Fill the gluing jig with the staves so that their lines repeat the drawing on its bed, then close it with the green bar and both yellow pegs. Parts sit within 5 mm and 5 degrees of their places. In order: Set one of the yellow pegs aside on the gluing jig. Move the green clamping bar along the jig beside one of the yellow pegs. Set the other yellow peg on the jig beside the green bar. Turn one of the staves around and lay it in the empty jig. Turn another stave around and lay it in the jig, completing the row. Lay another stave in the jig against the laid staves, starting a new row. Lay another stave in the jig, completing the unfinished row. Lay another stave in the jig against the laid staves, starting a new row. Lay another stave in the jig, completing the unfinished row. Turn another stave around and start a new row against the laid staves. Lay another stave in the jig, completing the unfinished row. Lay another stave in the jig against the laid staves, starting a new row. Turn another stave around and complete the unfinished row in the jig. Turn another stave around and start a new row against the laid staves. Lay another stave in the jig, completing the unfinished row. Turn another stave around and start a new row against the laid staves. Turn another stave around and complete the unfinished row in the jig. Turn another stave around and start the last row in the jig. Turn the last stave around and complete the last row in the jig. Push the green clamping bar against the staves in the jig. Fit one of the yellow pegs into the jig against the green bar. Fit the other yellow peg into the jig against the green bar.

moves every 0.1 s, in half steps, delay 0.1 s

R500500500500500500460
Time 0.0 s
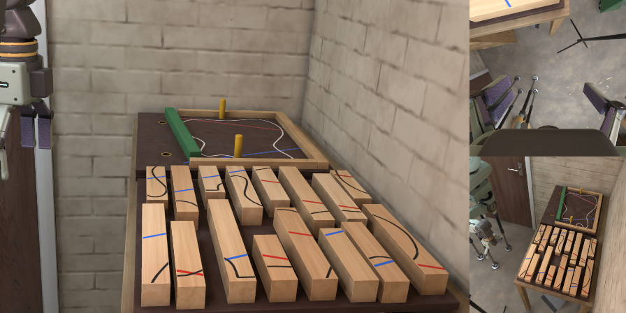C519 R429569432500600500497500400120e349549441

R502502510500498500460
R501504525500494500460
R502508555500482500460e492494503
R505514585500466500460e495494502
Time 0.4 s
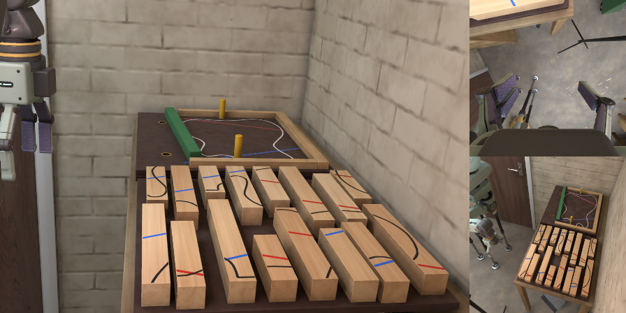C519 R429570436500600500501500400102e349549441

R507518608500454500460e499496502
R507520622500446500460e510496503
R506522628502442501460e524504501
R508522633502440501465e539508501
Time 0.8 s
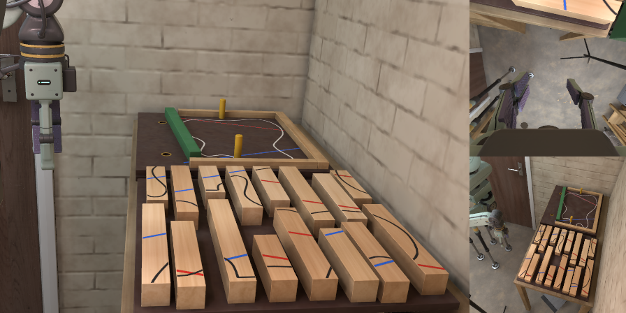C519 R431574460500600499537499407065e349547441

R508522633502442501500e549508504
R507522631502442501500e561510508
R507522631502442501500e571508515
R508522633502442501500e579506521
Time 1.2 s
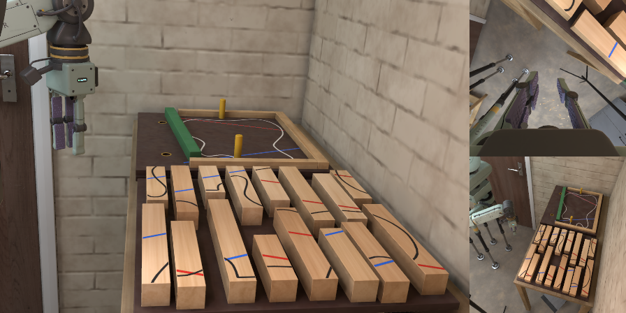C519 R432579489500600499573499432035e360549442

R507522631502442501500e584504528
R507522631503442499500e589504537
R508522633503442499500e594504548
R508522633502440501500e596502558
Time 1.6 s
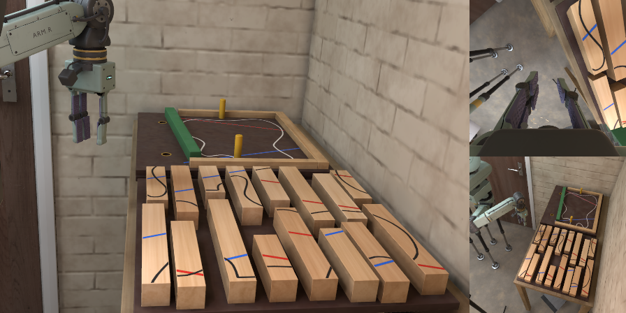C519 R434584518500600499595500470035e378549449

R507520626502444501500e593502565
R506518610501452498500e580506564
R506514588503464499500e560504554
R504510560502480501500
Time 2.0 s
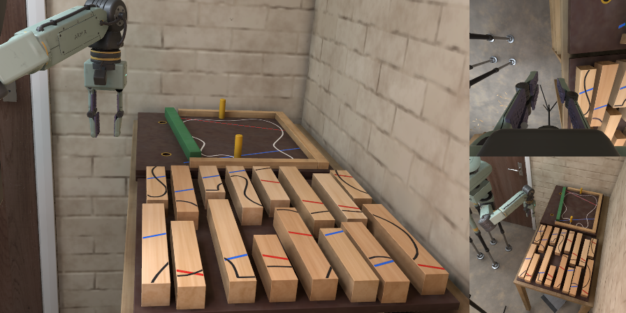C519 R435588544500600499600500510035e398550463

R503506530501492498500
R502502510
hold
R501500498502500501500
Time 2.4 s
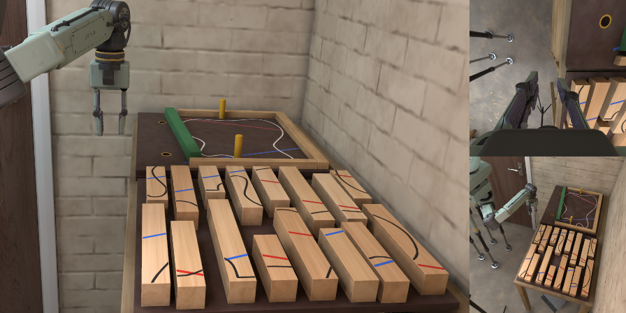C519 R436589550500600499599500516035e404550469

hold
hold
B503501500
B510505500
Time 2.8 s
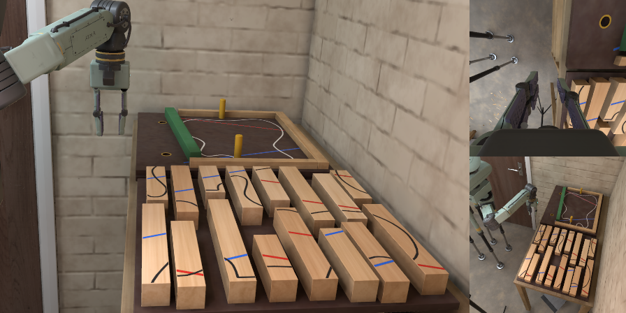C519 R436589550500600500599500516035e404550468

B520510500
B531514500
B540518500
B547522500
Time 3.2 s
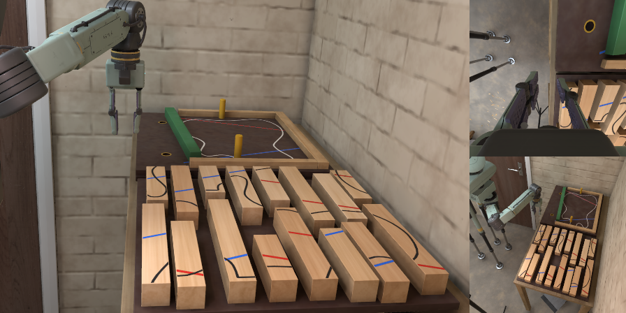C519 R446589554500600500599500516035e412550472

B552525500
B557527500
B559527500
B559527500
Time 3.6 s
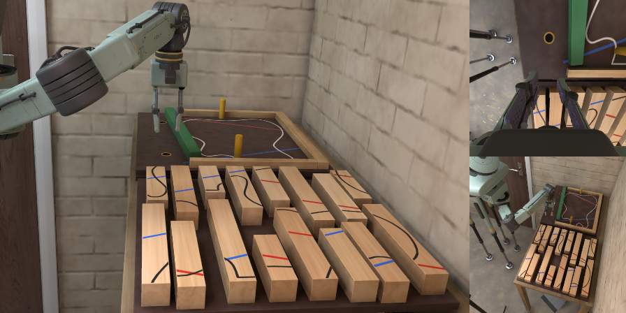C519 R470589565500600500599500516035e434550482

B557527500
B555526500
B550523500
R498498499 B544520500
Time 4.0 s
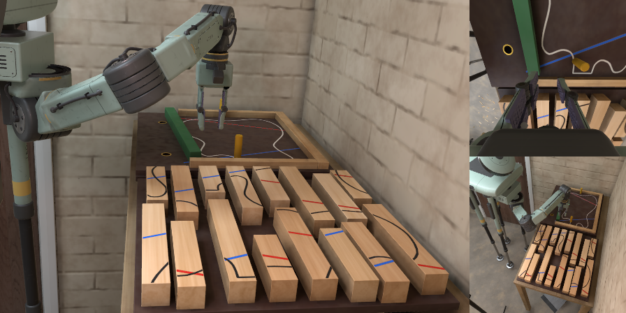C519 R496589576500600500599500516035e460550493

B536517500
B527513500
B517508500
B507503500
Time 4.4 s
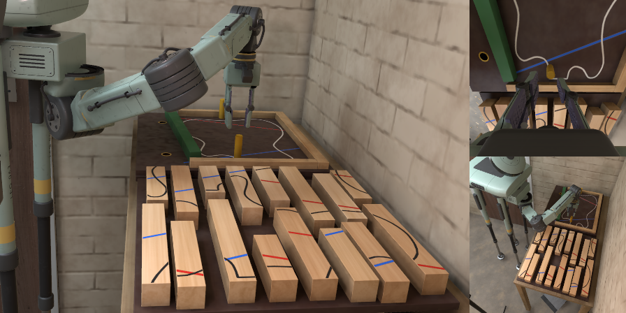C519 R510589582500600500599500516035e477550500

hold
hold
hold
hold
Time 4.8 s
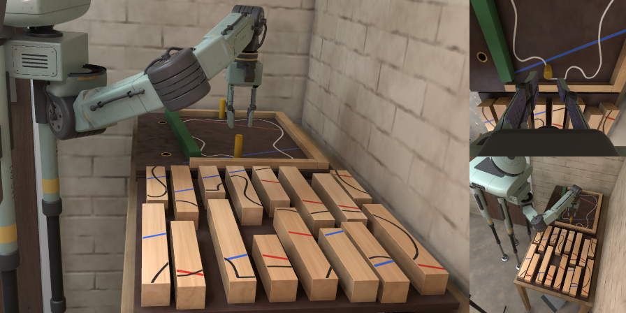C519 R511589582500600500599500516035e479550501

hold
hold
R499516502
R498532504
R498538504
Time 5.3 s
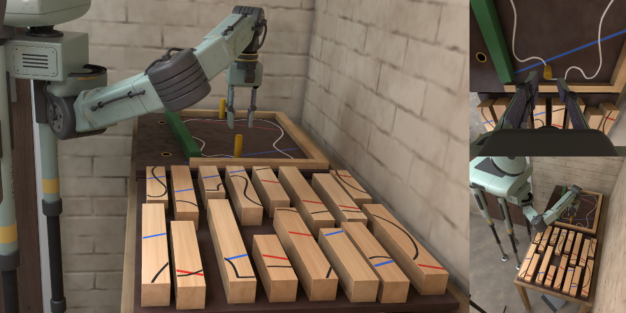C519 R511590583500600500599500516035e479551501

R499534502
R500524500
R500514500500500500474
R500506500
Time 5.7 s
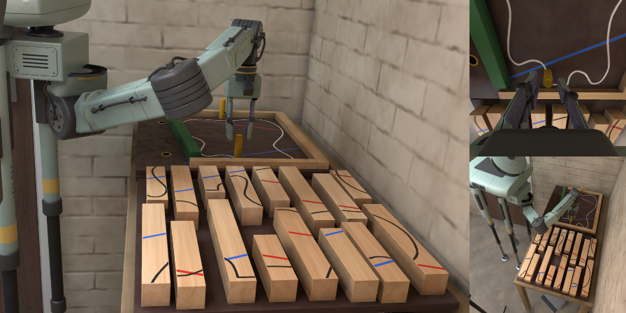C519 R511598583500600500599500516035e480554500

R500504500
hold
hold
hold
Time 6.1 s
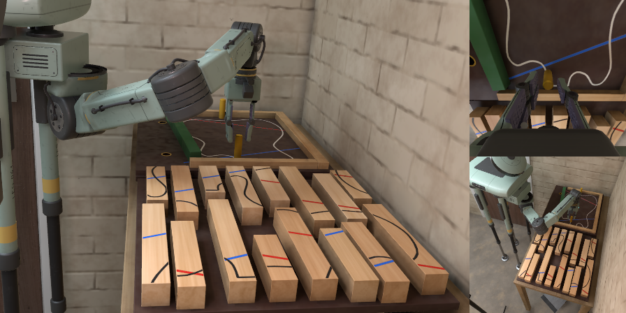C519 R511599583500600500599500516035e480555500

hold
hold
hold
R500482500e495486502
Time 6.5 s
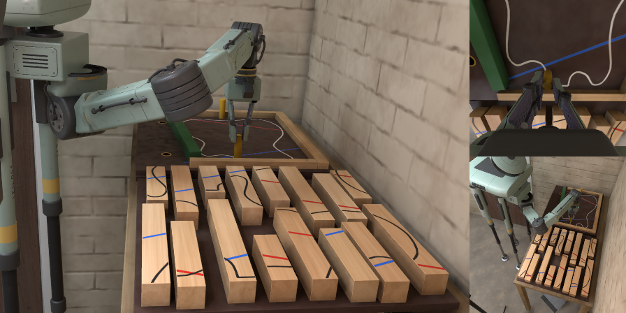C519 R511599583500600500599500516017e480555500

R495464502e493476505
R464456509e489472504
R430458519e487470505
R409462527e486466506
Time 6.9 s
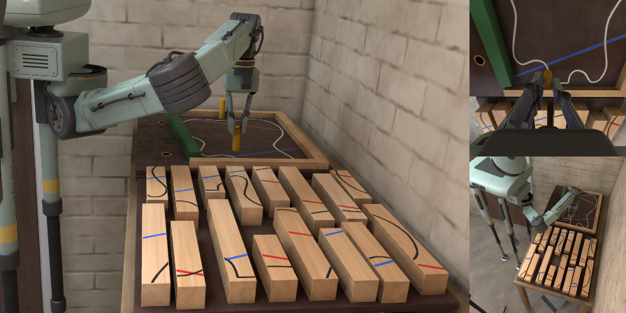C519 R507592584500600500599500516016e479551500

R396468531e488464512
R390480533e501478516
R388492534e519498525
R385500535e528502534
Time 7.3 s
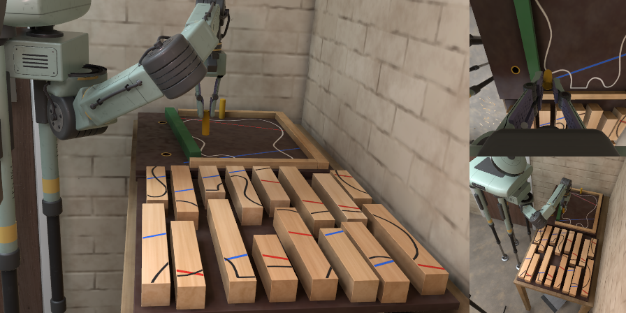C519 R486585591501600500599499516016e476544503

R383508534e533500545
R388520532e545508558
R396530531e554516571
R415526527e545512571
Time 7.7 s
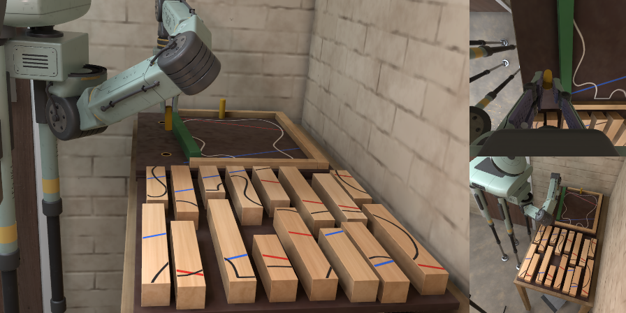C519 R461587598501600500599499516016e484544513

R430520521e539512566
R462524510e533526545
R489534504e523530520
R499532502
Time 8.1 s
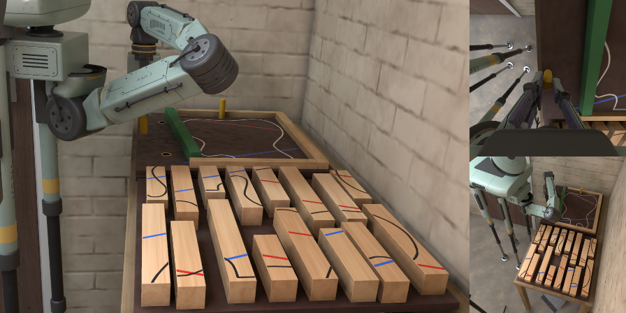C519 R446592602501600500599499516016e492547526

R499524502
R500514500
R500508500500500500518
hold
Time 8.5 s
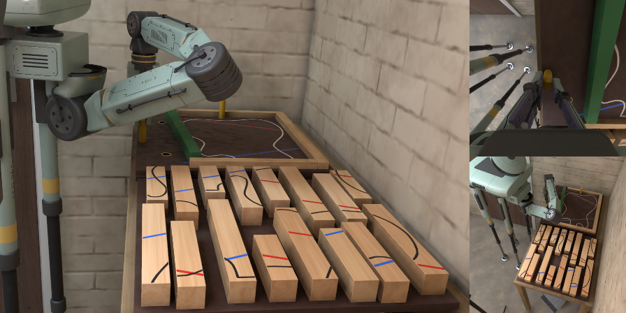C519 R446598602500600500599500516016e494550527

R500500500
hold
hold
hold
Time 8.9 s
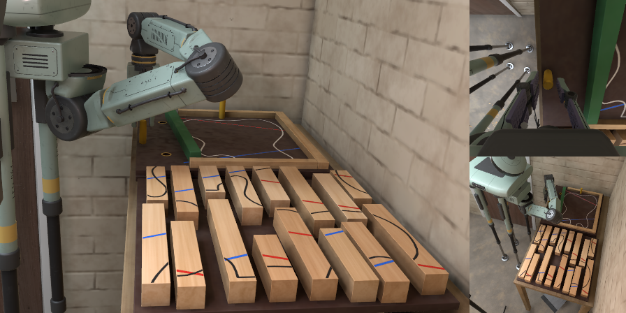C519 R446598602500600500599500516035e494550527

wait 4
R500502500
hold
hold
hold
R498486499
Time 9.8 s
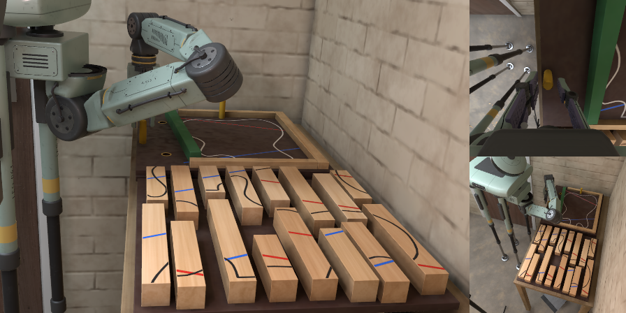C519 R446599602500600500599500516035e494550527

R498472499
R500458500
R505454504
R528474525500496500500
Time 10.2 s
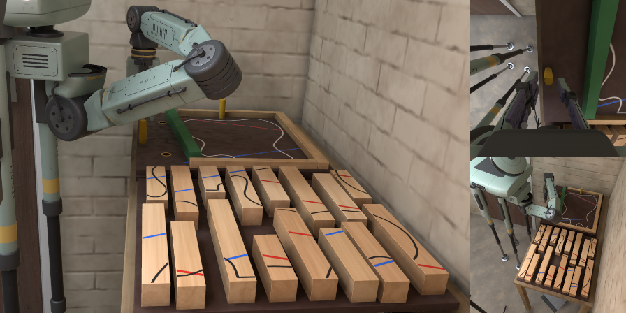C519 R446593602500600500599500515035e493548527

R554500549500492500505
R574508563500492500500
R579506570501490498500e516512539
R568516560501490498500e514512536
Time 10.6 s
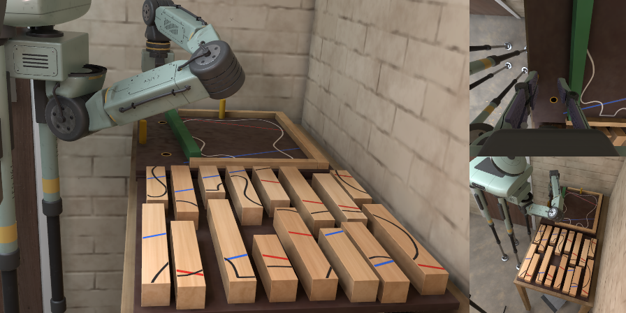C519 R456590611499600500598501520039e496550533

R556528550501492498500e515518529
R539528535
R523520520501498498500
R510510507
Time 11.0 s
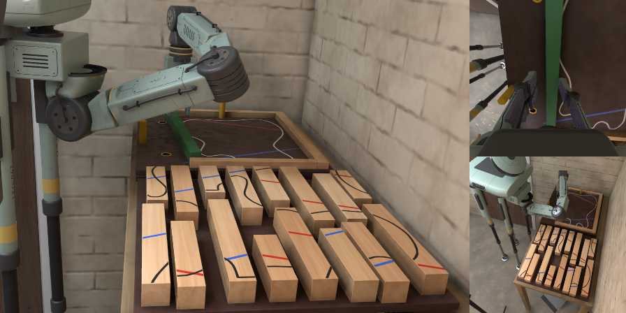C519 R469595622499600500597501525040e499553540

hold
hold
hold
R499518502
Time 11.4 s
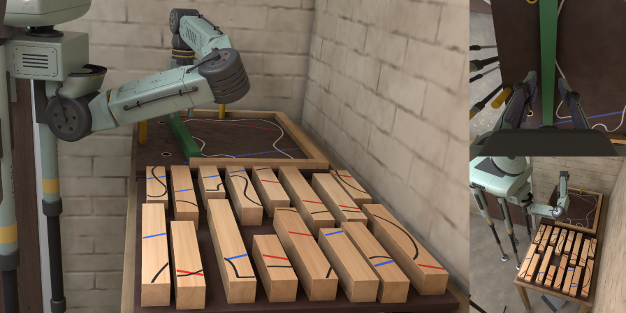C519 R470596623500600500597500526040e499554540

R499536502
R499546502
R500546500
R500536500
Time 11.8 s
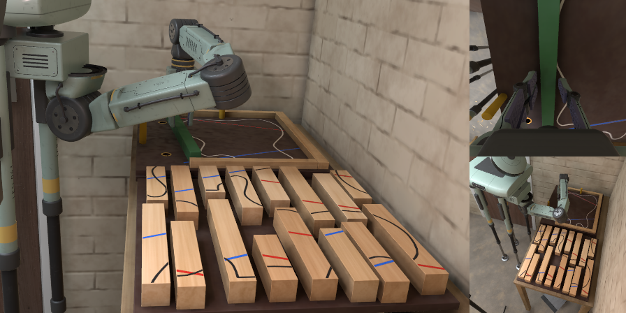C519 R470604624500600500597500526040e500557540

R500524500500500500478
R500512500e500500496
R500504500
hold
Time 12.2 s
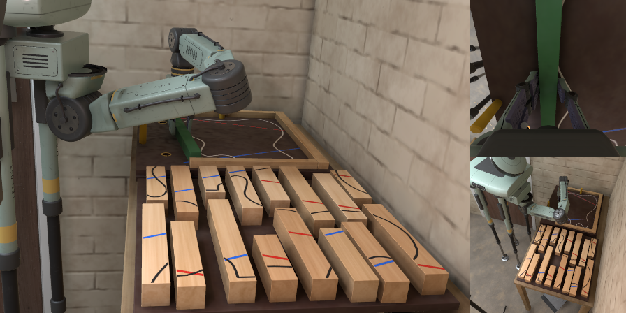C519 R470609624500600500597500526030e501560540

R500500500
hold
hold
hold
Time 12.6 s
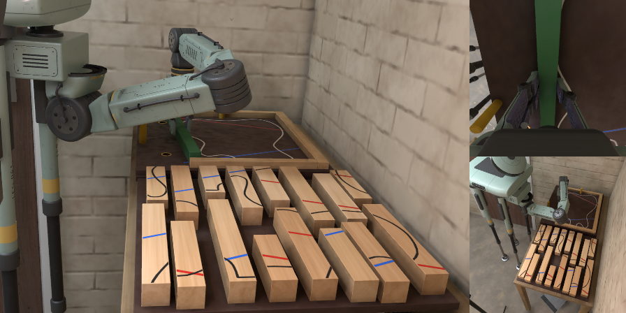C519 R470609624500600500597500526029e501559540

hold
R500486500
R500472500
R500460500
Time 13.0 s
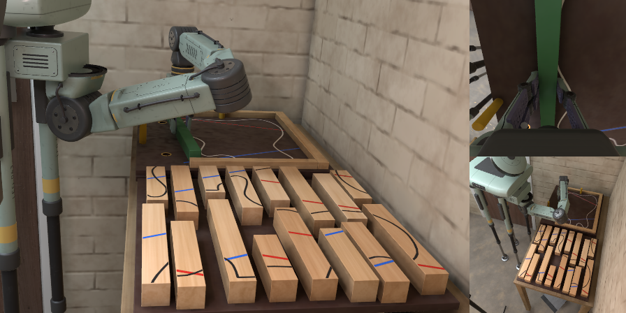C519 R470607624500600500597500526029e501559540

R494456499
R461470490500506500500
R427488482500514500500e489468504
R418502480500514500500e488466505
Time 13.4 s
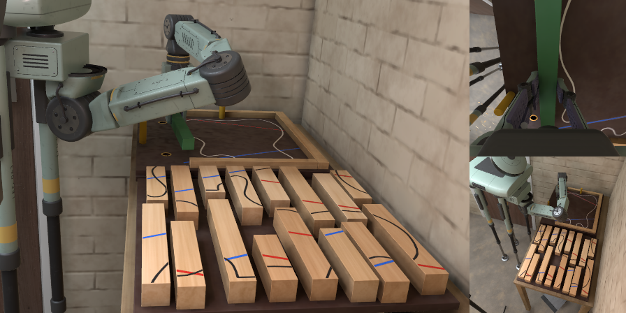C519 R464600622500600500597500522029e500555540

R433512483500510500500
R462524490499506502500
R488534497
R500532500
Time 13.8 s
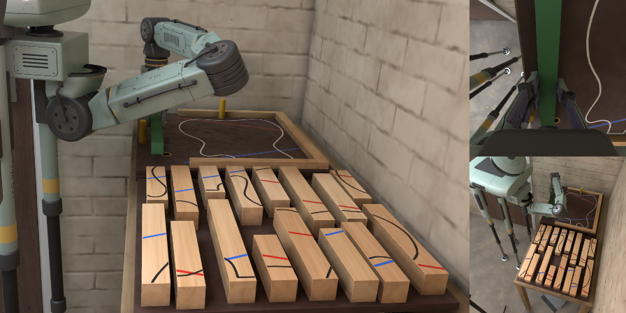C519 R452604619500600500599500516029e498550542

R500524500
R500512500
R500508500501500498510
R500504500500500500508
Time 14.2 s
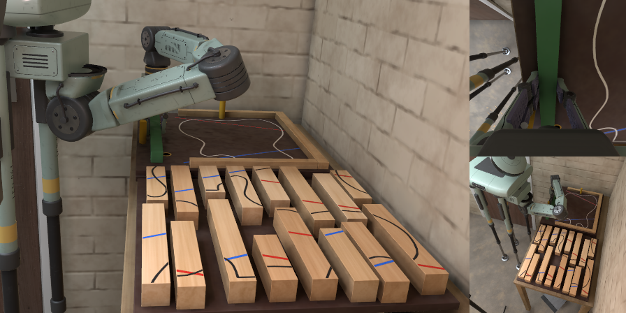C519 R452609619500600500599500516029e499553542

R500500500500500500500
hold
hold
hold
R500484500
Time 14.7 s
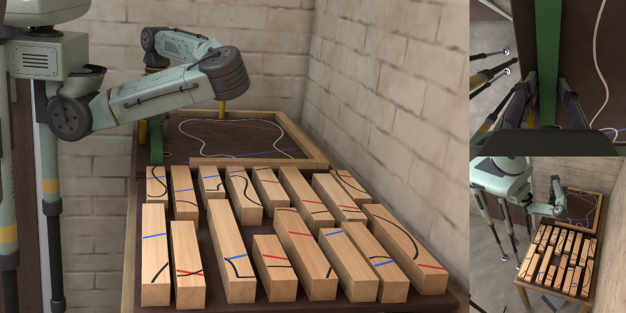C519 R452609619500600500599500516037e499553542

R500468500
R500456500
R505454504e491478500
R526464533e496482518
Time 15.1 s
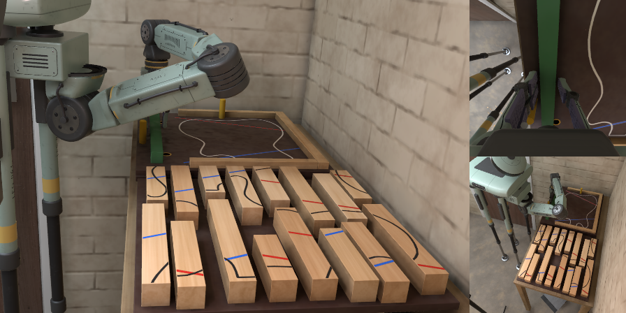C519 R452603619500600500599500516037e498551542

R548478566500500500504e502492541
R562488586e505500558
R570488592e504500564
R571486595e502500568
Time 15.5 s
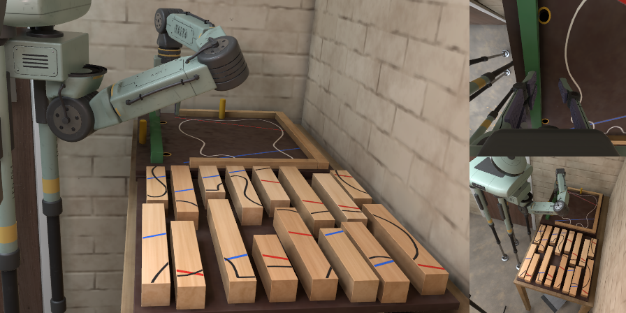C519 R461597631500600500599500516041e498549550

R571484595501500498493e499500571
R571482595e494500575
R571478595e489500577
R571482597e485502582
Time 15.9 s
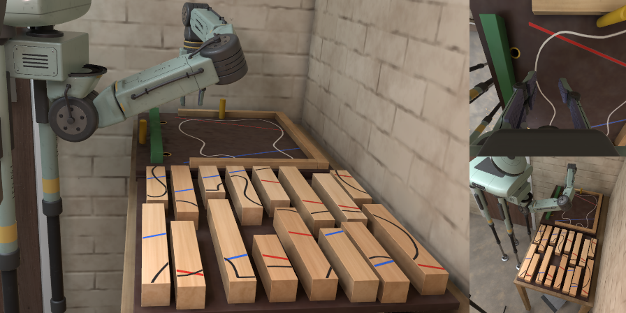C519 R477593652499600499599501516038e498549566

R570488594e481506584
R566490588e477508582
R556490576e475508574
R540494555e480506555
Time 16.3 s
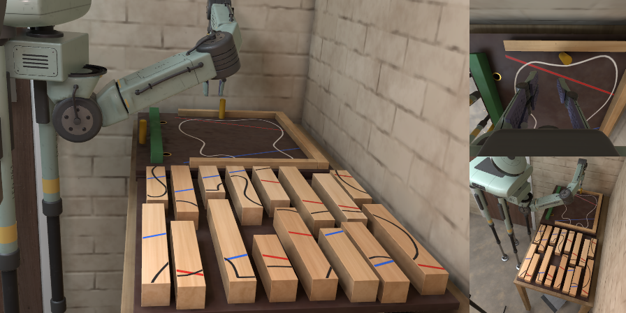C519 R492590672499600499599501516034e494550585

R525500535e487504531
R513504515
R505502504
hold
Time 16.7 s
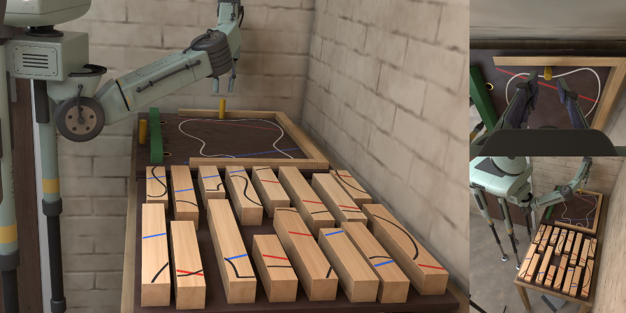C519 R498589681500600499599500516034e490551594

hold
R500516500
R498532499
R498540499
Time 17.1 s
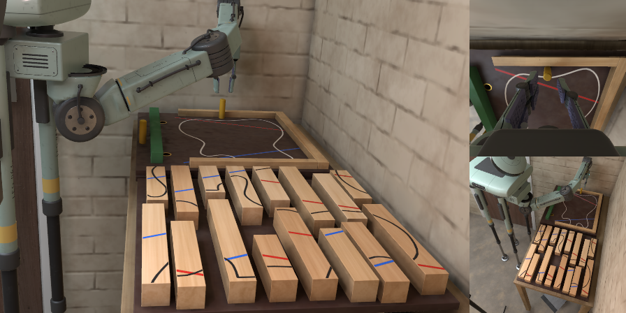C519 R498590681500600500599500516034e491552594

R500534500
R500526500
R500514500502500501474
R500508500
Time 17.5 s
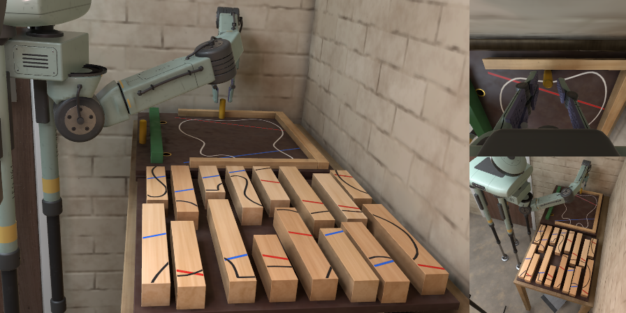C519 R498598681500600500599500516034e493555592

hold
R500502500
hold
hold
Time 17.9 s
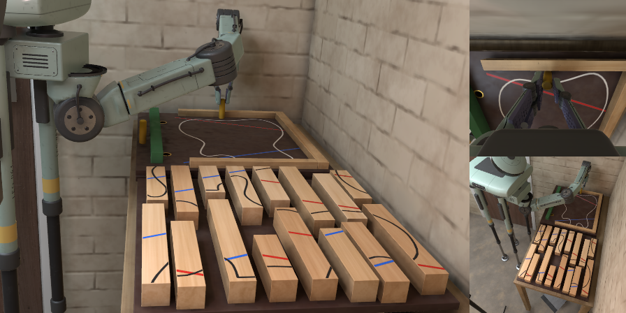C519 R498599681500600501599500516017e494556592

hold
hold
R500484500
R495466497e490476502
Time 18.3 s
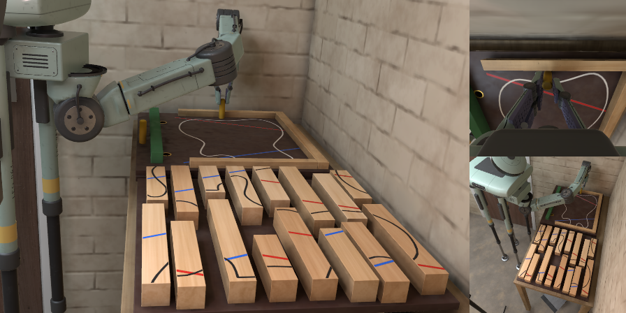C519 R498599681500600501599500516016e494556592

R470456488
R443456476
R416470463
R397484456e503476466
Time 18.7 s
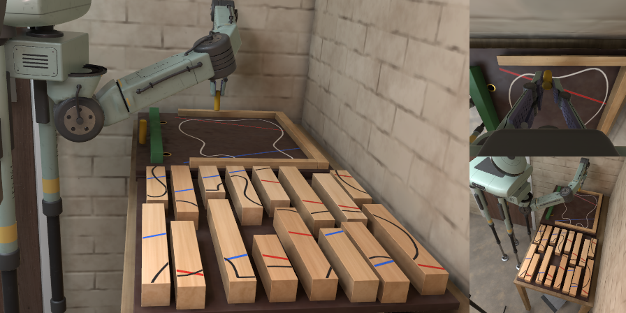C519 R492590678500600501599500516016e492551590

R391492453e500476469
R390492453e498478477
R388490452e500490487
R390488453e503506504
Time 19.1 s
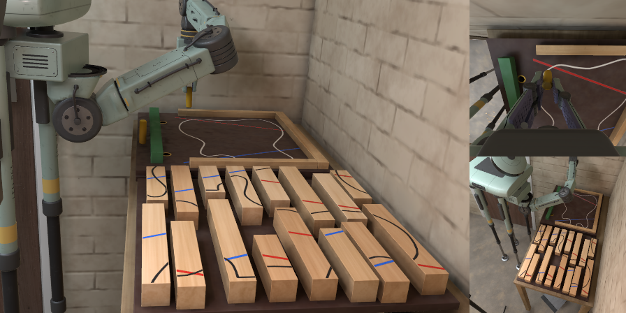C519 R469588668501600501599499516016e493546582

R390496453
R395508455
R420522468
R448532479
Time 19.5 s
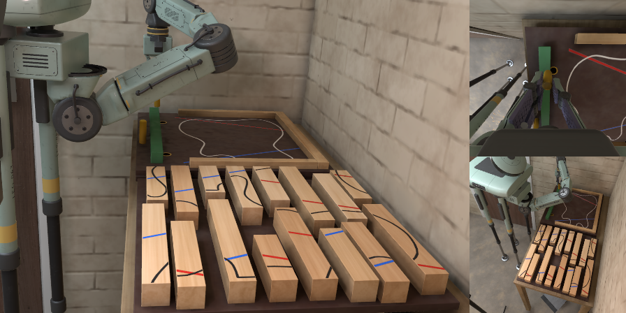C519 R445587658501600501599499516016e493545583

R472540489e503508504
R492538498
R499532502
R500524500
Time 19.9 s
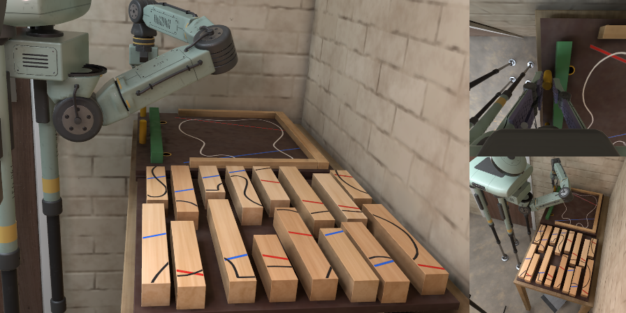C519 R438595655500600500599500516016e493547584

R500514500
R500506500500500500518
R500504500
hold
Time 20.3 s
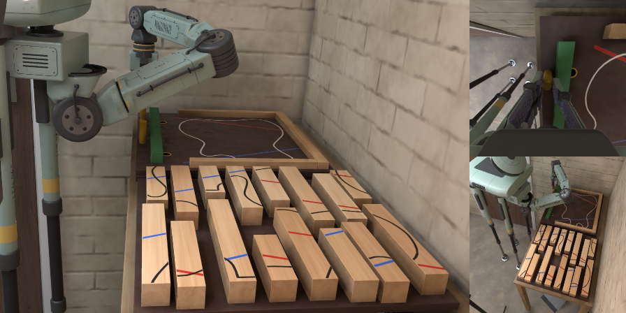C519 R438599655500600501599500516017e494549584

hold
hold
hold
hold
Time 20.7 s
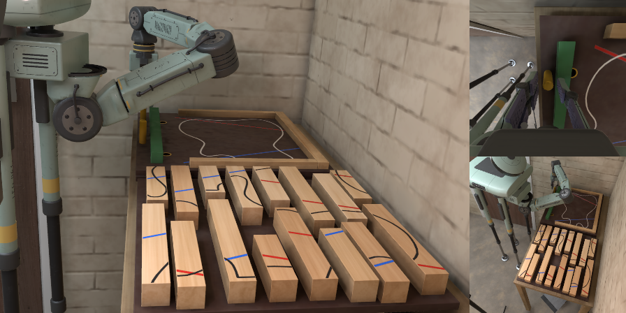C519 R438599655500600500599500516034e494549584

hold
R500486500
R500470500
R500458500
R505456494e491476491
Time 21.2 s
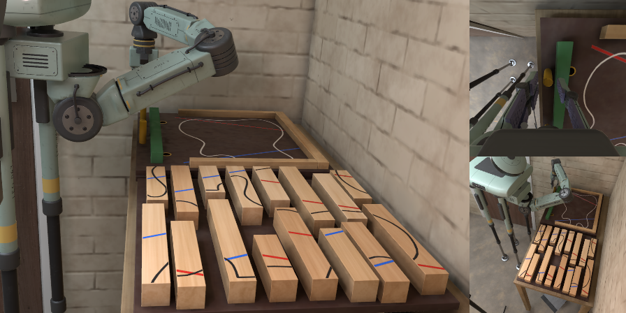C519 R438595655500600501599500516034e493548584

R534472468502500492500
R568494438502500483465
R590506417503500479500
R594510408502500479500
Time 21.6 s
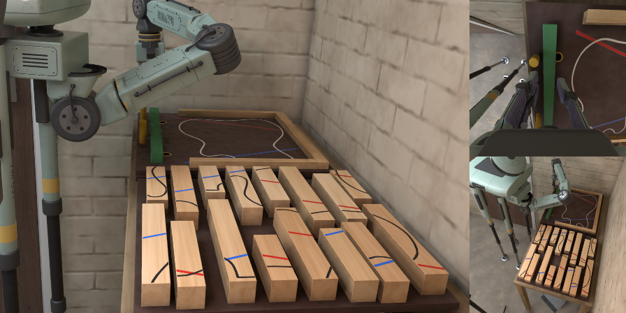C519 R448590645508600502598492516033e495545575

R594510404503500477500e513514377
R592510403503500477500e504516373
R590510395500502482500
R582510396500502491500e482530360
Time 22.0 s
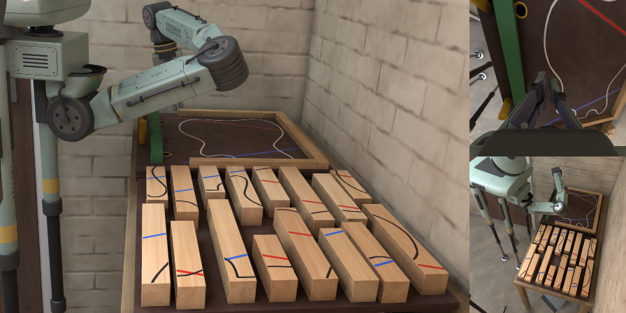C519 R469592624524597505596475515001e498548548

R577510388500500496500e462528346
R567508386e439516348
R558510381498500499500e422516350
R549512377e402516359
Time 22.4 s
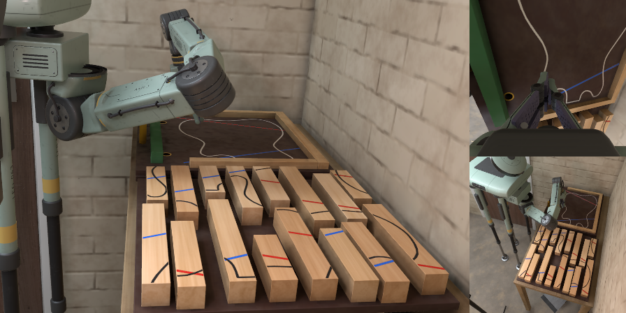C519 R485594599527596505595473515000e490555514

R536512373e383516367
R524510369e368520379
R511510369e366536396
R500510369e358544413
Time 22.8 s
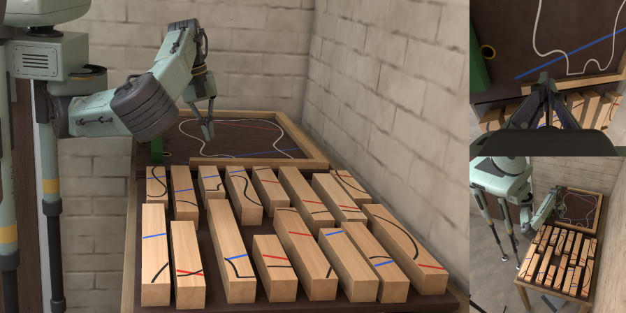C519 R492597571527596505595472515000e465560484

R490510366e347546430
R480510368e339546446
R473510369e337544465
R469510373e337530487
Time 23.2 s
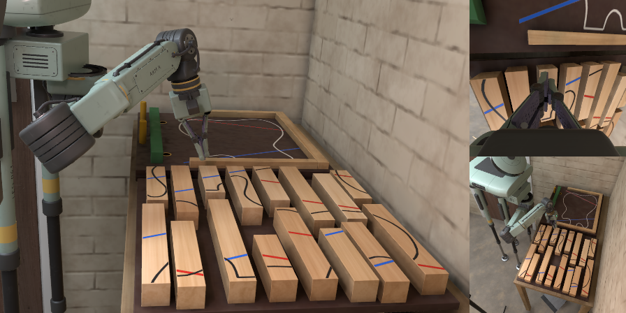C519 R489599542527596505595472515000e431571468

R467510377e351534500
R465508389e369522514
R474506421e410508516
R485504453e453506510
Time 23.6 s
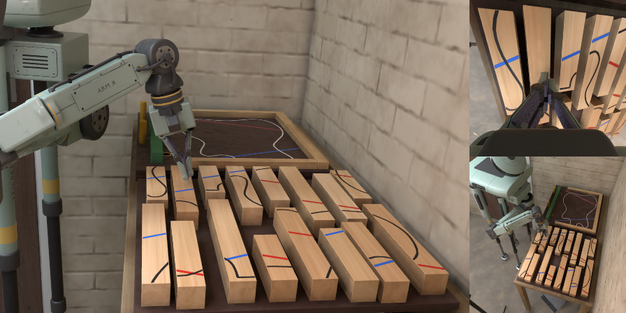C519 R482601517527596505595472515000e399579467

R494502477e487506505
hold
hold
hold
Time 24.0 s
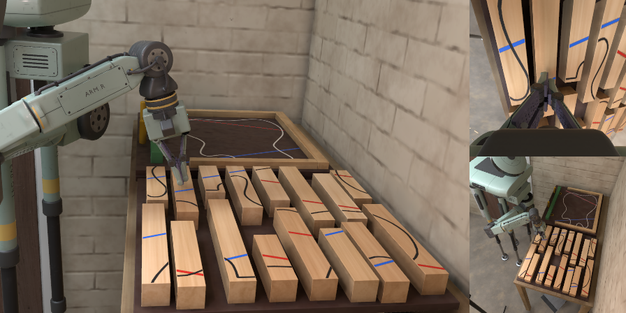C519 R480601512527596505595472515000e392580469

B497502500
B492510500
B486518500
B483521500
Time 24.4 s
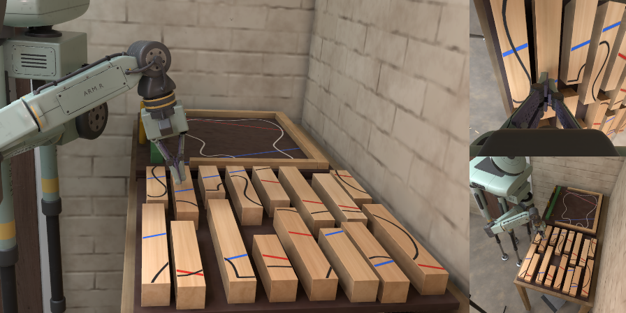C519 R478601515527596505595473515000e391580470

B485518500
B492509500
hold
hold
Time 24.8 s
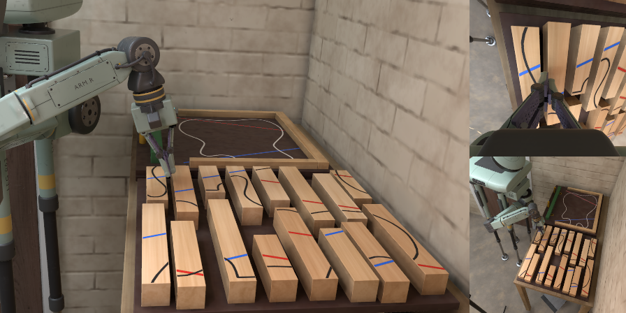C519 R473601522527596504595473515000e385580478

hold
hold
hold
hold
R502512501
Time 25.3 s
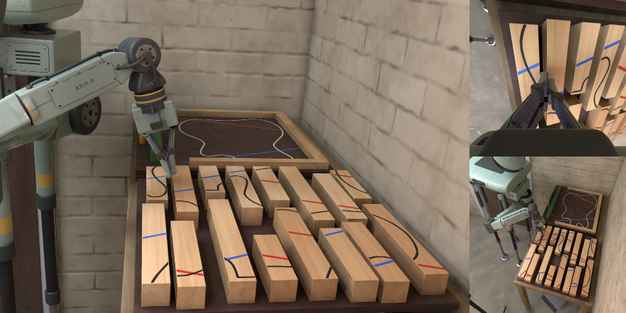C519 R473601521527596504595473515000e386580477

R503522499
R503524499
R500520500
R500512500
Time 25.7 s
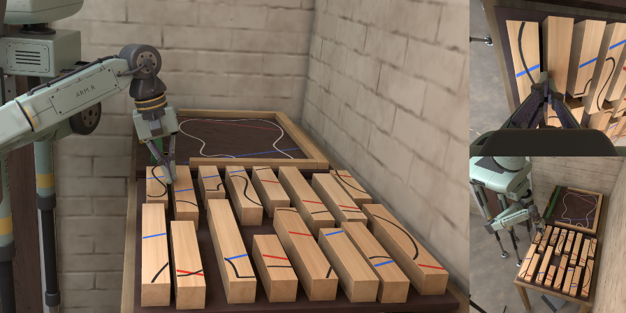C519 R474605521527596505595473515000e385583477

R497504501
R494504499
R489504499
R486502497
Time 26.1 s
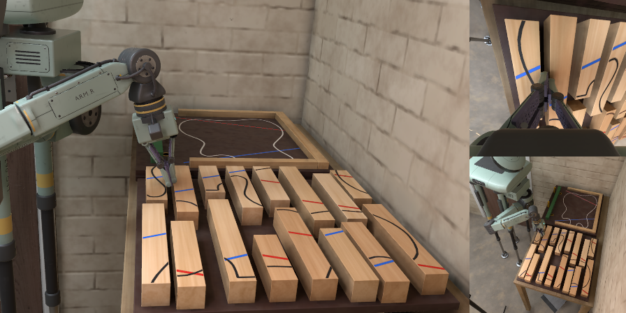C519 R473606521528596504595472515000e385584477

R484502497
R489502499
R496498500
R500486500e500482500
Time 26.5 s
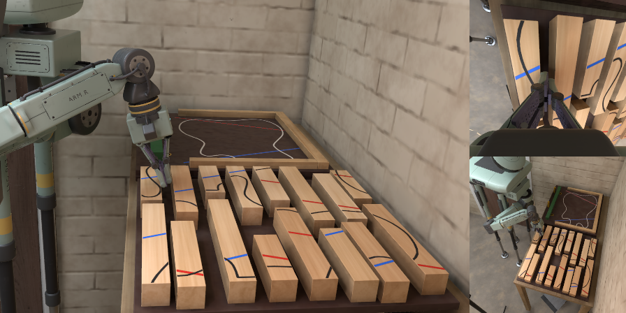C519 R471606521527596504595472515000e382585478

R500476500
R500482500
hold
hold
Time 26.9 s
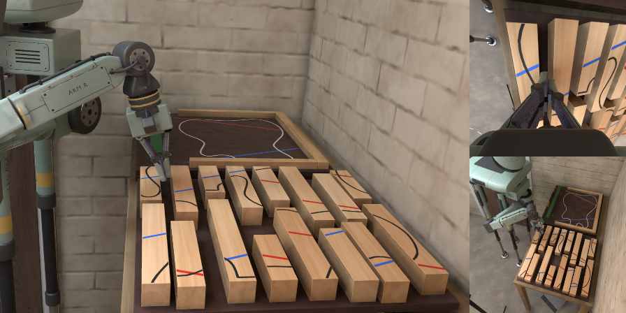C519 R470603521527596504595473515000e382582478

hold
R500490500
R509482500
R547486501500500496500
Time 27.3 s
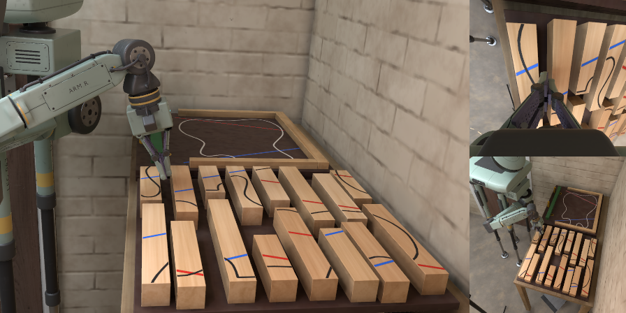C519 R471601521527596504595472515000e383582478

R589496499501500494500e572480484
R616498499502500492500e589474486
R630494499501500489500e599480488
R630492499501502489500e603486495
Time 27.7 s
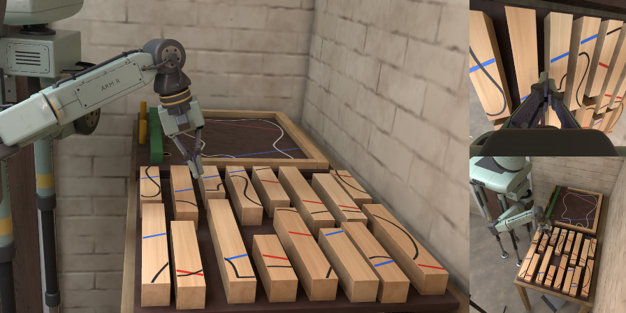C519 R491600521531595505594468515000e397577475

R631494500501502489500e604488502
R633498501e605484509
R630500499e603480517
R630500499e604484524
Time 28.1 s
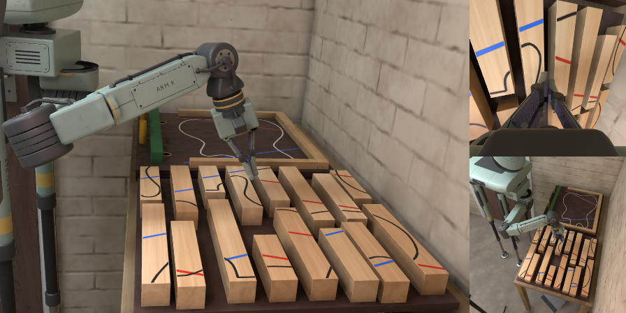C519 R520599521536593506592464514000e421573476

R634502499e609494531
R630506499e604496538
R628508498e594492544
R621506499e592494549
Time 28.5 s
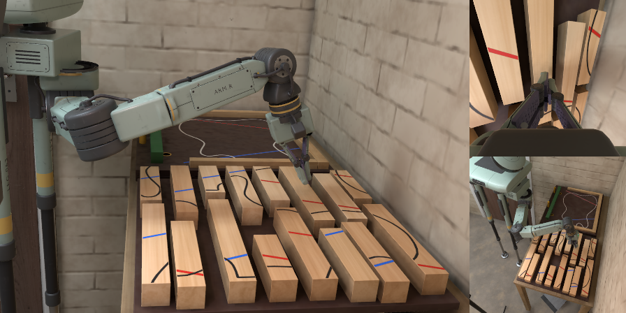C519 R549600521536593506592464514000e444571483

R607506499e584500550
R579504498e558498540
R550504498
R523500498
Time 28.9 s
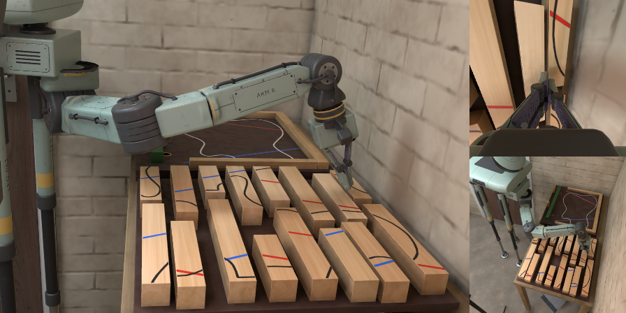C519 R569601520536593506592464514000e462570493

hold
hold
hold
R500512500
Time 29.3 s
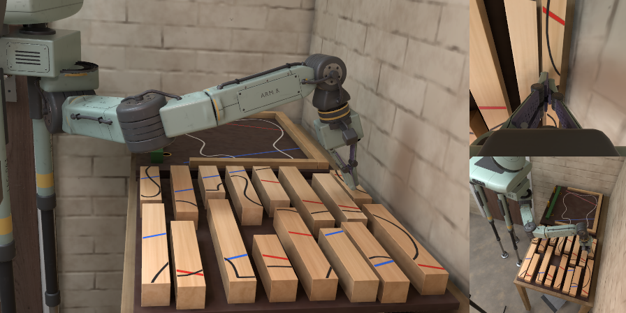C519 R571601520537593506592463514000e464570495

R500524500
R500524500
R498518499
R498510499
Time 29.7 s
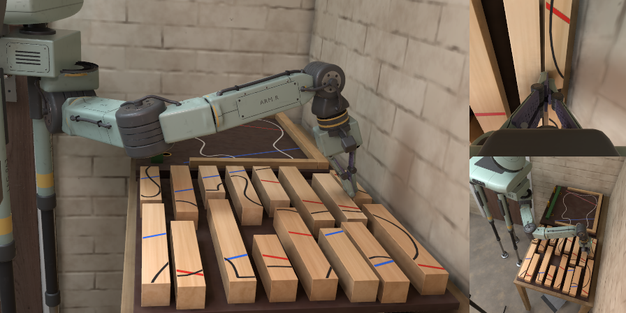C519 R571605520537593506592463514000e464572494

R498506499
R494506499
R488506497
R486506497
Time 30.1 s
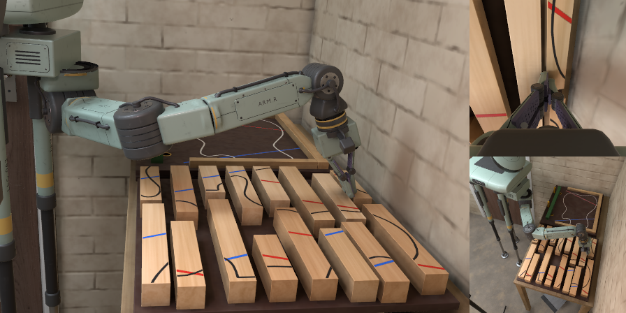C519 R570605520537593506592462514000e463573494

R486506497
hold
R496504498
R500492500
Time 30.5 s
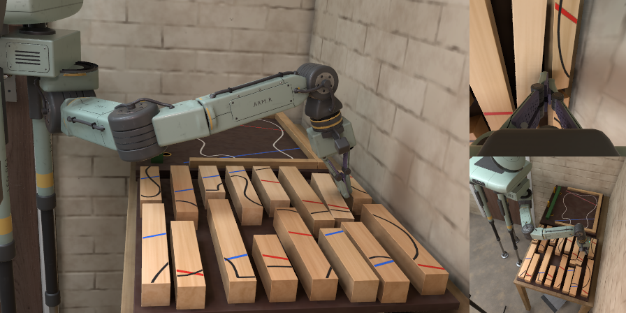C519 R568605520537593506592462514000e461573492

R500482500e501484503
R500484500
R500494500
hold
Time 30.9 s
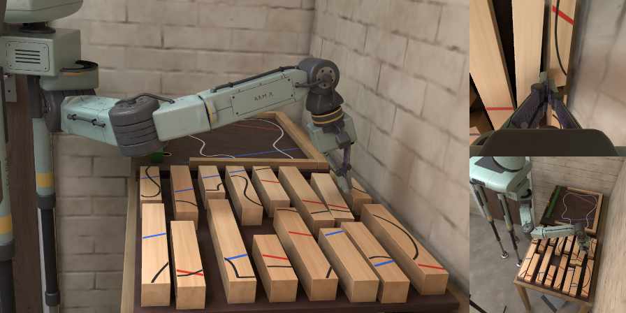C519 R567603520537593506592463514000e461571492

hold
hold
hold
R500490500
R501482503499502502500
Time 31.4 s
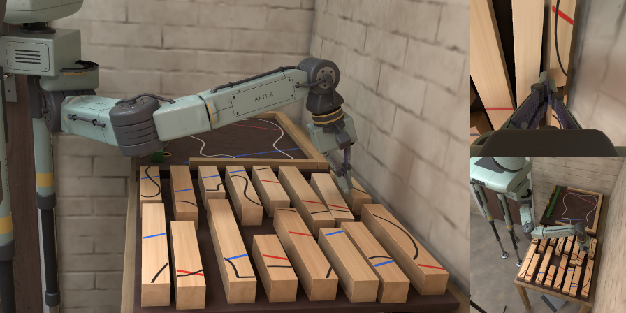C519 R568603520537593506592463514000e462571492

R514484516497502519500
R527490531495500538500
R533492541494500544540
R529496536492500539540
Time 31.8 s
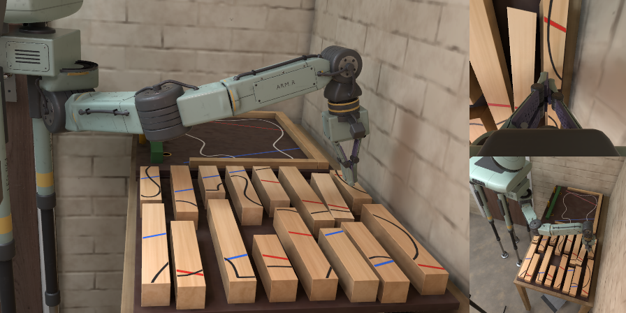C519 R572600524519598503597481514000e472566502

R521498526494500530540
R512500517496502518540
R504500506496502507537
R500500500
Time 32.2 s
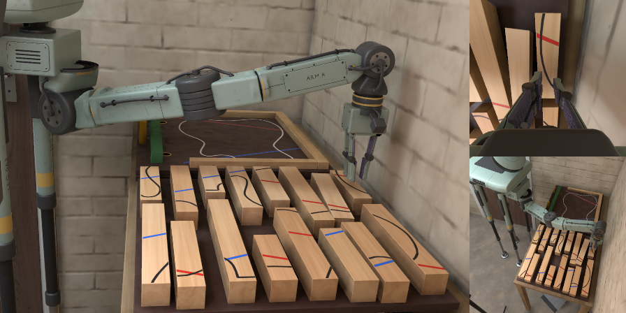C519 R575599529500600500599500514024e488562527

R500500500
hold
hold
hold
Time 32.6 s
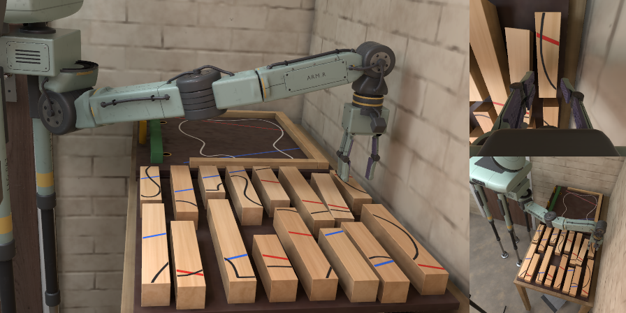C519 R575599529500600500599500514048e488562528

R502500501
hold
hold
hold
R500506500
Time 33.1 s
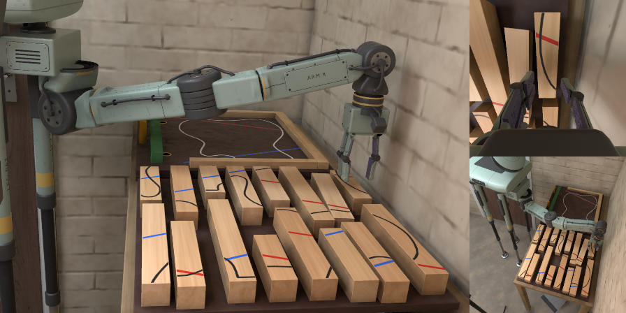C519 R576599529500600500599500514048e488562528

R500516500
R501526498
R501530498
R500532500
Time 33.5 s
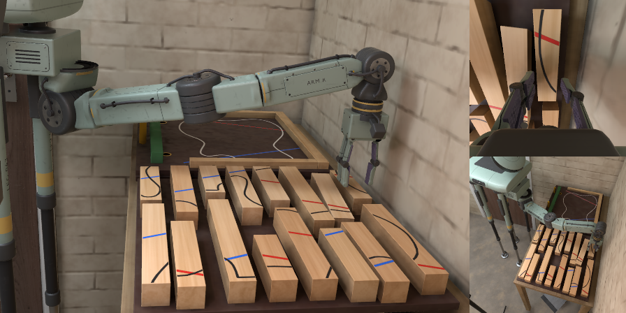C519 R576603529500600500599500514048e488564526

R500528500
R500522500
R500514500500500500482
R500508500
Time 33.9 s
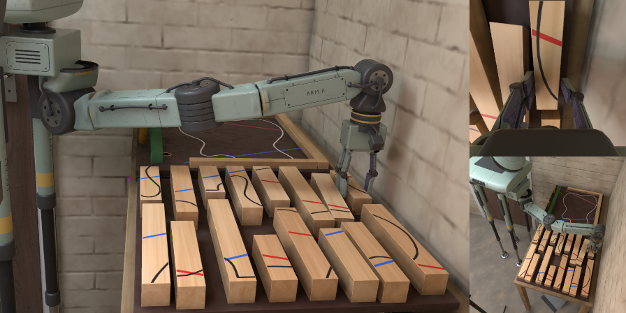C519 R576609529500600500599500514048e488567524

R500504500
hold
hold
hold
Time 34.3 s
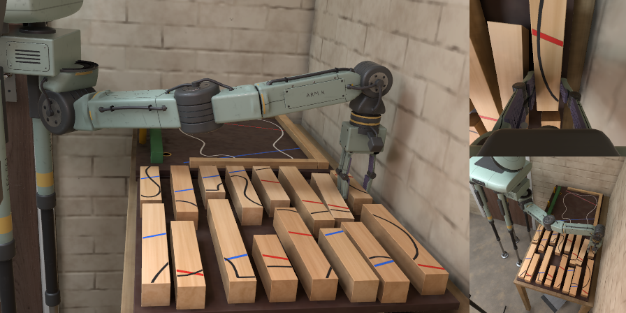C519 R576610529500600500599500514041e488568523

hold
R500482500e498484508
R500460500e500470518
R500438500
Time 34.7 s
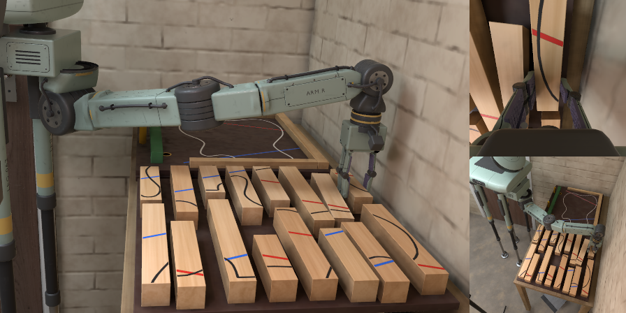C519 R576607529500600500599500514041e488567524

R496432507500502500500
R482452540500520500500
R467478582500540500500
R455488605500558500500
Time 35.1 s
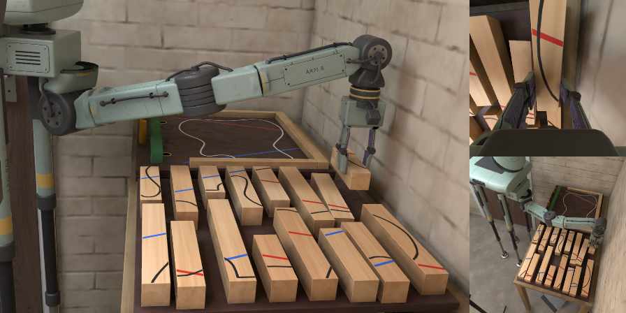C519 R573596536500600499600500503041e487561527

R453490613502570501500e488494483
R453494619504578502500e495490497
R455494618504578502500e501488512
R455494618502578501500e507488521
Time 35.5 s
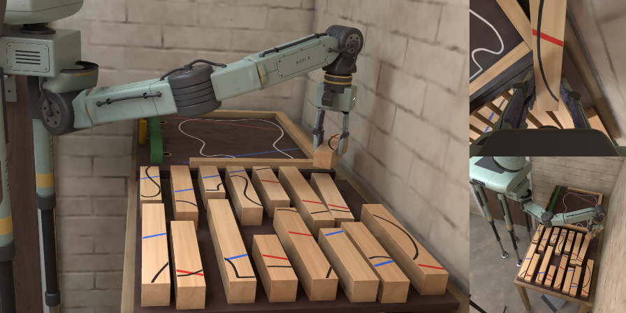C519 R563595560500600499588499452041e485559523

R455494623502580501500e512486530
R460496618502576501500e513486537
R462498617502576501500e516486548
R464498618502578501500e517486555
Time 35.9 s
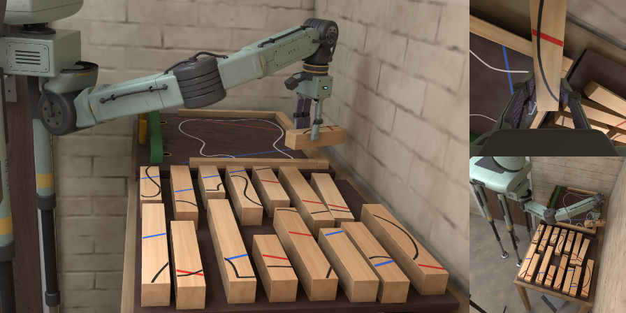C519 R554594587500600499545499411041e487556529

R466498619502578501500e515484561
R467498622501578498500e516484568
R471500619501578498500e515486574
R474500621502578501500e510488583
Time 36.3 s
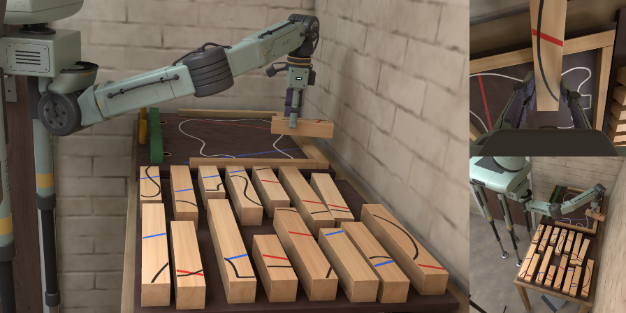C519 R546594613500600499488499401041e490553543

R476500622502580501500e509490591
R476500622501580498500e504492596
R479500621499578497500e497494601
R480498622501578498500e493498610
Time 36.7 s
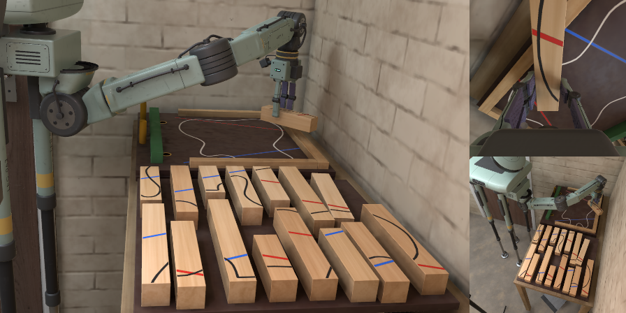C519 R541594639499600500434499425041e492551563

R480496622501576498500e484502615
R482496614501572498500e477506616
R486496600501562498500e471510608
R491496573501540498500
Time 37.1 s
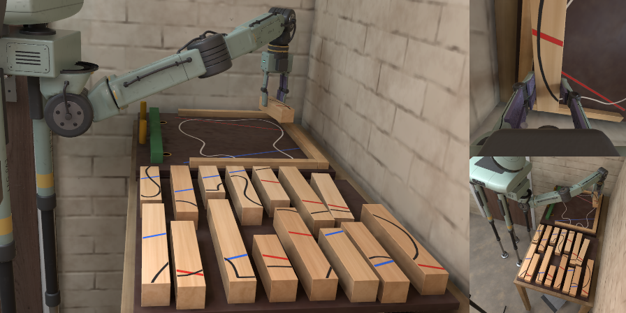C519 R537594665499600500404499471041e489551589

R493498546501520498500
R500500518
R500500504
hold
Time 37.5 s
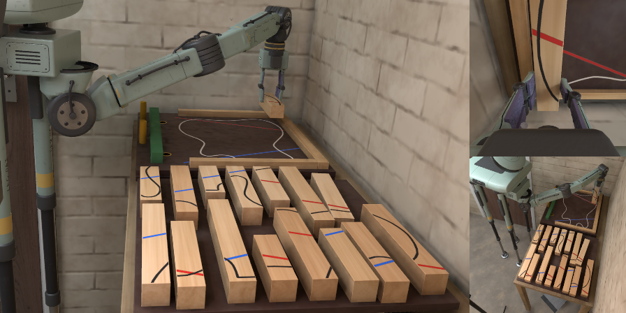C519 R536593674500600501401500485041e485553602

hold
R502518501
R501536503497500501500
R501544503
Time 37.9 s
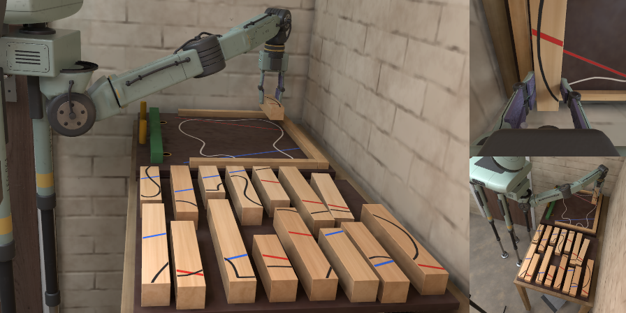C519 R536596674500600501401500485041e485554602

R499540502
R499530502
R498520504
R499514502
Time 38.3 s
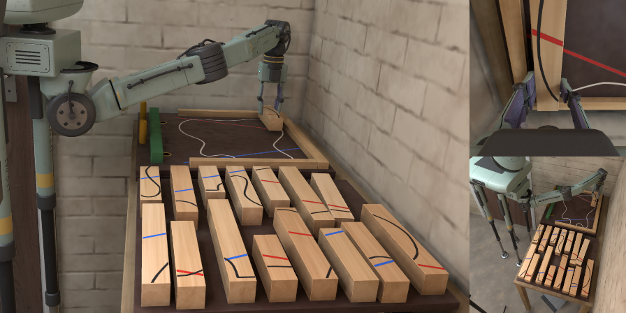C519 R536604675500600500401500485041e487558601

R500508500500500500510
R500502500501500498507
hold
hold
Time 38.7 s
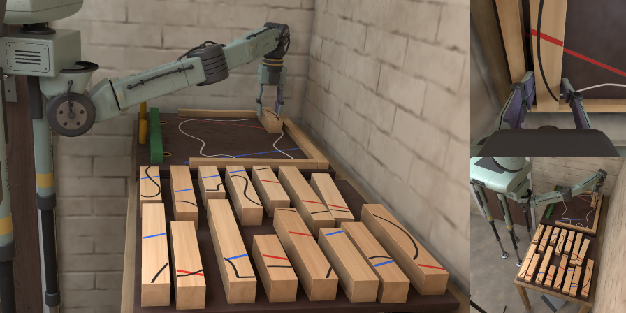C519 R536606675500600500401500485048e488559600

R500498500
R501492494502500487500e504476469
R501486485504500473500
R499482475505500467500
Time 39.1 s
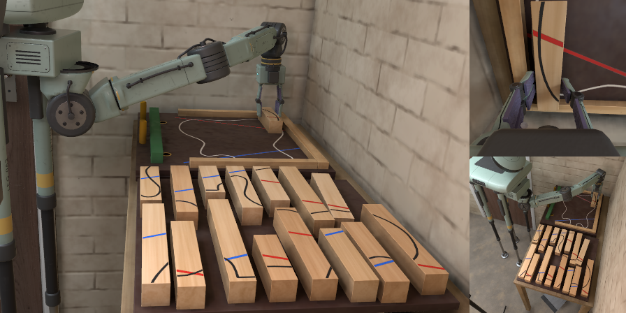C519 R536605674507600501401507485048e488557597

R499484475505500467500e512476426
R501490480505500476500e511494445
R504496487503500484500e508502466
R512498493e506508487
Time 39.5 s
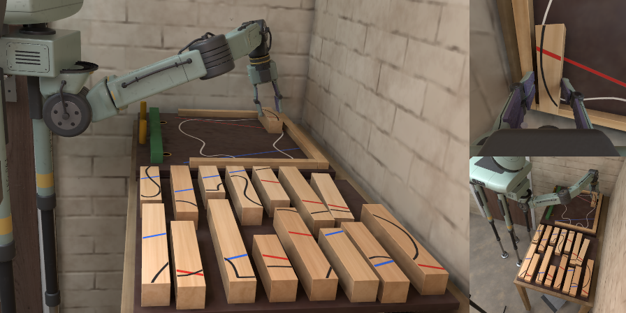C519 R536602670528596505405529485048e491551582

R516500499e505516503
R521502502
R521504503
R513502502
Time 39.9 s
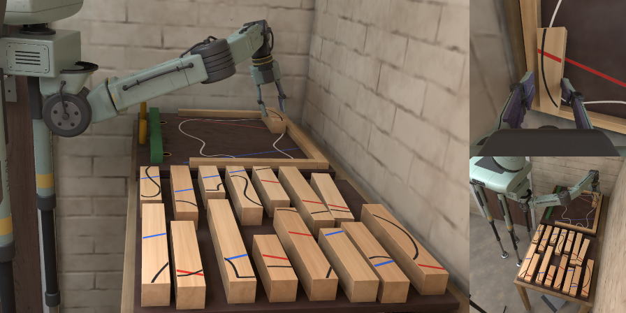C519 R540602669530595505406530486048e492553581

hold
hold
hold
R497482501
R493470492e500496491
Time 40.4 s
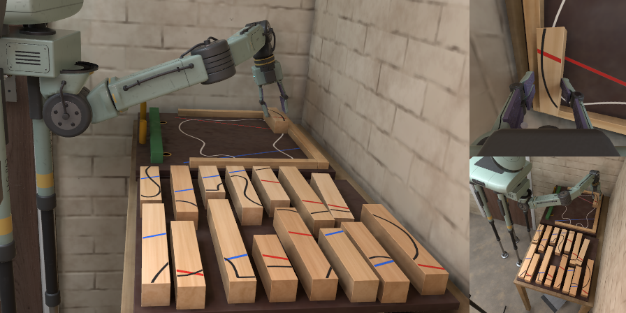C519 R541602670530595505406530485048e492554582

R483474454500500496500e509500444
R474488412500500496460e513498397
R470494385501500494460e512512372
R465496376501500494460e500512364
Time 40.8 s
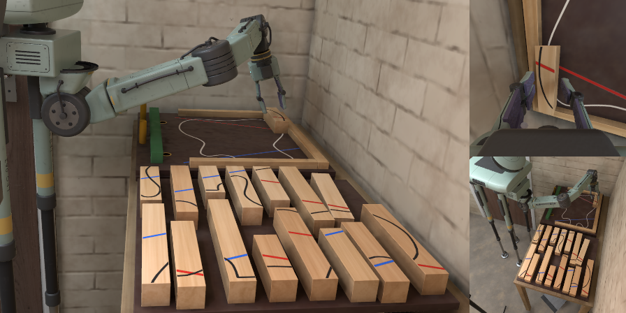C519 R537597660533594505407533485048e493553570

R463502371500500496460e485506361
R464506373501500498463e472500371
R464510369
R465512371
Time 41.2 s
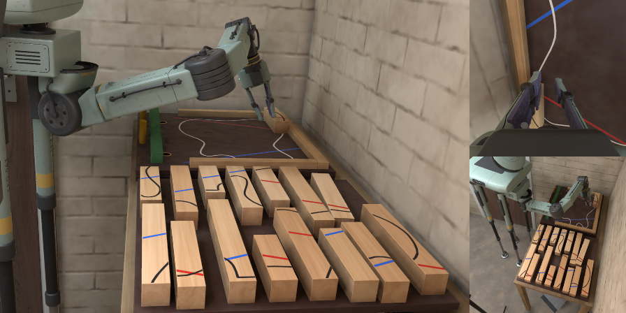C519 R529597632537593507409538486019e490554540

R464510369e445516380
R464506369497500501500e433514382
R464502373e424516391
R461500370e408514392
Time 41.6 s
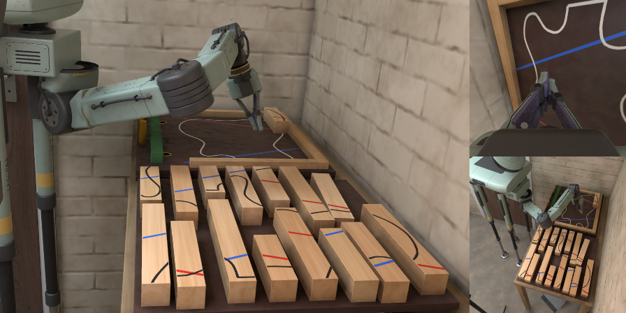C519 R522599604538592507409538486000e478558514

R462498372e401516402
R463500371e394530408
R466502374e392540420
R463502371e386548428
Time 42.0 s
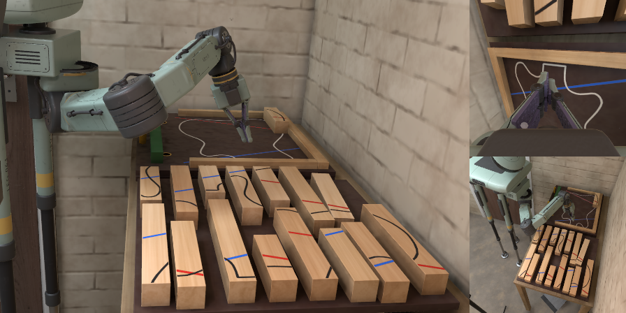C519 R514598576538592506409539486000e457563491

R463500371e384550441
R465502371e382550454
R466504374
R465504371
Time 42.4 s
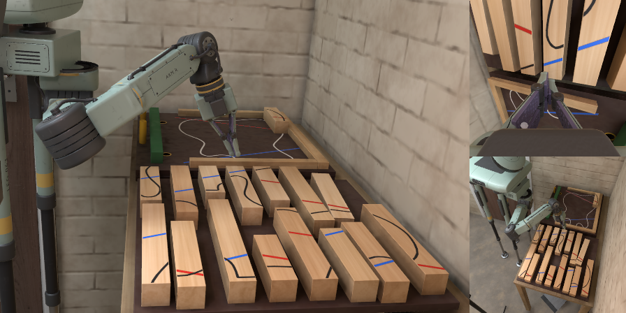C519 R506598548538592506409538485000e431575477

R464502369e395550487
R463502371e404544495
R463504371e408534502
R464504373e414518507
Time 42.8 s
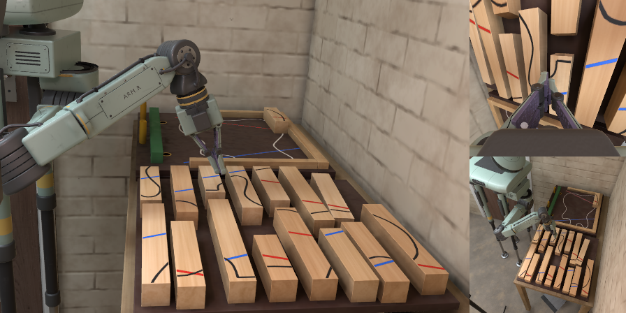C519 R498599519537593506409538486000e408586474

R464504373e429516510
R464506369e437510511
R464506369e436488513
R465504371e450482511
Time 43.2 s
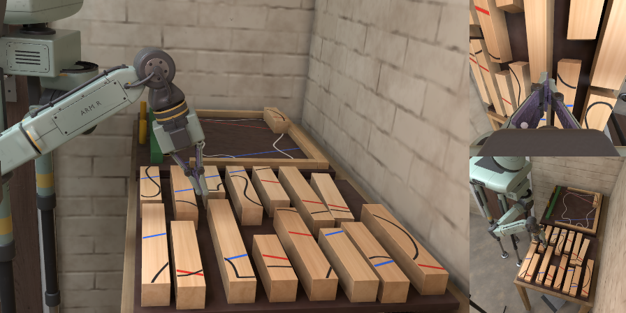C519 R490600491537593507409538485000e391591476

R467504381e467496508
R471506395e484502505
R479504421
R488502452
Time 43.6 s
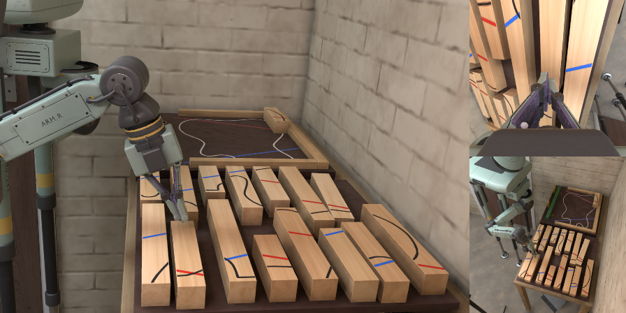C519 R482601465537593507409538485000e383589478

R497500479
hold
hold
R500500500
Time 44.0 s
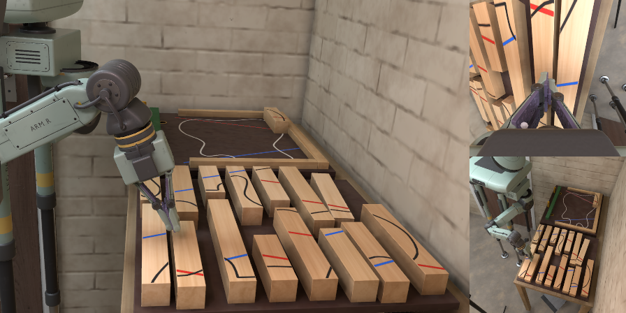C519 R481601459537593506408538485000e383589478

hold
R500508500
R500518500
R500524500
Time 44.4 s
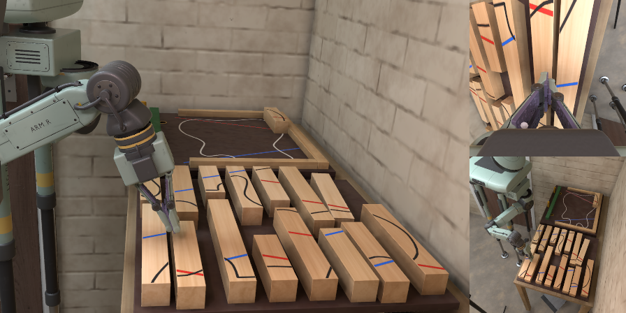C519 R481602459537593506408538485000e383590478

R500522500
R500516500
hold
R496504500
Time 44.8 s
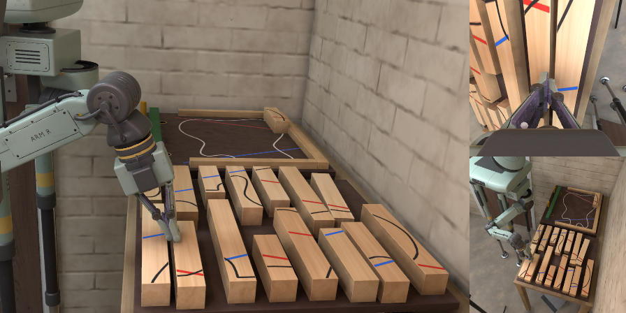C519 R481606459537593506409538485000e382593479

R492504498
R486504497
R486504497
R486504497
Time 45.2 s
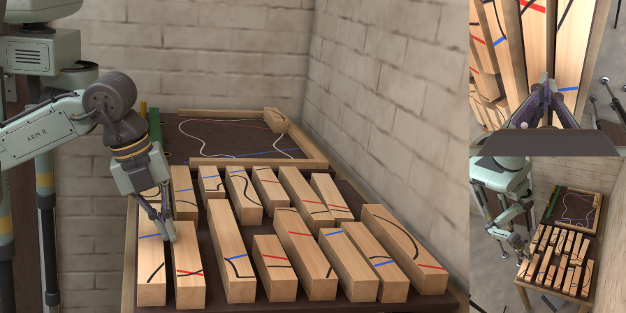C519 R479606458538593506409538485000e381593479

R486504497
R487504498
Re493492501
R498496499
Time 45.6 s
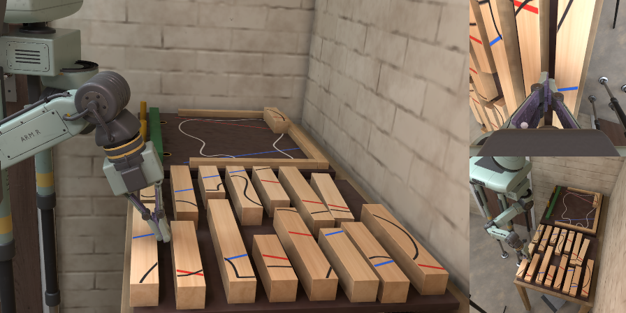C519 R477606458538593506409538485000e379594480

R498484499
R500480500
hold
hold
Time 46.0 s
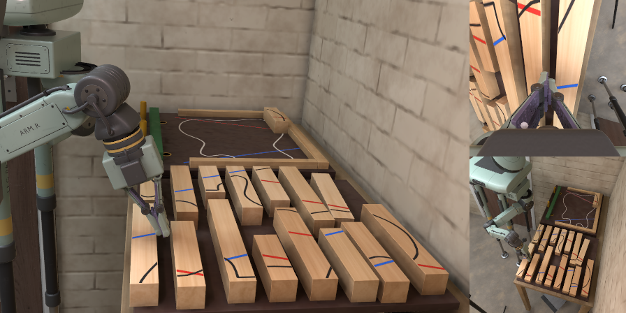C519 R476603458537593506408538485000e379591479

hold
R500490500
R498480499500500504500
R486474497496500527500e511412496
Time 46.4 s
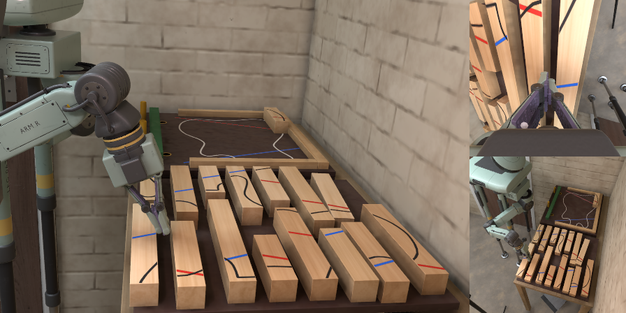C519 R476602458537593506408537486000e379591479

R470474497491500549540e521346503
R469482496491500549540e525354512
R475494497494500539540e530402512
R486500497497500523540e519454507
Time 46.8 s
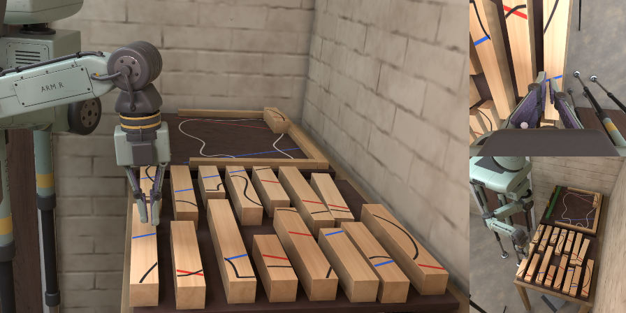C519 R471597457506600501401506484009e383566480

R496500500498500508539
hold
hold
hold
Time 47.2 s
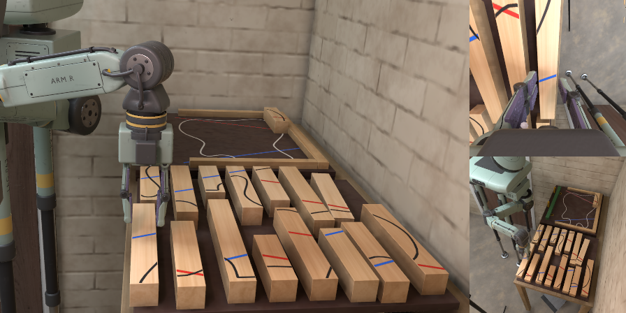C519 R470597457500600500401499484044e386560481

hold
R500520500
R500538500
R500548500
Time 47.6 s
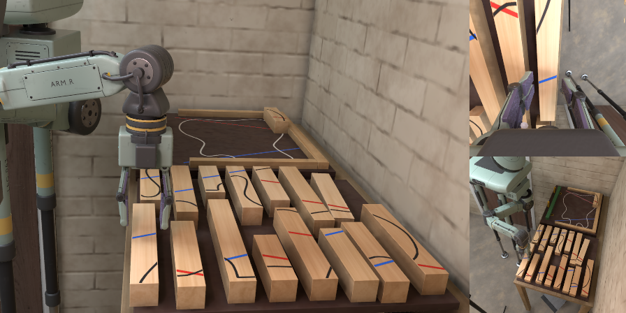C519 R470600457500600500401500484052e386561481

R502546501501500498500
R502536501
R500524500500500500478
R500512500
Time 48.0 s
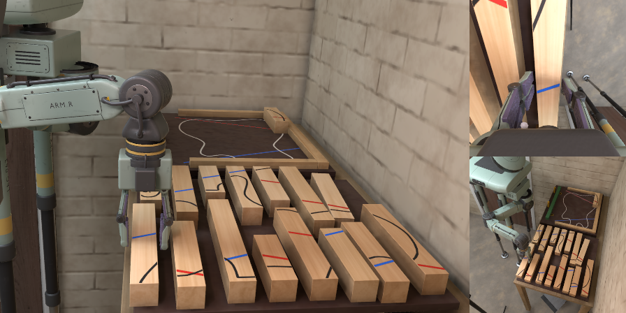C519 R470609457500600500401500484052e384566480

R500506500
hold
hold
R500482500e501484503
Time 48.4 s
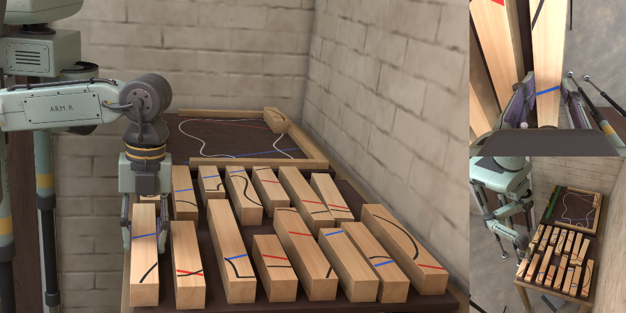C519 R470610457500600500401500484041e384567479

R500460500e505472504
R500438500e508468506
R504430506500496500500e513468506
R521450539500482500500e517476502
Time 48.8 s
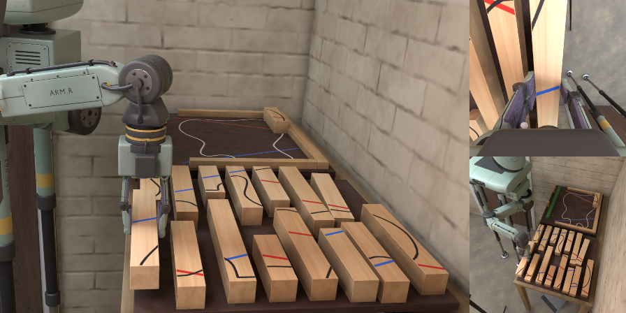C519 R470601457500600500401500484041e385563480

R540476578500466500500e522480500
R550490602499448502500e527466504
R555492614500434500500e539472501
R556492617501430498500e552490494
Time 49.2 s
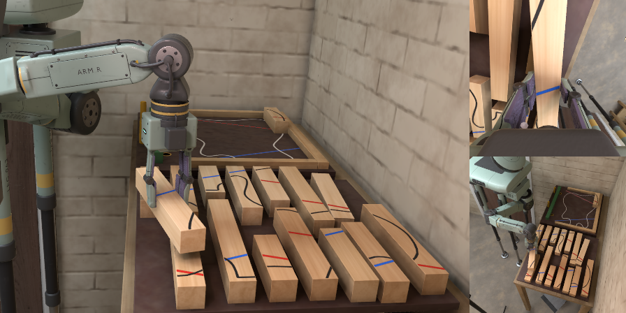C519 R479595475500600499411499454041e390556481

R556494617502430501500e565500490
R558494618502430501500e578502491
R559496620502428501500e587502496
R557496619501428498500e595502502
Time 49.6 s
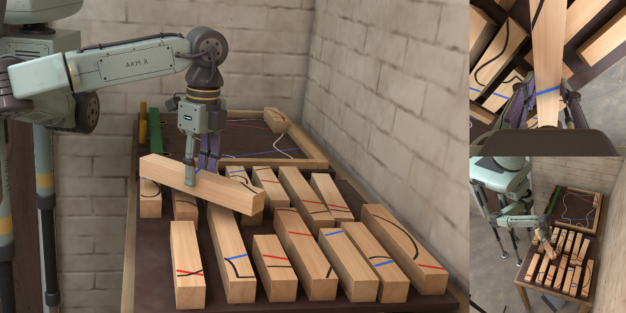C519 R492595501499600500448500415041e404555479

R559494620501428498500e599502506
R557496615500430500500e604500515
R558496618500430500500e608500524
R558498618501430498500e608500533
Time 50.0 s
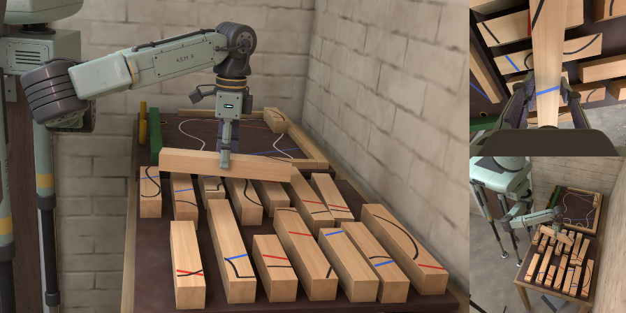C519 R504594527499600499501499400041e427555481

R558498618503428499500e611504541
R557500615503430499500e609506551
R558500618501430498500e608506562
R558500618501430498500e603506571
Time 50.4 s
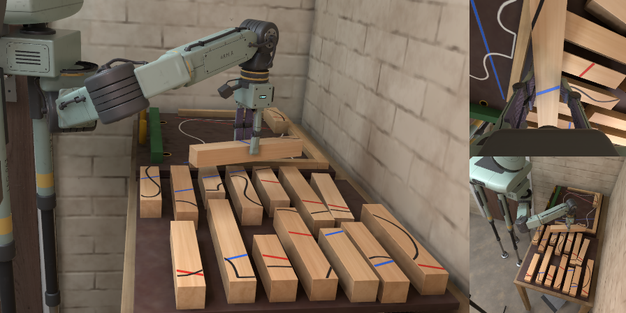C519 R517594553499600500553501415041e452556491

R558500618501430498500e599508580
R558500618501428498500e591508587
R559498616501430498500e581506593
R558496618501430498500e576506604
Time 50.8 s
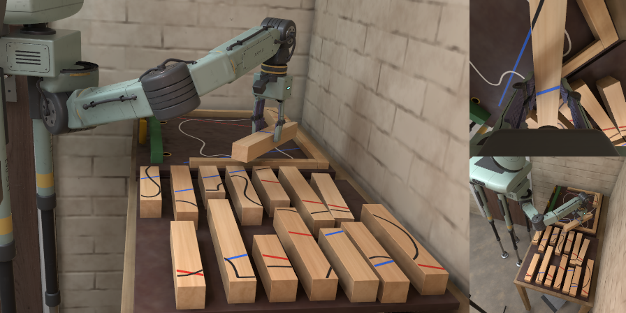C519 R530594579499600500590501456041e474557508

R557496615501430498500e567506609
R555494607501438498500e552506603
R547494590501450498500e536502591
R535496564501468498500
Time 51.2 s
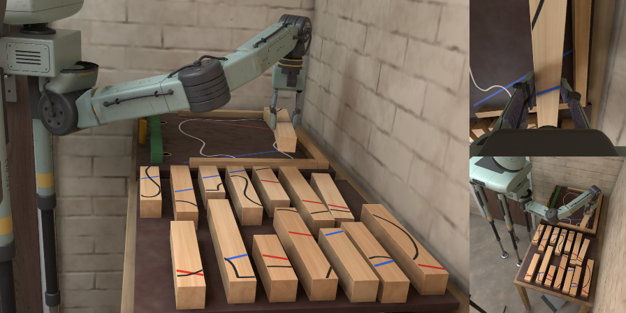C519 R542594604499600500600501504041e489558532

R523498540502486496500
R511500514
R504498502500500500500
R501498498
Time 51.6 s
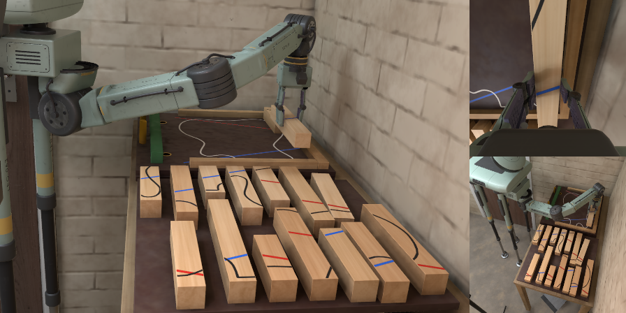C519 R546594612500600500599500515041e493559543

hold
R501500498
R501510498
R500522500
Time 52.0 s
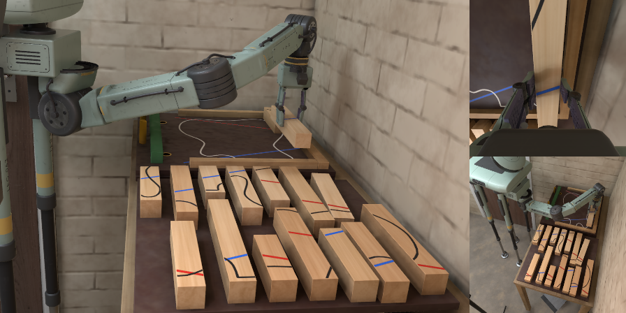C519 R546594612500600500599500516041e493559544

R499526502
R498524504
R498526504
R499528502e501510494
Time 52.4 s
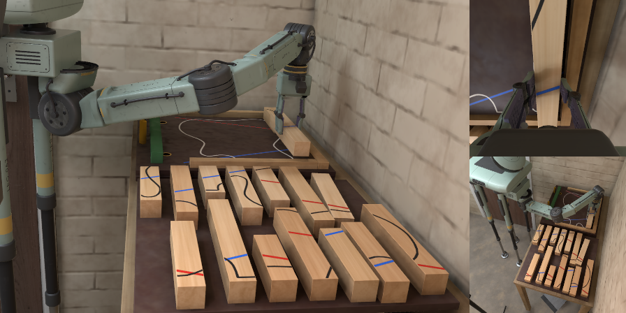C519 R546600612500600500599500515041e493562543

R500524500e499506493
R500518500
R500510500
R500506500500500500510
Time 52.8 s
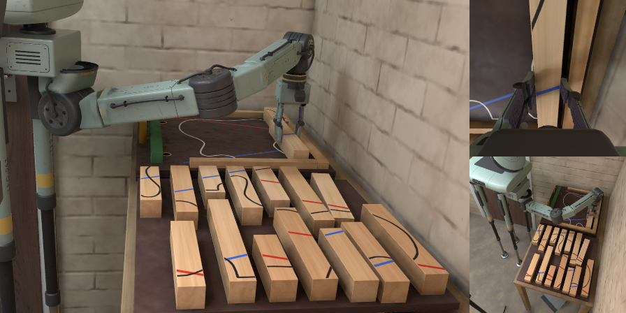C519 R546606612500600500599500515041e494564541

R500502500500500500506
hold
hold
R500500500500500496500
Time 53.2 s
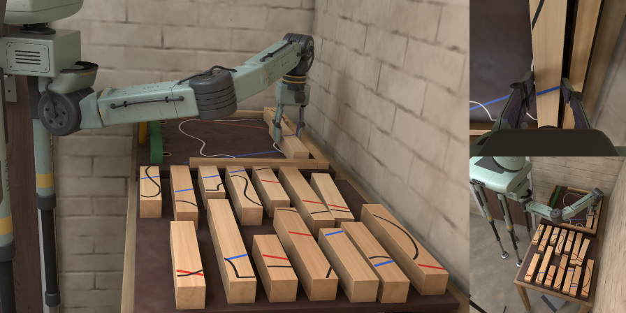C519 R546606613500600500599500515047e494565541

R498492499503500486500
R496484500505500476500
R496480498505500467500
R500482500505500467500e479482456
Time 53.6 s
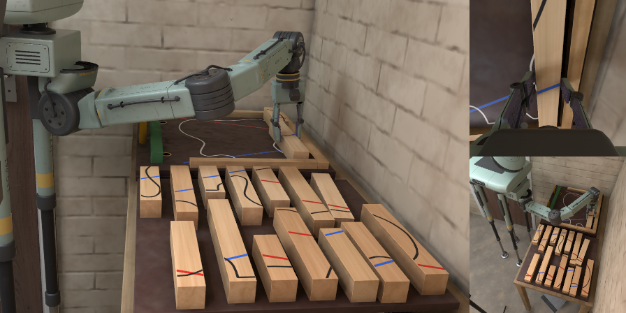C519 R545604612513599502598487515047e492564537

R508488502503500475500
R514496503503500484500
R521500503502500492500
R521502503
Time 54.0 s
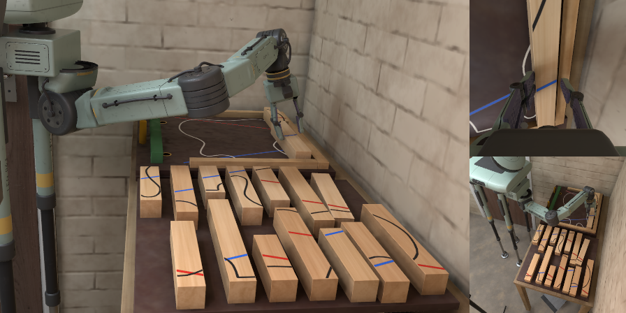C519 R547602613530595505594470515048e489561531

R514502503
hold
hold
hold
R496484498
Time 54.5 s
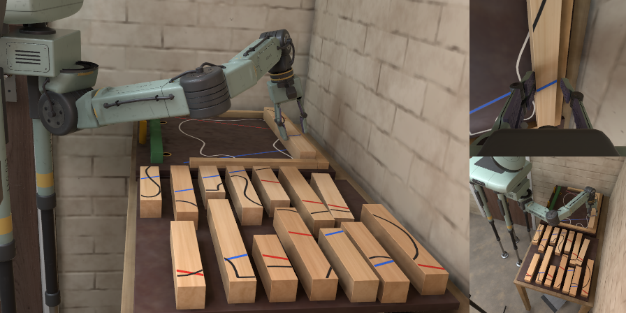C519 R549602613530595505594469515047e490562532

R494470490
R492474452499500511500
R491488409497500523504e479498456
R491494382497500530500e474496449
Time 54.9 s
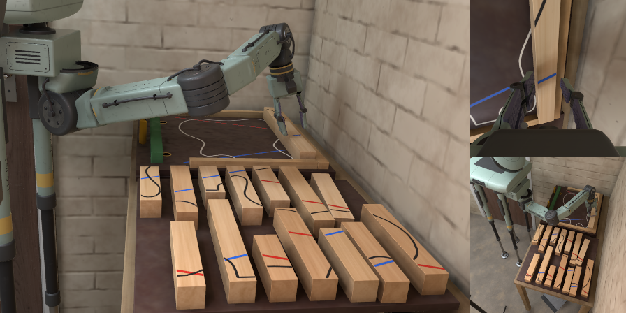C519 R548598609528596504595472515047e488561529

R488494370496500531500
R487494367495500529500e473504451
R488496365495500524500e460480449
R490496366496500513500e450478442
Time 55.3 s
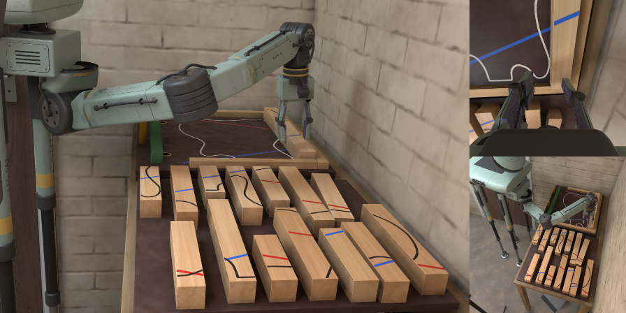C519 R546596581506600502599494515051e482561517

R492496362e445492435
R491498364499500502500e446504438
R492498367e449506446
R492498367e449508450
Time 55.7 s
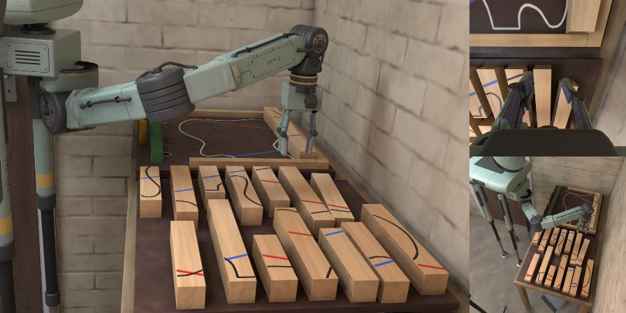C519 R544595551500600500599500515051e471559504

R493500369e451502458
R492504367e448484466
R492504367e453486473
R492502367e467502477
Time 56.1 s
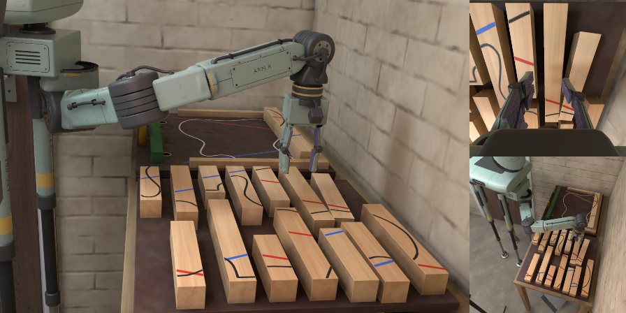C519 R542596522500600500599500515051e459558494

R492504367e474508481
R493506369e482506487
R491506369e488506492
R493506378e501506498
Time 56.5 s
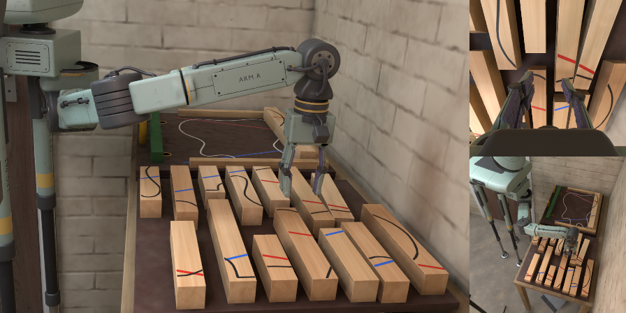C519 R540596492500600501599500515051e453559490

R495506388e509504504
R496504418
R500502451
R501500480
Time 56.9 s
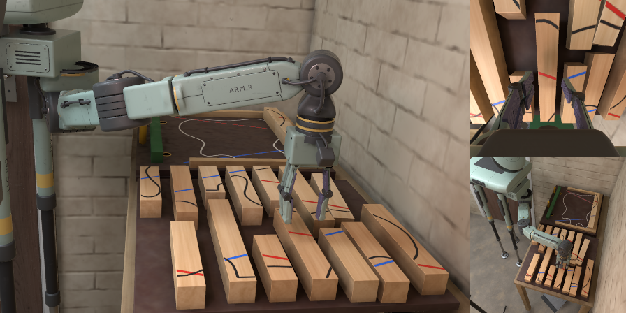C519 R538597468500600501599500515051e454560491

hold
R502500501
hold
R502504501
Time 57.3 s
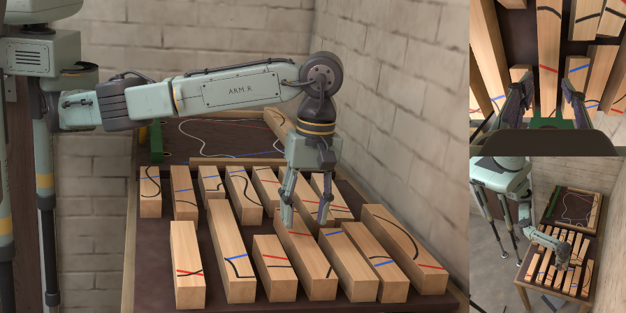C519 R538598465500600500599500515051e455561491

R502516501
R503532499
R503544499
R500548500
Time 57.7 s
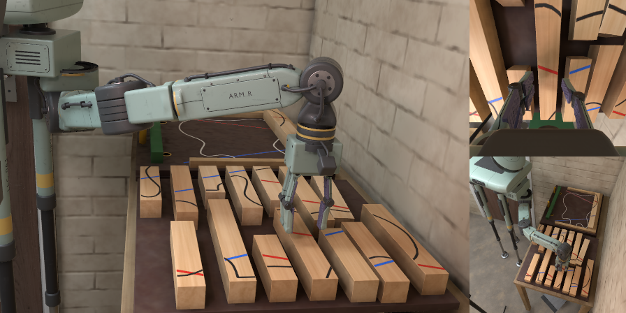C519 R539601465500600500599500515051e455563490

R500536500
R500524500500500500478
R500512500e496500498
hold
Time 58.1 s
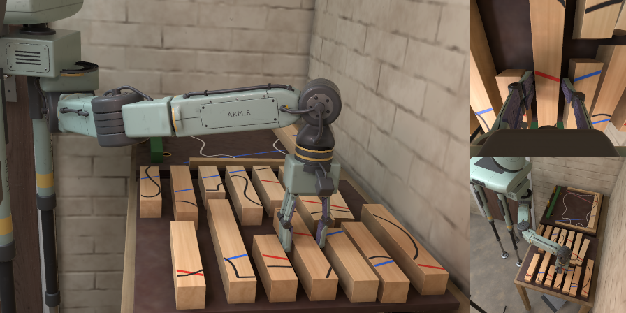C519 R539609465500600500599500515050e454567488

R500500500
hold
hold
R500480500
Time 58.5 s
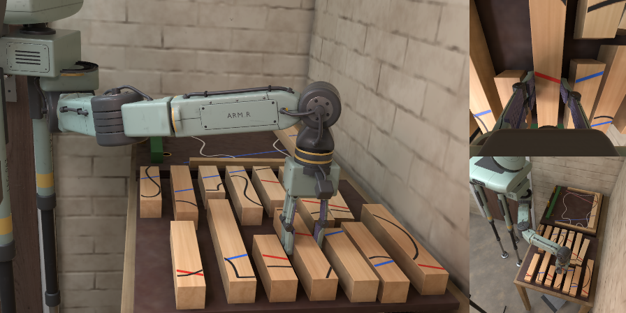C519 R539610465500600500599500515041e453567488

R500458500
R499438502
R500432509
R499450548e491472505
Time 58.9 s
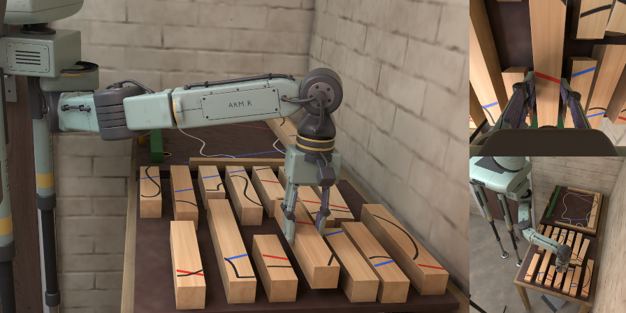C519 R539602465500600500599500515041e455563490

R495476591e473480491
R493490619e472490489
R492494630e483492494
R491494632e496494500
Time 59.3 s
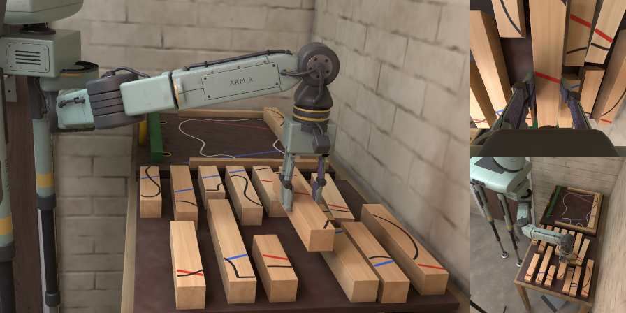C519 R538596482500600499599500515041e451559489

R493494637e506496505
R492494634e514492512
R492494634e521490517
R493496637e529488523
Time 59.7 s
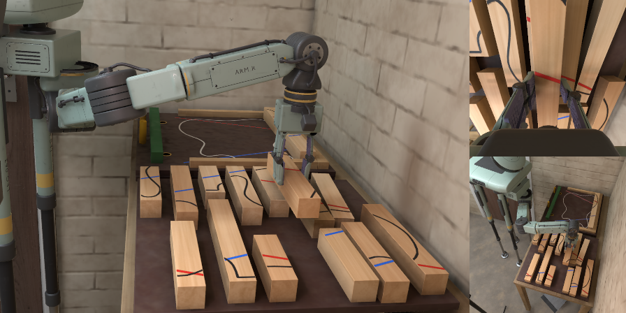C519 R536595511500600499599500515041e452557490

R494496635e535486528
R492496634e540488533
R492496634e544490537
R492496634e547486545
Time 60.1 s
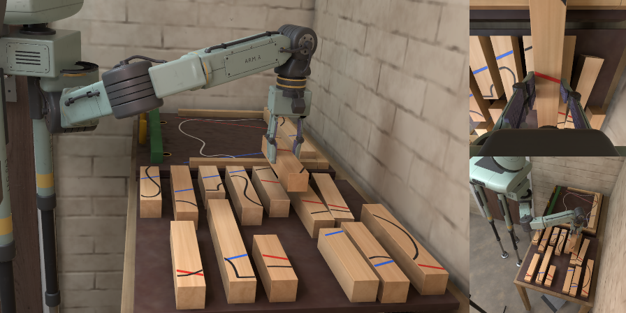C519 R535594540500600499599500515041e459554496

R492498634e550482553
R493500632e551486559
R494498631e553490564
R495500629e552490570
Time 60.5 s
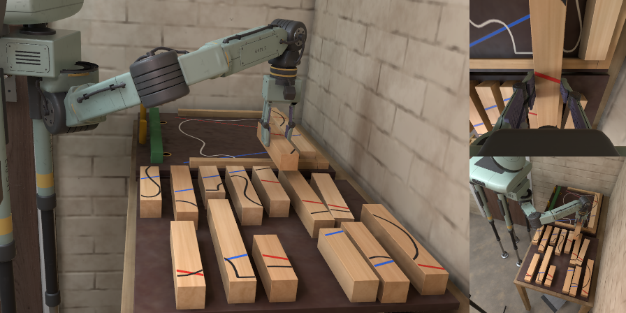C519 R533594570500600499599500515041e470551508

R493500632e551490578
R492500630e546492583
R492500634e544492593
R492498634e539494597
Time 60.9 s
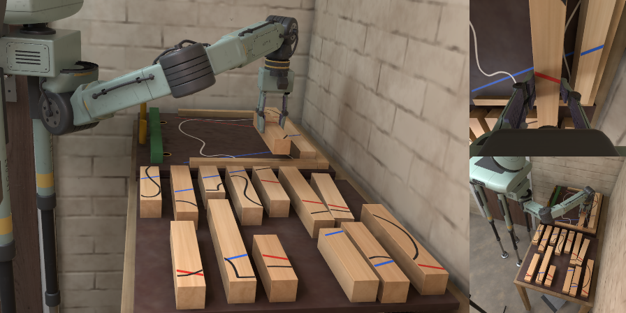C519 R532595598499600499599501515041e482549525

R492496630e535496602
R493496628e529500608
R495496629e520502610
R494496622e513504609
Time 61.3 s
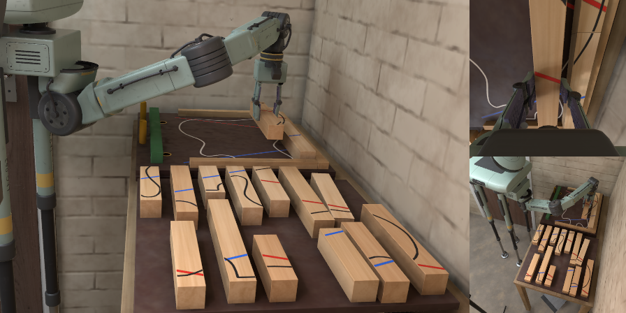C519 R530594628499600499599501515041e490548549

R494494608e503504597
R497496579
R499498548
R501500521
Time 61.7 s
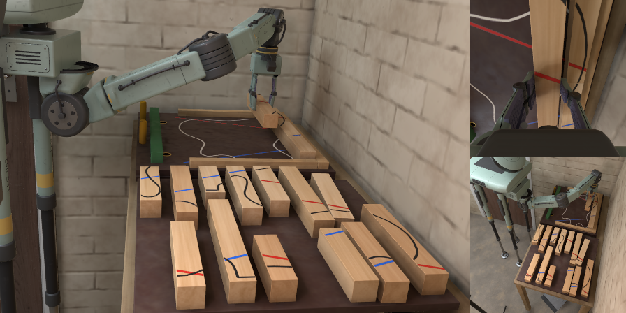C519 R528594652499600499599501515041e491549571

hold
hold
hold
R500516500
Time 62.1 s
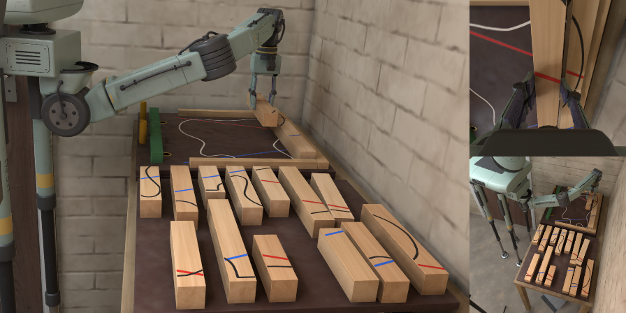C519 R529594654500600500599500515041e492550574

R500534500
R501540498
R500538500e505512494
R499530502e504508497
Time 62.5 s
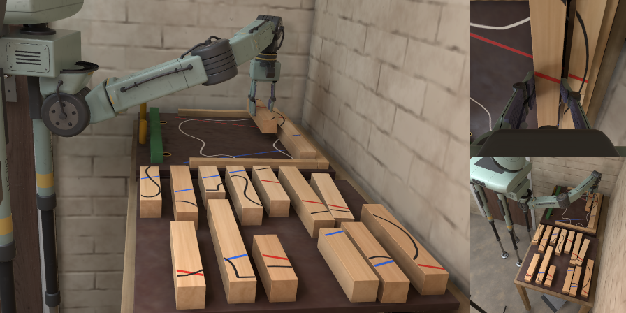C519 R529600654500600500599500515041e493553573

R498520504e503506499
R498512504
R499508502500500500510
R500502500500500500506
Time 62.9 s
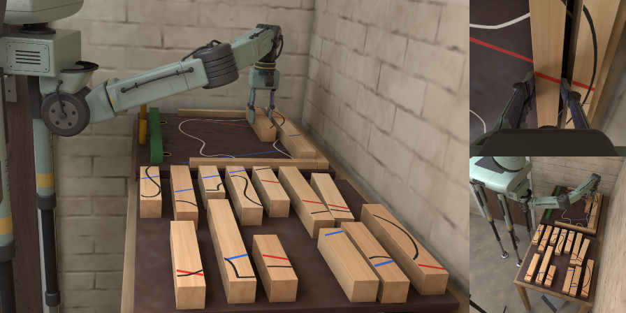C519 R528606655500600500599500515041e494554572

hold
hold
R500500500501500498500
R498494499503500486500
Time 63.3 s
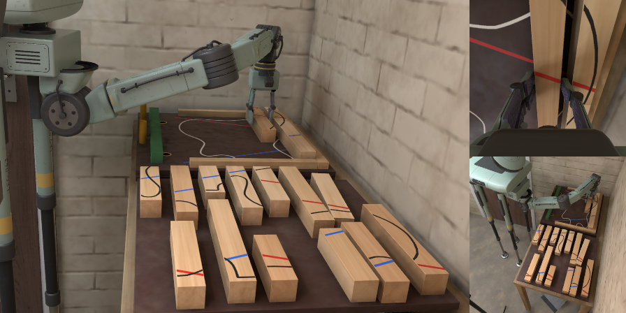C519 R528606655500600500599500515047e494555572

R496486498504500473500e495484469
R496480498505500467500e497490465
R500482500505500467500e500498469
R508488502503500475500e503506481
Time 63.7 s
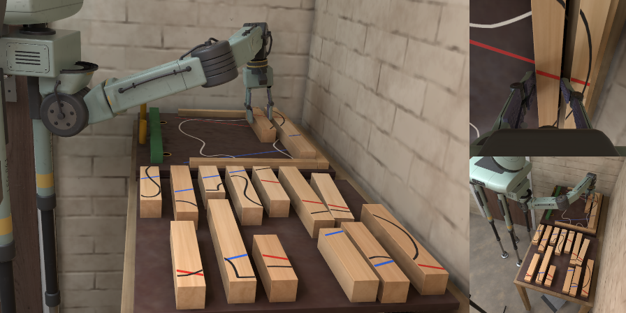C519 R528603655517599503597483515047e493552567

R516496503503500484500e504510493
R521500503502500492500e503508499
R519502503
R513502502
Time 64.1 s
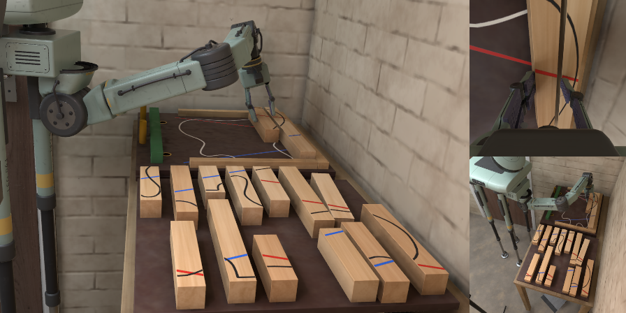C519 R530602655530595505594469514048e494554564

hold
hold
R500500500
R500498500
R498484499
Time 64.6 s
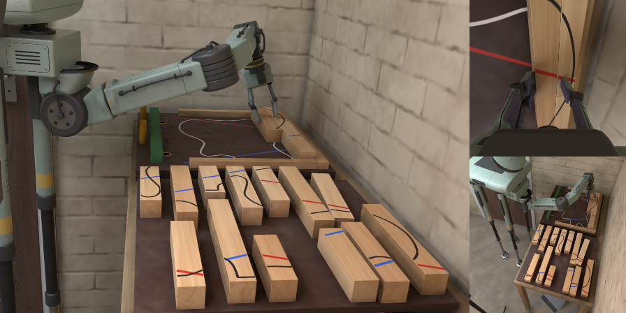C519 R532602656530595505594469515047e494554565

R491470491499500502500
R472474457499500511500
R455486415496500522504e493494428
R445492389495500529500e489498408
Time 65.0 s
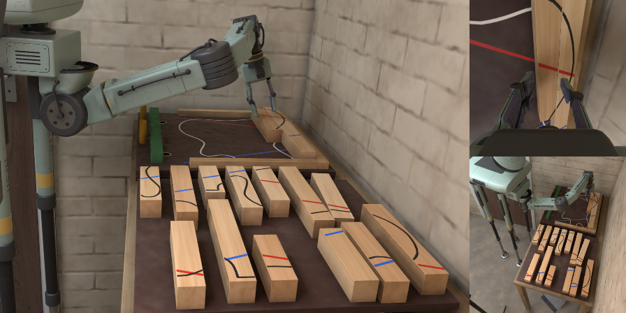C519 R529598652527596504595472515047e493553561

R438494381496500531500e486506402
R435496374494500530500e480512396
R436496375495500524500e472512397
R438496376497500516500e459510389
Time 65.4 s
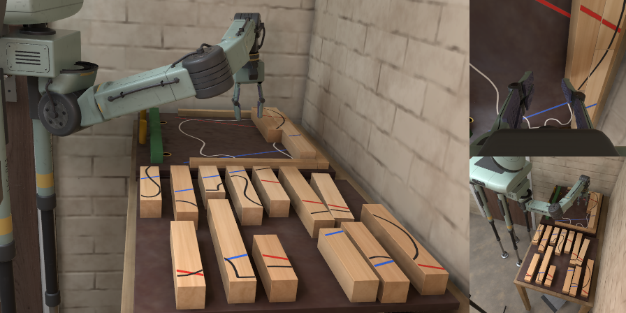C519 R516596626507600501599493515051e490553540

R439496379e448512388
R438498376e436514386
R437500373e420512385
R437500373e398496390
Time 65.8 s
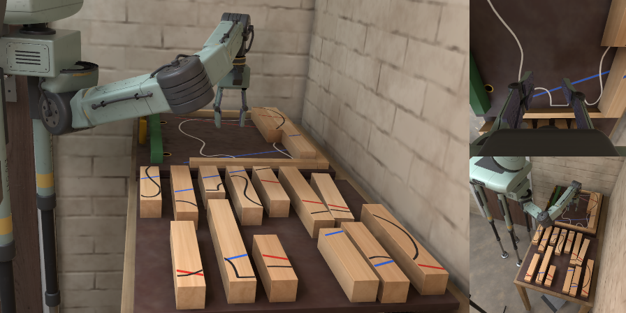C519 R503595599501600501599499515051e478556514

R437500373e388502396
R437502378499498502500e374500407
R436504375e357502414
R437504373e345500431
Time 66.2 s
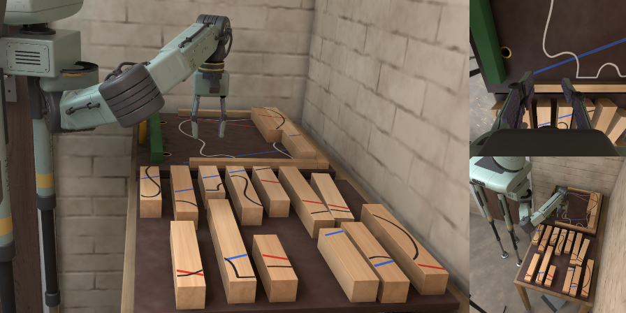C519 R489595572501600501599499516051e454557491

R439506374e335502446
R438506376e328502465
R439506379e330504483
R440506382e334498503
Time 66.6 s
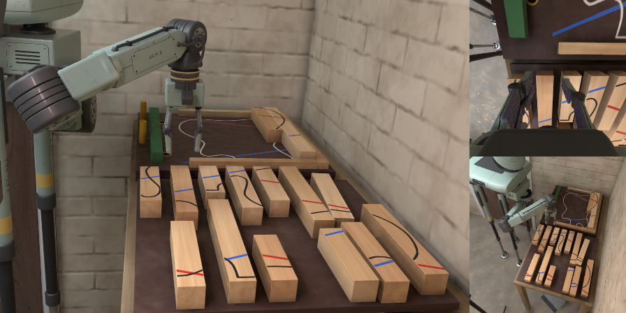C519 R476596545501600501599499516051e418558479

R447506394e353486522
R462504423e403492521
R475502452e450508511
R489502477e480506504
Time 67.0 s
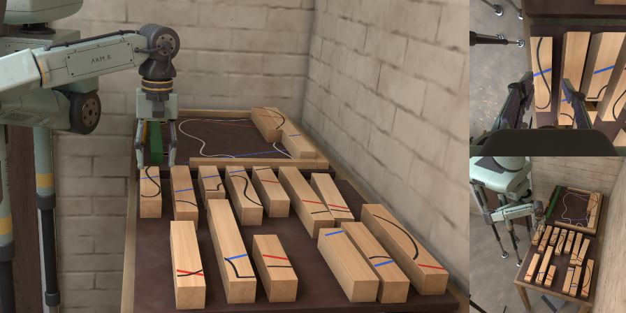C519 R465597523501600501599499516051e387558481

R497500492
hold
hold
R500518500
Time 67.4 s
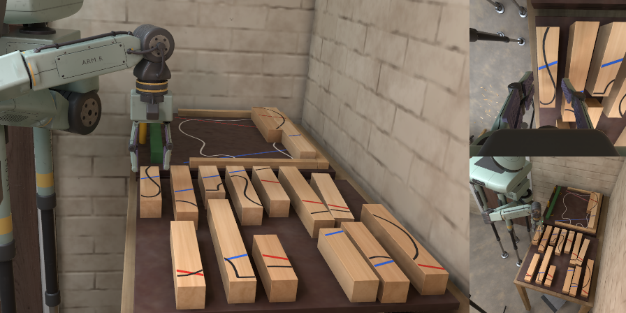C519 R463597520500600500599500516051e384559482

R500534500
R499544502
R500546500e496516498
R500536500e496514498
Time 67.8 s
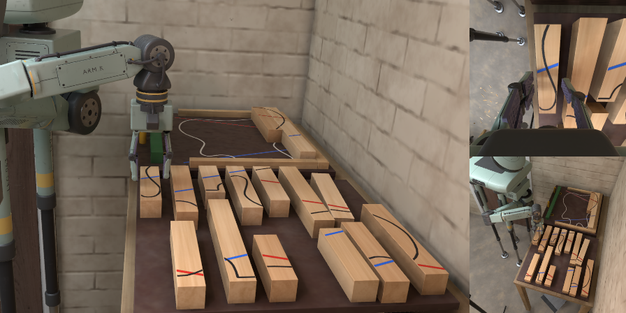C519 R463604520500600500599500516051e384562481

R500522500500500500478e499512497
R500512500e500504500
hold
R500502500
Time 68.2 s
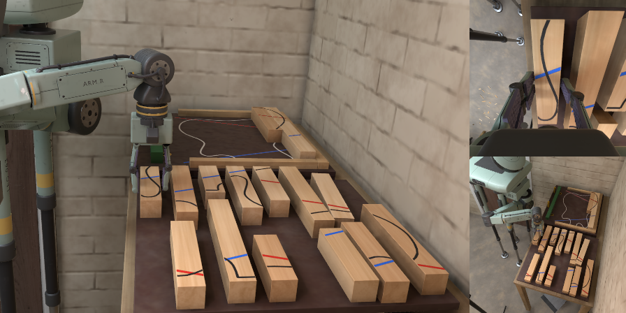C519 R463610520500600500599500516046e384564480

hold
hold
hold
hold
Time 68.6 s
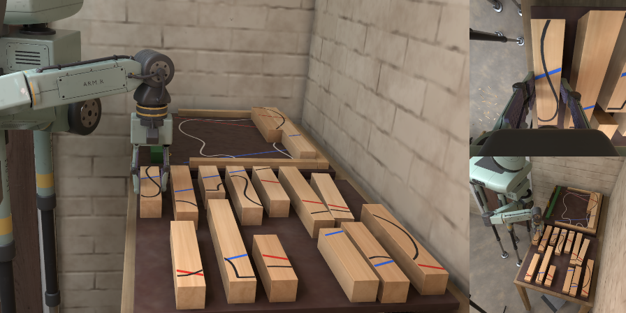C519 R463610520500600500599500516041e384564480

R500480500
R500460500
R500442500
R506434505e514462507
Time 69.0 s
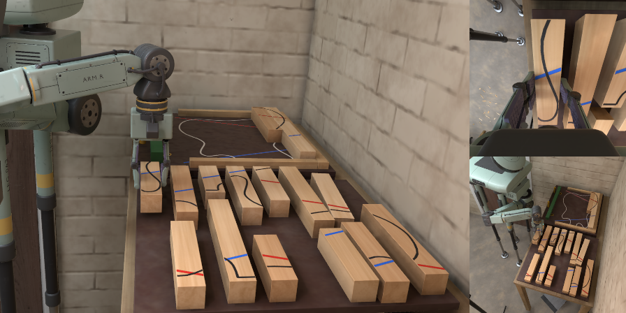C519 R463606520500600500599500516041e384563481

R529450532e545448504
R557476561e582446500
R575490579e609444505
R584492588e632464504
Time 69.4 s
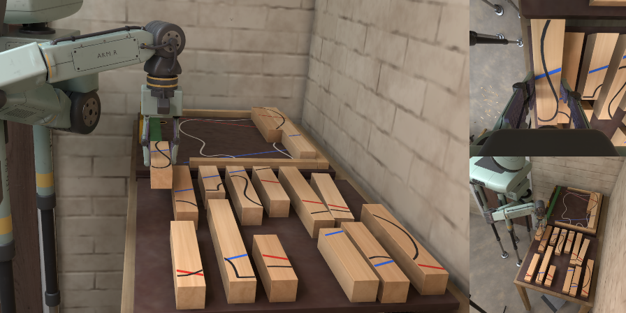C519 R470596526500600500599500516041e394553481

R583492590e638482510
R586494593e647496519
R583496590e640500528
R583496590e637510538
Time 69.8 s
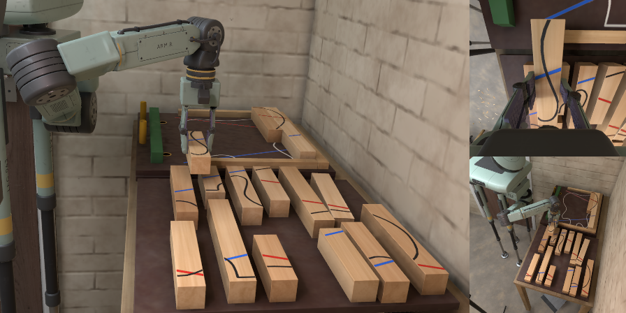C519 R488594546499600500599501516041e425547484

R585498591e632514549
R586502589e615502561
R585502591e601490572
R585502591e595496578
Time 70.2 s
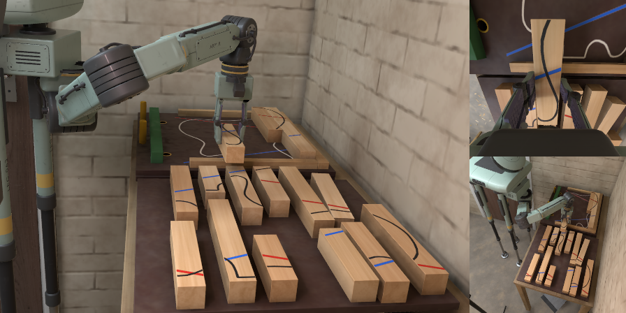C519 R507594566499600500599501516041e454548495

R587500591e599522580
R586500589501502498500e592526585
R579496583e573510587
R569492572e552500579
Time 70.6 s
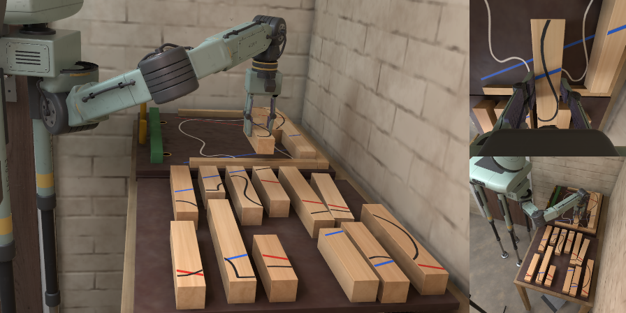C519 R525594586499600500599501516041e475550514

R549496551
R532502529
R516504512
hold
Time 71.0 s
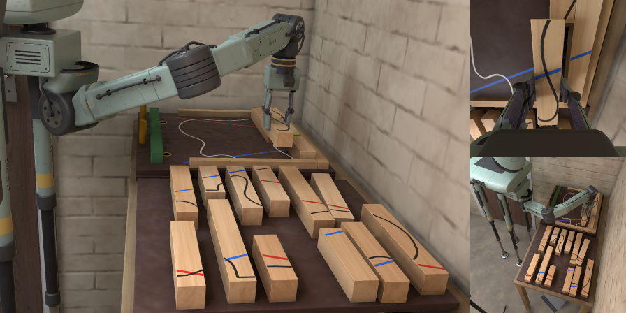C519 R537594599499600500599501515041e484551528

hold
hold
R501510498
R500522500
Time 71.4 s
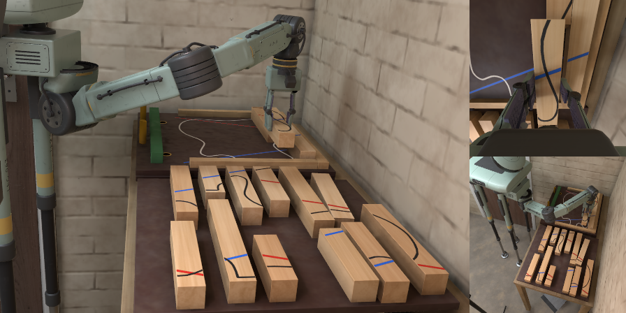C519 R537594599500600500599500515041e484551528

R501526503
R501526503
R499528502e502508496
R499528502e500506496
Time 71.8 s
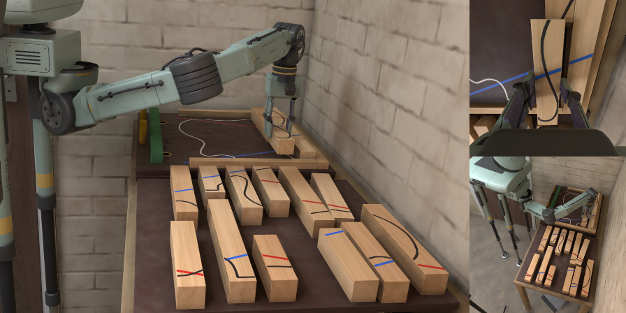C519 R537599599500600500599500515041e485554527

R500522500
R500520500
R500512500
R500506500500500500510
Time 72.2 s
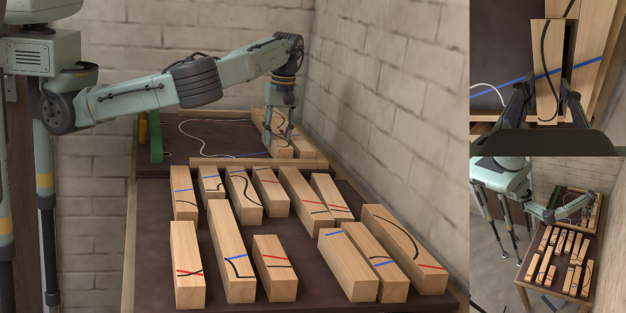C519 R537605599500600500599500515041e485556526

R500502500500500500507
hold
hold
R498500499499500497500
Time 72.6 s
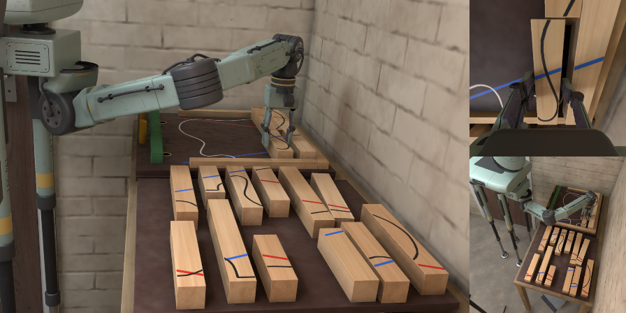C519 R537606599500600500599500515048e485556526

R498492499503500486500
R497484501504500473500
R496482498505500467500e476496462
R498484499505500467500e481510462
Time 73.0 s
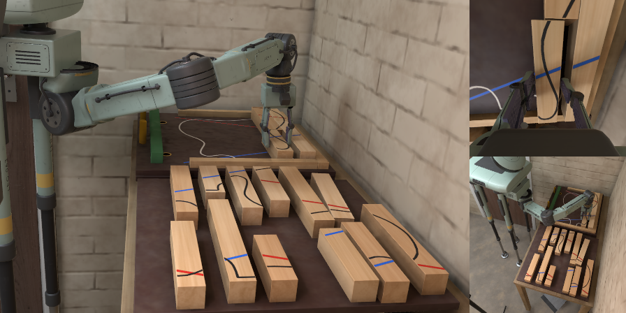C519 R537605599510599502598490515048e483555522

R507490499504500473500e488512474
R517496502503500484500
R521498503502500492500
R521500503
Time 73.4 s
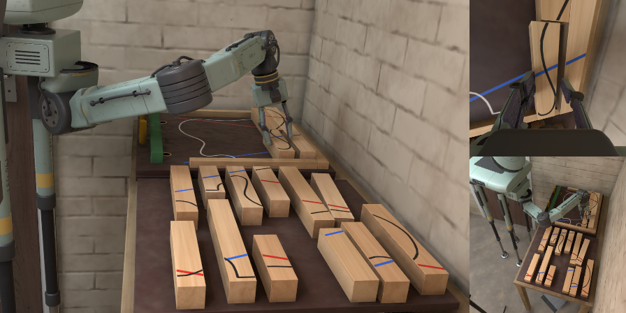C519 R538602599530595505594470515048e480557517

hold
hold
hold
R498484499
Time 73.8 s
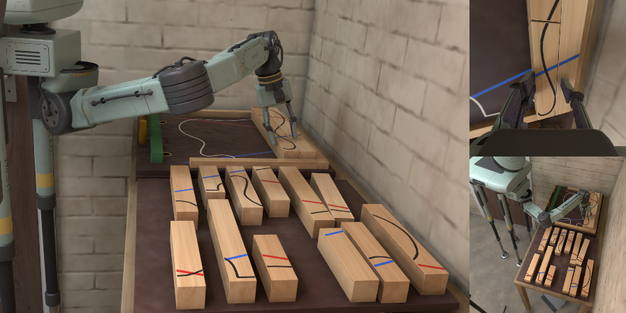C519 R541602600531595505594469515048e481557518

R493470492499500502500
R486472455497500510500
R484482414497500521503e469498458
R482490387498500528500e462502450
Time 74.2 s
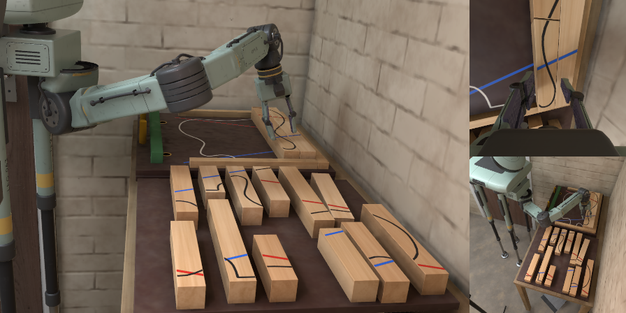C519 R539597596528596504595472515048e479555516

R478492378497500530500e462506450
R478496373495500529500e461510452
R478500373494500526500e461508456
R479504374497500516500e453514450
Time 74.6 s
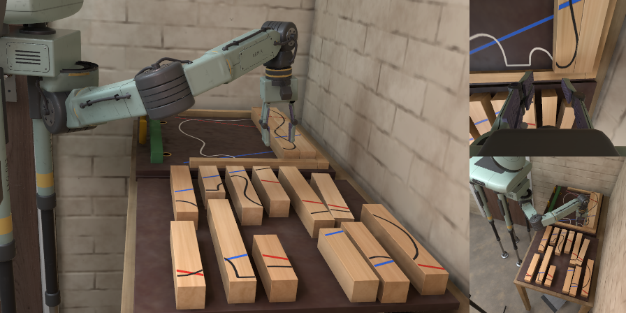C519 R535595570508600501599492515051e470557505

R479506374e441514444
R480508381e430498448
R483508398e436484462
R488506425e454488475
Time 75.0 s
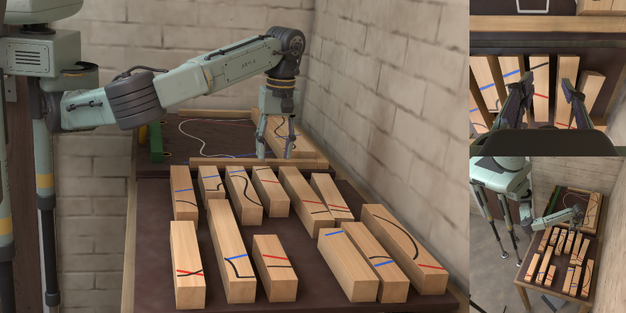C519 R530597543501600501599499515051e458559493

R492504452e476498486
R497502479
hold
hold
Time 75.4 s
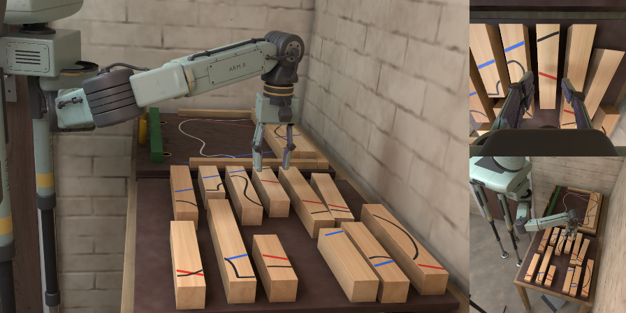C519 R528597531501600500599499515051e450558489

R502518501
R502536501
R502544501
R500544500e498516495
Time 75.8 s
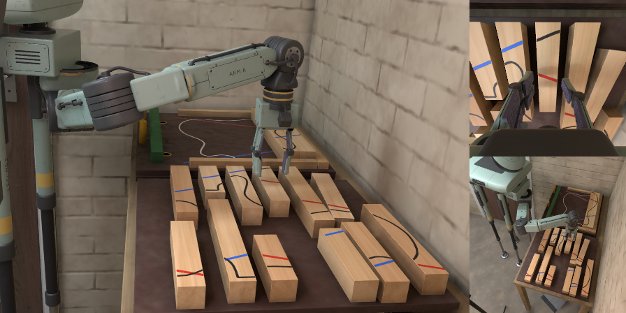C519 R528601531500600500599500515051e451560489

R500536500
R500524500500500500479
R500512500
hold
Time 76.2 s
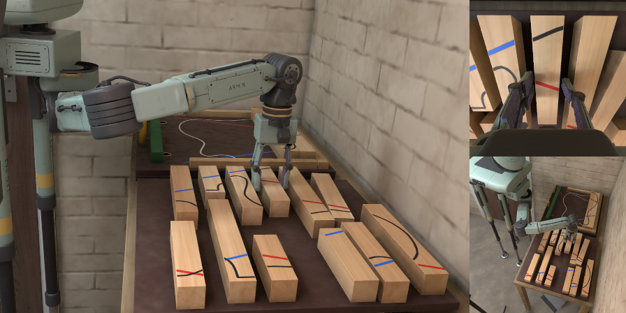C519 R529609531500600500599500515050e451563487

R500502500
hold
hold
R500482500
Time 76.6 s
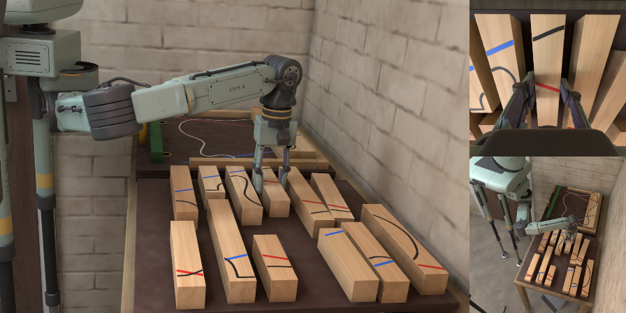C519 R528610531500600500599500515041e451563487

R500460500
R500440500e502470510
R498432508e504460515
R494450548e516468521
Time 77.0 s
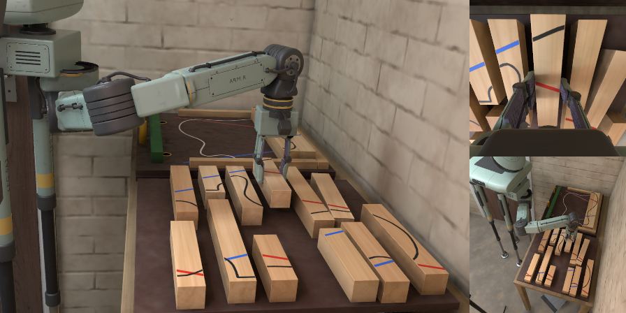C519 R529602531500600500599500515041e451560488

R493476592e532480527
R491490618e546478538
R488492628e550478544
R489492632e555480551
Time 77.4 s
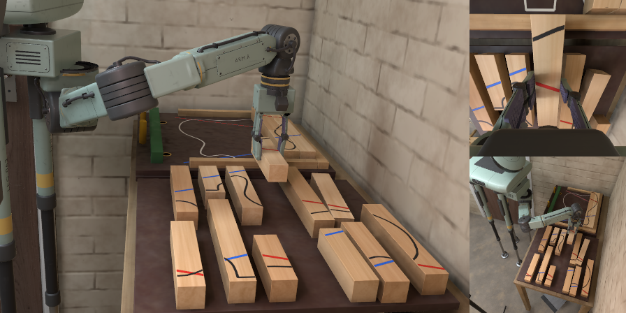C519 R527595548500600500599500515041e457554495

R489492631e556480559
R488494630e554482562
R488496630e554482571
R488498630e553482577
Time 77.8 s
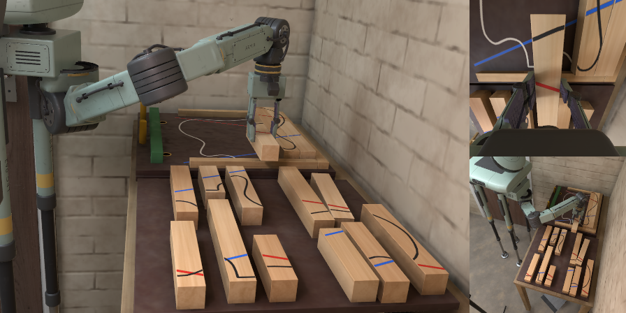C519 R524594577500600500599500515041e469549508

R488498628e560502583
R488498634e566518593
R489500631e554510598
R489492631e541494607
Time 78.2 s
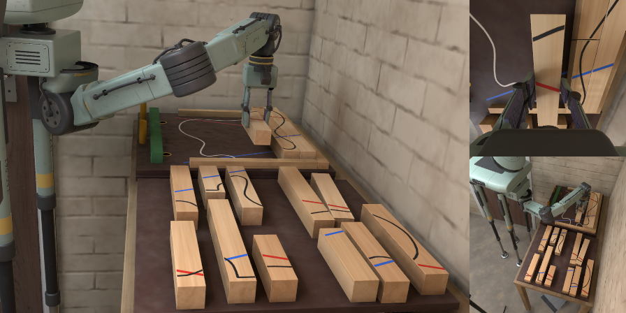C519 R522594606500600500599500515041e483549526

R488486628e530488611
R488486630e524492614
R488492628e517496615
R489502622e510502612
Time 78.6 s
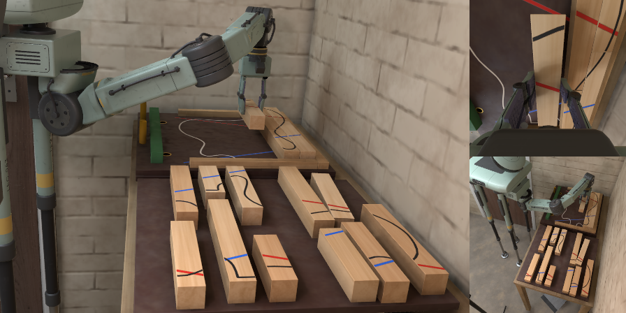C519 R519592635500600499599500515041e490548551

R490510611e503508602
R494510580e500508573
R499506548e499506544
R502500519e498502517
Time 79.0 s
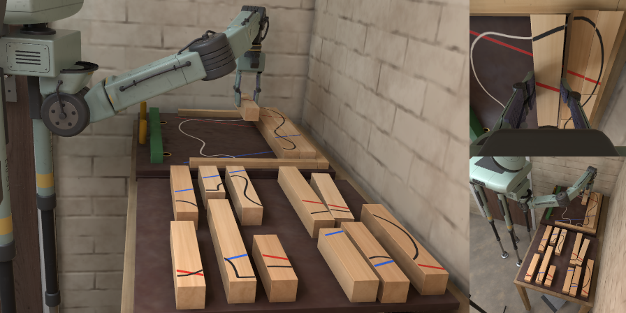C519 R517594658500600499599500515041e491549574

hold
R501498498
hold
R500502500
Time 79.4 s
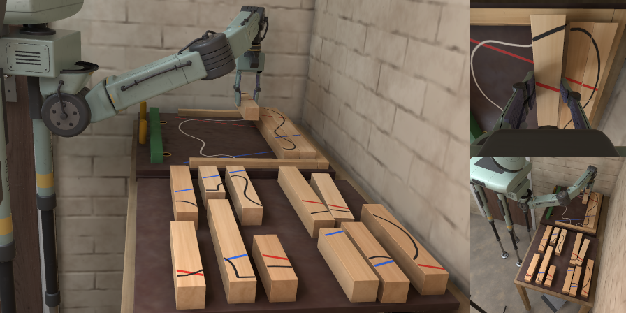C519 R517594661500600500599500515041e491549576

R500516500
R498532499
R501540498
R500538500
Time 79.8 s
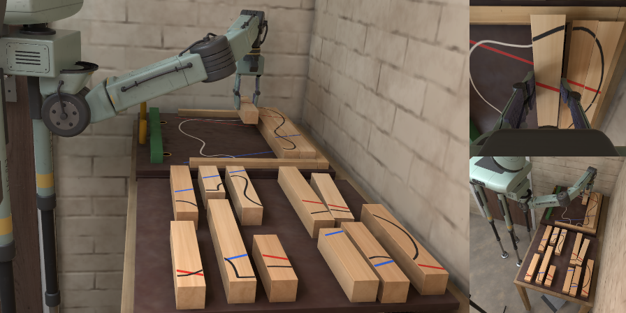C519 R517598661500600500599500515041e492551575

R499530502e505510498
R500520504e502504501
R500512504e501504503
R499508502500500500510e500504500
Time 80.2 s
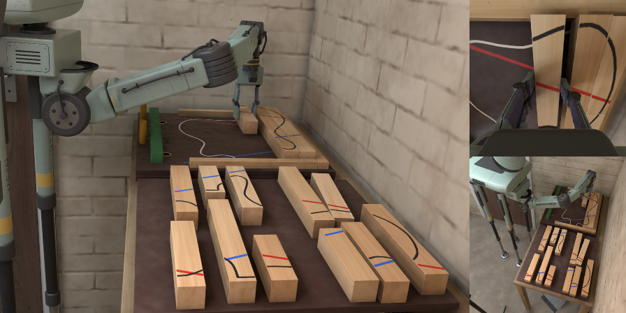C519 R517605661500600500599500515041e493554575

R500502500500500500507
hold
hold
R500500500501500498500
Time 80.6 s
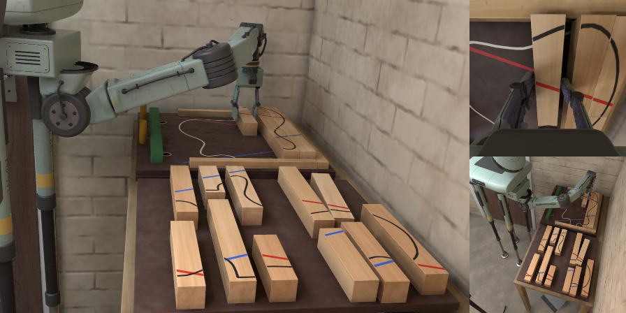C519 R517606662500600500599500515048e493555575

R498494499502500487500
R496486498503500475500e497486479
R494482499505500467500e499490475
R498484499505500467500e502498479
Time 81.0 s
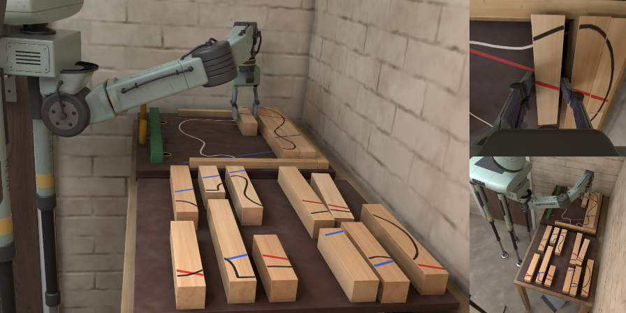C519 R516605661510599501598490515048e493553572

R508488502504500473500e503506488
R516494503503500484500e504510495
R521500503502500492500e503508504
R521502503
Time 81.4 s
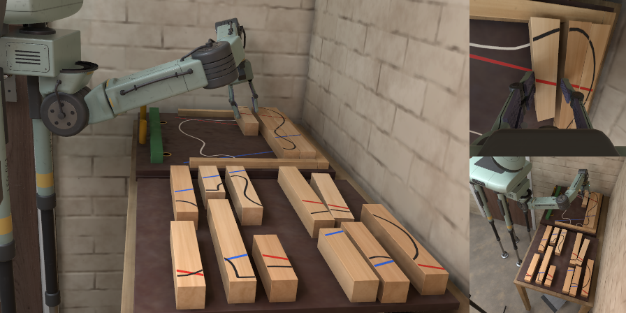C519 R518602662529595505594470515048e494554569

R513502502
hold
hold
hold
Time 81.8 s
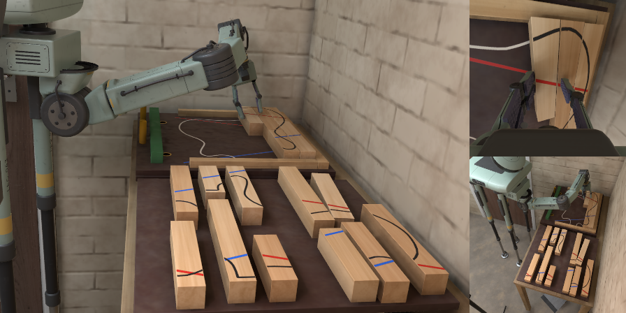C519 R520602662531595505594469515048e494554570

R498484499
R493470492499502502500
R484474461499518511500
R477486424499536520503e497490452
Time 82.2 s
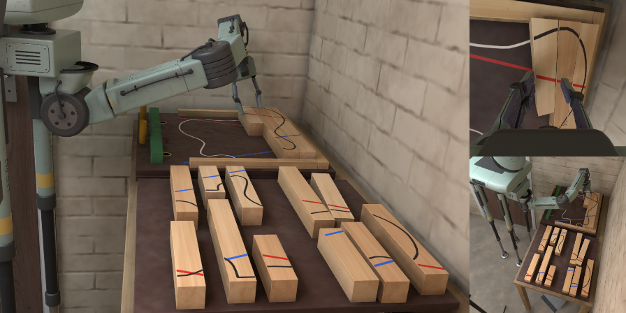C519 R519598660529596504595471512048e493553569

R474494403500552522500e495490433
R471496395501564525500e494496421
R470496394505568527500e490502411
R470496394507568526500e484506401
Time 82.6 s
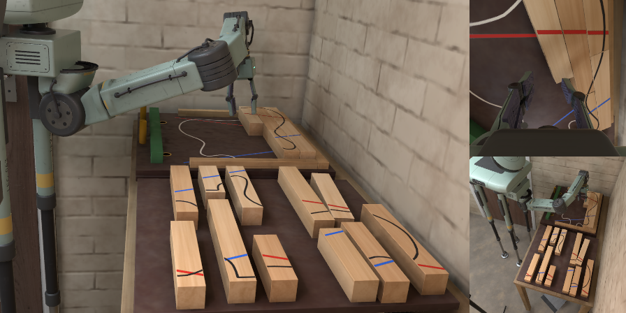C519 R513596640513599497595487473051e492552556

R470496389508572520500e471500390
R471496392506572510500e460492391
R470496388502574505500e446484391
R470496385500574504500e436482395
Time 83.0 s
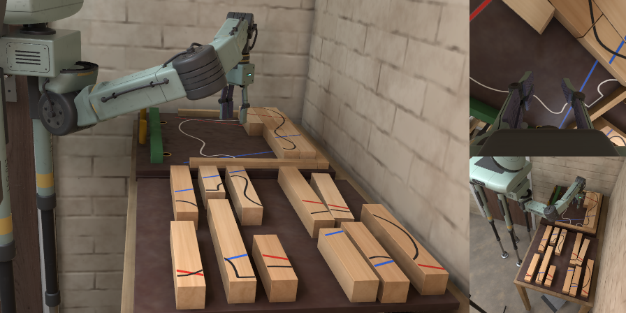C519 R507596616501600501568500427051e486551532

R470498385499574502500e427482400
R470500385499574502500e418484404
R470500388499572502500e412486412
R470500388499574502500e416508417
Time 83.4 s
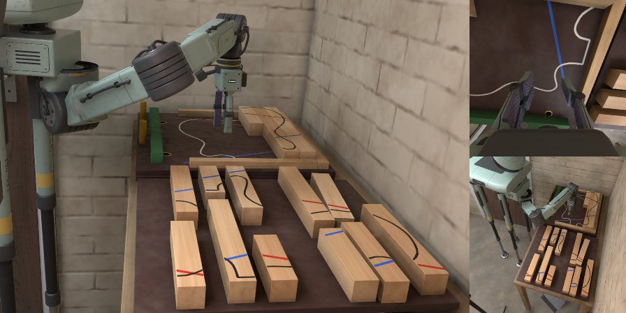C519 R501595591501600501520501402051e470548510

R470502385499574502500e417528419
R470504385499574502500
R470504388497574501500
R470502388499574502500
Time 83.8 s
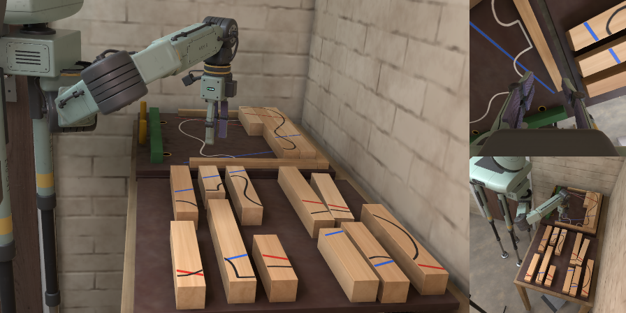C519 R494596566501600501465501406051e450551492

R470504388499574502500e382498458
R470506388499572502500e383496471
R470506388497572501500e385498479
R472504388499572502500e394500488
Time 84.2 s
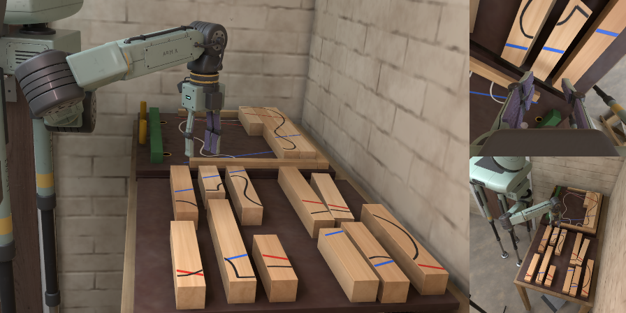C519 R488597542500600501421501439051e425551482

R473504396499566502500
R476504413498552499500
R484502437498534499500
R491502460499516502500
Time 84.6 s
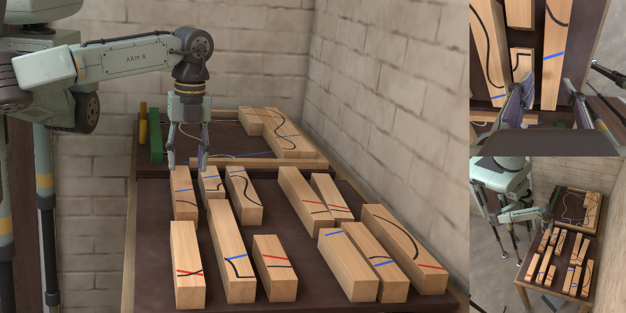C519 R482597520501600501402501481051e403553480

R496502480
hold
hold
hold
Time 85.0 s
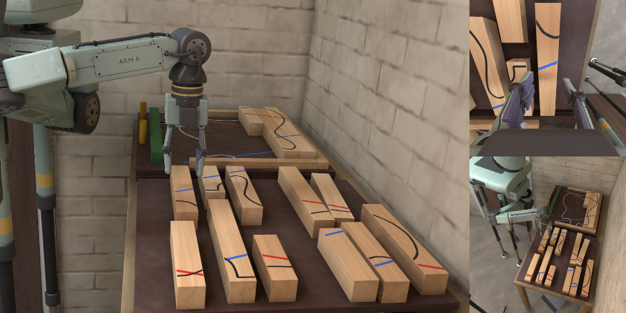C519 R481598517500600500401500485051e400554480

R502516501
R501534503
R499544502e495514496
R500544500
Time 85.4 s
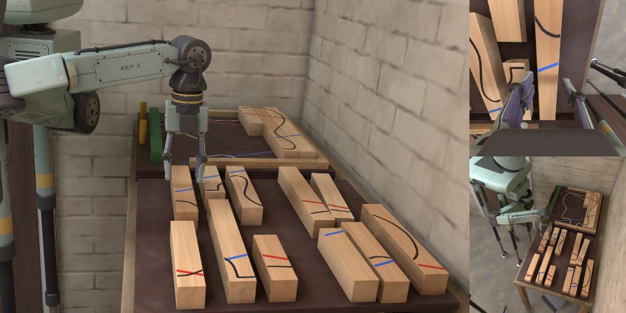C519 R481602517499600500401500484051e400555480

R500538500
R500524500499500497479
R500512500
R500504500500500500500
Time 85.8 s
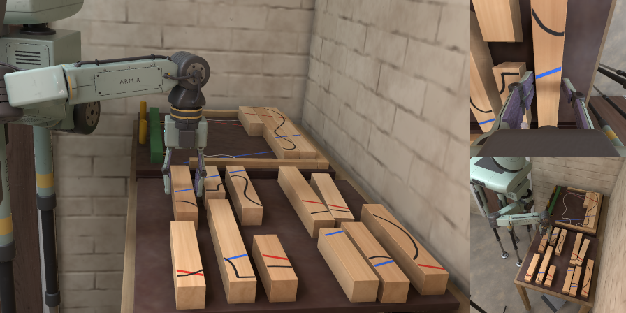C519 R481610517500600500401500484049e400558479

hold
hold
hold
hold
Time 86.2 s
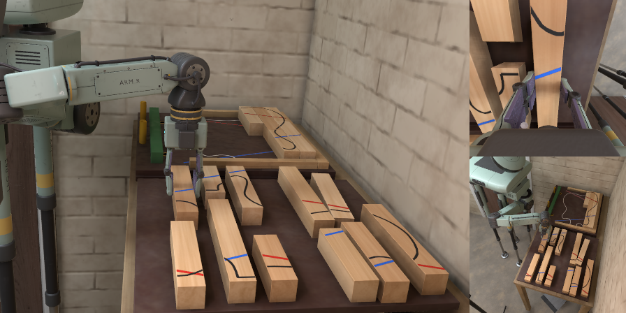C519 R481610517500600500401500484041e400558479

R500482500
R500460500
R500440500
R504432506e507464512
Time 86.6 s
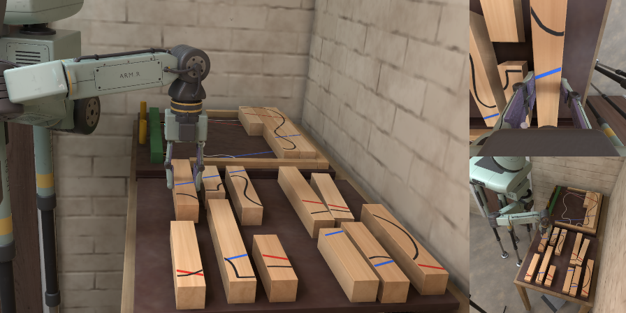C519 R481604517500600500401500484041e400557479

R520450541e536458513
R539474579e573466509
R552488603e608488506
R555492610e619488516
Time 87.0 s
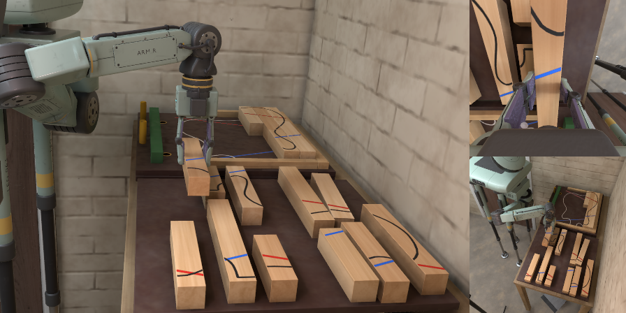C519 R487595529500600500401500484041e408549482

R558492613e628496525
R559492616e627496536
R558496618e626498546
R557498615e625508554
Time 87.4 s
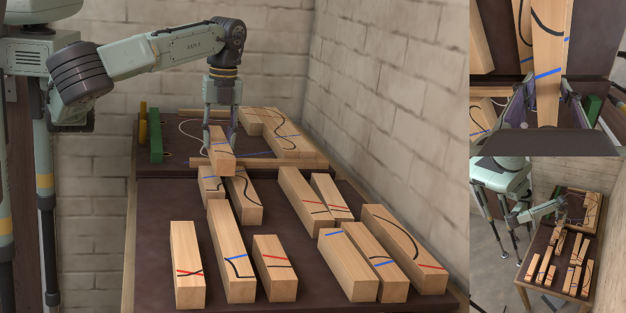C519 R500594554499600499401499484041e436547487

R557500615
R557502615
R557500615
R558498613e593512588
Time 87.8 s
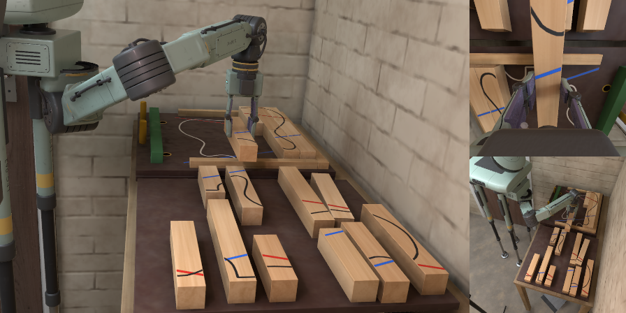C519 R512594580499600499401499484041e462547502

R555496607e584520588
R548494593e561508584
R535496569e540500564
R522500542e522500537
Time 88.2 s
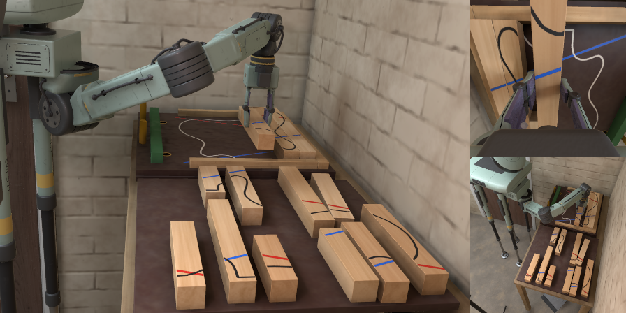C519 R523593602499600500401499484041e480548522

R512502517e508500515
hold
hold
hold
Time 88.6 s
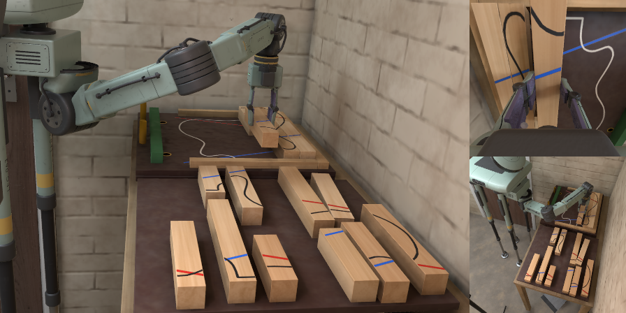C519 R525594605500600500401500484041e483548527

R501510498
R500522500
R501526503
R500524504
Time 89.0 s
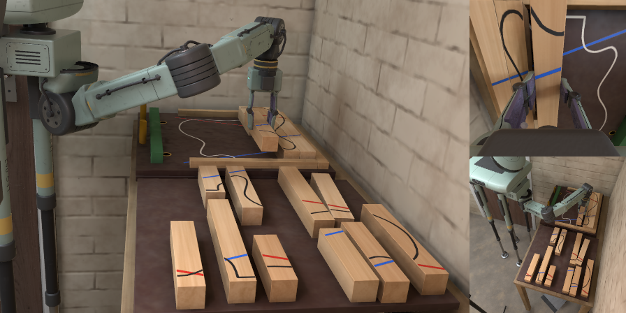C519 R525597605500600500401500484041e483550527

R499526502
R500528500
R500524500
R500518500
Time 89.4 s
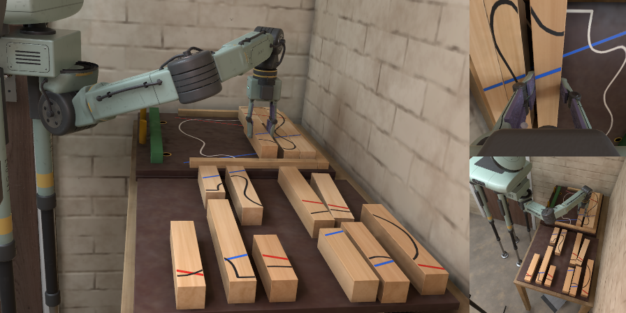C519 R526603606500600500401500484041e484553526

R500512500
R500508500500500500510
R498502499500500500506
hold
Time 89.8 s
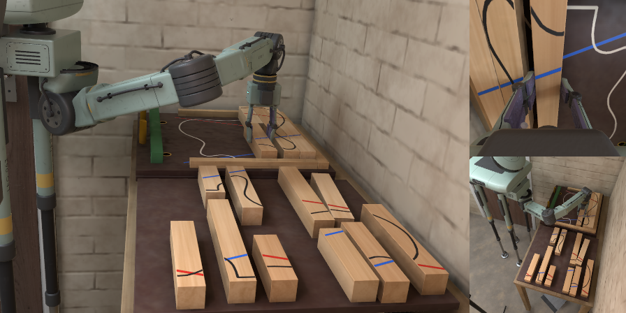C519 R526606606500600500401500484046e485554526

hold
R500498500501500498500
R499492502503500486500e486484487
R497486501503500475500
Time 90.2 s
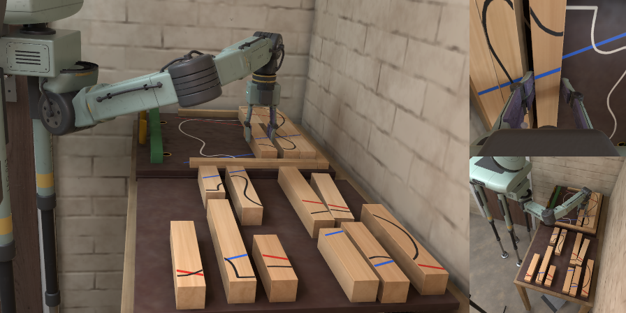C519 R525606606502600500401502484047e484554526

R496482498504500469500e478494467
R498484499505500467500e484512465
R508490502504500473500e491512478
R516496503503500484500
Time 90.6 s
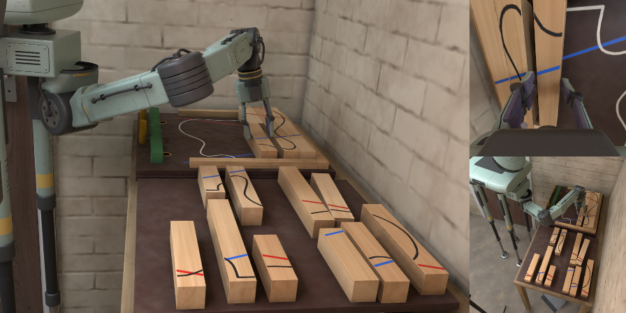C519 R525602606525597504405526485047e480553519

R521500503502500492500
R520502501
R515502501
hold
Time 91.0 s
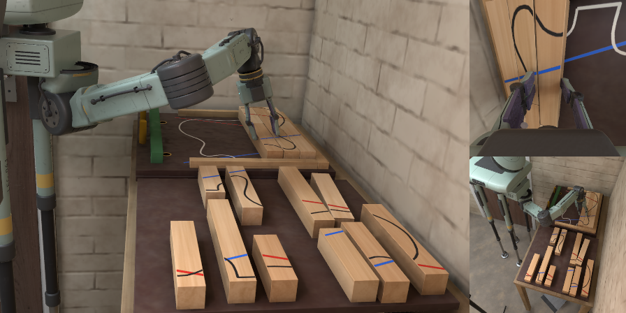C519 R529602606531595505406531485048e480554519

hold
R500500500
R500496500
R497484501
R495470493
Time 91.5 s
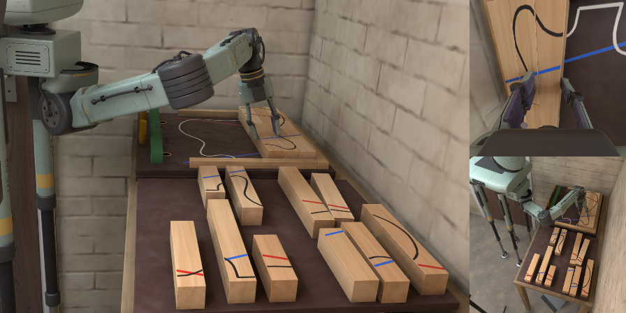C519 R529601606530595505406531485047e480554519

R502474459497500510500
R515484420497500521500e479504465
R523490398497500525500e476510459
R523492389496500527500e478516463
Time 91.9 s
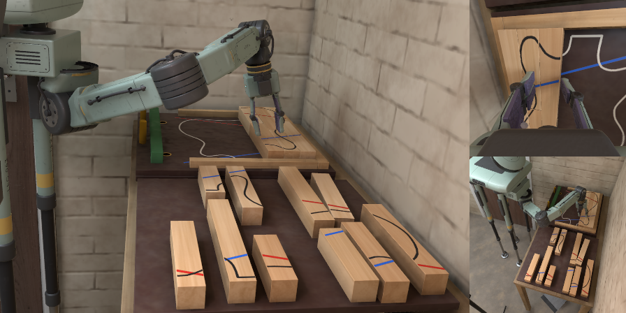C519 R531596594521598503403521485047e477553515

R522494386496500527500e483512472
R524496383496500527500e485508477
R524500383497500516500e480510472
R525502385497500505500e472510466
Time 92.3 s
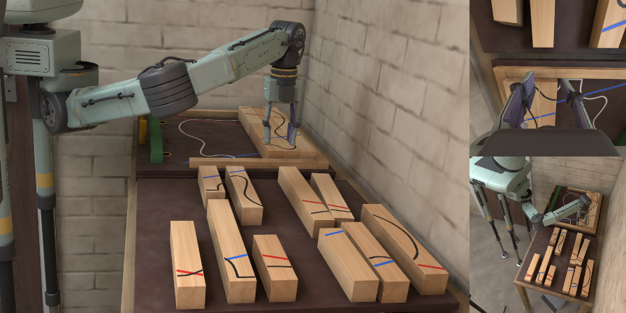C519 R536595569501600501401501484047e473556508

R526504384e470510465
R527508382e475510470
R524510392e477514473
R522508406e483510480
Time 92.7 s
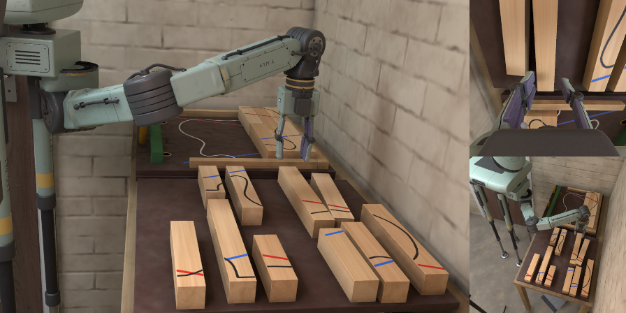C519 R542596543500600501401500484047e467559500

R515504434e490506488
R510502462e495502496
R506502483
hold
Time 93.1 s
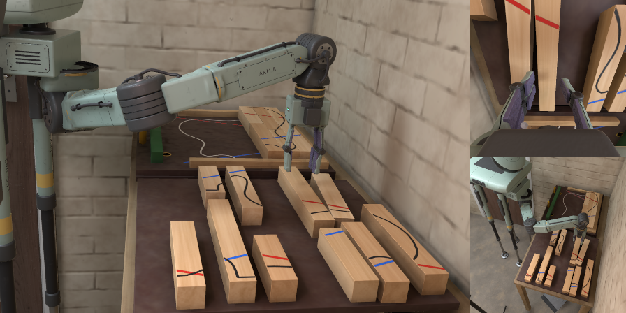C519 R545597530500600500401500484047e464561497

R500500500
hold
R500502500
R500516500
R500530500
R500534500
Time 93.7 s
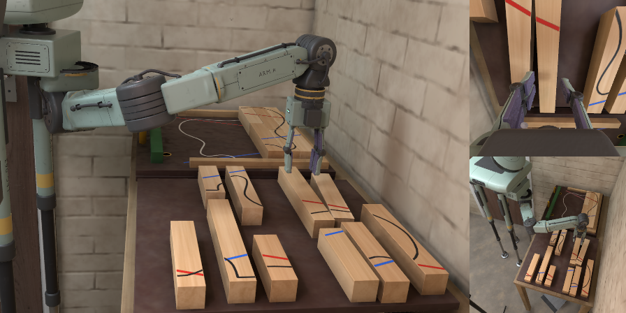C519 R545599530501600500401501484047e464561497

R500530500
R500530500
R500530500
R500524500e499506497
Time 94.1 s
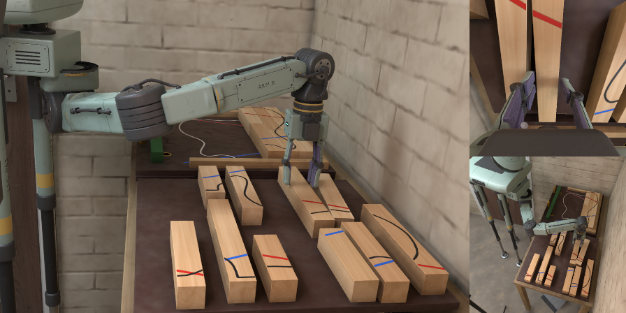C519 R545606530500600500401500484047e464565495

R500514500500500500482
R500508500
hold
hold
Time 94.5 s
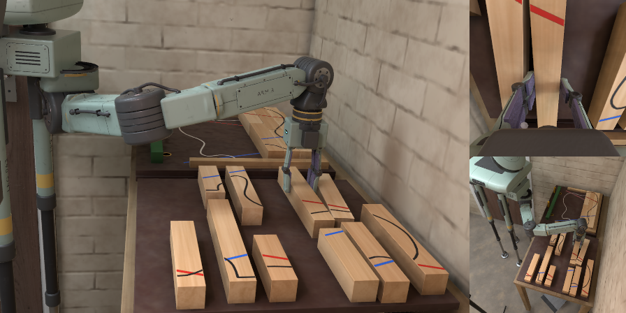C519 R545610530501600500401501484042e463567495

R500484500
R500462500
R499440502
R496428507500496500500
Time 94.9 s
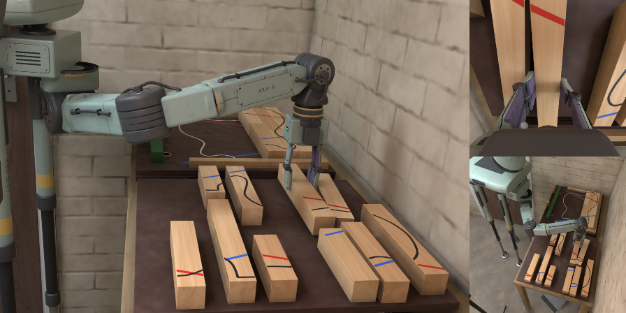C519 R545606530500600500401500484041e464565495

R489438537500478500500e507466517
R478458567498454499500e510474516
R472472584497438501500e511476519
R471478586499430502500e509468522
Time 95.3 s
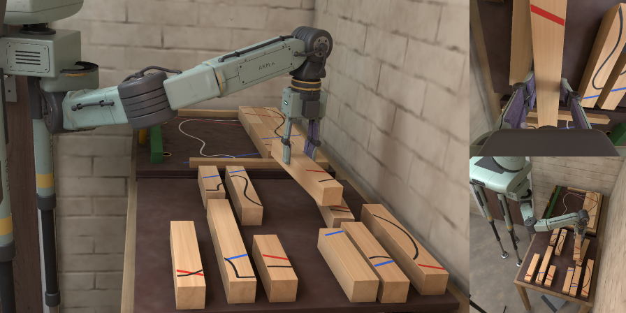C519 R542594538501600501406501467041e465559498

R472484589500424500500e512478521
R472490589500424500500e521496521
R472494589500424500500e526504524
R471494586500426500500e529506528
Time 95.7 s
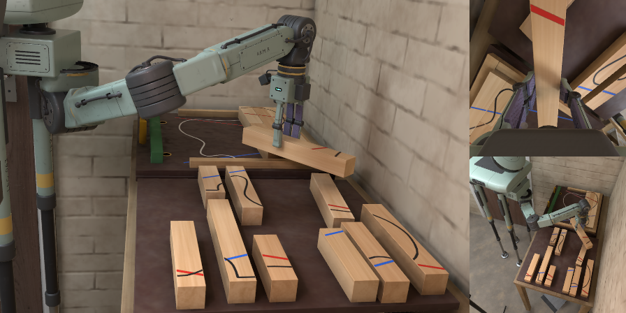C519 R536591557500600500438500421041e468555503

R470494588500426500500e532508531
R472496584500428500500e530500535
R472496589500424500500e522480537
R472496589501424498500e524482541
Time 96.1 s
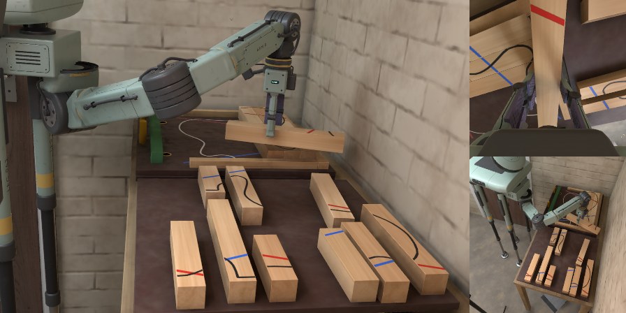C519 R530590576500600500491500400041e475556510

R471498586501426498500e530498544
R473500587500426500500e534508548
R474500585500428500500e536510553
R471500586503426499500e535512555
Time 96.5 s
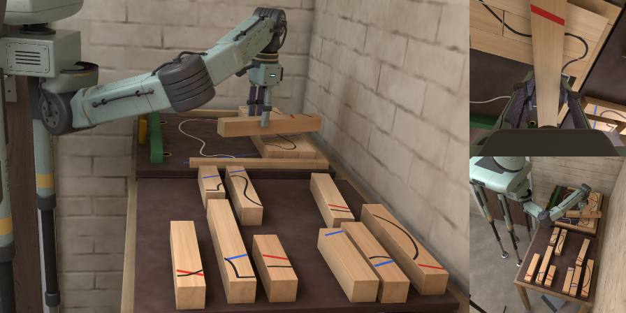C519 R523590596500600500548500412041e482555521

R471502586503426499500e532510558
R472502584500426500500e519484561
R472502584500426500500e517482562
R473500587501428498500e521498566
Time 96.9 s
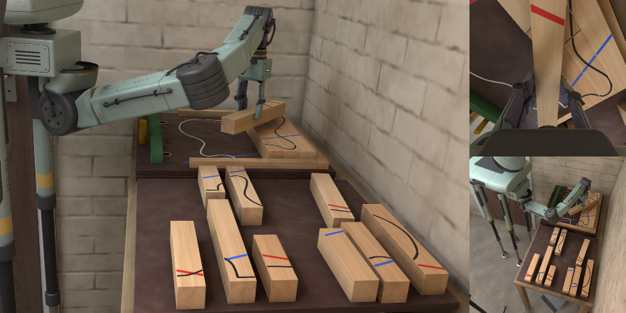C519 R517591615499600499589501454041e488555534

R474504585503430499500e522508569
R476506577503436499500e518514562
R480508559503456499500e514514549
R487508536503480499500e506506528
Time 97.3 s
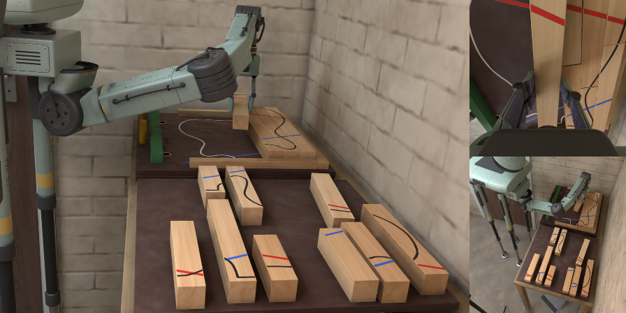C519 R511592634499600499600501506041e493556550

R494506517502492501500
hold
R500498500
hold
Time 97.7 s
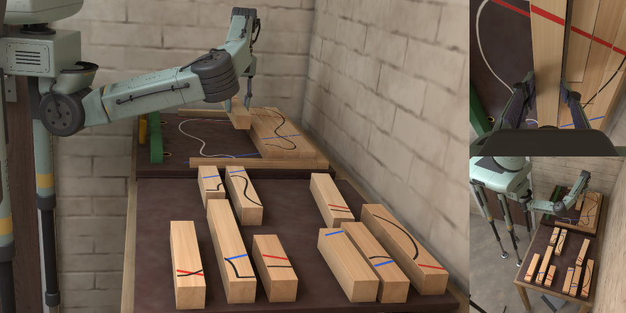C519 R510594639499600500599501516041e494557554

R500500500
R500514500
R500532500
R500540500
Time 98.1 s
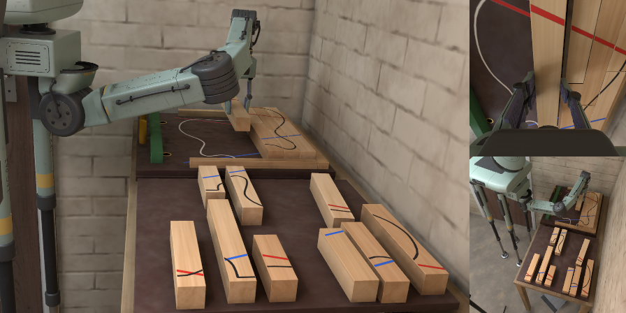C519 R510596639499600500599501516041e494558554

R500536500
R498530504
R500522504e501504498
R500512504
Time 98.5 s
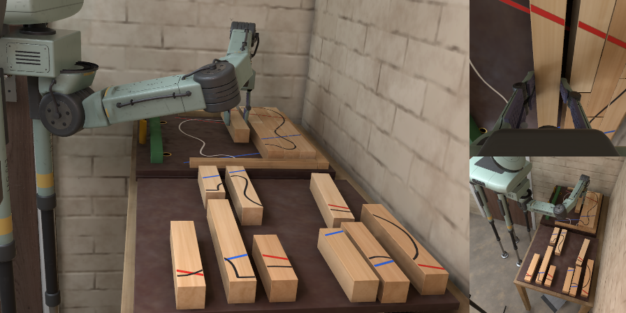C519 R509604640499600500599501515041e496563553

R499504502501500498510
R500502500501500498506
hold
hold
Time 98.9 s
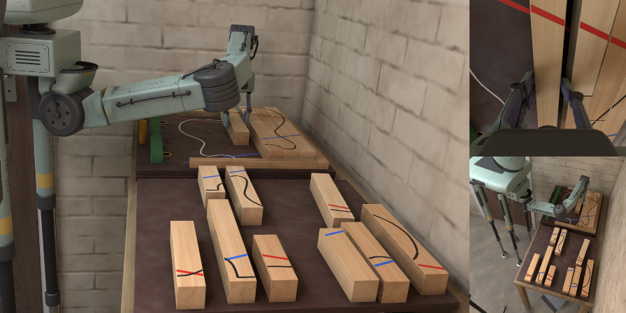C519 R510606640500600500599500515047e496563553

hold
R497492505502500487500
R494486513504500473500
R492482516505500467500
R493484519505500467500
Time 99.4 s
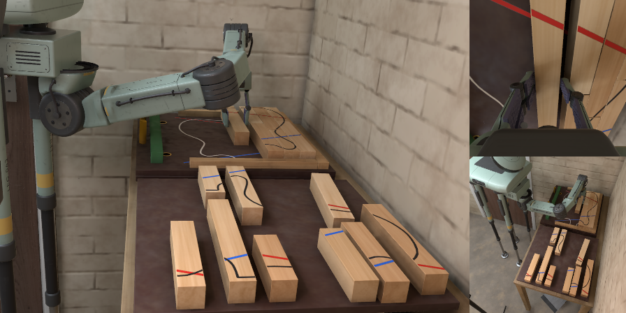C519 R509604641510599501598490515047e495560552

R497490519504500473500
R499496515503500484500
R509498509502500492500
R516500503
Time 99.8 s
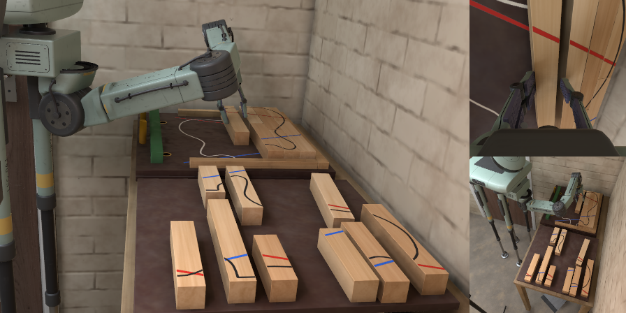C519 R508602645529595504594470515047e494556553

R521502503e499498502
R521502503e499496502
R515500501
hold
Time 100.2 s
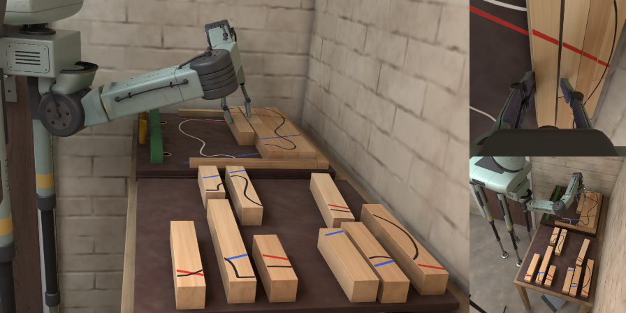C519 R512602646530595505594470515048e494556553

hold
hold
R498484499
R493470492500500500500
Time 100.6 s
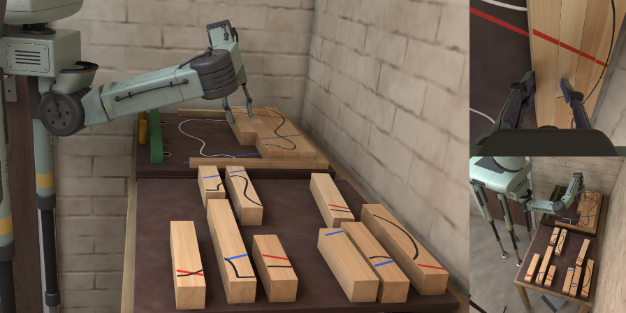C519 R512602646530595505594470515047e494556553

R487474454499500511500
R483486412497500521504e490510426
R483492380495500529500e482516404
R481494370495500533500e476522399
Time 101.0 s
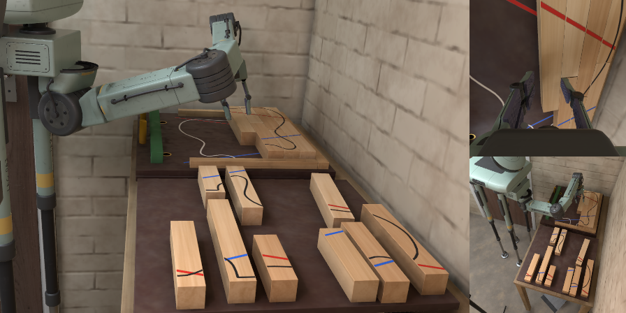C519 R510597633521598503597479515051e492556545

R479494370495500529500e458502395
R479496370495500524500e446492396
R479496365497500516500e438502394
R482498364e420490392
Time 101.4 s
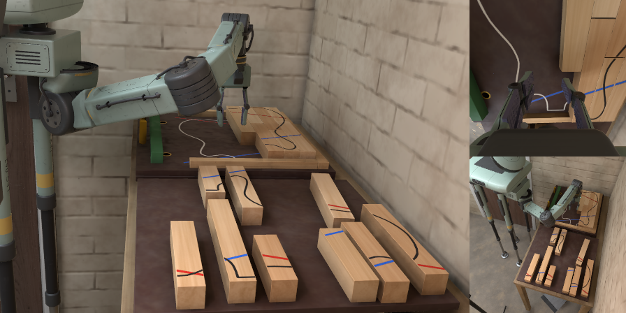C519 R505595604502600501599498515051e484557522

R482500369e410492398
R481500370e403494408
R481504366e392498411
R481504366e393506423
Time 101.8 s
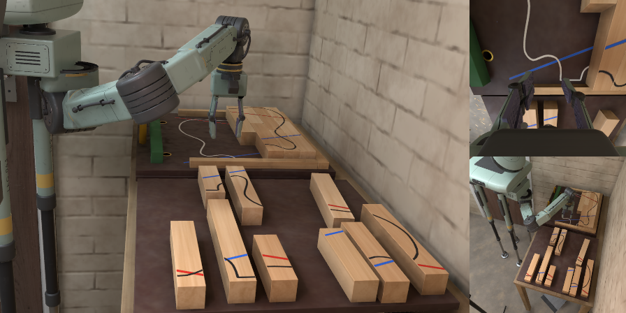C519 R502595575501600501599499515051e464557499

R481504370e389500436
R482506369e386500446
R484506378e393492463
R487508391e409498473
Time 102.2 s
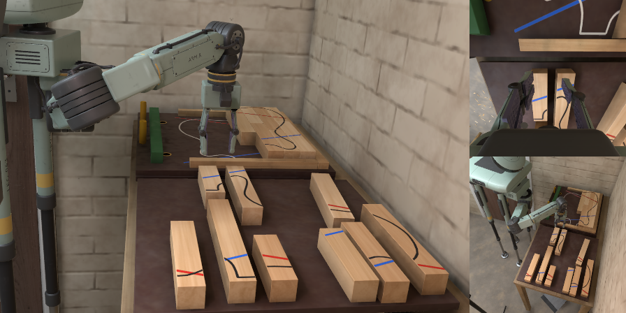C519 R497596547500600501599499515051e439558484

R489504419e439506483
R493502450
R498502477
hold
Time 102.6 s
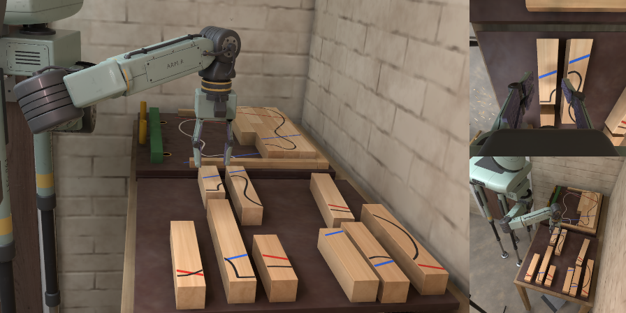C519 R495597531500600501599500515051e425559480

hold
hold
R501516503
R501534503
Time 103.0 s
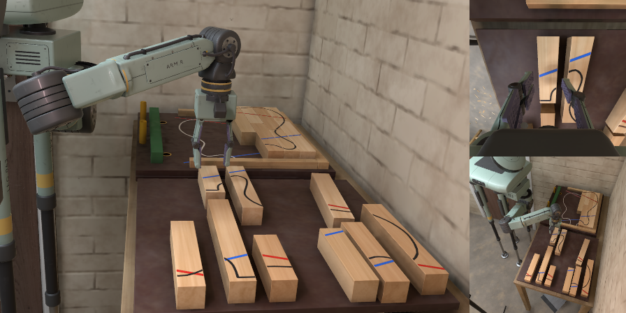C519 R495598531500600500599500515051e424559479

R502546501
R500546500e497514496
R500536500e497512496
R500522500500500500478e499510497
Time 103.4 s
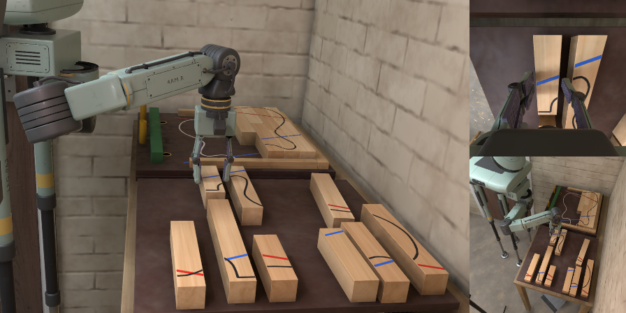C519 R496607531500600500599500515051e424563478

R500512500
R500504500
hold
R500500500
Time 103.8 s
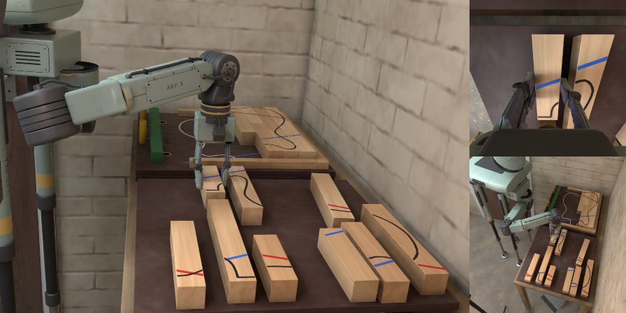C519 R496610531500600500599500515041e424565478

hold
hold
hold
hold
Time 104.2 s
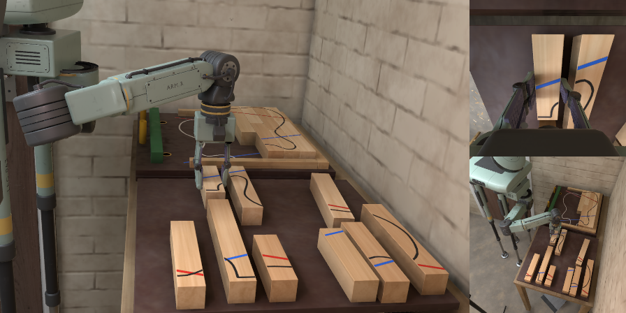C519 R496610531500600500599500515041e424565478

R500482500
R500460500
R500440500
R501434507e507462512
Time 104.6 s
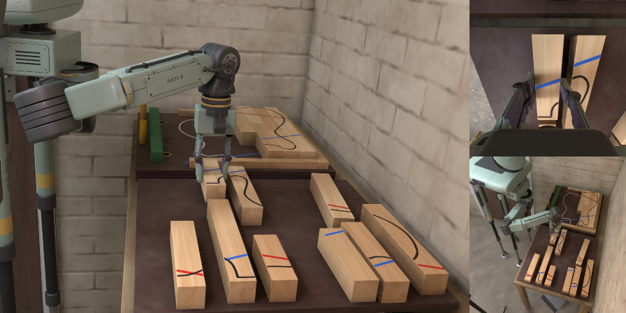C519 R496604531500600500599500515041e424563478

R514452540e533460519
R527476576e565464527
R537488601e583464539
R538490612e591466547
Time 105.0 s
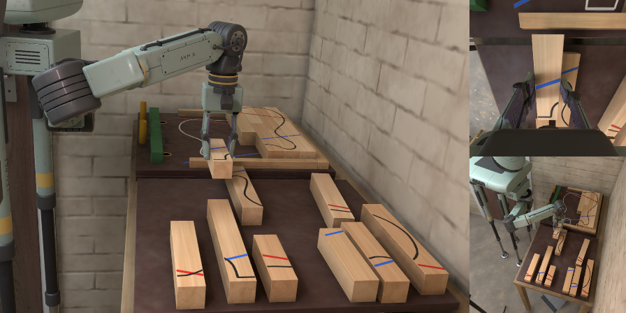C519 R500595542500600500599501515041e432555482

R539494615e593468555
R540498613e590472562
R539500611e591490565
R539498615e600510569
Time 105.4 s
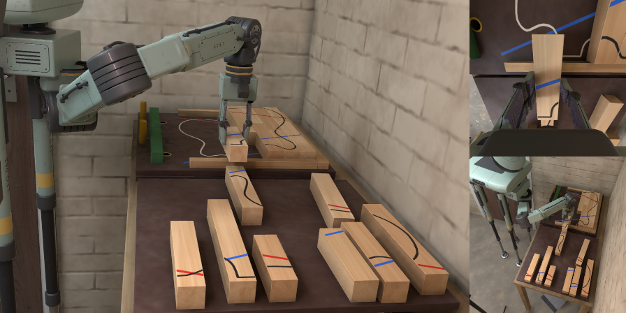C519 R508594567499600500599501515041e452548494

R536496604
R531492591
R522496564
R515502538
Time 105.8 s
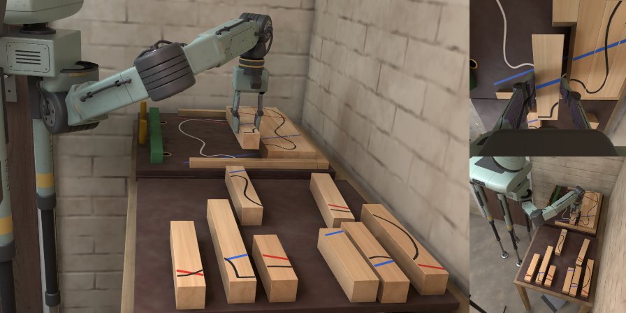C519 R516593589499600500599501515041e471548510

R508502515
hold
hold
hold
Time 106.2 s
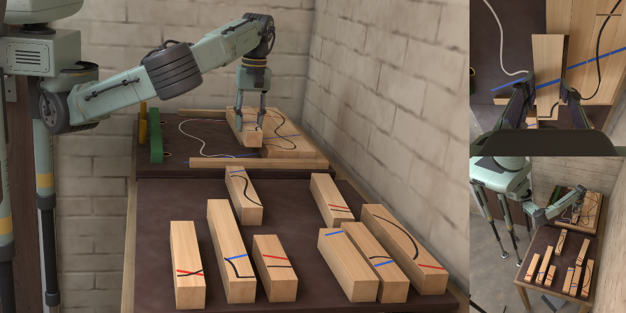C519 R517594592500600500599500515041e474548514

R500512500e498498499
R499524502
R498526504
R498526504
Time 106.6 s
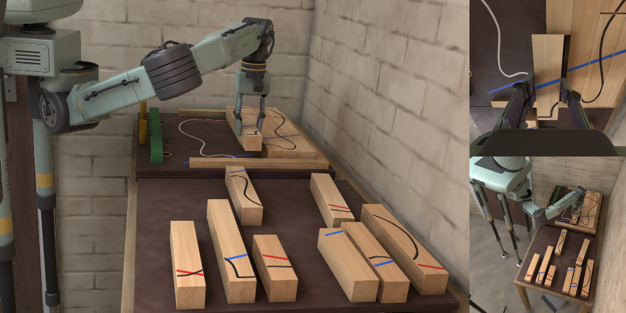C519 R517597592500600500599500515041e474549514

R498528504
R499528502
R500524500
R500520500e499504497
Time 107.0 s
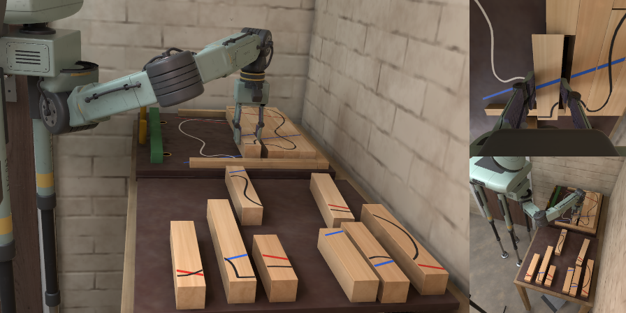C519 R517604593500600500599500515041e475552513

R500512500
R500506500500500500510
R500502500500500500507
hold
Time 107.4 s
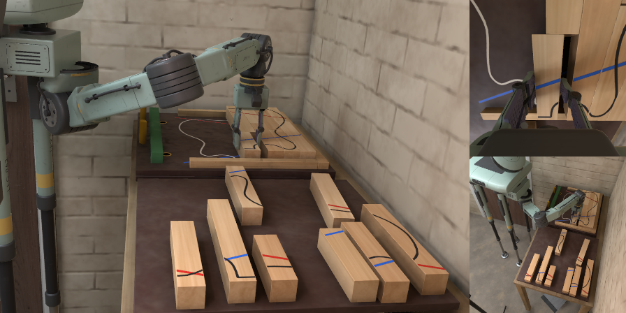C519 R517606593500600500599500515045e475553513

hold
R499500497499500497500
R498494499502500487500e494510486
R497486501503500475500e488518474
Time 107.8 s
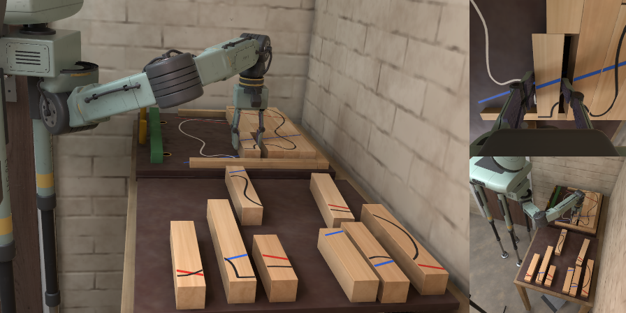C519 R517606593502600500599498515048e475553513

R496482500505500467500e477508469
R498482499505500467500
R508490502503500475500
R516496503503500484500
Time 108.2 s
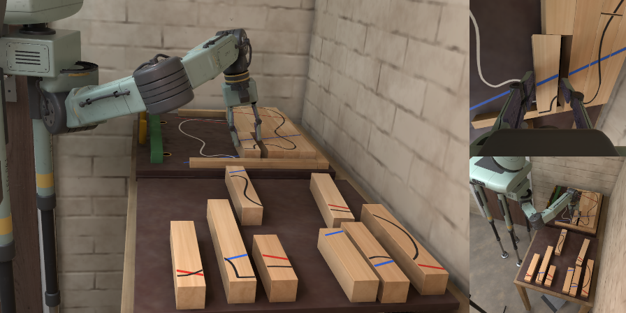C519 R516602593525597504596474515048e471554507

R521500503502500492500
R520502501
R513502502
hold
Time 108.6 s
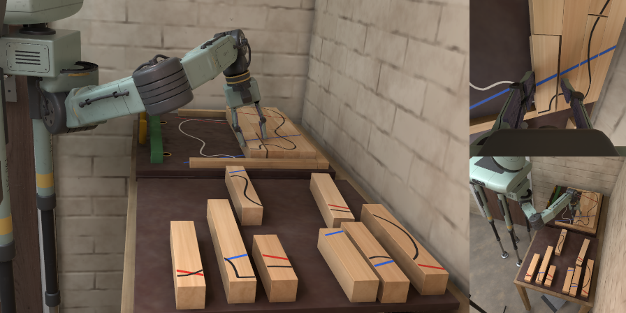C519 R520602593530595504594469515048e471554506

hold
hold
R496482498
R493468492
R491474455499500511500e474494476
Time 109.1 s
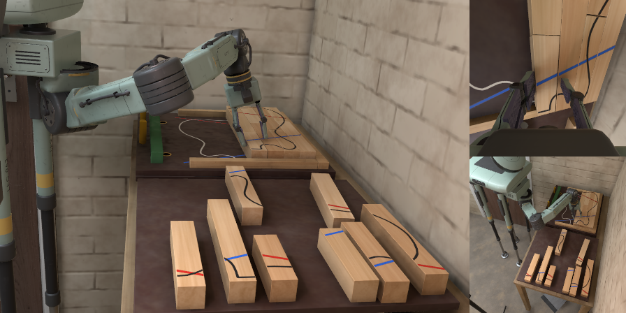C519 R520601593530595505594469515048e471554506

R489486412497500521503e460508458
R486492384496500527500e453518450
R485494372496500531500e450520451
R484494370495500529500e450518456
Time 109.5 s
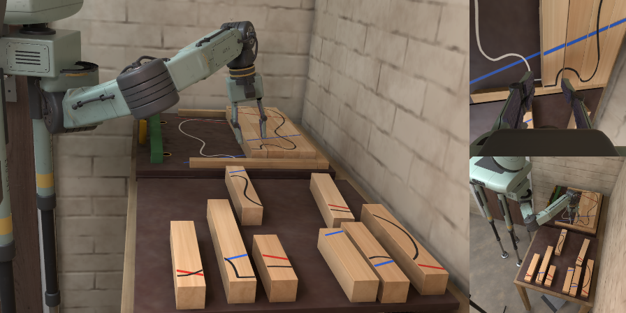C519 R518597577518598503597482515051e463555498

R484496370495500524500e447516458
R486496370497500516500e428492460
R486498370e418486462
R485498368e418500462
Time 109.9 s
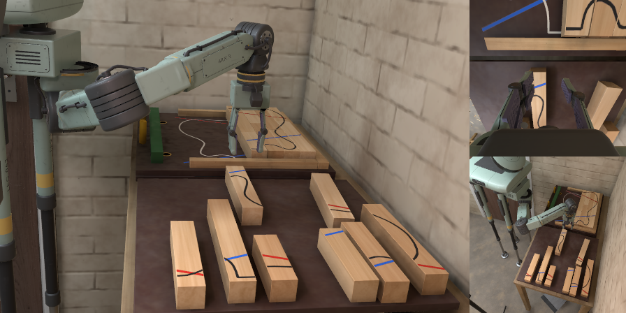C519 R514596548501600501599499515051e450558489

R487500371e423496471
R489500372e425486481
R487502371e437500483
R487504371e450512484
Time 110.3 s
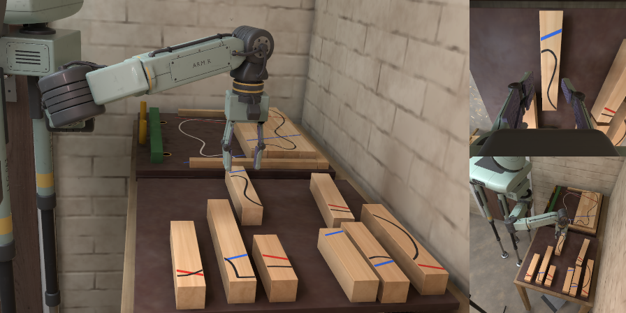C519 R511595519500600501599500515051e432556482

R487506371e460516487
R487506371e464506491
R486506373e467486499
R487504380e478488500
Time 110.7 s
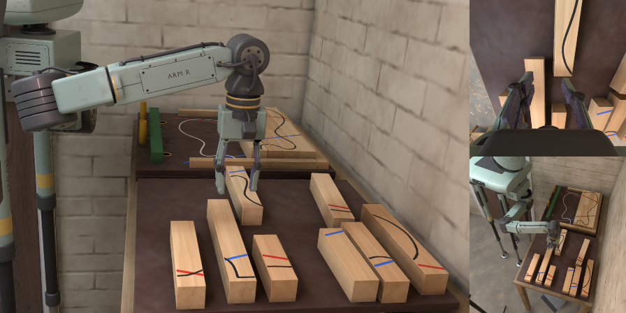C519 R508596491500600501599500515051e422559479

R490504393e492502498
R494504421e499506497
R497504452e501506498
R499502479e500500500
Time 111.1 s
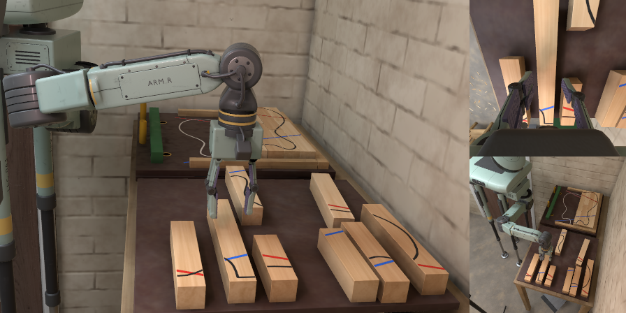C519 R506597468500600501599500515051e419558479

hold
R502498501
hold
R502502501
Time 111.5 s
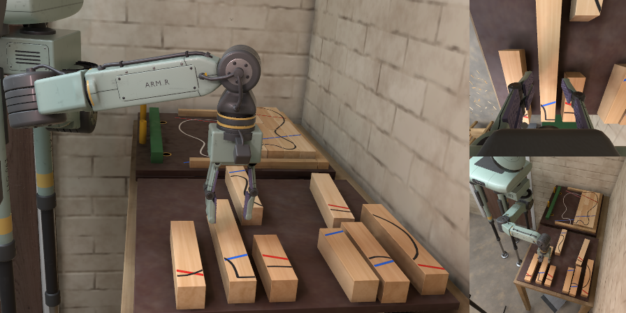C519 R506597465500600500599500515051e419558479

R503518499
R503534499
R502544501
R500546500
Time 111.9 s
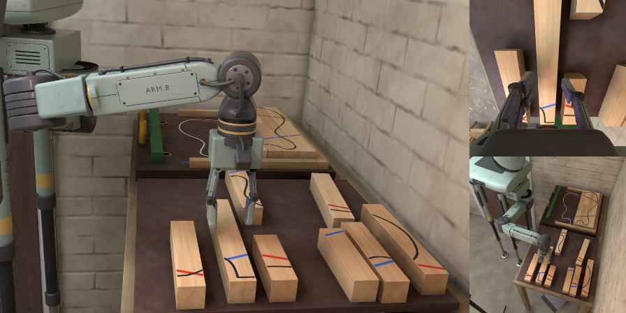C519 R506601465500600500599500515051e419560478

R500538500
R500526500500500500479e496506498
R500512500
R500504500
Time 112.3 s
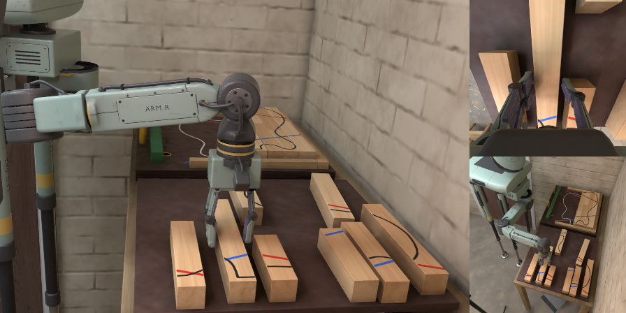C519 R506609465500600500599500515051e418564477

hold
hold
hold
hold
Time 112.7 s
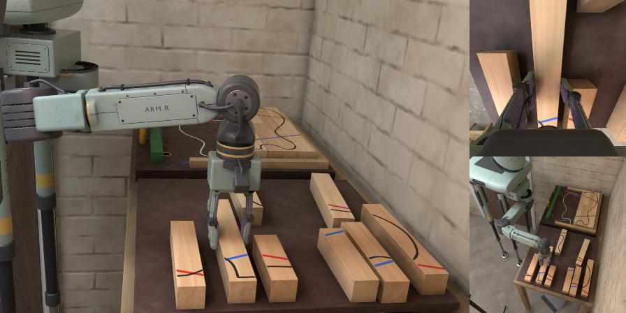C519 R506610465500600500599500515041e418564477

R500482500
R500460500
R500438500
R500430509e508464511
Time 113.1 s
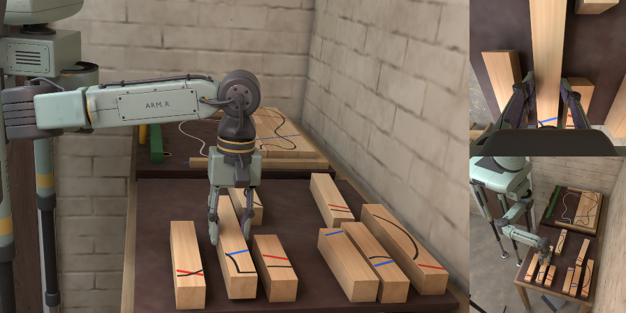C519 R506606465500600500599500515041e418563477

R499450547e500468509
R498474590e493480505
R496488616e493484505
R498490626e499482506
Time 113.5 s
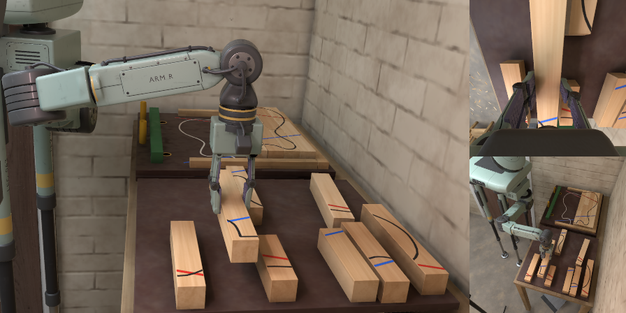C519 R506596475500600499599500515041e418557479

R497492632e510482507
R498494631e520480510
R497494632e528480511
R497494632e535478515
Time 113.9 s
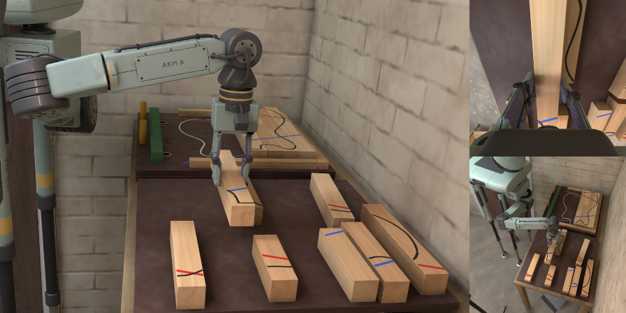C519 R505594503500600499599500515041e420553481

R497496632e542476518
R498496635
R497498632e571502519
R498498631e577502524
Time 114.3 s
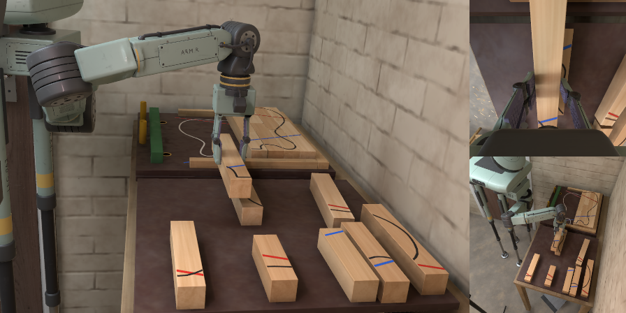C519 R505594533500600499599500515041e430547485

R499500629e582496533
R497500632e593504541
R497500632e591498551
R497500632e599508562
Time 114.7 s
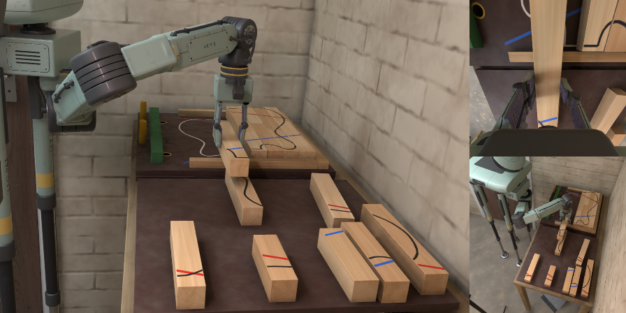C519 R504594561500600499599500515041e448548492

R498498631
R498498631e591504582
R497496623e585508586
R498496613e566500584
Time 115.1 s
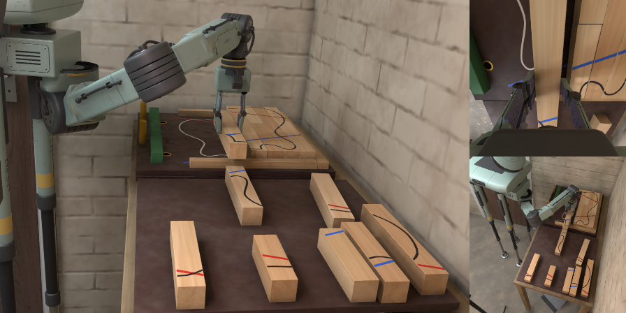C519 R504594590500600499599500515041e469548508

R500496578
R500496549
R501496521
R500498504
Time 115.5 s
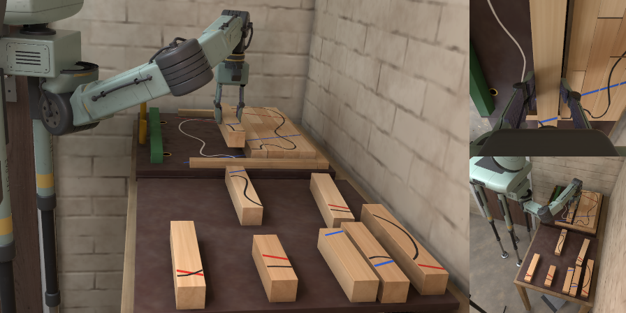C519 R503594608500600499599500515041e479547523

R500498500
hold
R500500500
R500516500
R500532500
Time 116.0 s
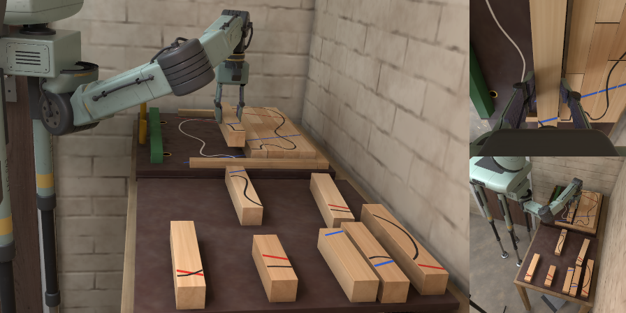C519 R504594609500600500599500515041e480548523

R501540498e504514495
R501538498e503510495
R502528496
R500520496
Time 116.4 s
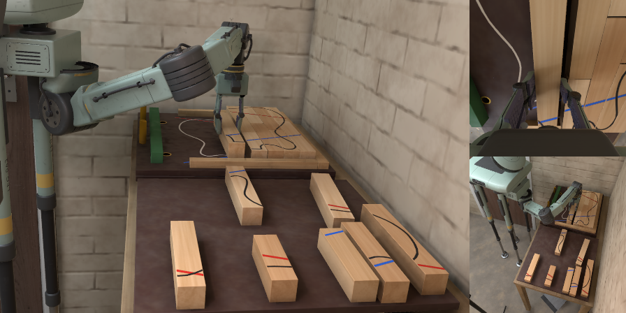C519 R504602609500600500599500515041e481551522

R500512496
R499508497500500500510
R500502500500500500506
hold
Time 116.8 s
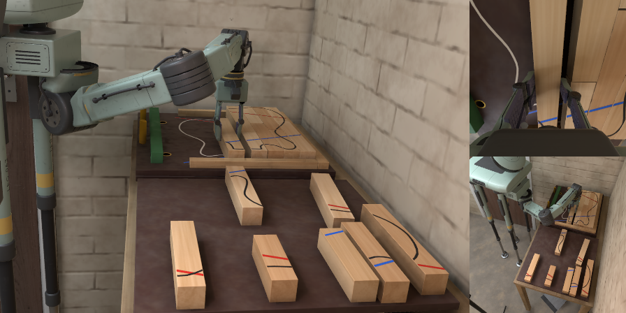C519 R504606608500600500599500515041e481553521

hold
R500500500499500497500
R498494499502500487500e496506489
R496486498505500476500e494514481
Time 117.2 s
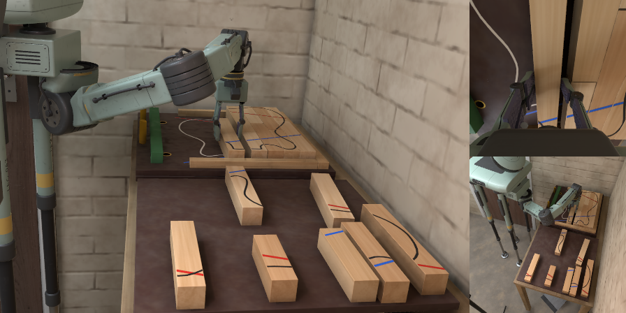C519 R504606608501600500599499515047e481552521

R496482498505500467500e486502478
R497482501506500465500
R505490503504500473500
R517496502502500483500
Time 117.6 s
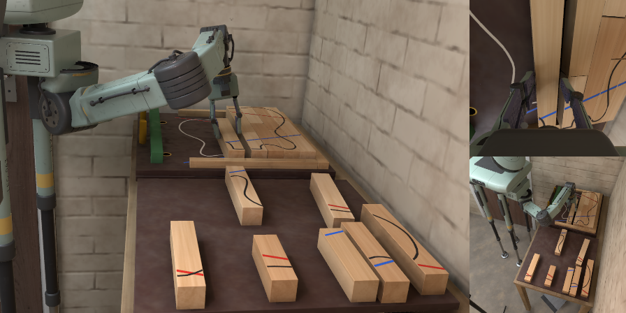C519 R503603608523597504596477515047e478553517

R523500503502500492500
R521502503
R513500502
hold
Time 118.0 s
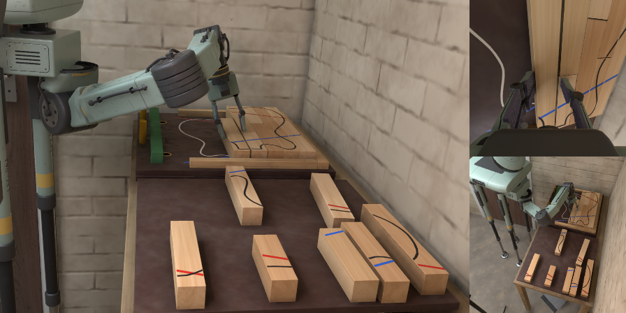C519 R507602609531595505594469515048e478552516

hold
hold
R497484501
R495470493499502502500
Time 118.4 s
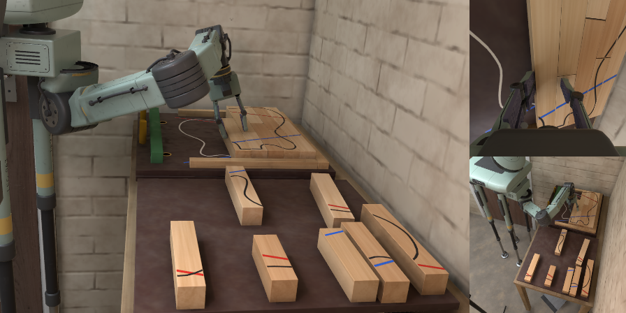C519 R507602609530595505594469515047e478553516

R499474457499516511500e477488478
R507488419499534520504e465496458
R510494398501550525500e458502448
R511496387503562526500e453504446
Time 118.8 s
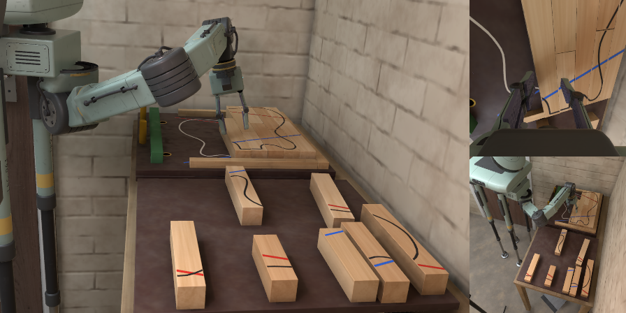C519 R508597597521598500598479498050e474551512

R513496384505568527500e449508444
R513496384507570526500e443510443
R513496382507570517500e435504446
R512496379504570506500e428496451
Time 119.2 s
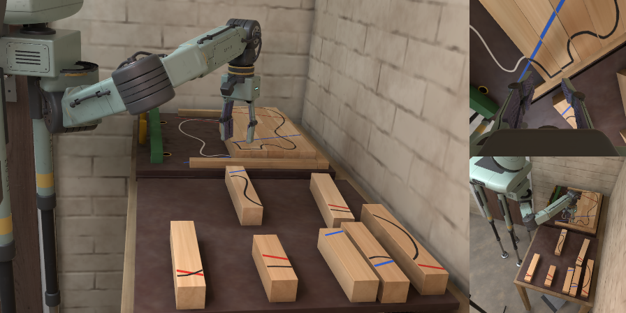C519 R511596571502600500586499448051e462553499

R513496377499572502500
R516496376497574501500
R516498376498574499500e434494470
R515500378498572499500e440490477
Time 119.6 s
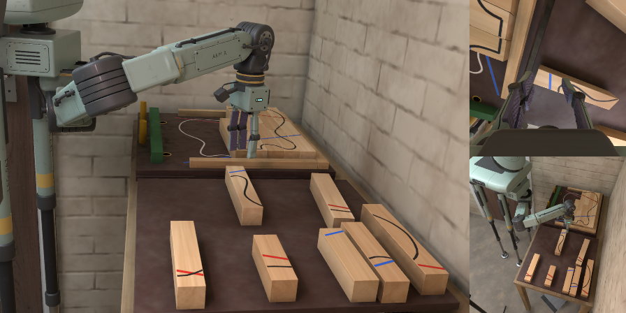C519 R514595544500600500545500411051e447553489

R515500374498572499500e446490483
R516500376500572500500e457492488
R515500378500572500500e468494493
R514502376498572499500e476494495
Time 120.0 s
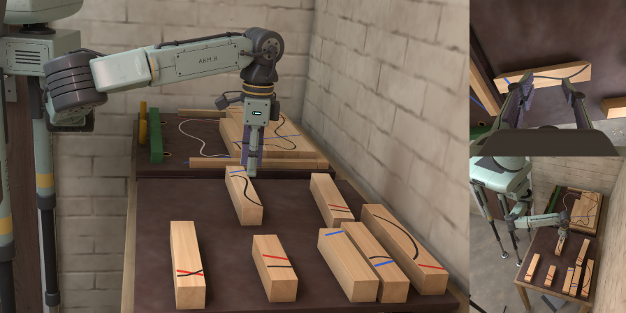C519 R517595516500600501491501400051e435551485

R515502378497572501500e486496497
R515502378497572501500e496498500
R515504378498572499500e504500502
R516506376498572499500e514502503
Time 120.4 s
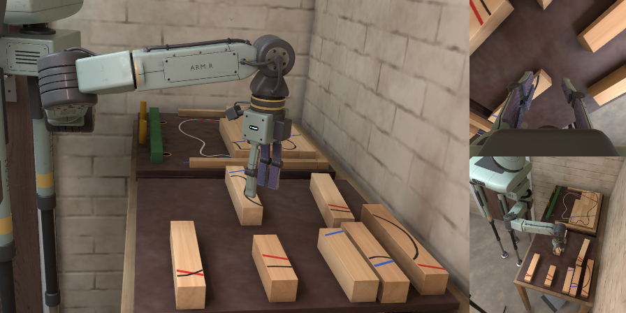C519 R520596489499600501439500421051e431550484

R516506376498572499500e525506503
R517506379498570499500e535510506
R516506390498564499500e544512510
R514504407497552501500e548514515
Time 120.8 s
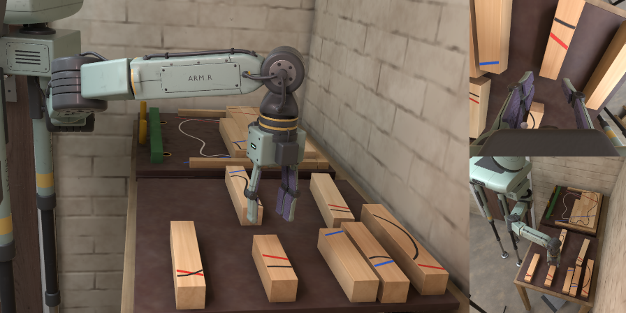C519 R523597462500600501407500464051e436552485

R511502432496532500500e539512512
R510502458496514498500e527508509
R507502481498504499500
hold
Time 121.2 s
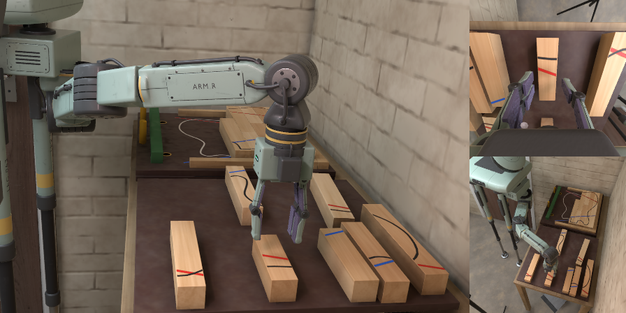C519 R525597449500600500401500485051e445555487

R502500501
hold
R500502500
R502518501
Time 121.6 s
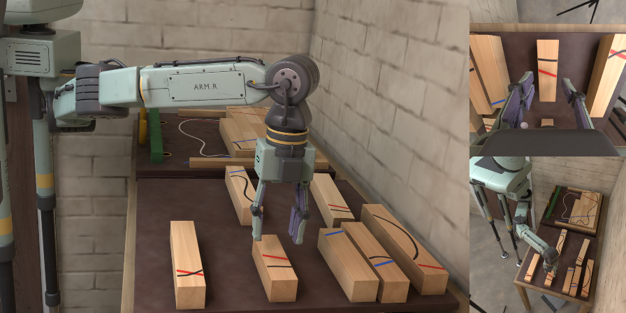C519 R525597448500600500401500484051e446555488

R502534501
R500546500
R498546499
R499536502
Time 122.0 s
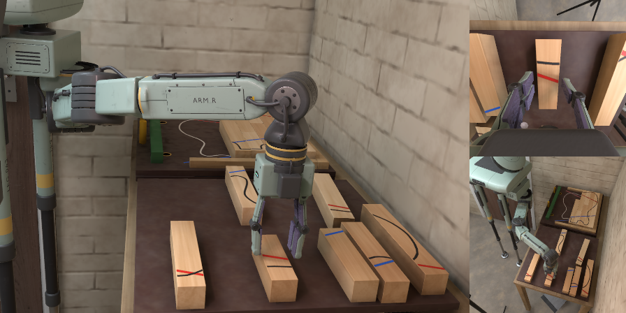C519 R525605448500600500401500484051e444558486

R502524501500500500478
R500512500
R500506500
hold
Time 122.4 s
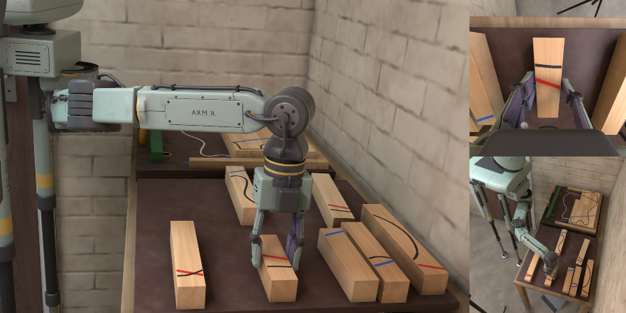C519 R525610449500600500401500484043e443561485

hold
hold
hold
R500482500e502486505
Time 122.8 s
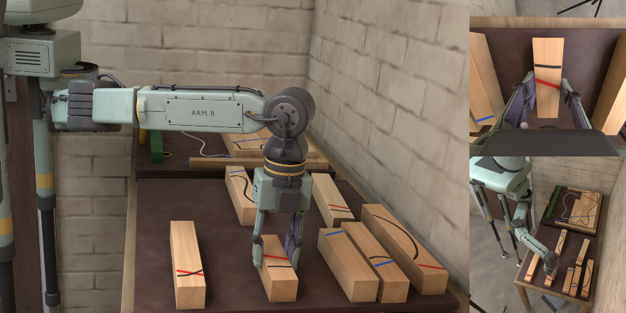C519 R525610449500600500401500484041e443561485

R500460500e506478510
R500440500e510472516
R498434508500498500500
R493454546500488500500
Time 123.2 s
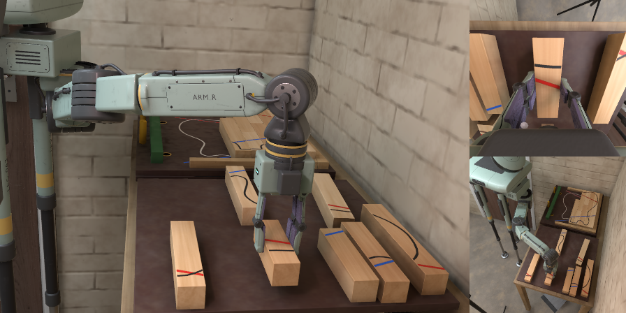C519 R525601449500600500401500484041e444557486

R487482590500474500500
R483492616500458500500e442476487
R482490627502448501500e452476494
R482492632502444501500e466482497
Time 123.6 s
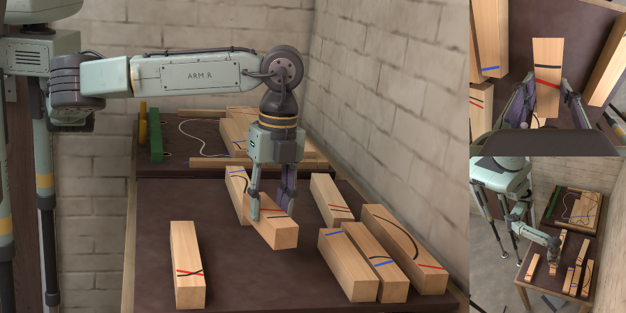C519 R522596469500600499408500461041e436551485

R482494632502444501500e474488498
R480494635502442501500e487492500
R481494633502442501500e499496502
R481496633502442501500e509496504
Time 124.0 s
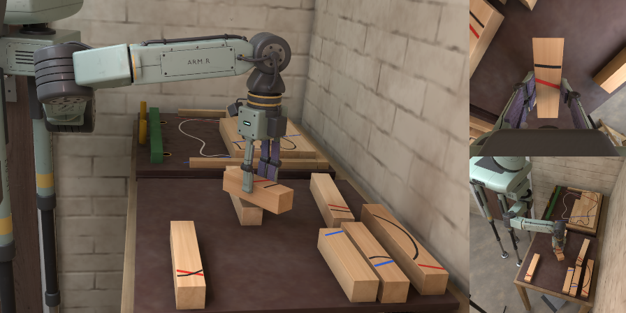C519 R518595497500600499432499426041e430548485

R482496636502440501500e519496507
R481496633502440501500e531500509
R481498633502442501500e540500513
R481498633502442501500e549500518
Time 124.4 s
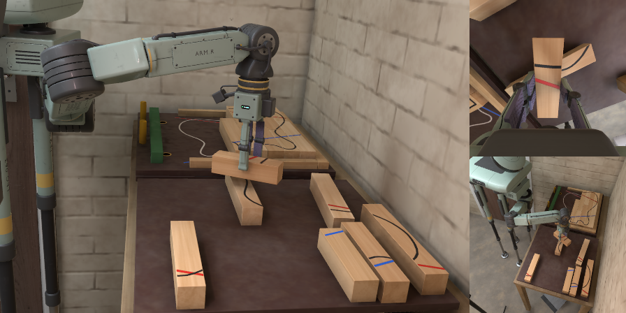C519 R514594527501600499471499404041e433547486

R483496634502442501500e557498524
R483484630502444501500e562492533
R482474632502442501500e568488542
R481482629502444501500e587514545
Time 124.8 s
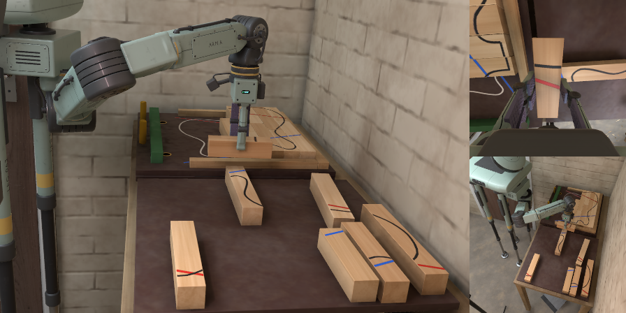C519 R510592555500600499514499401041e445546492

R481492633502442501500e598528550
R484500633502442501500e592516563
R483500630500444500500e581500575
R480500631500444500500e577498584
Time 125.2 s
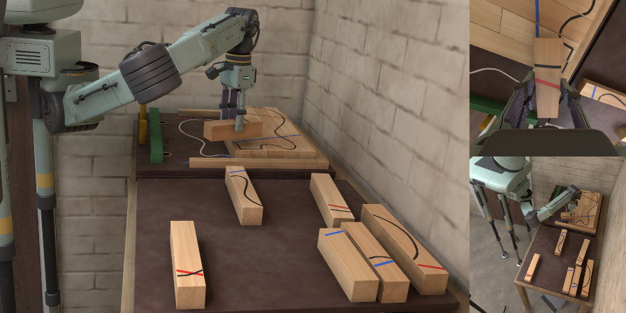C519 R506590584500600499555499416041e465548504

R482502632502442501500e572500593
R483504630503444499500e565502599
R482502632503444499500e559502607
R481502633501442498500e553504615
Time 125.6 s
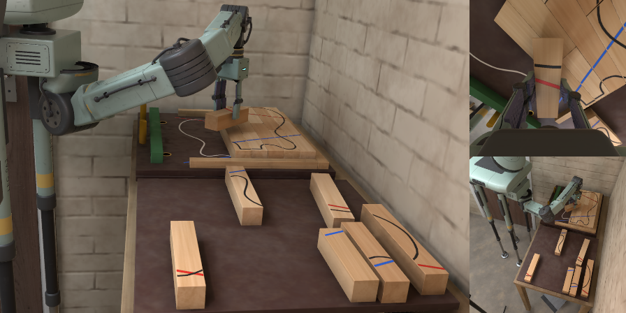C519 R502591614500600499585500448041e481548524

R483502630501444498500e543508617
R483504630502444501500e534510621
R483504630502444501500e524512623
R483506621503450499500e513512613
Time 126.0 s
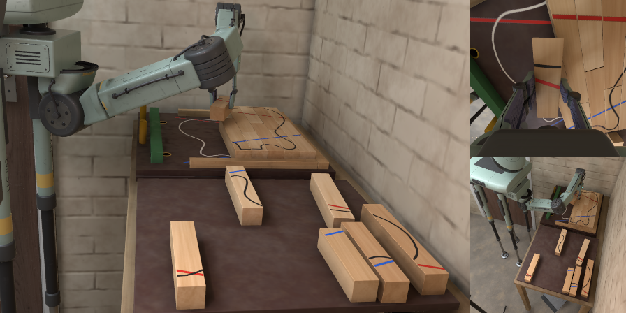C519 R498592642499600499599500489041e491549551

R486510607503458499500e505512603
R491508578503474499500
R497506547501490498500
R500502522
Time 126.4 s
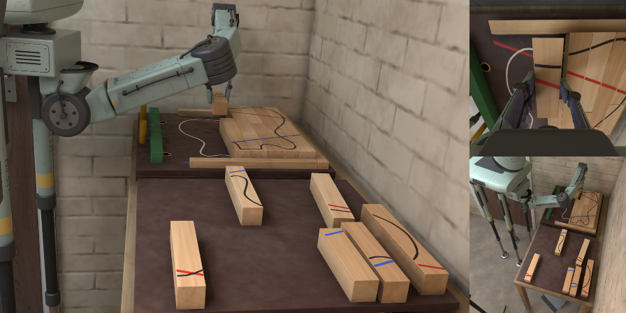C519 R495594663500600499599500515041e492552574

hold
hold
hold
hold
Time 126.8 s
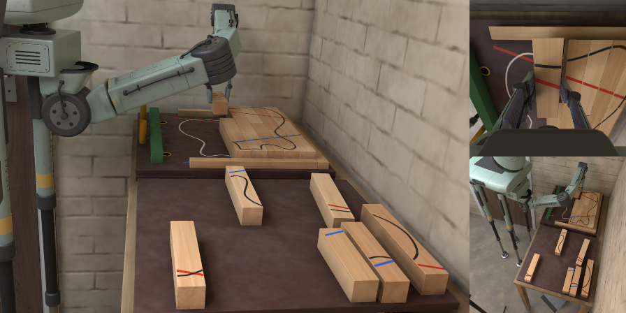C519 R495594665500600500599500515041e492552577

R501510498
R501522498502500501500
R502526496
R500526496
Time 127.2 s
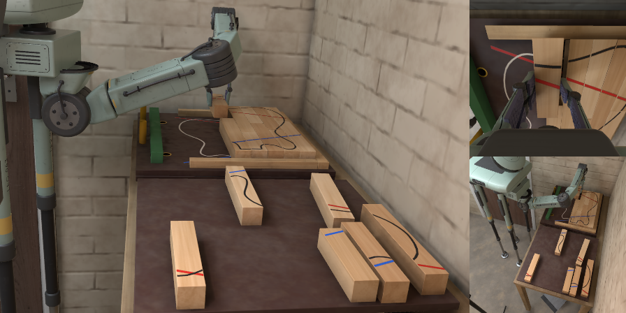C519 R495597664500600500599500515041e493554576

R502526496e503506495
R501528498
R500524500
R500520500
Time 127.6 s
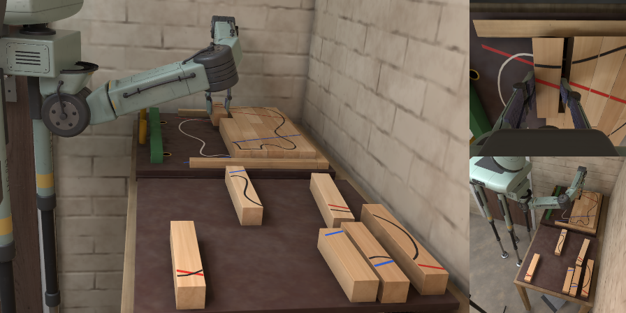C519 R495603664500600500599500515041e494556574

R500514500
R500508500500500500510
R500502500500500500507
hold
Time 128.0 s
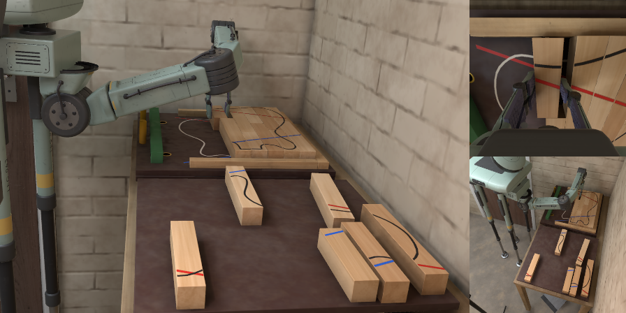C519 R495606664500600500599500515043e494558574

hold
R500498500499500497500
R498492499503500486500
R496486500504500473500
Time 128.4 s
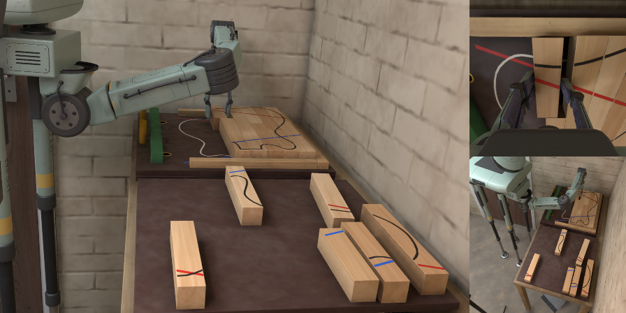C519 R495606664502600500599498515048e494558574

R496482498505500467500
R498484499505500467500
R508490502503500475500e499494497
R516496503503500484500e504510500
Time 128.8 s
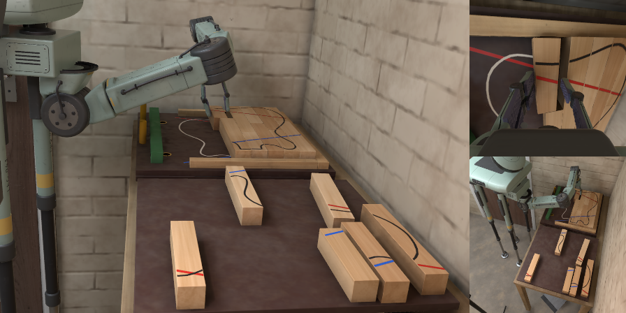C519 R495602664526597504595474515048e492551572

R521500503502500492500e504510502
R521502502
hold
R504502500
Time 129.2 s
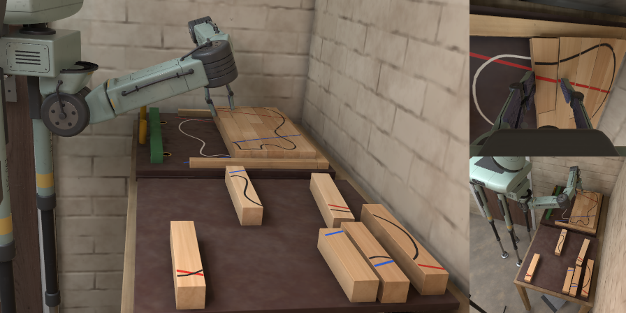C519 R499602664531595505594469515048e493553572

hold
hold
R498484499
R497470492499504502500
R510472461499518511500
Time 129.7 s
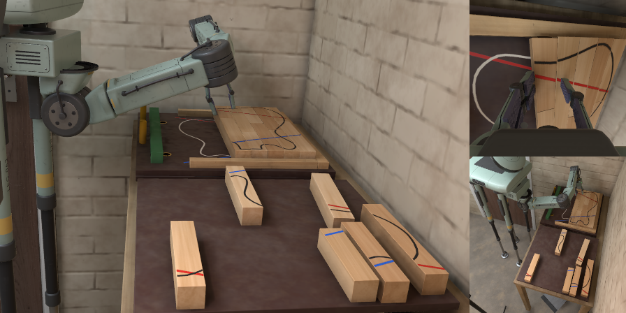C519 R499600664531595505594469514048e493553572

R530486426499536520504e502498445
R540494406501554525500e502504428
R541494398503564526500e500510422
R542496396505568527500e496512413
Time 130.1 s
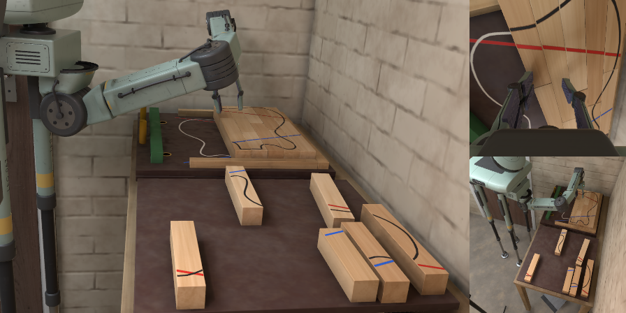C519 R505597647516599498597484484052e493552562

R545496395508570524500e491514409
R548496392508574515500e483508407
R547496391503574508500e474500412
R547496390501574503500e469494418
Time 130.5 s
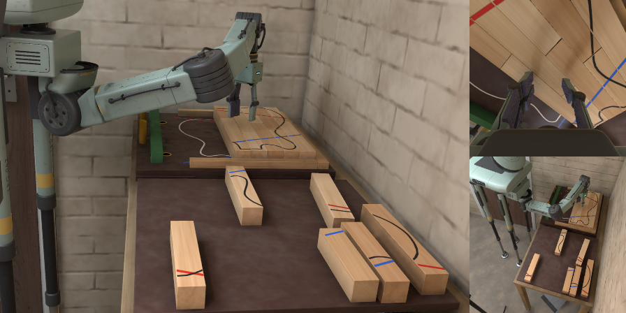C519 R515596624501600500575499434052e491555542

R548498392500574500500e465490422
R550498389500576500500e462490428
R547498390500574500500e460490436
R547500390497574501500e462492446
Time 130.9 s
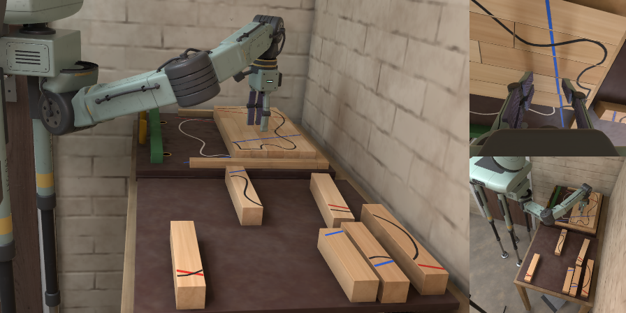C519 R526595600500600501528501404052e483554524

R548500388497574501500e464492451
R548500392498572499500e467492459
R550502389498576499500e468494462
R549504390500576500500e473498469
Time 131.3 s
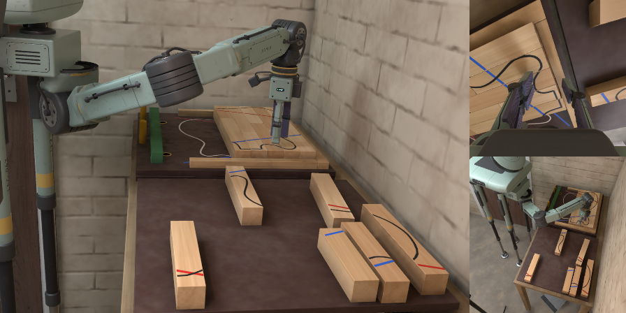C519 R536595575500600500471500404052e475552513

R548504392500574500500e475498474
R548504388498574499500e482496482
R547504390498572499500e488500488
R550504389498576499500e494500495
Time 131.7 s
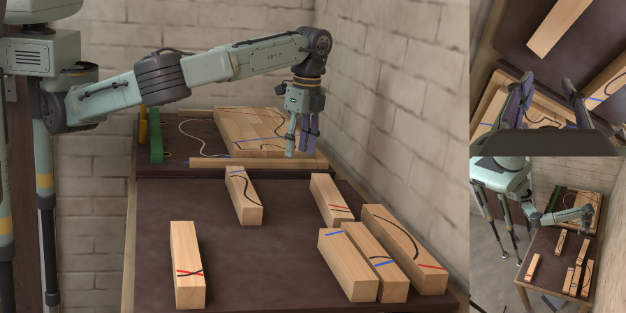C519 R547596551499600500424500435052e470552507

R549506390498574499500e502502501
R544504401498566499500e511508505
R540504410498556499500e513508509
R531504433498536499500e513506511
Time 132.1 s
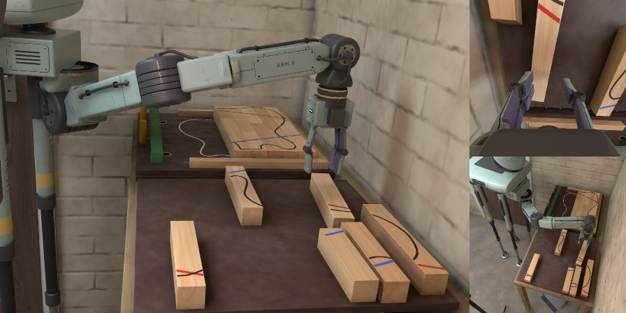C519 R557597527499600500401499484052e471553507

R519502460499516497500e510504507
R511500483
R504500497498500499500
hold
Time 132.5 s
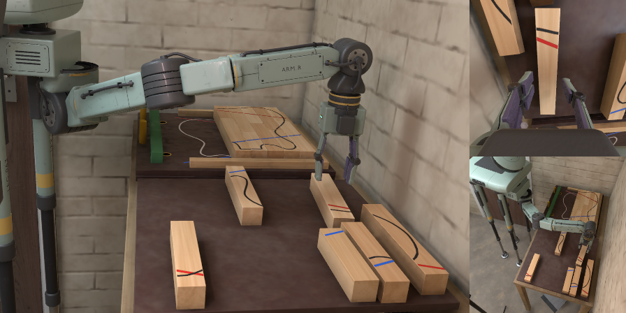C519 R561597519500600500400500496052e473554509

hold
hold
hold
R500516500
R500534500
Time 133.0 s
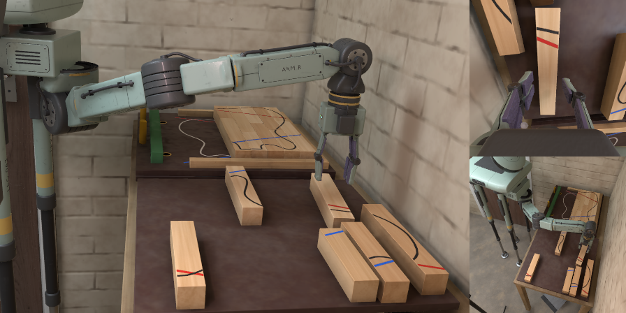C519 R561597519500600500400500496052e473554509

R500546500
R500546500
R500536500
R499526502500500500478
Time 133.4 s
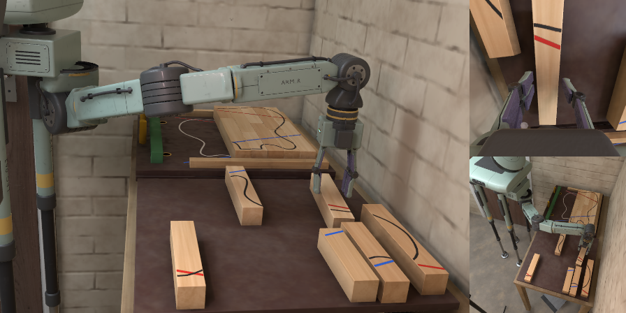C519 R561606519500600500400500496052e472558506

R500512500
R500504500
hold
hold
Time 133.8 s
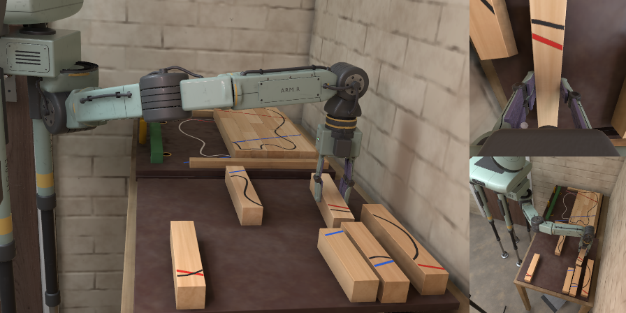C519 R561610520500600500400500496042e472560505

R500482500e499486506
R500460500e499476511
R500438500e501470516
R496432507500496500500
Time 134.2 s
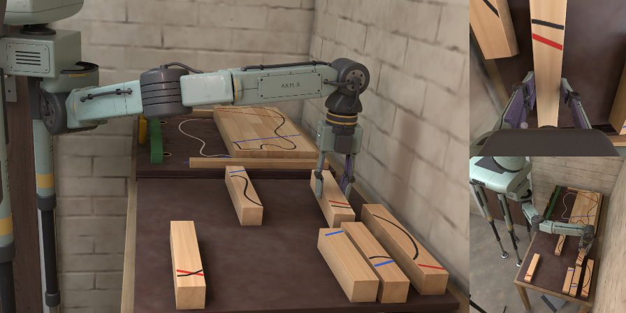C519 R561606519500600500400500496041e472557506

R480456537500480500500
R461480570500462500500
R451476587500444500500e476480486
R445464593502434501500e480476495
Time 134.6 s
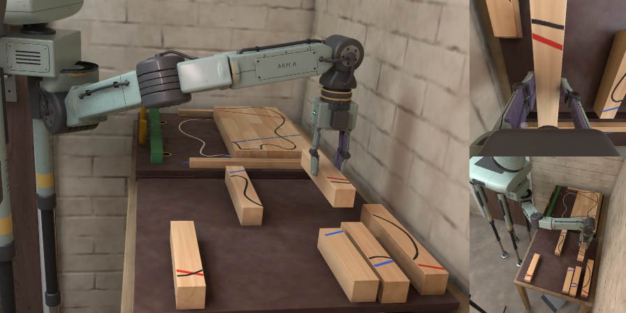C519 R556596528500600499402500480041e470552506

R443470599502428501500e487484498
R442484601500426500500e496496498
R444490602499424502500e503498504
R444494602501424503500e509500509
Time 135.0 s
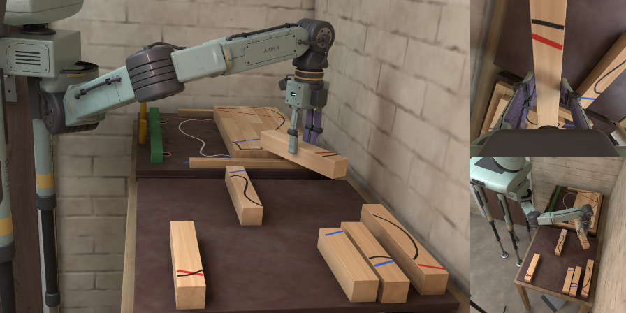C519 R544591548501600499425500434041e467549505

R444496602501426503500e514506512
R442496601502426501500e519506516
R443496599502426501500e524506523
R444496602502424501500e530508530
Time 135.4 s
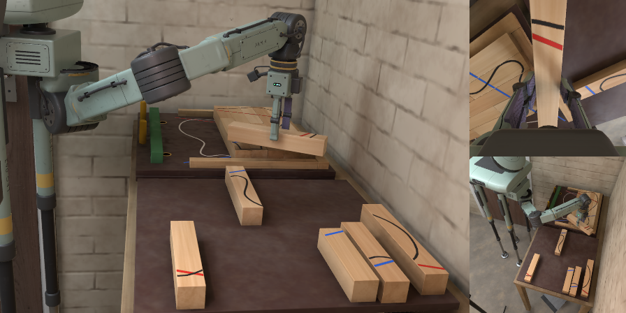C519 R532590570501600500472500404041e470549508

R444498602500426500500e535508537
R444500602500426500500e537508543
R443500599500426500500e539508548
R443500599501426503500e540508555
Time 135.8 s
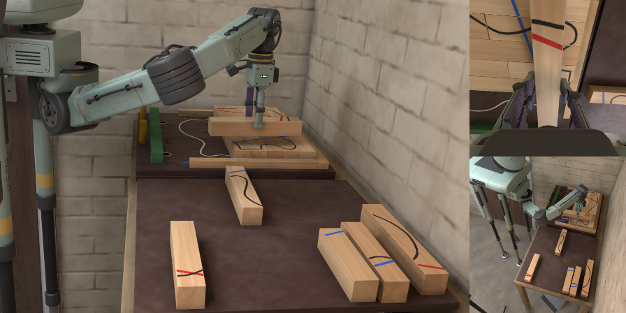C519 R520590592501600500529500404041e477551516

R444500600502428501500e541508562
R445502598500430500500e540510569
R443502599500426500500e538510577
R444502600500426500500e534510581
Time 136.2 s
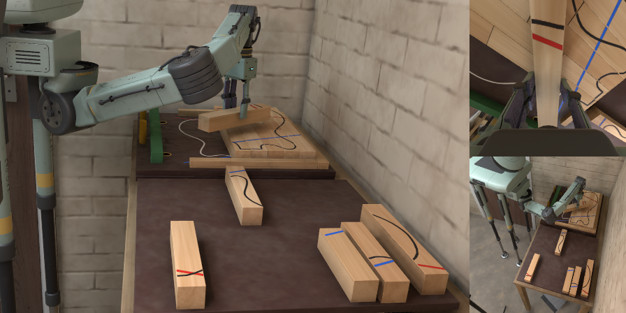C519 R507591614500600500576500435041e486553530

R444502600502426501500e530510588
R445504598502428501500e527510591
R448506593500434500500e519508588
R454506580500444500500
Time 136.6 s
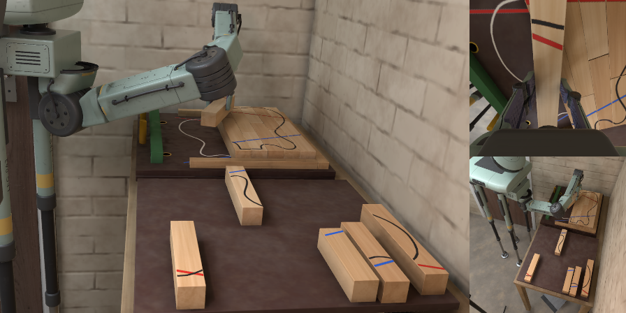C519 R495592636500600500599500486041e493555549

R467506558502466501500
R479506534503486499500
R490504515
R497500505500498500500
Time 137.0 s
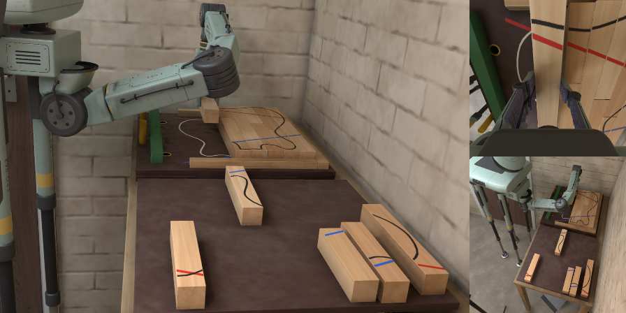C519 R487593650500600500599500515041e495556563

hold
R501498498
hold
hold
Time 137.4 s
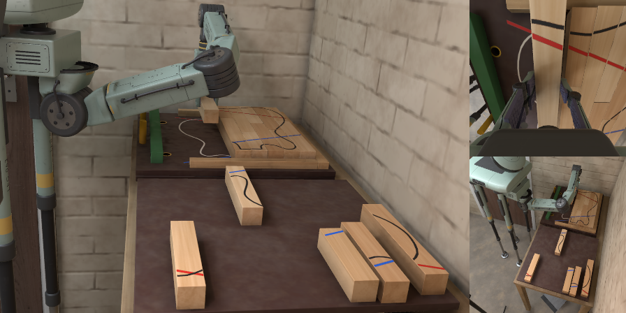C519 R487594650500600500599500516041e495557564

R500516500
R500534500
R500542500e504516491
R500538500
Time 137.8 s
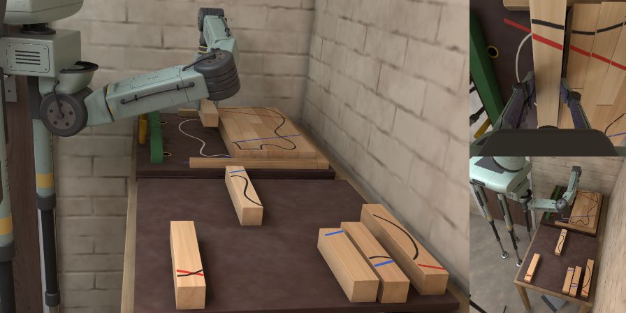C519 R487598650500600500599500515041e495559563

R499530502
R497522505
R498512504
R500506500500500500510
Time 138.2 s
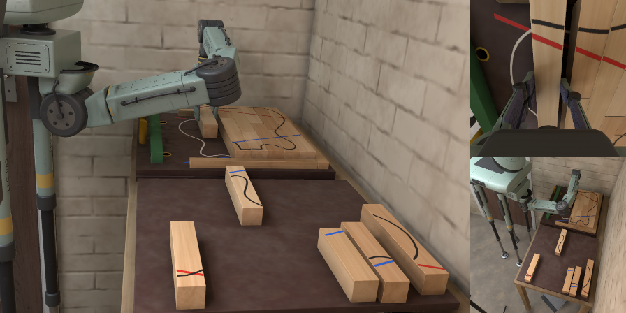C519 R486605651500600500599500516041e496562563

R500502500500500500506
hold
hold
R500500500501500498500
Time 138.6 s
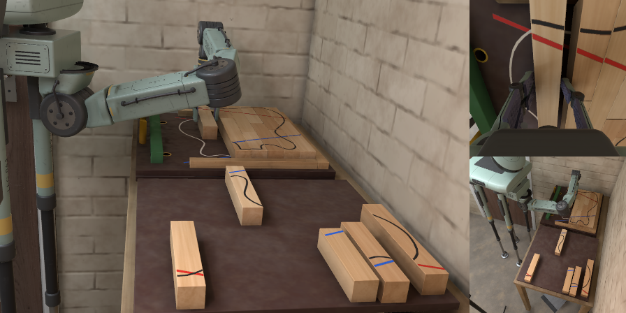C519 R486606651500600500599500516052e496562563

R498494499503500486500
R498486499504500473500
R496482500505500467500
R498484499505500467500e487458496
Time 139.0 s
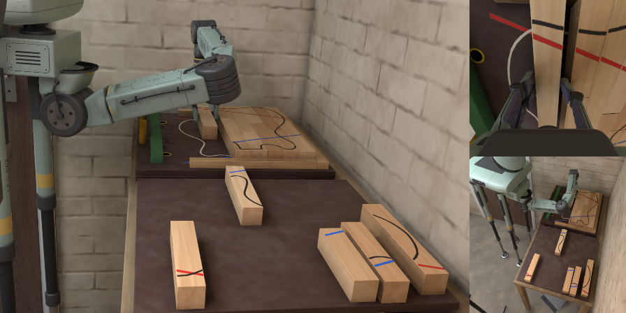C519 R486604651510599502598489516047e495559562

R506490501503500475500
R517496502503500484500
R523500503502500492500
R521500502
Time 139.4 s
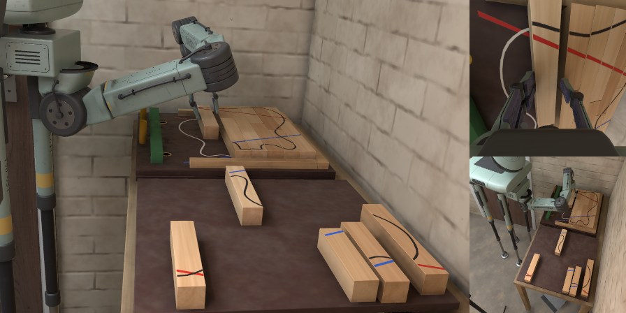C519 R487602651530595505594470515048e493553562

R513502502
hold
hold
R498484499
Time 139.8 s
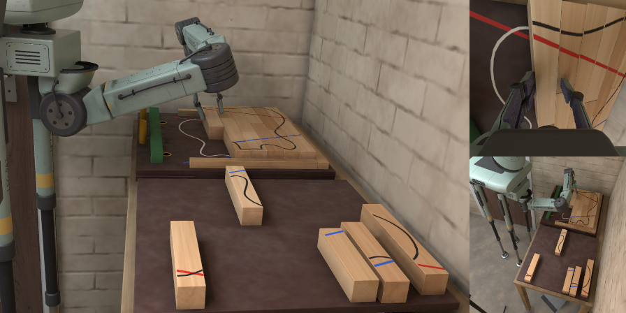C519 R490602652531595505594469515047e494553561

R497468492
R510472456501500498500e492488454
R529486414500500496460e489498408
R540494386501500494460e483512380
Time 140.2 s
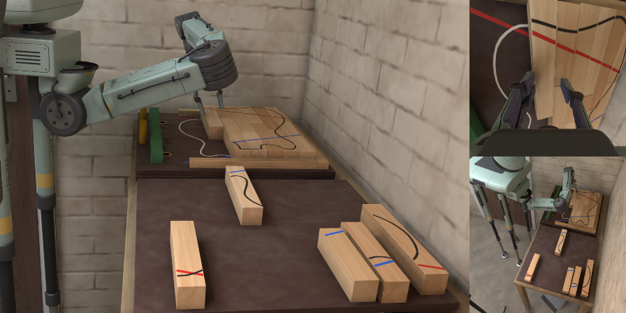C519 R491597648531595505594468515047e493552557

R545496377501500494460e474522371
R545496377501500494460e464530373
R545496377500500496500e453530377
R545496373499502497500
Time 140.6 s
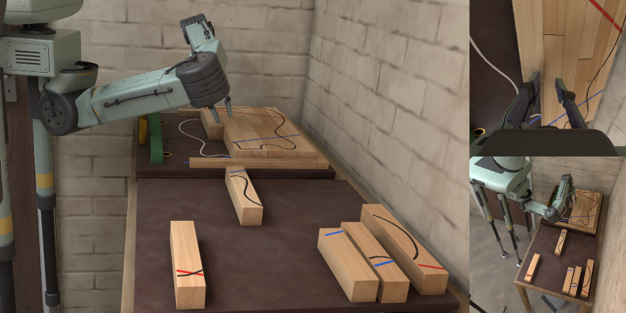C519 R500596622536593506592464514024e487556529

R544496374
R546496375e423520398
R546498375e411504405
R543498376e419522420
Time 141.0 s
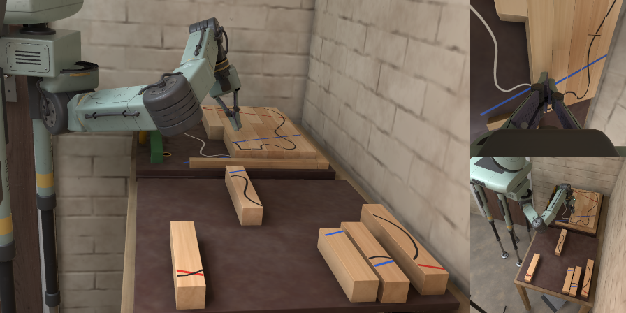C519 R510595594537593506592463514000e473563504

R544500379e430538434
R546500378e433536445
R546504375498500499500e438538454
R543514376e442544460
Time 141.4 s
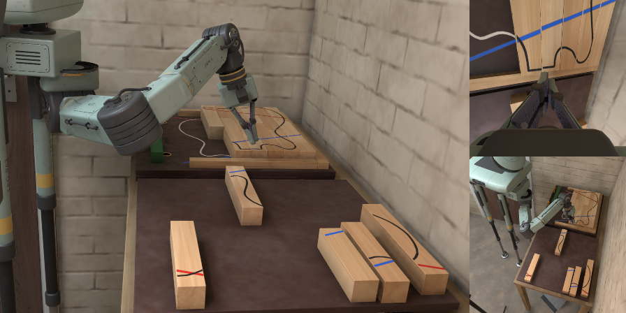C519 R520595567537593506592463514000e456570489

R543524381e450538471
R544520379e454534475
R545510377e462524482
R545504377e473514487
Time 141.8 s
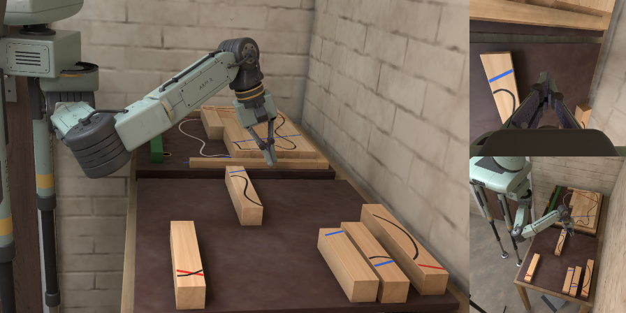C519 R529599539537593506592463514000e444579482

R544504379e479508492
R545504377e491506496
R546504374e500504500
R543504385e508498502
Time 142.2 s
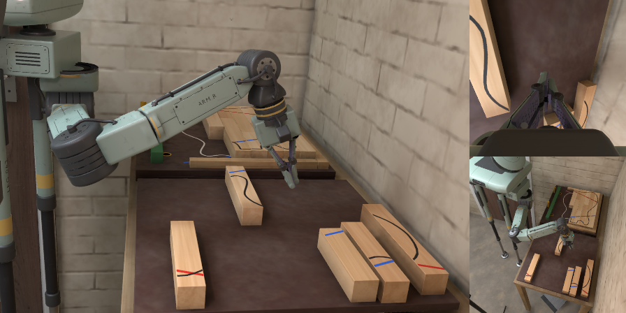C519 R539600511537593506592463514000e440582480

R539506399e513496504
R529504427
R518502455
R511500483
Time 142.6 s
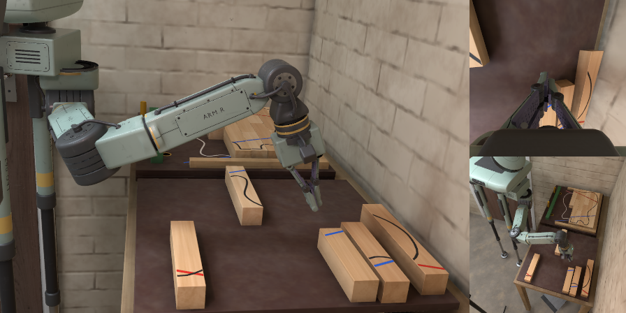C519 R547601489537593507592463514000e442581480

hold
R502500501
hold
B500499500
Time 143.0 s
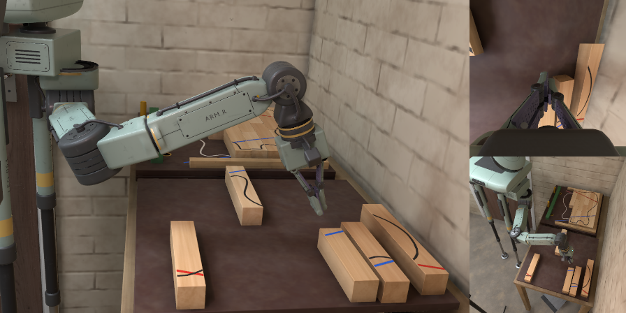C519 R548601487537593506592463514000e443581481

B503495500
B507488500
B511479500
R501502498 B515471499
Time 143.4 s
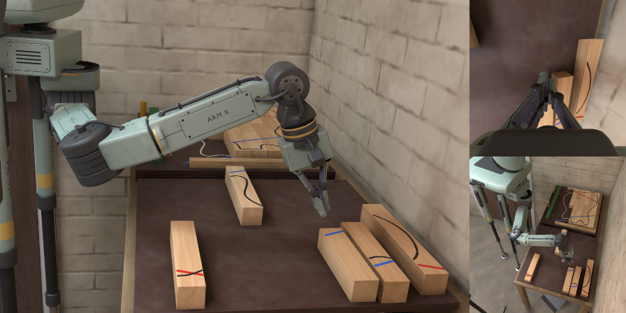C519 R550601483537593505592462514000e444581478

B518466499
B519465500
B519465500
B517467500
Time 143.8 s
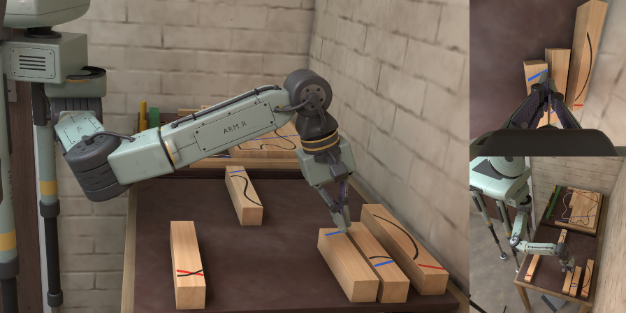C519 R557601468537593506592462514000e451581464

B514472499
B511479499
B507487500
hold
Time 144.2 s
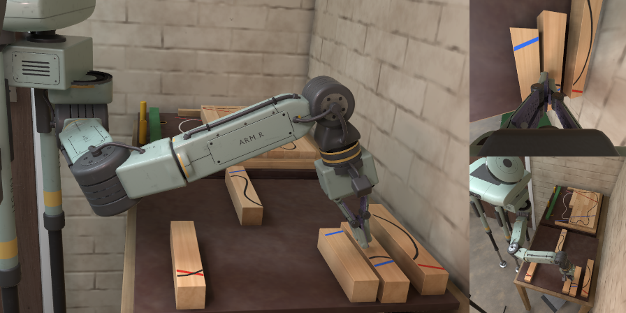C519 R563601456537593506592462514000e457581451

hold
R499504506 B500500500
R498518508
R500524504
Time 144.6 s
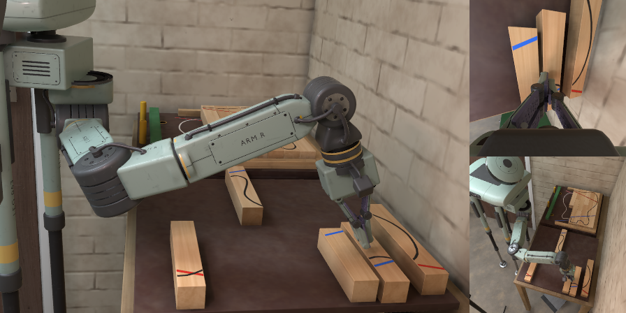C519 R563602457537593506592462514000e457581450

R499516502
R499508502
hold
R496502500
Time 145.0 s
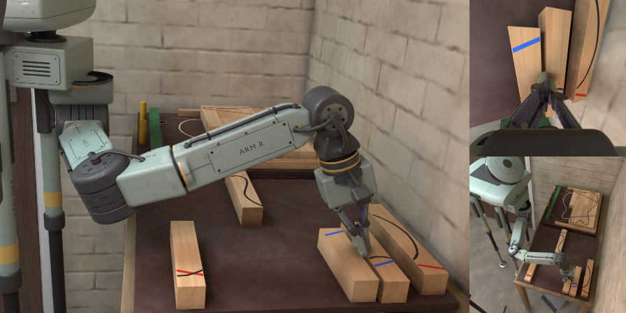C519 R563605457537593506592462514000e457584450

R489500499
R486500497
R486500497
R487502498
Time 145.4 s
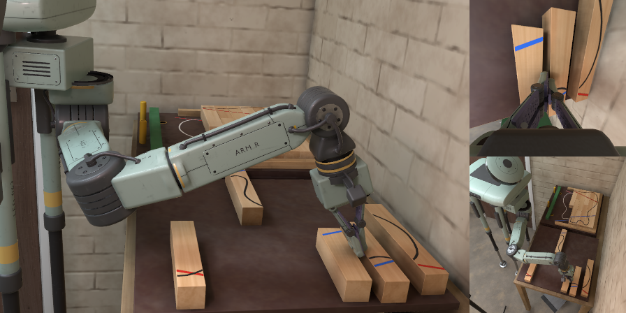C519 R560605457537593506592462514000e455584449

R490502497
R492500498
R496498498
R500488500
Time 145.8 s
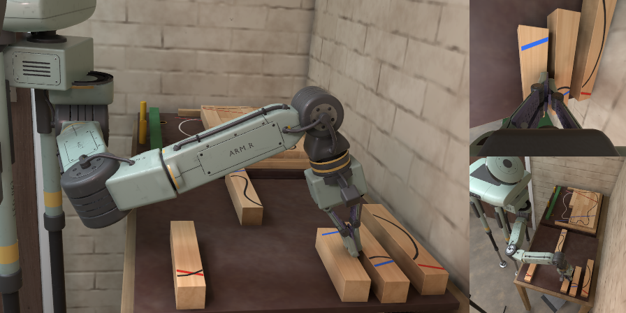C519 R558605456537593506592462514000e453585448

R502478501
R500484500
hold
R500500500
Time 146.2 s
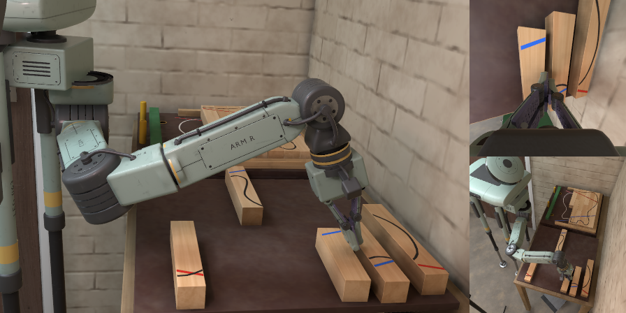C519 R558602456537593506592463514000e454583448

hold
hold
hold
R500502500
R500504500
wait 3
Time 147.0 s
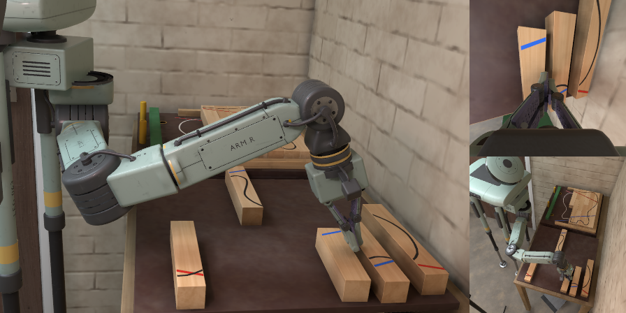C519 R558603456537593506592462514000e454584448

R500490500
R504482500500500504500
R524484505497500525500e562446528
R545490509493500546500e619420563
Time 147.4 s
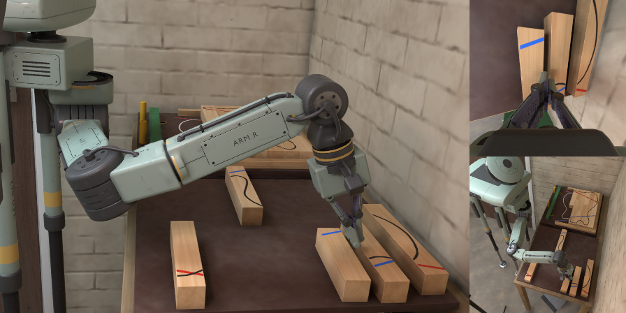C519 R559600456534594506593466514000e455582449

R550494511491502549540e632426585
R539498510492502539540
R522498506495500524540
R508498502497500510540
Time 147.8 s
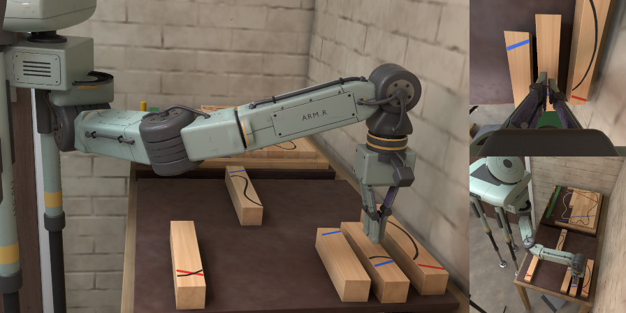C519 R569599458503600501599497515005e480568465

R503500499497500501540
hold
R500500500
hold
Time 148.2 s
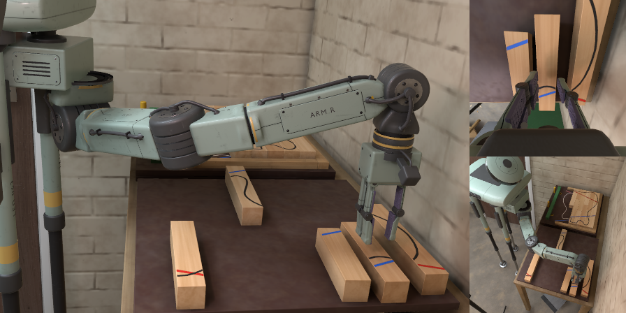C519 R569599458500600500599500515040e484567468

hold
hold
R500512500
R500526500
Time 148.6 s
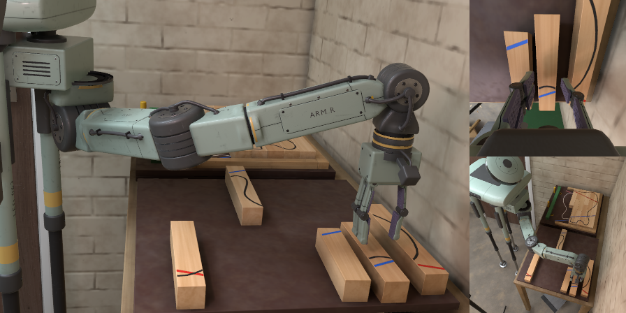C519 R569600458501600500599499515049e483567468

R500526500
R500520500
R500516500
R500514500
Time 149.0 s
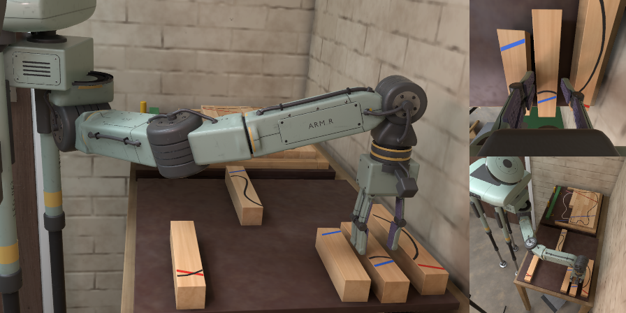C519 R569605458501600500599499515049e483570467

R500512500
R500512500
R500516500
R500518500499500502481
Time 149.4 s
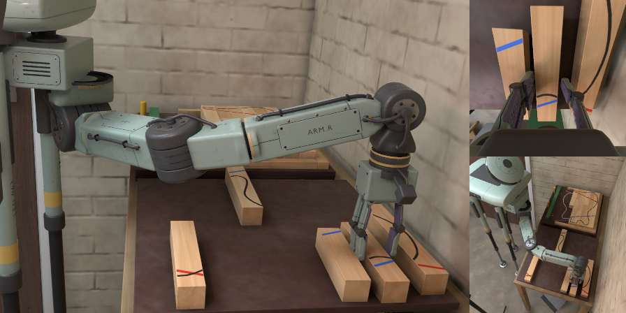C519 R569607458501600500599499515049e482571466

R500514500
R500506500500500500500
hold
hold
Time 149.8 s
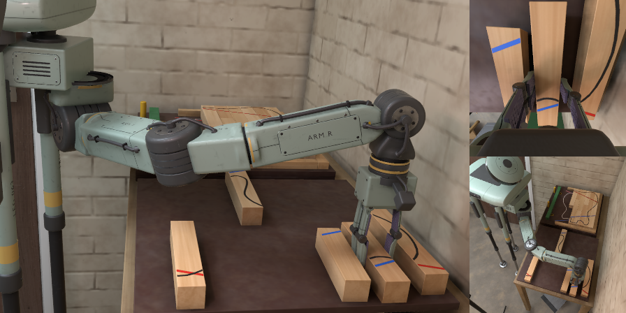C519 R569610458500600500599500515042e482573466

hold
hold
R500480500
R500460500
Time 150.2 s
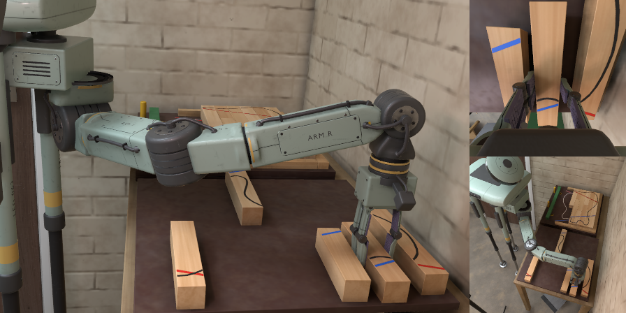C519 R569610458500600500599500515041e482573466

R500438500e508460515
R496432507e504454515
R480448541e479458492
R459474575e451462472
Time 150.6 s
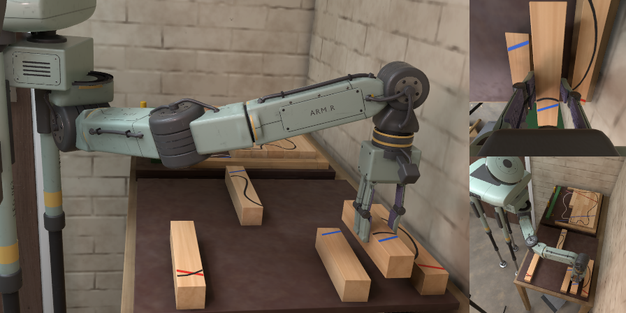C519 R568597460500600500599500515041e483566468

R445490598e447474467
R438492612e448466474
R439494610e459468484
R439494610e472480489
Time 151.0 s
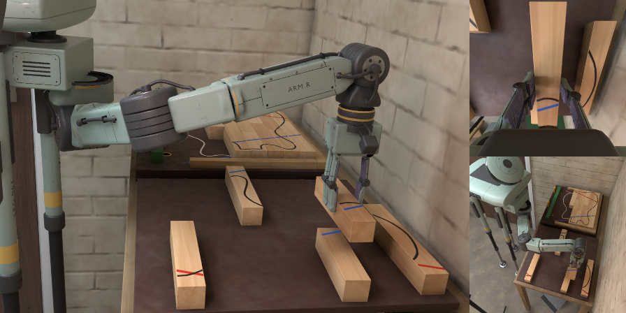C519 R556595482501600498599499515041e472558462

R437494614e483486494
R437494616e491486500
R438496612e498486504
R439496610e506484510
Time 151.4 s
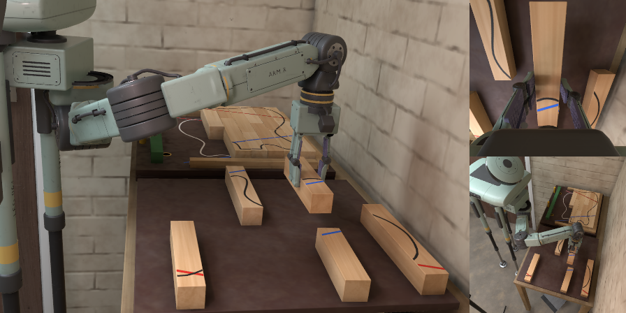C519 R543594507501600499599500515041e468554461

R440496613e517492515
R438494617e527496518
R440484613e529484528
R438476612e529470536
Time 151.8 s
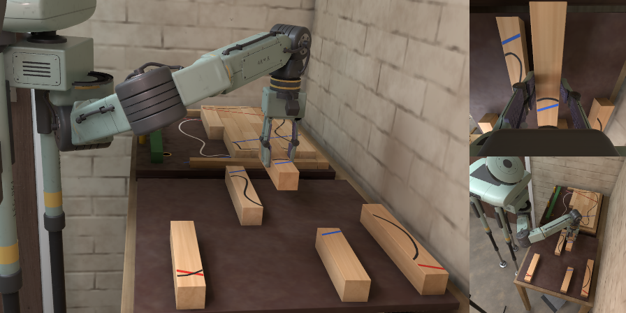C519 R530593531500600499599500515041e471551464

R438482612e533468543
R439494615e549488546
R438502617e560502554
R438504612e560500563
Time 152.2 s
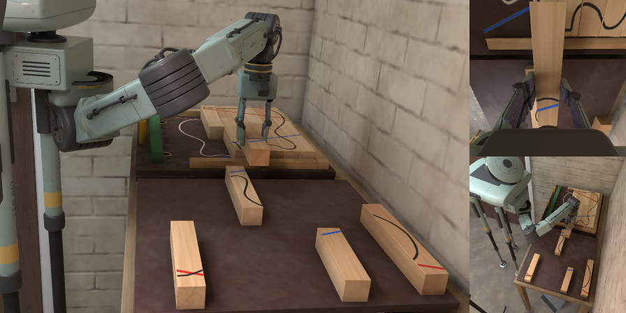C519 R516591556500600499599500515041e479546473

R437504616e568506575
R439504615e564504583
R444508606e556500585
R451510592e550508580
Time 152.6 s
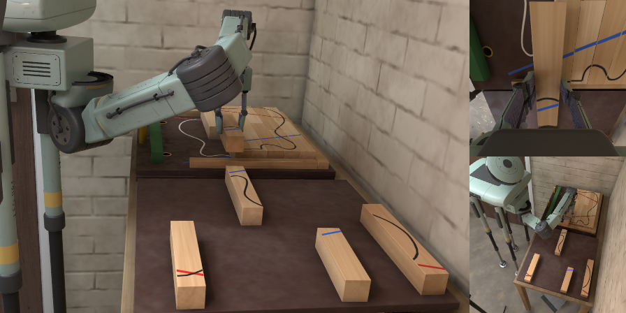C519 R503592580500600499599500515041e493546490

R463508566e543522563
R478506540e525518539
R489502522
hold
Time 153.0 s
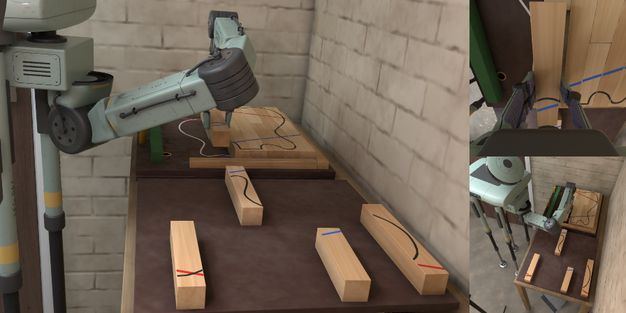C519 R496594593500600499599500515041e501548504

hold
hold
R498510499
R498522499
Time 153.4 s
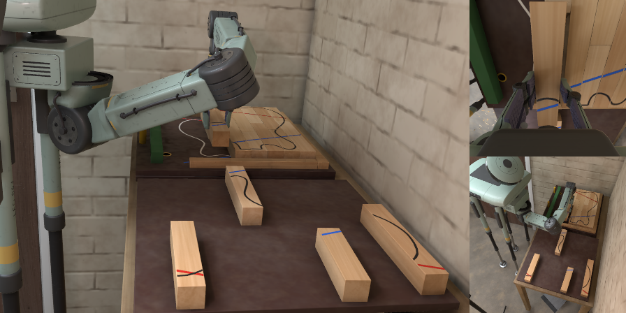C519 R496594593500600500599500515041e502548505

R499526502
R498524504
R498528504
R499530502
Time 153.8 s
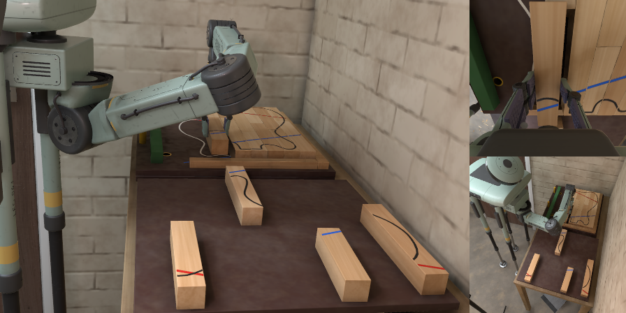C519 R495600594500600500599500515041e503551505

R500526500502498501500
R500518500e500504496
R500510500500500500500
R500506500500500500510
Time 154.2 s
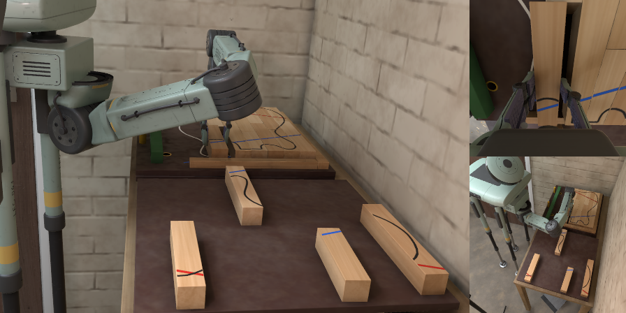C519 R495606594500600500599500515041e504554504

R500502500500500500506
hold
hold
R500500500501500498500
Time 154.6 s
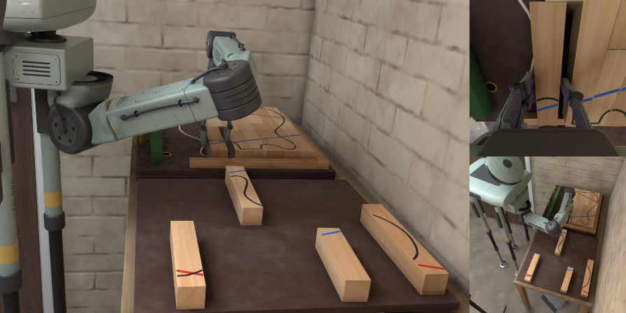C519 R495606594500600500599500515047e504554504

R498494499503500486500
R496486498504500473500
R496480500505500467500e491480500
R497482501505500467500e500496504
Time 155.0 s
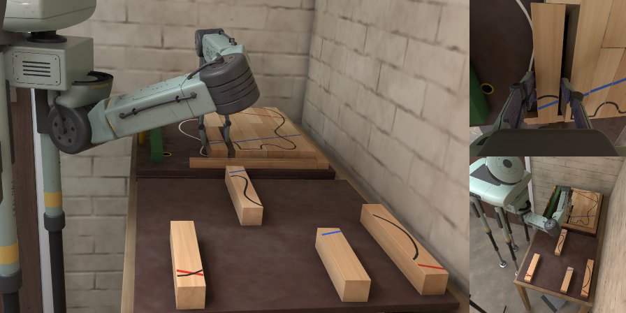C519 R495604594513599502598486515047e502550504

R508490502503500475500e500498504
R517496502502500483500
R521500503
R519502503
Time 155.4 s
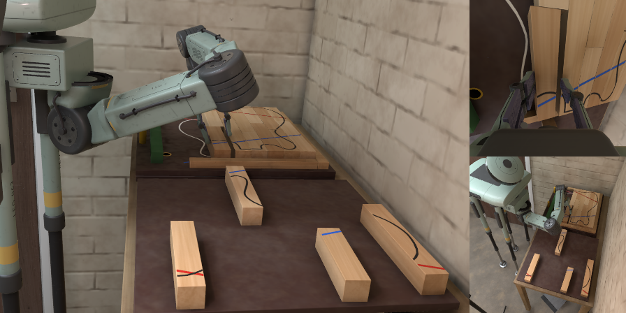C519 R497602594531595505594469515047e502549504

R513502502
hold
hold
hold
R496484498
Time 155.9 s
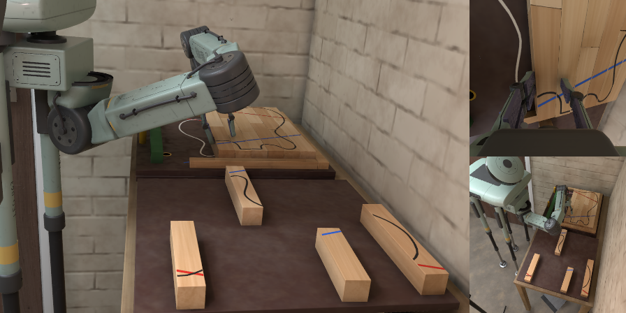C519 R499602594530595505594470515047e502550504

R493468492500504500500
R493474456500522509500
R492486416499540520504e472504430
R493494392502558528500e458510408
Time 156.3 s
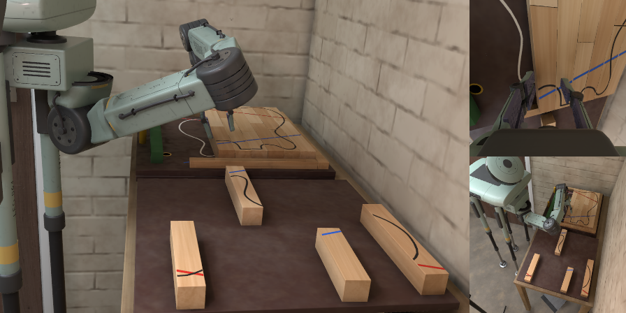C519 R498598591528596503596472508047e500548501

R489494386504570529500e446516398
R489496386506574528500e432522393
R490496384508574524500e418526391
R491496382508576515500e401522393
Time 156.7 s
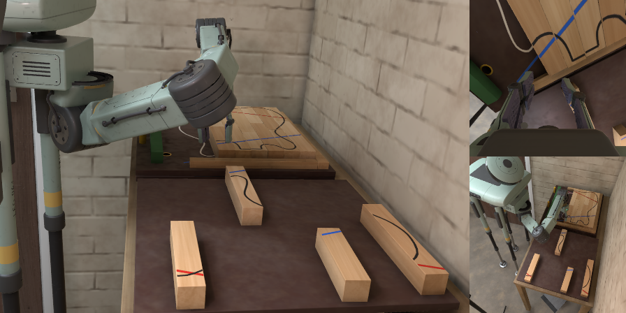C519 R496596567508600498592492461051e488552479

R491496378503580508500e387514404
R491498378500580504500e376510417
R491500378499580502500e368510429
R492500376500580500500e364506442
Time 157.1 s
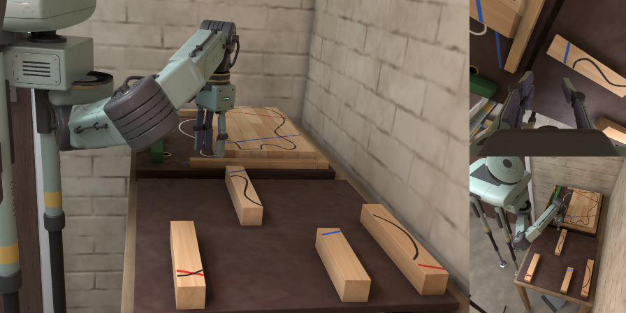C519 R494595541500600501555501417051e464556458

R492498376497580501500e350478465
R493500378497578501500e353472481
R491502378497580501500e369488489
R491502378500580500500e390502497
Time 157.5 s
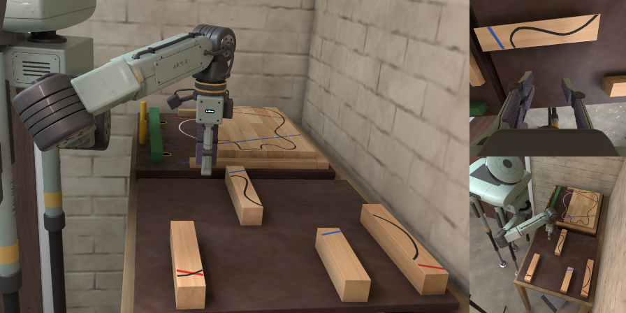C519 R493595514500600501498501400051e433555449

R495502379500578500500e407500503
R494504381497576501500e422498509
R494506377497578501500e431494513
R493506378497578501500e442492514
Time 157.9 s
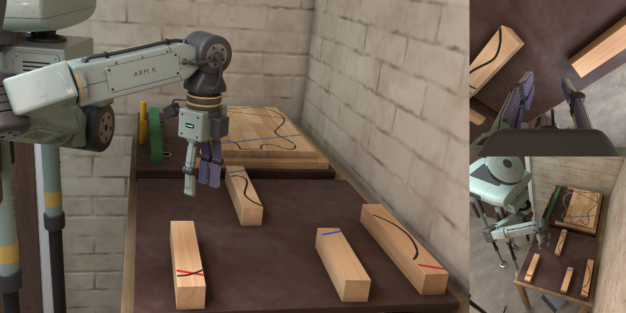C519 R491596487500600501442501419051e411555449

R493504378497578501500e455490514
R494504390498572499500e470490512
R495504397498564499500e480492508
R498504423498540499500e491496505
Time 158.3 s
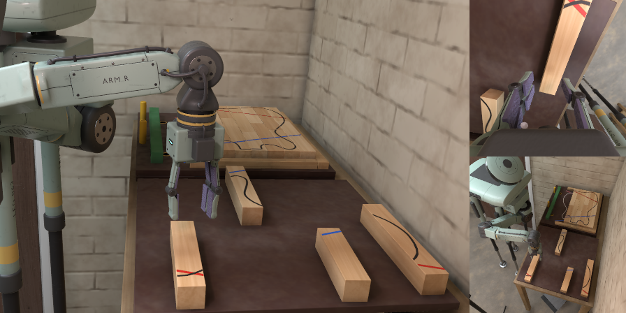C519 R489597461500600501406500465051e401553452

R500502451497520501500
R500502478
R501500494498502499500
hold
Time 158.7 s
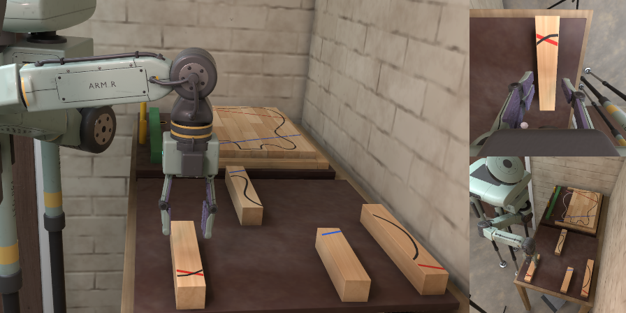C519 R488598449500600501401500485051e400553453

hold
R502518501
R502536501
R502544501
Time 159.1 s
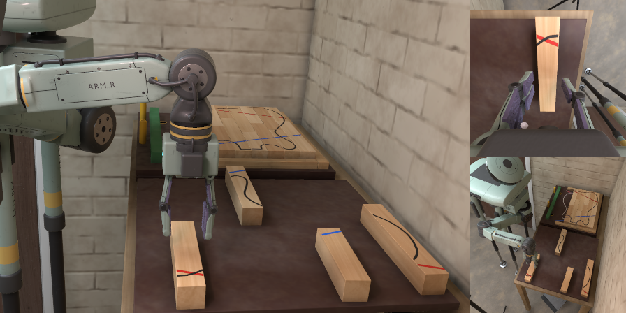C519 R488599449500600500401500485051e399554452

R500546500
R500536500
R500524500500500500478e498504499
R500512500
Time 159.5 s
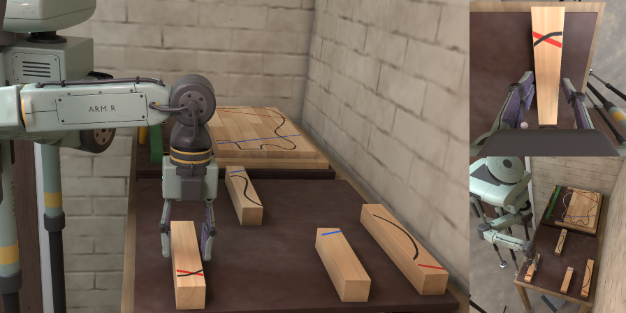C519 R488608449500600500401500485051e399559451

R500504500
R500502500
hold
hold
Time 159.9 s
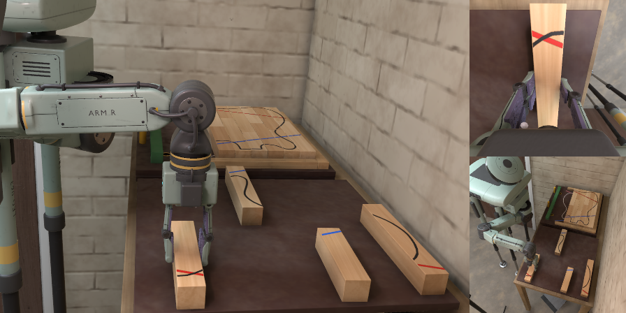C519 R488610449500600500401500485042e399558451

hold
hold
R500482500
R500460500
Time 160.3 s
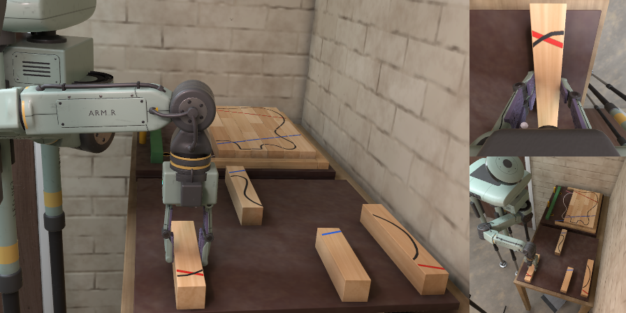C519 R489610449500600500401500485041e399559451

R500440500
R500434509500498500500
R498454546500486500500e500474509
R494484589500470500500e497486505
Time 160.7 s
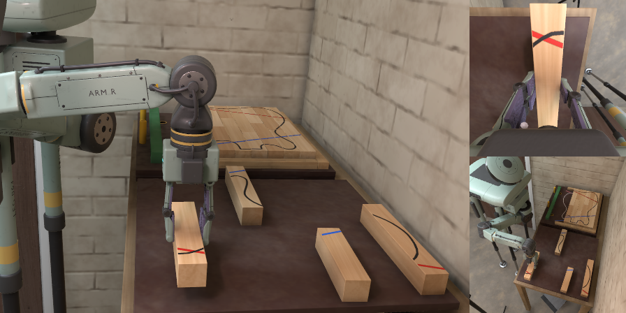C519 R488599450500600500401500484041e400554452

R491496618500454500500e504496500
R491498627500444500500e516502495
R492498634502440501500e529500492
R491496636502438501500e546498489
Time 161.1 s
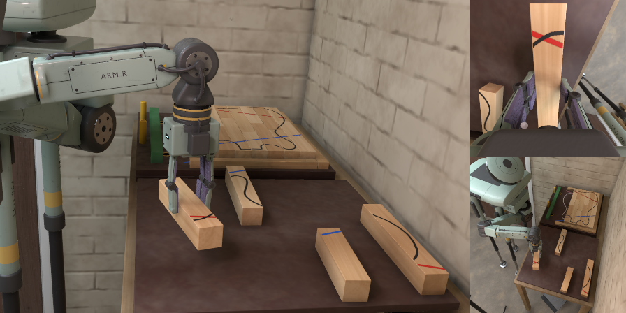C519 R487596473500600499411500454041e400552453

R491492636502438501500e559494489
R492488634502438501500e572484493
R493488632502438501500e589480497
R492492634502438501500e603476504
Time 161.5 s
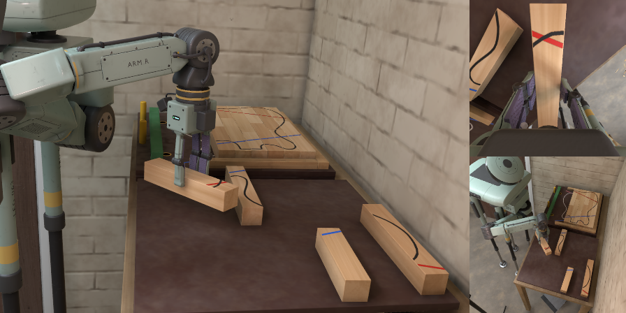C519 R485595502500600499441499419041e413550451

R492496630502440501500e620482510
R492496630502440501500e646498516
R493492632504438502500e651488536
R494486631504440502500
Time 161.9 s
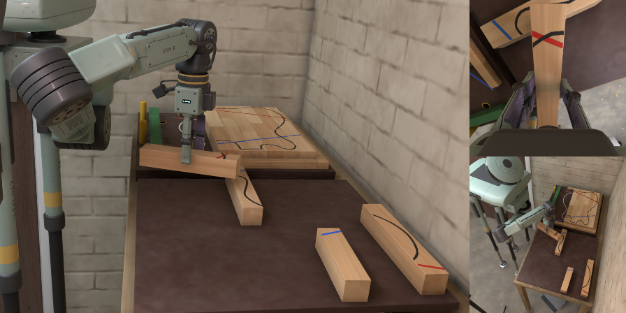C519 R483594531500600499484499401041e440546453

R493480632503440499500
R491482632503440499500
R493488632502440501500e609460609
R493494637502438501500e599462620
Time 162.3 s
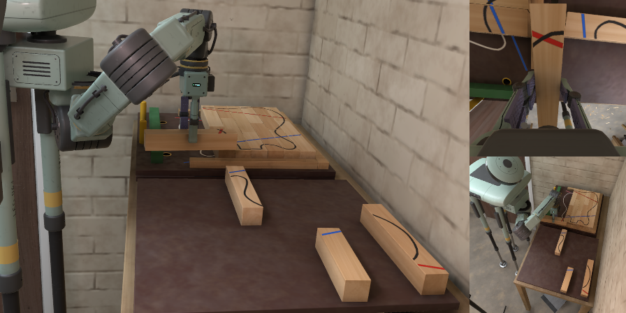C519 R481591559500600499529499404041e468538470

R493498632503440499500e593482624
R493500628503440499500e607522631
R493502623503444499500e616568640
R493502628503442499500e600574651
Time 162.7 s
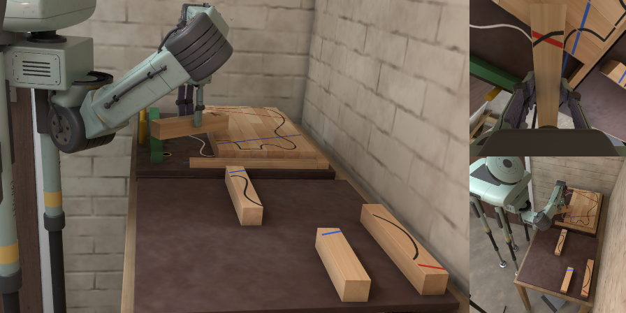C519 R480590587500600499569499427041e491535498

R492504630502442501500
R491502636502438501500
R491502636503438499500e511516641
R492504634503440499500e498516635
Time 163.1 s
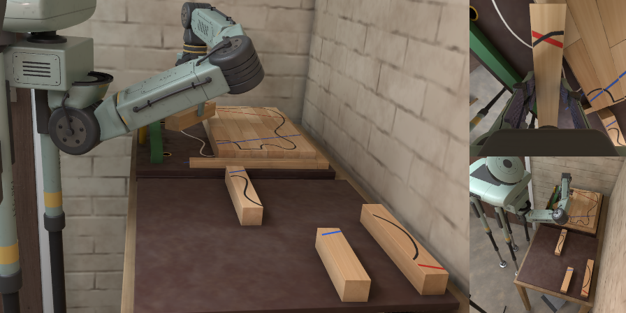C519 R478591616499600499594500465041e506546532

R492506630503442499500e488520628
R492510621503448499500e481520616
R495508591503464499500e481516584
R500506560503482499500e485510553
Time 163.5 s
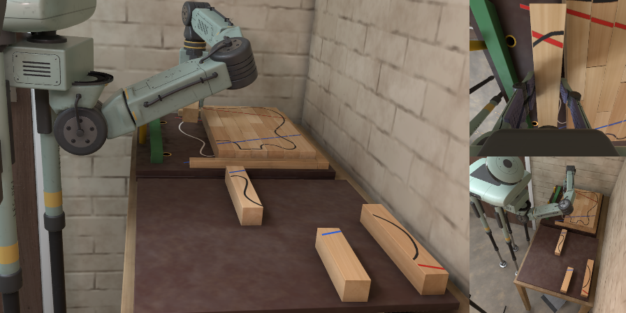C519 R476593643499600499600501507041e503550560

R501504534
hold
R501498503501500498500
hold
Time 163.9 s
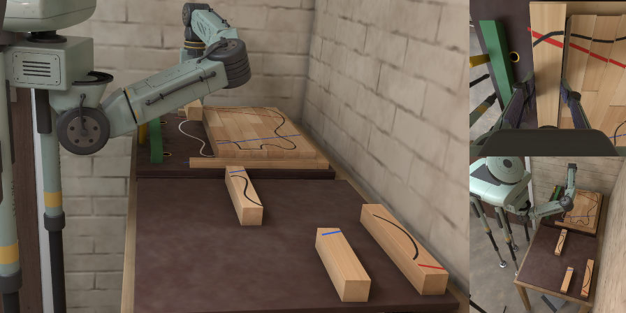C519 R476594652500600500599501515041e501551567

hold
R500510500
R502528501
R502538501
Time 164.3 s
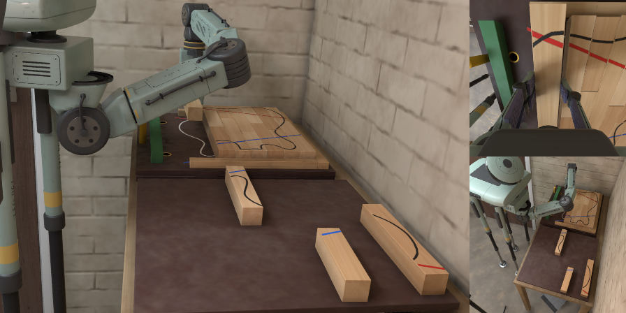C519 R475595652500600500599500515041e501552567

R500540500
R499532502
R500524504e502508501
R498518504e500502500
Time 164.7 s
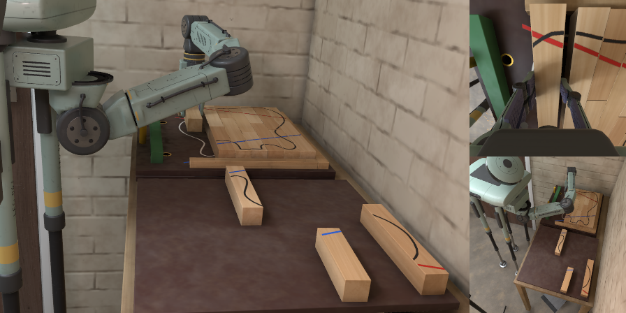C519 R476603652500600500599500515041e503556567

R499510502500500500510
R500504500500500500506
R500500500
hold
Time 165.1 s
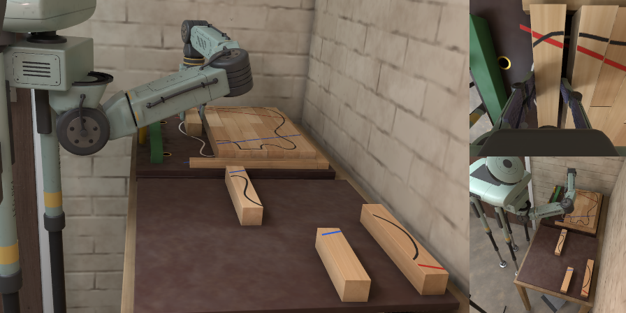C519 R476606653500600500599500515047e503557568

hold
R498496499502500492500
R498488499503500479500
R497482501506500470500
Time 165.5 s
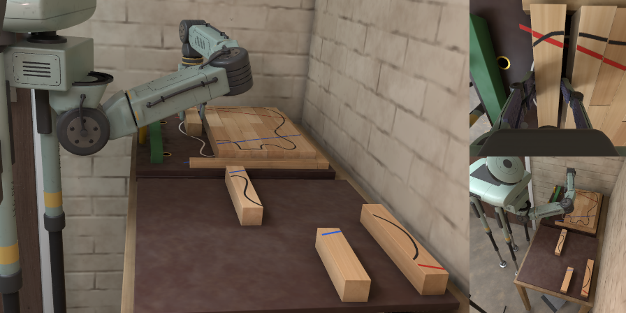C519 R475605653505600501599495515047e503556568

R496482500506500465500
R503488499503500470500
R513494502503500479500
R521498503502500487500e503506504
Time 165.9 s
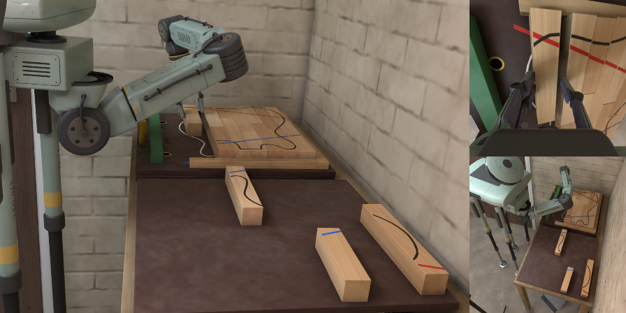C519 R476602653527596504595472515048e499548569

R523500503e510520503
R516502503e509518500
hold
hold
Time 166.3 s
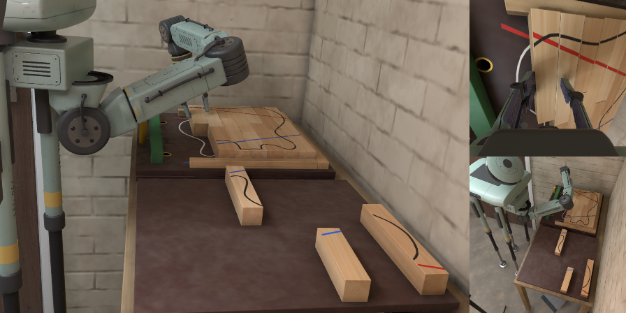C519 R479602653531595505594469515047e500551569

R500498500
R498484499
R497472492501504503500
R504476460499522511500
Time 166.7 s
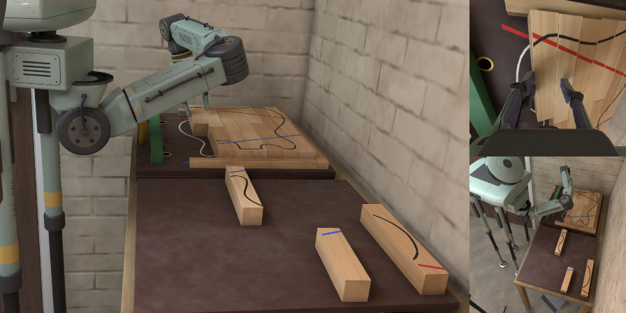C519 R479600653530595505594469514047e500550569

R518488422499542520504e524496438
R525494403502560523500e531500415
R526494397504570524500e531506401
R525496399506574525500e527510391
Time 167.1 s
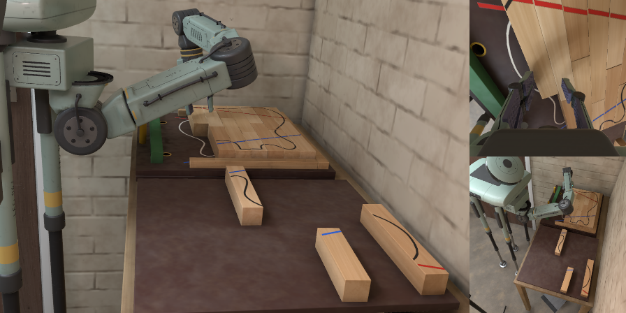C519 R483597636517599498596483480051e504549557

R525498399508574524500e519512380
R526496397509574518500e508506375
R528496393506576510500e494496372
R528498393502578505500e480488377
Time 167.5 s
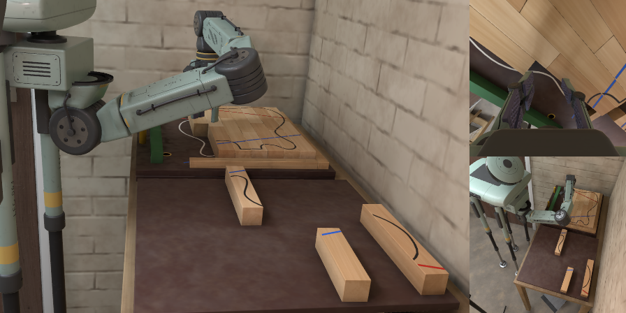C519 R489596614501600500572499431051e508551531

R528498393499580502500
R530498394499578502500
R530500394499576502500
R529500392497578501500e441486393
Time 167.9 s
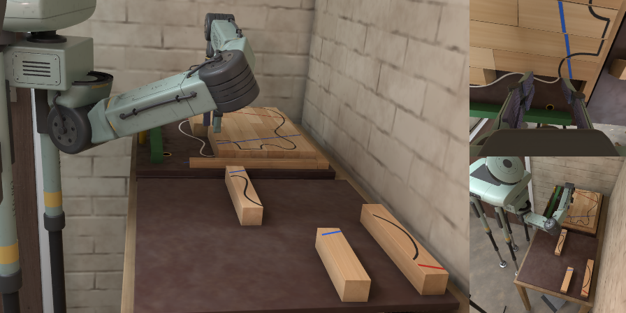C519 R495595590500600501520501402051e502549504

R530502394497578501500e431484399
R529502396499576502500e428490407
R530502394498576499500e422494413
R529504392498578499500e416494421
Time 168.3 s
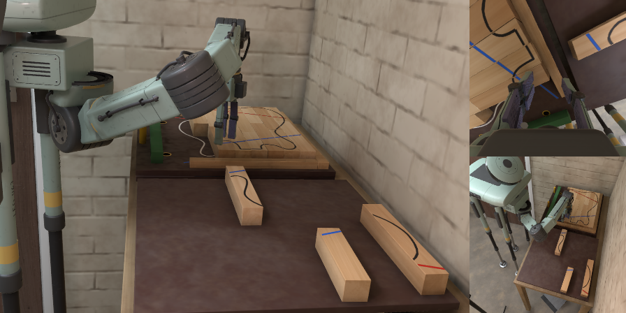C519 R501596567500600501461501408051e487547481

R529504396499576502500e423502431
R530506392499578502500e435526437
R530506394497576501500e438526445
R527506400498572499500
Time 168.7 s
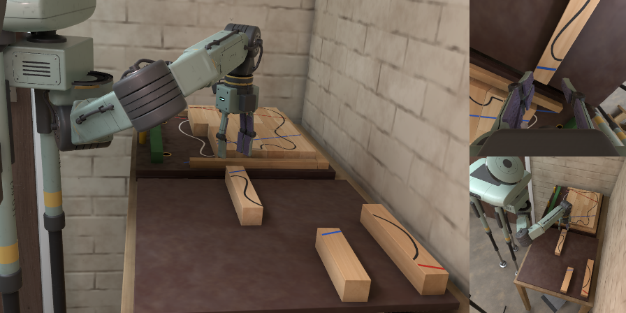C519 R508597543500600501416500445051e470550464

R524504409498564499500
R520502432498542499500
R515502456498520499500
R506502478
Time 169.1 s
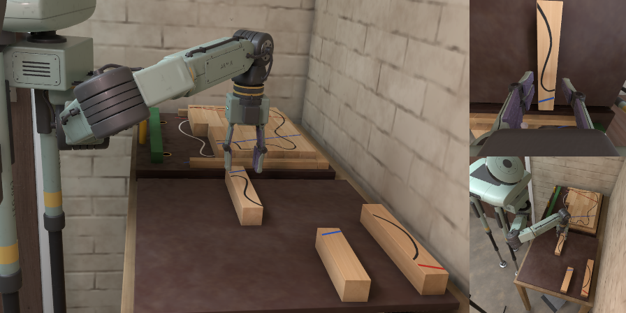C519 R513598525500600501401500483051e457551456

hold
R499500502500500500500
hold
R502502501
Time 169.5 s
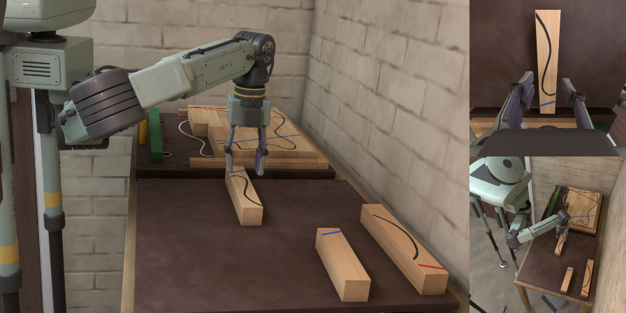C519 R513598524500600501401500485051e455552455

R502516501
R501532503
R499544502
R500546500e502512496
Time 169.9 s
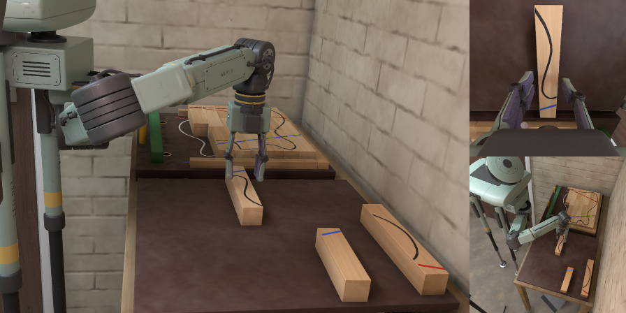C519 R513603524500600500401500485051e456554455

R500536500
R500522500500500500478
R500512500
R500506500
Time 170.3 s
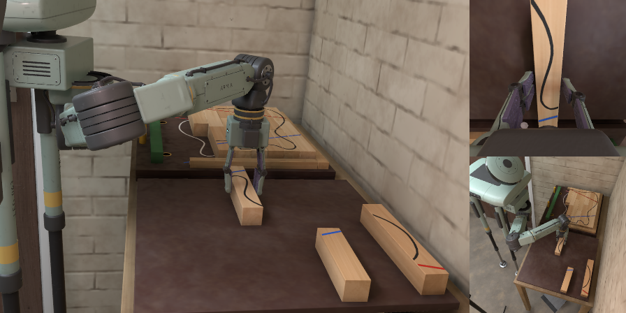C519 R513610524500600500401500485050e456556454

hold
hold
hold
hold
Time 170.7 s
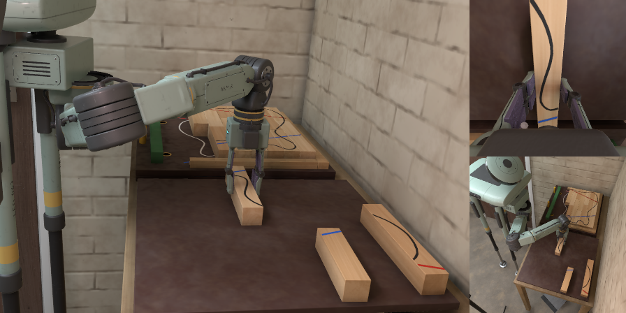C519 R513610524500600500401500485041e456556454

R500482500
R500460500
R500440500
R498434504500496500500
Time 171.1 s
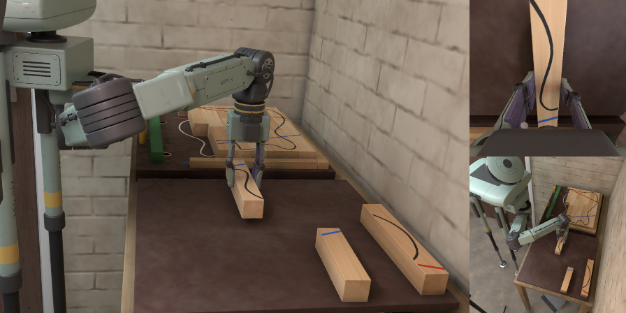C519 R513604524500600501401500485041e456555455

R489456526500472500500
R480482550498448499500
R477496560498434499500e545508518
R476496557499428502500e547512518
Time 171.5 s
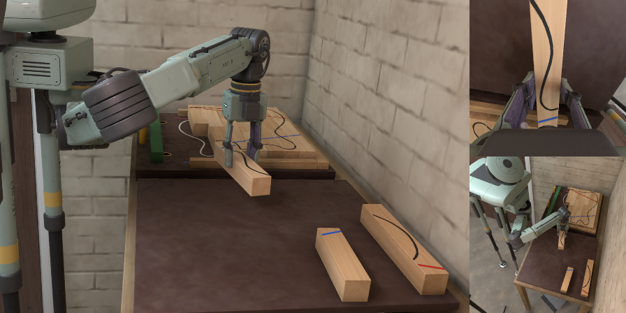C519 R510596531501600500409500459041e460553457

R476496557501426503500e550518520
R479494557502428501500e551518523
R477494556500428500500e553516528
R476494557500426500500e551508532
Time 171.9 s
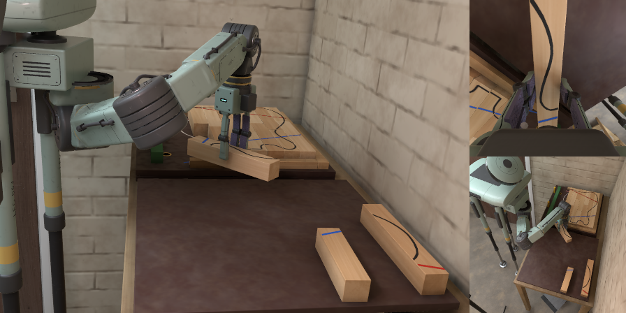C519 R505596544500600500445500416041e471556462

R479486557500426500500e534478535
R477478556500426500500e534476539
R477474556502426501500e546496543
R479478557502428501500
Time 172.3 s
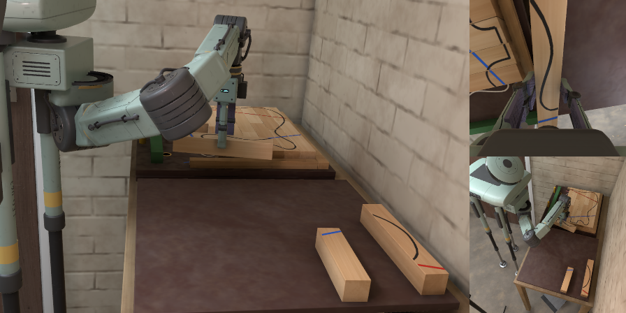C519 R500592557500600500500500400041e480554470

R478488554500430500500e545498549
R476496557500426500500e533482547
R477500556500426500500e536492549
R477500556500428500500e546512556
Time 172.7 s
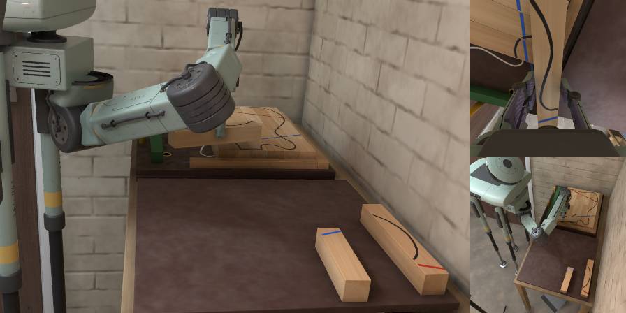C519 R495590569500600499553500415041e490553481

R477502556502428501500e548520561
R476502557502426501500e534500557
R477504556500428500500e525488554
R477504556500426500500e528498561
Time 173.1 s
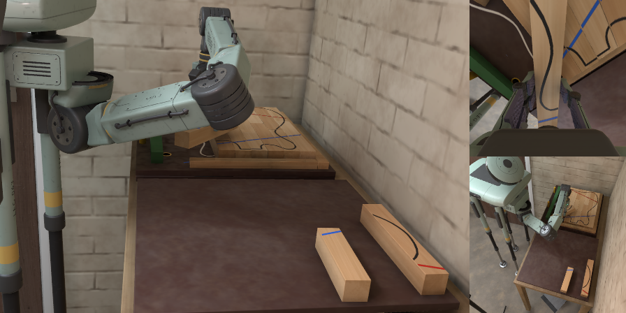C519 R490591581500600500590500456041e499555493

R479506557503428499500e531512564
R480508555503434499500
R482510542500452500500
R488508530500470500500e507494532
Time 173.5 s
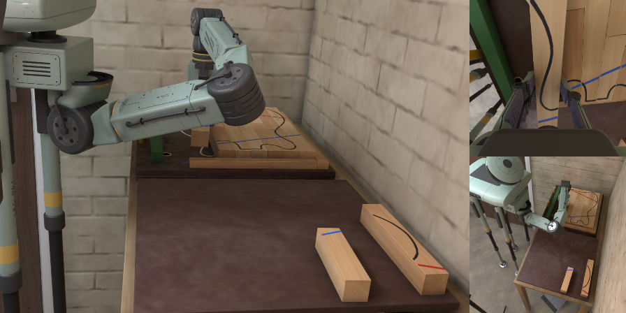C519 R485593593500600500600500507041e506556507

R495502515e497484510
Re497492501
R498498499500500500500
hold
hold
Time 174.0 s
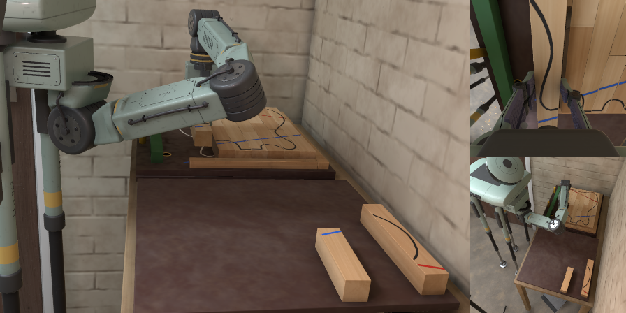C519 R484594596500600500599500515041e507555512

hold
R500510500
R502522501
R501526503
R500526504
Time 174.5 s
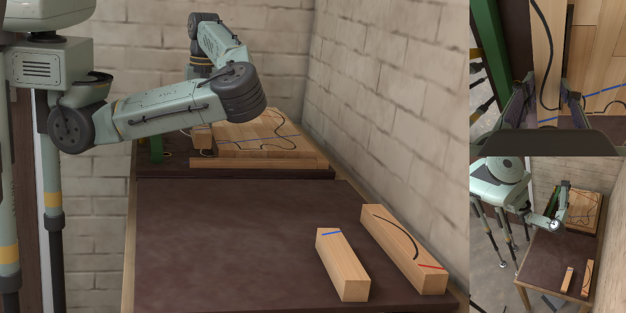C519 R484597596500600500599500515041e507556512

R498528504
R500528500
R500524500
R500518500
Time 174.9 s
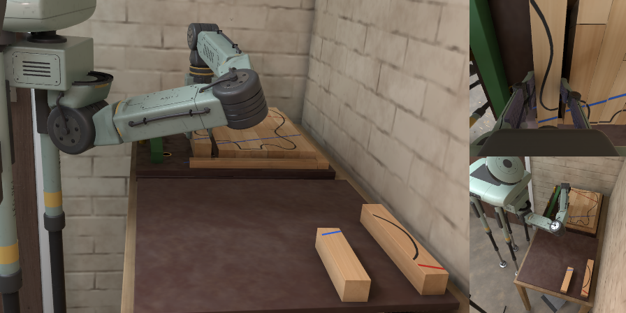C519 R484603597500600500599500515041e508560512

R500512500e500500496
R500508500500500500510
R500502500500500500506
hold
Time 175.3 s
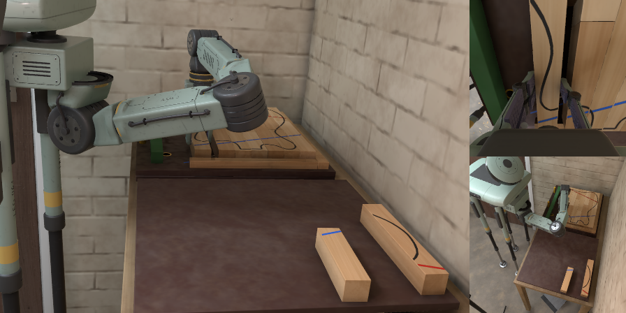C519 R484606597500600500599500515041e508561511

hold
R498498499501500498500
R498492499502500487500
R498484499503500475500
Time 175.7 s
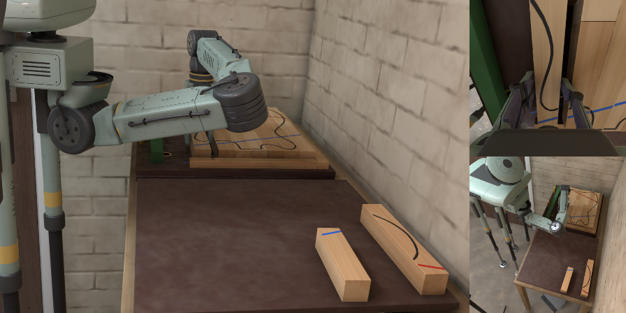C519 R484606597501600500599499515047e508561511

R496482500505500467500
R498482499506500465500
R508490502504500473500
R516496503503500484500
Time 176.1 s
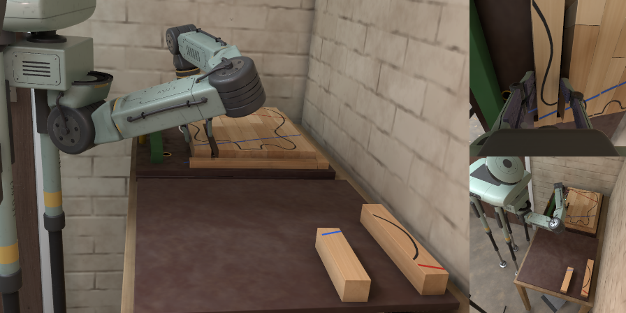C519 R484603597523597503596477515047e506552512

R521500503502500492500
R521500502
hold
R504502500
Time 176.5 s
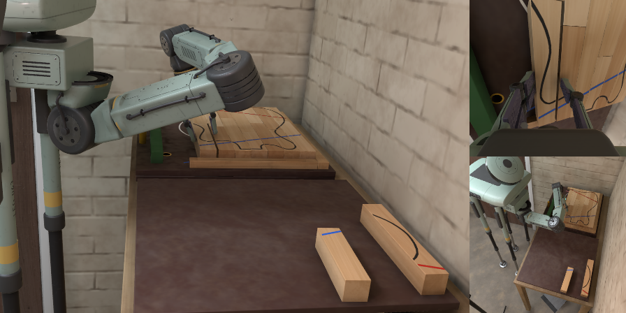C519 R487602597531595505594469514048e505551512

hold
hold
R497484501e494486499
R496468494499502502500
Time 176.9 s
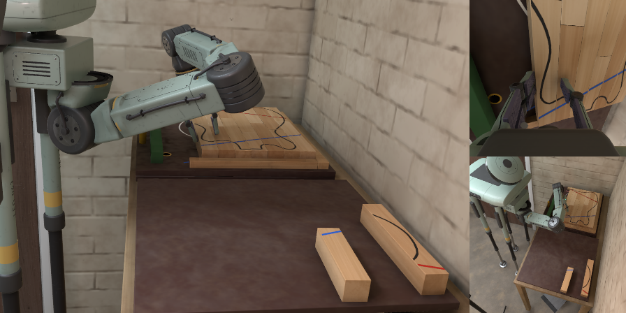C519 R488602597531595505594469514047e505551512

R512472461499518511500
R532488426499536520504
R544496406501552525500
R548496399503564526500e461524398
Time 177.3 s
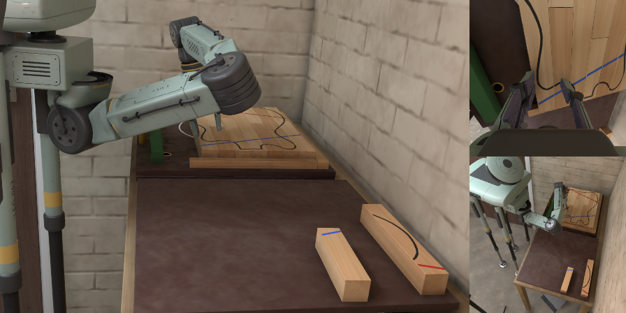C519 R491597589524597501597476502049e502552503

R544494401506566525500e449520399
R546494398506570523500e426494397
R548496397505570516500e415484405
R550496393504572506500e418494417
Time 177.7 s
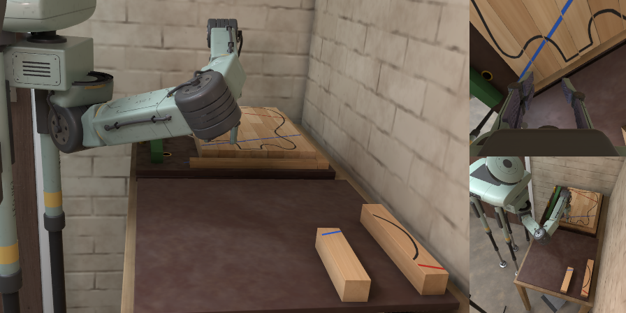C519 R501596567503600499588496453051e491555480

R552498390501574503500e423500429
R554498390500574500500e427498444
R554498390498574499500e432494453
R554498390498574499500e438492463
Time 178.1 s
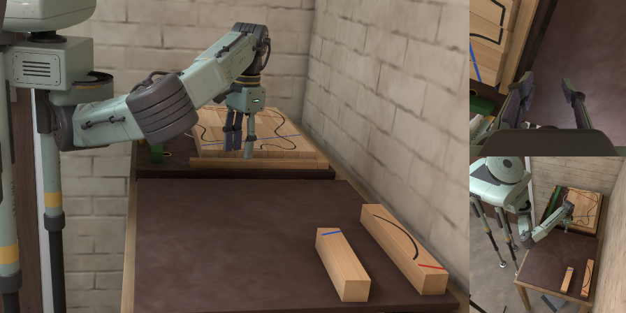C519 R512595543499600501550501413051e473555464

R552498394498572499500e447494472
R552500394498572499500e456492481
R552502394498572499500e462490486
R554502390498574499500e470490490
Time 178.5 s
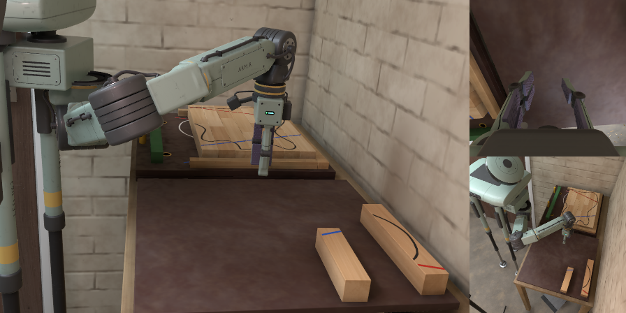C519 R524595519499600501496501400051e461554457

R553502392498572499500e480490495
R553504392498572499500e491502496
R552504394498574499500e504510497
R555506393498574499500e510504503
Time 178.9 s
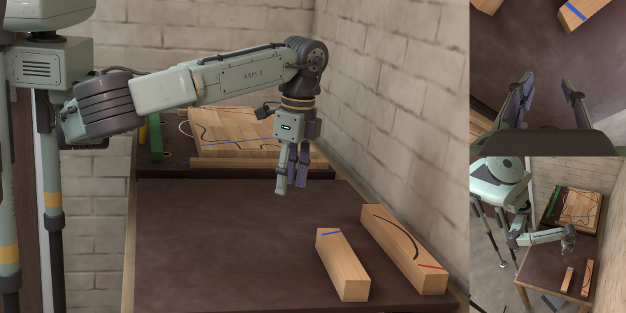C519 R535596494499600501442501418051e456553455

R555506393498574499500
R553504397496570498500
R549504404496564498500
R543504416498554499500e532500516
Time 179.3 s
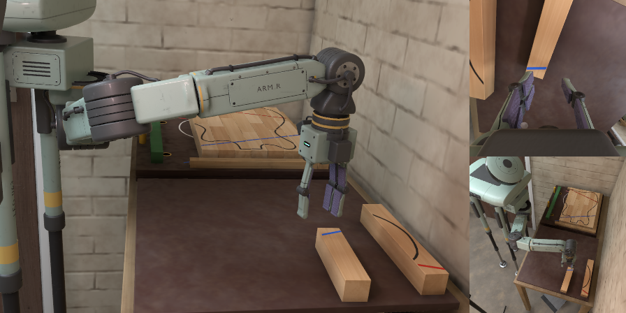C519 R547597470500600501407500462051e460554456

R534502441498534499500
R522500464498514499500
R512500484498504499500
hold
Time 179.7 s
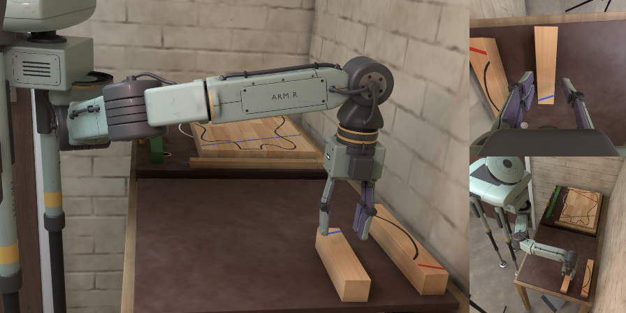C519 R554597456499600501401499490051e466555459

R503500504
hold
hold
hold
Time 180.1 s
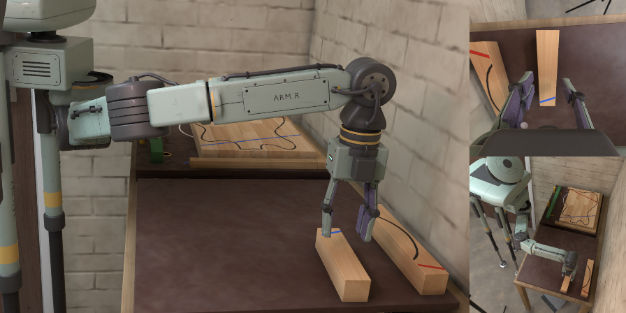C519 R554597455500600500400500490051e466555460

R500518500
R500536500
R500546500
R500546500e494516490
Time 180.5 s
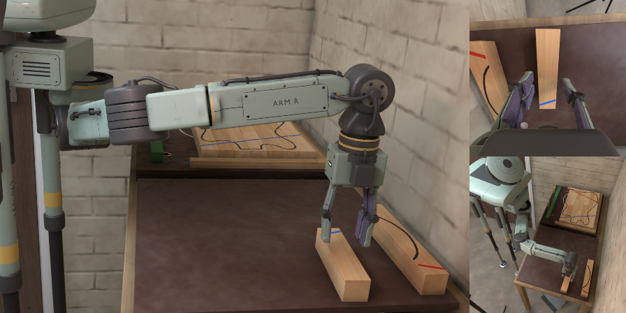C519 R554601455500600500400500490051e466557459

R500536500
R500524500500500500478
R500512500
R500504500
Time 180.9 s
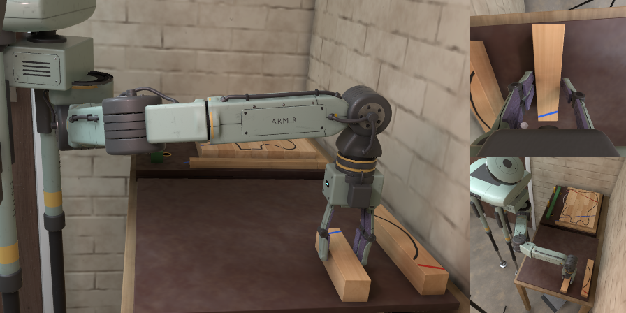C519 R555609455500600500400500490051e465560457

hold
hold
hold
hold
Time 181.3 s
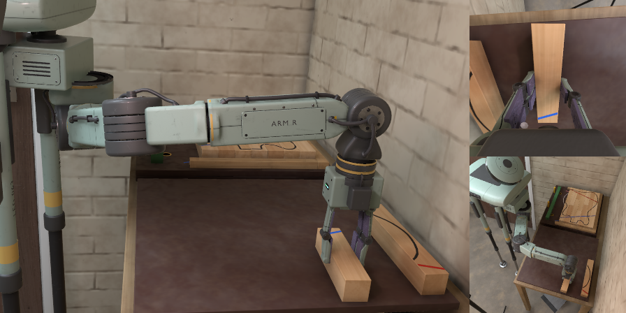C519 R555610455500600500400500490041e465560457

R500482500
R500460500
R500440500
R496432507500496500500
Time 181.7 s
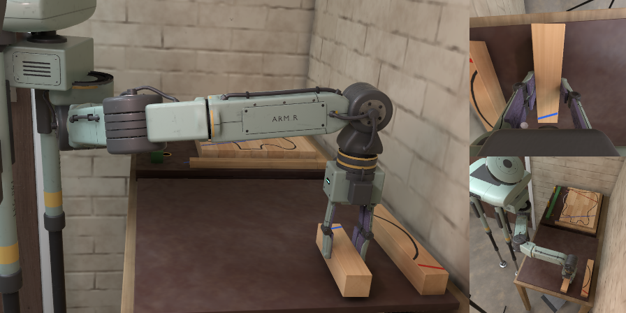C519 R555606455500600500400500490041e465559458

R478456536500482500500e480472499
R459484571500464500500e458480486
R444496591500446500500e453490482
R440496600500432500500e460498482
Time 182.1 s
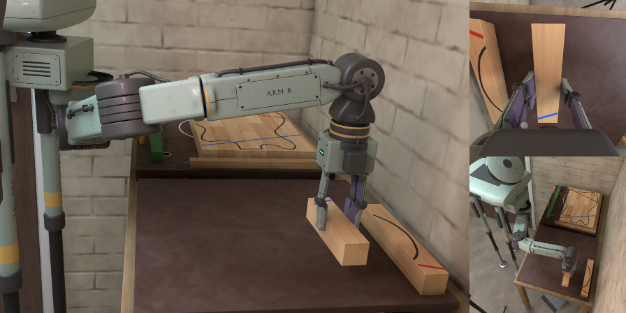C519 R550597463500600500403500476041e461554457

R438498603502426501500e469504485
R438498603501426503500e478506489
R439496602501426503500e488506492
R438496603501424503500e494508495
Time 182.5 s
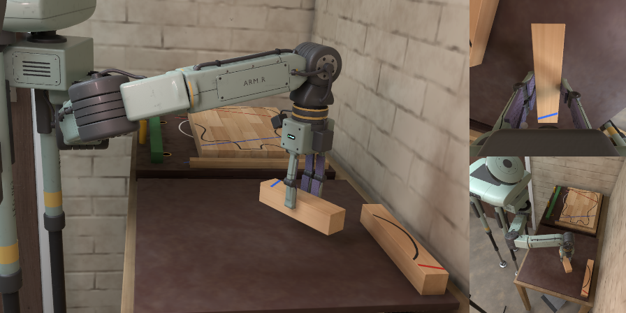C519 R537596485501600499428500431041e454554454

R439498602502428501500e504510497
R437498605504426502500e513512500
R439496602501428503500e522510504
R437496605501424503500e533510510
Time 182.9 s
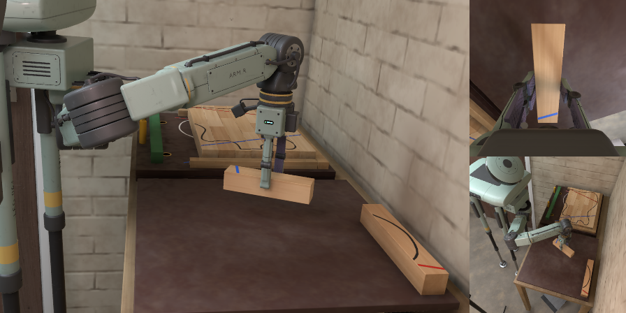C519 R523596507501600499476499403041e454555454

R441498602502426501500e541508516
R440496604502426501500e550506520
R440488600501428503500e559500529
R439482602501426503500e567496540
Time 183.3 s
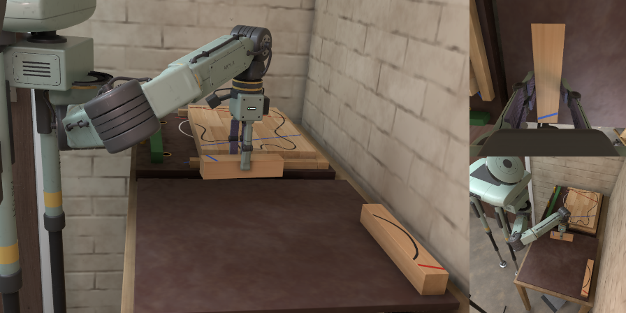C519 R510595530501600499532499405041e462557457

R440480604502426501500e572492549
R441482602502428501500e576488559
R440490600502428501500e577490569
R439498602502428501500e580492582
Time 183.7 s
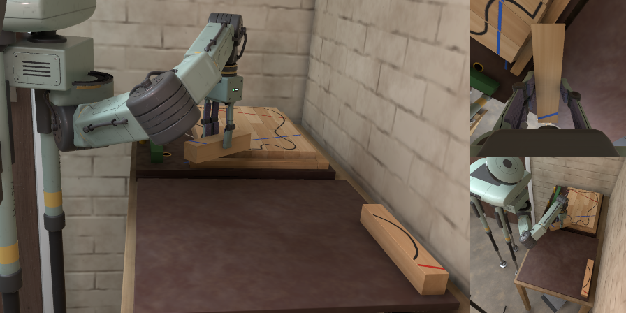C519 R497591552500600499577499437041e478554468

R440504604502428501500e580492595
R440506604502428501500e576492604
R445506593502434501500e563494602
R451506583502444501500e550494598
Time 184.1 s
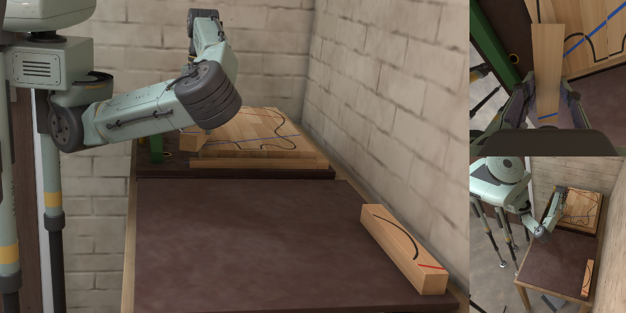C519 R483592574501600499599499486041e495552488

R464506560502466501500
R478508540502484501500
R491504518
R497500505
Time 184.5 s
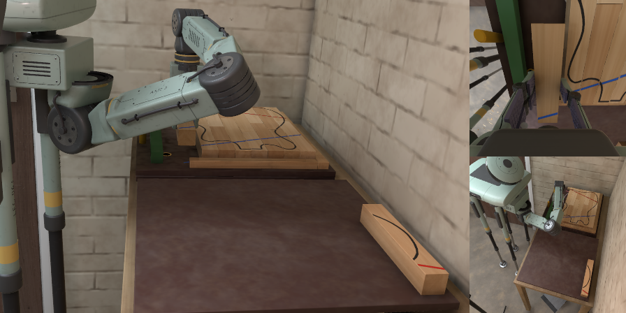C519 R475594588500600500599500515041e502551504

hold
hold
R500518500
R500536500
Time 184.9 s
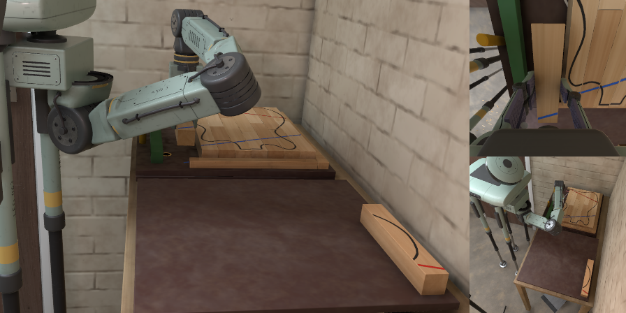C519 R475594589500600500599500515041e503551505

R501542498
R501538498
R502530496
R500522496e499506493
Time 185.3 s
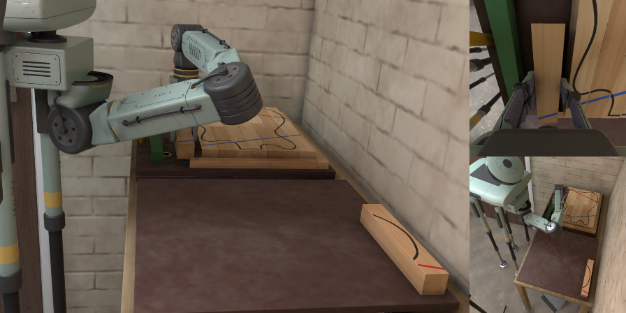C519 R475603588500600500599500515041e504555504

R499514497e498502495
R499508497500500500510e499500497
R500502500500500500507
hold
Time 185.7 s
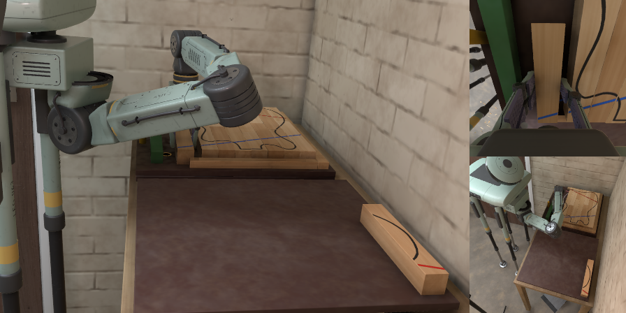C519 R475606588500600500599500515045e504556503

hold
R500498500501500498500
R498492499502500487500
R498486499503500475500
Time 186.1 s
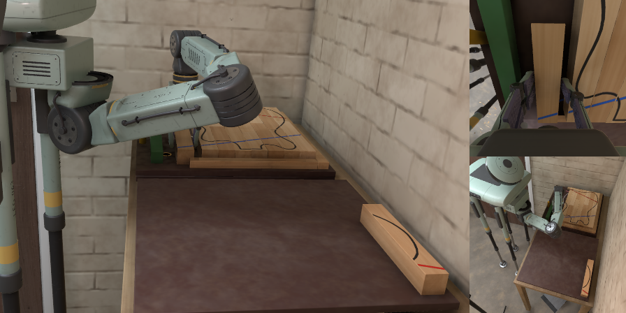C519 R475606588502600500599498515048e504556503

R498482499505500467500
R498482499506500465500
R506490501504500473500
R516496503502500483500e503498508
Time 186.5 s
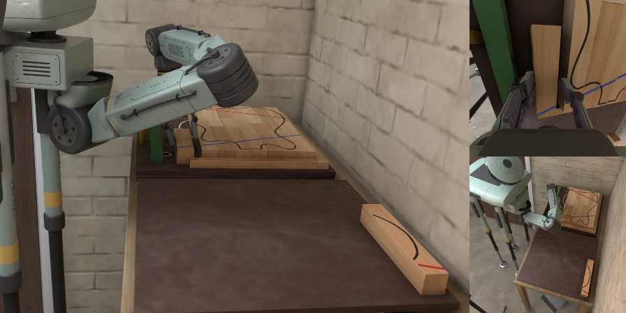C519 R475602588526597504595474515048e501547505

R521498503e514522507
R521500503e513526504
R513502502e509518500
hold
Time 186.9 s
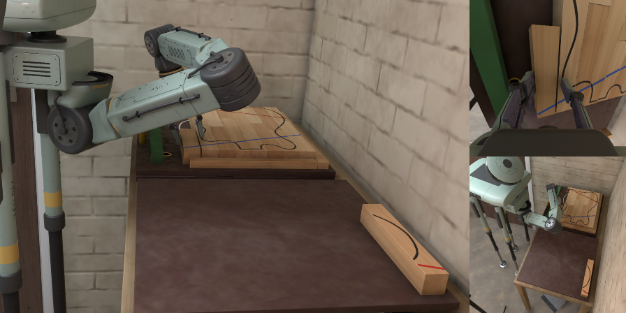C519 R479602588530595504594470514048e502549506

hold
hold
R497484501
R498470495500502500500
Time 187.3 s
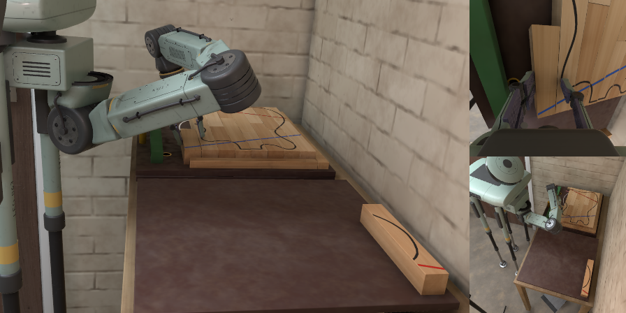C519 R479602588530595504594469514048e503550506

R523474471500518509500
R552488443499536520503
R569494427501552525500
R573496424503562526500e460524409
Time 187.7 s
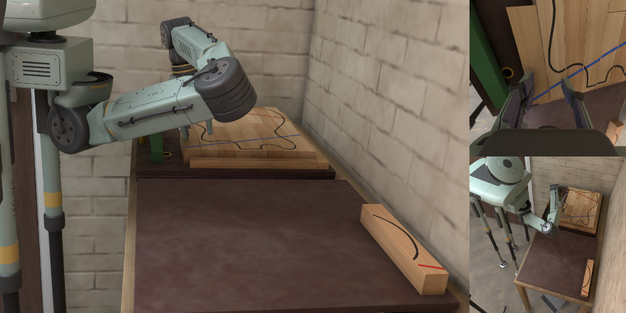C519 R486597580521598500598479496051e500552498

R573496424504566524500e439494410
R576494422507568521500e436492417
R578494422508570515500e444502432
R581496422505572507500e450502447
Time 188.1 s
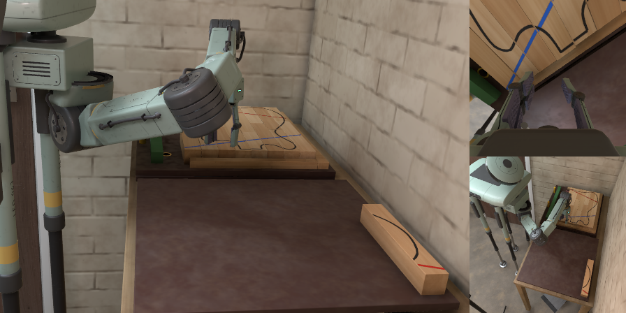C519 R502596563502600499586497448051e489555478

R583498418501572503500e454496457
R583498416498572499500
R583498416499574497500
R582498420499572497500
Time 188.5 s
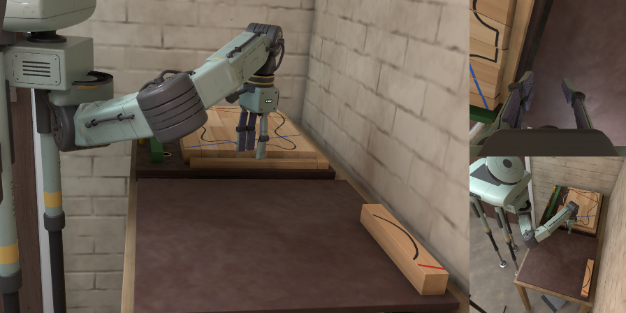C519 R521596545499600500545501411051e479555468

R582498420498570499500e479484492
R582500420498572499500e487482498
R584500419498574499500
R583502421497572496500e509506504
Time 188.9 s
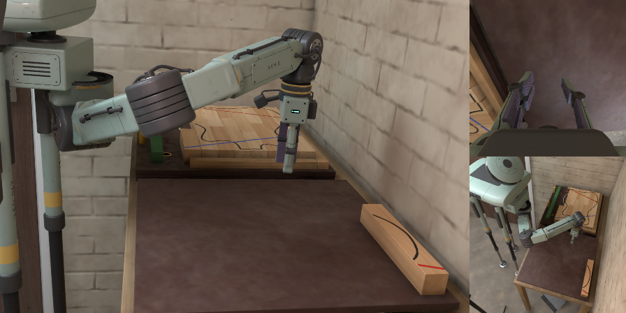C519 R539595526499600501490501400051e474553466

R581504422497570496500e516508508
R582504420498570499500e520500514
R583502421498570499500e527498522
R584504423499572497500e533500527
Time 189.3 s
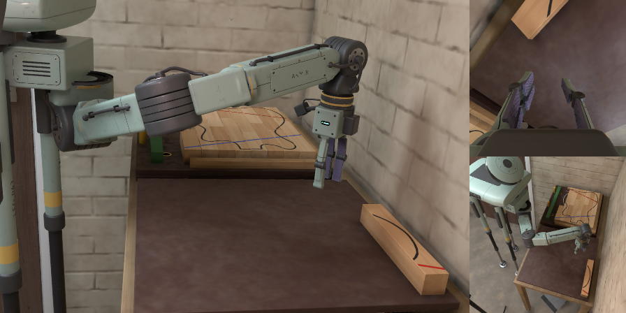C519 R557596508499600501440500420051e477553468

R584506423497572496500
R583504422496570498500
R577504429498564499500
R568504438499554497500
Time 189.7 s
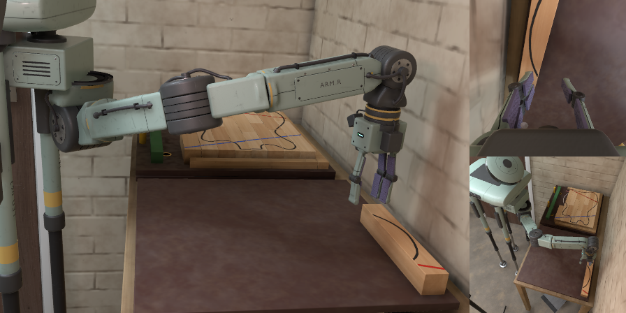C519 R575597490499600501407499463051e486555475

R551504456497534496500
R534502476496516498500
R518500491
hold
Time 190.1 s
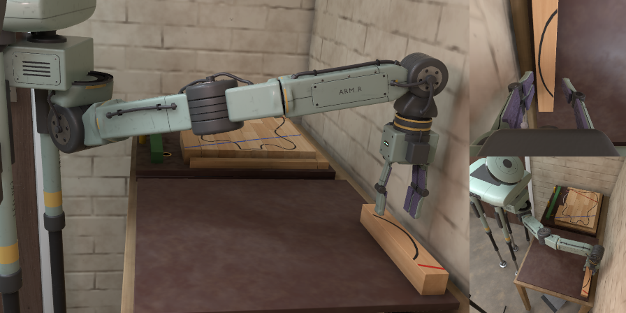C519 R584597481499600501401500485051e496558486

hold
hold
hold
hold
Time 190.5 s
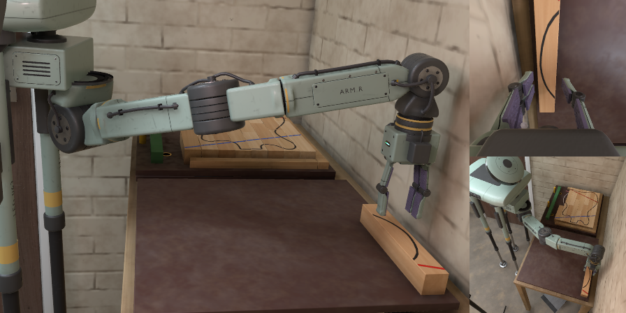C519 R584598481500600500401500485051e497558487

R502498501
hold
R501500503
hold
hold
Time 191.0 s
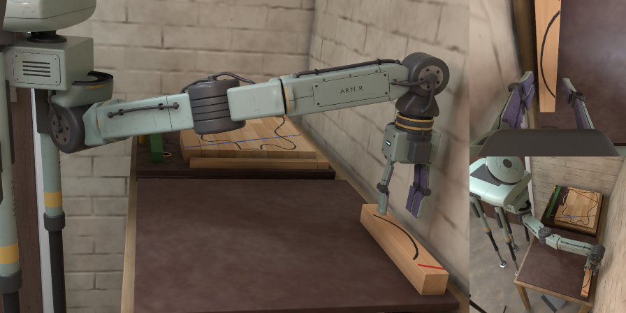C519 R584597481500600500401500485051e497558487

R501518498
R501536498
R501546498e494514481
R500546500e493514483
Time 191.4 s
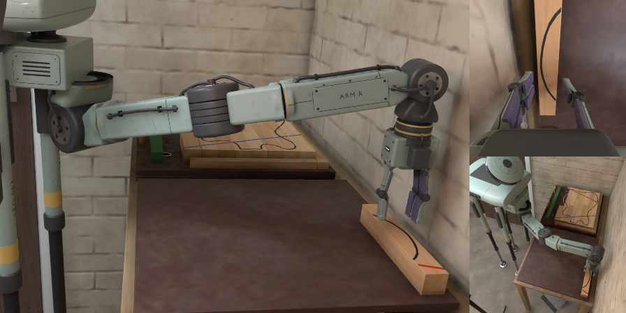C519 R585601481500600500401500485051e496560486

R499534502e495512487
R500524500500500500479
R500512500
R500506500
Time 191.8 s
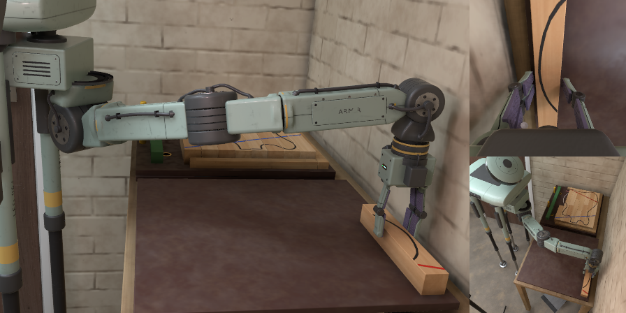C519 R585609481500600500401500485051e495562483

hold
hold
hold
hold
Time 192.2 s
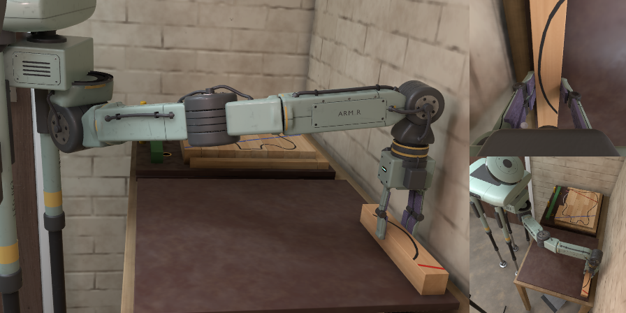C519 R585610481500600500401500485041e495563483

R500482500
R500460500
R499438502
R496430505500498500500
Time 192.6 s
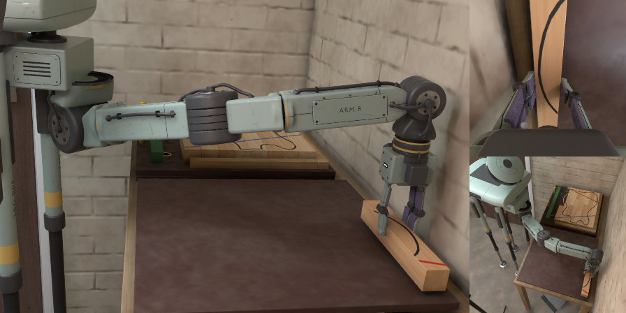C519 R585606481500600500401500485041e496561484

R478454531500488500500
R454480562498476499500e453474450
R434494584498460499500e442476441
R426496597502446501500e450484451
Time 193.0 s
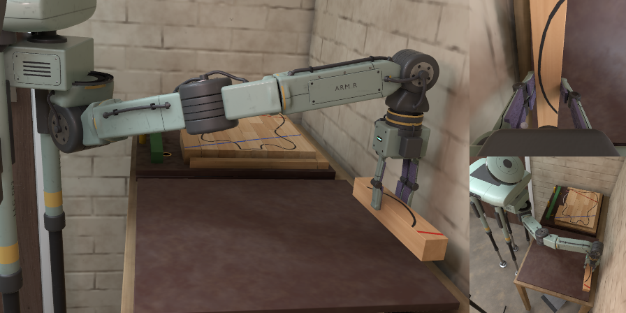C519 R580597488500600499403500475041e492556481

R423498603501440503500e463490466
R419498607501436503500e472492475
R422496604501438503500e481494484
R421496606502438501500e490494493
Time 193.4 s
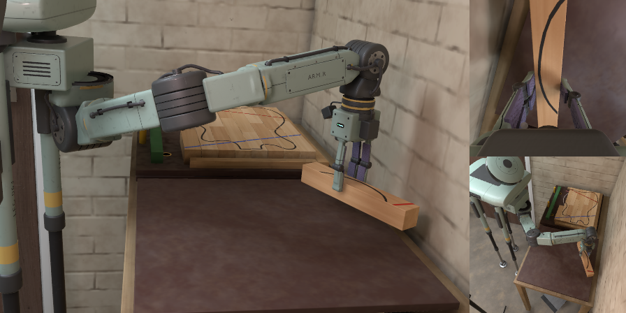C519 R563596510501600499423500437041e483553473

R422496604502438501500e496498498
R421496606501436503500e506500505
R421496606501436503500e514502512
R421496606502438501500e520502519
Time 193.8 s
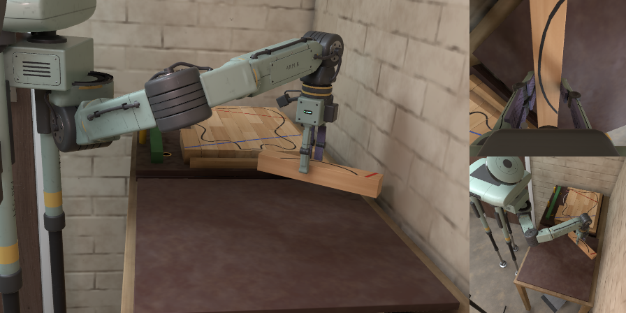C519 R546596533500600499460500408041e481552472

R421488606502438501500e526498528
R425476603500440500500e531492537
R426472602500440500500e535488546
R423476603502438501500e539490552
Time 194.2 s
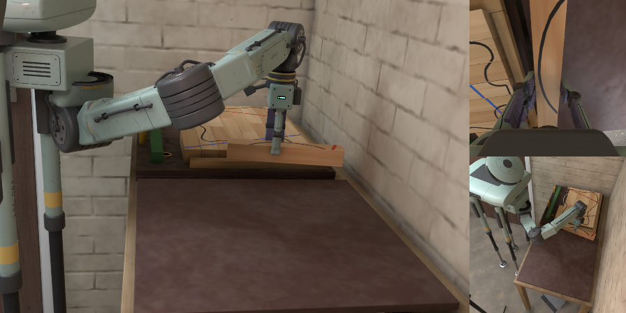C519 R529593555501600499505499400041e487551478

R424486601502440501500e540494560
R426494602500440500500e543496570
R425498603500440500500e545498580
R421500606502438501500e544498588
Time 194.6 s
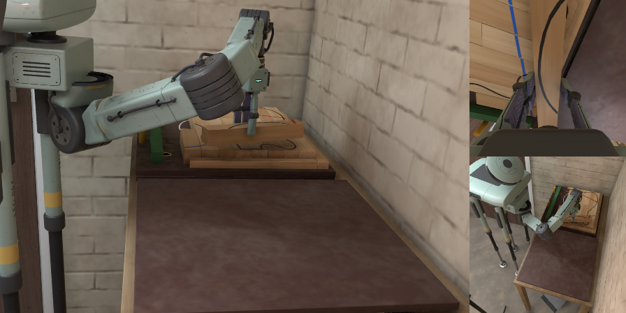C519 R513590577501600499550499413041e496549491

R422502604502438501500e538498595
R426502602502440501500e533498601
R422502604502438501500e528500612
R421502606502438501500e521502617
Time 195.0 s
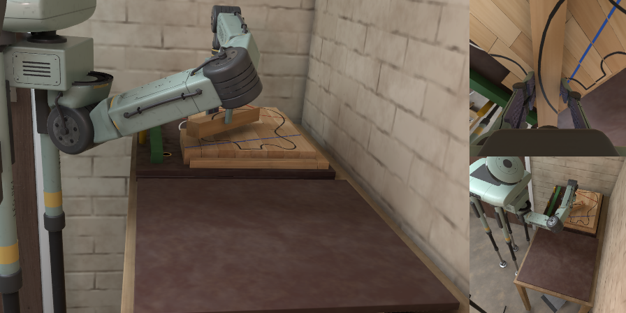C519 R496591600500600499584500446041e504549513

R426502602502440501500e512504617
R423502603502438501500e502504623
R429506594503446499500
R435508586503454499500
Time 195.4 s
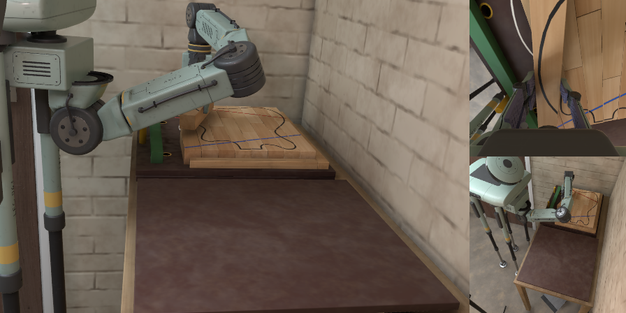C519 R479592623500600499600500491041e507549540

R454508562503470499500
R472506540502486501500
R489502519
R497500505
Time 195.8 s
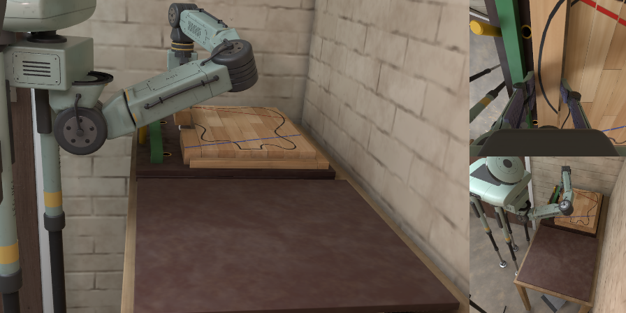C519 R468594638500600500599500516041e505551558

hold
hold
hold
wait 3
R498508499
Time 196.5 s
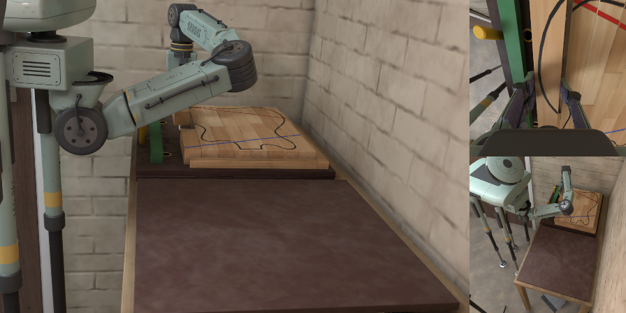C519 R467594638500600500599500515041e504551558

R498520499e503504495
R499526497
R500524496
R502526496
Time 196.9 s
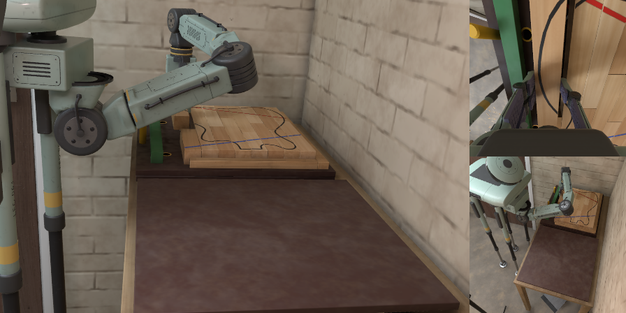C519 R467598638500600500599500515041e505552558

R501528498
R500526500
R500518500
R500510500
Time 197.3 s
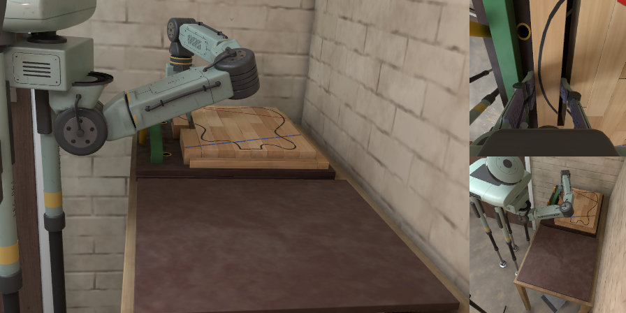C519 R467604638500600500599500515041e506556557

R500506500501500498510
R500502500500500500506
hold
hold
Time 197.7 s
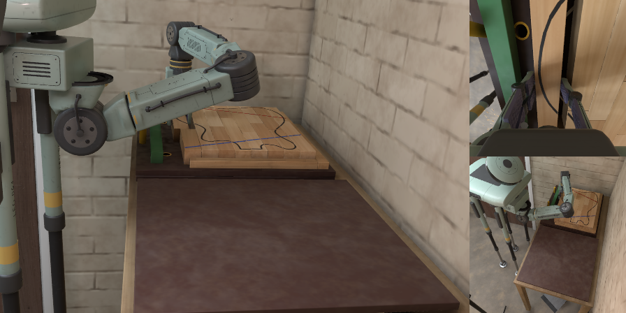C519 R467606638500600500599500515047e507557557

R500500500501500498500
R496494503503500486500
R495486506504500473500e480454514
R494482513505500467500e472448524
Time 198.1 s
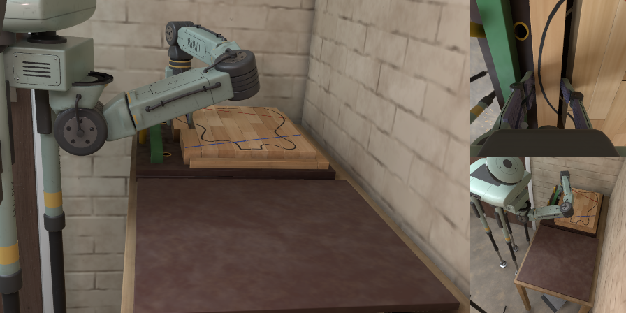C519 R467606638504600501599496515047e506555558

R495482515505500467500e475468532
R505488512503500475500e488492525
R517496506502500483500e499506511
R523500503503500490500
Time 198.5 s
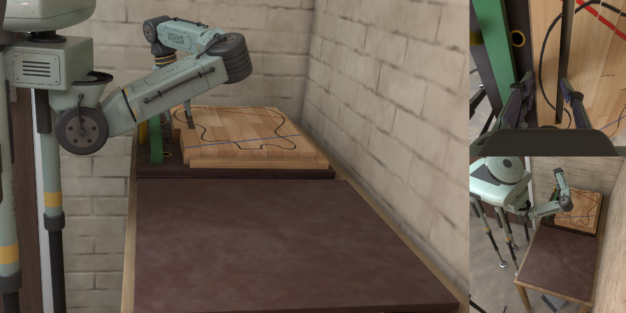C519 R467602641527596504595473515048e501548564

R521502503
R514502503
hold
hold
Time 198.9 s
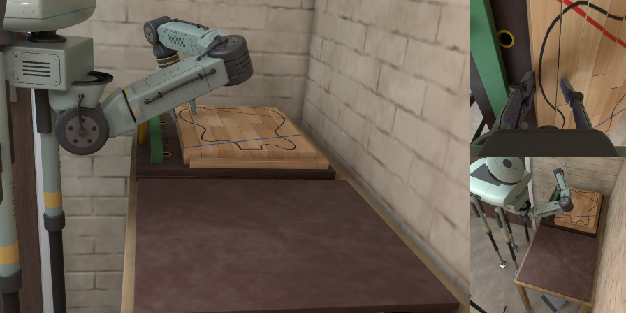C519 R470602641530595505594469515047e502549563

R501500498
R501498498
R496484498
R489470495499500502500
R460472473497500510500
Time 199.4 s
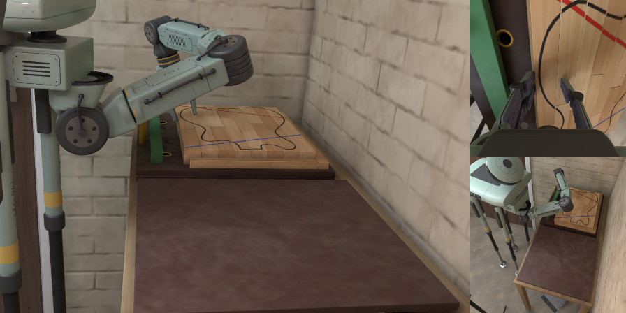C519 R470601641531595505594469514047e502549563

R433484450497500519486e505498485
R415494434497500525500e511506478
R405500425495500529500e514514480
R412512430493500528500e513520486
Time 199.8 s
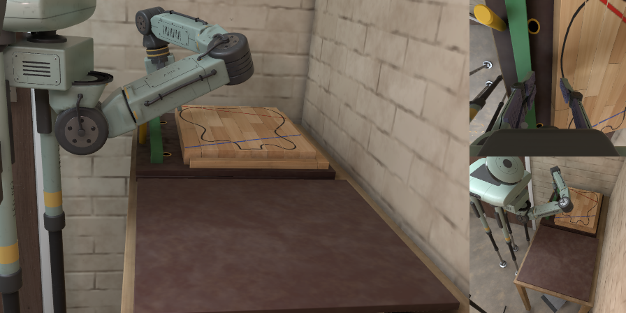C519 R457597631519598504597481515042e503548560

R424520441495500524500
R445516457496500518500
R465508472497500512500
R482502487
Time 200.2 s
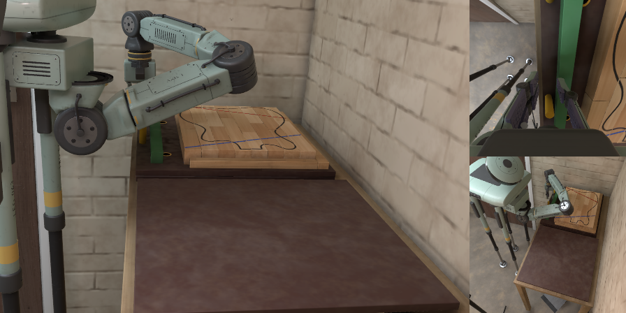C519 R441599619503600501599497516033e505552557

hold
hold
hold
R500516500
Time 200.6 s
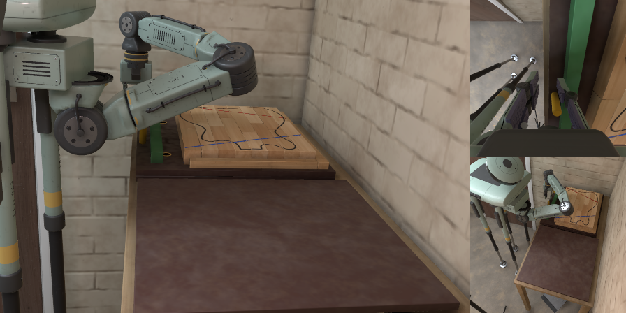C519 R439600617500600500599500516033e505553557

R502530501
R508542502
R514544503
R527528504
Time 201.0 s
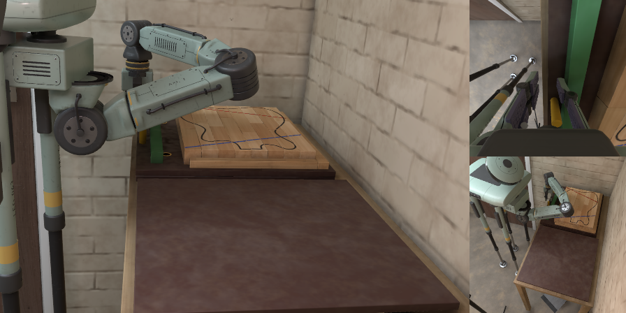C519 R440607617500600500599500516033e506556558

R539510506
R547504508e510508470
R546504507
R539502506
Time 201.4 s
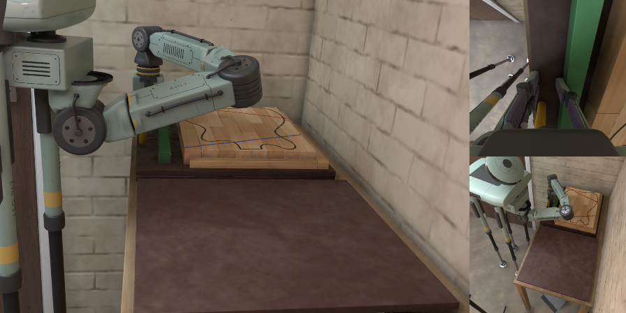C519 R448609619500600500599500516032e508559553

R529502505
R521502503
R514502503
R508502502
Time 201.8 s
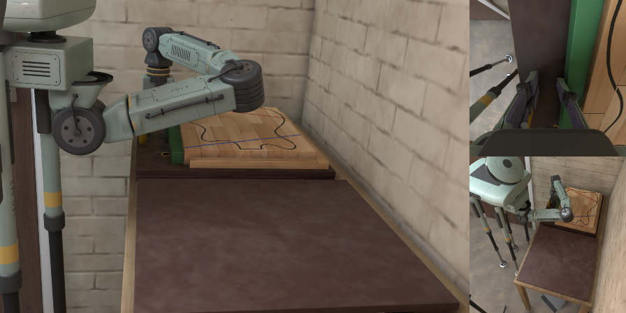C519 R454609619500600500599500516033e510561550

hold
hold
hold
R498492499
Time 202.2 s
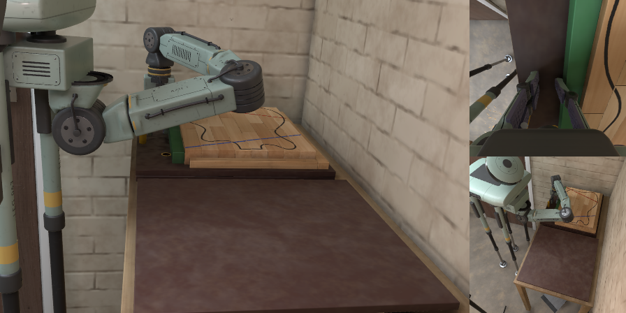C519 R454609620500600500599500516032e510561549

R496480500
R496460500
R495448506
R482448536e482466538
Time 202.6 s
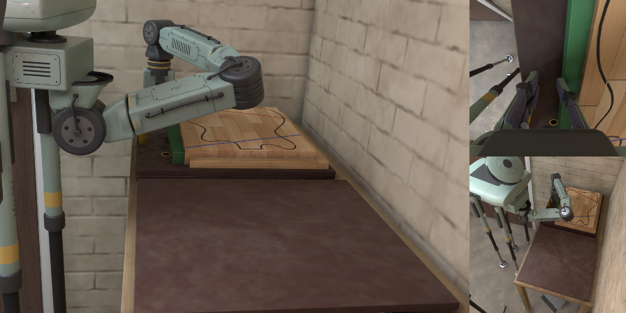C519 R454603620500600500599500515033e509559550

R469452572e467460573
R458456595e456464594
R454460602e449470600
R455470601e446478592
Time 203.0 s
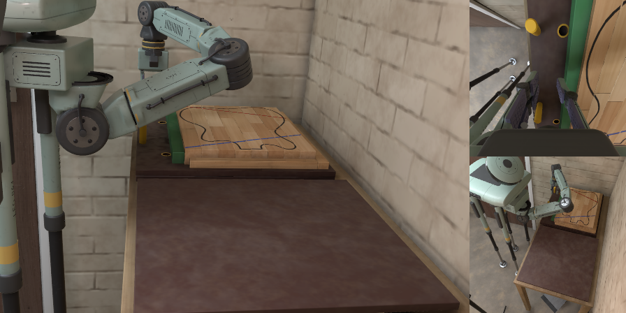C519 R447592636500600499599500516033e502551564

R460484592e450488580
R471494568e463496558
R482500545
R493502519
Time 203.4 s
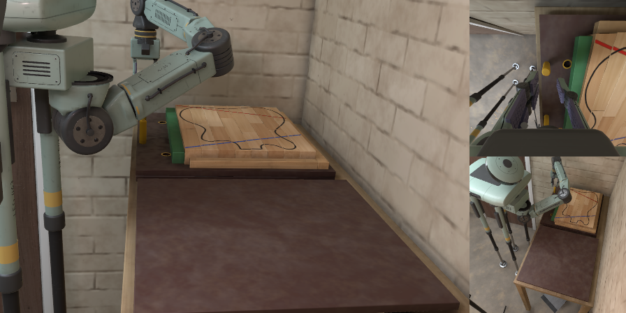C519 R439589653500600499599500516033e491548582

hold
R500502500
hold
hold
hold
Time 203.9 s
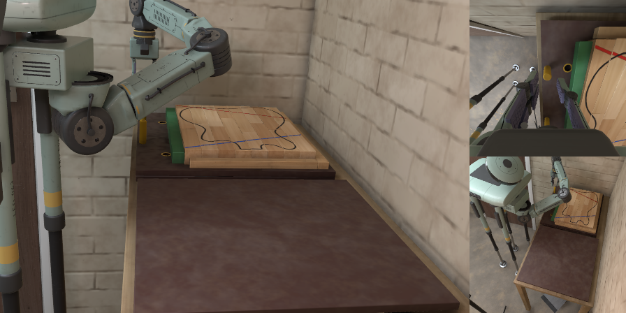C519 R438589655500600500599500516033e490548584

R500516500
R498532499
R498538499
R500534500
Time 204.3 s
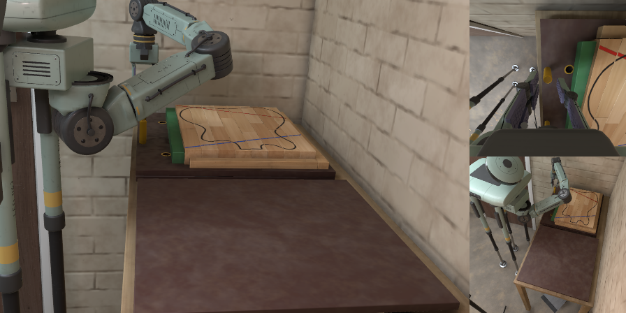C519 R438594655500600500599500516033e491550584

R500524500
R500516500500500500475
R500508500
R500504500
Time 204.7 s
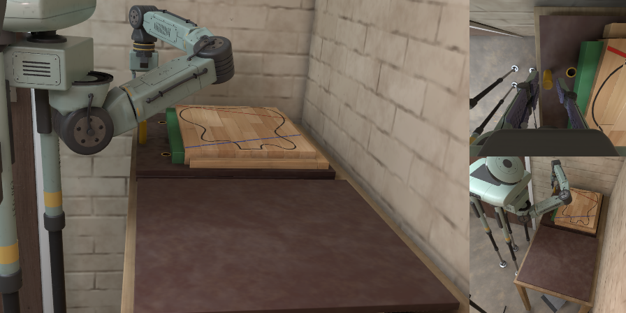C519 R438598655500600500599500516030e492553584

hold
hold
R500482500e495484496
R506464501
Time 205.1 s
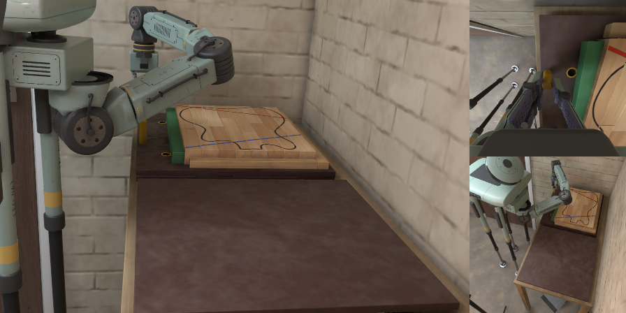C519 R438598655500600500599500516017e492553584

R529458505
R556460509
R564476511
R556494509
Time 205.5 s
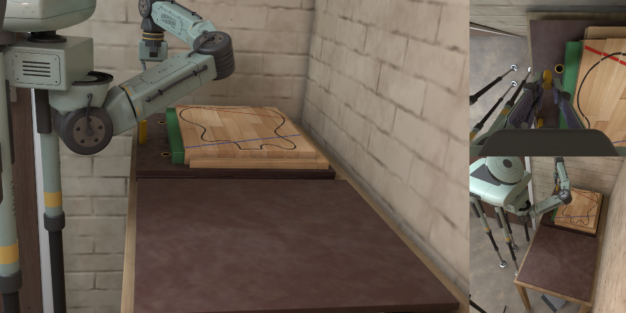C519 R446590656500600500599500516016e492550582

R533518505e510506489
R513536502
R503534499
R502524501
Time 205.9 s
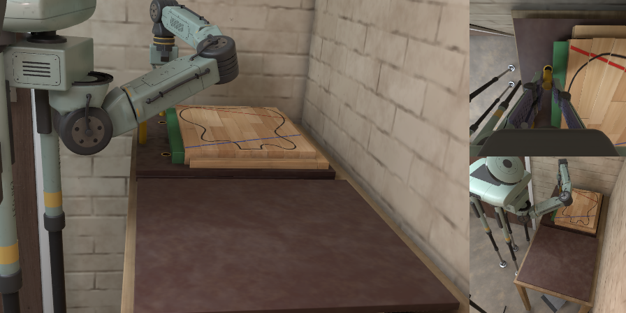C519 R453594657500600500599500516016e495552580

R502512501
R500504500
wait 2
R500502500
R500504500
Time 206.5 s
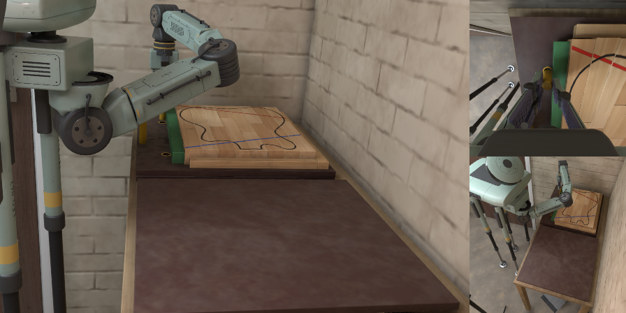C519 R453597657500600500599500515016e495554580

R500508500
R500510500
R500510500
R499510502
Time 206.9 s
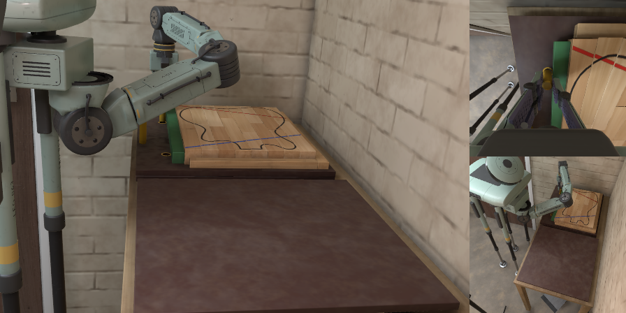C519 R453598657500600500599500516016e496554580

R499512502
R500512500
R502510501
R502510501
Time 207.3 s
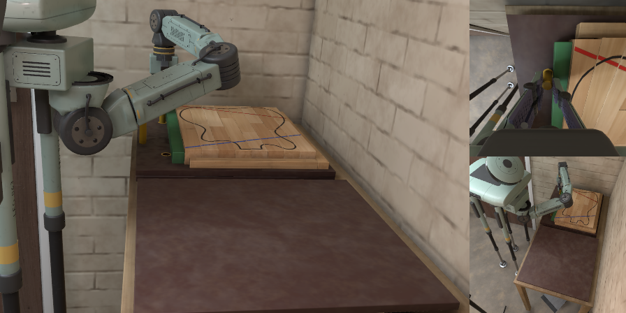C519 R453601657500600500599500516016e496556580

R500508500
R500506500
R500504500
hold
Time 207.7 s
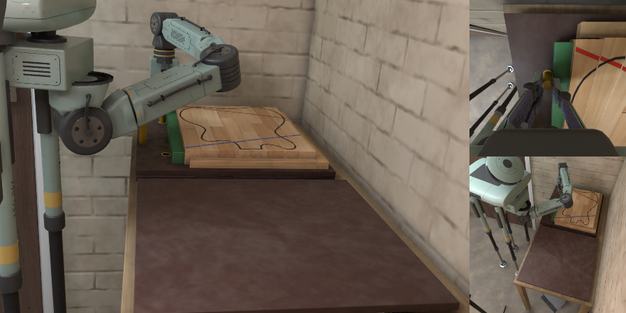C519 R453602657500600500599500516016e497557580

hold
R500502500500500500514
hold
hold
hold
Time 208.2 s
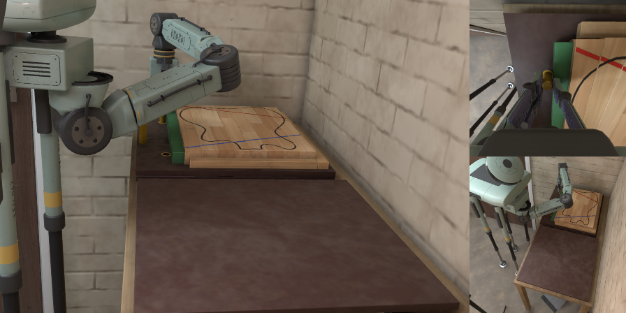C519 R453603657500600500599500516020e497557580

hold
hold
R500492500
R500478500e497484496
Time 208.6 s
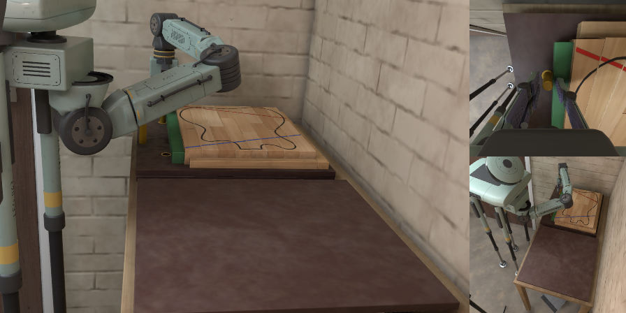C519 R453603657500600500599500516030e497557580

R498464499e493478496
R500454500e492478498
R496460476e502480483
R491474433e521484452
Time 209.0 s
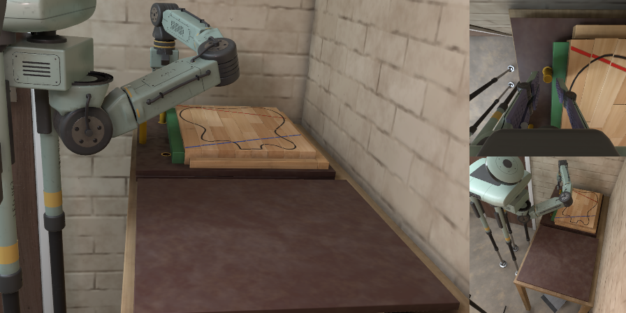C519 R453594657500600500599500516030e495553580

R488488396500500500504e536490426
R487492380e538492414
R486492375e533494409
R484490370e529498409
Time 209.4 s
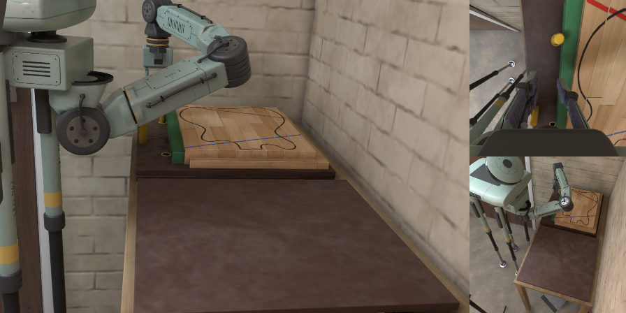C519 R450591635500600501599499516034e501550566

R484488374e524500414
R487488385e517502419
R490494411e511504436
R492500438
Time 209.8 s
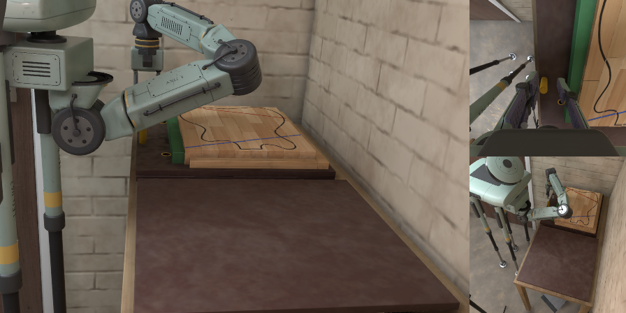C519 R447589609501600501599499516034e507550546

R494502466
R497500487
hold
hold
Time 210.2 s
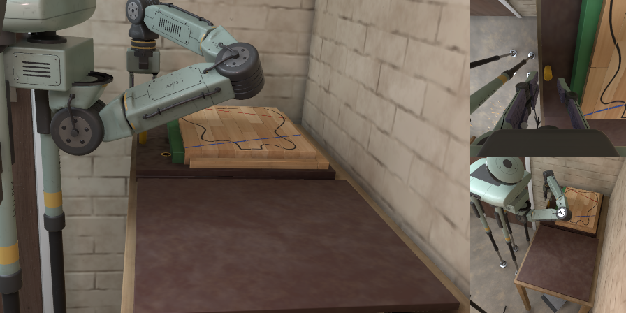C519 R446589602500600500599500516034e508551540

hold
R500516500
R502532501
R502538501
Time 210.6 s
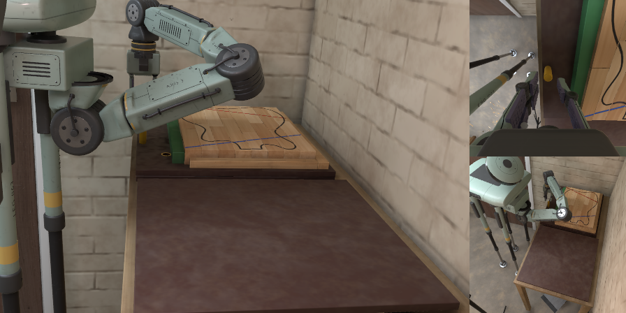C519 R446591602500600500599500516034e508551540

R500536500
R500526500
R500514500500500500474
R500508500
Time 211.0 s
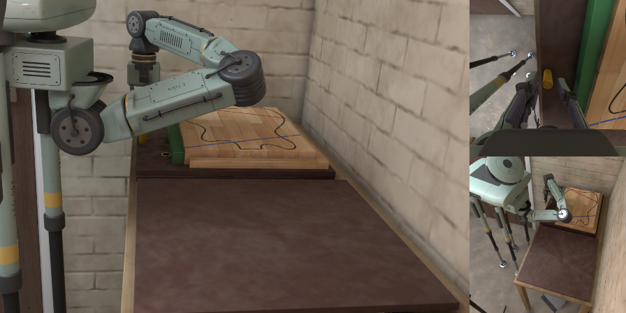C519 R446598603500600500599500516034e509555540

R500504500
hold
hold
hold
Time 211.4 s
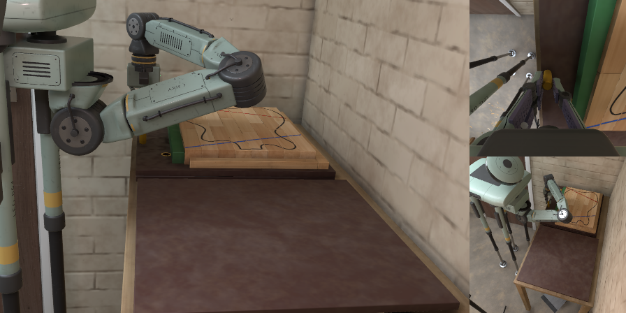C519 R446599603500600500599500516017e509555540

hold
hold
R500482500
R504468495
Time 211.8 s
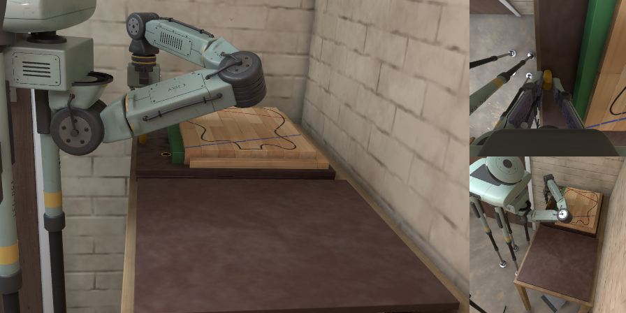C519 R446598602500600500599500516016e509555540

R524470474
R545478449e508514424
R559478435e496500389
R560476432e482486378
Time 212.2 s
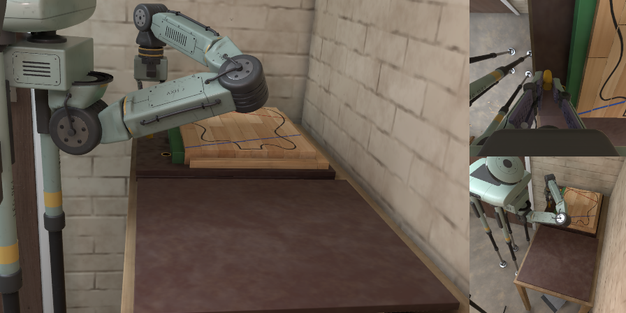C519 R453592595500600501599500516016e510556532

R551484441e476488390
R539500457e483504425
R523520476e486502451
R508536493e486490469
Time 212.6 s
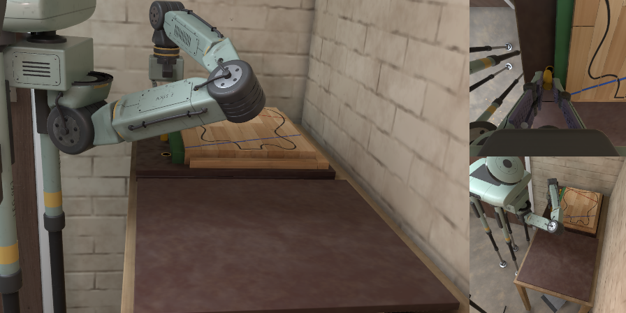C519 R463590583500600500599500516016e506555509

R502534501e493492483
R502522501e500504491
R502512501e502504496
hold
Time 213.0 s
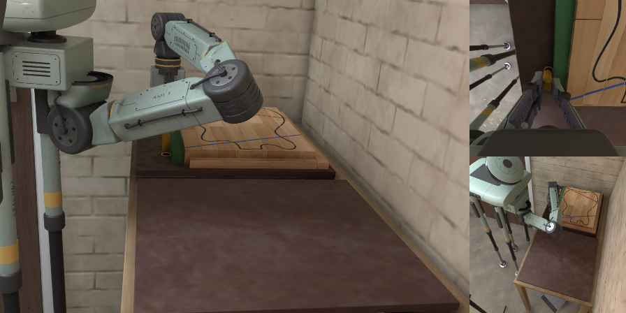C519 R464596583500600500599500516016e504554505

hold
hold
R502500501
R502504501
R502506501
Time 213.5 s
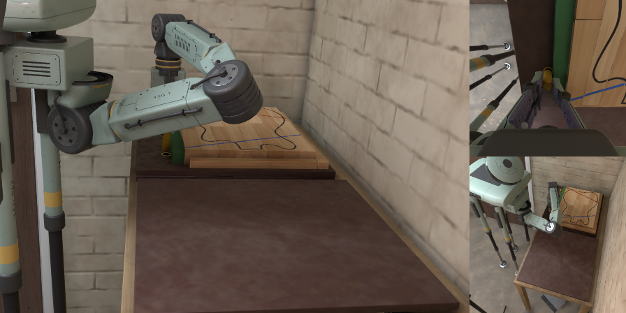C519 R464597583500600500599500516016e504554504

R502510501
R500510500
R500510500
R500512500
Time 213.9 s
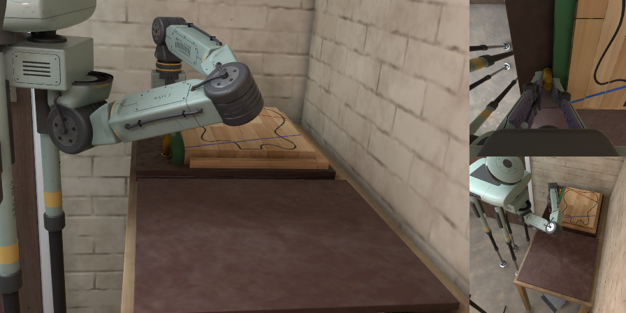C519 R464599583500600500599500516016e504555504

R500512500
R500510500
R500510500
R500508500
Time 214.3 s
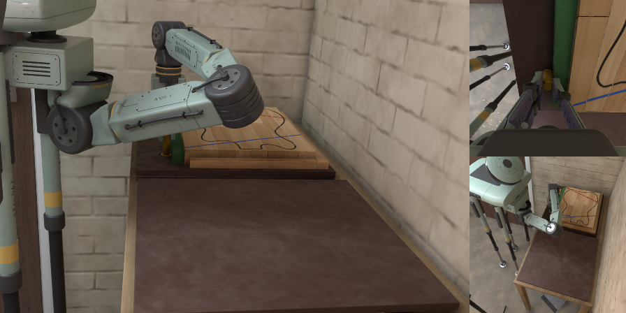C519 R464601583500600500599500516016e505557504

R500506500
R500504500
hold
hold
R500500500500500500514
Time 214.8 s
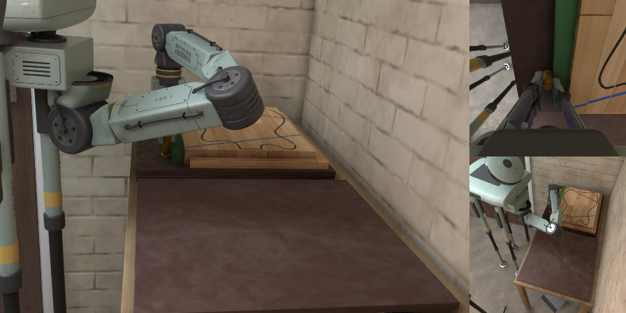C519 R465603583500600500599500516016e505557504

hold
hold
hold
hold
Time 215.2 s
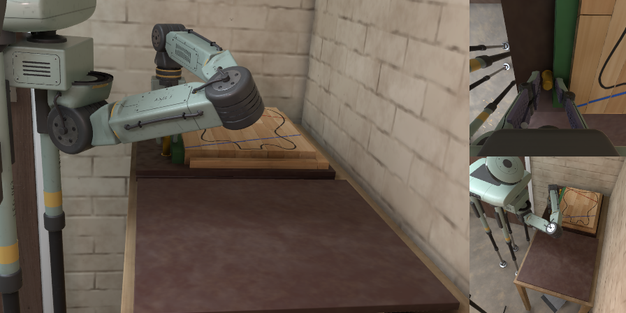C519 R465603583500600500599500516031e505557504

hold
R500494500
R500480500
R500466500
R500454500
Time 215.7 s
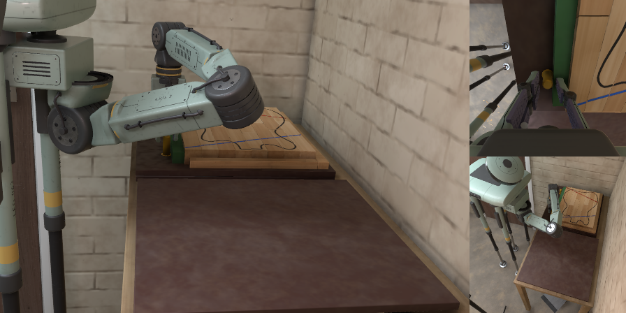C519 R465601583500600500599500516030e505557504

R500438500500500500540
R500418500500500500540e487462505
R500404500500500500540e483454507
R500398500499500502540e483452512
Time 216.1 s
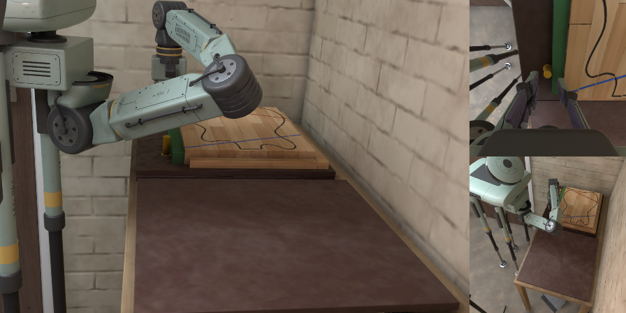C519 R464587583500600500599500516036e503551505

R500412500499500502536
R500440500
R500466500
hold
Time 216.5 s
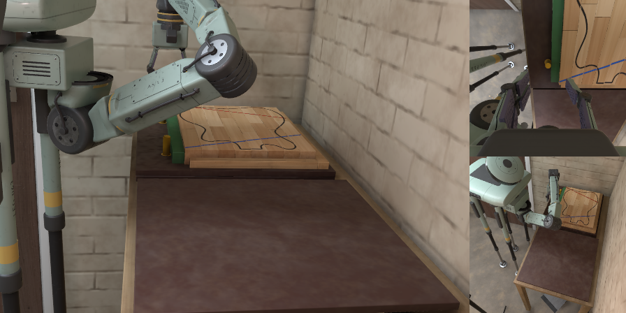C519 R464568583499600500599501516070e500542508

hold
R500500500
hold
hold
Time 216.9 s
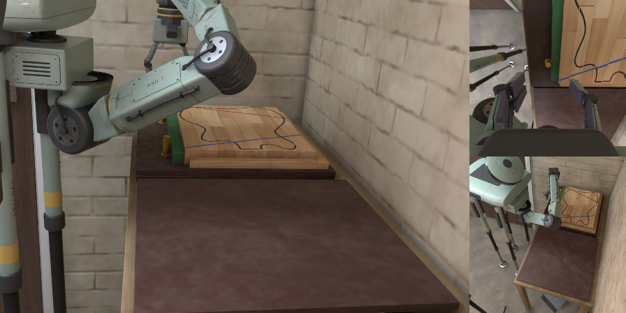C519 R464566583499600500599501516080e499542508

hold
hold
hold
hold
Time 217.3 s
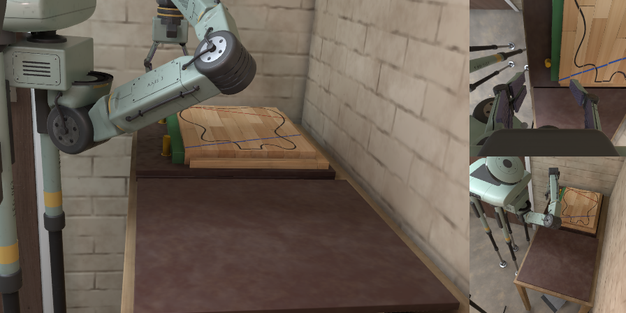C519 R464566583499600500599501516080e499542508

hold
hold
hold
hold
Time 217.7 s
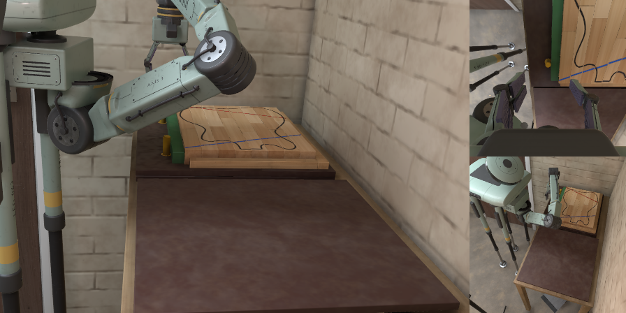C519 R464566583499600500599501516080e499542508

done
